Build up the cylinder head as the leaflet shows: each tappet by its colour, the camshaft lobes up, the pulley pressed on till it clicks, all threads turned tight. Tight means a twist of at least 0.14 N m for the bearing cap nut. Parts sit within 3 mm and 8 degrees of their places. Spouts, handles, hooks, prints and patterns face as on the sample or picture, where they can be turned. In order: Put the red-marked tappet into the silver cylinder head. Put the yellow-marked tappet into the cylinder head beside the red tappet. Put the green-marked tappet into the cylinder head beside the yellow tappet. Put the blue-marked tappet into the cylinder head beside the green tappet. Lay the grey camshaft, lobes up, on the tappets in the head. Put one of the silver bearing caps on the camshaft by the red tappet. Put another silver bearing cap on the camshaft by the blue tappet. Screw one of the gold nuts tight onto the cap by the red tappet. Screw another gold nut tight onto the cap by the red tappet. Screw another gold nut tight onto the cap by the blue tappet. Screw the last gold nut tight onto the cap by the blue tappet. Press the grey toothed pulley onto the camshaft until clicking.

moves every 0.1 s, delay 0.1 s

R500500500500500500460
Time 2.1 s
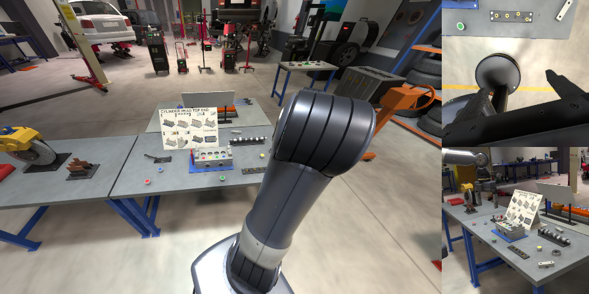C543 R565610363500600500591500542110e527530291

R492502500500499500460
R481507501500498500460
R466512503500496500460
R452517504500494500460
R444520505500492500500
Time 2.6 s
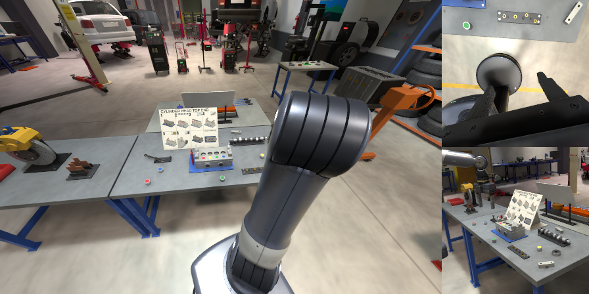C543 R555614364500600500589500546076e524530290

R442521505500491500500
R442521505500490501500
R442521504501489501500
R442521504501488501500
R442521505500488501500
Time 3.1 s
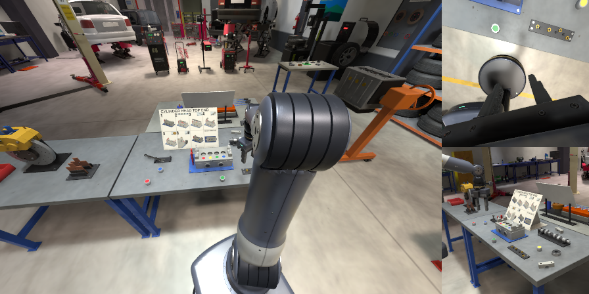C543 R523626366500600500579500561049e519529290

R441522505500487501500
R442521505500487500500
R442521505500487500500
R441521506500486501500
R441522505500485501500
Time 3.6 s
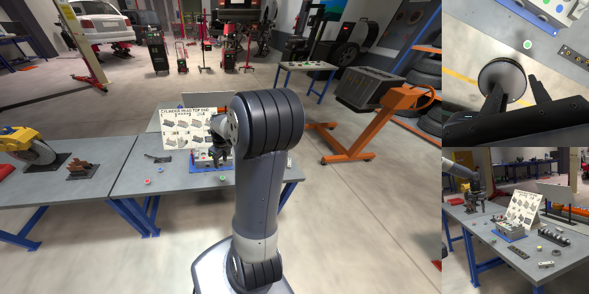C543 R492637369501600500562500578049e511532300

R442521506500485501500
R442521505500486501500
R442521505501486501500
R442521505501486501500
R442522506500486501500
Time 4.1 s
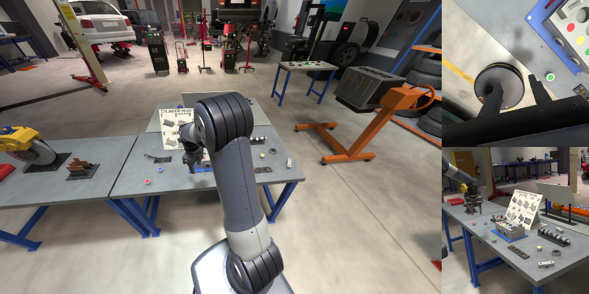C543 R460649371501600500539500592049e496539312

R443522506500486501500
R442521506500486501500
R442521505500487501500
R442522505500488500500
R443521505501488500500
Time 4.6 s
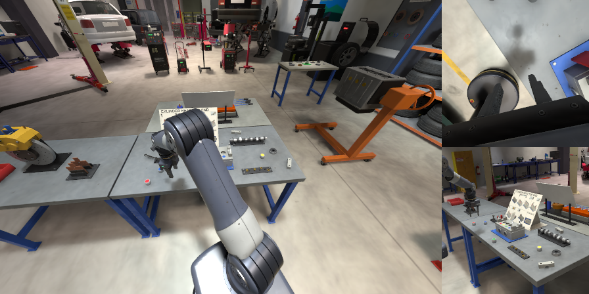C543 R432664374500600500516500599049e479557320

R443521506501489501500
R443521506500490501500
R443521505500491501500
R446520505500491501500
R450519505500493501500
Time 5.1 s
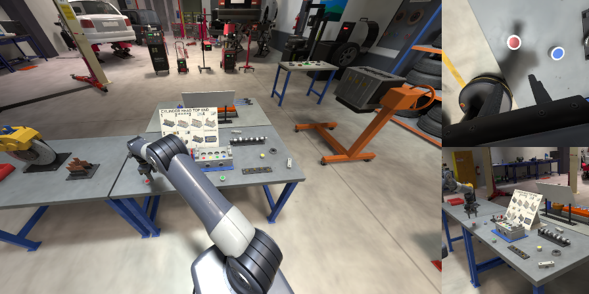C543 R400676377501600500496500600049e459580325

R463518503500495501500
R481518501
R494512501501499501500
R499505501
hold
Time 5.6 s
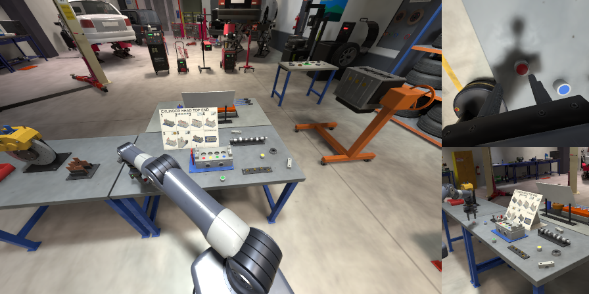C543 R387685378500600500490500599049e450602327

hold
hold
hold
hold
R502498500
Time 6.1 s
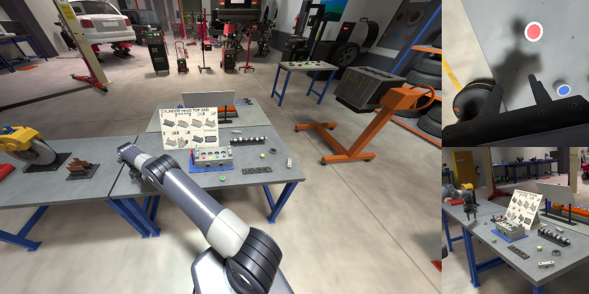C543 R387685378500600500490500599049e450603327

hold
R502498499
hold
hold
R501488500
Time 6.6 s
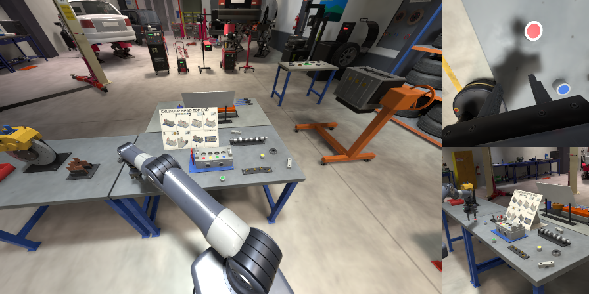C543 R387685378500600500490500599049e450602327

R501474500
R501458500
R501449499
R501444500
R501447500
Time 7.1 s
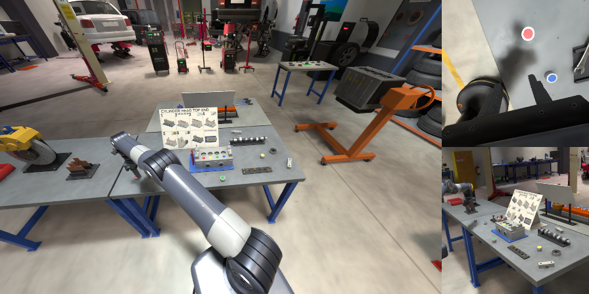C543 R387666378500600500490500599049e452594325

R502459500
R502472499
R501485499
hold
hold
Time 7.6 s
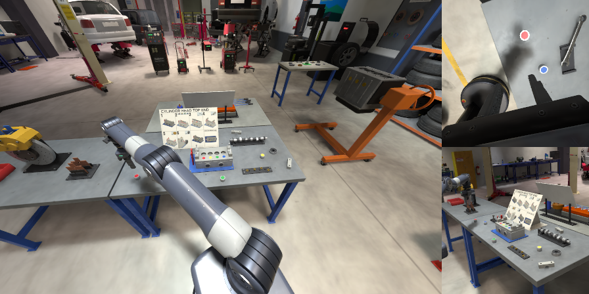C543 R387649378500600500490500599049e453591325

hold
B501500499
B507497492
B519492480
B533486467
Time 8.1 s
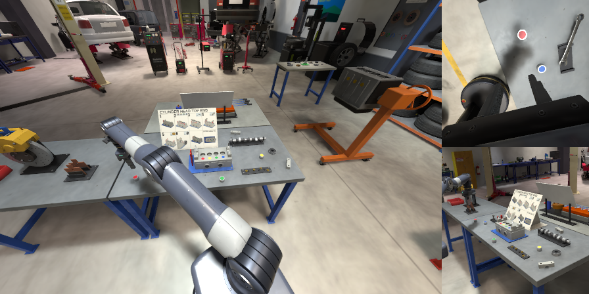C543 R388649381500600501490499600049e453591325

R502500503 B545482455
B551479448
B554477444
B553477444
B549479449
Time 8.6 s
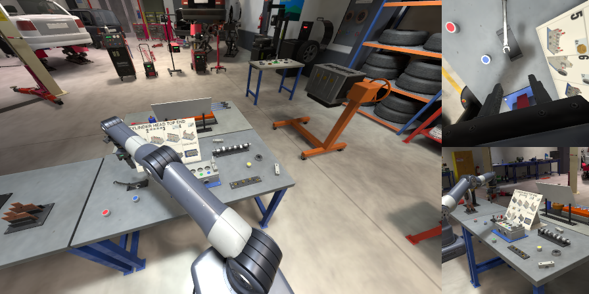C542 R396645388500600500491500600049e459586329

B541482457
B529487469
B516494482
hold
hold
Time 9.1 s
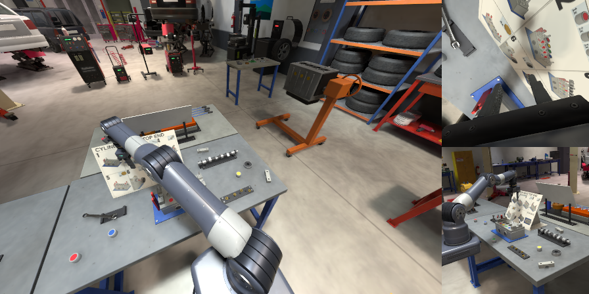C543 R392644375500600500489500599049e459585322

hold
hold
hold
hold
hold
hold
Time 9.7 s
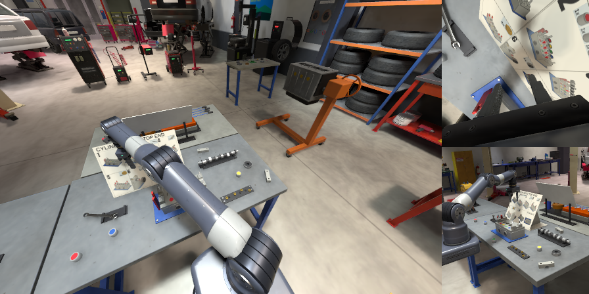C543 R392644376500600500488500599049e459586323

B502499500
B503498500
hold
hold
hold
hold
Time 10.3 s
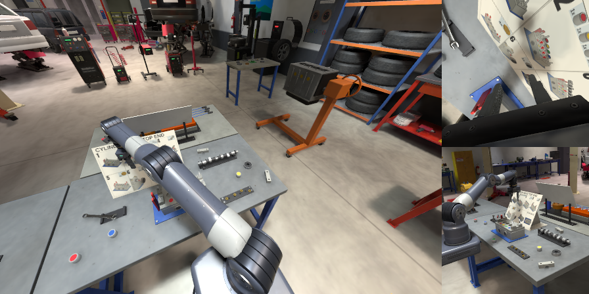C543 R392644376500600500488500599049e459586323

hold
R496501488499498500500
R490505474499496499500
R484510459498495499500
R479515448497494500500
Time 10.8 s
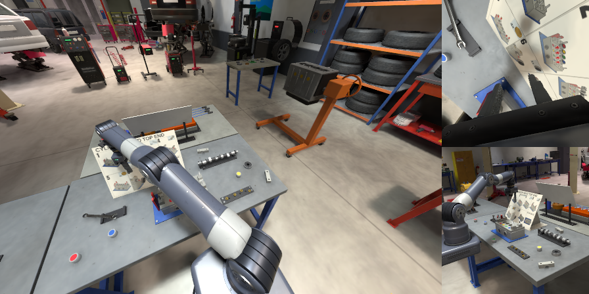C543 R389646369501600499485501599049e457584320

R476518443498493502500
R475518443499494503500
R476518443498495504500
R475518442498495505500
R474518442499495506500
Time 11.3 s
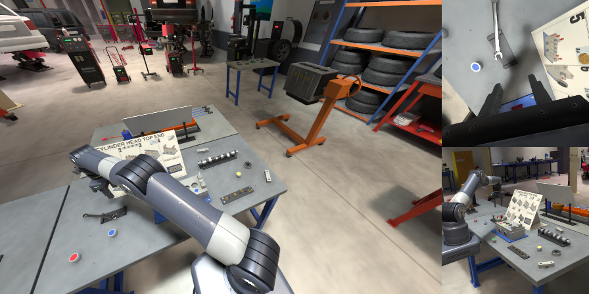C543 R375657338497600495474504596049e452579307

R474518442499495507500
R474518443499495507500
R474517443499495508500
R474518442498496508500
R475518443498496507500
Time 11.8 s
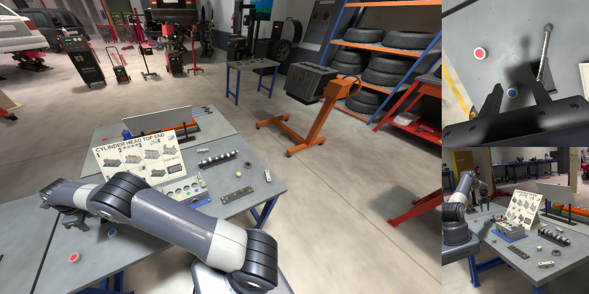C543 R360667307485599493464501593049e446579292

R476517446499495507500
R478516453499495506500
R486516469499497504500
R494517485
R499510495
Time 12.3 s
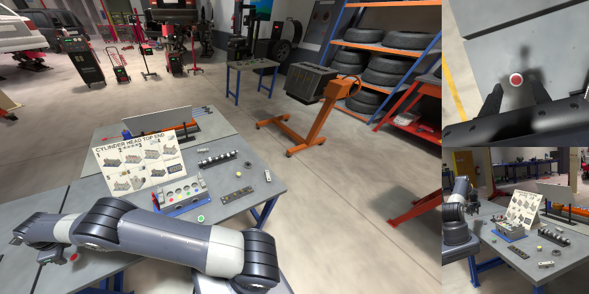C543 R349677284477597490458500591049e441587281

hold
R501499500500499500500
hold
R501499500
R501500500
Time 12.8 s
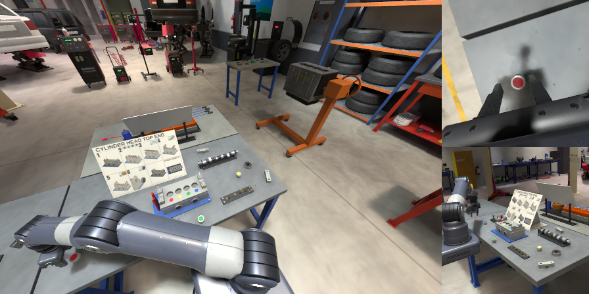C543 R349679283477597489457500590049e440589280

R502510501
R502520502
R501522502
R500517501
R501509500
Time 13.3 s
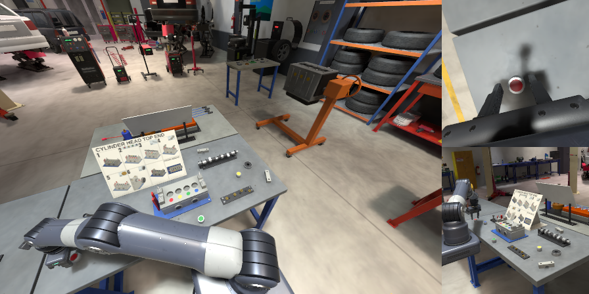C543 R349687284477597489457500590049e439593281

hold
hold
R501499500500500500460
R501500500499500500460
R501500500500500500460
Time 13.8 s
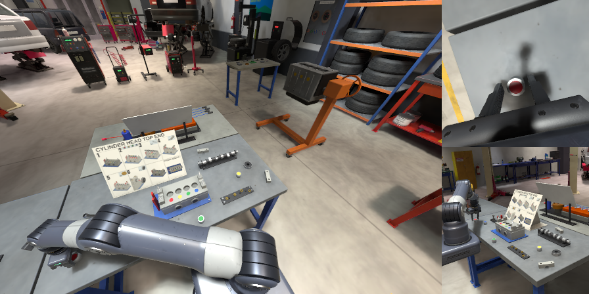C543 R349688284477597489457500590042e438595281

R501499500500500500463
hold
hold
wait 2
R502488500
R505478503
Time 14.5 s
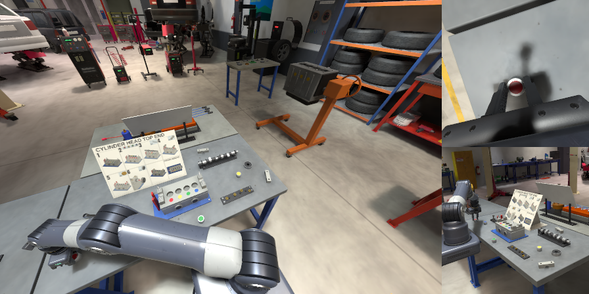C543 R349689284477597489457500590031e438595281

R518474512
R532475521
R542474529
R548475533
R550475534
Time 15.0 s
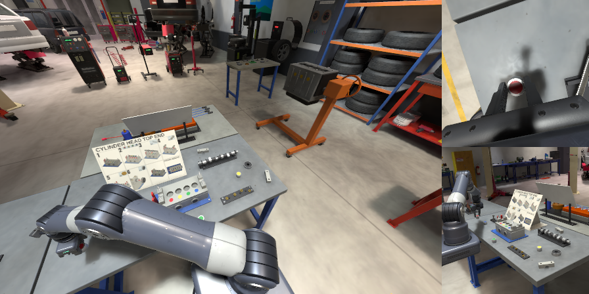C543 R361676292476596489457500590031e446576285

R551475534
R551475534
R551475535
R550475535
R550474535
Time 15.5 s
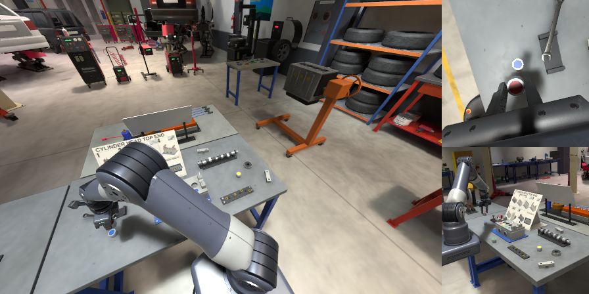C543 R388663311476596489457500590031e464554294

R551474535
R551475535
R551477535
R551480535
R550489535
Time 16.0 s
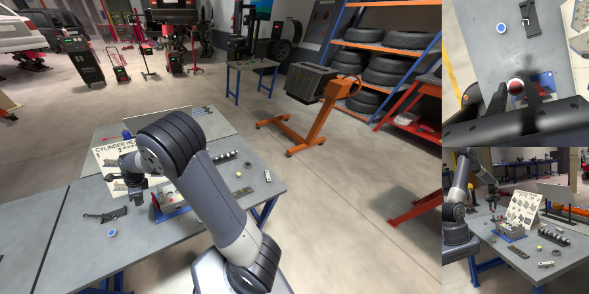C543 R415650330476596489457500590031e484541299

R547502534
R536522526
R524537517
R512538508
R504531502
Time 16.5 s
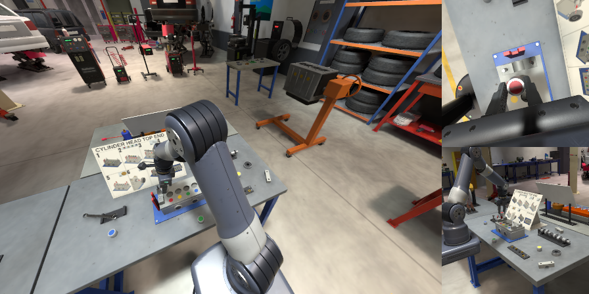C543 R436656344476596488457500590031e491541307

R501517499
R501506499
hold
hold
R500499504500501500500
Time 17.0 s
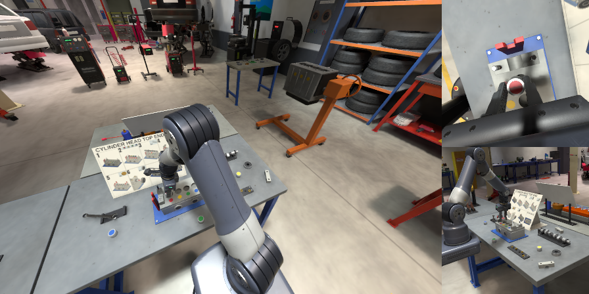C543 R437665345477597489457500590031e488545311

R500499508499502500500
R500499507
R500499502500501501500
hold
hold
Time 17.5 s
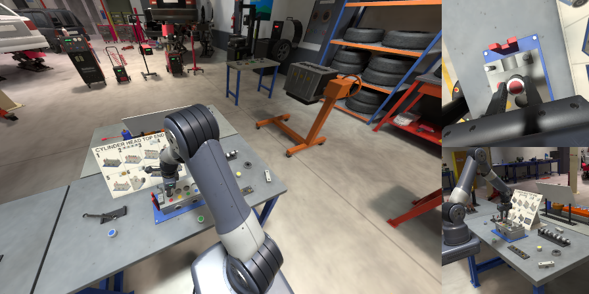C543 R437665347476596489459501591031e488545312

hold
R501499500
R501500500
R501502500
R500504500
R500505500
R501505500
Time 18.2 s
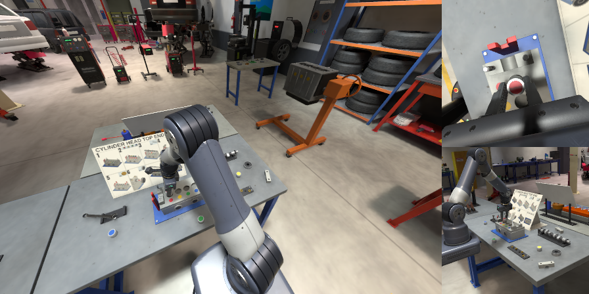C543 R437667347476596489459501591031e488546313

R501505499
R501505499
R501505500
R501504500
R501503500
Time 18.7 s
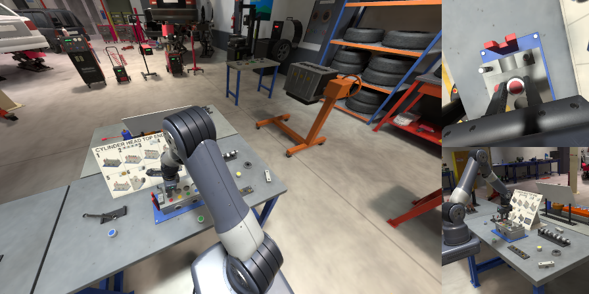C543 R436670347476596488459501591031e486548314

R502503500
R502503500
R501502500
R501501500
hold
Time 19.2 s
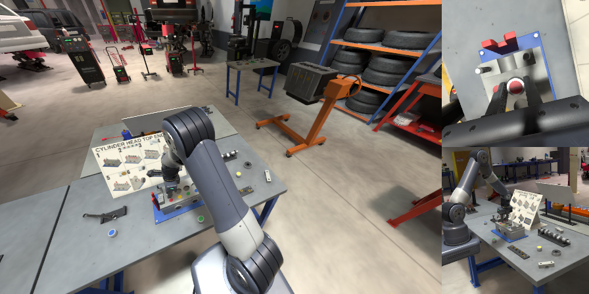C543 R437672347476596489459501591031e486549315

hold
R501499500501500500512
hold
R501499500500500500500
hold
hold
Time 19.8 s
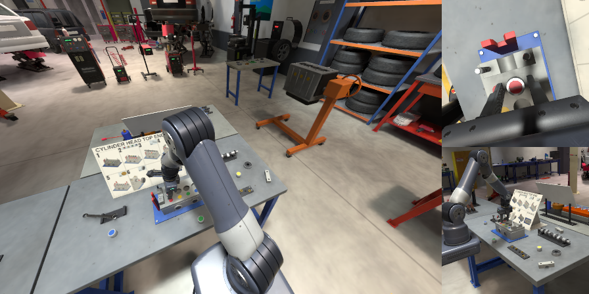C543 R436671347476596489459500591043e485549315

R501500499
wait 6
R501500499
hold
hold
R501488500
R501477500
R501473500
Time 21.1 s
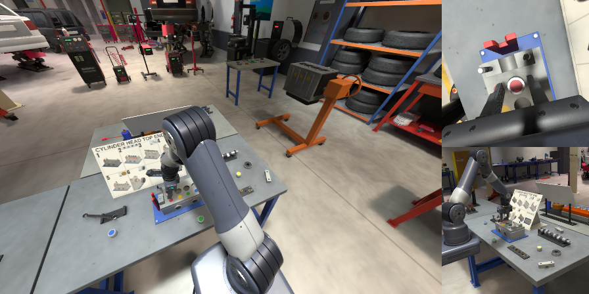C543 R437668347476596489459500591043e486548314

R501476499
R500485499
hold
R501499500
hold
hold
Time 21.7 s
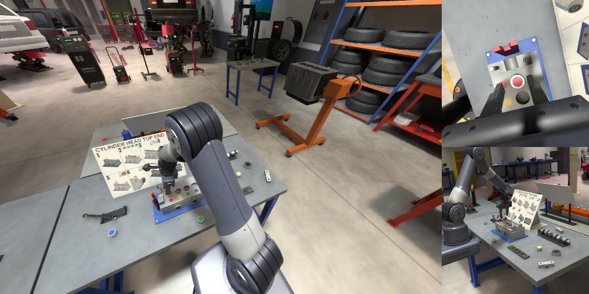C543 R436660347476596489459500591043e490543310

hold
B501497500
B503489500
B504482500
B503485500
hold
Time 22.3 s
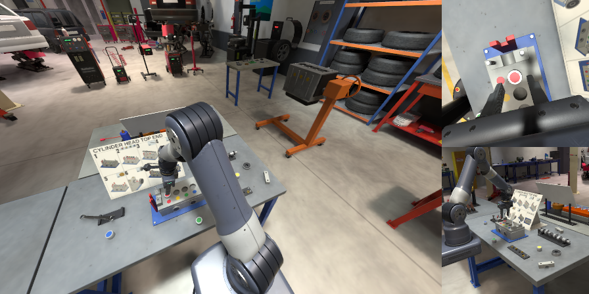C543 R436663349476596489460500592043e489546312

hold
hold
hold
hold
R502490501502500501506
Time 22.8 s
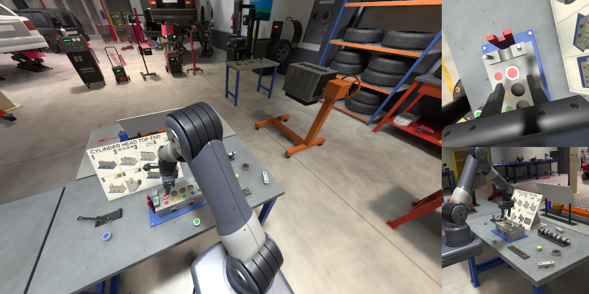C543 R436664352476596489461500592043e489547314

R506481503503501502500
R520482509503502502500
R534487516503503500500
R546490522504503498500
R554491526505503497500
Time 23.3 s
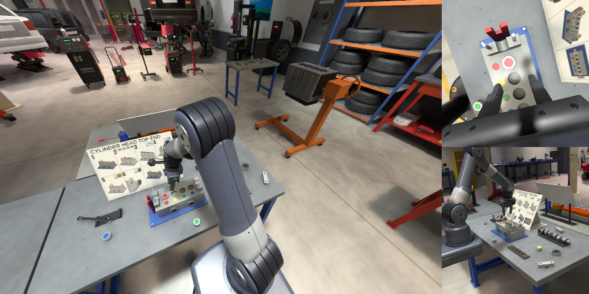C543 R444658355474596494463496593049e496542310

R557494528506502497500
R557496527506501496500
R557502527505500494500
R557510526503499493500
R555518525501498493500
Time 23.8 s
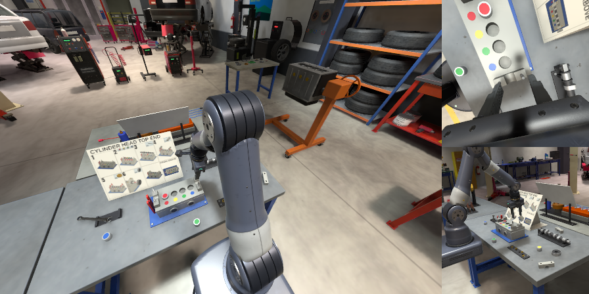C543 R474655370480598504465489593049e508539311

R554523524500498493500
R553525523500498493500
R552526523499497493500
R553527524499498494500
R552526524500499495500
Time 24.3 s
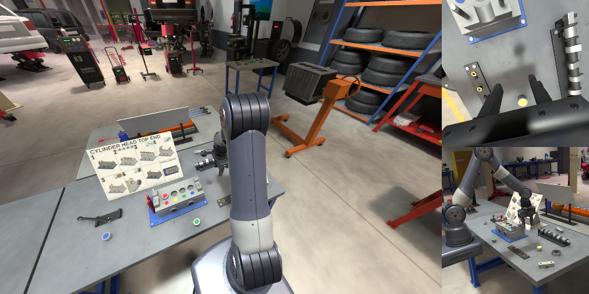C543 R503667382492600503460494592049e516546325

R549524522500500495500
R542523519499501496500
R528522512
R513519505499501499500
R504510501499500499500
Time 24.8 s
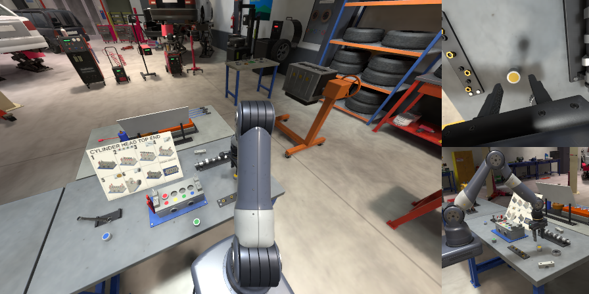C543 R524682387498600501458498591049e524558333

hold
R500500499
hold
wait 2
R499499499
hold
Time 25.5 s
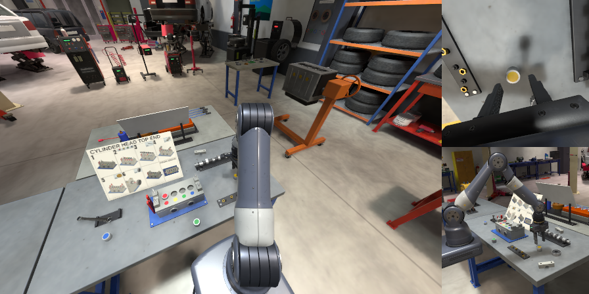C543 R525685387499600500458499591049e524560335

hold
hold
R501510497
R502521495
R502522496
R501517498
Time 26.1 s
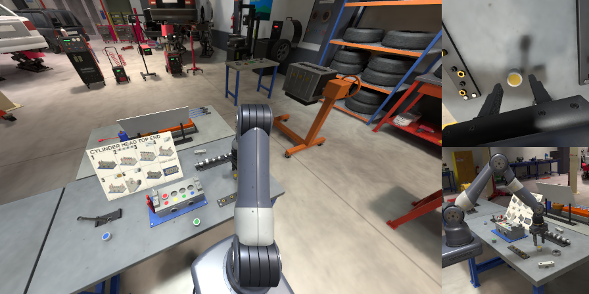C543 R525689387499600500458499591049e524562337

R500510499
hold
hold
R500498499500500500460
R500499499500500500460
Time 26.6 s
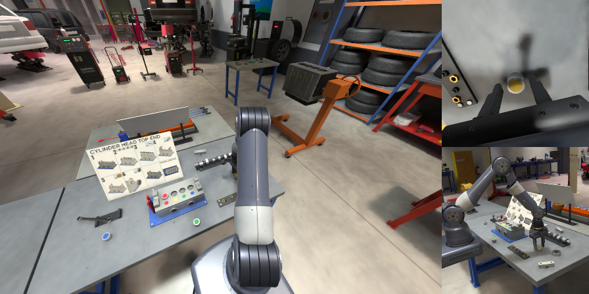C543 R525695386499600500458499591049e524565339

R500499500500500500460
R500500500500500500460
hold
hold
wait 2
R500489499
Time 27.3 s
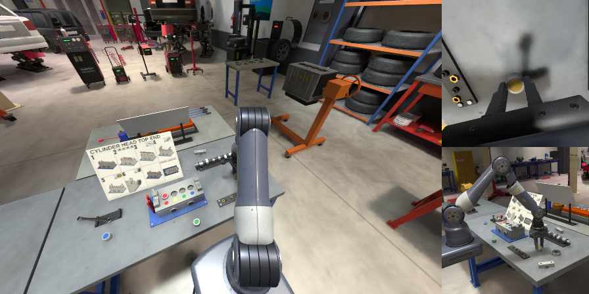C543 R525694386499600500458500591031e524565339

R497479497
R484472491
R470468485
R459465480
R453465477
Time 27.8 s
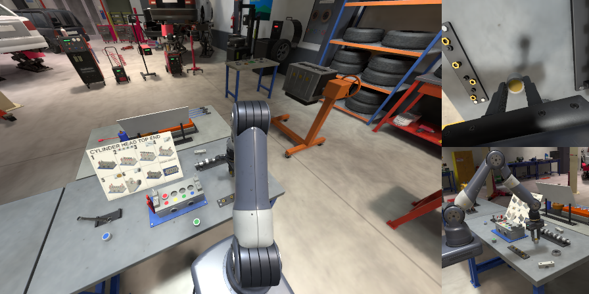C543 R516681382500600500458499591031e520557332

R451465477
R451465476
R452465476
R451465476
R450467476
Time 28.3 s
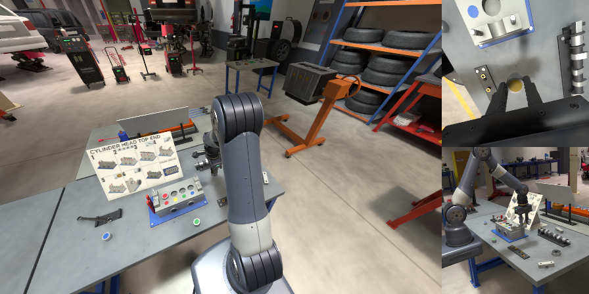C543 R491661375500600501460499592031e510543319

R448472476
R446486475
R445501474
R445514474
R447521475
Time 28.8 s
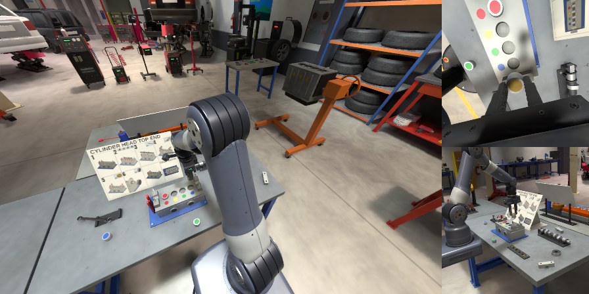C543 R462653362500600500460500592031e501540309

R452525477
R461525481
R477525489
R492523496
R499514500
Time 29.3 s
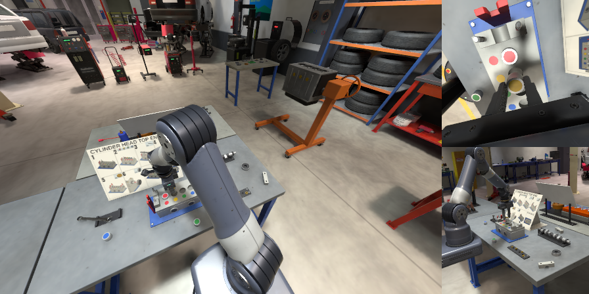C543 R442667353500600500460500592031e486547311

hold
hold
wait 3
R502499500
hold
R502499500
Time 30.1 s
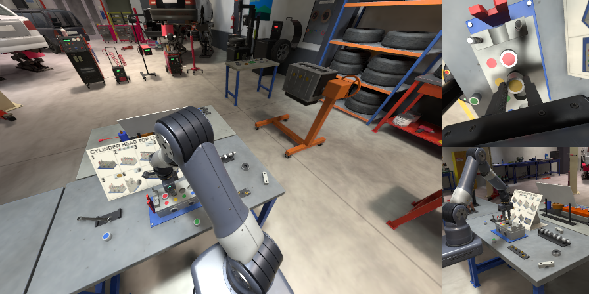C543 R442669353500600500460500592031e484549312

hold
hold
R501500500
R501502500
R501504500
R501504500499500500500
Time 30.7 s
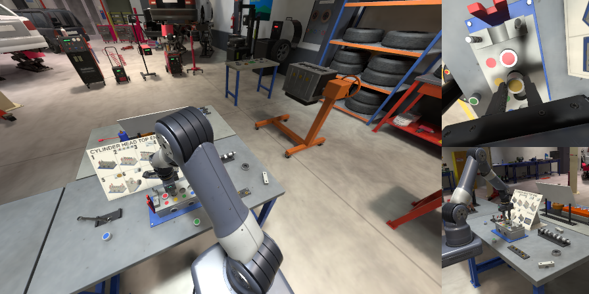C543 R442670353500600500460500592031e484549313

R501504500
R501504500
R501505500
R501505500
R502505500
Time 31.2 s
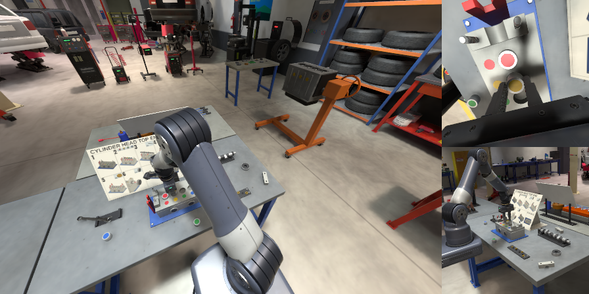C543 R442673353500600499460501592031e483551314

R502504500
R501504500
R501503500
R501502500
hold
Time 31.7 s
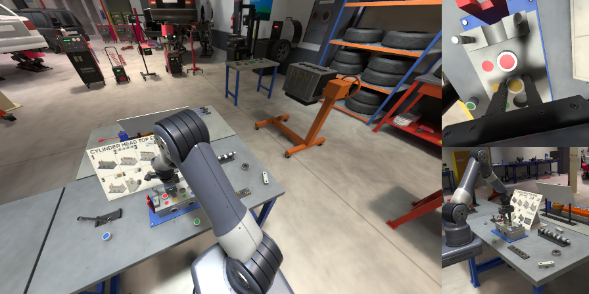C543 R442675353500600499460501592031e481552315

hold
R502500500500500500513
hold
hold
hold
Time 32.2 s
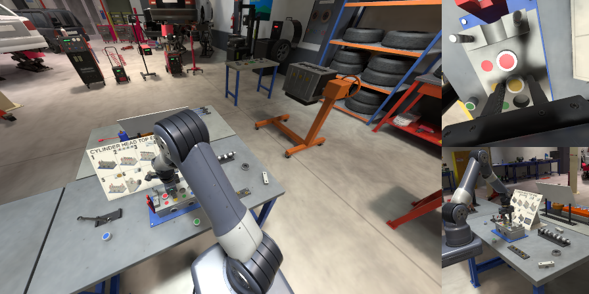C543 R443676353500600499460501592044e481552315

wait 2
R501489499500500501506
R503479497
R511480490
R521488481
R532496471
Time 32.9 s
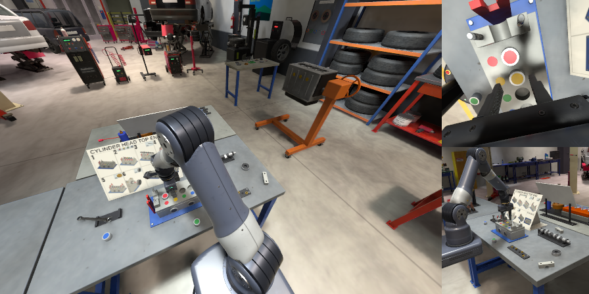C543 R444670351499600499460500592050e485548312

R540503463
R542510460
R542516461500500499500
R537520466
R532523471
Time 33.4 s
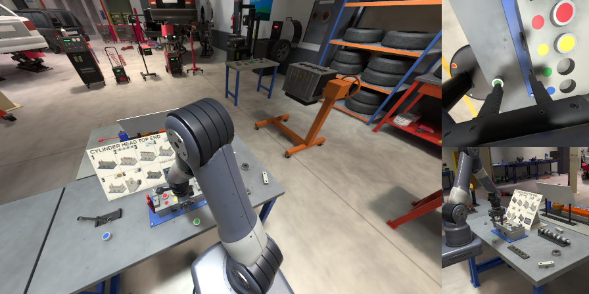C543 R464673332499600500460500592050e493540304

R521522481500501500500
R511519491
R504510497500500500500
R501503499
hold
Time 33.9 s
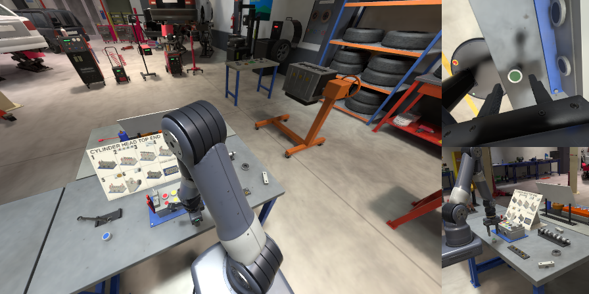C543 R473683323499600500461500592050e490543307

hold
hold
hold
R501511500
R501522500
R501523499
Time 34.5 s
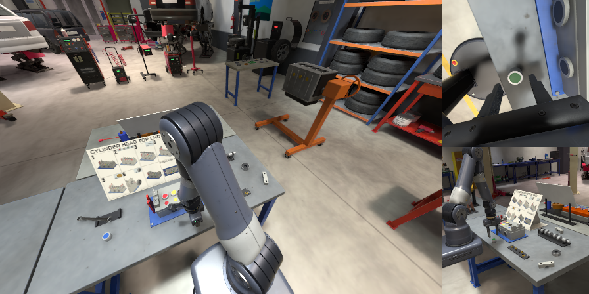C543 R473686323499600500461500592050e488545309

R501518499
R501509500
hold
R501500500
R501500500500500500460
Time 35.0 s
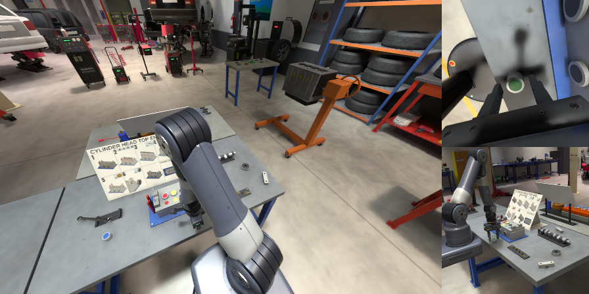C543 R473693323499600500461500592050e483551314

R501500500500500500460
R500499500500500500460
R500499500500500500464
hold
hold
hold
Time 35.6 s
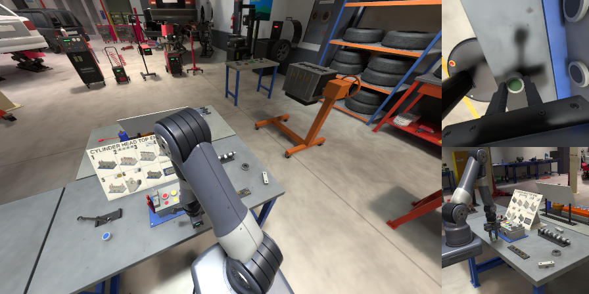C543 R473693323500600500461500592031e482551314

hold
R501490500
R499478502
R493467512
R486461524
R480457533
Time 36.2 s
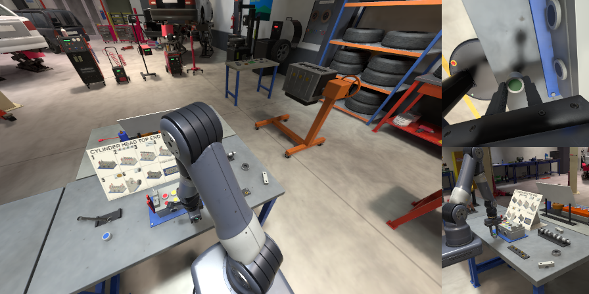C543 R471682327499600500461500592031e489545309

R477458538
R473467543
R471478547
R473489544
R478497535
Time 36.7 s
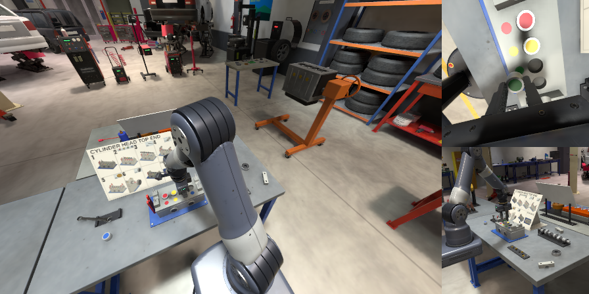C543 R457665350500600499461501592031e494542307

R487508521
R496515508
R500511501
hold
hold
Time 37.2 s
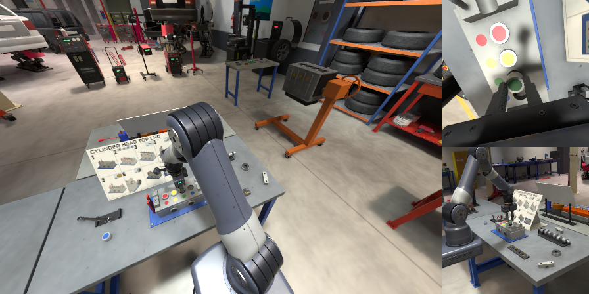C543 R452669357500600500461500592031e489548315

hold
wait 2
R502501500
R502503500
R502504500
R502504500
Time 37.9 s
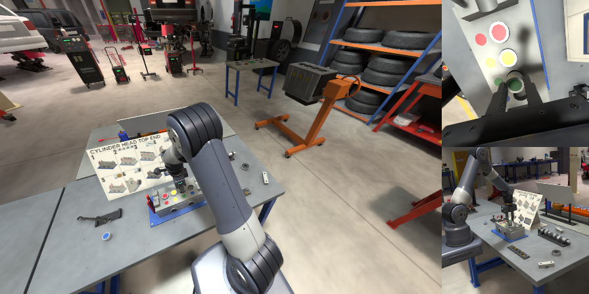C543 R453670357500600500461500592031e489548315

R501505500
R501505499
R501505499
R501505500
R501505500
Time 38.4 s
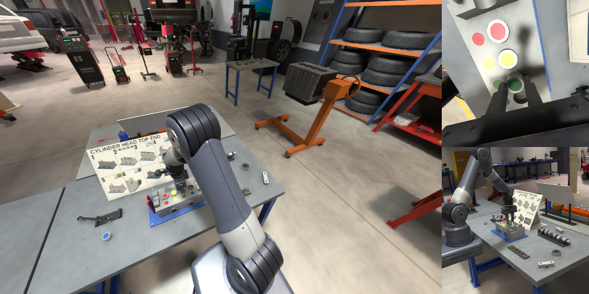C543 R453673357499600500461500592031e488549316

R501504500
R501503500
R501502500
R501502500
hold
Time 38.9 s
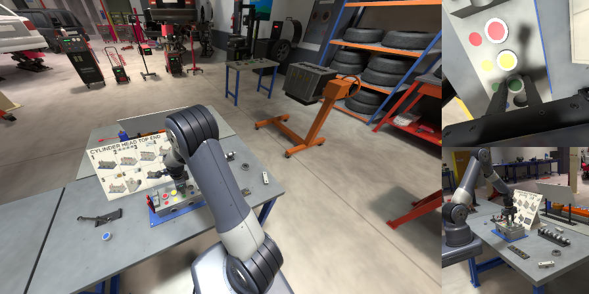C543 R453675358499600500461500592031e487550318

hold
R501500499500500500513
hold
hold
hold
R501499500
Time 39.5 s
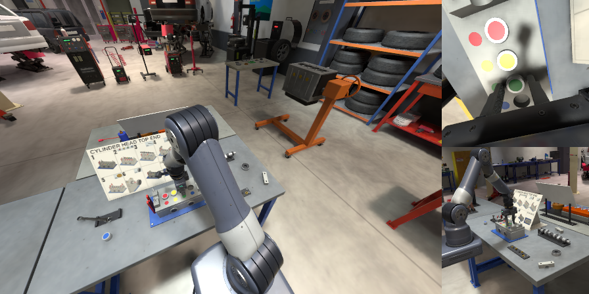C543 R453676357499600499461500592044e487551318

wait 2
R501488499500500500506
R498477498
R487473491
R474475483
R463475476
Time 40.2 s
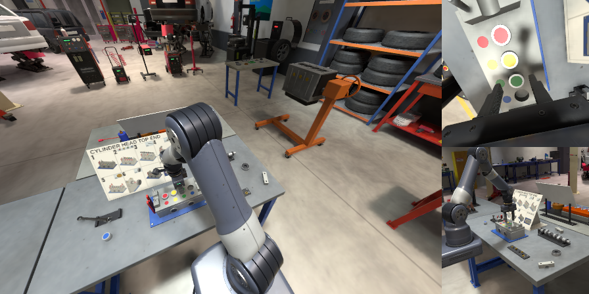C543 R450668356500600500461500592050e488547313

R455475472
R452480470
R451487469
R450499468
R451510469
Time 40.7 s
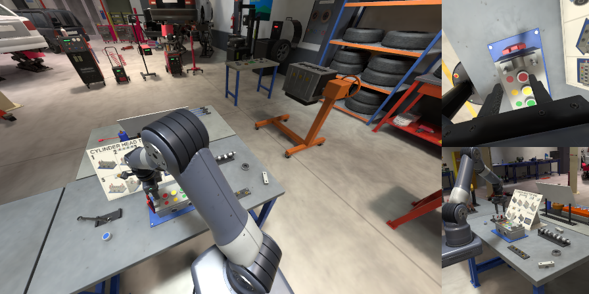C543 R426657342500600500461500592050e481547303

R452518469
R453520470
R453522470
R454523471
R453523471
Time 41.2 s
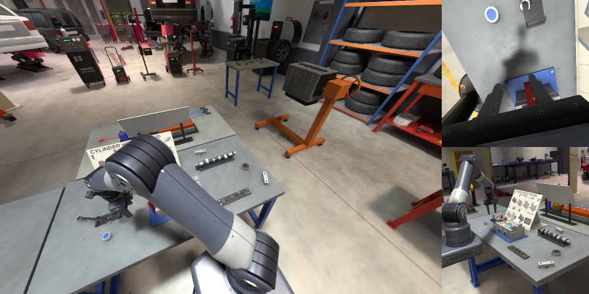C543 R399666325500600500461501592050e463559299

R453522471
R457521473
R463520476
R477518485
R489516493500499501500
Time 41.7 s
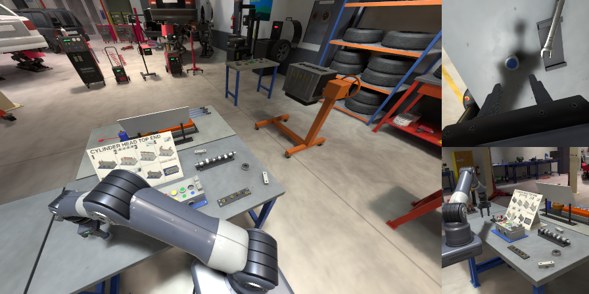C543 R375678311500600500461501592050e446578293

R497509498
R500503499
R501499500
hold
hold
hold
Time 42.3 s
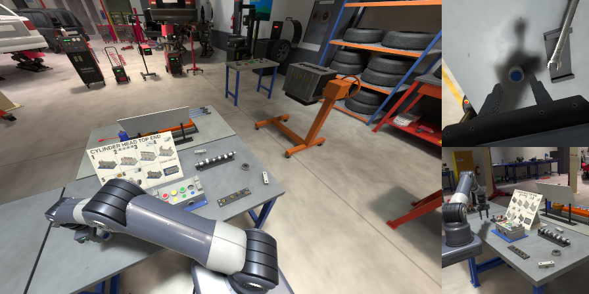C543 R372683309500600500460500592050e444583292

R500511501
R499522501
R500524501
R501518500
R501510500
hold
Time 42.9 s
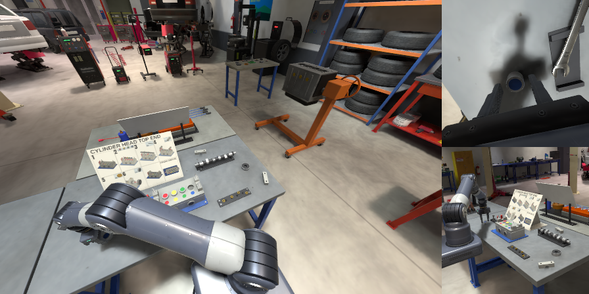C543 R371692309500600499460500592050e441589293

R501499500
R501499500500500500460
R501499500500500500460
R501499500500500500460
R501499500500500500465
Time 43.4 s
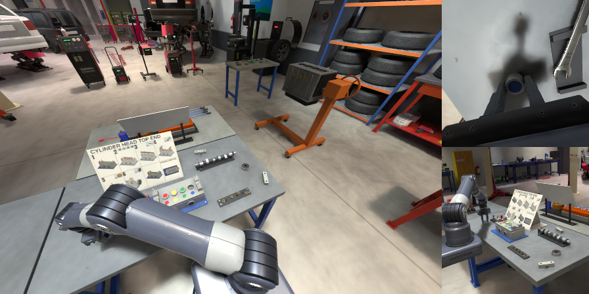C543 R371693310500600499460500592032e441590293

hold
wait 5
R502489500
R505479502
R516471509
R529468516
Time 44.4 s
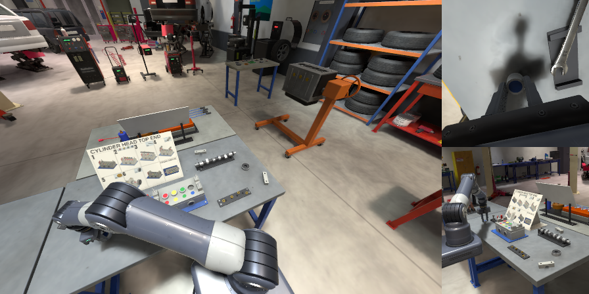C543 R372689310500600500460500592031e442586293

R539465522
R544465525
R546465527
R546464527
R547464527
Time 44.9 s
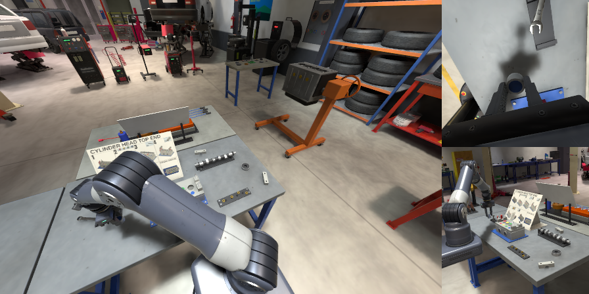C543 R392671321499600499460500592031e457564298

R547465526
R547468527
R548472528
R552482530
R554494531
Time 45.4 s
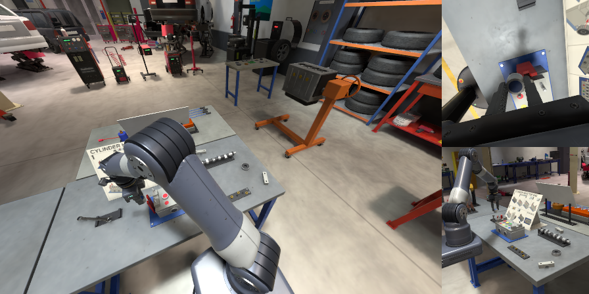C543 R417654336499600499460500592031e478547301

R554505532
R553513532
R552518531
R551519530
R547519527
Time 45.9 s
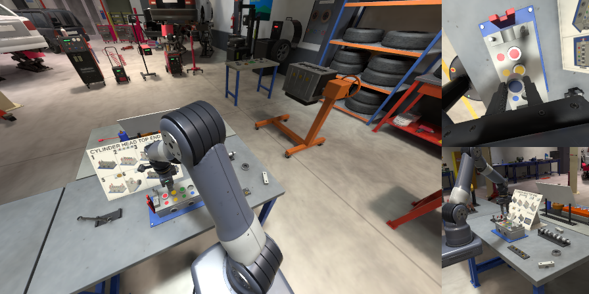C543 R446657352499600499460501592031e491543307

R539518523
R524520514
R511520505
R503512500
hold
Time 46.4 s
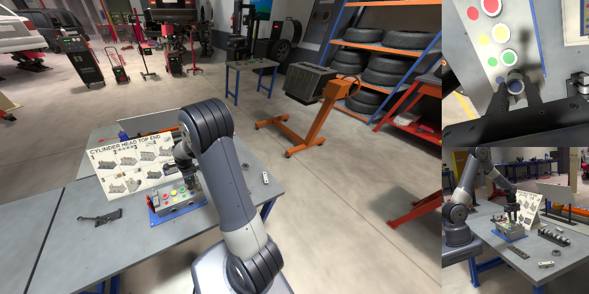C543 R463668362500600499460500592031e494546316

hold
hold
hold
R500499500
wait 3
R500500499
R500503499
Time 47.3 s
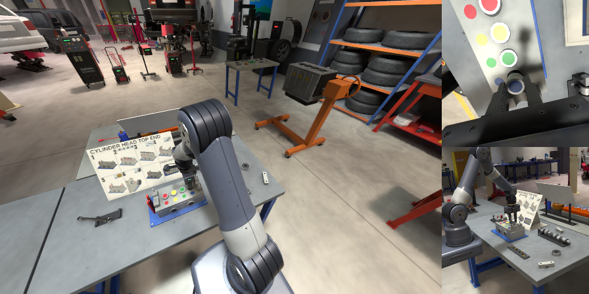C543 R462669362500600500460500592031e494547317

R500505499
R501505499
R501505499
R501505500
R501505500
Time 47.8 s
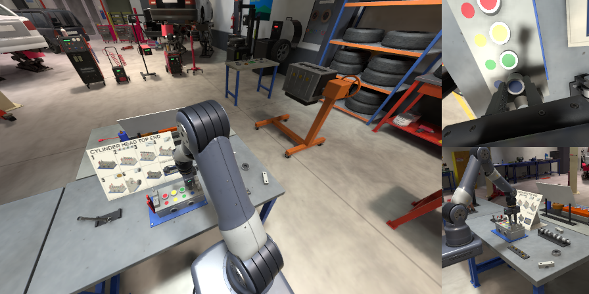C543 R462672361500600499460500592031e493548318

R501504500
R501504500
R501504500
R501504499
R501504499
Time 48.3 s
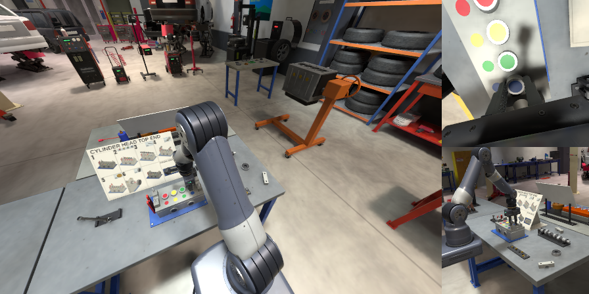C543 R462675362500600499460500592031e492549319

R500503500
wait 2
R501500499
hold
R501500499500500499512
hold
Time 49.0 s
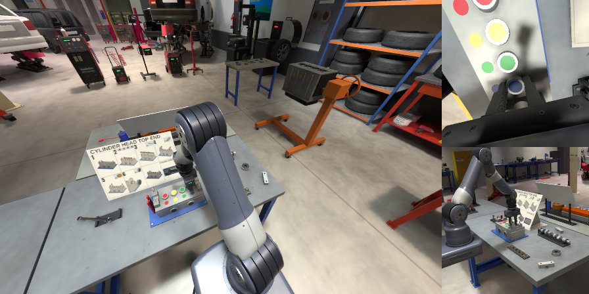C543 R462676362500600500460500592031e491550320

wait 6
R501500500
hold
hold
R502487501
R503472503
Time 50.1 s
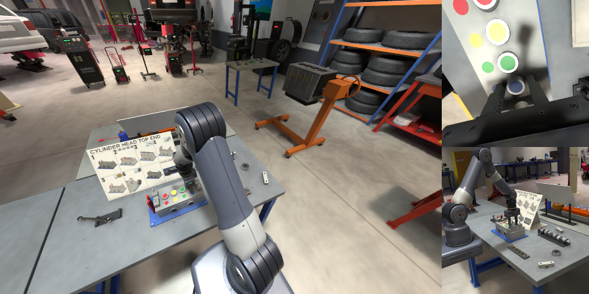C543 R462676362501600499460501592043e491550320

R507459510
R512456521
R519467535
R525484545
R528501551
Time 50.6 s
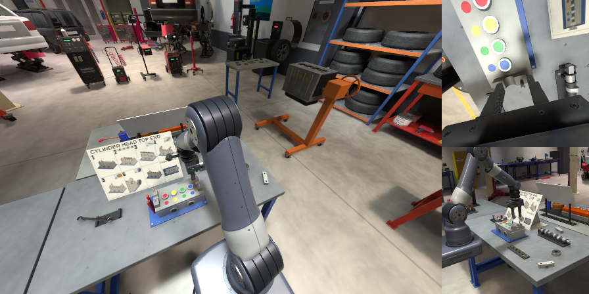C543 R467658371500600500460500592043e499544316

R529511554500501501500
R529517555
R529518554501500500500
R529519553
R529519553
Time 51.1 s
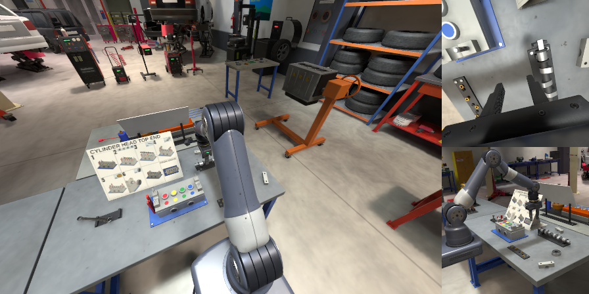C542 R484659400499600499459501591043e506552335

R527519550
R523517543
R515517529
R508516513
R502510504
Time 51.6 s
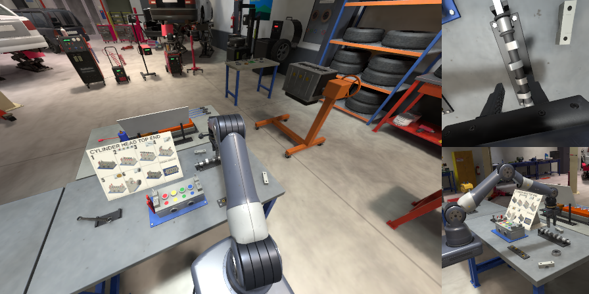C542 R494671423500600499460501592043e508572351

R501503501
R500500499
hold
R500501499
R499509500
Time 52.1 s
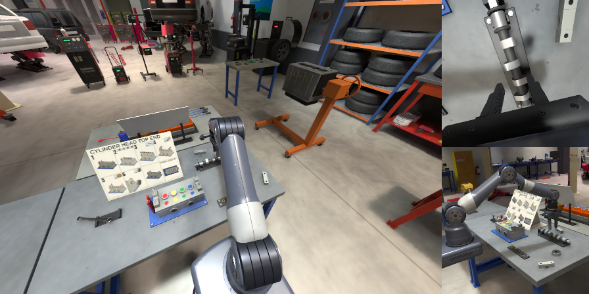C542 R497672425500600500459500591043e511572352

R498518500
R498525499
R499527499
R499524499
R500516500
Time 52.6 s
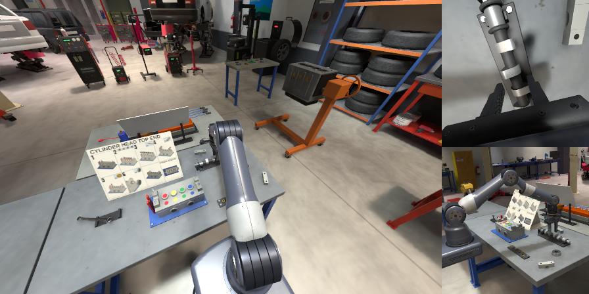C542 R496682425500600500459500591043e510578355

R500507500
hold
hold
R501499499500500500460
R501499499500500500460
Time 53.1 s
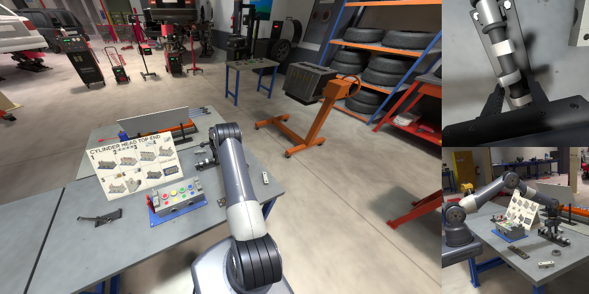C542 R496687425500600500459500591043e510581356

R500499499500500500460
R500499499
hold
hold
hold
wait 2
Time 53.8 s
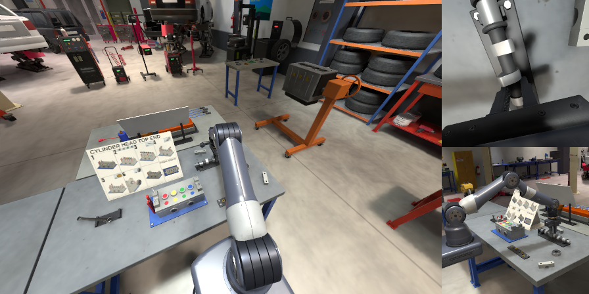C542 R496687425500600500459500591021e510581356

hold
hold
R500499498
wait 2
R500488498
R499477497
R495464490
R488459482
R480462470
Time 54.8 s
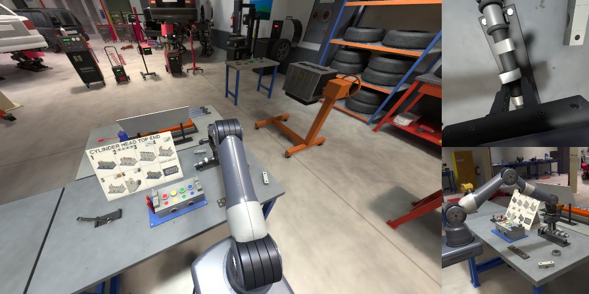C543 R493680422501600500462500592022e506577353

R472469460
R468474454497496501500
R464477455
R479482468498499501500
R491491484
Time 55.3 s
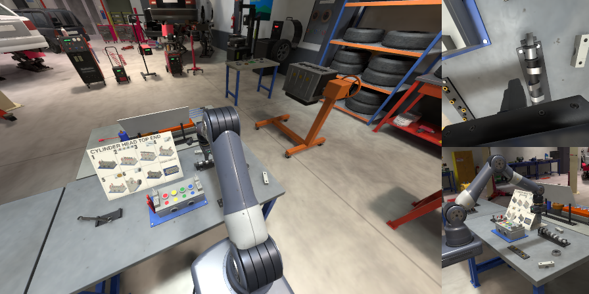C543 R481667404501600500461500592000e503561339

hold
hold
R509504509500502500540
R518509521501504500540
R528515533501505501540
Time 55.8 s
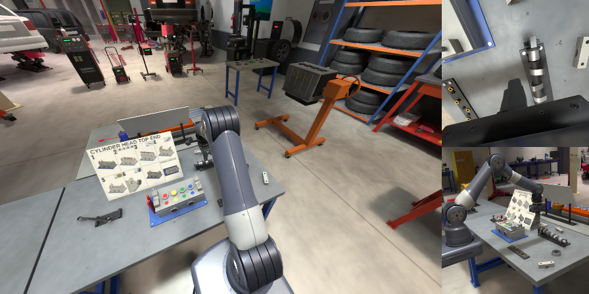C543 R482668405501600499462501593003e502560338

R533517539501506501537
R530516535500506500500
R520511525500504500500
R511505512501502500500
hold
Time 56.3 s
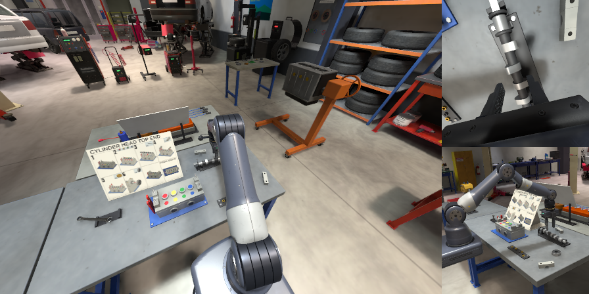C542 R494673421500600499470501595044e507571350

R500499499
hold
hold
hold
R500508499
R500517499
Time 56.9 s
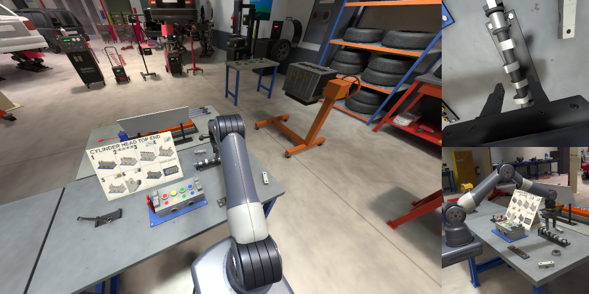C542 R497672421500600500469500595044e511569350

R500525499
R500526499
R500521499
R500514499
R500507499
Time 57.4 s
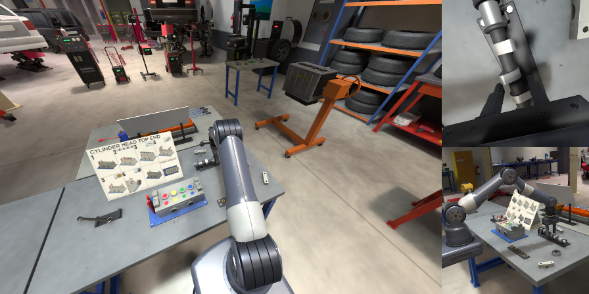C542 R496684421500600500469500595044e510575354

hold
hold
R501499499500500500460
R501499499500500500460
R500499500500500501460
R500499500500500501467
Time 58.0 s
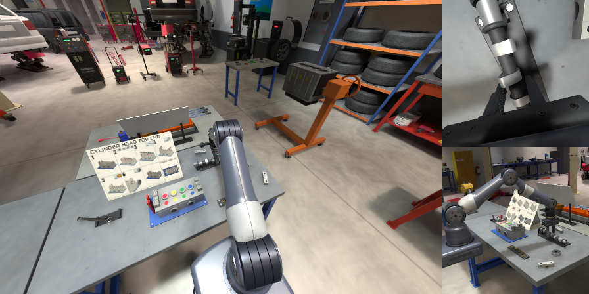C542 R496685421500600500469500595033e510577354

R501499499500500500500
hold
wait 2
R501495500
R501491500
R501485500
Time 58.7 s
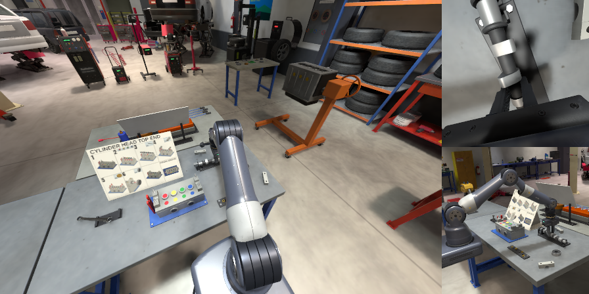C542 R496685421499600500470500595021e510577354

R500482499
R499486499
R500489500
hold
hold
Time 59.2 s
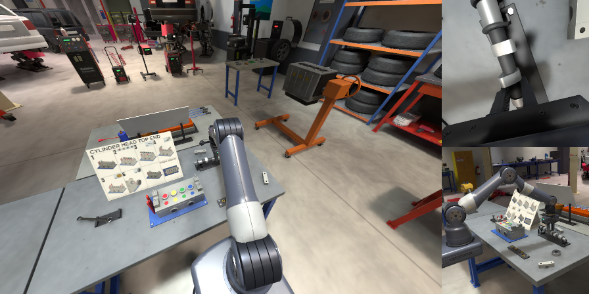C542 R494682421499600500470500595021e507576352

R500486499
R499475498
R493469490
R487471480
R480473471500499500500
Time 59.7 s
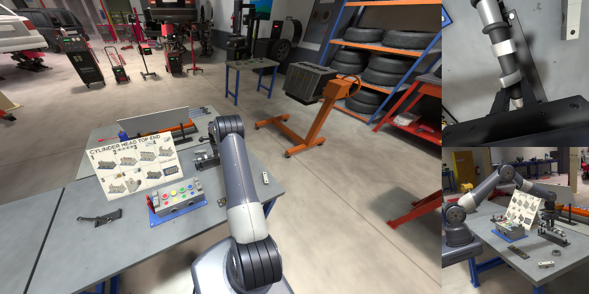C542 R493675419499600500470500595021e507571349

R476475465501498501500
R474477462501498501500
R474477461501498501500
R474477462501498500500
R473478462500498500500
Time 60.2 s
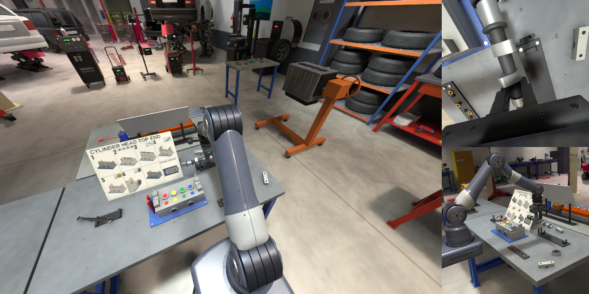C542 R483662402499600502467498594021e505553336

R473478462500498501500
R474478462501498501500
R474481462501497501500
R472485460501497501500
R472490460
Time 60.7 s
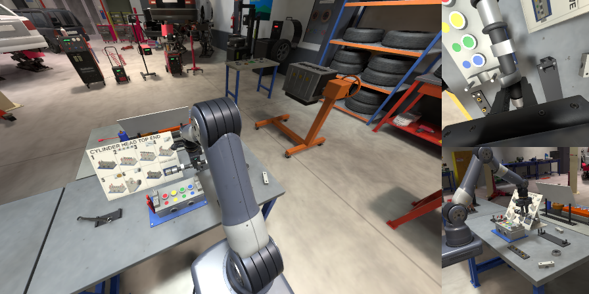C542 R468652381498600503463496593021e501542320

R473493460501498501500
R473496460
R473499461500498500500
R479507470
R487515480500499501500
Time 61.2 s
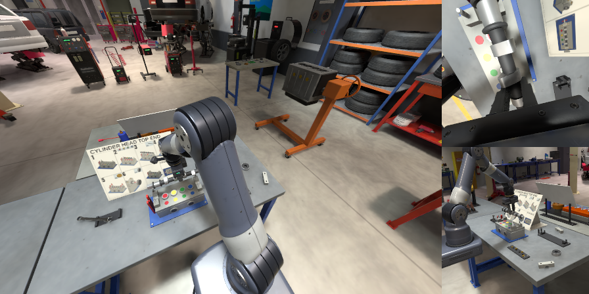C542 R452651360498600505460495592021e496538308

R495520490
R500519497
R502510500
hold
hold
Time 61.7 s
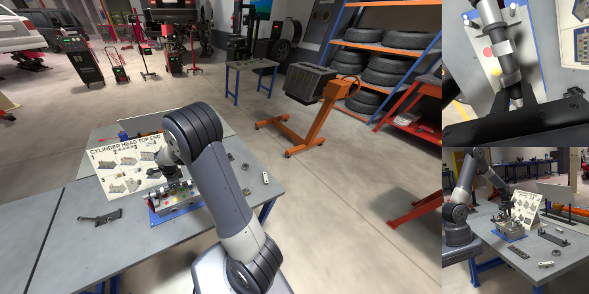C542 R449662355497600505459495591021e491541310

hold
R501496500
hold
R501496500
hold
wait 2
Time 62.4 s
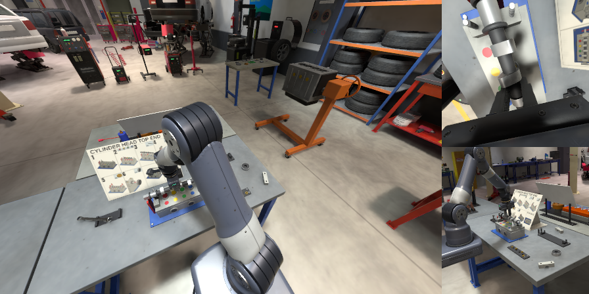C542 R448662355497600505459495591021e491541311

R502496499
R502498499
R501500499
R501501499
R501501500
R501501500
R501501500
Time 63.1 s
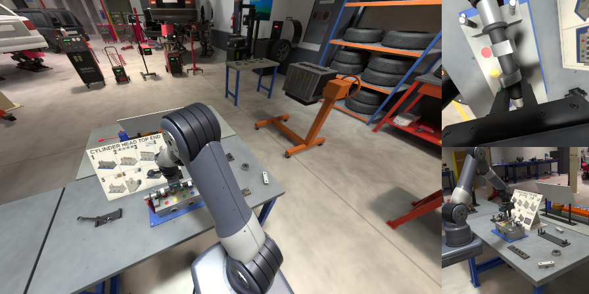C542 R449664355497600505459495591021e490542312

R501501499
R502501499
R502501499
R501501499
R501500499
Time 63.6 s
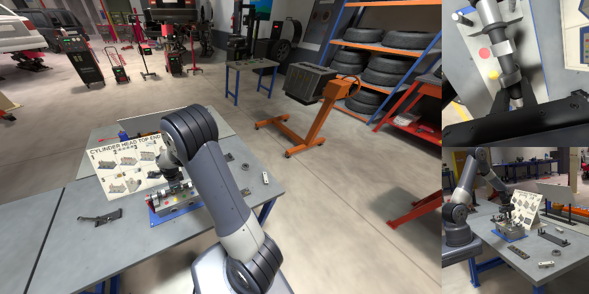C542 R449667355497600505460495591021e488544313

R501499499
R501498500
R501498500
hold
hold
R501496500
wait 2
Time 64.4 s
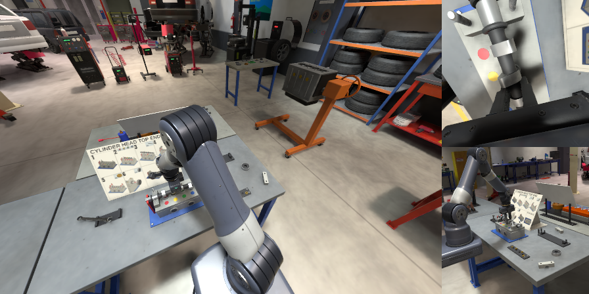C543 R447672355497600505461495592021e486549313

hold
hold
hold
hold
hold
R501499500500500500510
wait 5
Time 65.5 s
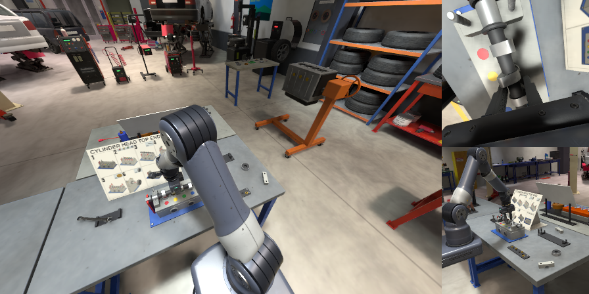C543 R447672355497600505461495592031e486549314

hold
hold
R502500499
hold
R501499499
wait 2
R501488500502500502500
R500475501504500504540
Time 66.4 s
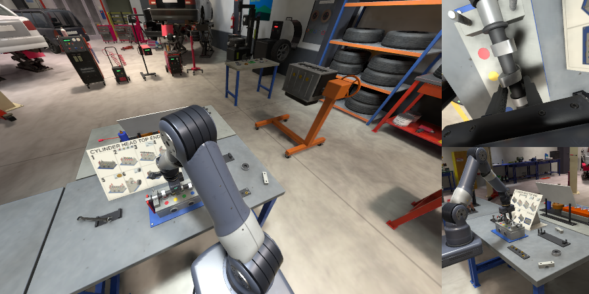C543 R447672355497600505461495592031e486549314

R501466505505502506540
R502464512505506506540
R505473526504513505540
R508486541502520504540
R510495552499526504537
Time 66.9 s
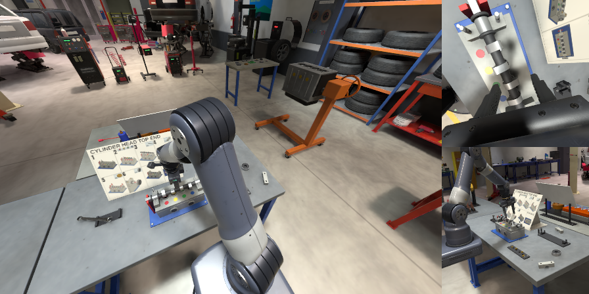C543 R448657361490599514471484594063e494541307

R511500556498530504500
R512506556498531503500
R512511554498531503500
R512514553498532503500
R512516552498532503500
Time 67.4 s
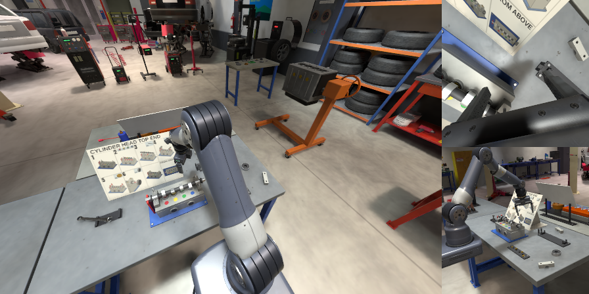C543 R454659390491598516525487596100e494551323

R512517551498532504500
R511517552499531504500
R511517552500530504500
R511517553501529505500
R511517554503527506500
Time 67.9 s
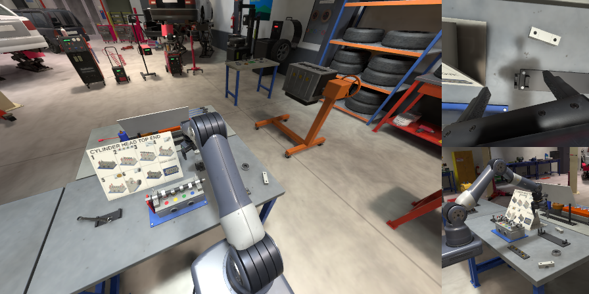C542 R461664419494599516575494566100e495565342

R510517553504524506500
R509517548504520505500
R508517540505515505500
R505518524503509503500
R502518509
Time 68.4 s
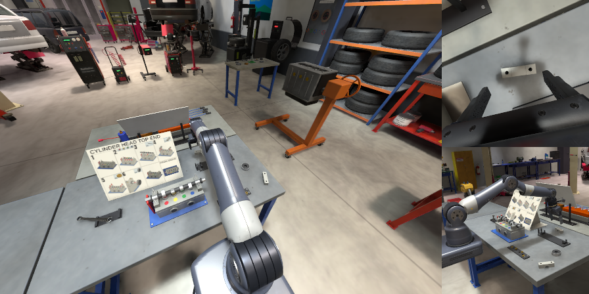C542 R466674445493597524595500530100e497589356

R500511501
hold
R500499499500500500500
hold
hold
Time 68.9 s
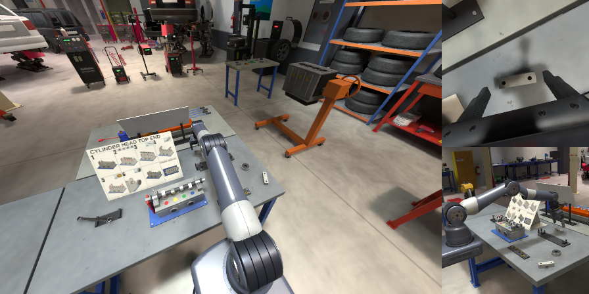C542 R467679448493597525596500527100e497595358

hold
hold
R500498500
hold
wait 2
R501512499500505500500
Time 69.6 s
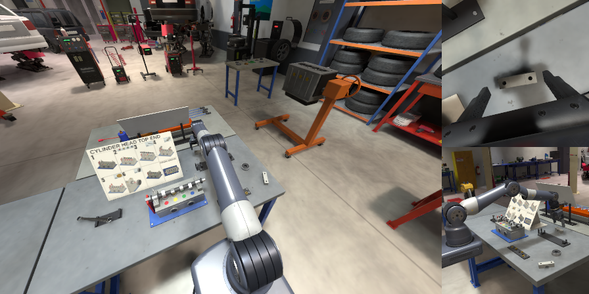C542 R466679448493597524596500527100e497596358

R501525498500508500500
R501528498500506500500
R501520499
R501511500
hold
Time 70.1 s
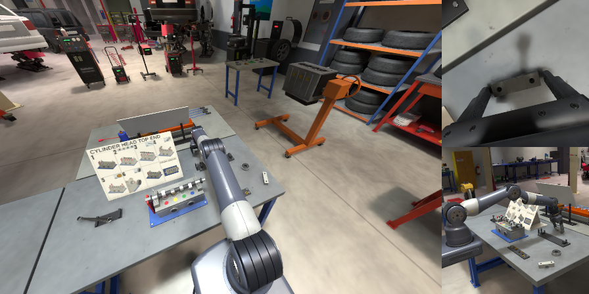C542 R466690448495597525598500519100e496602359

hold
R501499499500500500460
R501499499500500500460
R501499499501500500460
R500499499501500500460
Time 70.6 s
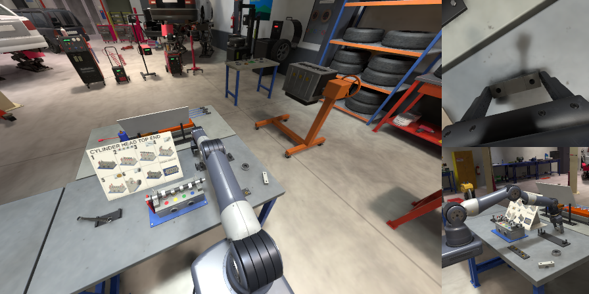C542 R467690448495597525598500519085e496603359

R500499499500500500460
R501499499500500500490
R501499500500500500490
R501499500500500500490
hold
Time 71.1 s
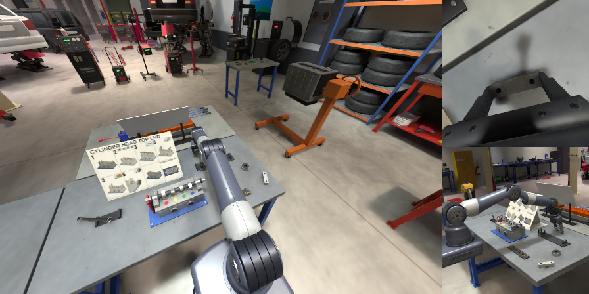C542 R467690448495597525598500519083e496602359

hold
R500499499
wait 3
R501489499
R500478497501499501500
R495467486500494500500
R490461474498489499500
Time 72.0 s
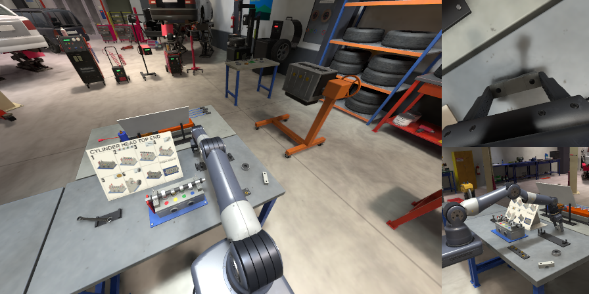C542 R466686447494596526598501519083e496598358

R486457466498485499500
R485457462498482499500
R484455460499479499500
R484456460500478500500
R483461459500477500500
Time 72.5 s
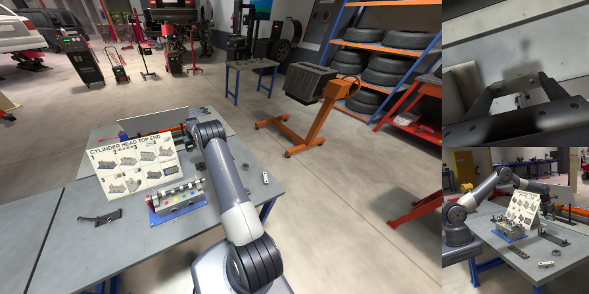C542 R459664430489597522588499547083e495571347

R482467456500475500500
R480478450500473500500
R479489445499472500500
R478496444498472499500
R478498444499472499500
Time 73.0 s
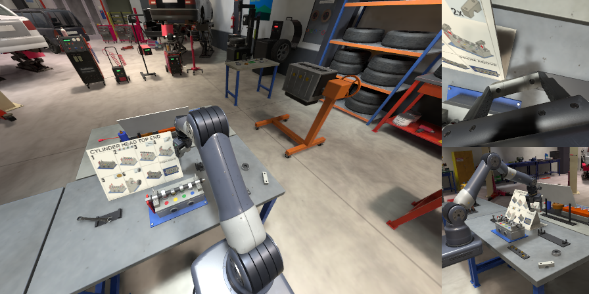C542 R449650405480597515557499582083e495553331

R478498444499471500500
R478498443499471501500
R478498444500472502500
R479498444500473502500
R479497444500474502500
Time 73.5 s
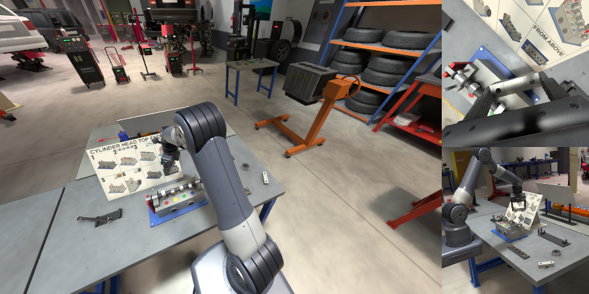C542 R436649375476597502507499600083e493544318

R479497445500475502500
R481498448501478501500
R484500456500482501500
R490506472499488500500
R496510487498494499500
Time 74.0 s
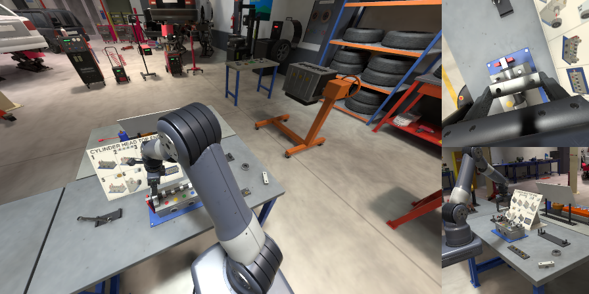C543 R424653347474596493465498594083e488544307

R500508496
hold
hold
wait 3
R501499501
hold
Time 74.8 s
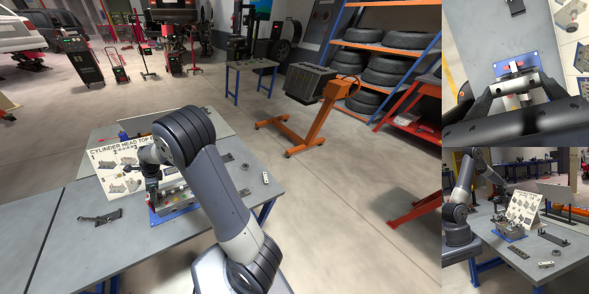C543 R422656344476596490460500592083e485546307

hold
hold
R502500500
R502501500
R502503500
R501504500
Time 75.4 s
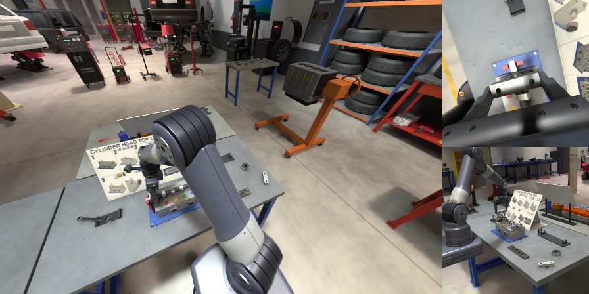C543 R423657344476596490460500592083e485546308

R501505500
R501505499
R501504499
R501504499
R501505500
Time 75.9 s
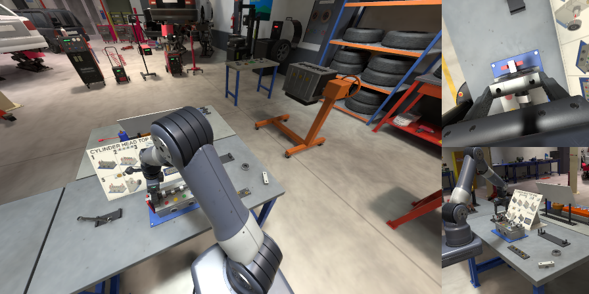C543 R423660344476596490460500592083e484547309

R501505500
R501504500
R501504500
R501505499
R502505499
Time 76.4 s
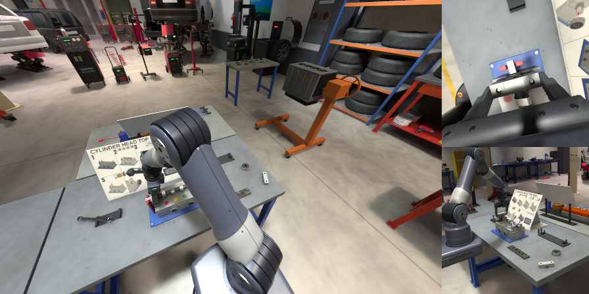C543 R422663344476596490460500592083e483548310

R502504500
R501504500
R501504500
R501503500
R501503500
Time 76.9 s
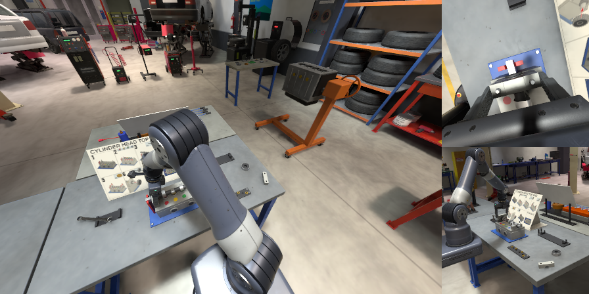C543 R423666344476596490460500592083e481550311

R501502499
R501501499
hold
hold
R501499500
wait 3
R501499500500500500513
hold
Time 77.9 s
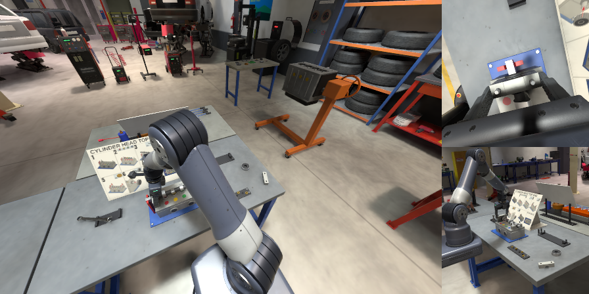C543 R423667344476596489460500592083e481550311

hold
hold
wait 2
R501488500501500502503
R503477501503500504500
R513475504503501503500
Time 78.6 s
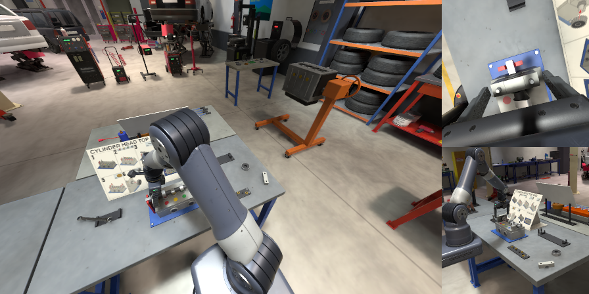C542 R424660344474596490459498591099e484545311

R527480508502503501500
R543487513501505499500
R556492517501506497500
R562495519501507497500
R563495519501507496500
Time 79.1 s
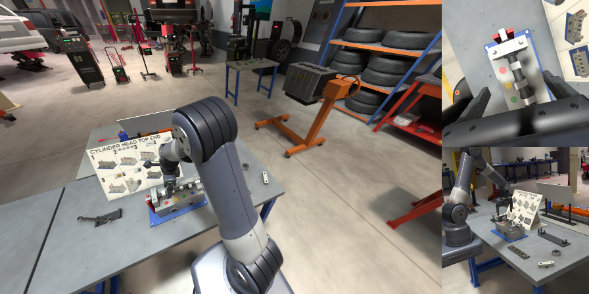C543 R443656351474597496468495595099e495541307

R562496518502507496500
R562498518502507496500
R563502518501507495500
R563507519500507495500
R561511518499507495500
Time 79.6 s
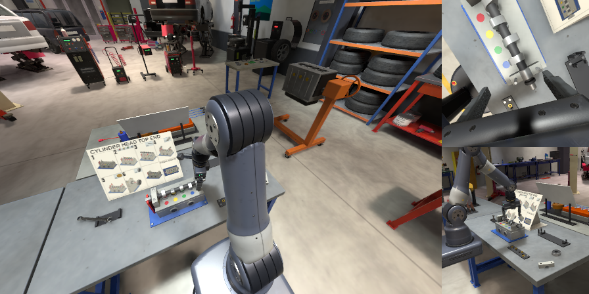C543 R477656360481598501480495598099e509537306

R562514518498507494500
R561516517498506494500
R561517517498506495500
R561516517498506496500
R561516518499505496500
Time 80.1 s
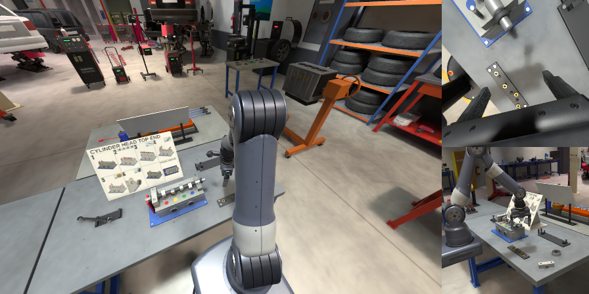C543 R510663369489599499492500600099e519540315

R560516518499505496500
R560516518500505496500
R561516518500505496500
R561516518501505496500
R561516519501505497500
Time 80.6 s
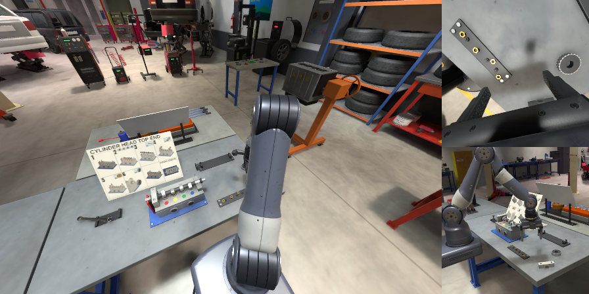C543 R540674373494600498500502600099e532549321

R559516518502505497500
R556516517502505496500
R548515515502505497500
R532515510500503498500
R516516504499501499500
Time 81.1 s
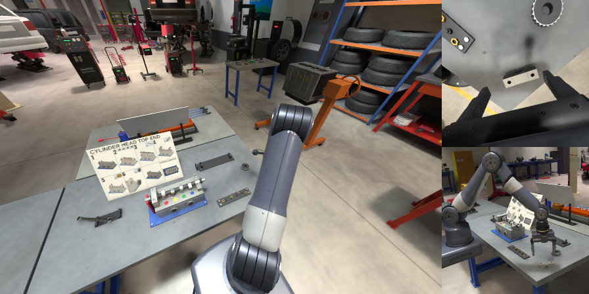C543 R569682382499600501509499600099e547559329

R505511501
hold
hold
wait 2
R499499500
R498499500
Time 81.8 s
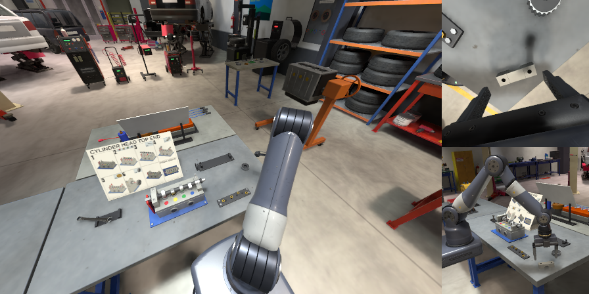C543 R571686383499600500509500600099e550563332

hold
hold
hold
R500512500500498500500
R500524501500495500500
R499526501
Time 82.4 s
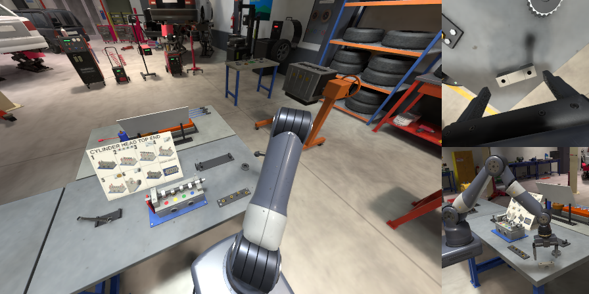C543 R571688383499600500508500600099e550564333

R499519500
R500511499
hold
hold
R499499499500500500460
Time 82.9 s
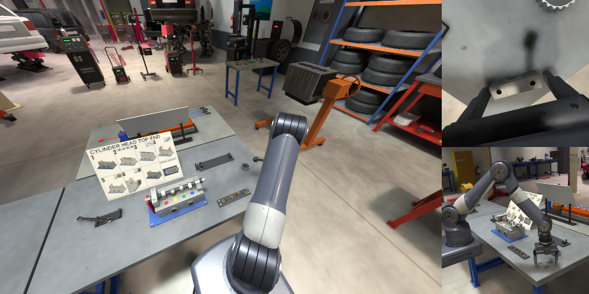C543 R571697383499600500505500600099e552570338

R499499499500500500460
R500499499500500500460
R500499499500500500460
R500499499500500500490
R500499500500500500490
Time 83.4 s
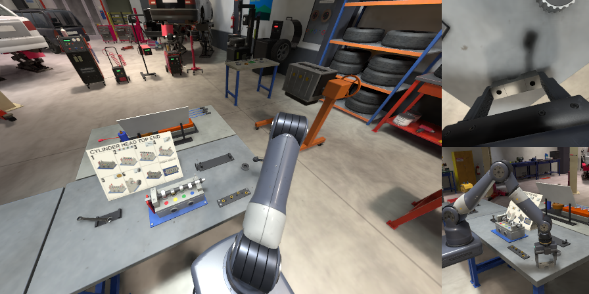C543 R571697383499600500505500600083e552570337

R500499500500500500490
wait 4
R499490499
R495480498500499500500
R481476495501498500500
R465477492500497500500
R451477488500495500500
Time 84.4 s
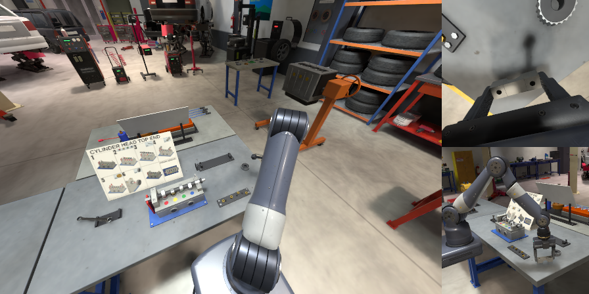C543 R565689382499600500503500600083e549565334

R444477486500493500500
R441476485500492500500
R441477486500491500500
R441477486500491501500
R440477485499491501500
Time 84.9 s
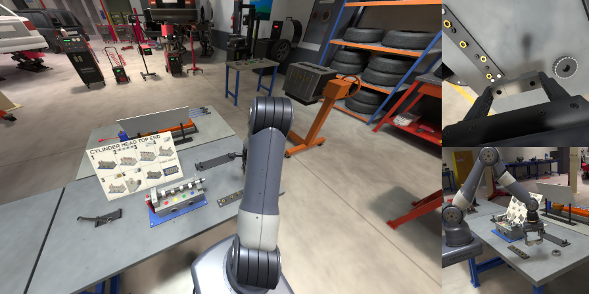C543 R535677375500600500489500599083e531552325

R440477485499490501500
R440477485500490500500
R441477486500490500500
R441477486500491501500
R440477486500491501500
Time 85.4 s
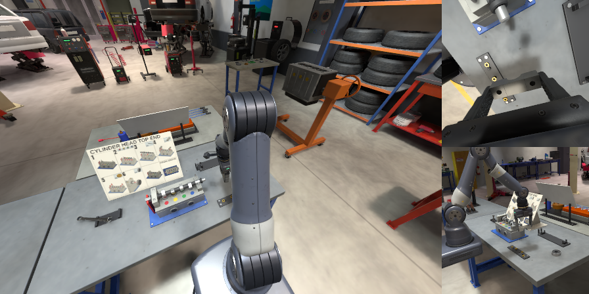C543 R504663372501600500473500596083e516542318

R440478486500492501500
R443482487499493501500
R450489489499495501500
R465499492500497501500
R482507496
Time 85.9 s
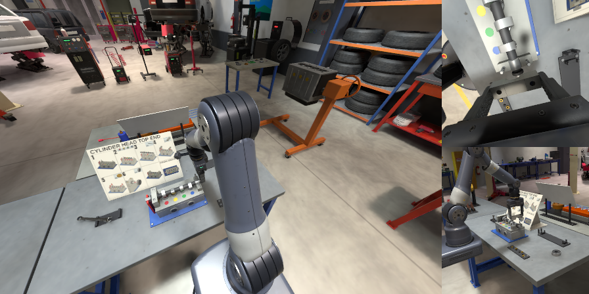C543 R475654366500600500461500592083e505540310

R493507499
R498502500500500500500
hold
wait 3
R502500500
hold
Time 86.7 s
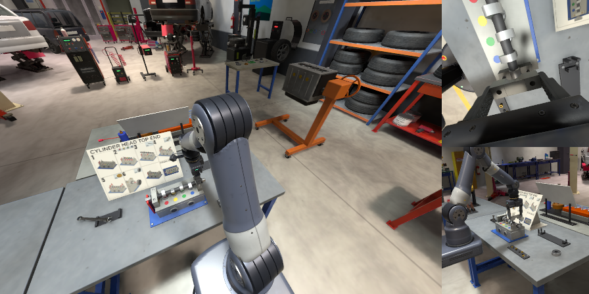C543 R472657365500600500461500592083e502541311

hold
hold
R501500500
R501502500
R501504500
R501505500
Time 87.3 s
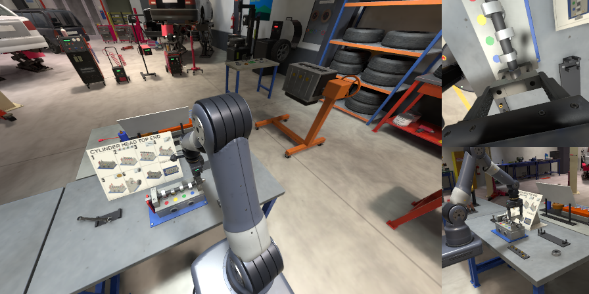C543 R472657366500600500461500592083e502541312

R501504500
R501504500
R501505500
R501505499
R501505499
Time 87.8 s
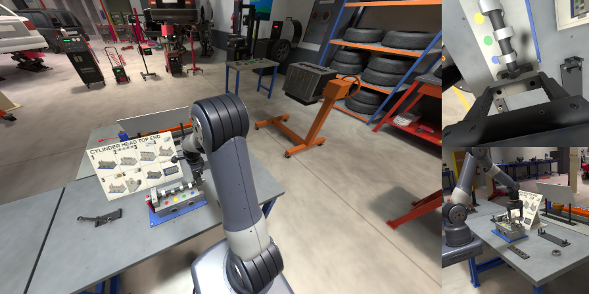C543 R472660366500600500461500592083e501542314

R500505500
R500505500
R501504499
R501504499
R501505500
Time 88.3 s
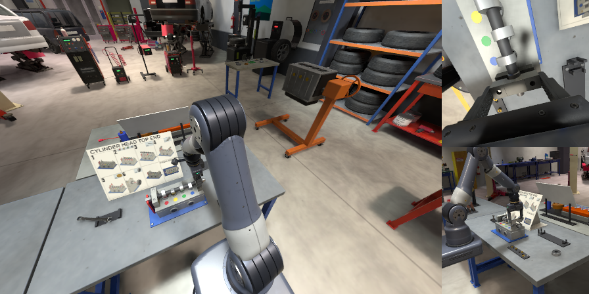C543 R472663366500600500461500592083e500543315

R501505500
R501504499
R501504499
R501504500
R501503500
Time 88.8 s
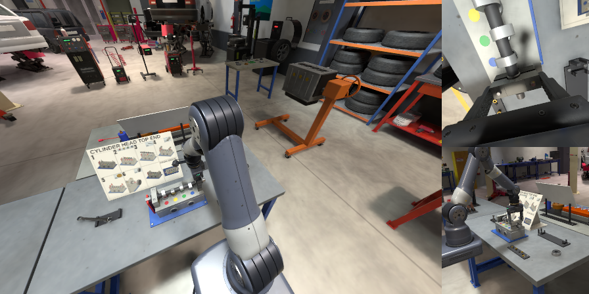C543 R472666366500600500461500592083e500545317

R500502500
R501501499
R501501499500500500500
hold
hold
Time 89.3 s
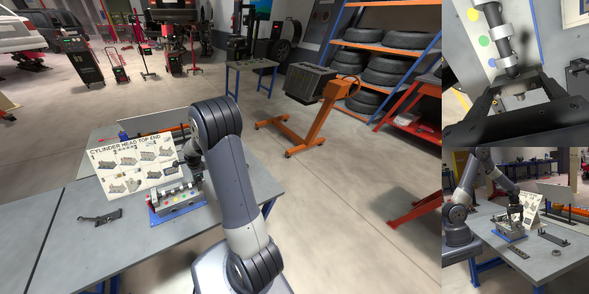C543 R472667366500600500461500592083e499545318

R501499500
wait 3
R501500499500500500513
hold
hold
R500499500
hold
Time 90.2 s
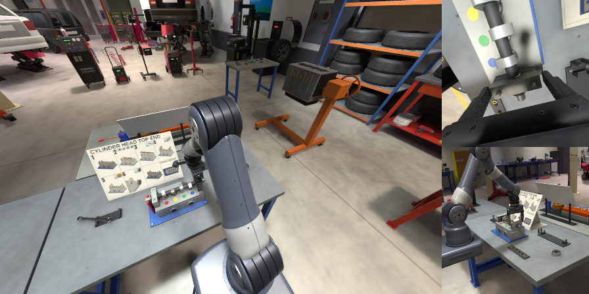C543 R472667366500600500461500592096e499545318

hold
R501487499
R503476499500500500460
R511474496500500500460
R521481492500500500460
R533500487500500500460
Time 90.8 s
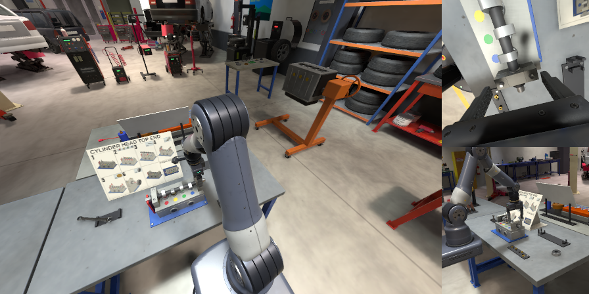C543 R474660365500600500461500592088e503541313

R541519484500500500460
R544534484500500500460
R543542484500500500463
R541544484
R538542485
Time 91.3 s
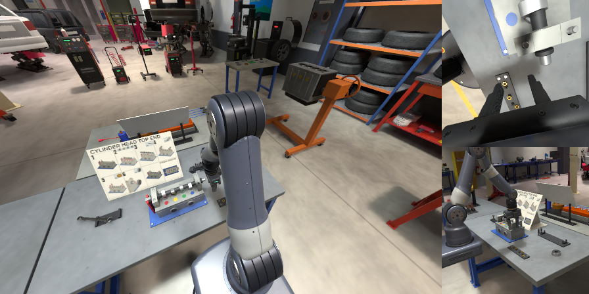C543 R494671357499600500461500592043e509541315

R527535489
R515525494
R506513498
R502504499
hold
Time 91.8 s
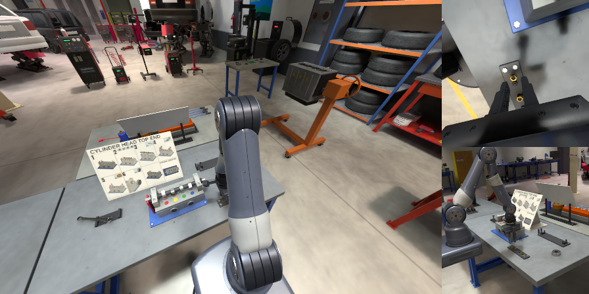C543 R506687352499600499461500592024e512548327

hold
hold
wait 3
R499509497500498500500
R499517496500496500500
R500518497
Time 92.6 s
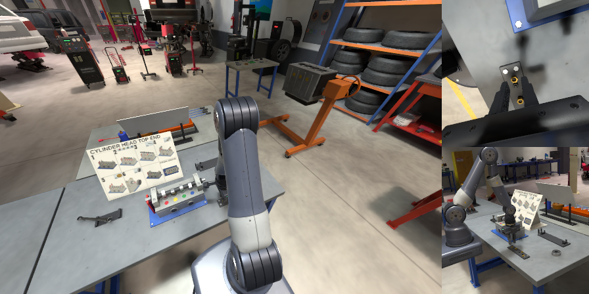C543 R506690352500600499459500591024e511549329

R501513498
R501508499
hold
hold
R500500500500500500486
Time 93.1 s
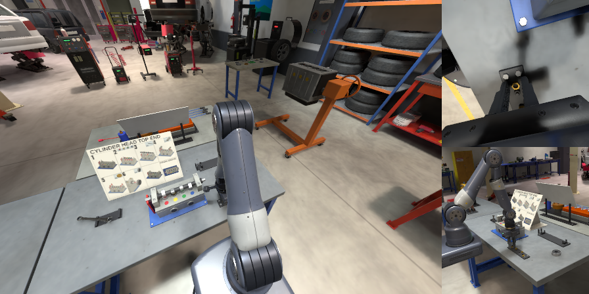C543 R506695351500600500457500590024e510554334

hold
hold
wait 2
R501499499500500500495
hold
hold
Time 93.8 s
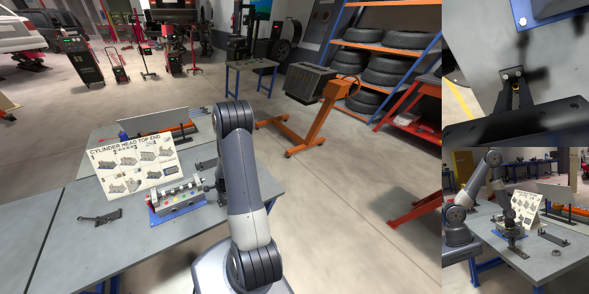C543 R506695351500600499457501590014e510554334

R500500500
R500498500
R500489499
R498477499500498500500
R486466497500490500500
R472459495500481500500
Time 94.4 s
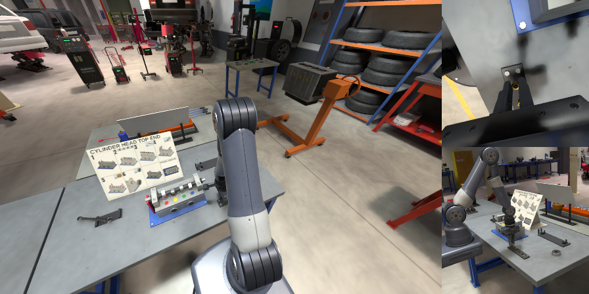C543 R505689351500600499455500589014e510550330

R460460492500472500500
R453464491500467501500
R448470490500463501500
R447476490500460501500
R447480490499459500500
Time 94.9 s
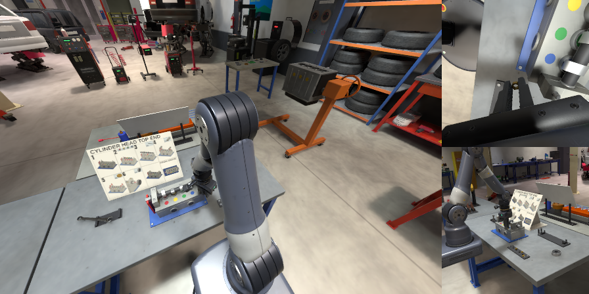C543 R481669347500600500413500550014e504539309

R446482490499459500500
R445483490500459501500
R445484490500459501500
R445485490499461501500
R443487490499464501500
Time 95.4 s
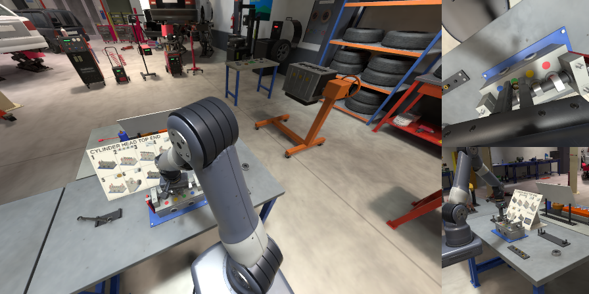C543 R452660342501600500403501475014e495539302

R444491490500469501500
R449495490500475500500
R465502493500484500500
R482508497500492501500
R494507499500497501500
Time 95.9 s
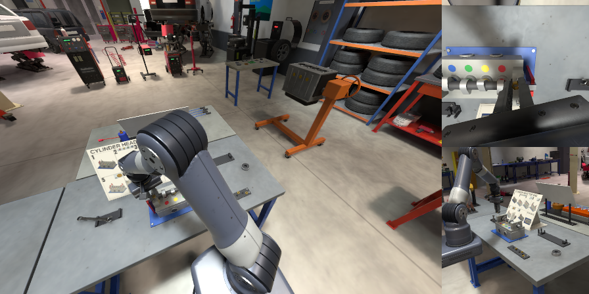C543 R427657337501600500425501434014e482545301

hold
hold
hold
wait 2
R503499500
hold
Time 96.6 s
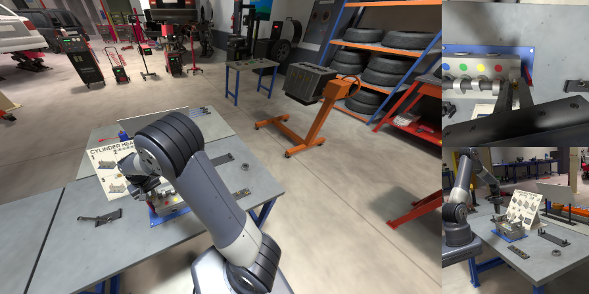C543 R426659337500600500426500433014e480546302

hold
hold
R501500500
R501502501
R501503501
R501504500
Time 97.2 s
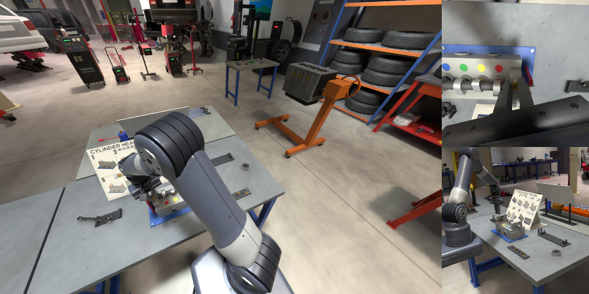C543 R426660338500600500426500433014e480547302

R501504499
R501504500
R501504500
R501503500
R501502500
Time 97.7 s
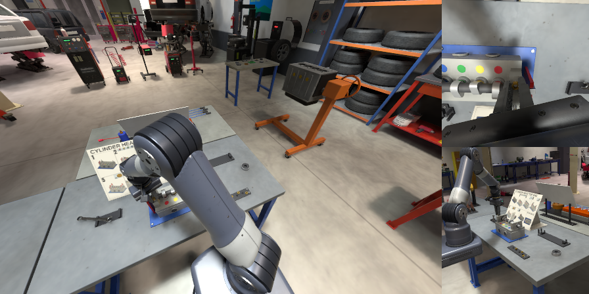C543 R426662338500600500426500433012e479548303

hold
hold
R501500500500524500500
R501500500500549500500
R501500500500559500500
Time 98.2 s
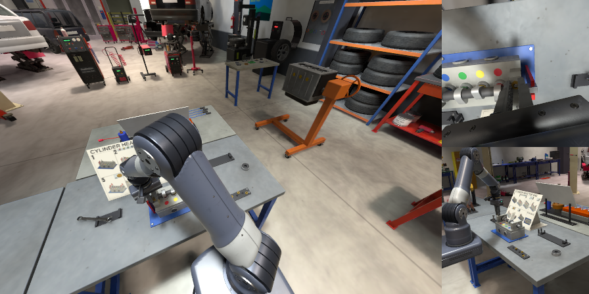C543 R426662338500600500412500453012e479548303

R501500500500559500500
R501500500500559500500
R500500500500559500500
R501500500500559500500
R501500500500559500500
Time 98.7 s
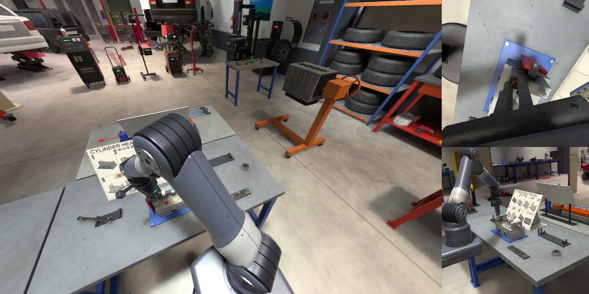C543 R425662338500600500419500558012e478548303

R501500501500559500500
R501500501500560500500
R501500501500560500500
R501500501500560500500
R501500501500559500500
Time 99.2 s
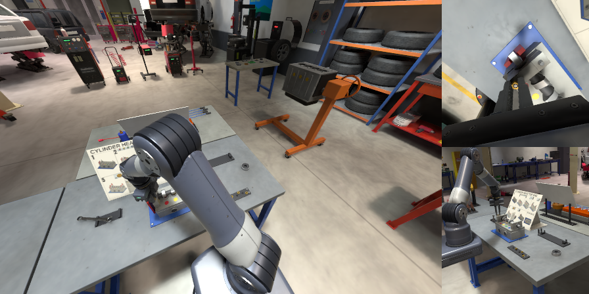C543 R425662338500600500517500599012e478548303

R501500501500559500500
R502500501500559500500
R502500501500559500500
R502500501500559500500
R502500501501559500500
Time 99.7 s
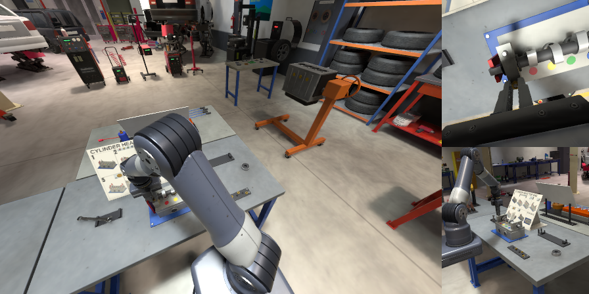C543 R426662338500600499596500529012e478548304

R502500500501560500500
R502500500500559500500
R502500500500559500500
R502500500500559500500
R502500500500559500500
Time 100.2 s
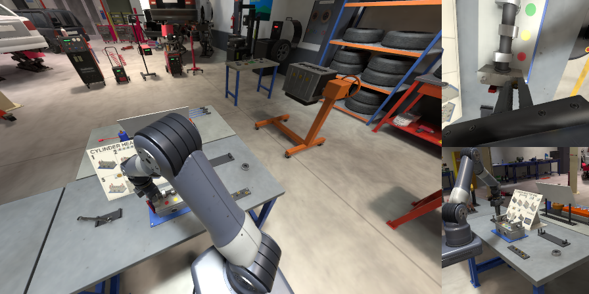C543 R426662338500600499568499427012e479548304

R502500500500558500500
R502500500500559500500
R501500500500555500510
R501499500500532500506
R500498500501504500500
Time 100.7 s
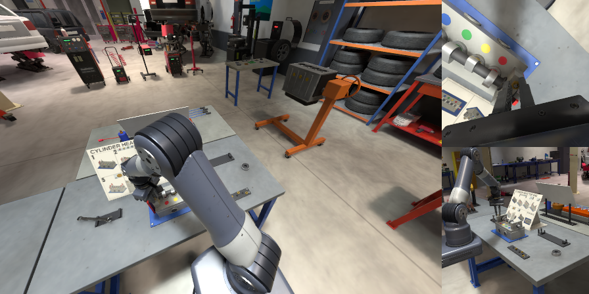C543 R426663338500600499473499404019e479548303

R500498500501473500500
R500499500500451500500
R501499500500442500500
R501499500500441500500
R501499499500441500500
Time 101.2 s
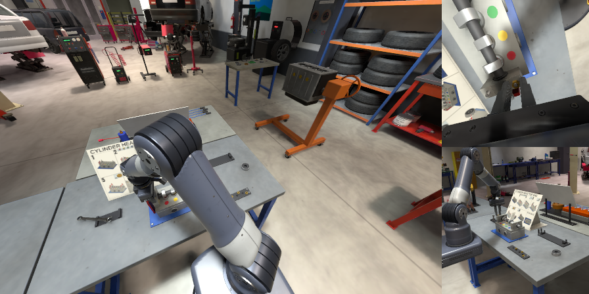C543 R426662338500600500540500409018e479548303

R501499500500441500500
R501499500500441500500
R501499500500440500500
R501500499500441500500
R502500500500441500500
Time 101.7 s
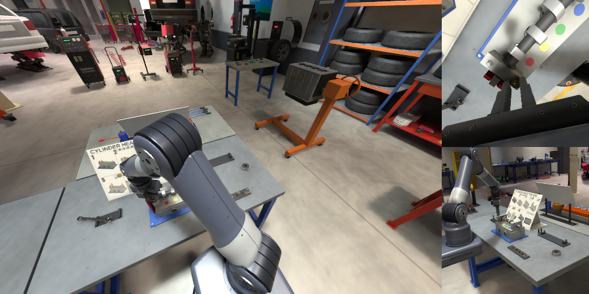C543 R426662338500600500600500496018e479548303

R502499500500441500500
R501499500500441500500
R501499500500441500500
R501500500500440500500
R501499500500440500500
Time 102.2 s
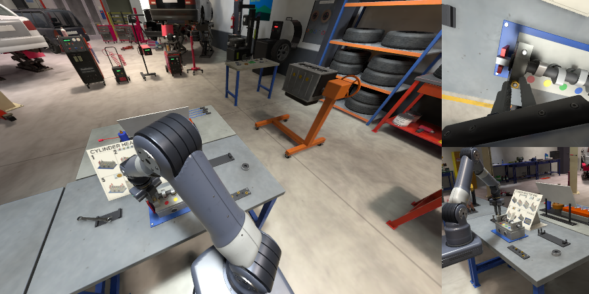C543 R426662338500600500548500588018e479548303

R501499500500441500500
R501499500500441500500
R501500500500441500500
R501500499500441500500
R501499499500441500500
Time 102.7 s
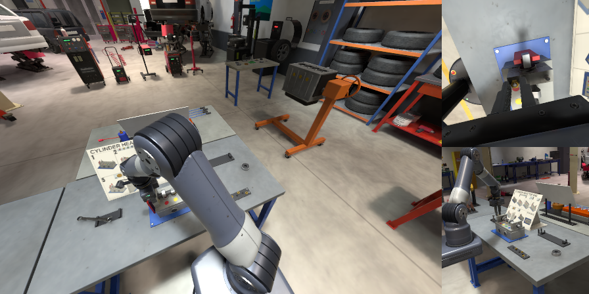C543 R426662338500600500443500582018e479548303

R501499500500440500500
R501499500500440500500
R502499500500440500500
R502499500500445501491
R501499500500468501500
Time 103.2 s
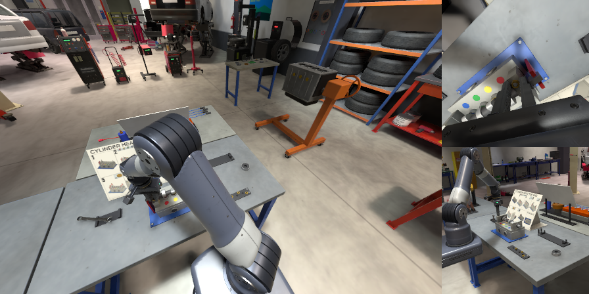C543 R426662338500600500401500486018e479548303

R501500500500497500500
R501500500500527500500
R501500500500548500500
R501500500500558500497
R501500500500559500497
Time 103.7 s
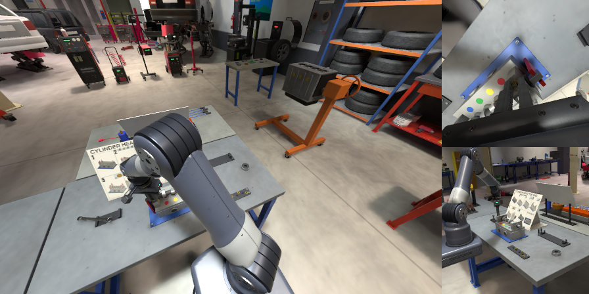C543 R426662338500600500401500517012e479548303

R501500500500559500497
R501500500500560500497
R501500500500559500497
R501500500500560500497
R501500500500560500497
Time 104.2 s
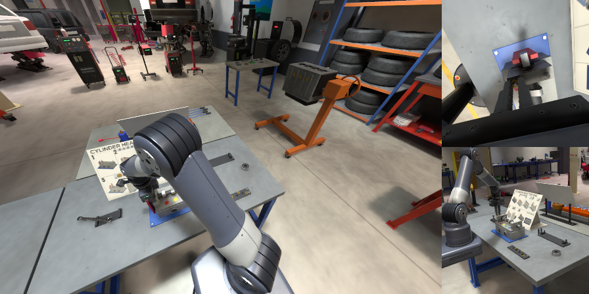C543 R426662338500600500471500596012e479548303

R501500500500560500497
R501500500500559500497
R501500500500559500497
R501500500500559500497
R501500500500559500497
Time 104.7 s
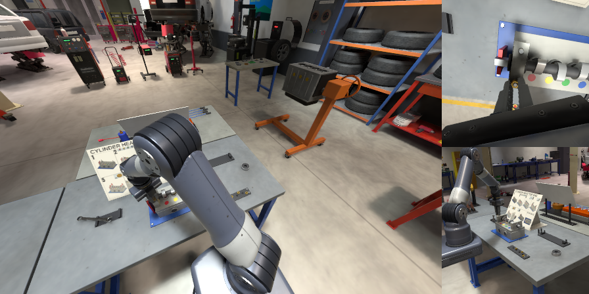C543 R426662338500600499573500568012e478548303

R501500501500559500500
R501500501501559500500
R501500501501560500500
R501500501501560500500
R501500501500560501500
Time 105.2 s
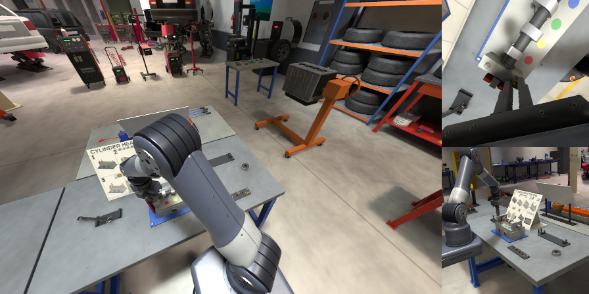C543 R426662338500600499594499465012e478548303

R501500501500560501500
R502500500500559500500
R502500500500559499500
R502500500500560499500
R502500500501555500500
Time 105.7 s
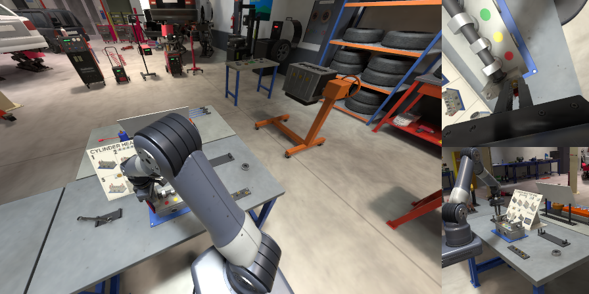C543 R426662338500600499509499400012e479548303

R502499500501535500500
hold
hold
R502499500500500500500
R502499500500499500510
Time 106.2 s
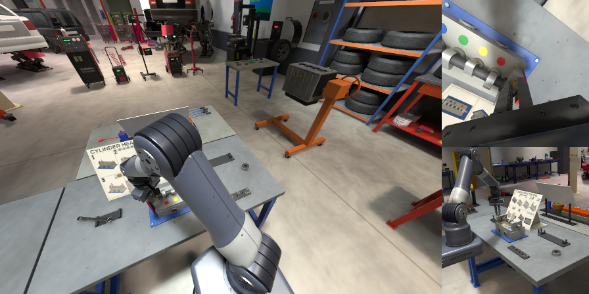C543 R426662338500600500467500405012e479548303

R502499500500497500506
R501499500500490500500
R500499500500471500500
R500500500500452500500
R501500500500442500500
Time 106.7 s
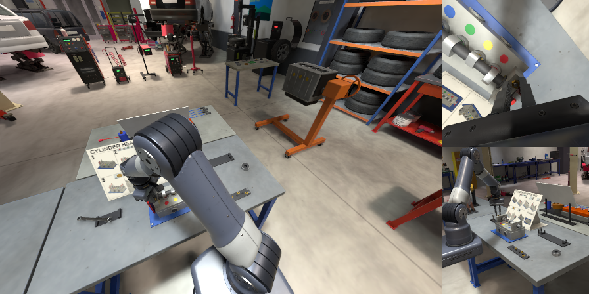C543 R426662338500600500497500400018e479548303

R501499500500440500500
R501499500500441500500
R501499499500441500500
R502499499500441500500
R502499500500441500500
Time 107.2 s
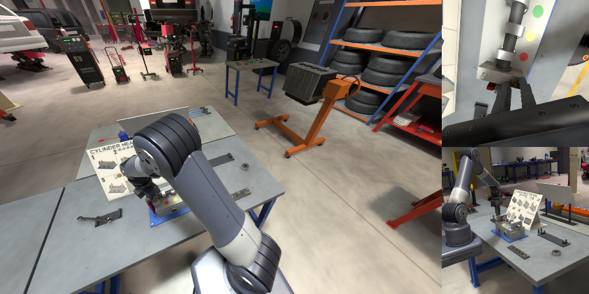C543 R426663338500600500588500453018e478548303

R501499500500441500500
R501499500500442500500
R501500500500441500500
R501500500500440500500
R501499500500441500500
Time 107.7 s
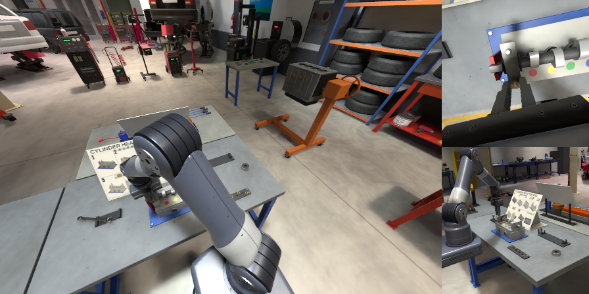C543 R426663338500600500581500558018e479548303

R501499500500440500500
R501499500500440500500
R501499500500441500500
R501499500500441500500
R501499500500441500500
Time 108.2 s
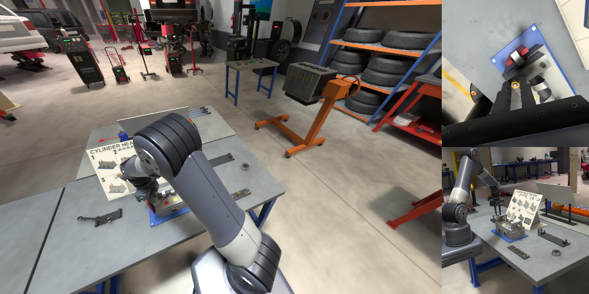C543 R426662338500600500483500599018e479548303

R501500500500441500500
R502500500500440500500
R502499500500441500500
R501499499500441500500
R501499499500441500500
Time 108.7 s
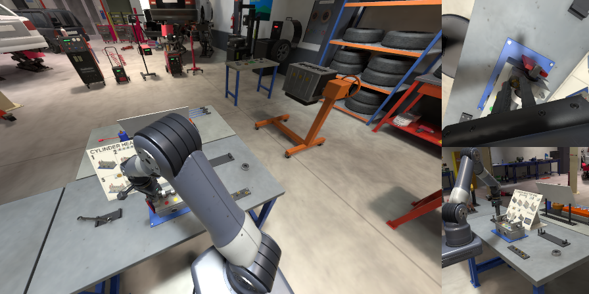C543 R426662338500600500404500529018e479548303

R501499500500445500491
R501499500500469500500
R501500500500497501500
R502500500500526501500
R501500500500548500500
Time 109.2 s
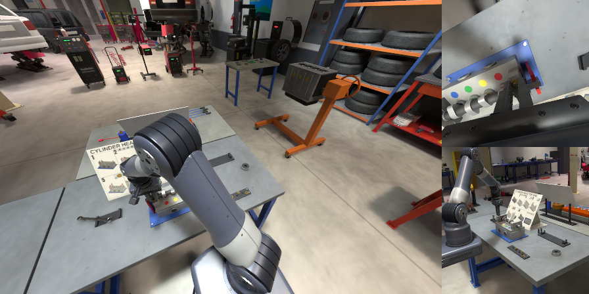C543 R426662338500600500403500477012e479548303

R501500500500557500497
R501500500500559500497
R501500500500560500497
R501500500500559500497
R501500500500559500497
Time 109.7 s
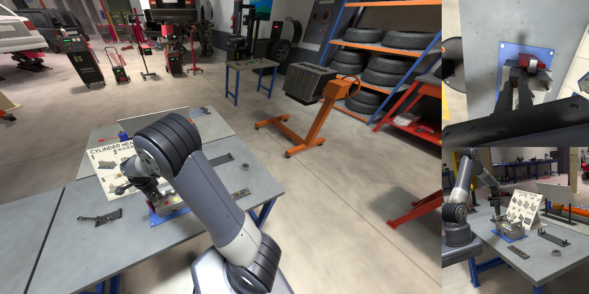C543 R426662338500600500433500574012e478548303

R501500500500560500497
R501500500500560500497
R501500500500559500497
R501500500500559500497
R501500500500560500497
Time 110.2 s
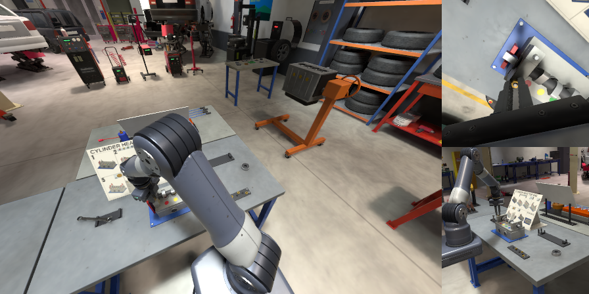C543 R426663338500600500537500593012e478548303

R501500500500560500497
R501500501500559500497
R501500501500559500497
R501500501501560500506
R501500501501560500500
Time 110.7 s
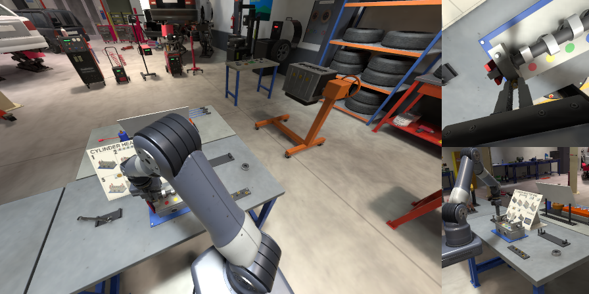C543 R426663338500600499600500508012e478548304

R501500501500559500500
R501500501500560500500
R502500501501559500500
R502500501501559500500
R502500500500559500500
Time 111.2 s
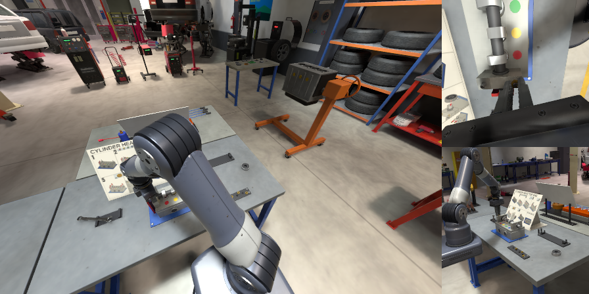C543 R426663338500600499551499414012e478548304

R502500500500559500500
R502500500500555500510
R502500500500532500506
R501499500500504500500
R501499500500474500500
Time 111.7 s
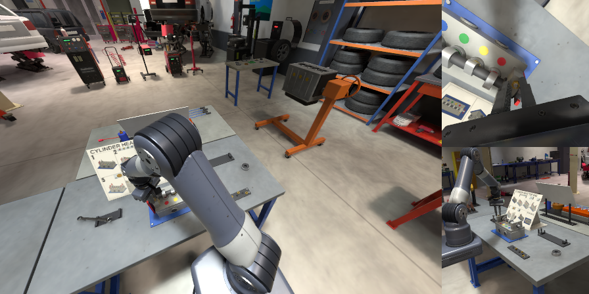C543 R426663338500600499471499404018e479548303

R501499500501451500500
R501499500501442500500
R501499500500441500500
R501499500500441500500
R501499500500440500500
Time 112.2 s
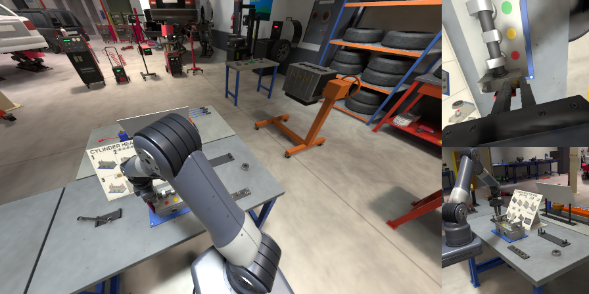C543 R426663338500600500559500419018e478548303

R501499500500441500500
R501499500500441500500
R501500500500441500500
R501500499500441500500
R501499500500440500500
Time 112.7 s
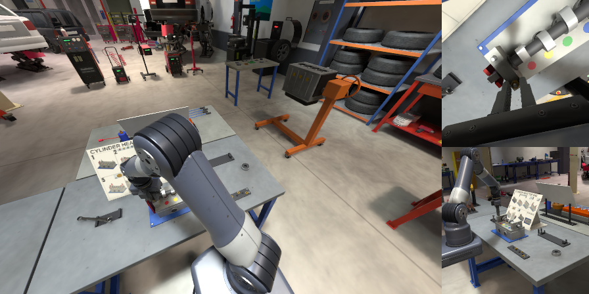C543 R426663338500600500598500518018e478548303

R501499500500441500500
R501499500500440500500
R501499500500441500500
R501499500500441500500
R501499500500441500500
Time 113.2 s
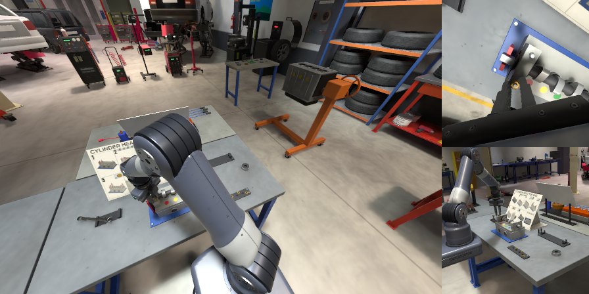C543 R426663338500600500528500596018e478548303

R502500499500441500500
R502500500500440500500
R501499500500441500500
R501499500500441500500
R501499499500441500500
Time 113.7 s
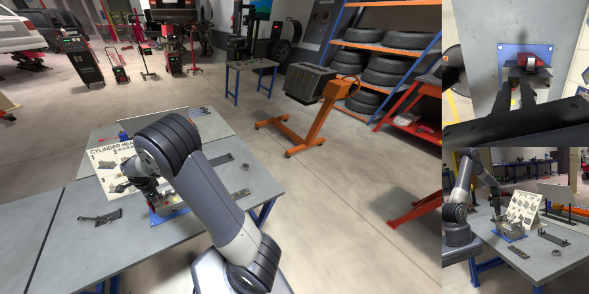C543 R426663338500600499426500567018e478548303

R501499500500441500500
R501499500500440500500
R501500500500444500500
R501500500500466501500
R501499500500488501500
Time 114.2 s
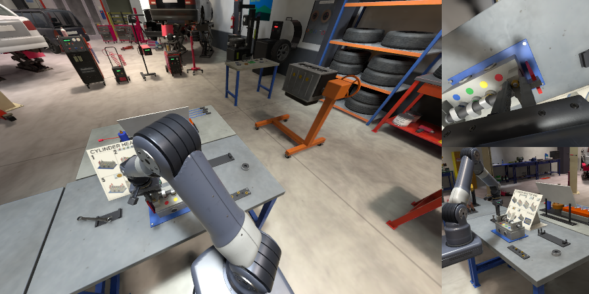C543 R426663338500600500405500470018e478548303

R502499500500498500500
hold
R501499500500501500491
R501499499500503500500
R501499499500509500500
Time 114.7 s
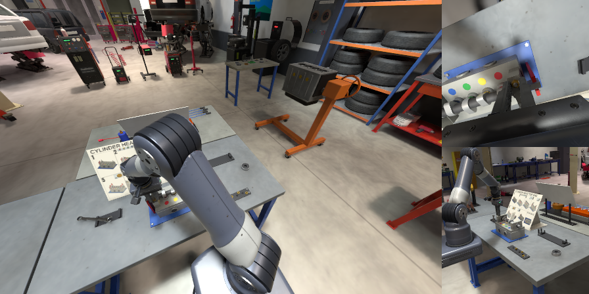C543 R426663338500600499406500466013e478548303

R502499500500529500500
R501499500500548500500
R501499500500557500497
R501499500500560500497
R501499500500559500497
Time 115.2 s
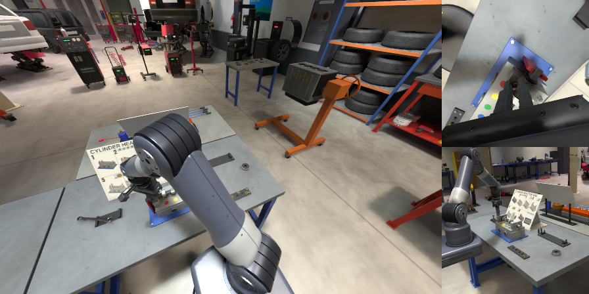C543 R426663338500600499407500538012e478548303

R501499500500560500506
R501499500500560500500
R501499500500559500500
R501499500500559500500
R501499500500559500500
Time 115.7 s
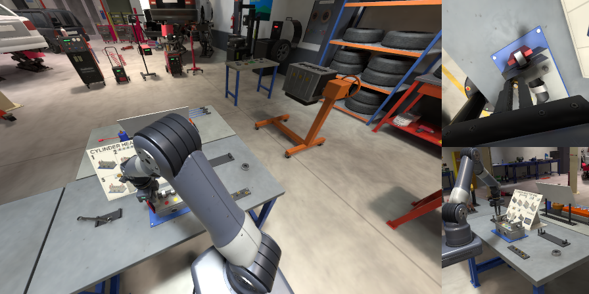C543 R426663338500600499493501600012e478548303

R501499500500559500500
R501499500500559500500
R501499500500560500500
R501499501500560500500
R501499501500559500500
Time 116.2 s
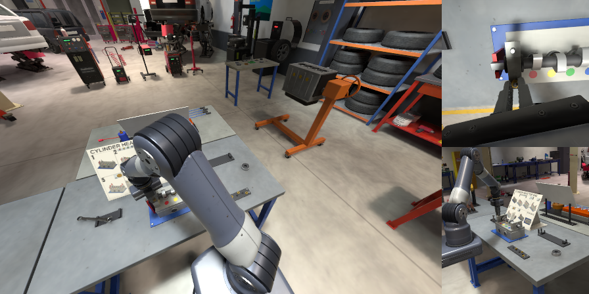C543 R426663338500600499587500550012e478548303

R501499501501559500500
R501499501501560500500
R501499501500560500500
R501499501500559500500
R502499501500559500500
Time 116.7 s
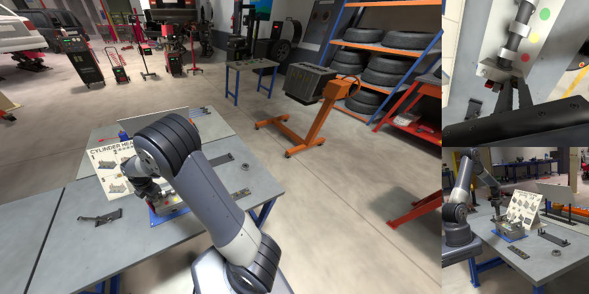C543 R426663338500600499583499445012e478548304

R502499501501559500500
R502499500501559500500
R502499500500559500500
R502499500500555500510
R502499500500532499509
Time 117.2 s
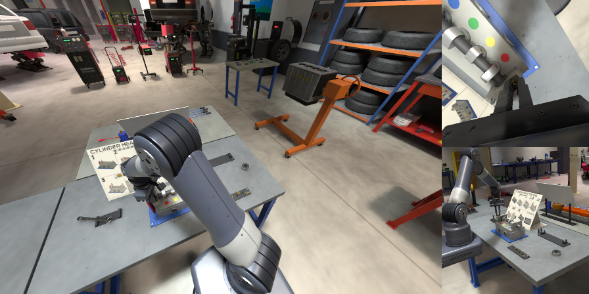C543 R426663338499600499488499401012e479548303

R501499500500504500500
R501500500500475500500
R501500500500453500500
R501499500500444500500
R501499499500443500500
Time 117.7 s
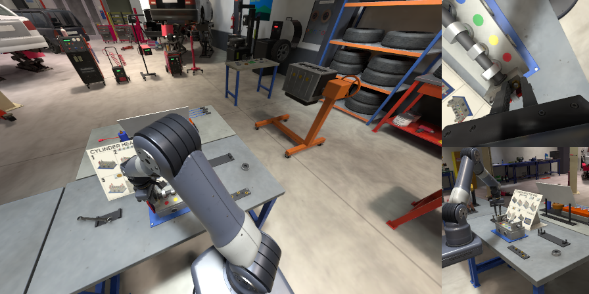C543 R426663338500600500517500402021e478548303

R501499499500443500500
R501500500500443500500
R502500500500443500500
R502499500500444500500
R501499500500444500500
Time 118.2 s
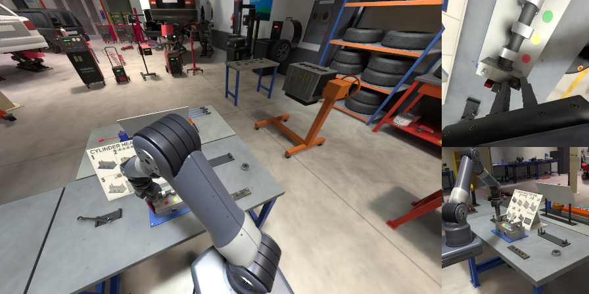C543 R426663338500600500595500467021e478548303

R501499500500443500500
R501499500500443500500
R501499500500443500500
R501499500499444500500
R501499500499443500500
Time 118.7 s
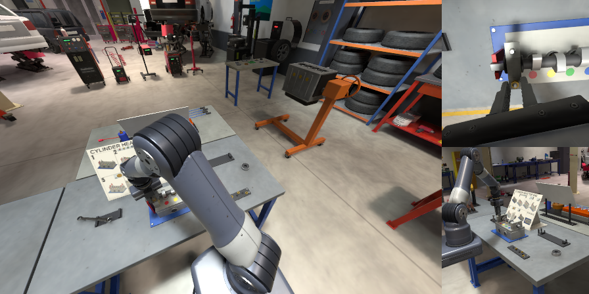C543 R426663338500600500574500567021e478548303

R501500500500444500500
R501500499500443500500
R501499499500443500500
R501499500500443501500
R502499500500444501500
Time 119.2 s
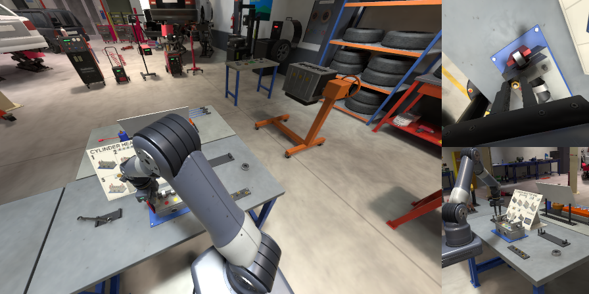C543 R426663338500600500478500597021e478548303

R502499500500443500500
R501499500500443500500
R501500500500446500500
R501500500500466500500
R501499500
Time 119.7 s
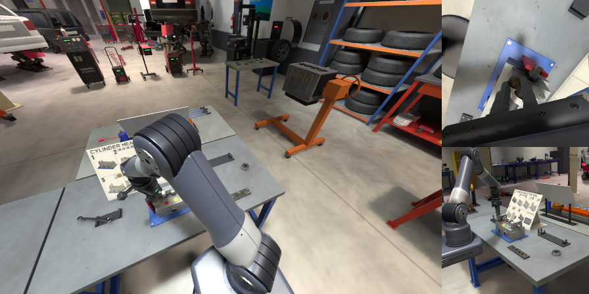C543 R426663338500600499406500534021e478548304

hold
hold
R501499500500519500500
R501499500500535500479
R501500500500527500500
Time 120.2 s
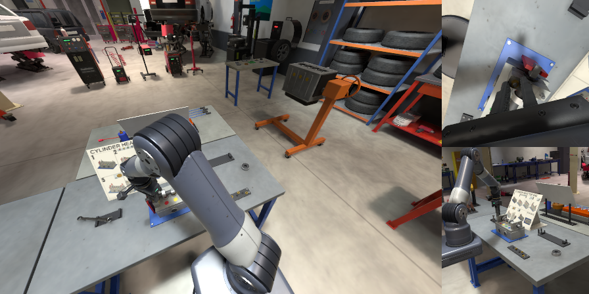C543 R426663338500600499412501547021e478548304

hold
hold
R501499500500503501500
R501499500501520501500
R501499500501538500500
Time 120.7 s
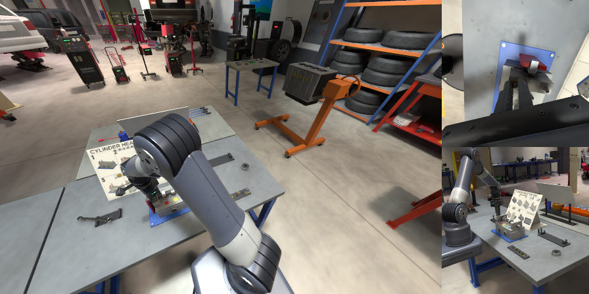C543 R426663338500600499424500565012e478548304

R501499500500547500500
R501499500500549500500
R501499500500549500500
R501499500500549500500
R501499500500549500500
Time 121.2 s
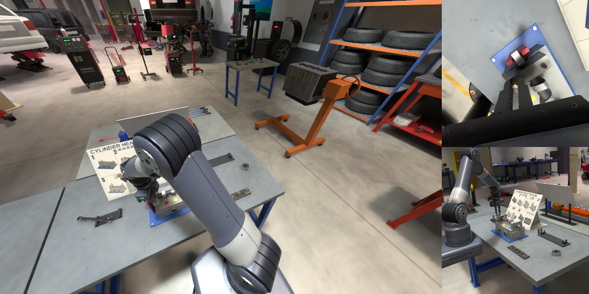C543 R426663338500600500502500600012e478548303

R501499500500549500500
R501499500500548500500
R501499500500548500500
R501499500500549500500
R501499501500549501500
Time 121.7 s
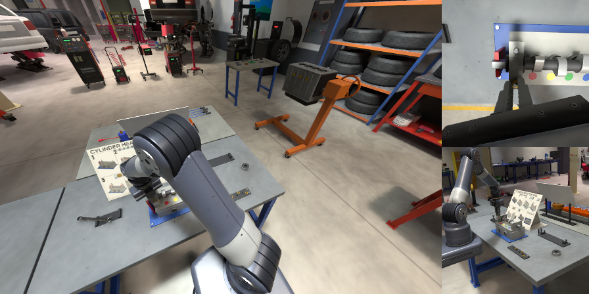C543 R426663338500600499580500560012e478548303

R501499501500549501500
R501499501500548500500
R501499501500549500500
R501499501501549500500
R501499501501549500500
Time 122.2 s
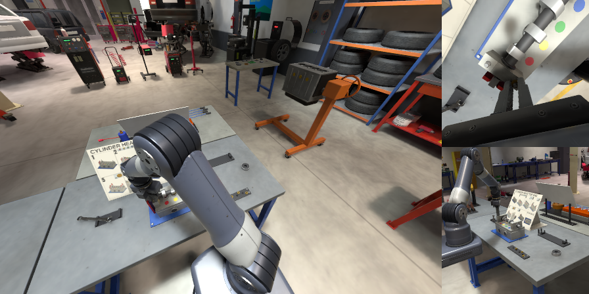C543 R426663338500600499596500473012e478548304

R501499501500548500500
R502499501500542500500
R502499501500535500500
R502499501501527500500
R502499501501520500500
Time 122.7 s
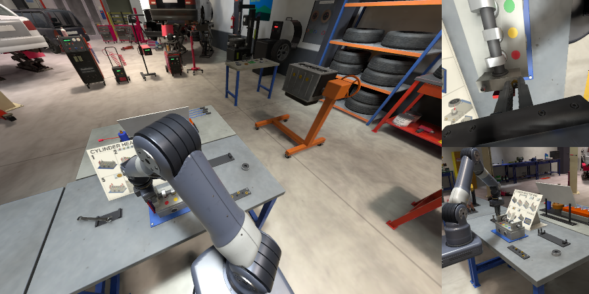C543 R426663338500600499549499413012e478548304

R502499500500511500500
hold
hold
R502499500500510500500
R502499500500518500500
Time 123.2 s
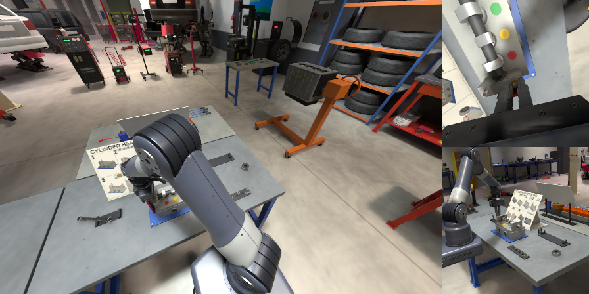C543 R426663338500600499535499406012e478548304

R502499500500513500500
hold
hold
R502499500500506499500
R502499500500510499500
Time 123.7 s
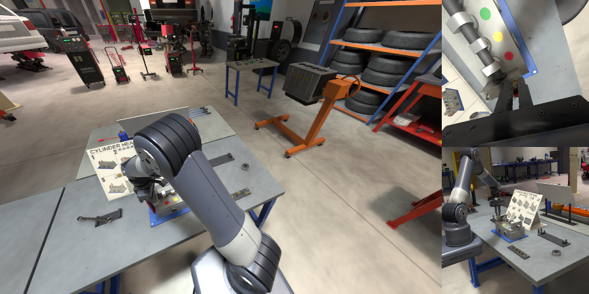C543 R426663338500600499520499402012e478548304

R502499500501508500500
hold
R501499500500501500500
hold
R501499500500501500500
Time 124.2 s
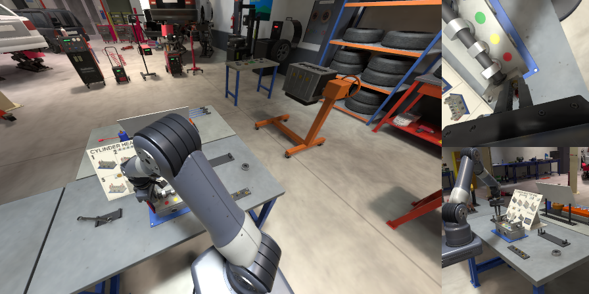C543 R426663338500600500512500401012e478548303

R501499500500507500500
R501499500500512500500
R501499500500509500500
hold
hold
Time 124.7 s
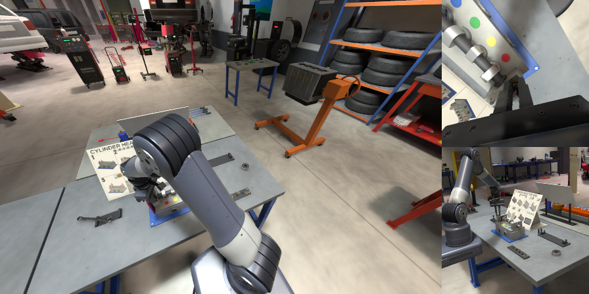C543 R426663338500600500501500400013e478548303

R501499500500506500500
R501499500500510500500
hold
R501499500500503500500
hold
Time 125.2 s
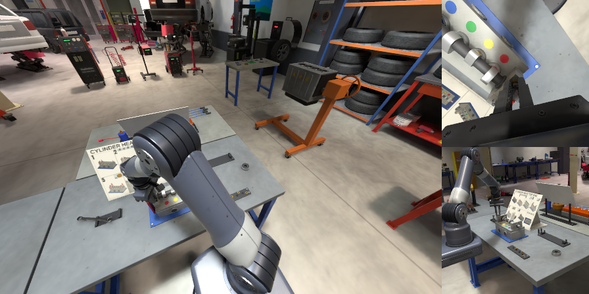C543 R426663338500600500492500400013e478548303

hold
R502499500500509501500
R502499500500515501500
R501499500500512500500
hold
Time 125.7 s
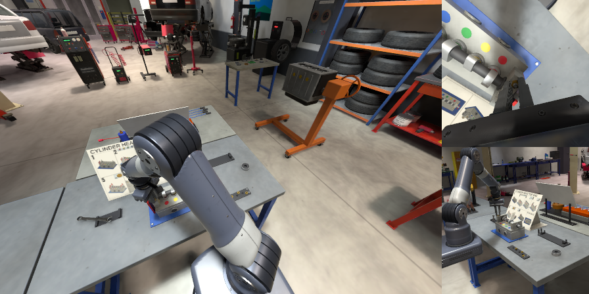C543 R426663338500600500479500402013e478548303

hold
R501499500500509500500
R501499500500517500500
R501499500500513500500
hold
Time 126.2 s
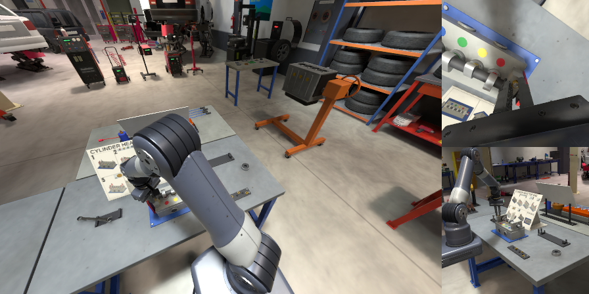C543 R426663338500600500463500407013e478548303

hold
R501500500500500501510
R501500500500500501508
R502499500500500500500
hold
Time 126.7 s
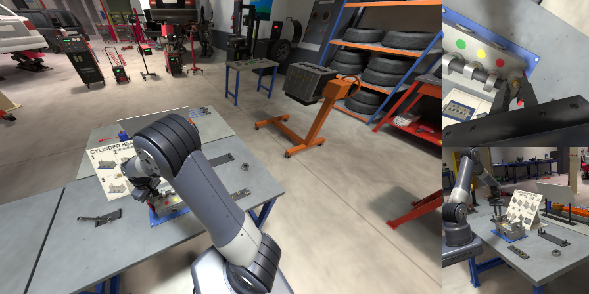C543 R426663338500600499461499408021e478548304

R501499500
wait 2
R502489500
R505480500500499500503
R516481503500493500500
R530489506500487500500
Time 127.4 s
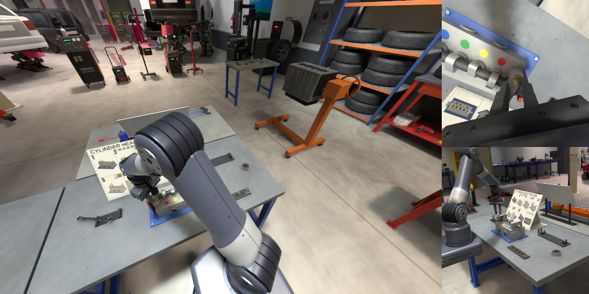C543 R426659338500600500462500408024e481546302

R543495509500479500500
R551499510500471500500
R554502511500466500500
R554503511500463500500
R553502511500460500500
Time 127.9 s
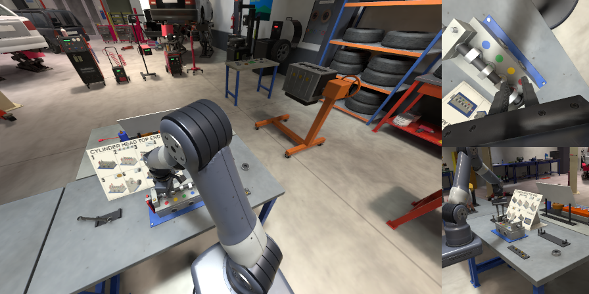C543 R449657342500600500504500400024e494540301

R550502510500460500500
R549503510500459500500
R549504510501458499500
R548509510501458499500
R547515510500458500500
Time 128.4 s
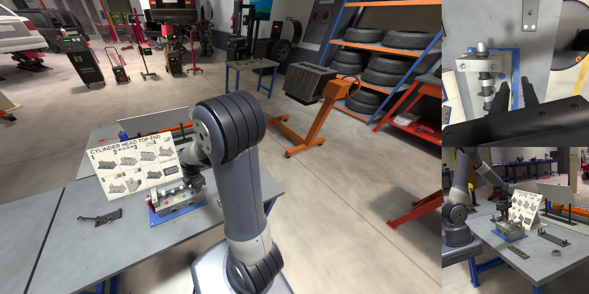C543 R476659348499600500572500430024e506536302

R545521509500459500500
R544525509501460499500
R544528509501461499500
R545529509500464499500
R545529509500468500500
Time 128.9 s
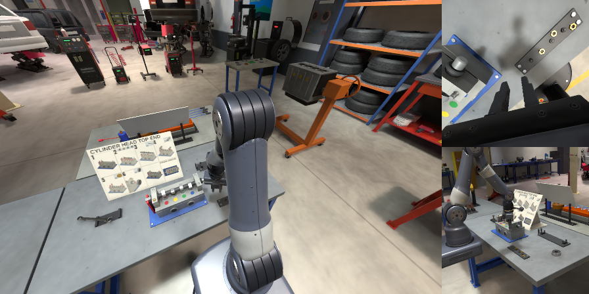C543 R500671352499600500600501498024e513539312

R541527509500473500500
R528523506501482499500
R515519504501490499500
R506511501
hold
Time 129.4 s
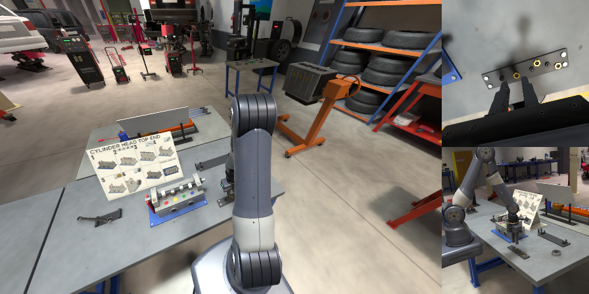C543 R516686350499600500591501541024e519548321

hold
hold
hold
R500500500
R498500500
hold
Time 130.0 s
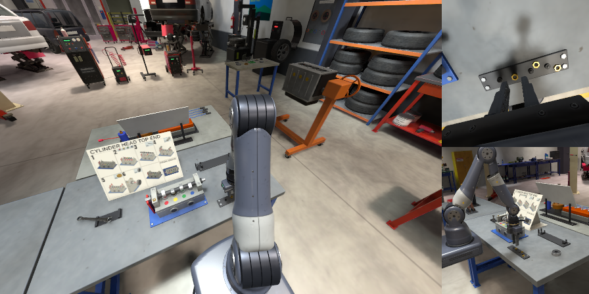C543 R518685356500600500592500539024e520547327

hold
hold
R501509500
R501518500
R501518500
R501513500
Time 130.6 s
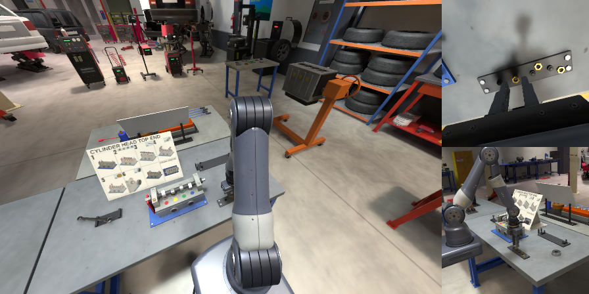C543 R518689356500600500592500539024e520550331

R500508500
hold
hold
R501500499500500500485
hold
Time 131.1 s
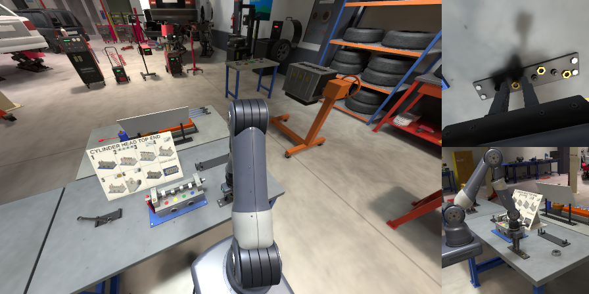C543 R518693356500600500592500539024e519553334

hold
R500499500
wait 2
R500500499500500500497
R500500499500500500497
R500500500500500500497
R500499500500500500506
hold
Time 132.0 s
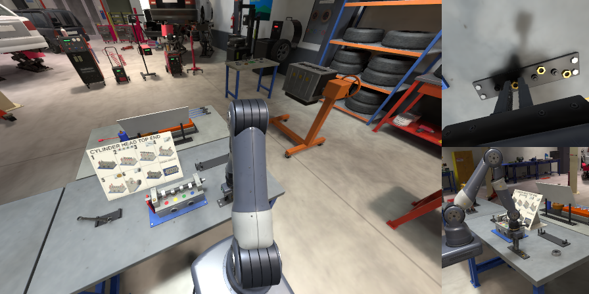C543 R518693356500600500592500539012e519553334

hold
hold
R500491499
R497481499500497500500
R486472498500488500500
R475468498500478500500
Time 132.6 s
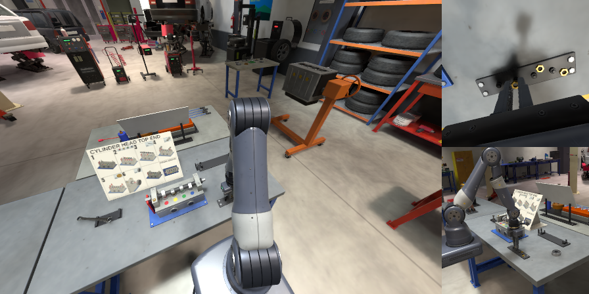C543 R516691351500600500591500543012e518552325

R467467498500469500500
R463467497500463501500
R463468497500459501500
R465469497500457500500
R466470498500457500500
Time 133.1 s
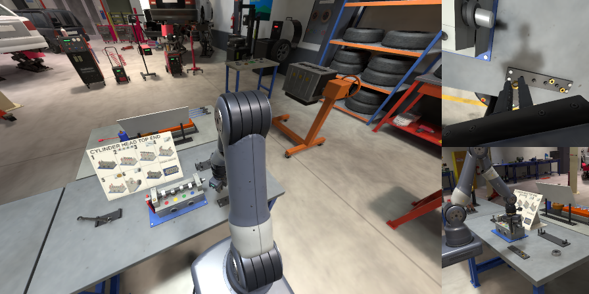C543 R500672355500600500553500585012e512540314

R467472497499456500500
R466476498499456501500
R464481498500455501500
R462487497500455501500
R461493497500455500500
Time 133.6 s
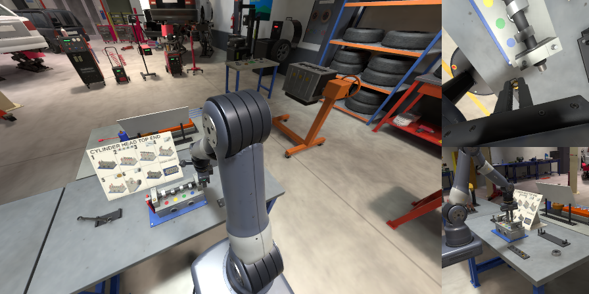C543 R481658354500600500473500596012e508537304

R460498497500455500500
R459499497500455501500
R459499497500456501500
R458500497500455501500
R457500497500456500500
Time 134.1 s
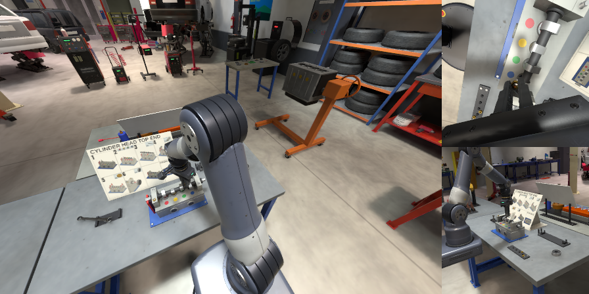C543 R459656353500600500409500542012e498540305

R455499497500457500500
R453499496500458501500
R452500496500460501500
R453500497500465501500
R458501497500472501500
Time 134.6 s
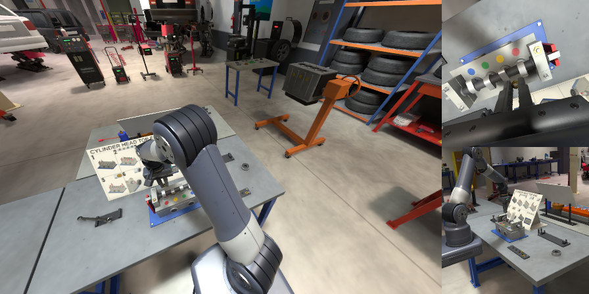C543 R433656352500600500407500464012e484546308

R472505498500482501500
R486509499500490500500
R496506499
hold
hold
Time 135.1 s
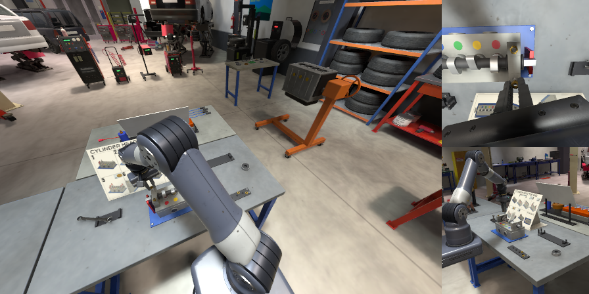C543 R420659351500600500422500437012e476553309

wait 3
R502499500
R503499500
hold
hold
R501499500
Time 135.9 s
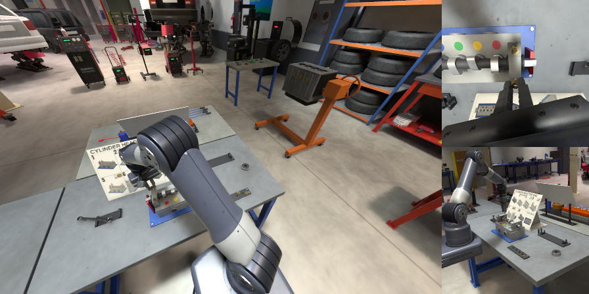C543 R420659351500600500422500438012e476552309

hold
R501501500
R501503500
R501504500
R501504500
R501504500
R501503500
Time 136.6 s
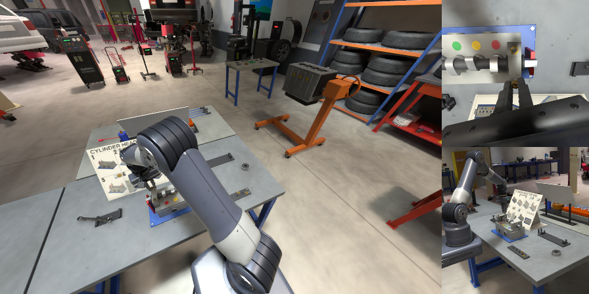C543 R420660351500600500422500438012e475553310

R501503499
R502503499
R502502500
hold
hold
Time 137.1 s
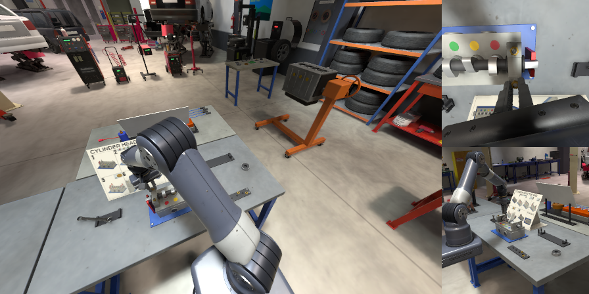C543 R420662351500600500422500438012e475554310

R501500500500524500500
R502500500500549500500
R502500500500559500500
R502500500500559500500
R502500500500559500500
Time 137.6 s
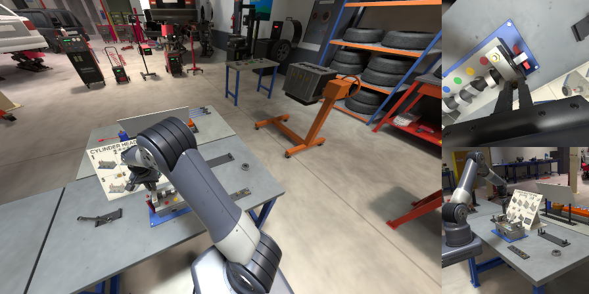C543 R420662351500600499400500502012e475554310

R502500500500559500500
R502500500500559500500
R502500500500560500500
R502500500500560500500
R502500500500559499500
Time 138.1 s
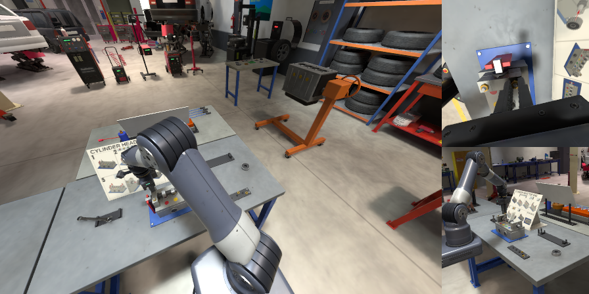C543 R420662351499600500457500590012e475554310

R502500500499559499500
R502500499500560500500
R502500499500559500500
R502500499500559500500
R502500499500559500500
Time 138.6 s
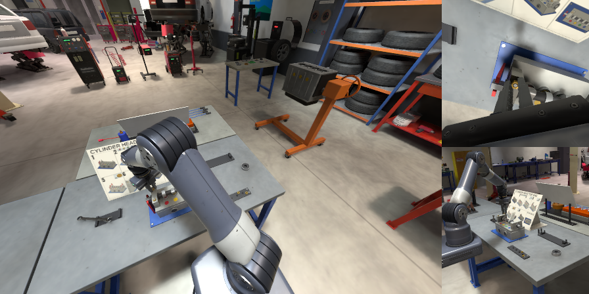C543 R420662351500600500562500579012e475554310

R502500499500560500500
R502500499499559500500
R502500499499559500500
R502500499500559500500
R502500499500560500500
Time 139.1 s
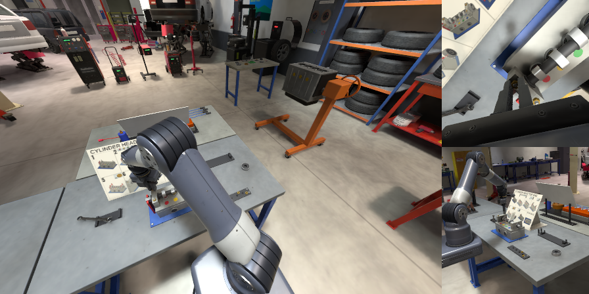C543 R420662351500600500598500479012e475554310

R502500499500560500500
R502500499500559500500
R501500499500559500500
R501500499500559500500
R501500499500559500500
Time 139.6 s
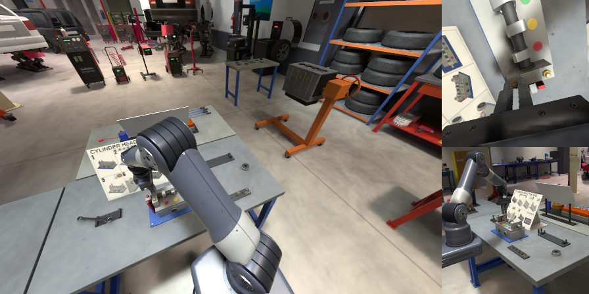C543 R420662351500600500525500403012e475554310

R501500500500555500510
R501499500500532500506
R502498500500504501500
R502498499500473501500
R501498500500451500500
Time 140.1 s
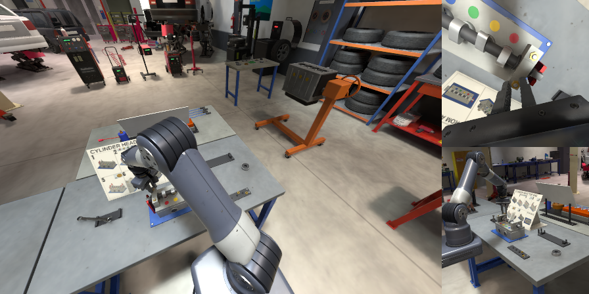C543 R420662351500600500472500404018e475554310

R500499500500442500500
R501499500500441500500
R502499499500441500500
R501499500500441500500
R501499500500441500500
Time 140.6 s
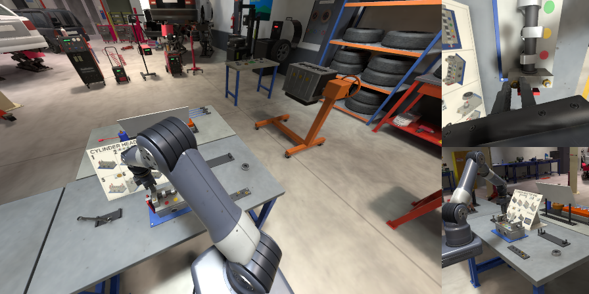C543 R420662351500600500571500430018e475554310

R501499500500440500500
R501499499500441500500
R501499499500441500500
R502499500500441500500
R502499500500441500500
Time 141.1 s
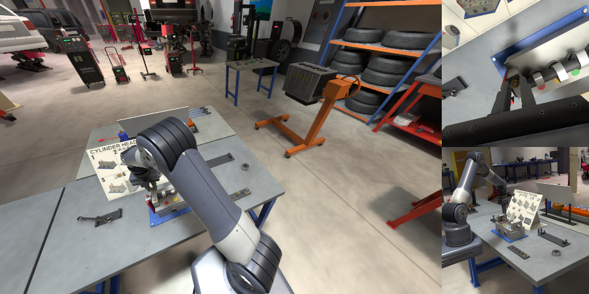C543 R420662351500600500594500533018e475554310

R501500500500440500500
R501500500500441500500
R501499500500441500500
R501499500500441500500
R501499499500441500500
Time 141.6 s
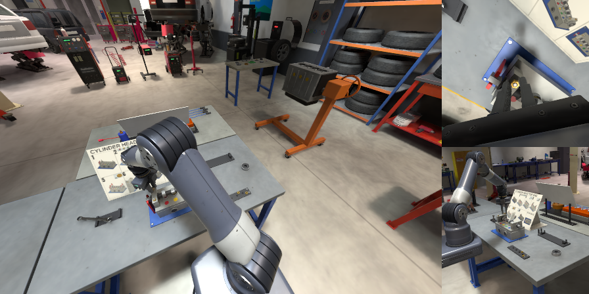C543 R420662351500600500512500599018e475554310

R501499499500441500500
R501499500500441500500
R501499500500440500500
R502499500500440500500
R502499500500441500500
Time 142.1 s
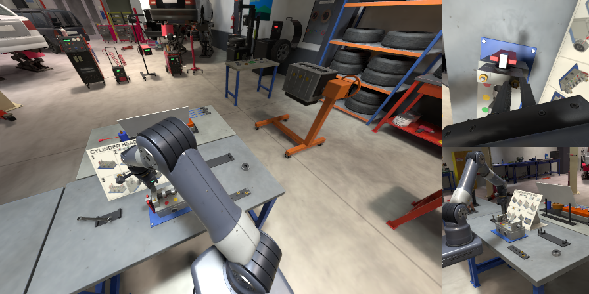C543 R420662351500600500416500554018e475554310

R501499500500441500500
R501499500500446500491
R501500499500468501500
R501500499500496501500
R502499500500527500500
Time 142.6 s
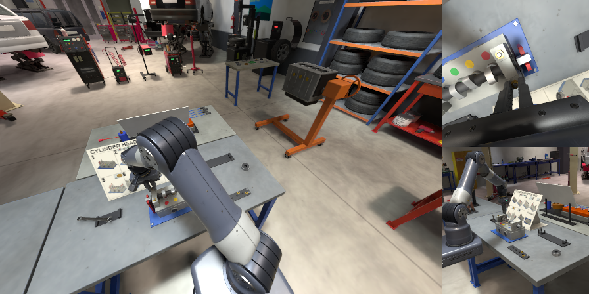C543 R420662351500600500403499475013e475554310

R502500500500549500500
R502499500500557500497
R502499499500559500497
R502499499500560500497
R502499499499560500497
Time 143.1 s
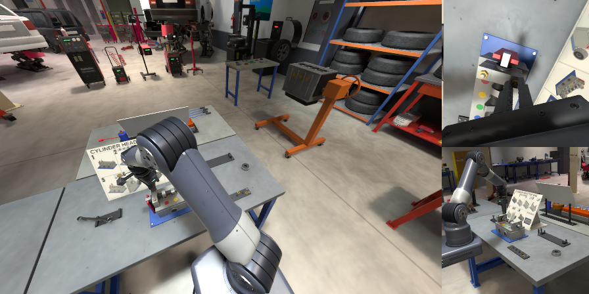C542 R421658350500600500421500562012e477549310

R502499499499559500497
R502499500500559500506
R502499500500559500500
R502499500500559500500
R502499499499559500500
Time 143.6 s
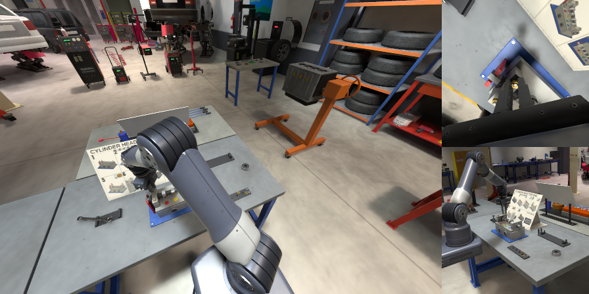C543 R420662351499600500521500598012e475554310

R502499499499560500500
R502500499500560500500
R502500500500559499500
R502500500499560500500
R502500500500560500500
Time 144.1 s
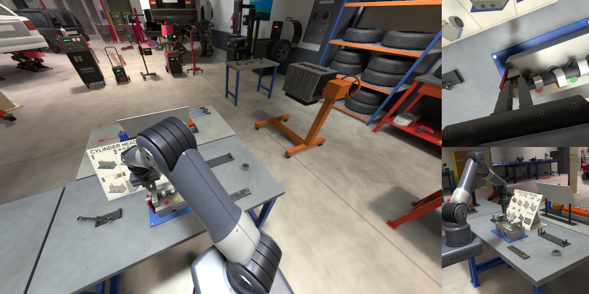C543 R420662351500600500597500524012e475554310

R502499500500559500500
R502499500500559500500
R502499500500560500500
R502499500500560500500
R502499500500559500500
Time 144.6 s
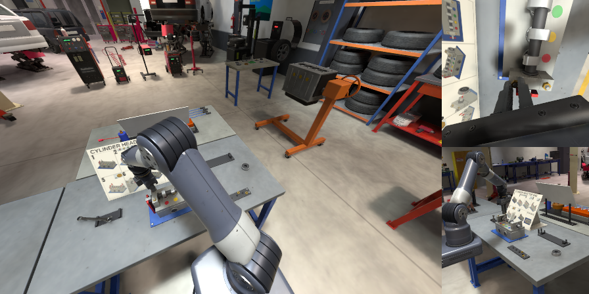C543 R420662351500600500564500423012e475554310

R502499500500559500500
R502499499500560500500
R502499499500556500500
R502499499500535500500
R502499500500512499500
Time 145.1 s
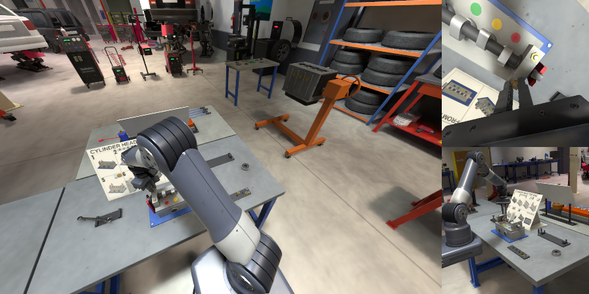C542 R421658350499600500467500406012e477549310

hold
R502499500500500500500
hold
hold
R502499499500496500510
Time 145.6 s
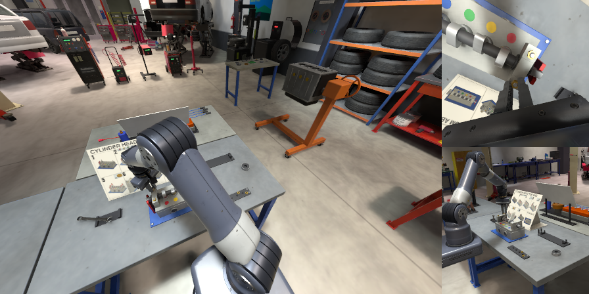C543 R420662351500600500461500408012e475554310

R502499499500490500506
R501499500500471500500
R501499500500451500500
R501499500500442500500
R501499500500441500500
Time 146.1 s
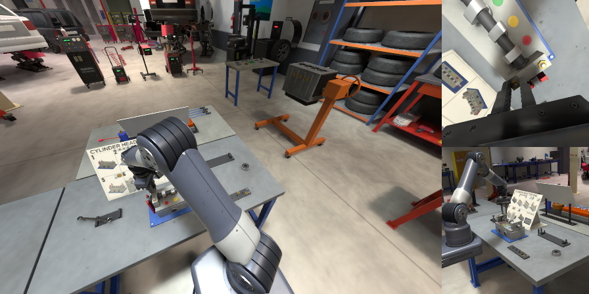C543 R420662351500600499513499401018e475554310

R501500500500441500500
R501500499500441500500
R501499499500441500500
R501499500500441500500
R501499500500441501500
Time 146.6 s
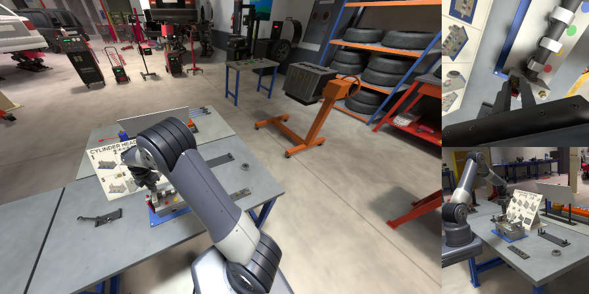C543 R420663351500600500595500467018e474554310

R502499500500440501500
R502499500500440500500
R501499500500441500500
R501499500500441500500
R501499500500441500500
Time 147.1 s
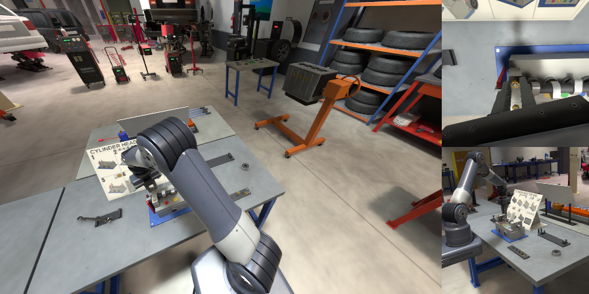C543 R420663351500600499571501571018e475554310

R501499499500440500500
R501499499500441500500
R501499500500441500500
R501499500500441500500
R502500500500440501500
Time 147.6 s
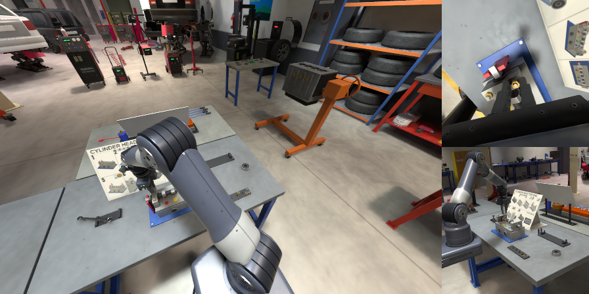C543 R420662351500600499468501595018e474554310

R502499499500441501500
R501499500501441500500
R501499500501441500500
R501499500500440500500
R501499500500445500491
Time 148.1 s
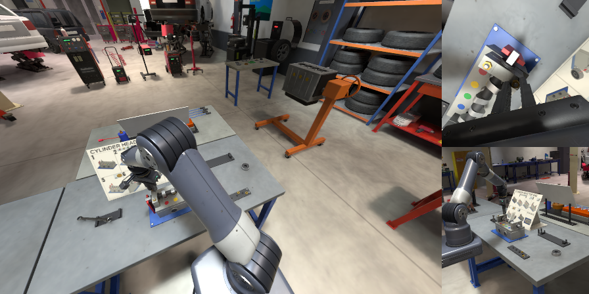C543 R420662351500600500401500514018e475554310

R501500499500468500500
R501499499500497500500
R502499500500526500500
R502499500500548500500
R502499500500558500497
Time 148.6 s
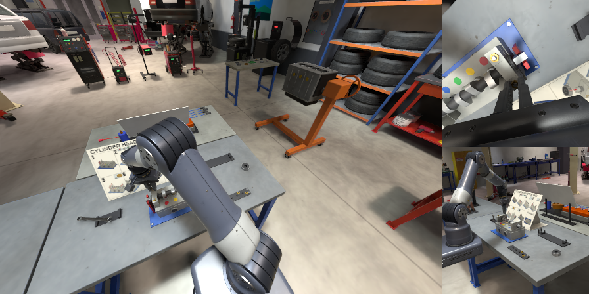C543 R420663351500600500400500501012e475554310

R502499500500560500497
R502499500500560500497
R502499500500559500506
R502499500500559500500
R502499500500559500500
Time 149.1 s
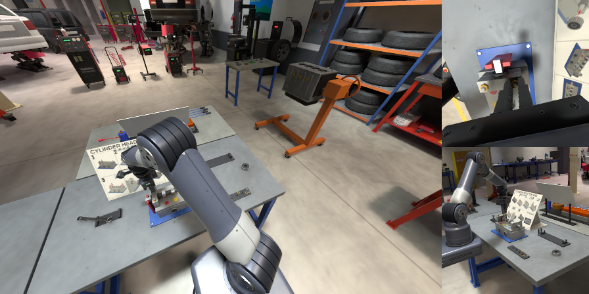C543 R420663351500600500457500590012e475554310

R502499499500559500500
R502499499500560500500
R502499499500559500500
R502499500500560500500
R502499500499560500500
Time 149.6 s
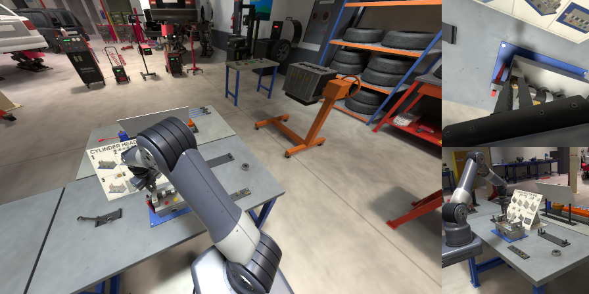C542 R421658350500600500560500580012e477550310

R502499500499559500500
R502499499500559500500
R502499499500560500500
R502499499500559500500
R502499499500560500500
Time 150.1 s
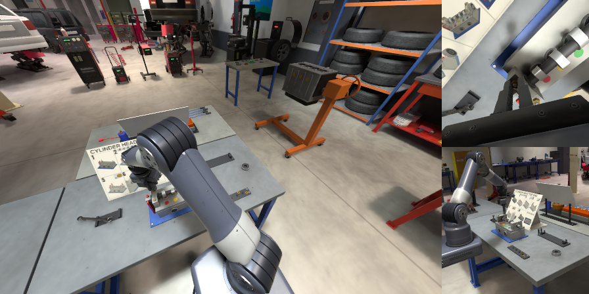C542 R421658350499600500598501481012e477550310

R502499500500559500500
R502499500499559500500
R502499500499559500500
R502499499500560499500
R502499499500560499500
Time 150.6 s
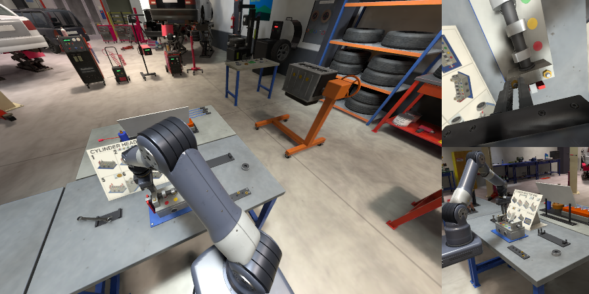C543 R420663351499600499525499403012e475554310

R502499499500554500510
R502499500500532500506
R501499500500503500500
R501500500500473500500
R501499499500451500500
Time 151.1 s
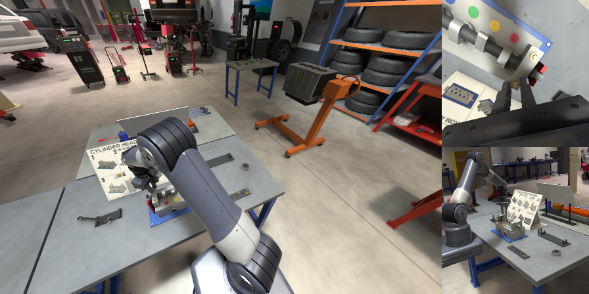C543 R420663351500600499473499404018e475554310

R501499499500443500500
R501499500500441500500
R501499500500441500500
R501499500500440501500
R501499500500440501500
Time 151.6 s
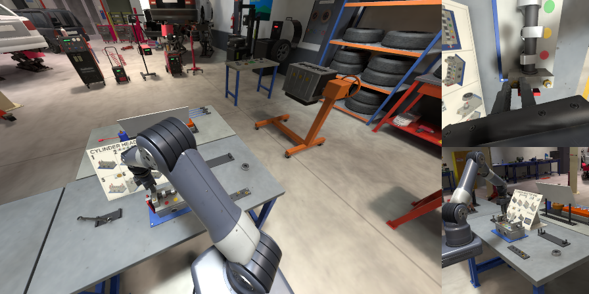C543 R420663351500600500571500430018e474554310

R501499500500441500500
R501499500500441500500
R501499499500441500500
R502499499500440500500
R502499500500441500500
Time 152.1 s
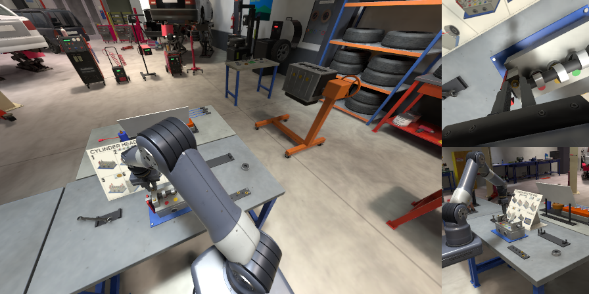C543 R420663351500600500594500533018e475554310

R501500500500440500500
R501500500500440500500
R501499499500441500500
R501499500500440500500
R501499500500440500500
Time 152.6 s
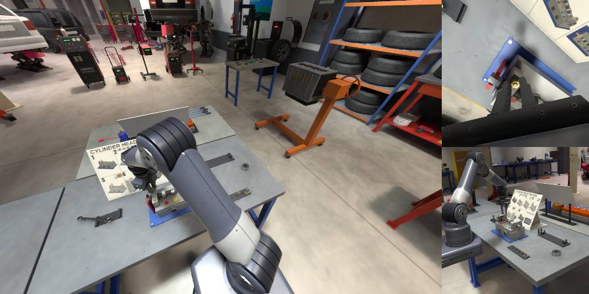C543 R420663351500600499512500599018e474554310

R501499500500441501500
R501499499500441501500
R502499500500441500500
R502499500500440500500
R501499500500440500500
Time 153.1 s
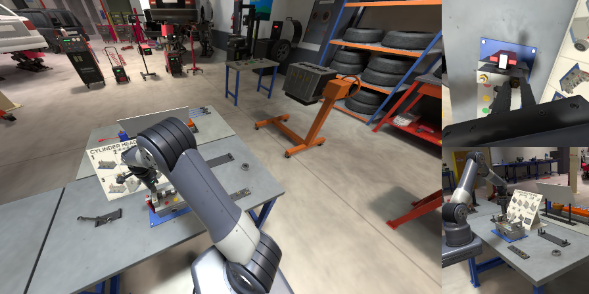C543 R420663351500600499416500554018e475554310

R501499499500441500500
R501499499500446500500
R501499500500466501500
R501499500500487501500
hold
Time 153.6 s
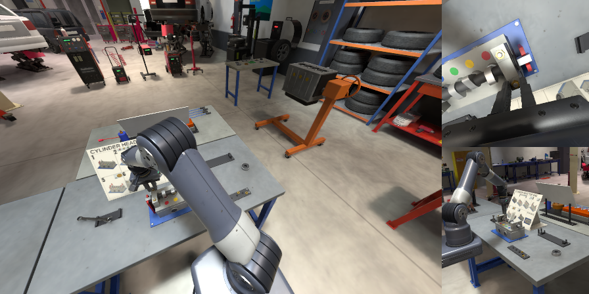C543 R420663351500600499404500472018e474554310

hold
R501500500500503500491
R501500500500510500500
R502499500500529500500
R502499500500548500500
R502499500500558500497
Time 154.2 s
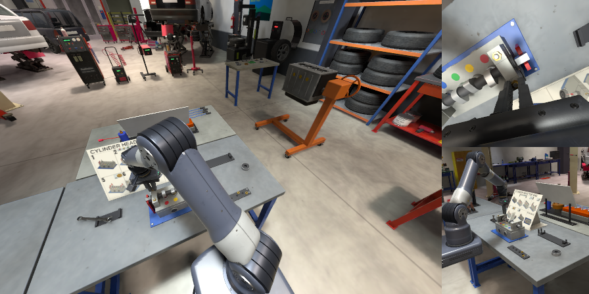C543 R420663351500600499400500491012e475554310

R502499500500560500497
R502499500500559500497
R502499500500559499506
R502499500500560499500
R502499500500560500500
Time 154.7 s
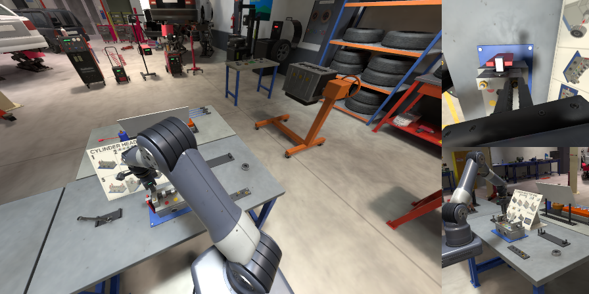C543 R420663351500600500447500585012e475554310

R502499500500559500500
R502499499500560500500
R502499499500559500500
R502499499500559500500
R502499499499560500500
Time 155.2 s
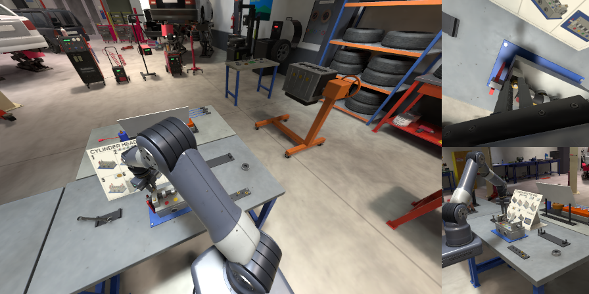C542 R421659350500600500551500586012e477550310

R502499499499559500500
R502499499500559500500
R502499499500559500500
R502499499499559500500
R502499499499560500500
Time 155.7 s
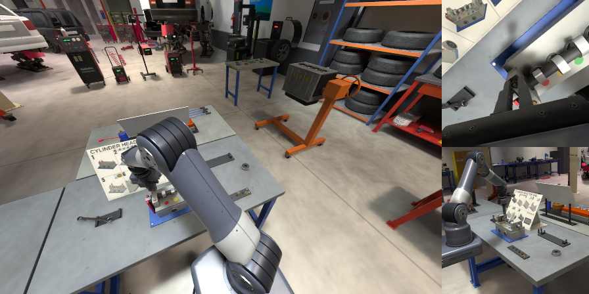C542 R421659350500600500600500492012e477550310

R502499499500559500500
R502499499500559500500
R502499499500559500500
R502499499499559500500
R502499499499559500500
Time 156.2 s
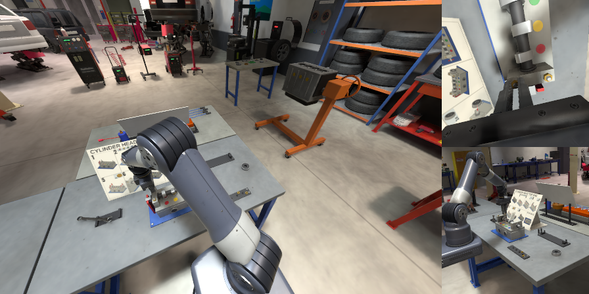C542 R421659350499600500537500407012e477550310

R502499500500555499510
R502499500500532499508
R502499499500504500500
R501499499500475500500
R500499500500455500500
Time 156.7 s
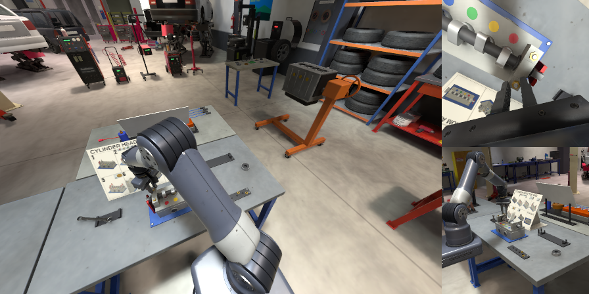C543 R420663351500600500467500405020e475554310

R501500500500447500500
R502500500500446500500
R501499499500445500500
R501499500500446501500
R501499500500445501500
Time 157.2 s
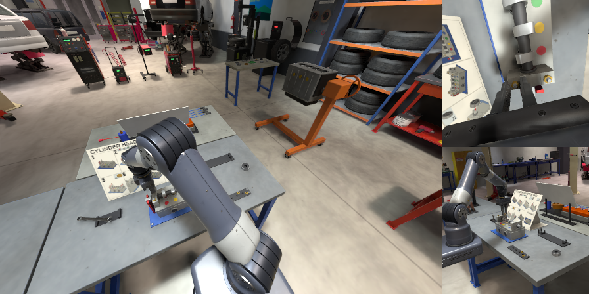C543 R420663351500600500557500418020e474554310

R501499500500445500500
R501499499500445500500
R501499499500445500500
R501499500500445500500
R501499500500445500500
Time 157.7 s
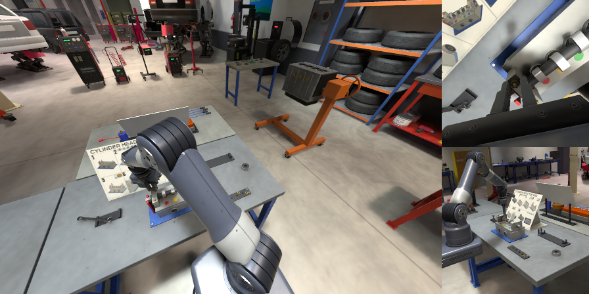C543 R420663351500600500600500507020e474554310

R502499500500446500500
R502499500500446500500
R501499500500446500500
R501499500500445500500
R501499499500445500500
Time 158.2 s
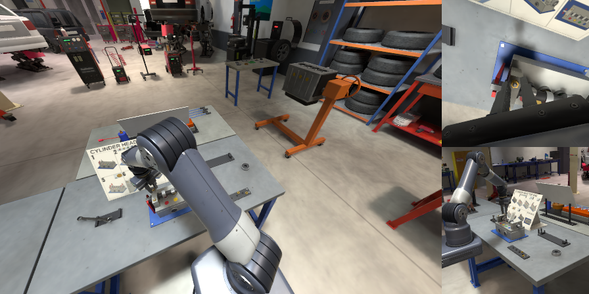C543 R420663351500600499546500589020e474554310

R501499499500445500500
R501500500500445501500
R501500500500445501500
R502499500500446500500
R501499499500445500500
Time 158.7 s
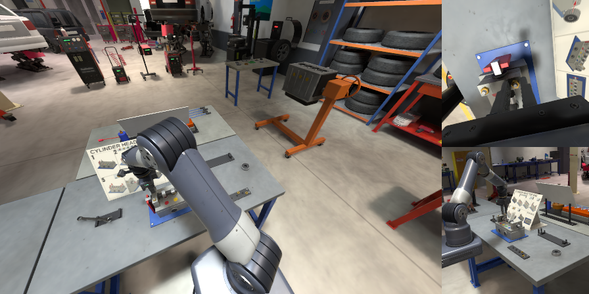C543 R420663351500600499447500585020e474554311

R501499500500445500500
R501499500500445500500
R501499500500446501500
R501499499500449501500
R502499500501468500500
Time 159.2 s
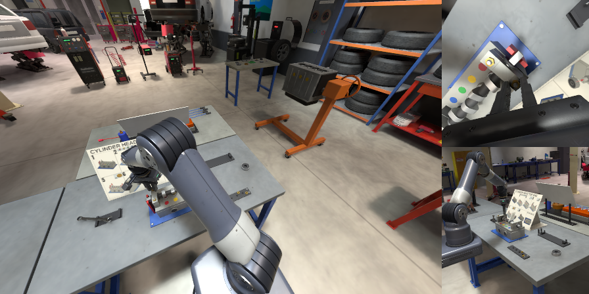C543 R420663351500600499400500499020e474554311

hold
R501499500500498500500
R501499499
hold
hold
hold
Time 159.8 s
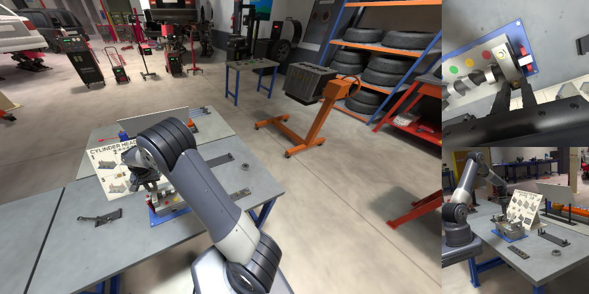C543 R420663351500600500404500471020e474554310

R501499500500500501479
hold
hold
hold
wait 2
R502499500500512500500
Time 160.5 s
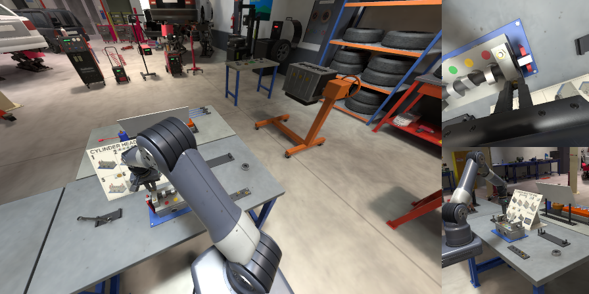C543 R420663351500600500404499471012e475554310

R502499500500532500500
R502499500500545500500
R502499500500550500500
R502499500500551500500
R502499500500551500500
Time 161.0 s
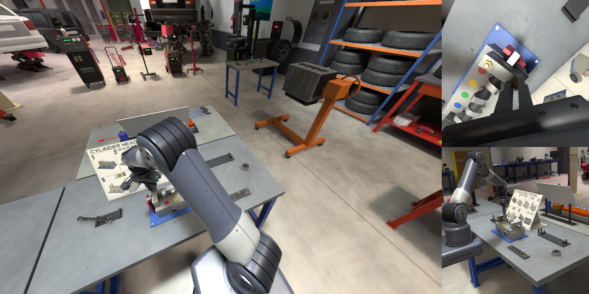C543 R420663351499600500404499528012e475554310

R502499500499551500500
R502499500499550500500
R502499500500551499500
R502499500500551499500
R502499500500551500500
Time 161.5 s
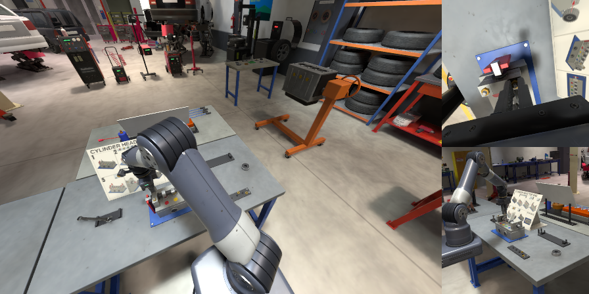C543 R420663351500600500467500594012e475554310

R502499500500551500500
R502499500500550500500
R502499499500551500500
R502499499500551500500
R502499499500551500500
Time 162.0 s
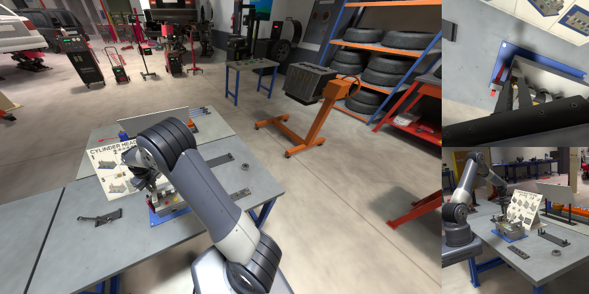C543 R420663351500600500557500582012e475554310

R502500499499551500500
R502500499499551500500
R502500499500551500500
R502499499500551500500
R502499499500546500500
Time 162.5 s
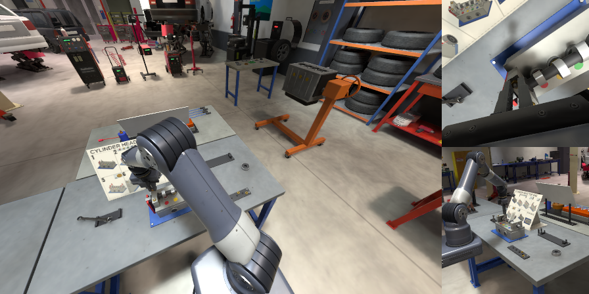C543 R420663351500600500600500500012e474554310

R502499499499539500500
R502499499499531500500
R502499499500524500500
R502499499500516500500
R502499499500508500500
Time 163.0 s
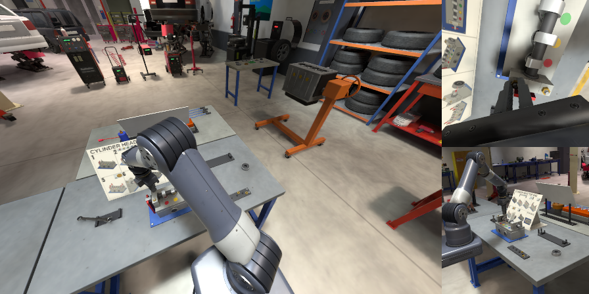C542 R421659350500600500580500440012e476550310

hold
hold
R502499499500501500510
hold
R502499500500500500500
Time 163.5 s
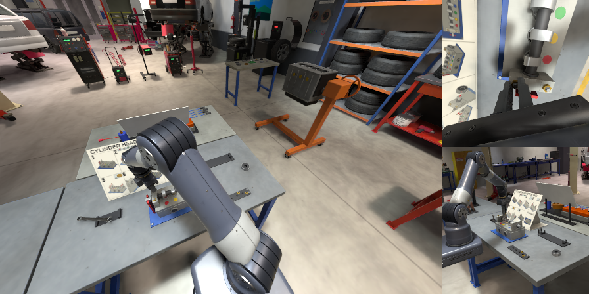C542 R421659350500600500575500434014e477550310

hold
hold
hold
R501489499
R504479500500499500500
R517480502500494500500
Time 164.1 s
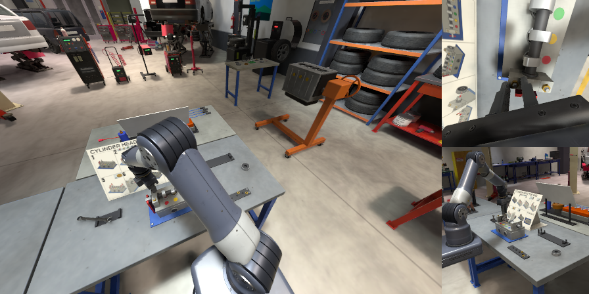C543 R420662351500600499574500433022e475553310

R532488504500488500500
R546494506500480500500
R555498507500473500500
R558499507500468500500
R557499507500466500500
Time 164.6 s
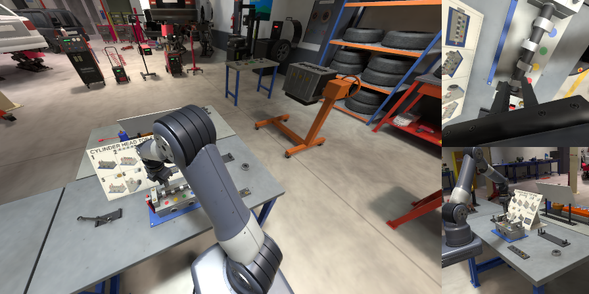C543 R439656353500600499590500457022e487545308

R556500507500463500500
R554500507500462499500
R554500507501461499500
R553500506500460500500
R552504506500460500500
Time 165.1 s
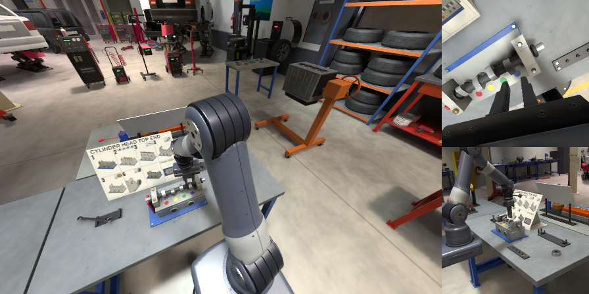C543 R468656357499600500597501524022e502539306

R551510507500460499500
R549518507501460499500
R547524506501460500500
R546526506500461500500
R548527506500462499500
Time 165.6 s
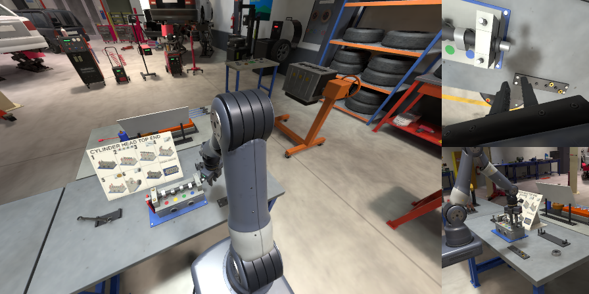C543 R495663360499600500555501584022e512538310

R549528507501464499500
R549529507501467499500
R548529507500471499500
R543527506500476500500
R531523504501483500500
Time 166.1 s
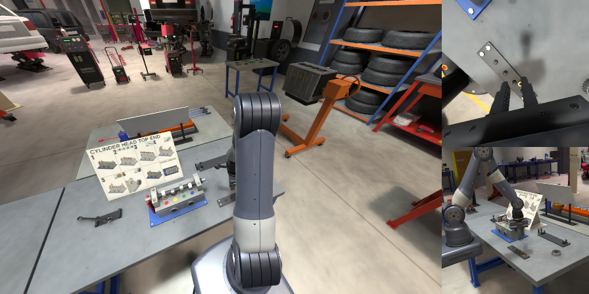C543 R521679363499600499494501600022e522545324

R516518502501491499500
R506511501500496499500
hold
hold
hold
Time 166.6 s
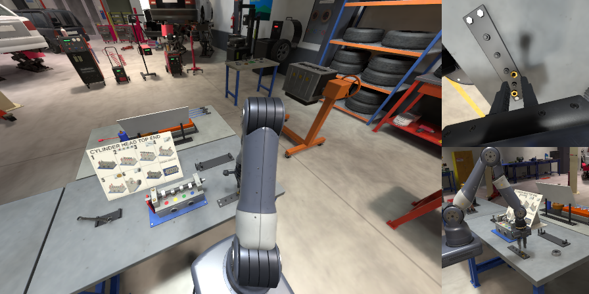C543 R529689359500600499475501597022e527552327

hold
hold
R498500499
hold
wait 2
R500502499500491500495
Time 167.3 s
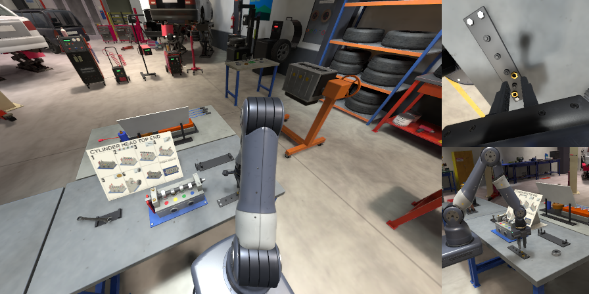C543 R528689359500600499475500597022e526552327

R499504499500479500500
R498505499500467500500
R498505499501459500500
R498505499501456500500
R498505499500457500500
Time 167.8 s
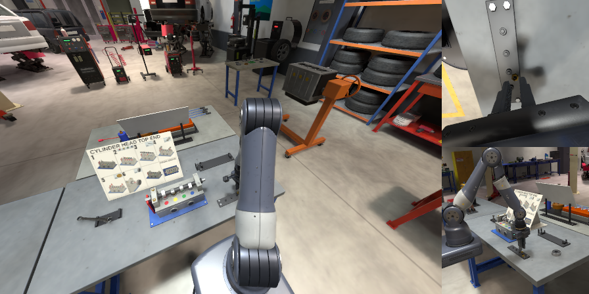C543 R527691359500600500435500576017e526554328

R499505499500462500500
R500506499500469500500
R500509499500482500500
R500510499500493500500
R500508499
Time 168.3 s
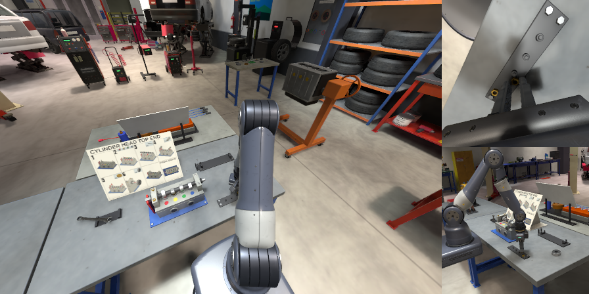C543 R527695358500600500403500525017e525556331

R500507500500500501492
hold
hold
hold
hold
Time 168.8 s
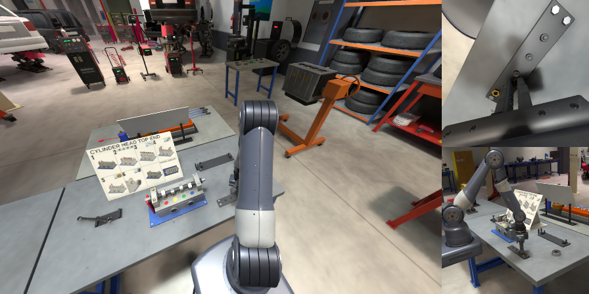C543 R527695359501600500403501523010e525557332

hold
R500500500500500500500
hold
hold
hold
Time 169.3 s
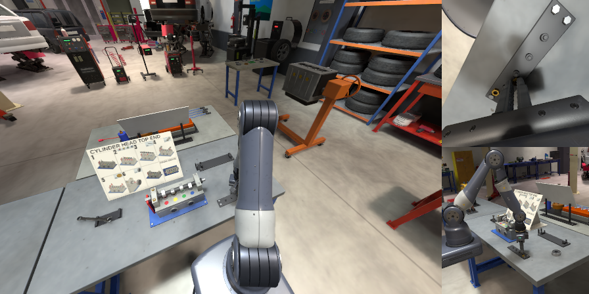C543 R527695358502600500403502523009e525557331

R500499500
R500499500500500500509
hold
hold
hold
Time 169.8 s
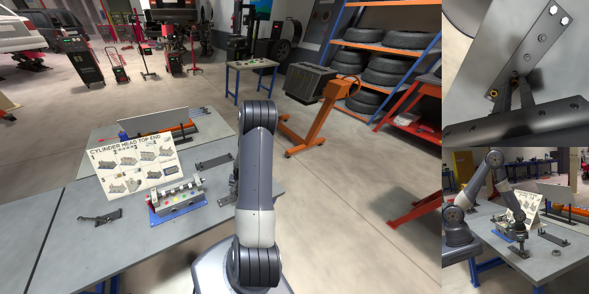C543 R529694363501600500403501525017e526555337

R502499499
R500495499500501501500
R499491499500501501507
R500487499
R500487499500500500500
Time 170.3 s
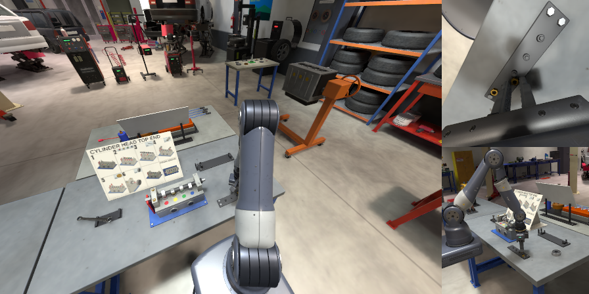C543 R527693358500600500403500524020e526555330

R500491499
hold
hold
hold
hold
R500503499500507500494
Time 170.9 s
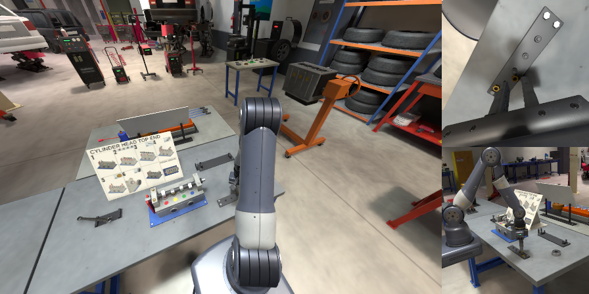C543 R526690358500600500403500524024e525553327

R500507499500514500500
R500510498500517500500
R500511498500517500500
R500511499500510500500
R500509500
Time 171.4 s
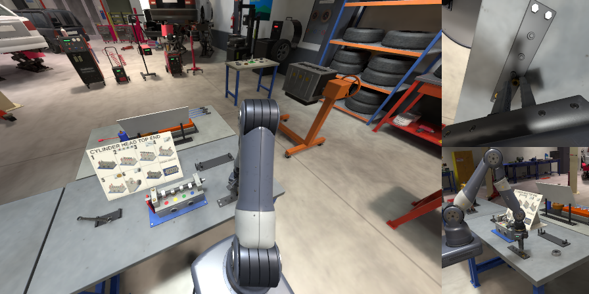C543 R526694357500600499411500545018e525556330

R500506499500501500500
R500503499
hold
hold
R501500500500499500491
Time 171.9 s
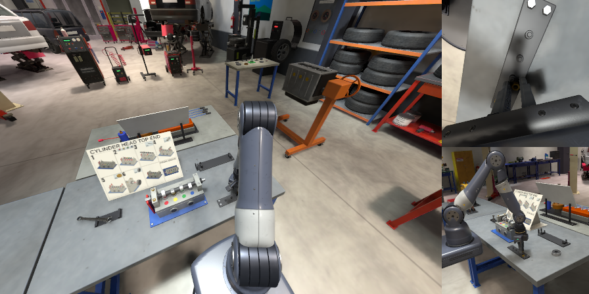C543 R526697358500600499413500549018e525558333

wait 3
R500499499
hold
hold
R500500500
hold
R500498499
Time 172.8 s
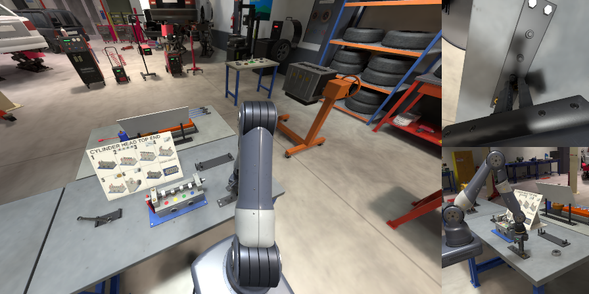C543 R526697358500600499412500548012e525558333

R500489499
R498479499
R486471498500496500500
R473468497500490500500
R460466496500483500500
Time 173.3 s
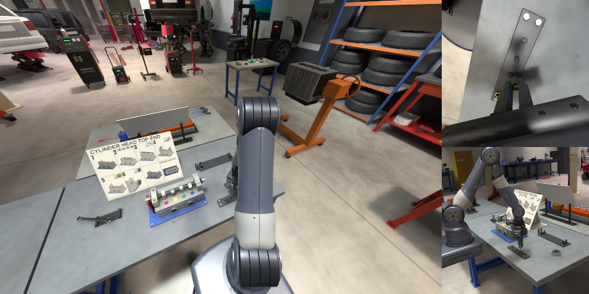C543 R522687357500600500410500544012e523552326

R453466495500479500500
R450466494500476501500
R449466495500474501500
R448465495500474501500
R449467495499475501500
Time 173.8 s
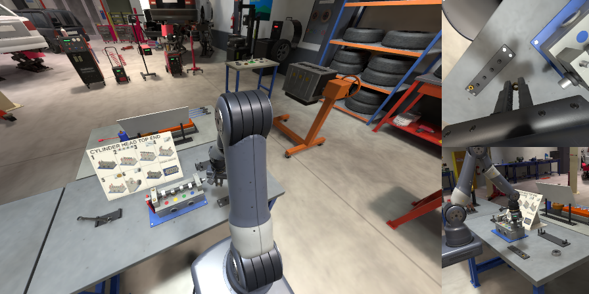C543 R498667360500600500400500505012e513540315

R451472495499479501500
R455480496500484500500
R469494497500490500500
R483506499500495501500
R494507500
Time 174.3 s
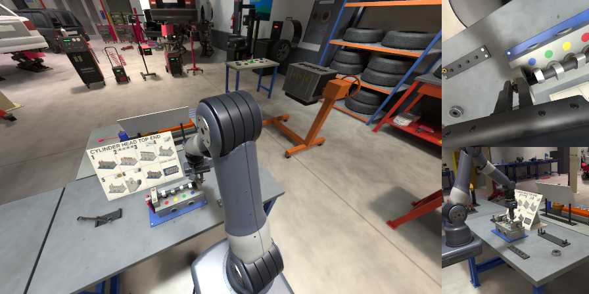C543 R476657358500600500403500474012e505538307

R499503500
hold
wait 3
R502499500
hold
hold
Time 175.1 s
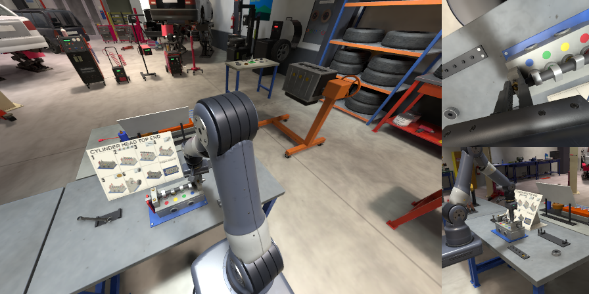C543 R475659358500600500403500474012e504539308

hold
R501501499
R502503499
R502505500
R501505500
R500505500
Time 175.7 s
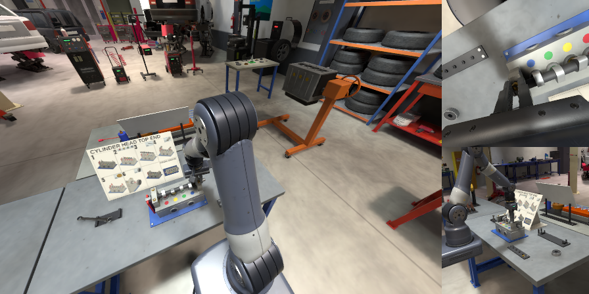C543 R476660358500600500403500474012e504539309

R500504500
R501504500
R501504500
hold
hold
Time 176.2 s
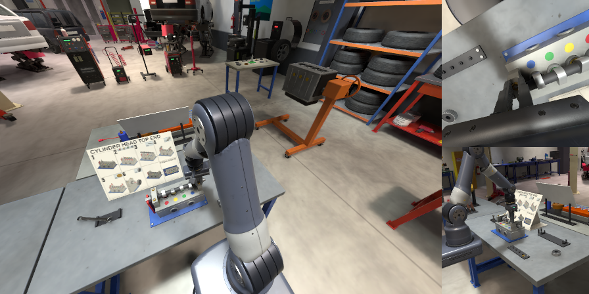C543 R475662358500600500403500474012e503540310

R501501500500525500500
R500501500500549500500
R500501500500559500500
R500501501500560500500
R500501501499561500500
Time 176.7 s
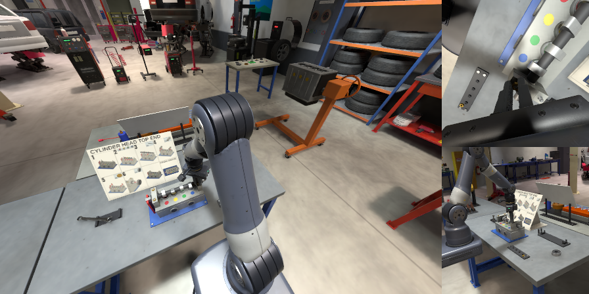C543 R475663358499600500409499541012e503540310

R501501501499559500500
R501501501500560499500
R502501501500561499500
R502501501500560500500
R502501501500560500500
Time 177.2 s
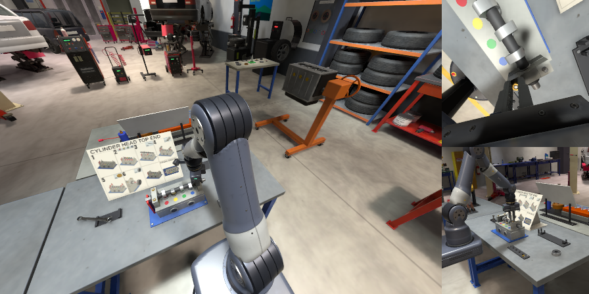C543 R474663359500600500496500600012e502541311

R503501501499560500500
R503501501499560500500
R503501500500560500500
R503501500500561499500
R504501500499560499500
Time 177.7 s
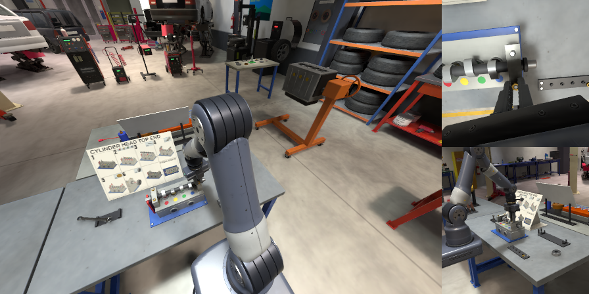C543 R475663360499600500588500548012e502541311

R504501499500560500500
R503501499500560500500
R503501499500560500500
R503501498500560500500
R503501498500559500500
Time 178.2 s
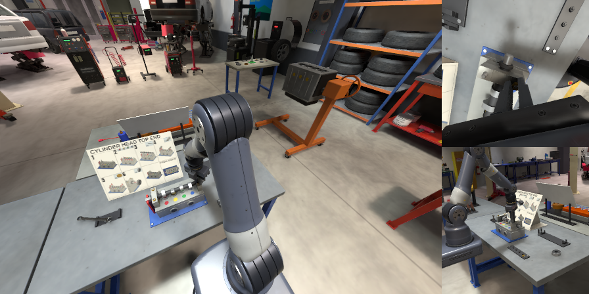C543 R475663360500600500581500442012e503541311

R502501498499559500500
R502501498499561500500
R502501498500560500500
R501501498500560500500
R501501498500560500500
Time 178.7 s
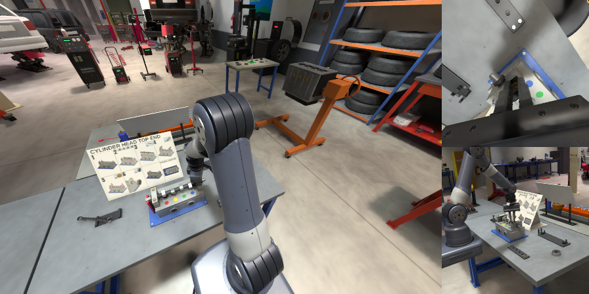C543 R476663359499600500485500401012e503540311

R500501498500556499510
R500500500500533499506
R499499501500505500500
R499498501500474500500
R500499500500452500500
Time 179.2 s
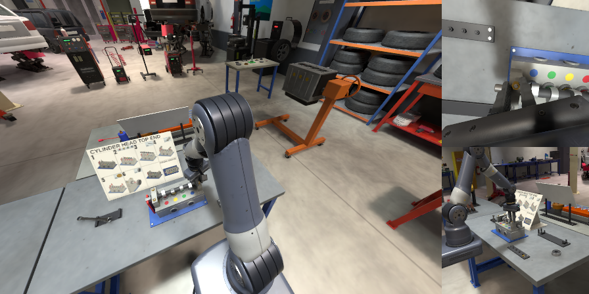C543 R475663359500600500436500423018e503541311

R501500500500442500500
R501500500500441500500
R501499500500441500500
R501499500500441500500
R501500499500440500500
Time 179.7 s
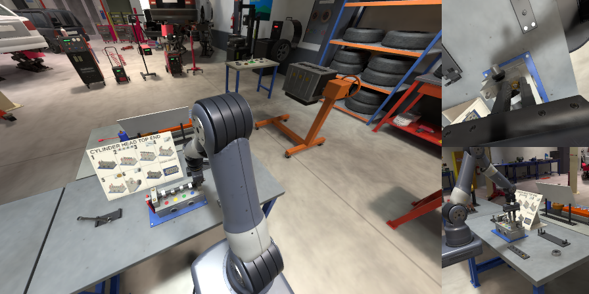C543 R475663359500600500537500407018e503541311

R500500499500440500500
R500499500500440500500
R501499500500441500500
R501500500499441500500
R501500500499440500500
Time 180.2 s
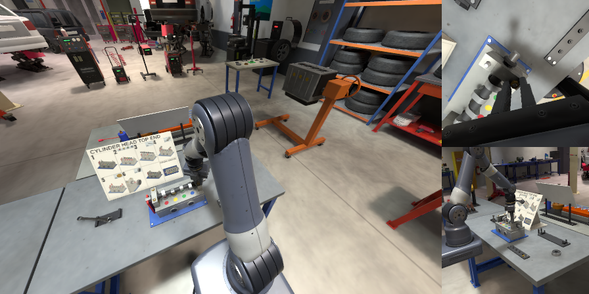C543 R475663359500600500600500492018e503540311

R501500500500441500500
R501499499500441500500
R500499499500441500500
R500500500500441500500
R501500500500441500500
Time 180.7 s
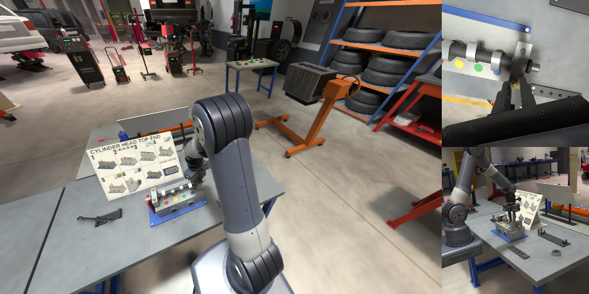C543 R475663359500600500551500586018e503541311

R501499499500441500500
R501499499500440500500
R501500500500440500500
R501500500500440500500
R500500500500441500500
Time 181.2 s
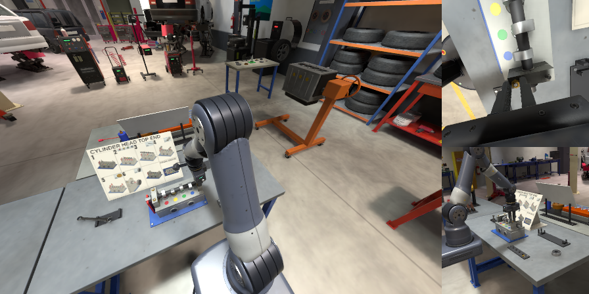C543 R475663359500600500445500584018e503541311

R500499499500441500500
R501499500500446501491
R501499500500468501500
R501500500500497500500
R502500499500527499500
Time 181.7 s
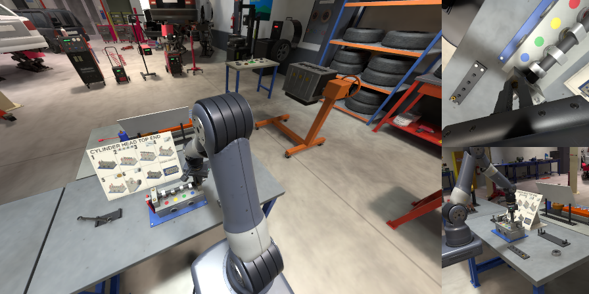C543 R475663359499600500401499517012e503541311

R502500499500548500500
R501500499500558500497
R501500499500560500497
R501500499500560500497
R501500499499560500506
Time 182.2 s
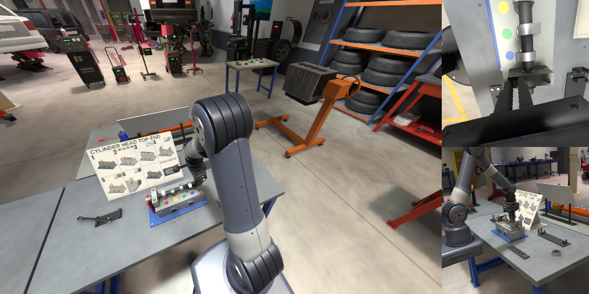C543 R475663359500600500454500589012e503541311

R501500499499560500500
R501500499500559500500
R501500500500559500500
R501500500500559500500
R501500500500559500500
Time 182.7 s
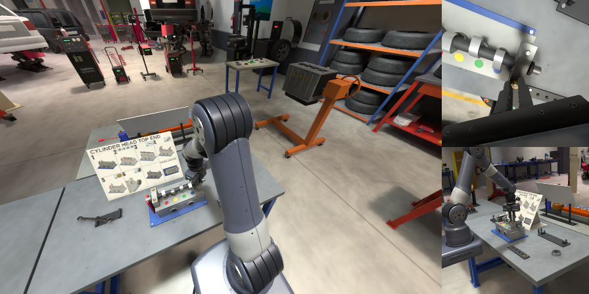C543 R475663359500600500559500580012e503541311

R501500500500559500500
R501500500500560500500
R501500500500560500500
R502500500500559500500
R502500500500560500500
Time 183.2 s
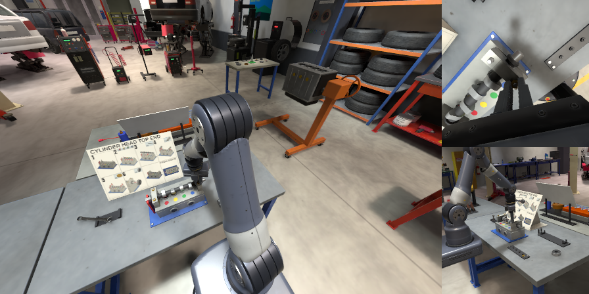C543 R475663359500600499598500483012e503541311

R502500500500560500500
R502500500500559500500
R502500500500559500500
R502500500500559499500
R502500500500559499500
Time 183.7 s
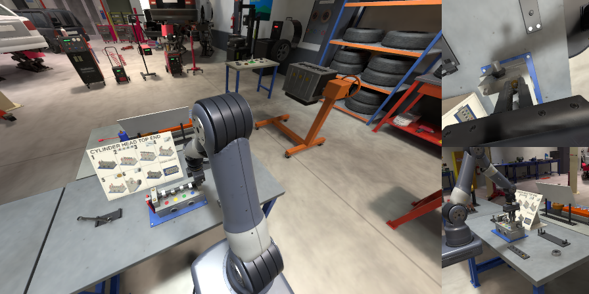C543 R475663359499600500528500404012e503541311

R502500500500560500500
R502500500500560500500
R502500499500555499500
R502500499500534499500
R502500499500512500500
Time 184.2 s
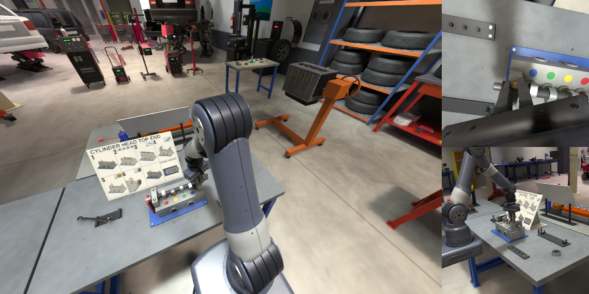C543 R475663359500600500431500428012e503541311

R502500499500502500500
hold
hold
R501499500500500500500
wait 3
R502500499500496500510
R502500499500490500506
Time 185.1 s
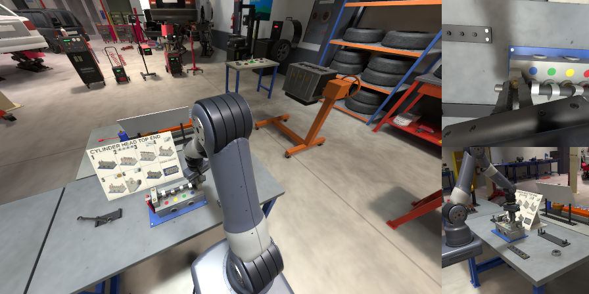C543 R475663359500600500427500432012e503541311

R502500500500471500500
R501499500500452500500
R501499499500442500500
R500499499500440500500
R500500500500440500500
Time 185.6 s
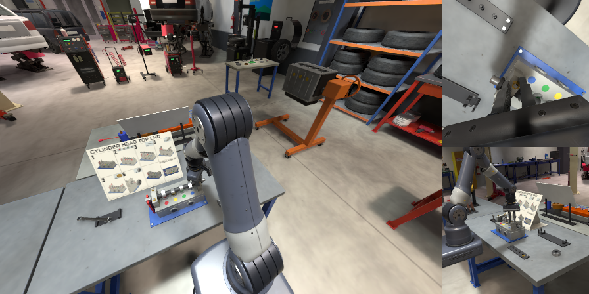C543 R475663359500600500482500402018e503541311

R501500500500441500500
R501500500500441500500
R501499499500441500500
R501499499500441500500
R501500500500440500500
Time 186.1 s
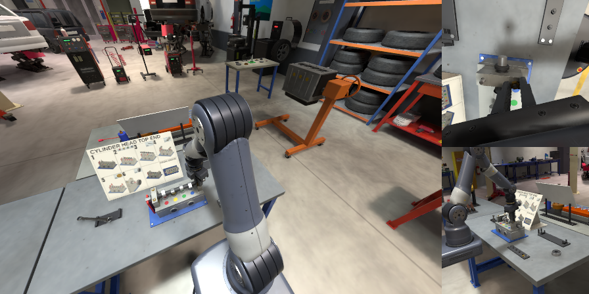C543 R475663359500600500580500440018e502541311

R500500500500440500500
R500500500500441500500
R501499500500441500500
R501499500500441500500
R501499499500440500500
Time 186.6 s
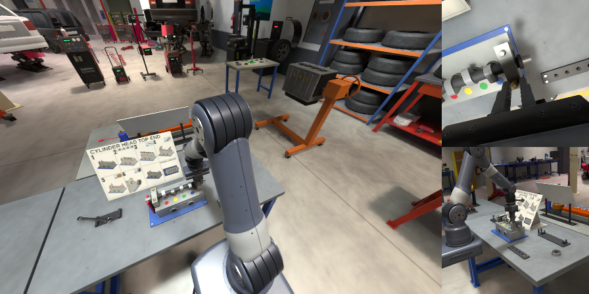C543 R475663359500600500589500546018e503541311

R501500499500441500500
R501500500500441500500
R500500500500441500500
R500499500500441500500
R501499499500440500500
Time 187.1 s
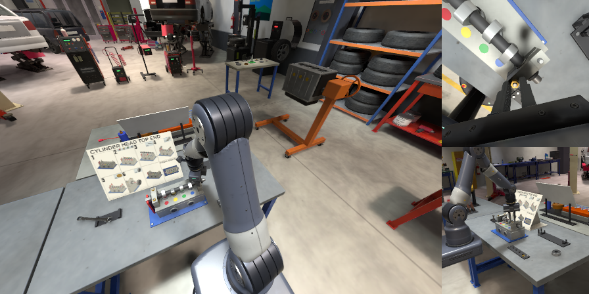C543 R475663359500600500498500600018e503541311

R501499500500441500500
R501500500500441500500
R501500500500441500500
R501500499500445500491
R500499499500468500500
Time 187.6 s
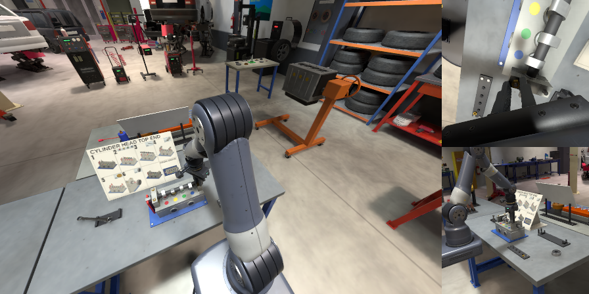C543 R475663359500600500409500542018e503541311

R500499499500496500500
R502500499500527500500
R502500499500549500500
R502500499500558500497
R502500499500560500497
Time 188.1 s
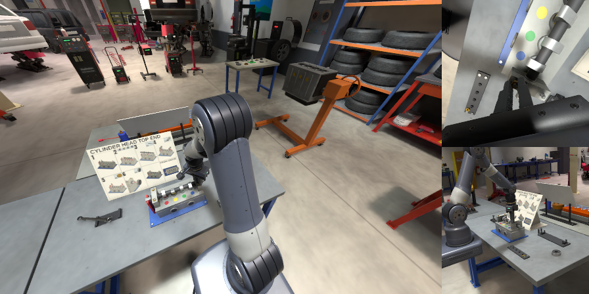C543 R475663359500600500414500551012e503541311

R502500499500561500497
R502500499500561500506
R502500499500560500500
R502500500499560500500
R502500500499561500500
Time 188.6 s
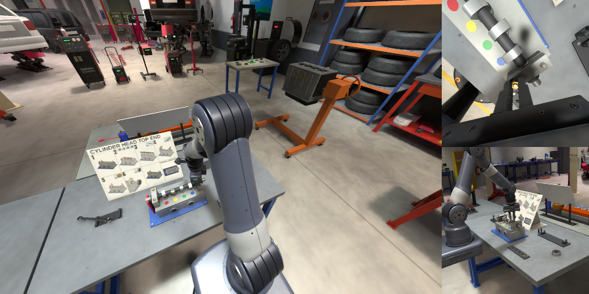C543 R475663359500600500507500600012e503541311

R502499500500560500500
R502499500500560500500
R502499500500561500500
R502499500500561499500
R502500500500560499500
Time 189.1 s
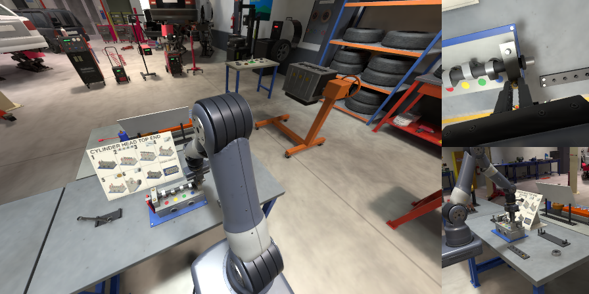C543 R475663359499600500593501537012e503541311

R502500500500560500500
R502500500500560500500
R502500500500560500500
R502500500500561500500
R502500500500561500500
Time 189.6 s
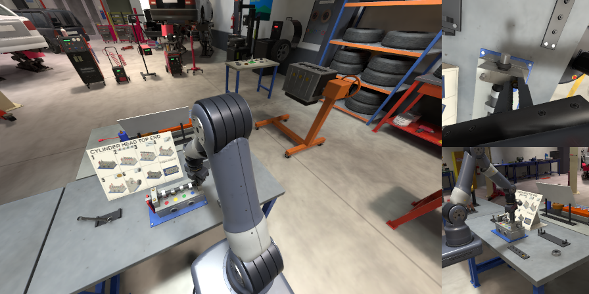C543 R475663359500600500575500434012e503541311

R502500500500560500500
R502499500500560499500
R502499500500560499500
R502499500500561500500
R502499500500556500510
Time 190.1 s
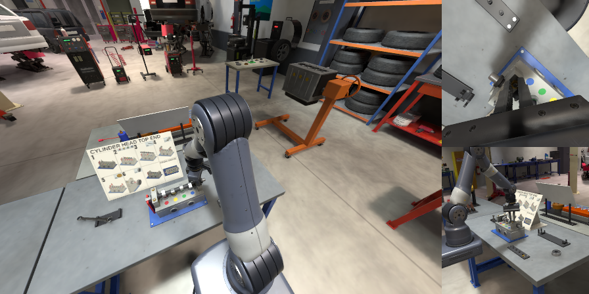C543 R475663359500600500474500403012e502541311

R502499499500533500506
R502499499500505500500
R501500500500474500500
R501500500500452500500
R501500500500443500500
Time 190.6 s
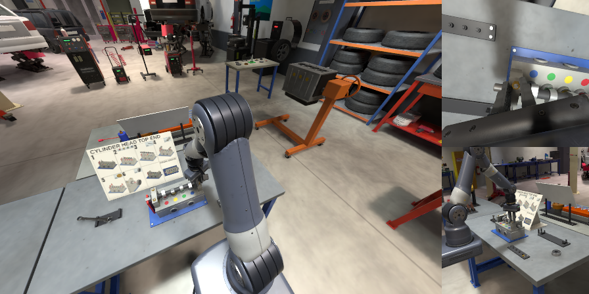C543 R475663359500600499443499418018e503541311

R501499500500441500500
R500499500500440500500
R500500499500440500500
R501500499500441500500
R501500500500441501500
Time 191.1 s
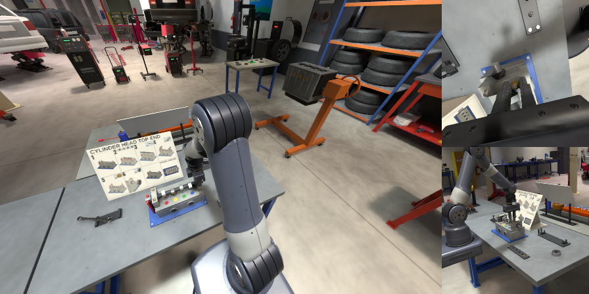C543 R475663359500600500548499412018e502541311

R501499500500441501500
R501499500500441500500
R500499499500440500500
R500500499500441500500
R501500500500441500500
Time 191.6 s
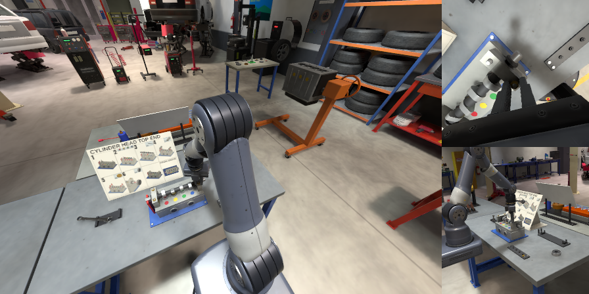C543 R475663359500600500600500504018e503541311

R501500500500441500500
R501499500500441500500
R501499499500440500500
R500499500500440500500
R500500500500440500500
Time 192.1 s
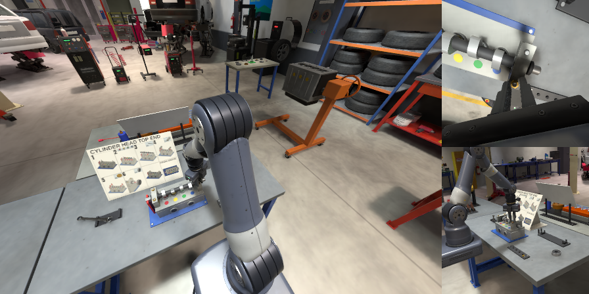C543 R475663359500600499542500591018e503541311

R501500500500441500500
R501500499500441500500
R501499499500441500500
R501499500500441501500
R501500500500440501500
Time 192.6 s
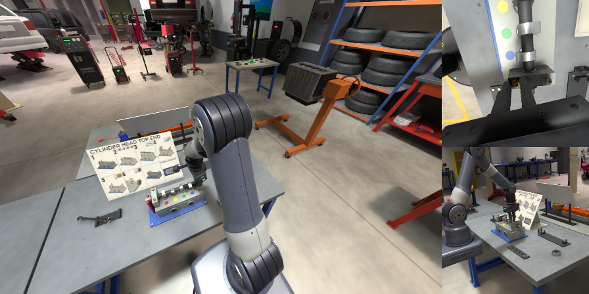C543 R475663359500600500437501578018e502541311

R501500500500445500500
R500500499500466500500
R500499499500488500500
hold
hold
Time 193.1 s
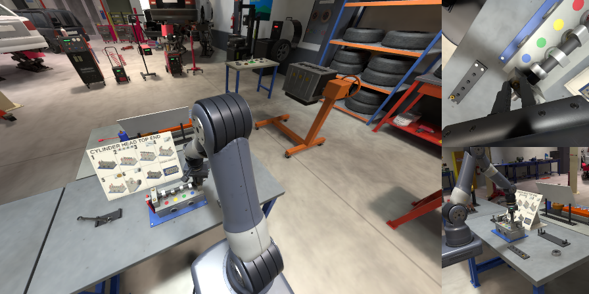C543 R475663359500600499401500513018e502541311

R501500500500503500491
R501500500500509500500
R501500500500529500500
R502500500500549500500
R502500500500558500500
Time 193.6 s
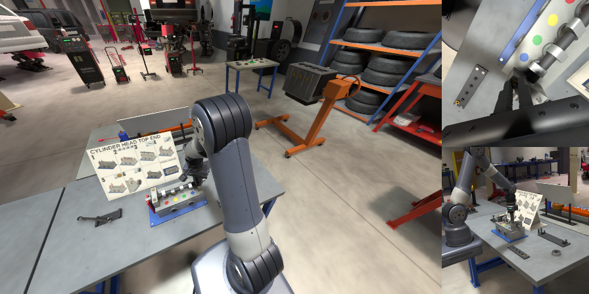C543 R475663359500600499405500532012e503541311

R502500500500559500497
R502500500500560500497
R502500500500560499497
R502500500500560499506
R502500500500561500500
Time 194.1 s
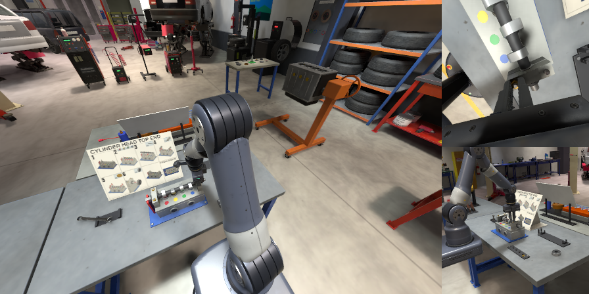C543 R475663359500600500485500599012e503541311

R502500499500560500500
R502500499500560500500
R502500499500560500500
R502500499500560500500
R502500499499560500500
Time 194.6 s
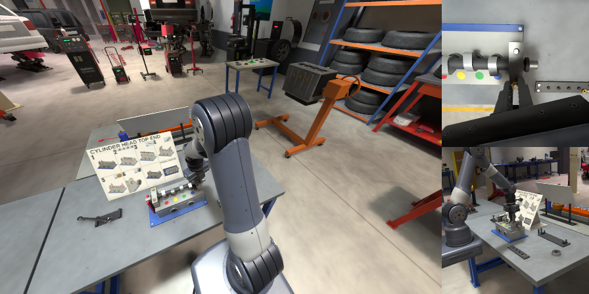C543 R475663359500600500582500557012e503541311

R502500499499560500500
R502500499500559500500
R502500499500560500500
R502500499500560500500
R502500499499560500500
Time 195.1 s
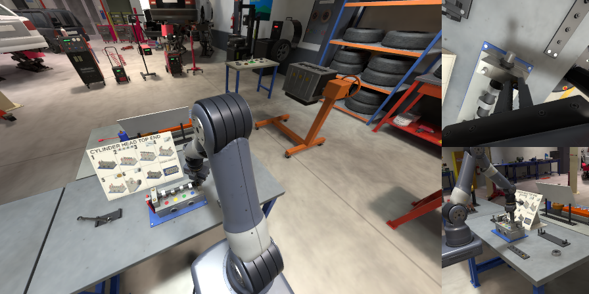C543 R475663359500600500587500451012e503541311

R502500499499560500500
R502500499500560500500
R502500500500559499500
R502500500500560499500
R502500500500560500500
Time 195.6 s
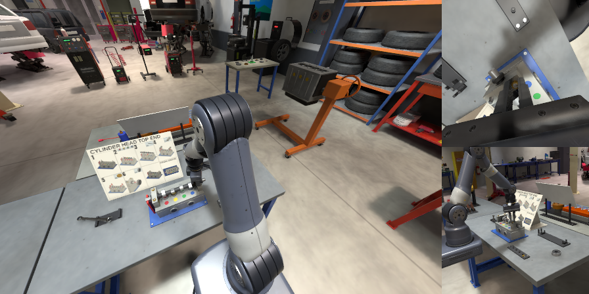C543 R475663359500600500495500400012e502541311

R502500500500556500510
R502500500500533500508
R502500500500504500500
R501499499500475500500
R500499499500455500500
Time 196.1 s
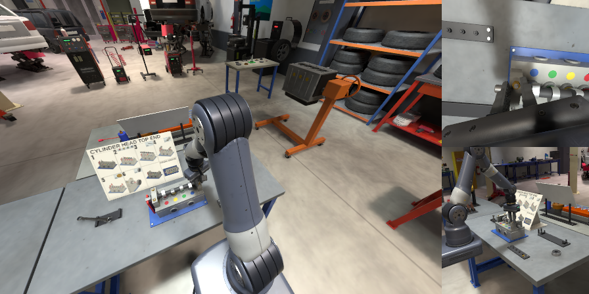C543 R475664359500600499432499427020e502541312

R500499500500446500500
R501500500500446500500
R501500500500445500500
R501500499500444500500
R500499499500444500500
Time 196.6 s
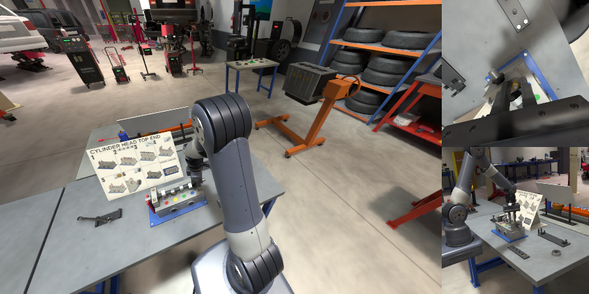C543 R475664359500600499519499402020e502541312

R500499500500445501500
R501499500500445501500
R501500500500445500500
R501500500500445500500
R501500500500445500500
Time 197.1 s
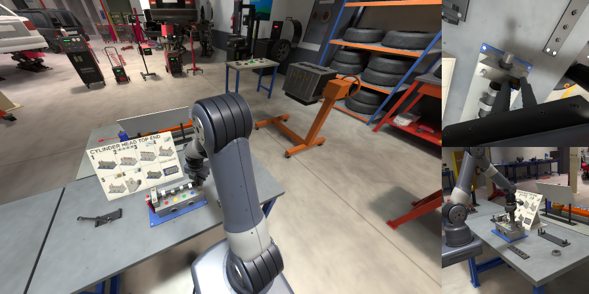C543 R475663359500600500594500467020e502541311

R501499499500445500500
R500499499500445500500
R500500500500445500500
R501500500500445500500
R501499500500445500500
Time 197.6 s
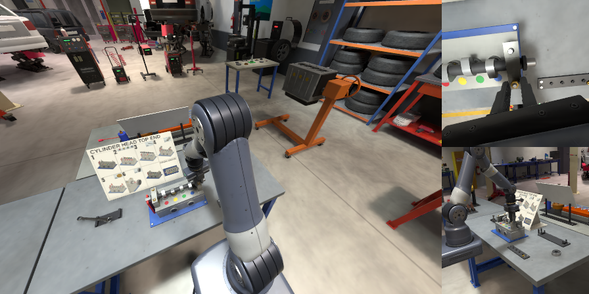C543 R475664359500600500577500564020e502541312

R501499499500445500500
R501500499500445500500
R501500500500445500500
R500499500500445500500
R500499500500445500500
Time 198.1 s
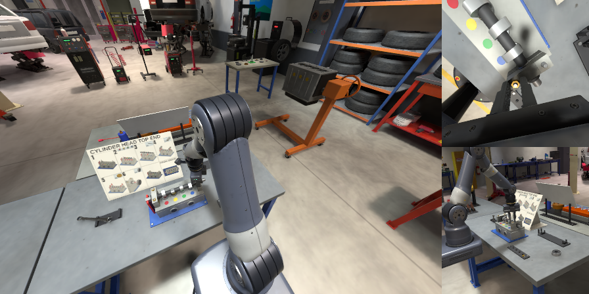C543 R475664359500600500484500599020e502541311

R501500500500444501500
R501500500500445501500
R501500499500445500500
R500499499500448500500
R501499500500468500500
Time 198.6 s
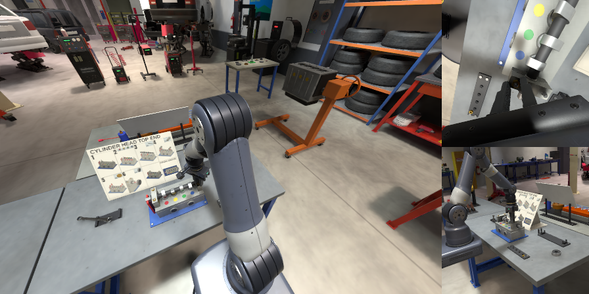C543 R475664359500600500407500537020e502541311

R501499500500489500500
hold
hold
R501500500500500500479
hold
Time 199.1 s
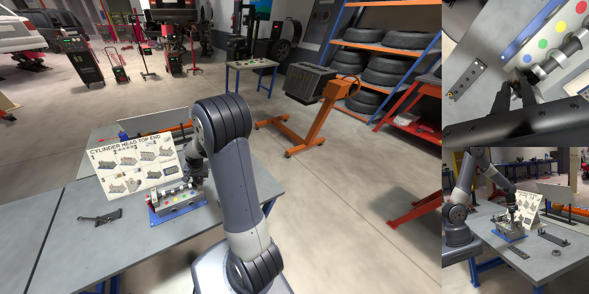C543 R475663359500600499400500509020e502541311

hold
R502500499
R502500499500504500500
R502500499500521500500
R502500499500540500500
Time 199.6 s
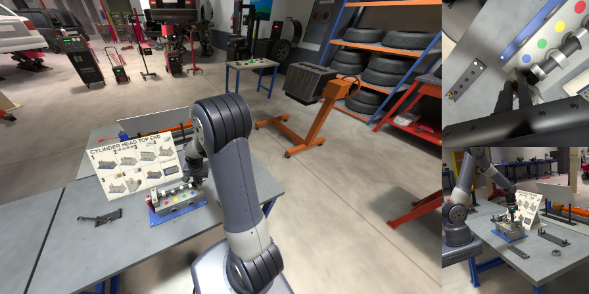C543 R475663359500600499401500511012e502541312

R502500499500549500500
R502500499500552500500
R502500499500551499500
R502500499500551499500
R502500499500551500500
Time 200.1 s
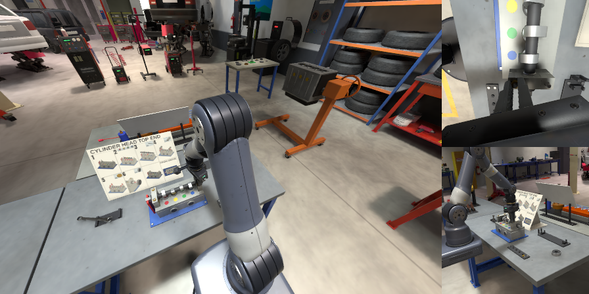C543 R475663359500600500442500582012e502541311

R502500499500551500500
R502500499500552500500
R502500500499551500500
R502500500499551500500
R502500500500551500500
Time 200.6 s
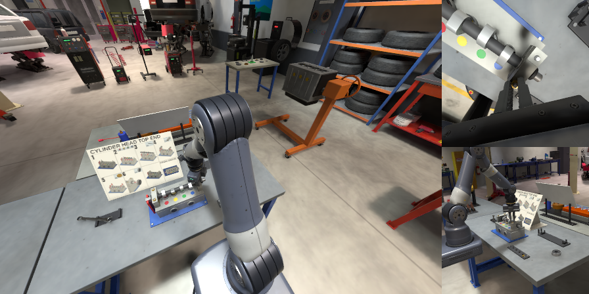C543 R475664359500600500532500595012e503541311

R502500500500551500500
R502500500500551500500
R502500500500551499500
R502500500500550499500
R502500500500550500500
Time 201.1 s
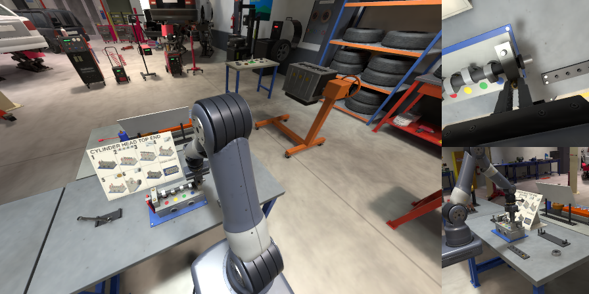C543 R475664359500600500596500529012e502541311

R502500500500551500500
R502500500500552500500
R502500500500550500500
R502500500500543500500
R502500500500536500500
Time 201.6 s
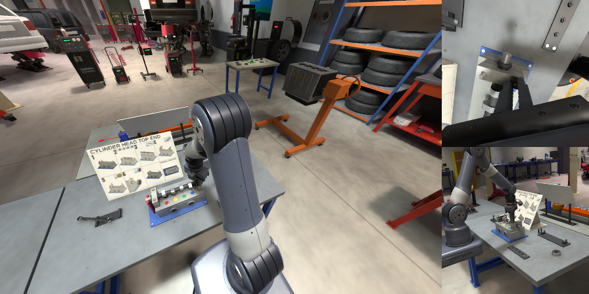C543 R475664359500600500580500440012e502541312

R502500500500529500500
R502500499500522500500
R502500499500513500500
hold
hold
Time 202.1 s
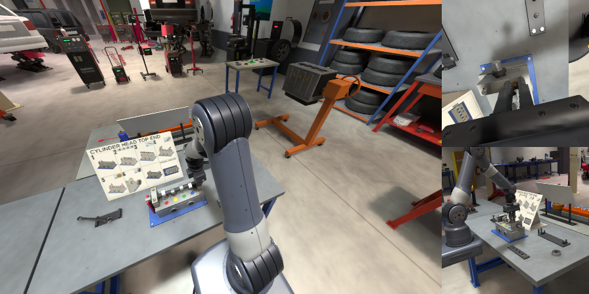C543 R475664359499600500545500411013e502541311

R501500499500501499510
R501500499500500499509
R501499500500500500500
hold
hold
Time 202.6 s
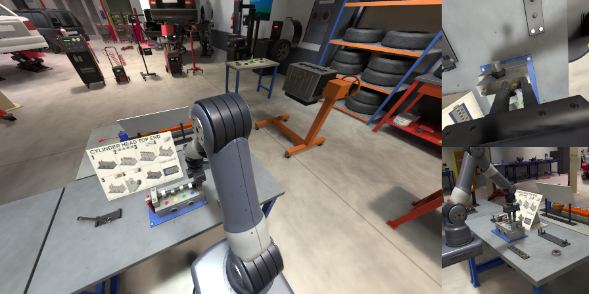C543 R475664359500600500544500410022e502541311

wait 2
R501489499
R504480499500498500500
R514482500500489500500
R525491502500479500500
R533502502500468500500
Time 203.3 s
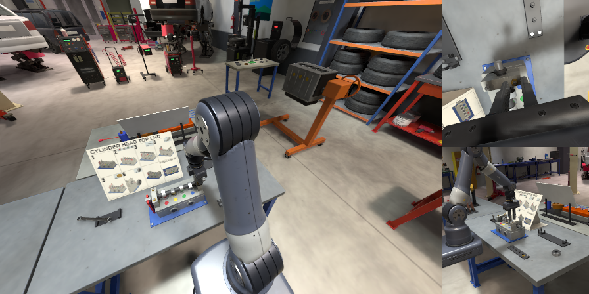C543 R478658359500600500551500414022e506538308

R537510502500459500500
R537514502500454500500
R534515502500452500500
R531514502500452499500
R530514502500451499500
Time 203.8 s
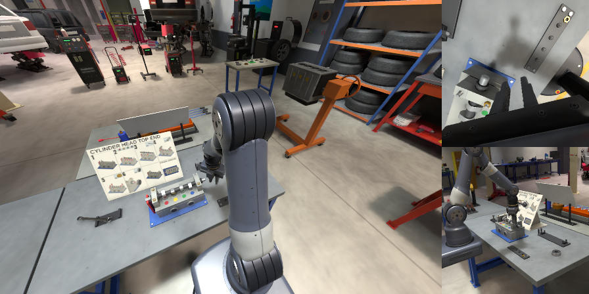C543 R496663360499600500596501471022e512538310

R529514502500451500500
R529514502500451500500
R529514501501452500500
R529514501501452500500
R530514502500452499500
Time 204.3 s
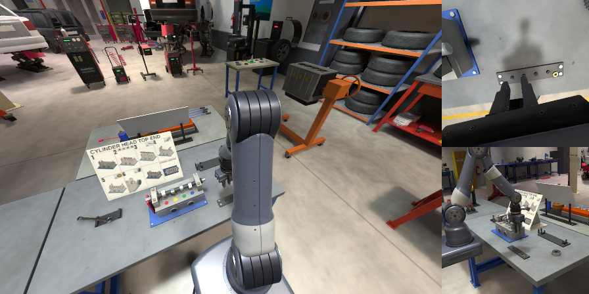C543 R512671361499600500582501558022e518541317

R530514502500452499500
R532515502500452500500
R534516502500453500500
R535517502501456500500
R534517502501461500500
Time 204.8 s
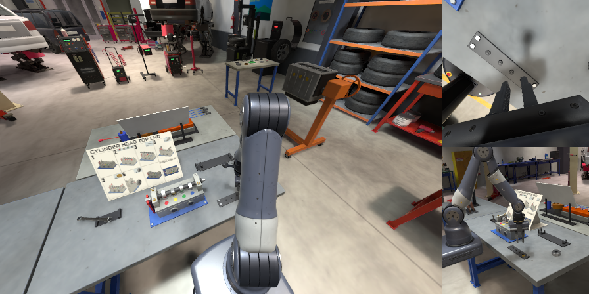C543 R529679362499600499506501600022e527545324

R524517501500473499500
R513516501500485499500
R505509500500493499500
R502503499500498500500
hold
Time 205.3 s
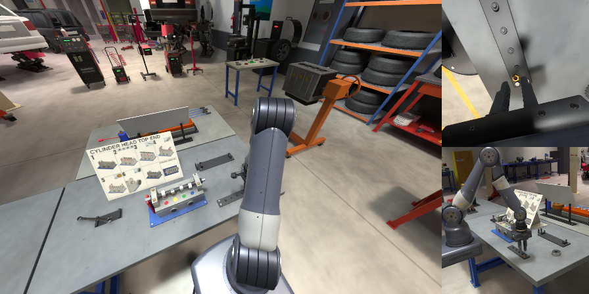C543 R538689358500600499461501592022e533553326

hold
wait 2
R499499500
R498499500
hold
hold
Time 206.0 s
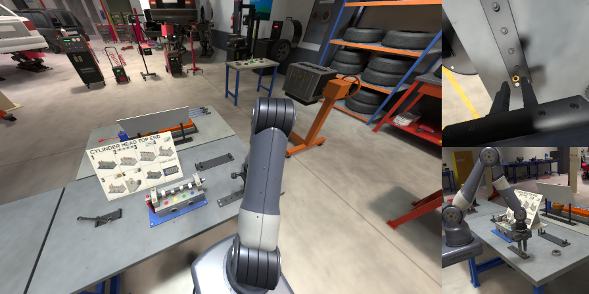C543 R538689358500600499461500592022e533553326

hold
R500509499
R500518499501501500500
R501518499
R501513499500501500500
R500507500
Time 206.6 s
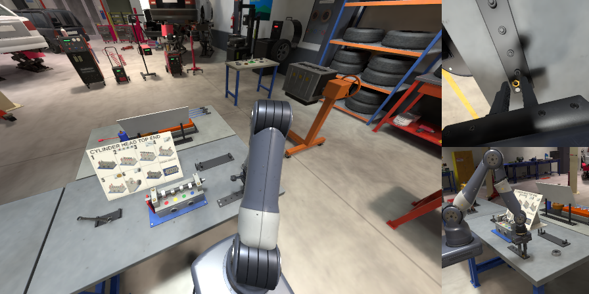C543 R538695358500600500462500592022e534556330

R500503500
hold
hold
R500499500500500500487
hold
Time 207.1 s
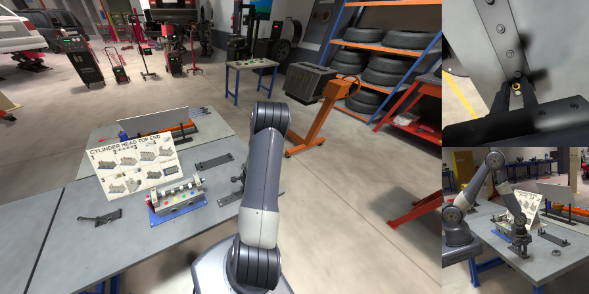C543 R538697358500600500462500593022e534558332

hold
R500500499
hold
hold
R500490499
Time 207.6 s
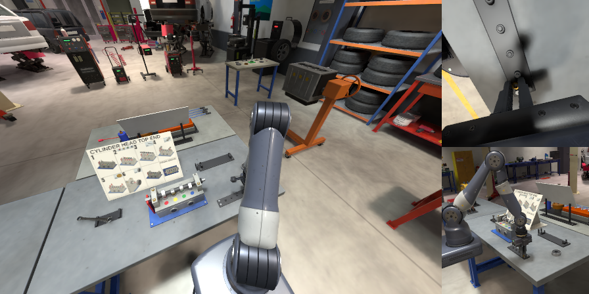C543 R538697358500600500462500593012e534558332

R498481500500499500500
R488475501500495500500
R477474502500489500500
R464473503500481500500
R454474505500475500500
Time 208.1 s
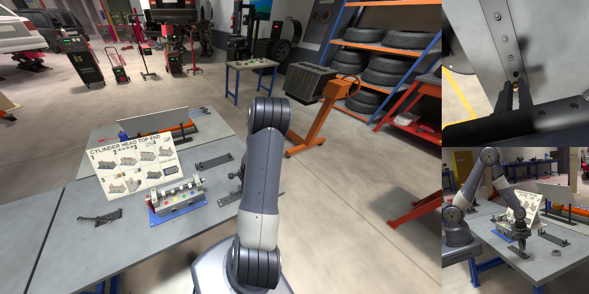C543 R533687358500600500455500589012e529551325

R450475506500471500500
R450476505500468501500
R452476505500467501500
R453476505500466500500
R452476506500465500500
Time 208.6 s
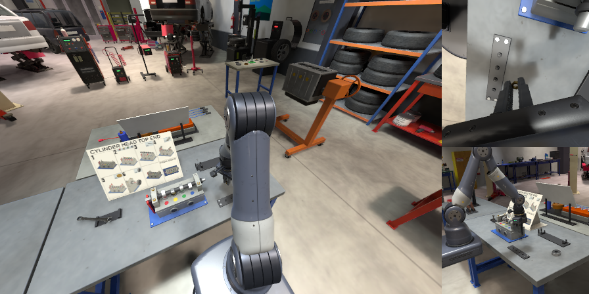C543 R509672366500600500416500555012e516543320

R452476506500466501500
R451475505499468501500
R451476505499471501500
R453482506500475501500
R459490505500481500500
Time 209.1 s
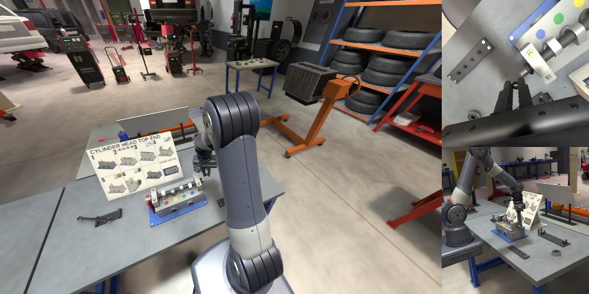C543 R482659370500600499400500496012e506542315

R472500503500489500500
R486508501500494501500
R496507501
hold
hold
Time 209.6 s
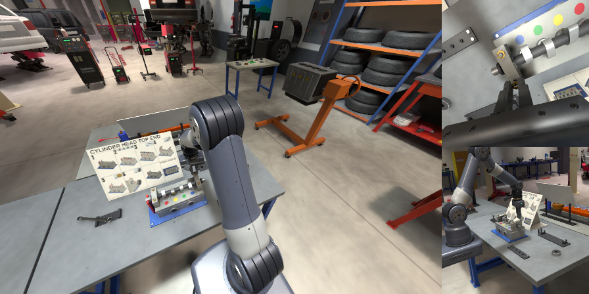C543 R469659372500600499403500475012e500544317

R501499499
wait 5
R502501500
R502503500
R502504500
R501504500
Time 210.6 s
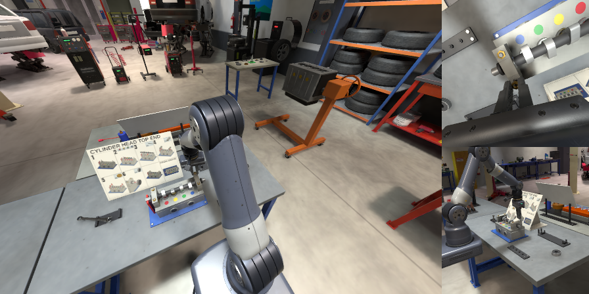C543 R469659372500600499403500475012e500545317

R500504500
R500504499
R501504499
R501503499
R501502500
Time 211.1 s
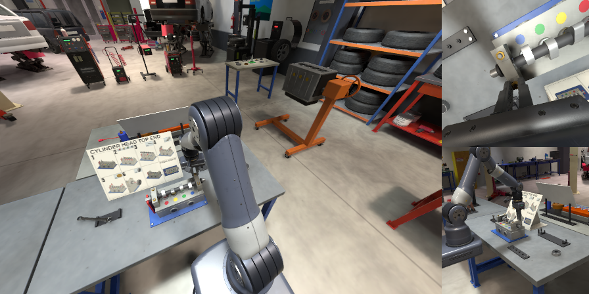C543 R469662372500600500403500475013e499545318

hold
hold
R501501500500525500500
R501501500500549500500
R501501500500558500500
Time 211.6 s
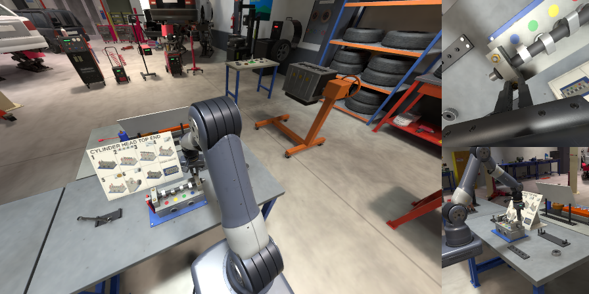C543 R469662372499600500400499500012e499546319

R501501500500559500500
R501501500500560499500
R501501500500561499500
R502501500500560500500
R502501500500560500500
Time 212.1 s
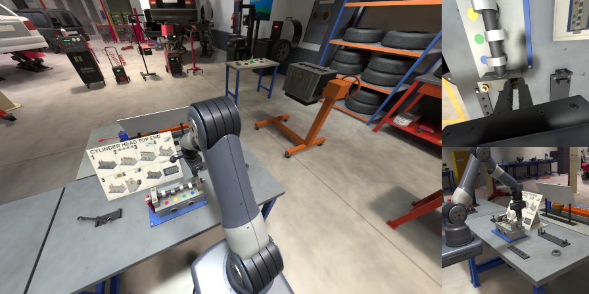C543 R469662372500600500455500589012e499546318

R502501500499560500500
R502501500499560500500
R503501499500560500500
R503501499500560500500
R503501499499560500500
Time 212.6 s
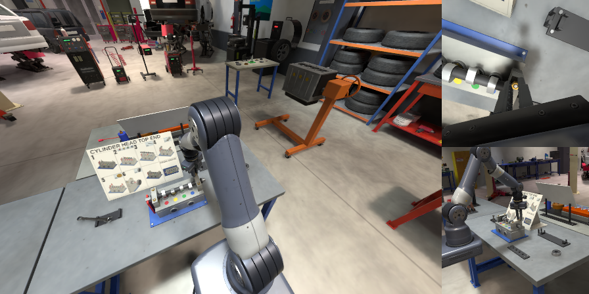C543 R469662373499600500560500580012e499546319

R503501499499560500500
R503501498499561500500
R502501498500560500500
R502501498500560500500
R502501498499560500500
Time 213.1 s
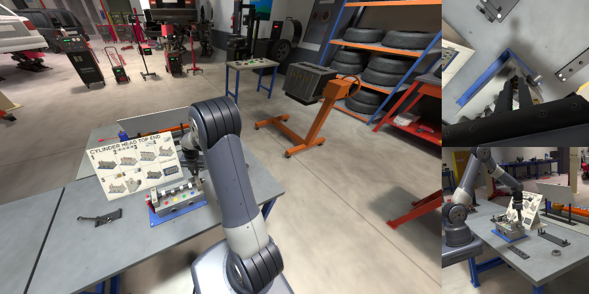C542 R470658373500600501599500483012e501542319

R502501498499560500500
R502501498499560500500
R501501498500561500500
R501501498500560500500
R501501498500560500500
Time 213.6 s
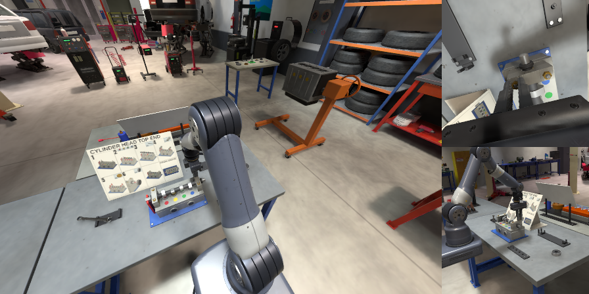C543 R470663373500600500527500404012e499546319

R501501498500560500500
R501501498500560500500
R500501498500555500510
R500500499500533500506
R500499500500504500500
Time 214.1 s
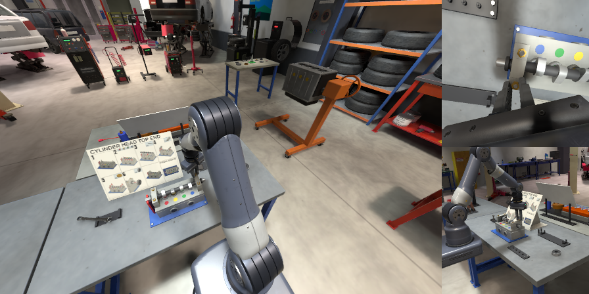C543 R470663372500600500431500428020e499546319

R500498501500474500500
R501498500500452500500
R501499499500442500500
R501499499500441500500
R500500500500441500500
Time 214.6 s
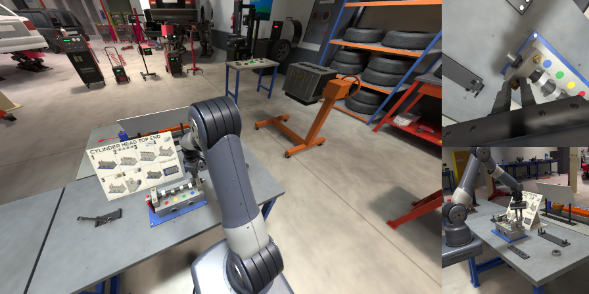C543 R469662372500600500492500400018e499546318

R501500500500441500500
R501499500500441500500
R501499500500440500500
R500499499500441500500
R501500499499440500500
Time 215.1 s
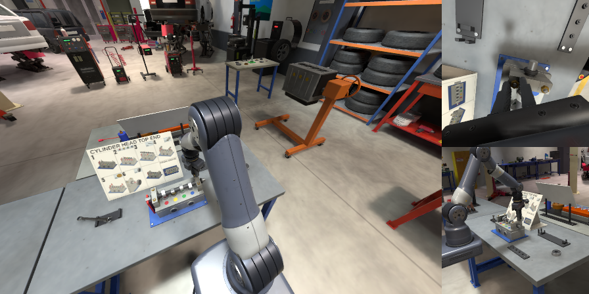C543 R469662372500600500586500449018e499546318

R501500500500440500500
R501500500500440500500
R500499499500441500500
R500499499500441500500
R501499500500441500500
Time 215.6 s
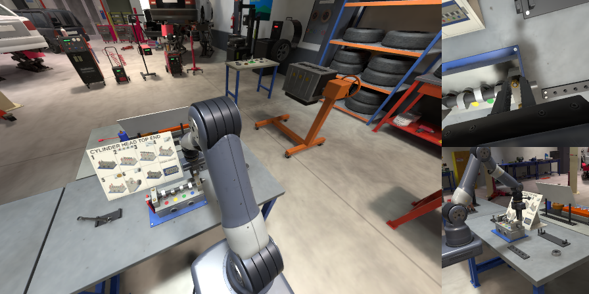C543 R469662372500600500584500554018e499546319

R501499500500440500500
R501500500500440500500
R501500499500441500500
R501499499500441500500
R501499499500441500500
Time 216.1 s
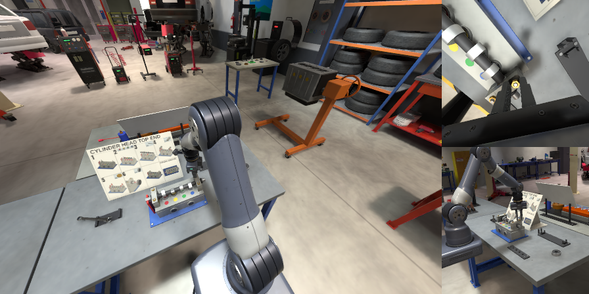C543 R469662372500600499488501599018e499546319

R500499500500441500500
R500500500500440500500
R501500499500440500500
R501499499500446500491
R501499500500469500500
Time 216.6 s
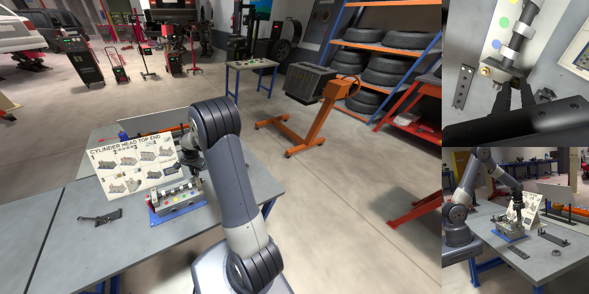C543 R469662372500600499406500533018e499546319

R501499500500497501500
R501500500500527501500
R501500499501548500500
R501500499500558499500
R501500499500559500500
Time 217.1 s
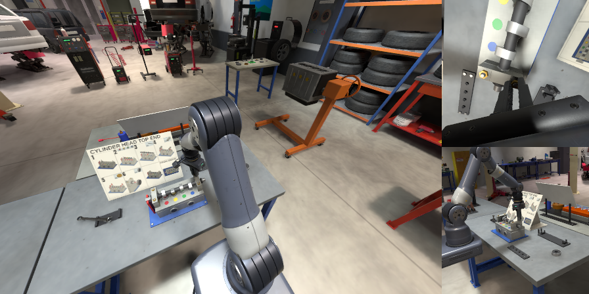C542 R470658372500600500420500560013e501542319

R501500499500560500500
R501500499500559500497
R501500499500559500497
R501500499500559500497
R501500499500559500506
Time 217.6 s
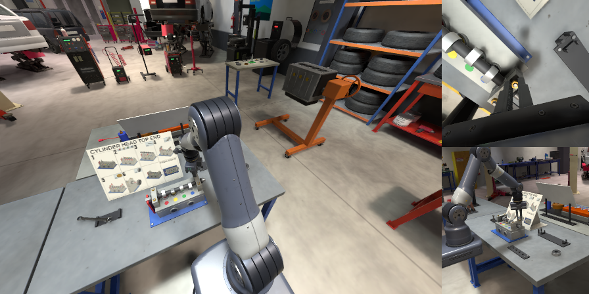C543 R469662372500600500520500598012e499546318

R501500499500559501500
R501500499500559501500
R502500499499559500500
R501500499499559500500
R501500499500560500500
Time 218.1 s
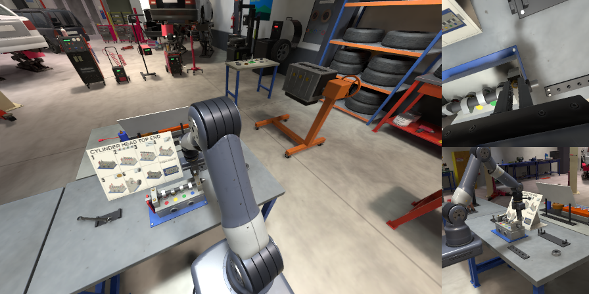C543 R469663372500600500597500525012e499546319

R501500499500559500500
R501500499500559500500
R501500499500559500500
R502500499500559500500
R502500499500559500500
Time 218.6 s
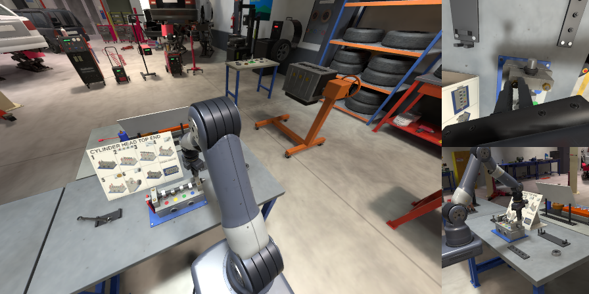C543 R469663372500600500566500425012e499546319

R502500499500560500500
R501500499500559500500
R501500499500559500500
R501500499500560500500
R502499499500555500500
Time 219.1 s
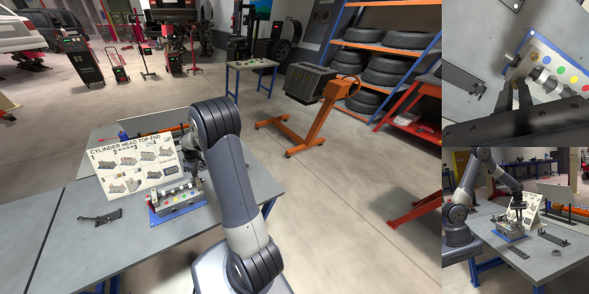C543 R469663372500600500461500408012e499546319

R502499499500534500500
R502499499500512500500
hold
hold
R501499499500500500500
hold
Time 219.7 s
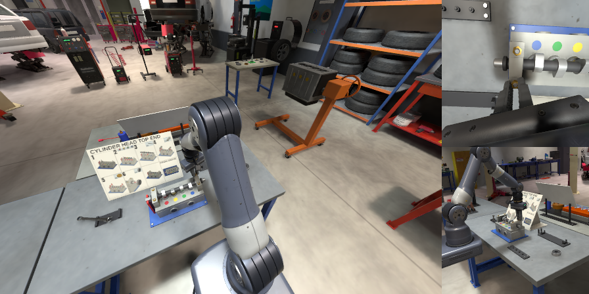C542 R470658372500600500428500431012e501542319

hold
hold
R501499499500500500500
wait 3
R501499499500499500510
R501499499500496500506
R501499499500489500500
R501499500500470500500
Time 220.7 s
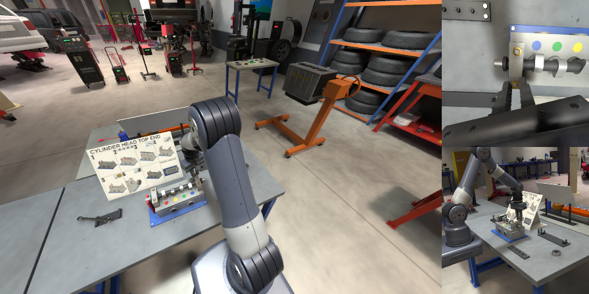C543 R469663372500600500428500431020e499546319

R501499500500451500500
R501500500500443500500
R501500500500442500500
R501499499500441500500
R500499499500441500500
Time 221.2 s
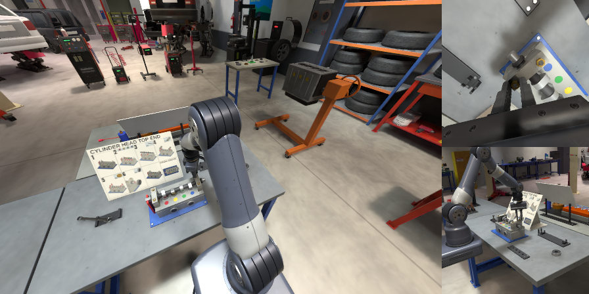C543 R469663372500600500504500400018e499546319

R500499500500441500500
R501500500500441500500
R501500499500441500500
R501499499500440500500
R501499500500441500500
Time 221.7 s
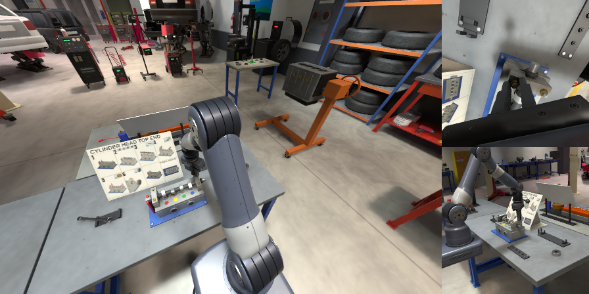C543 R469663372500600500591500459018e499546319

R501499500500441500500
R500500500500440500500
R500499499500440500500
R501499499500441500500
R501499499500441500500
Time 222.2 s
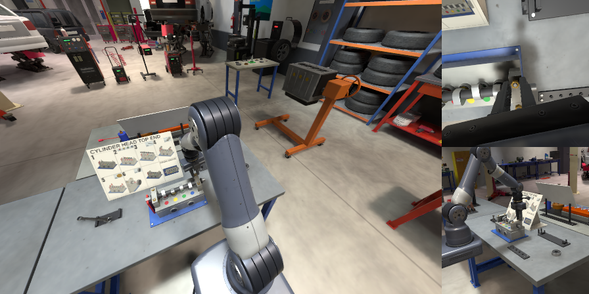C543 R469663372500600500577500564018e499546319

R501500500500441500500
R501500500500441500500
R501500500500440500500
R501499499500440500500
R501499499500440500500
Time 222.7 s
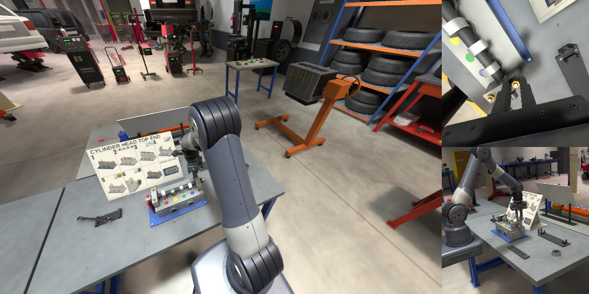C543 R469663372500600500477500597018e499546319

R500499500500441500500
R500500500500441500500
R501500499500446500491
R501499499500468500500
R501499500500496500500
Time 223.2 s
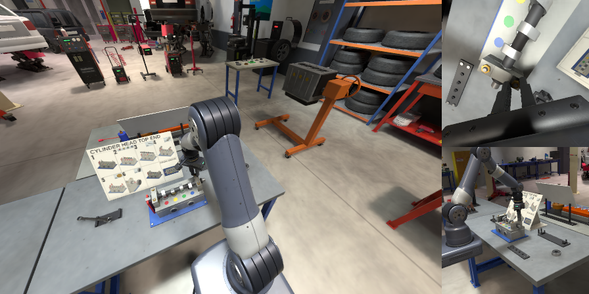C543 R469663372500600499403500525017e499546319

R502499500500526500500
R502499500501549500500
R502499500501559500497
R502499500500560500497
R502499499500560500497
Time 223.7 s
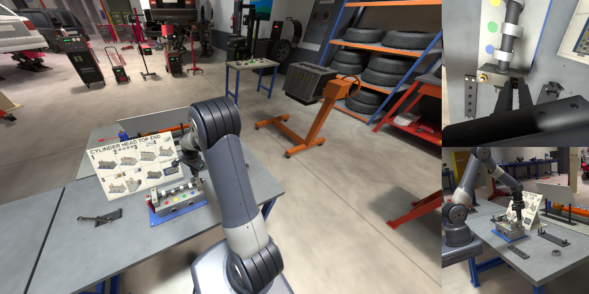C543 R469663372500600500428500569012e499546319

R502499499500561500497
R502499499500561500497
R502499499500560500506
R502499499500560500500
R502499499499560500500
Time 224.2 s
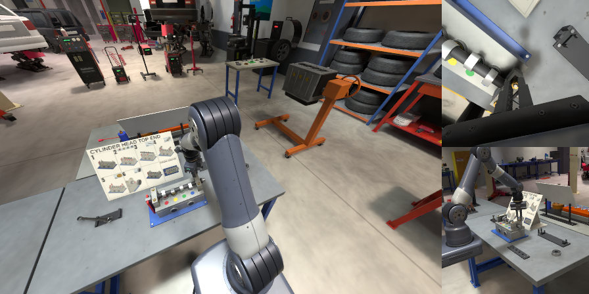C542 R470659372500600500529500596012e501542319

R502499499499561500500
R502499498500560500500
R502499498500561500500
R502499498500561500500
R502499498499561500500
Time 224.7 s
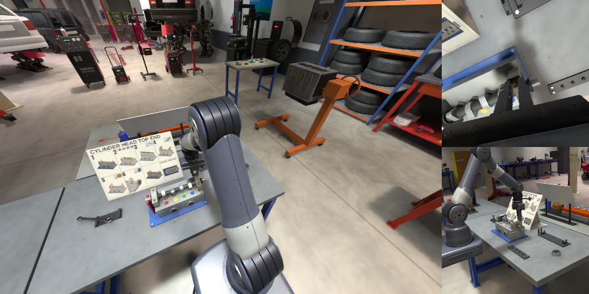C542 R470659372500600500599500517012e501542319

R502499498499561500500
R501499498500560500500
R501499498500560500500
R501499498500561500500
R501499498500561500500
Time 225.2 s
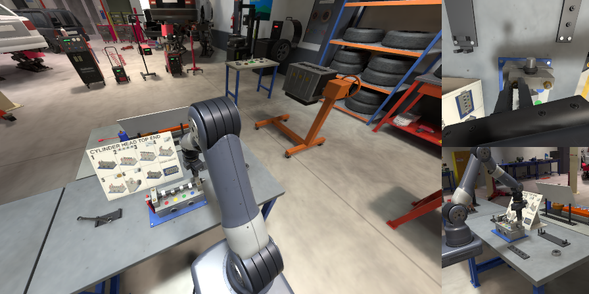C542 R470659372500600500559500420012e501542319

R501499499500561500500
R501499499500560501500
R501499499500560501500
R501499499500555500510
R501499499500531500506
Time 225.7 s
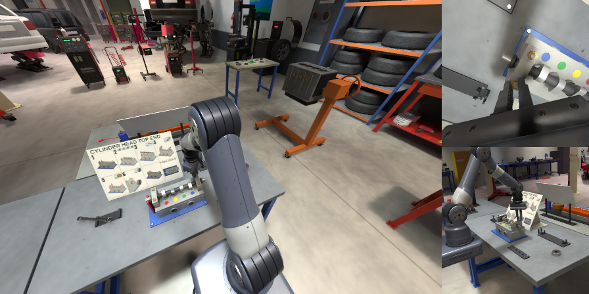C543 R469663372500600500451500413012e499546319

R500499499500503500500
R501499500500474500500
R501500500500452500500
R501500500500443500500
R500499499500441500500
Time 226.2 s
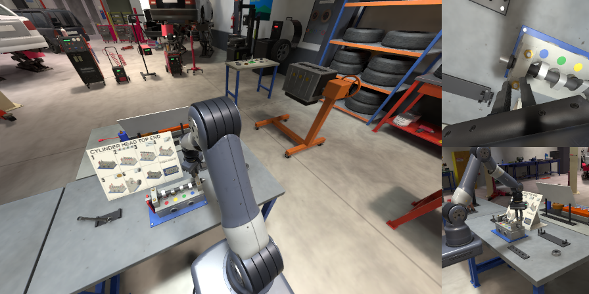C543 R470663372500600500461500408018e499546319

R500499499500440500500
R501499500500441500500
R501500500500440500500
R501500500500440500500
R501499499500440500500
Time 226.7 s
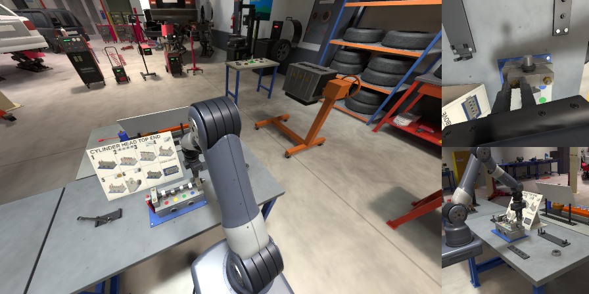C543 R469663372500600500564500424018e499546319

R501499499500440500500
R501499499500441500500
R501500500500441500500
R500500500500441500500
R500499500500441500500
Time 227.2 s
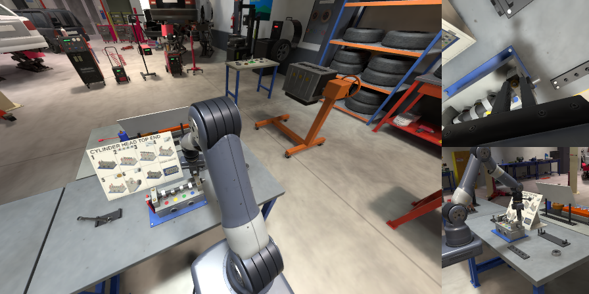C543 R470663372500600500597500524018e499546319

R501499499500441500500
R501499499500441500500
R501500500500440500500
R501500500500441500500
R501499500500441500500
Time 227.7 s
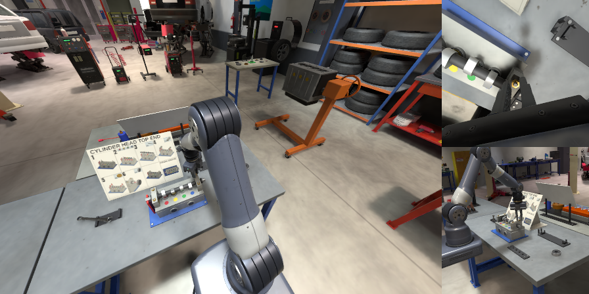C543 R469663372500600500521501598018e499546319

R500499499500440500500
R500499499501440500500
R501499499501441500500
R501499500500441500500
R501500500500444500500
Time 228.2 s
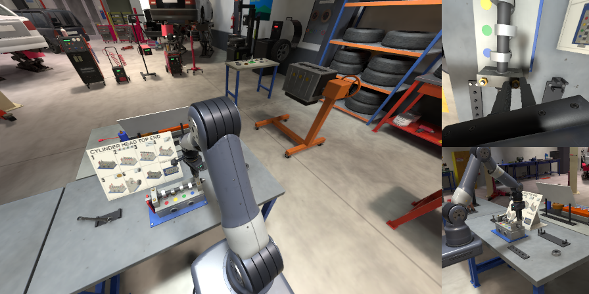C543 R469663372500600500422500562018e499546319

R501500500500465500500
hold
hold
R501499499500500500500
hold
R500500499500501500491
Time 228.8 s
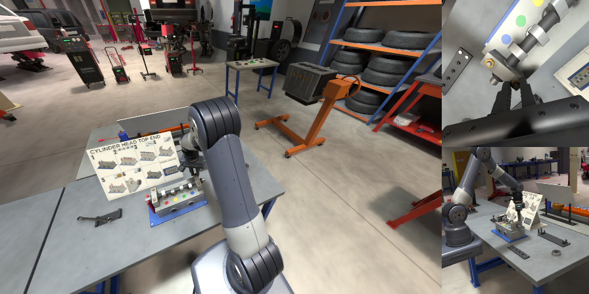C543 R470663372500600500401500513018e499546319

R500500500500503500500
R501499500500509500500
R502499500500529500500
R502499500500549500500
R502499500500557500497
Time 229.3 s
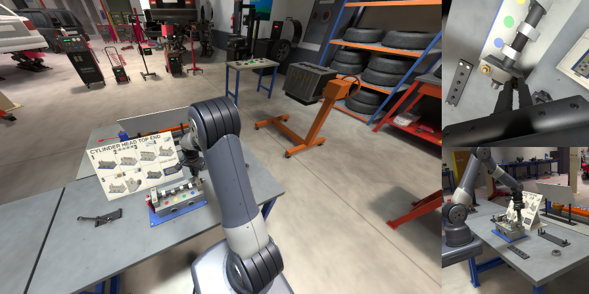C543 R469663372500600500410500543012e499546319

R502499500500559500497
R502499500500560500497
R502499499500561500506
R502499499500560500500
R502499499500560499500
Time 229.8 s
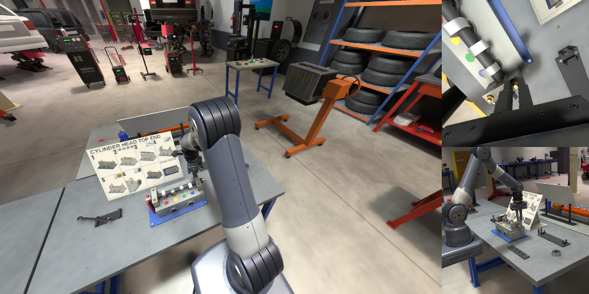C542 R470659372499600500496500600012e501542319

R502499499500560499500
R502499499500559500500
R502499498500560500500
R502499498500560500500
R502499498499560500500
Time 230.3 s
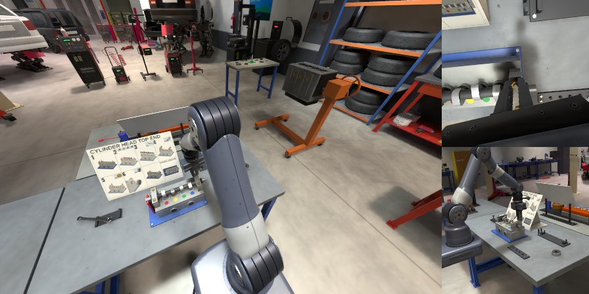C542 R470659372500600500588500548012e501542319

R502499498499560500500
R502499498500560500500
R502499498500560500500
R501499498500560500500
R501499498500560500500
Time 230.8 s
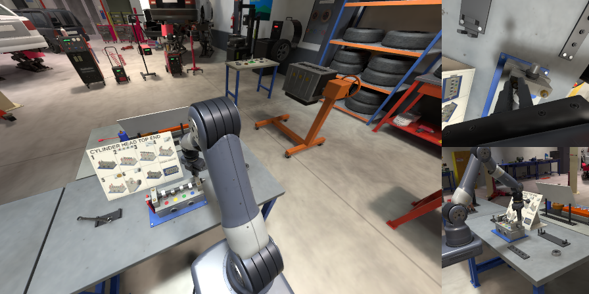C542 R470659372500600500582500443012e501542319

R501500498500560500500
R501500498500560501500
R501499499500560501500
R501499499500560500500
R501499499500560500500
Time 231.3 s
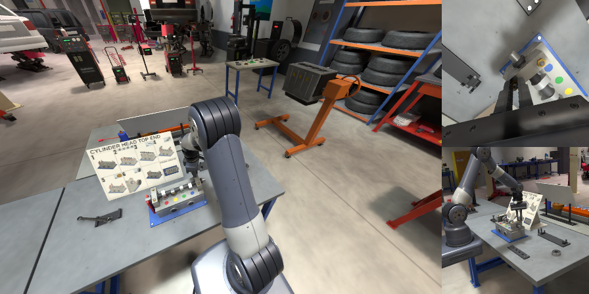C543 R469663372500600500483500401012e499546319

R501499499500555500510
R501499499500532500508
R501499499500504500500
R500500500500475500500
R500500500500455500500
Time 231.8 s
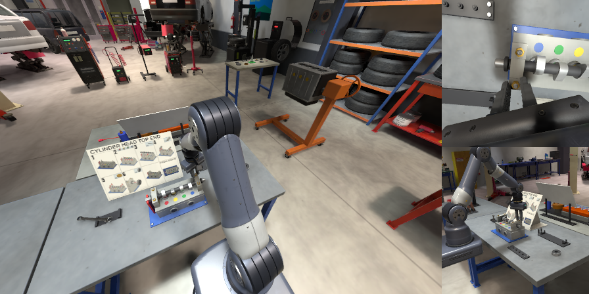C543 R470663372500600500435500424020e499546319

R501499500500447500500
R501499499500445500500
R501499499500445500500
R501500500500445500500
R501500500500445500500
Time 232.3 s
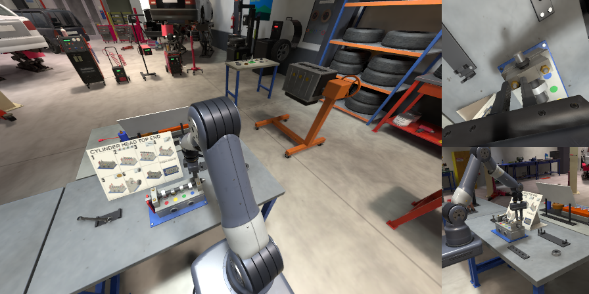C543 R469663372500600500528500404020e499546319

R500499500500445500500
R500499499500445500500
R501499499500445500500
R501500499500445500500
R501500500500445500500
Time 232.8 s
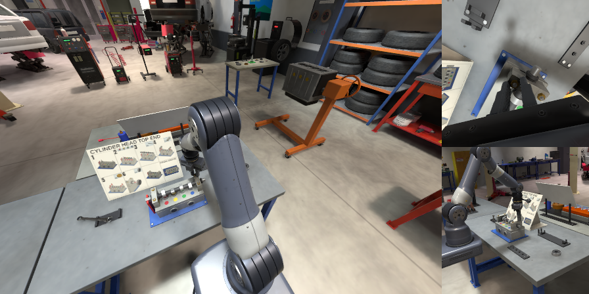C543 R469663372500600500597500475020e499546319

R501499500499445500500
R501499500500446500500
R501500499500445500500
R500499499500445500500
R500499500500445500500
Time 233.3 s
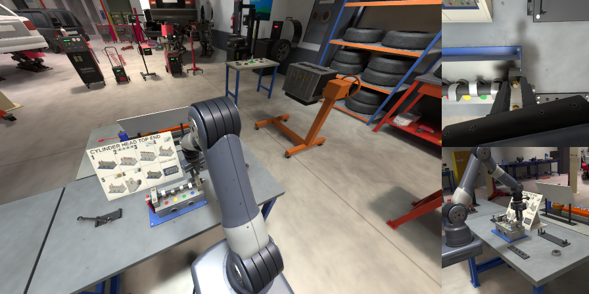C543 R469663372500600500571500570020e499546319

R501499500500446500500
R501500499500445500500
R501500499500445500500
R501499500500445500500
R501499500500445500500
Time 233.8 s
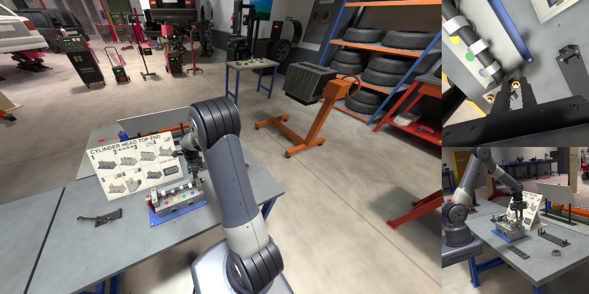C543 R469663372500600499477501597020e499546319

R501499500500445500500
R500500499500445500500
R500500499500445500500
R501499499500449500500
R501499500500468501500
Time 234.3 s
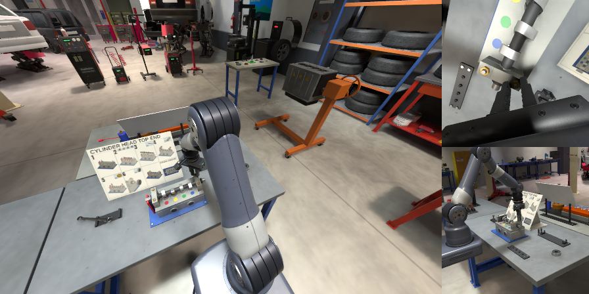C543 R469663372500600499405501530020e499546319

hold
hold
hold
R501499499500500500479
hold
hold
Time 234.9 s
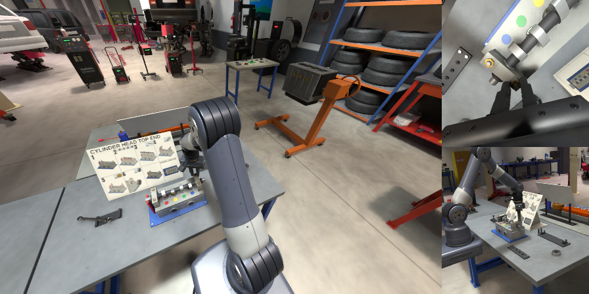C543 R469663372500600499401500512017e499546319

hold
R501500499500512500500
R501500499500532500500
R502500499500545500500
R502500499500549499500
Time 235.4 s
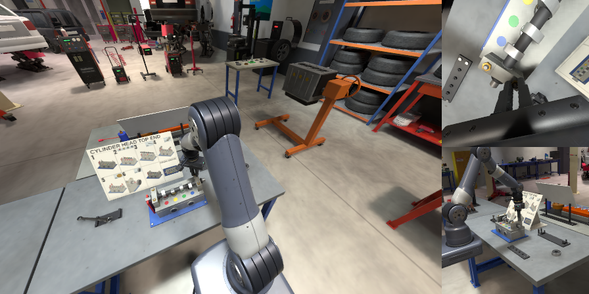C543 R469663372499600500406500533012e499546319

R502500499500550499500
R502500499500551500500
R502500499500551500500
R502500499500551500500
R502500499499551500500
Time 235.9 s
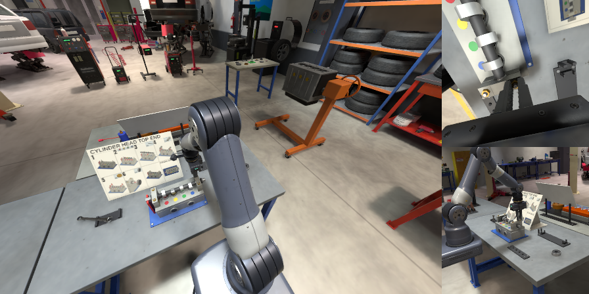C542 R470659372499600500470500595012e501542319

R502500499499550500500
R502500499500550500500
R502500499500550500500
R502500499499550500500
R502500498499551500500
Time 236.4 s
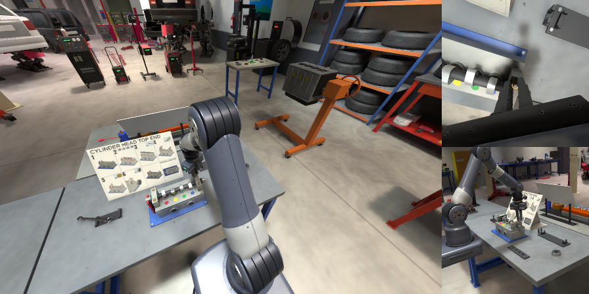C542 R470659372499600500559500580012e501542319

R502500498500550500500
R502500498500550500500
R502500498499551500500
R502500498499550500500
R502500498499550500500
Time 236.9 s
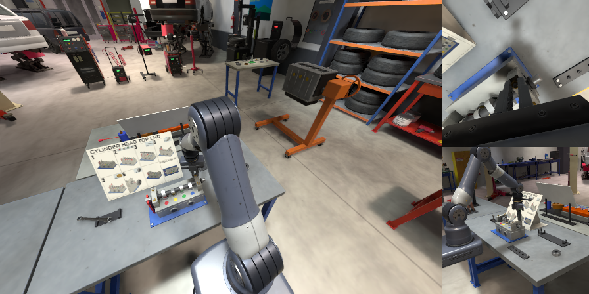C542 R470659372500600500600500498012e501542319

R501500498499551500500
R501500498500547500500
R501500498500539500500
R501500498499531500500
R501500499499525500500
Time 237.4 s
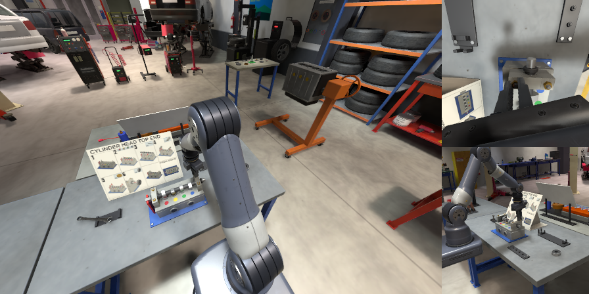C542 R470659372500600500564500423012e500542319

R501500499500517500500
hold
hold
hold
R501500499500501500510
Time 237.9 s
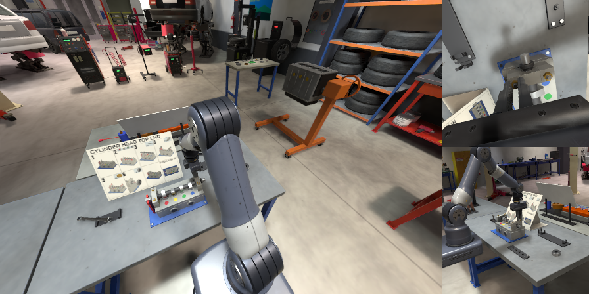C543 R469663372500600500541500409012e499546319

hold
hold
hold
hold
hold
R501488500502500501540
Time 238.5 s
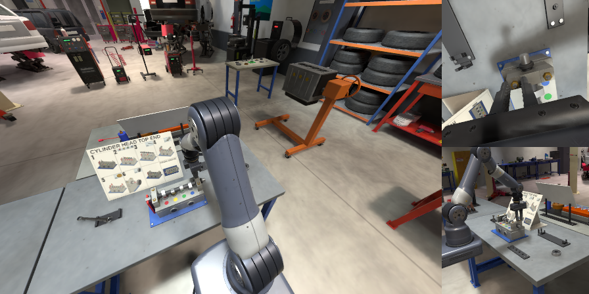C543 R469664372500600500541500409022e499546319

R503478502504499502540
R514480507503494500540
R527490514500488497540
R539501521496480494534
R547510525493471491500
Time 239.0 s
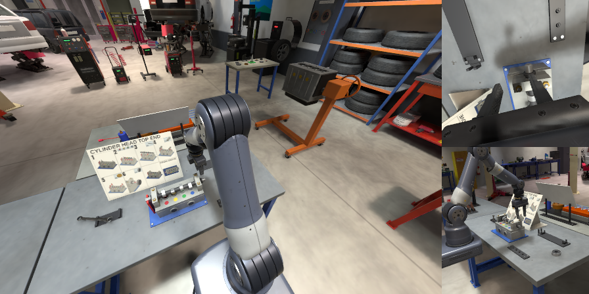C543 R477656377501600502552501415055e503543316

R549515525490465490500
R547515524488461491500
R546515523486458492500
R545515523484457493500
R545514522481458495500
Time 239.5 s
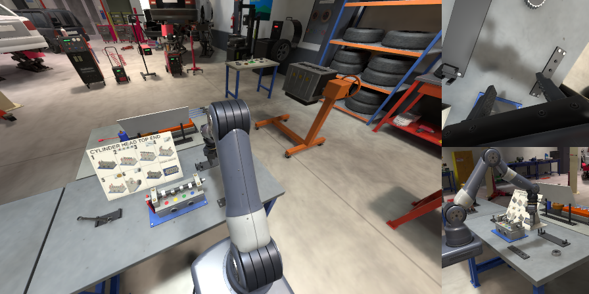C543 R503664390520597488593477471076e507553332

R545514522480459496500
R544514522479460498500
R544514522479462499500
R546514523479465501500
R546515524480469502500
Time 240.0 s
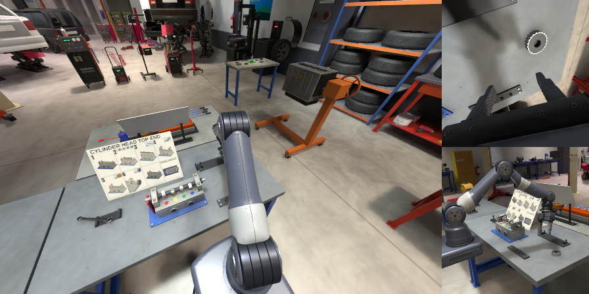C542 R528668402538589474584479551076e514565348

R545515524483475502500
R540515522486481502500
R527516514491488501500
R513516506495493500500
R503509501
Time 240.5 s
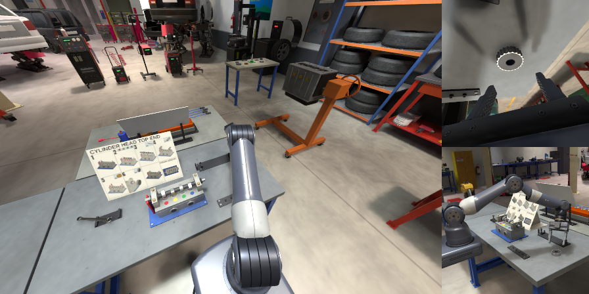C542 R544679412545582466561500580076e519587359

R500503500
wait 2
R500499499
hold
R500507498
R499521496
R499528495
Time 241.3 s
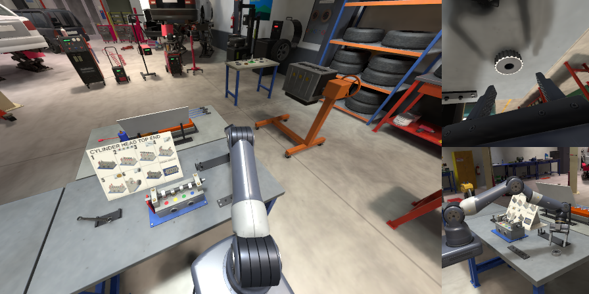C542 R545682413546582466559500580076e519590360

R499526497
R500518499
hold
hold
R500499499500500501460
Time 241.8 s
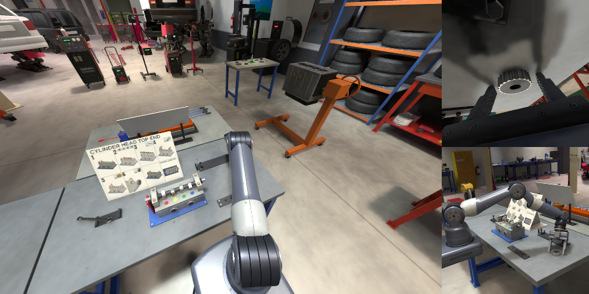C542 R544693412546582466559500580076e519597362

R500499499500500501460
R500499499500500500460
R500499499500500500460
R500499499500500500490
R500499499500500500490
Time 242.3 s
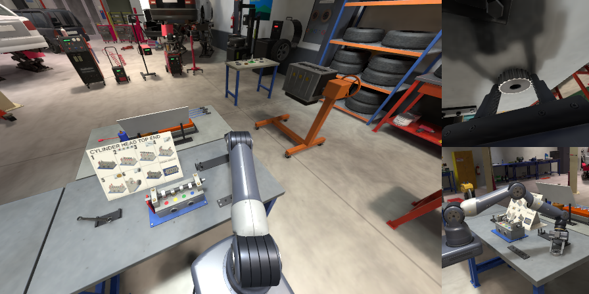C542 R544693412546582466559501580057e519597362

R500499499500500500490
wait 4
R500490499501500500500
R497481497500499502500
R485478489496495511500
R473481479491490521500
R464483472489485531500
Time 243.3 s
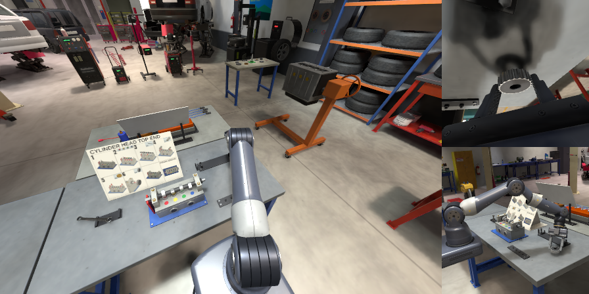C542 R542687410541584465556506582057e519590360

R458485468490482540500
R456486468493481544500
R457486470497482546500
R458485471502485546500
R459484472506487546500
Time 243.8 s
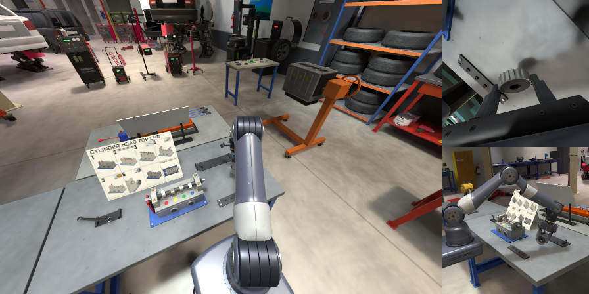C542 R519680394488590459507542590057e524573353

R459482472510490544500
R458481472513493540500
R456481470514495536500
R456483470512495530500
R463489476507495519500
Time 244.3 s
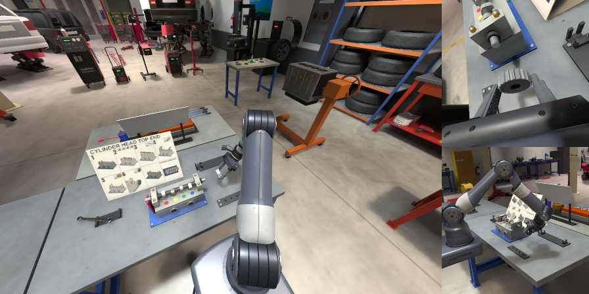C543 R496675373433567467466512593057e530569342

R472495483503494508500
R485498491
hold
hold
R500499499
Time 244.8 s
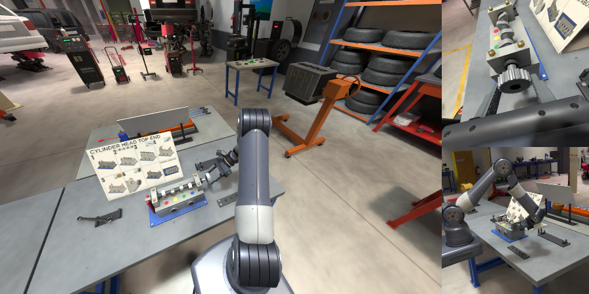C542 R487667372425557467459499591057e529562347

R498499498
R497499498
R496499498
R495499497
R495499497
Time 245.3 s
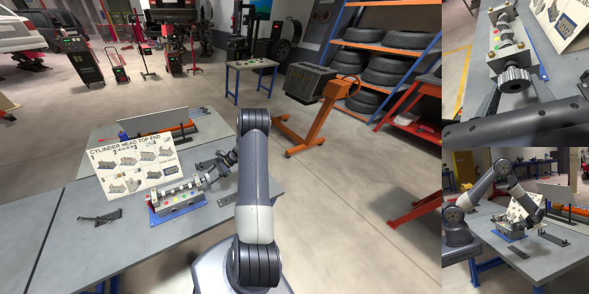C542 R483669372425557467460499592057e525563346

R496498497
R496498497
R495499496
R495499497
R495499497
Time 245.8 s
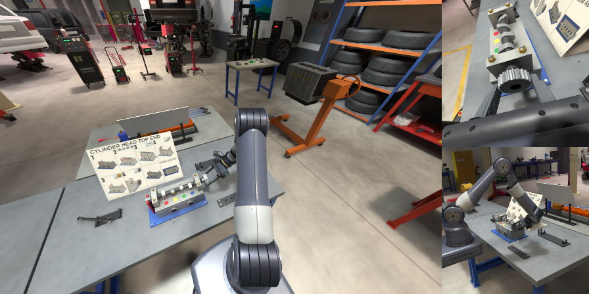C543 R480673364425557466458499591057e524567340

R496499497
R496499497
R496499497
R494499497
R495500497
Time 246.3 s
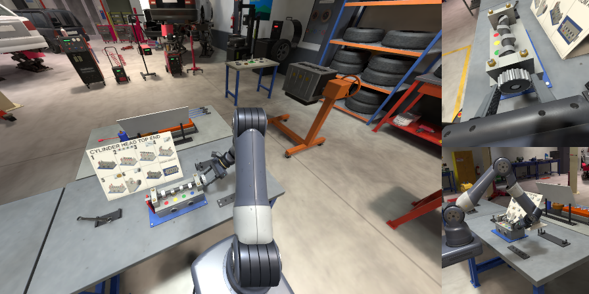C543 R478673363425557466458499591057e522566340

hold
hold
R498499498
R501499500
R503499500
R503499501
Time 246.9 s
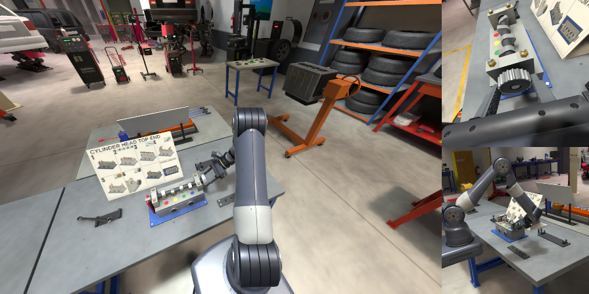C543 R478673363425557466458499591057e522566340

R503499501
hold
R504499501
hold
hold
hold
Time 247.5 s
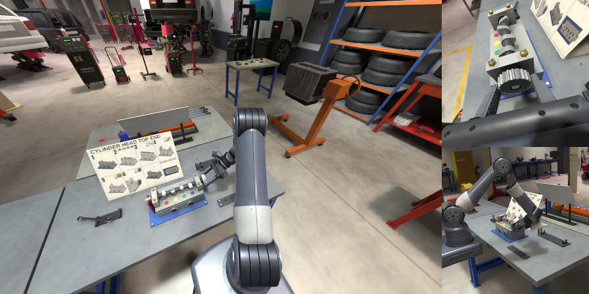C543 R480671370424557468460499592057e524565346

R501499499500500500500
hold
hold
hold
R501499499
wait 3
R501499499500500500523
R500499499
hold
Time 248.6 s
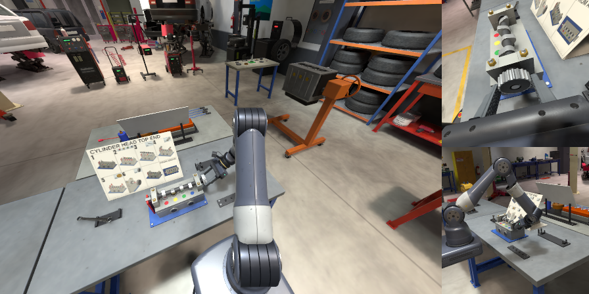C542 R478669369424557467460499591062e522563346

hold
hold
R508495503
R520488508500500499500
R529475512
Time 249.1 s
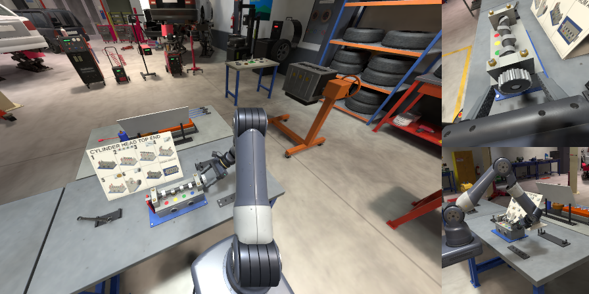C543 R481670370424557468460499592080e525565345

R532460514
R528458512
R521467508
R512481504
R504492502
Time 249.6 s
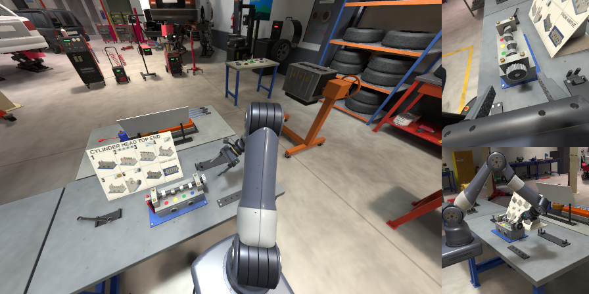C543 R494655370426557466458500591080e531559333

hold
hold
R500499499
hold
hold
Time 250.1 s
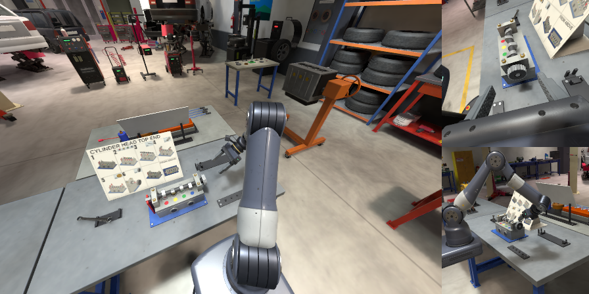C543 R495652371425557466458500591080e531558333

R500500499
hold
hold
hold
hold
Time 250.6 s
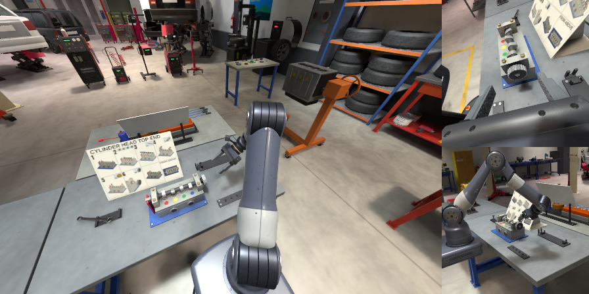C543 R495653371425557466458500591080e531558333

hold
hold
hold
hold
hold
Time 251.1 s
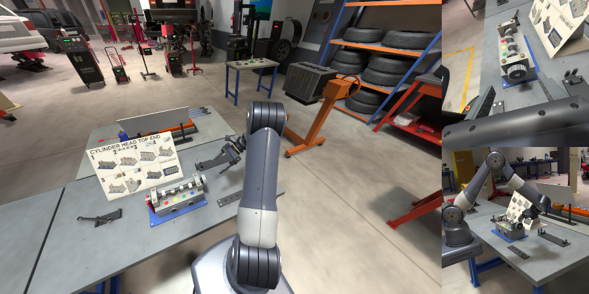C543 R495653371425557466458500591080e531558333

done
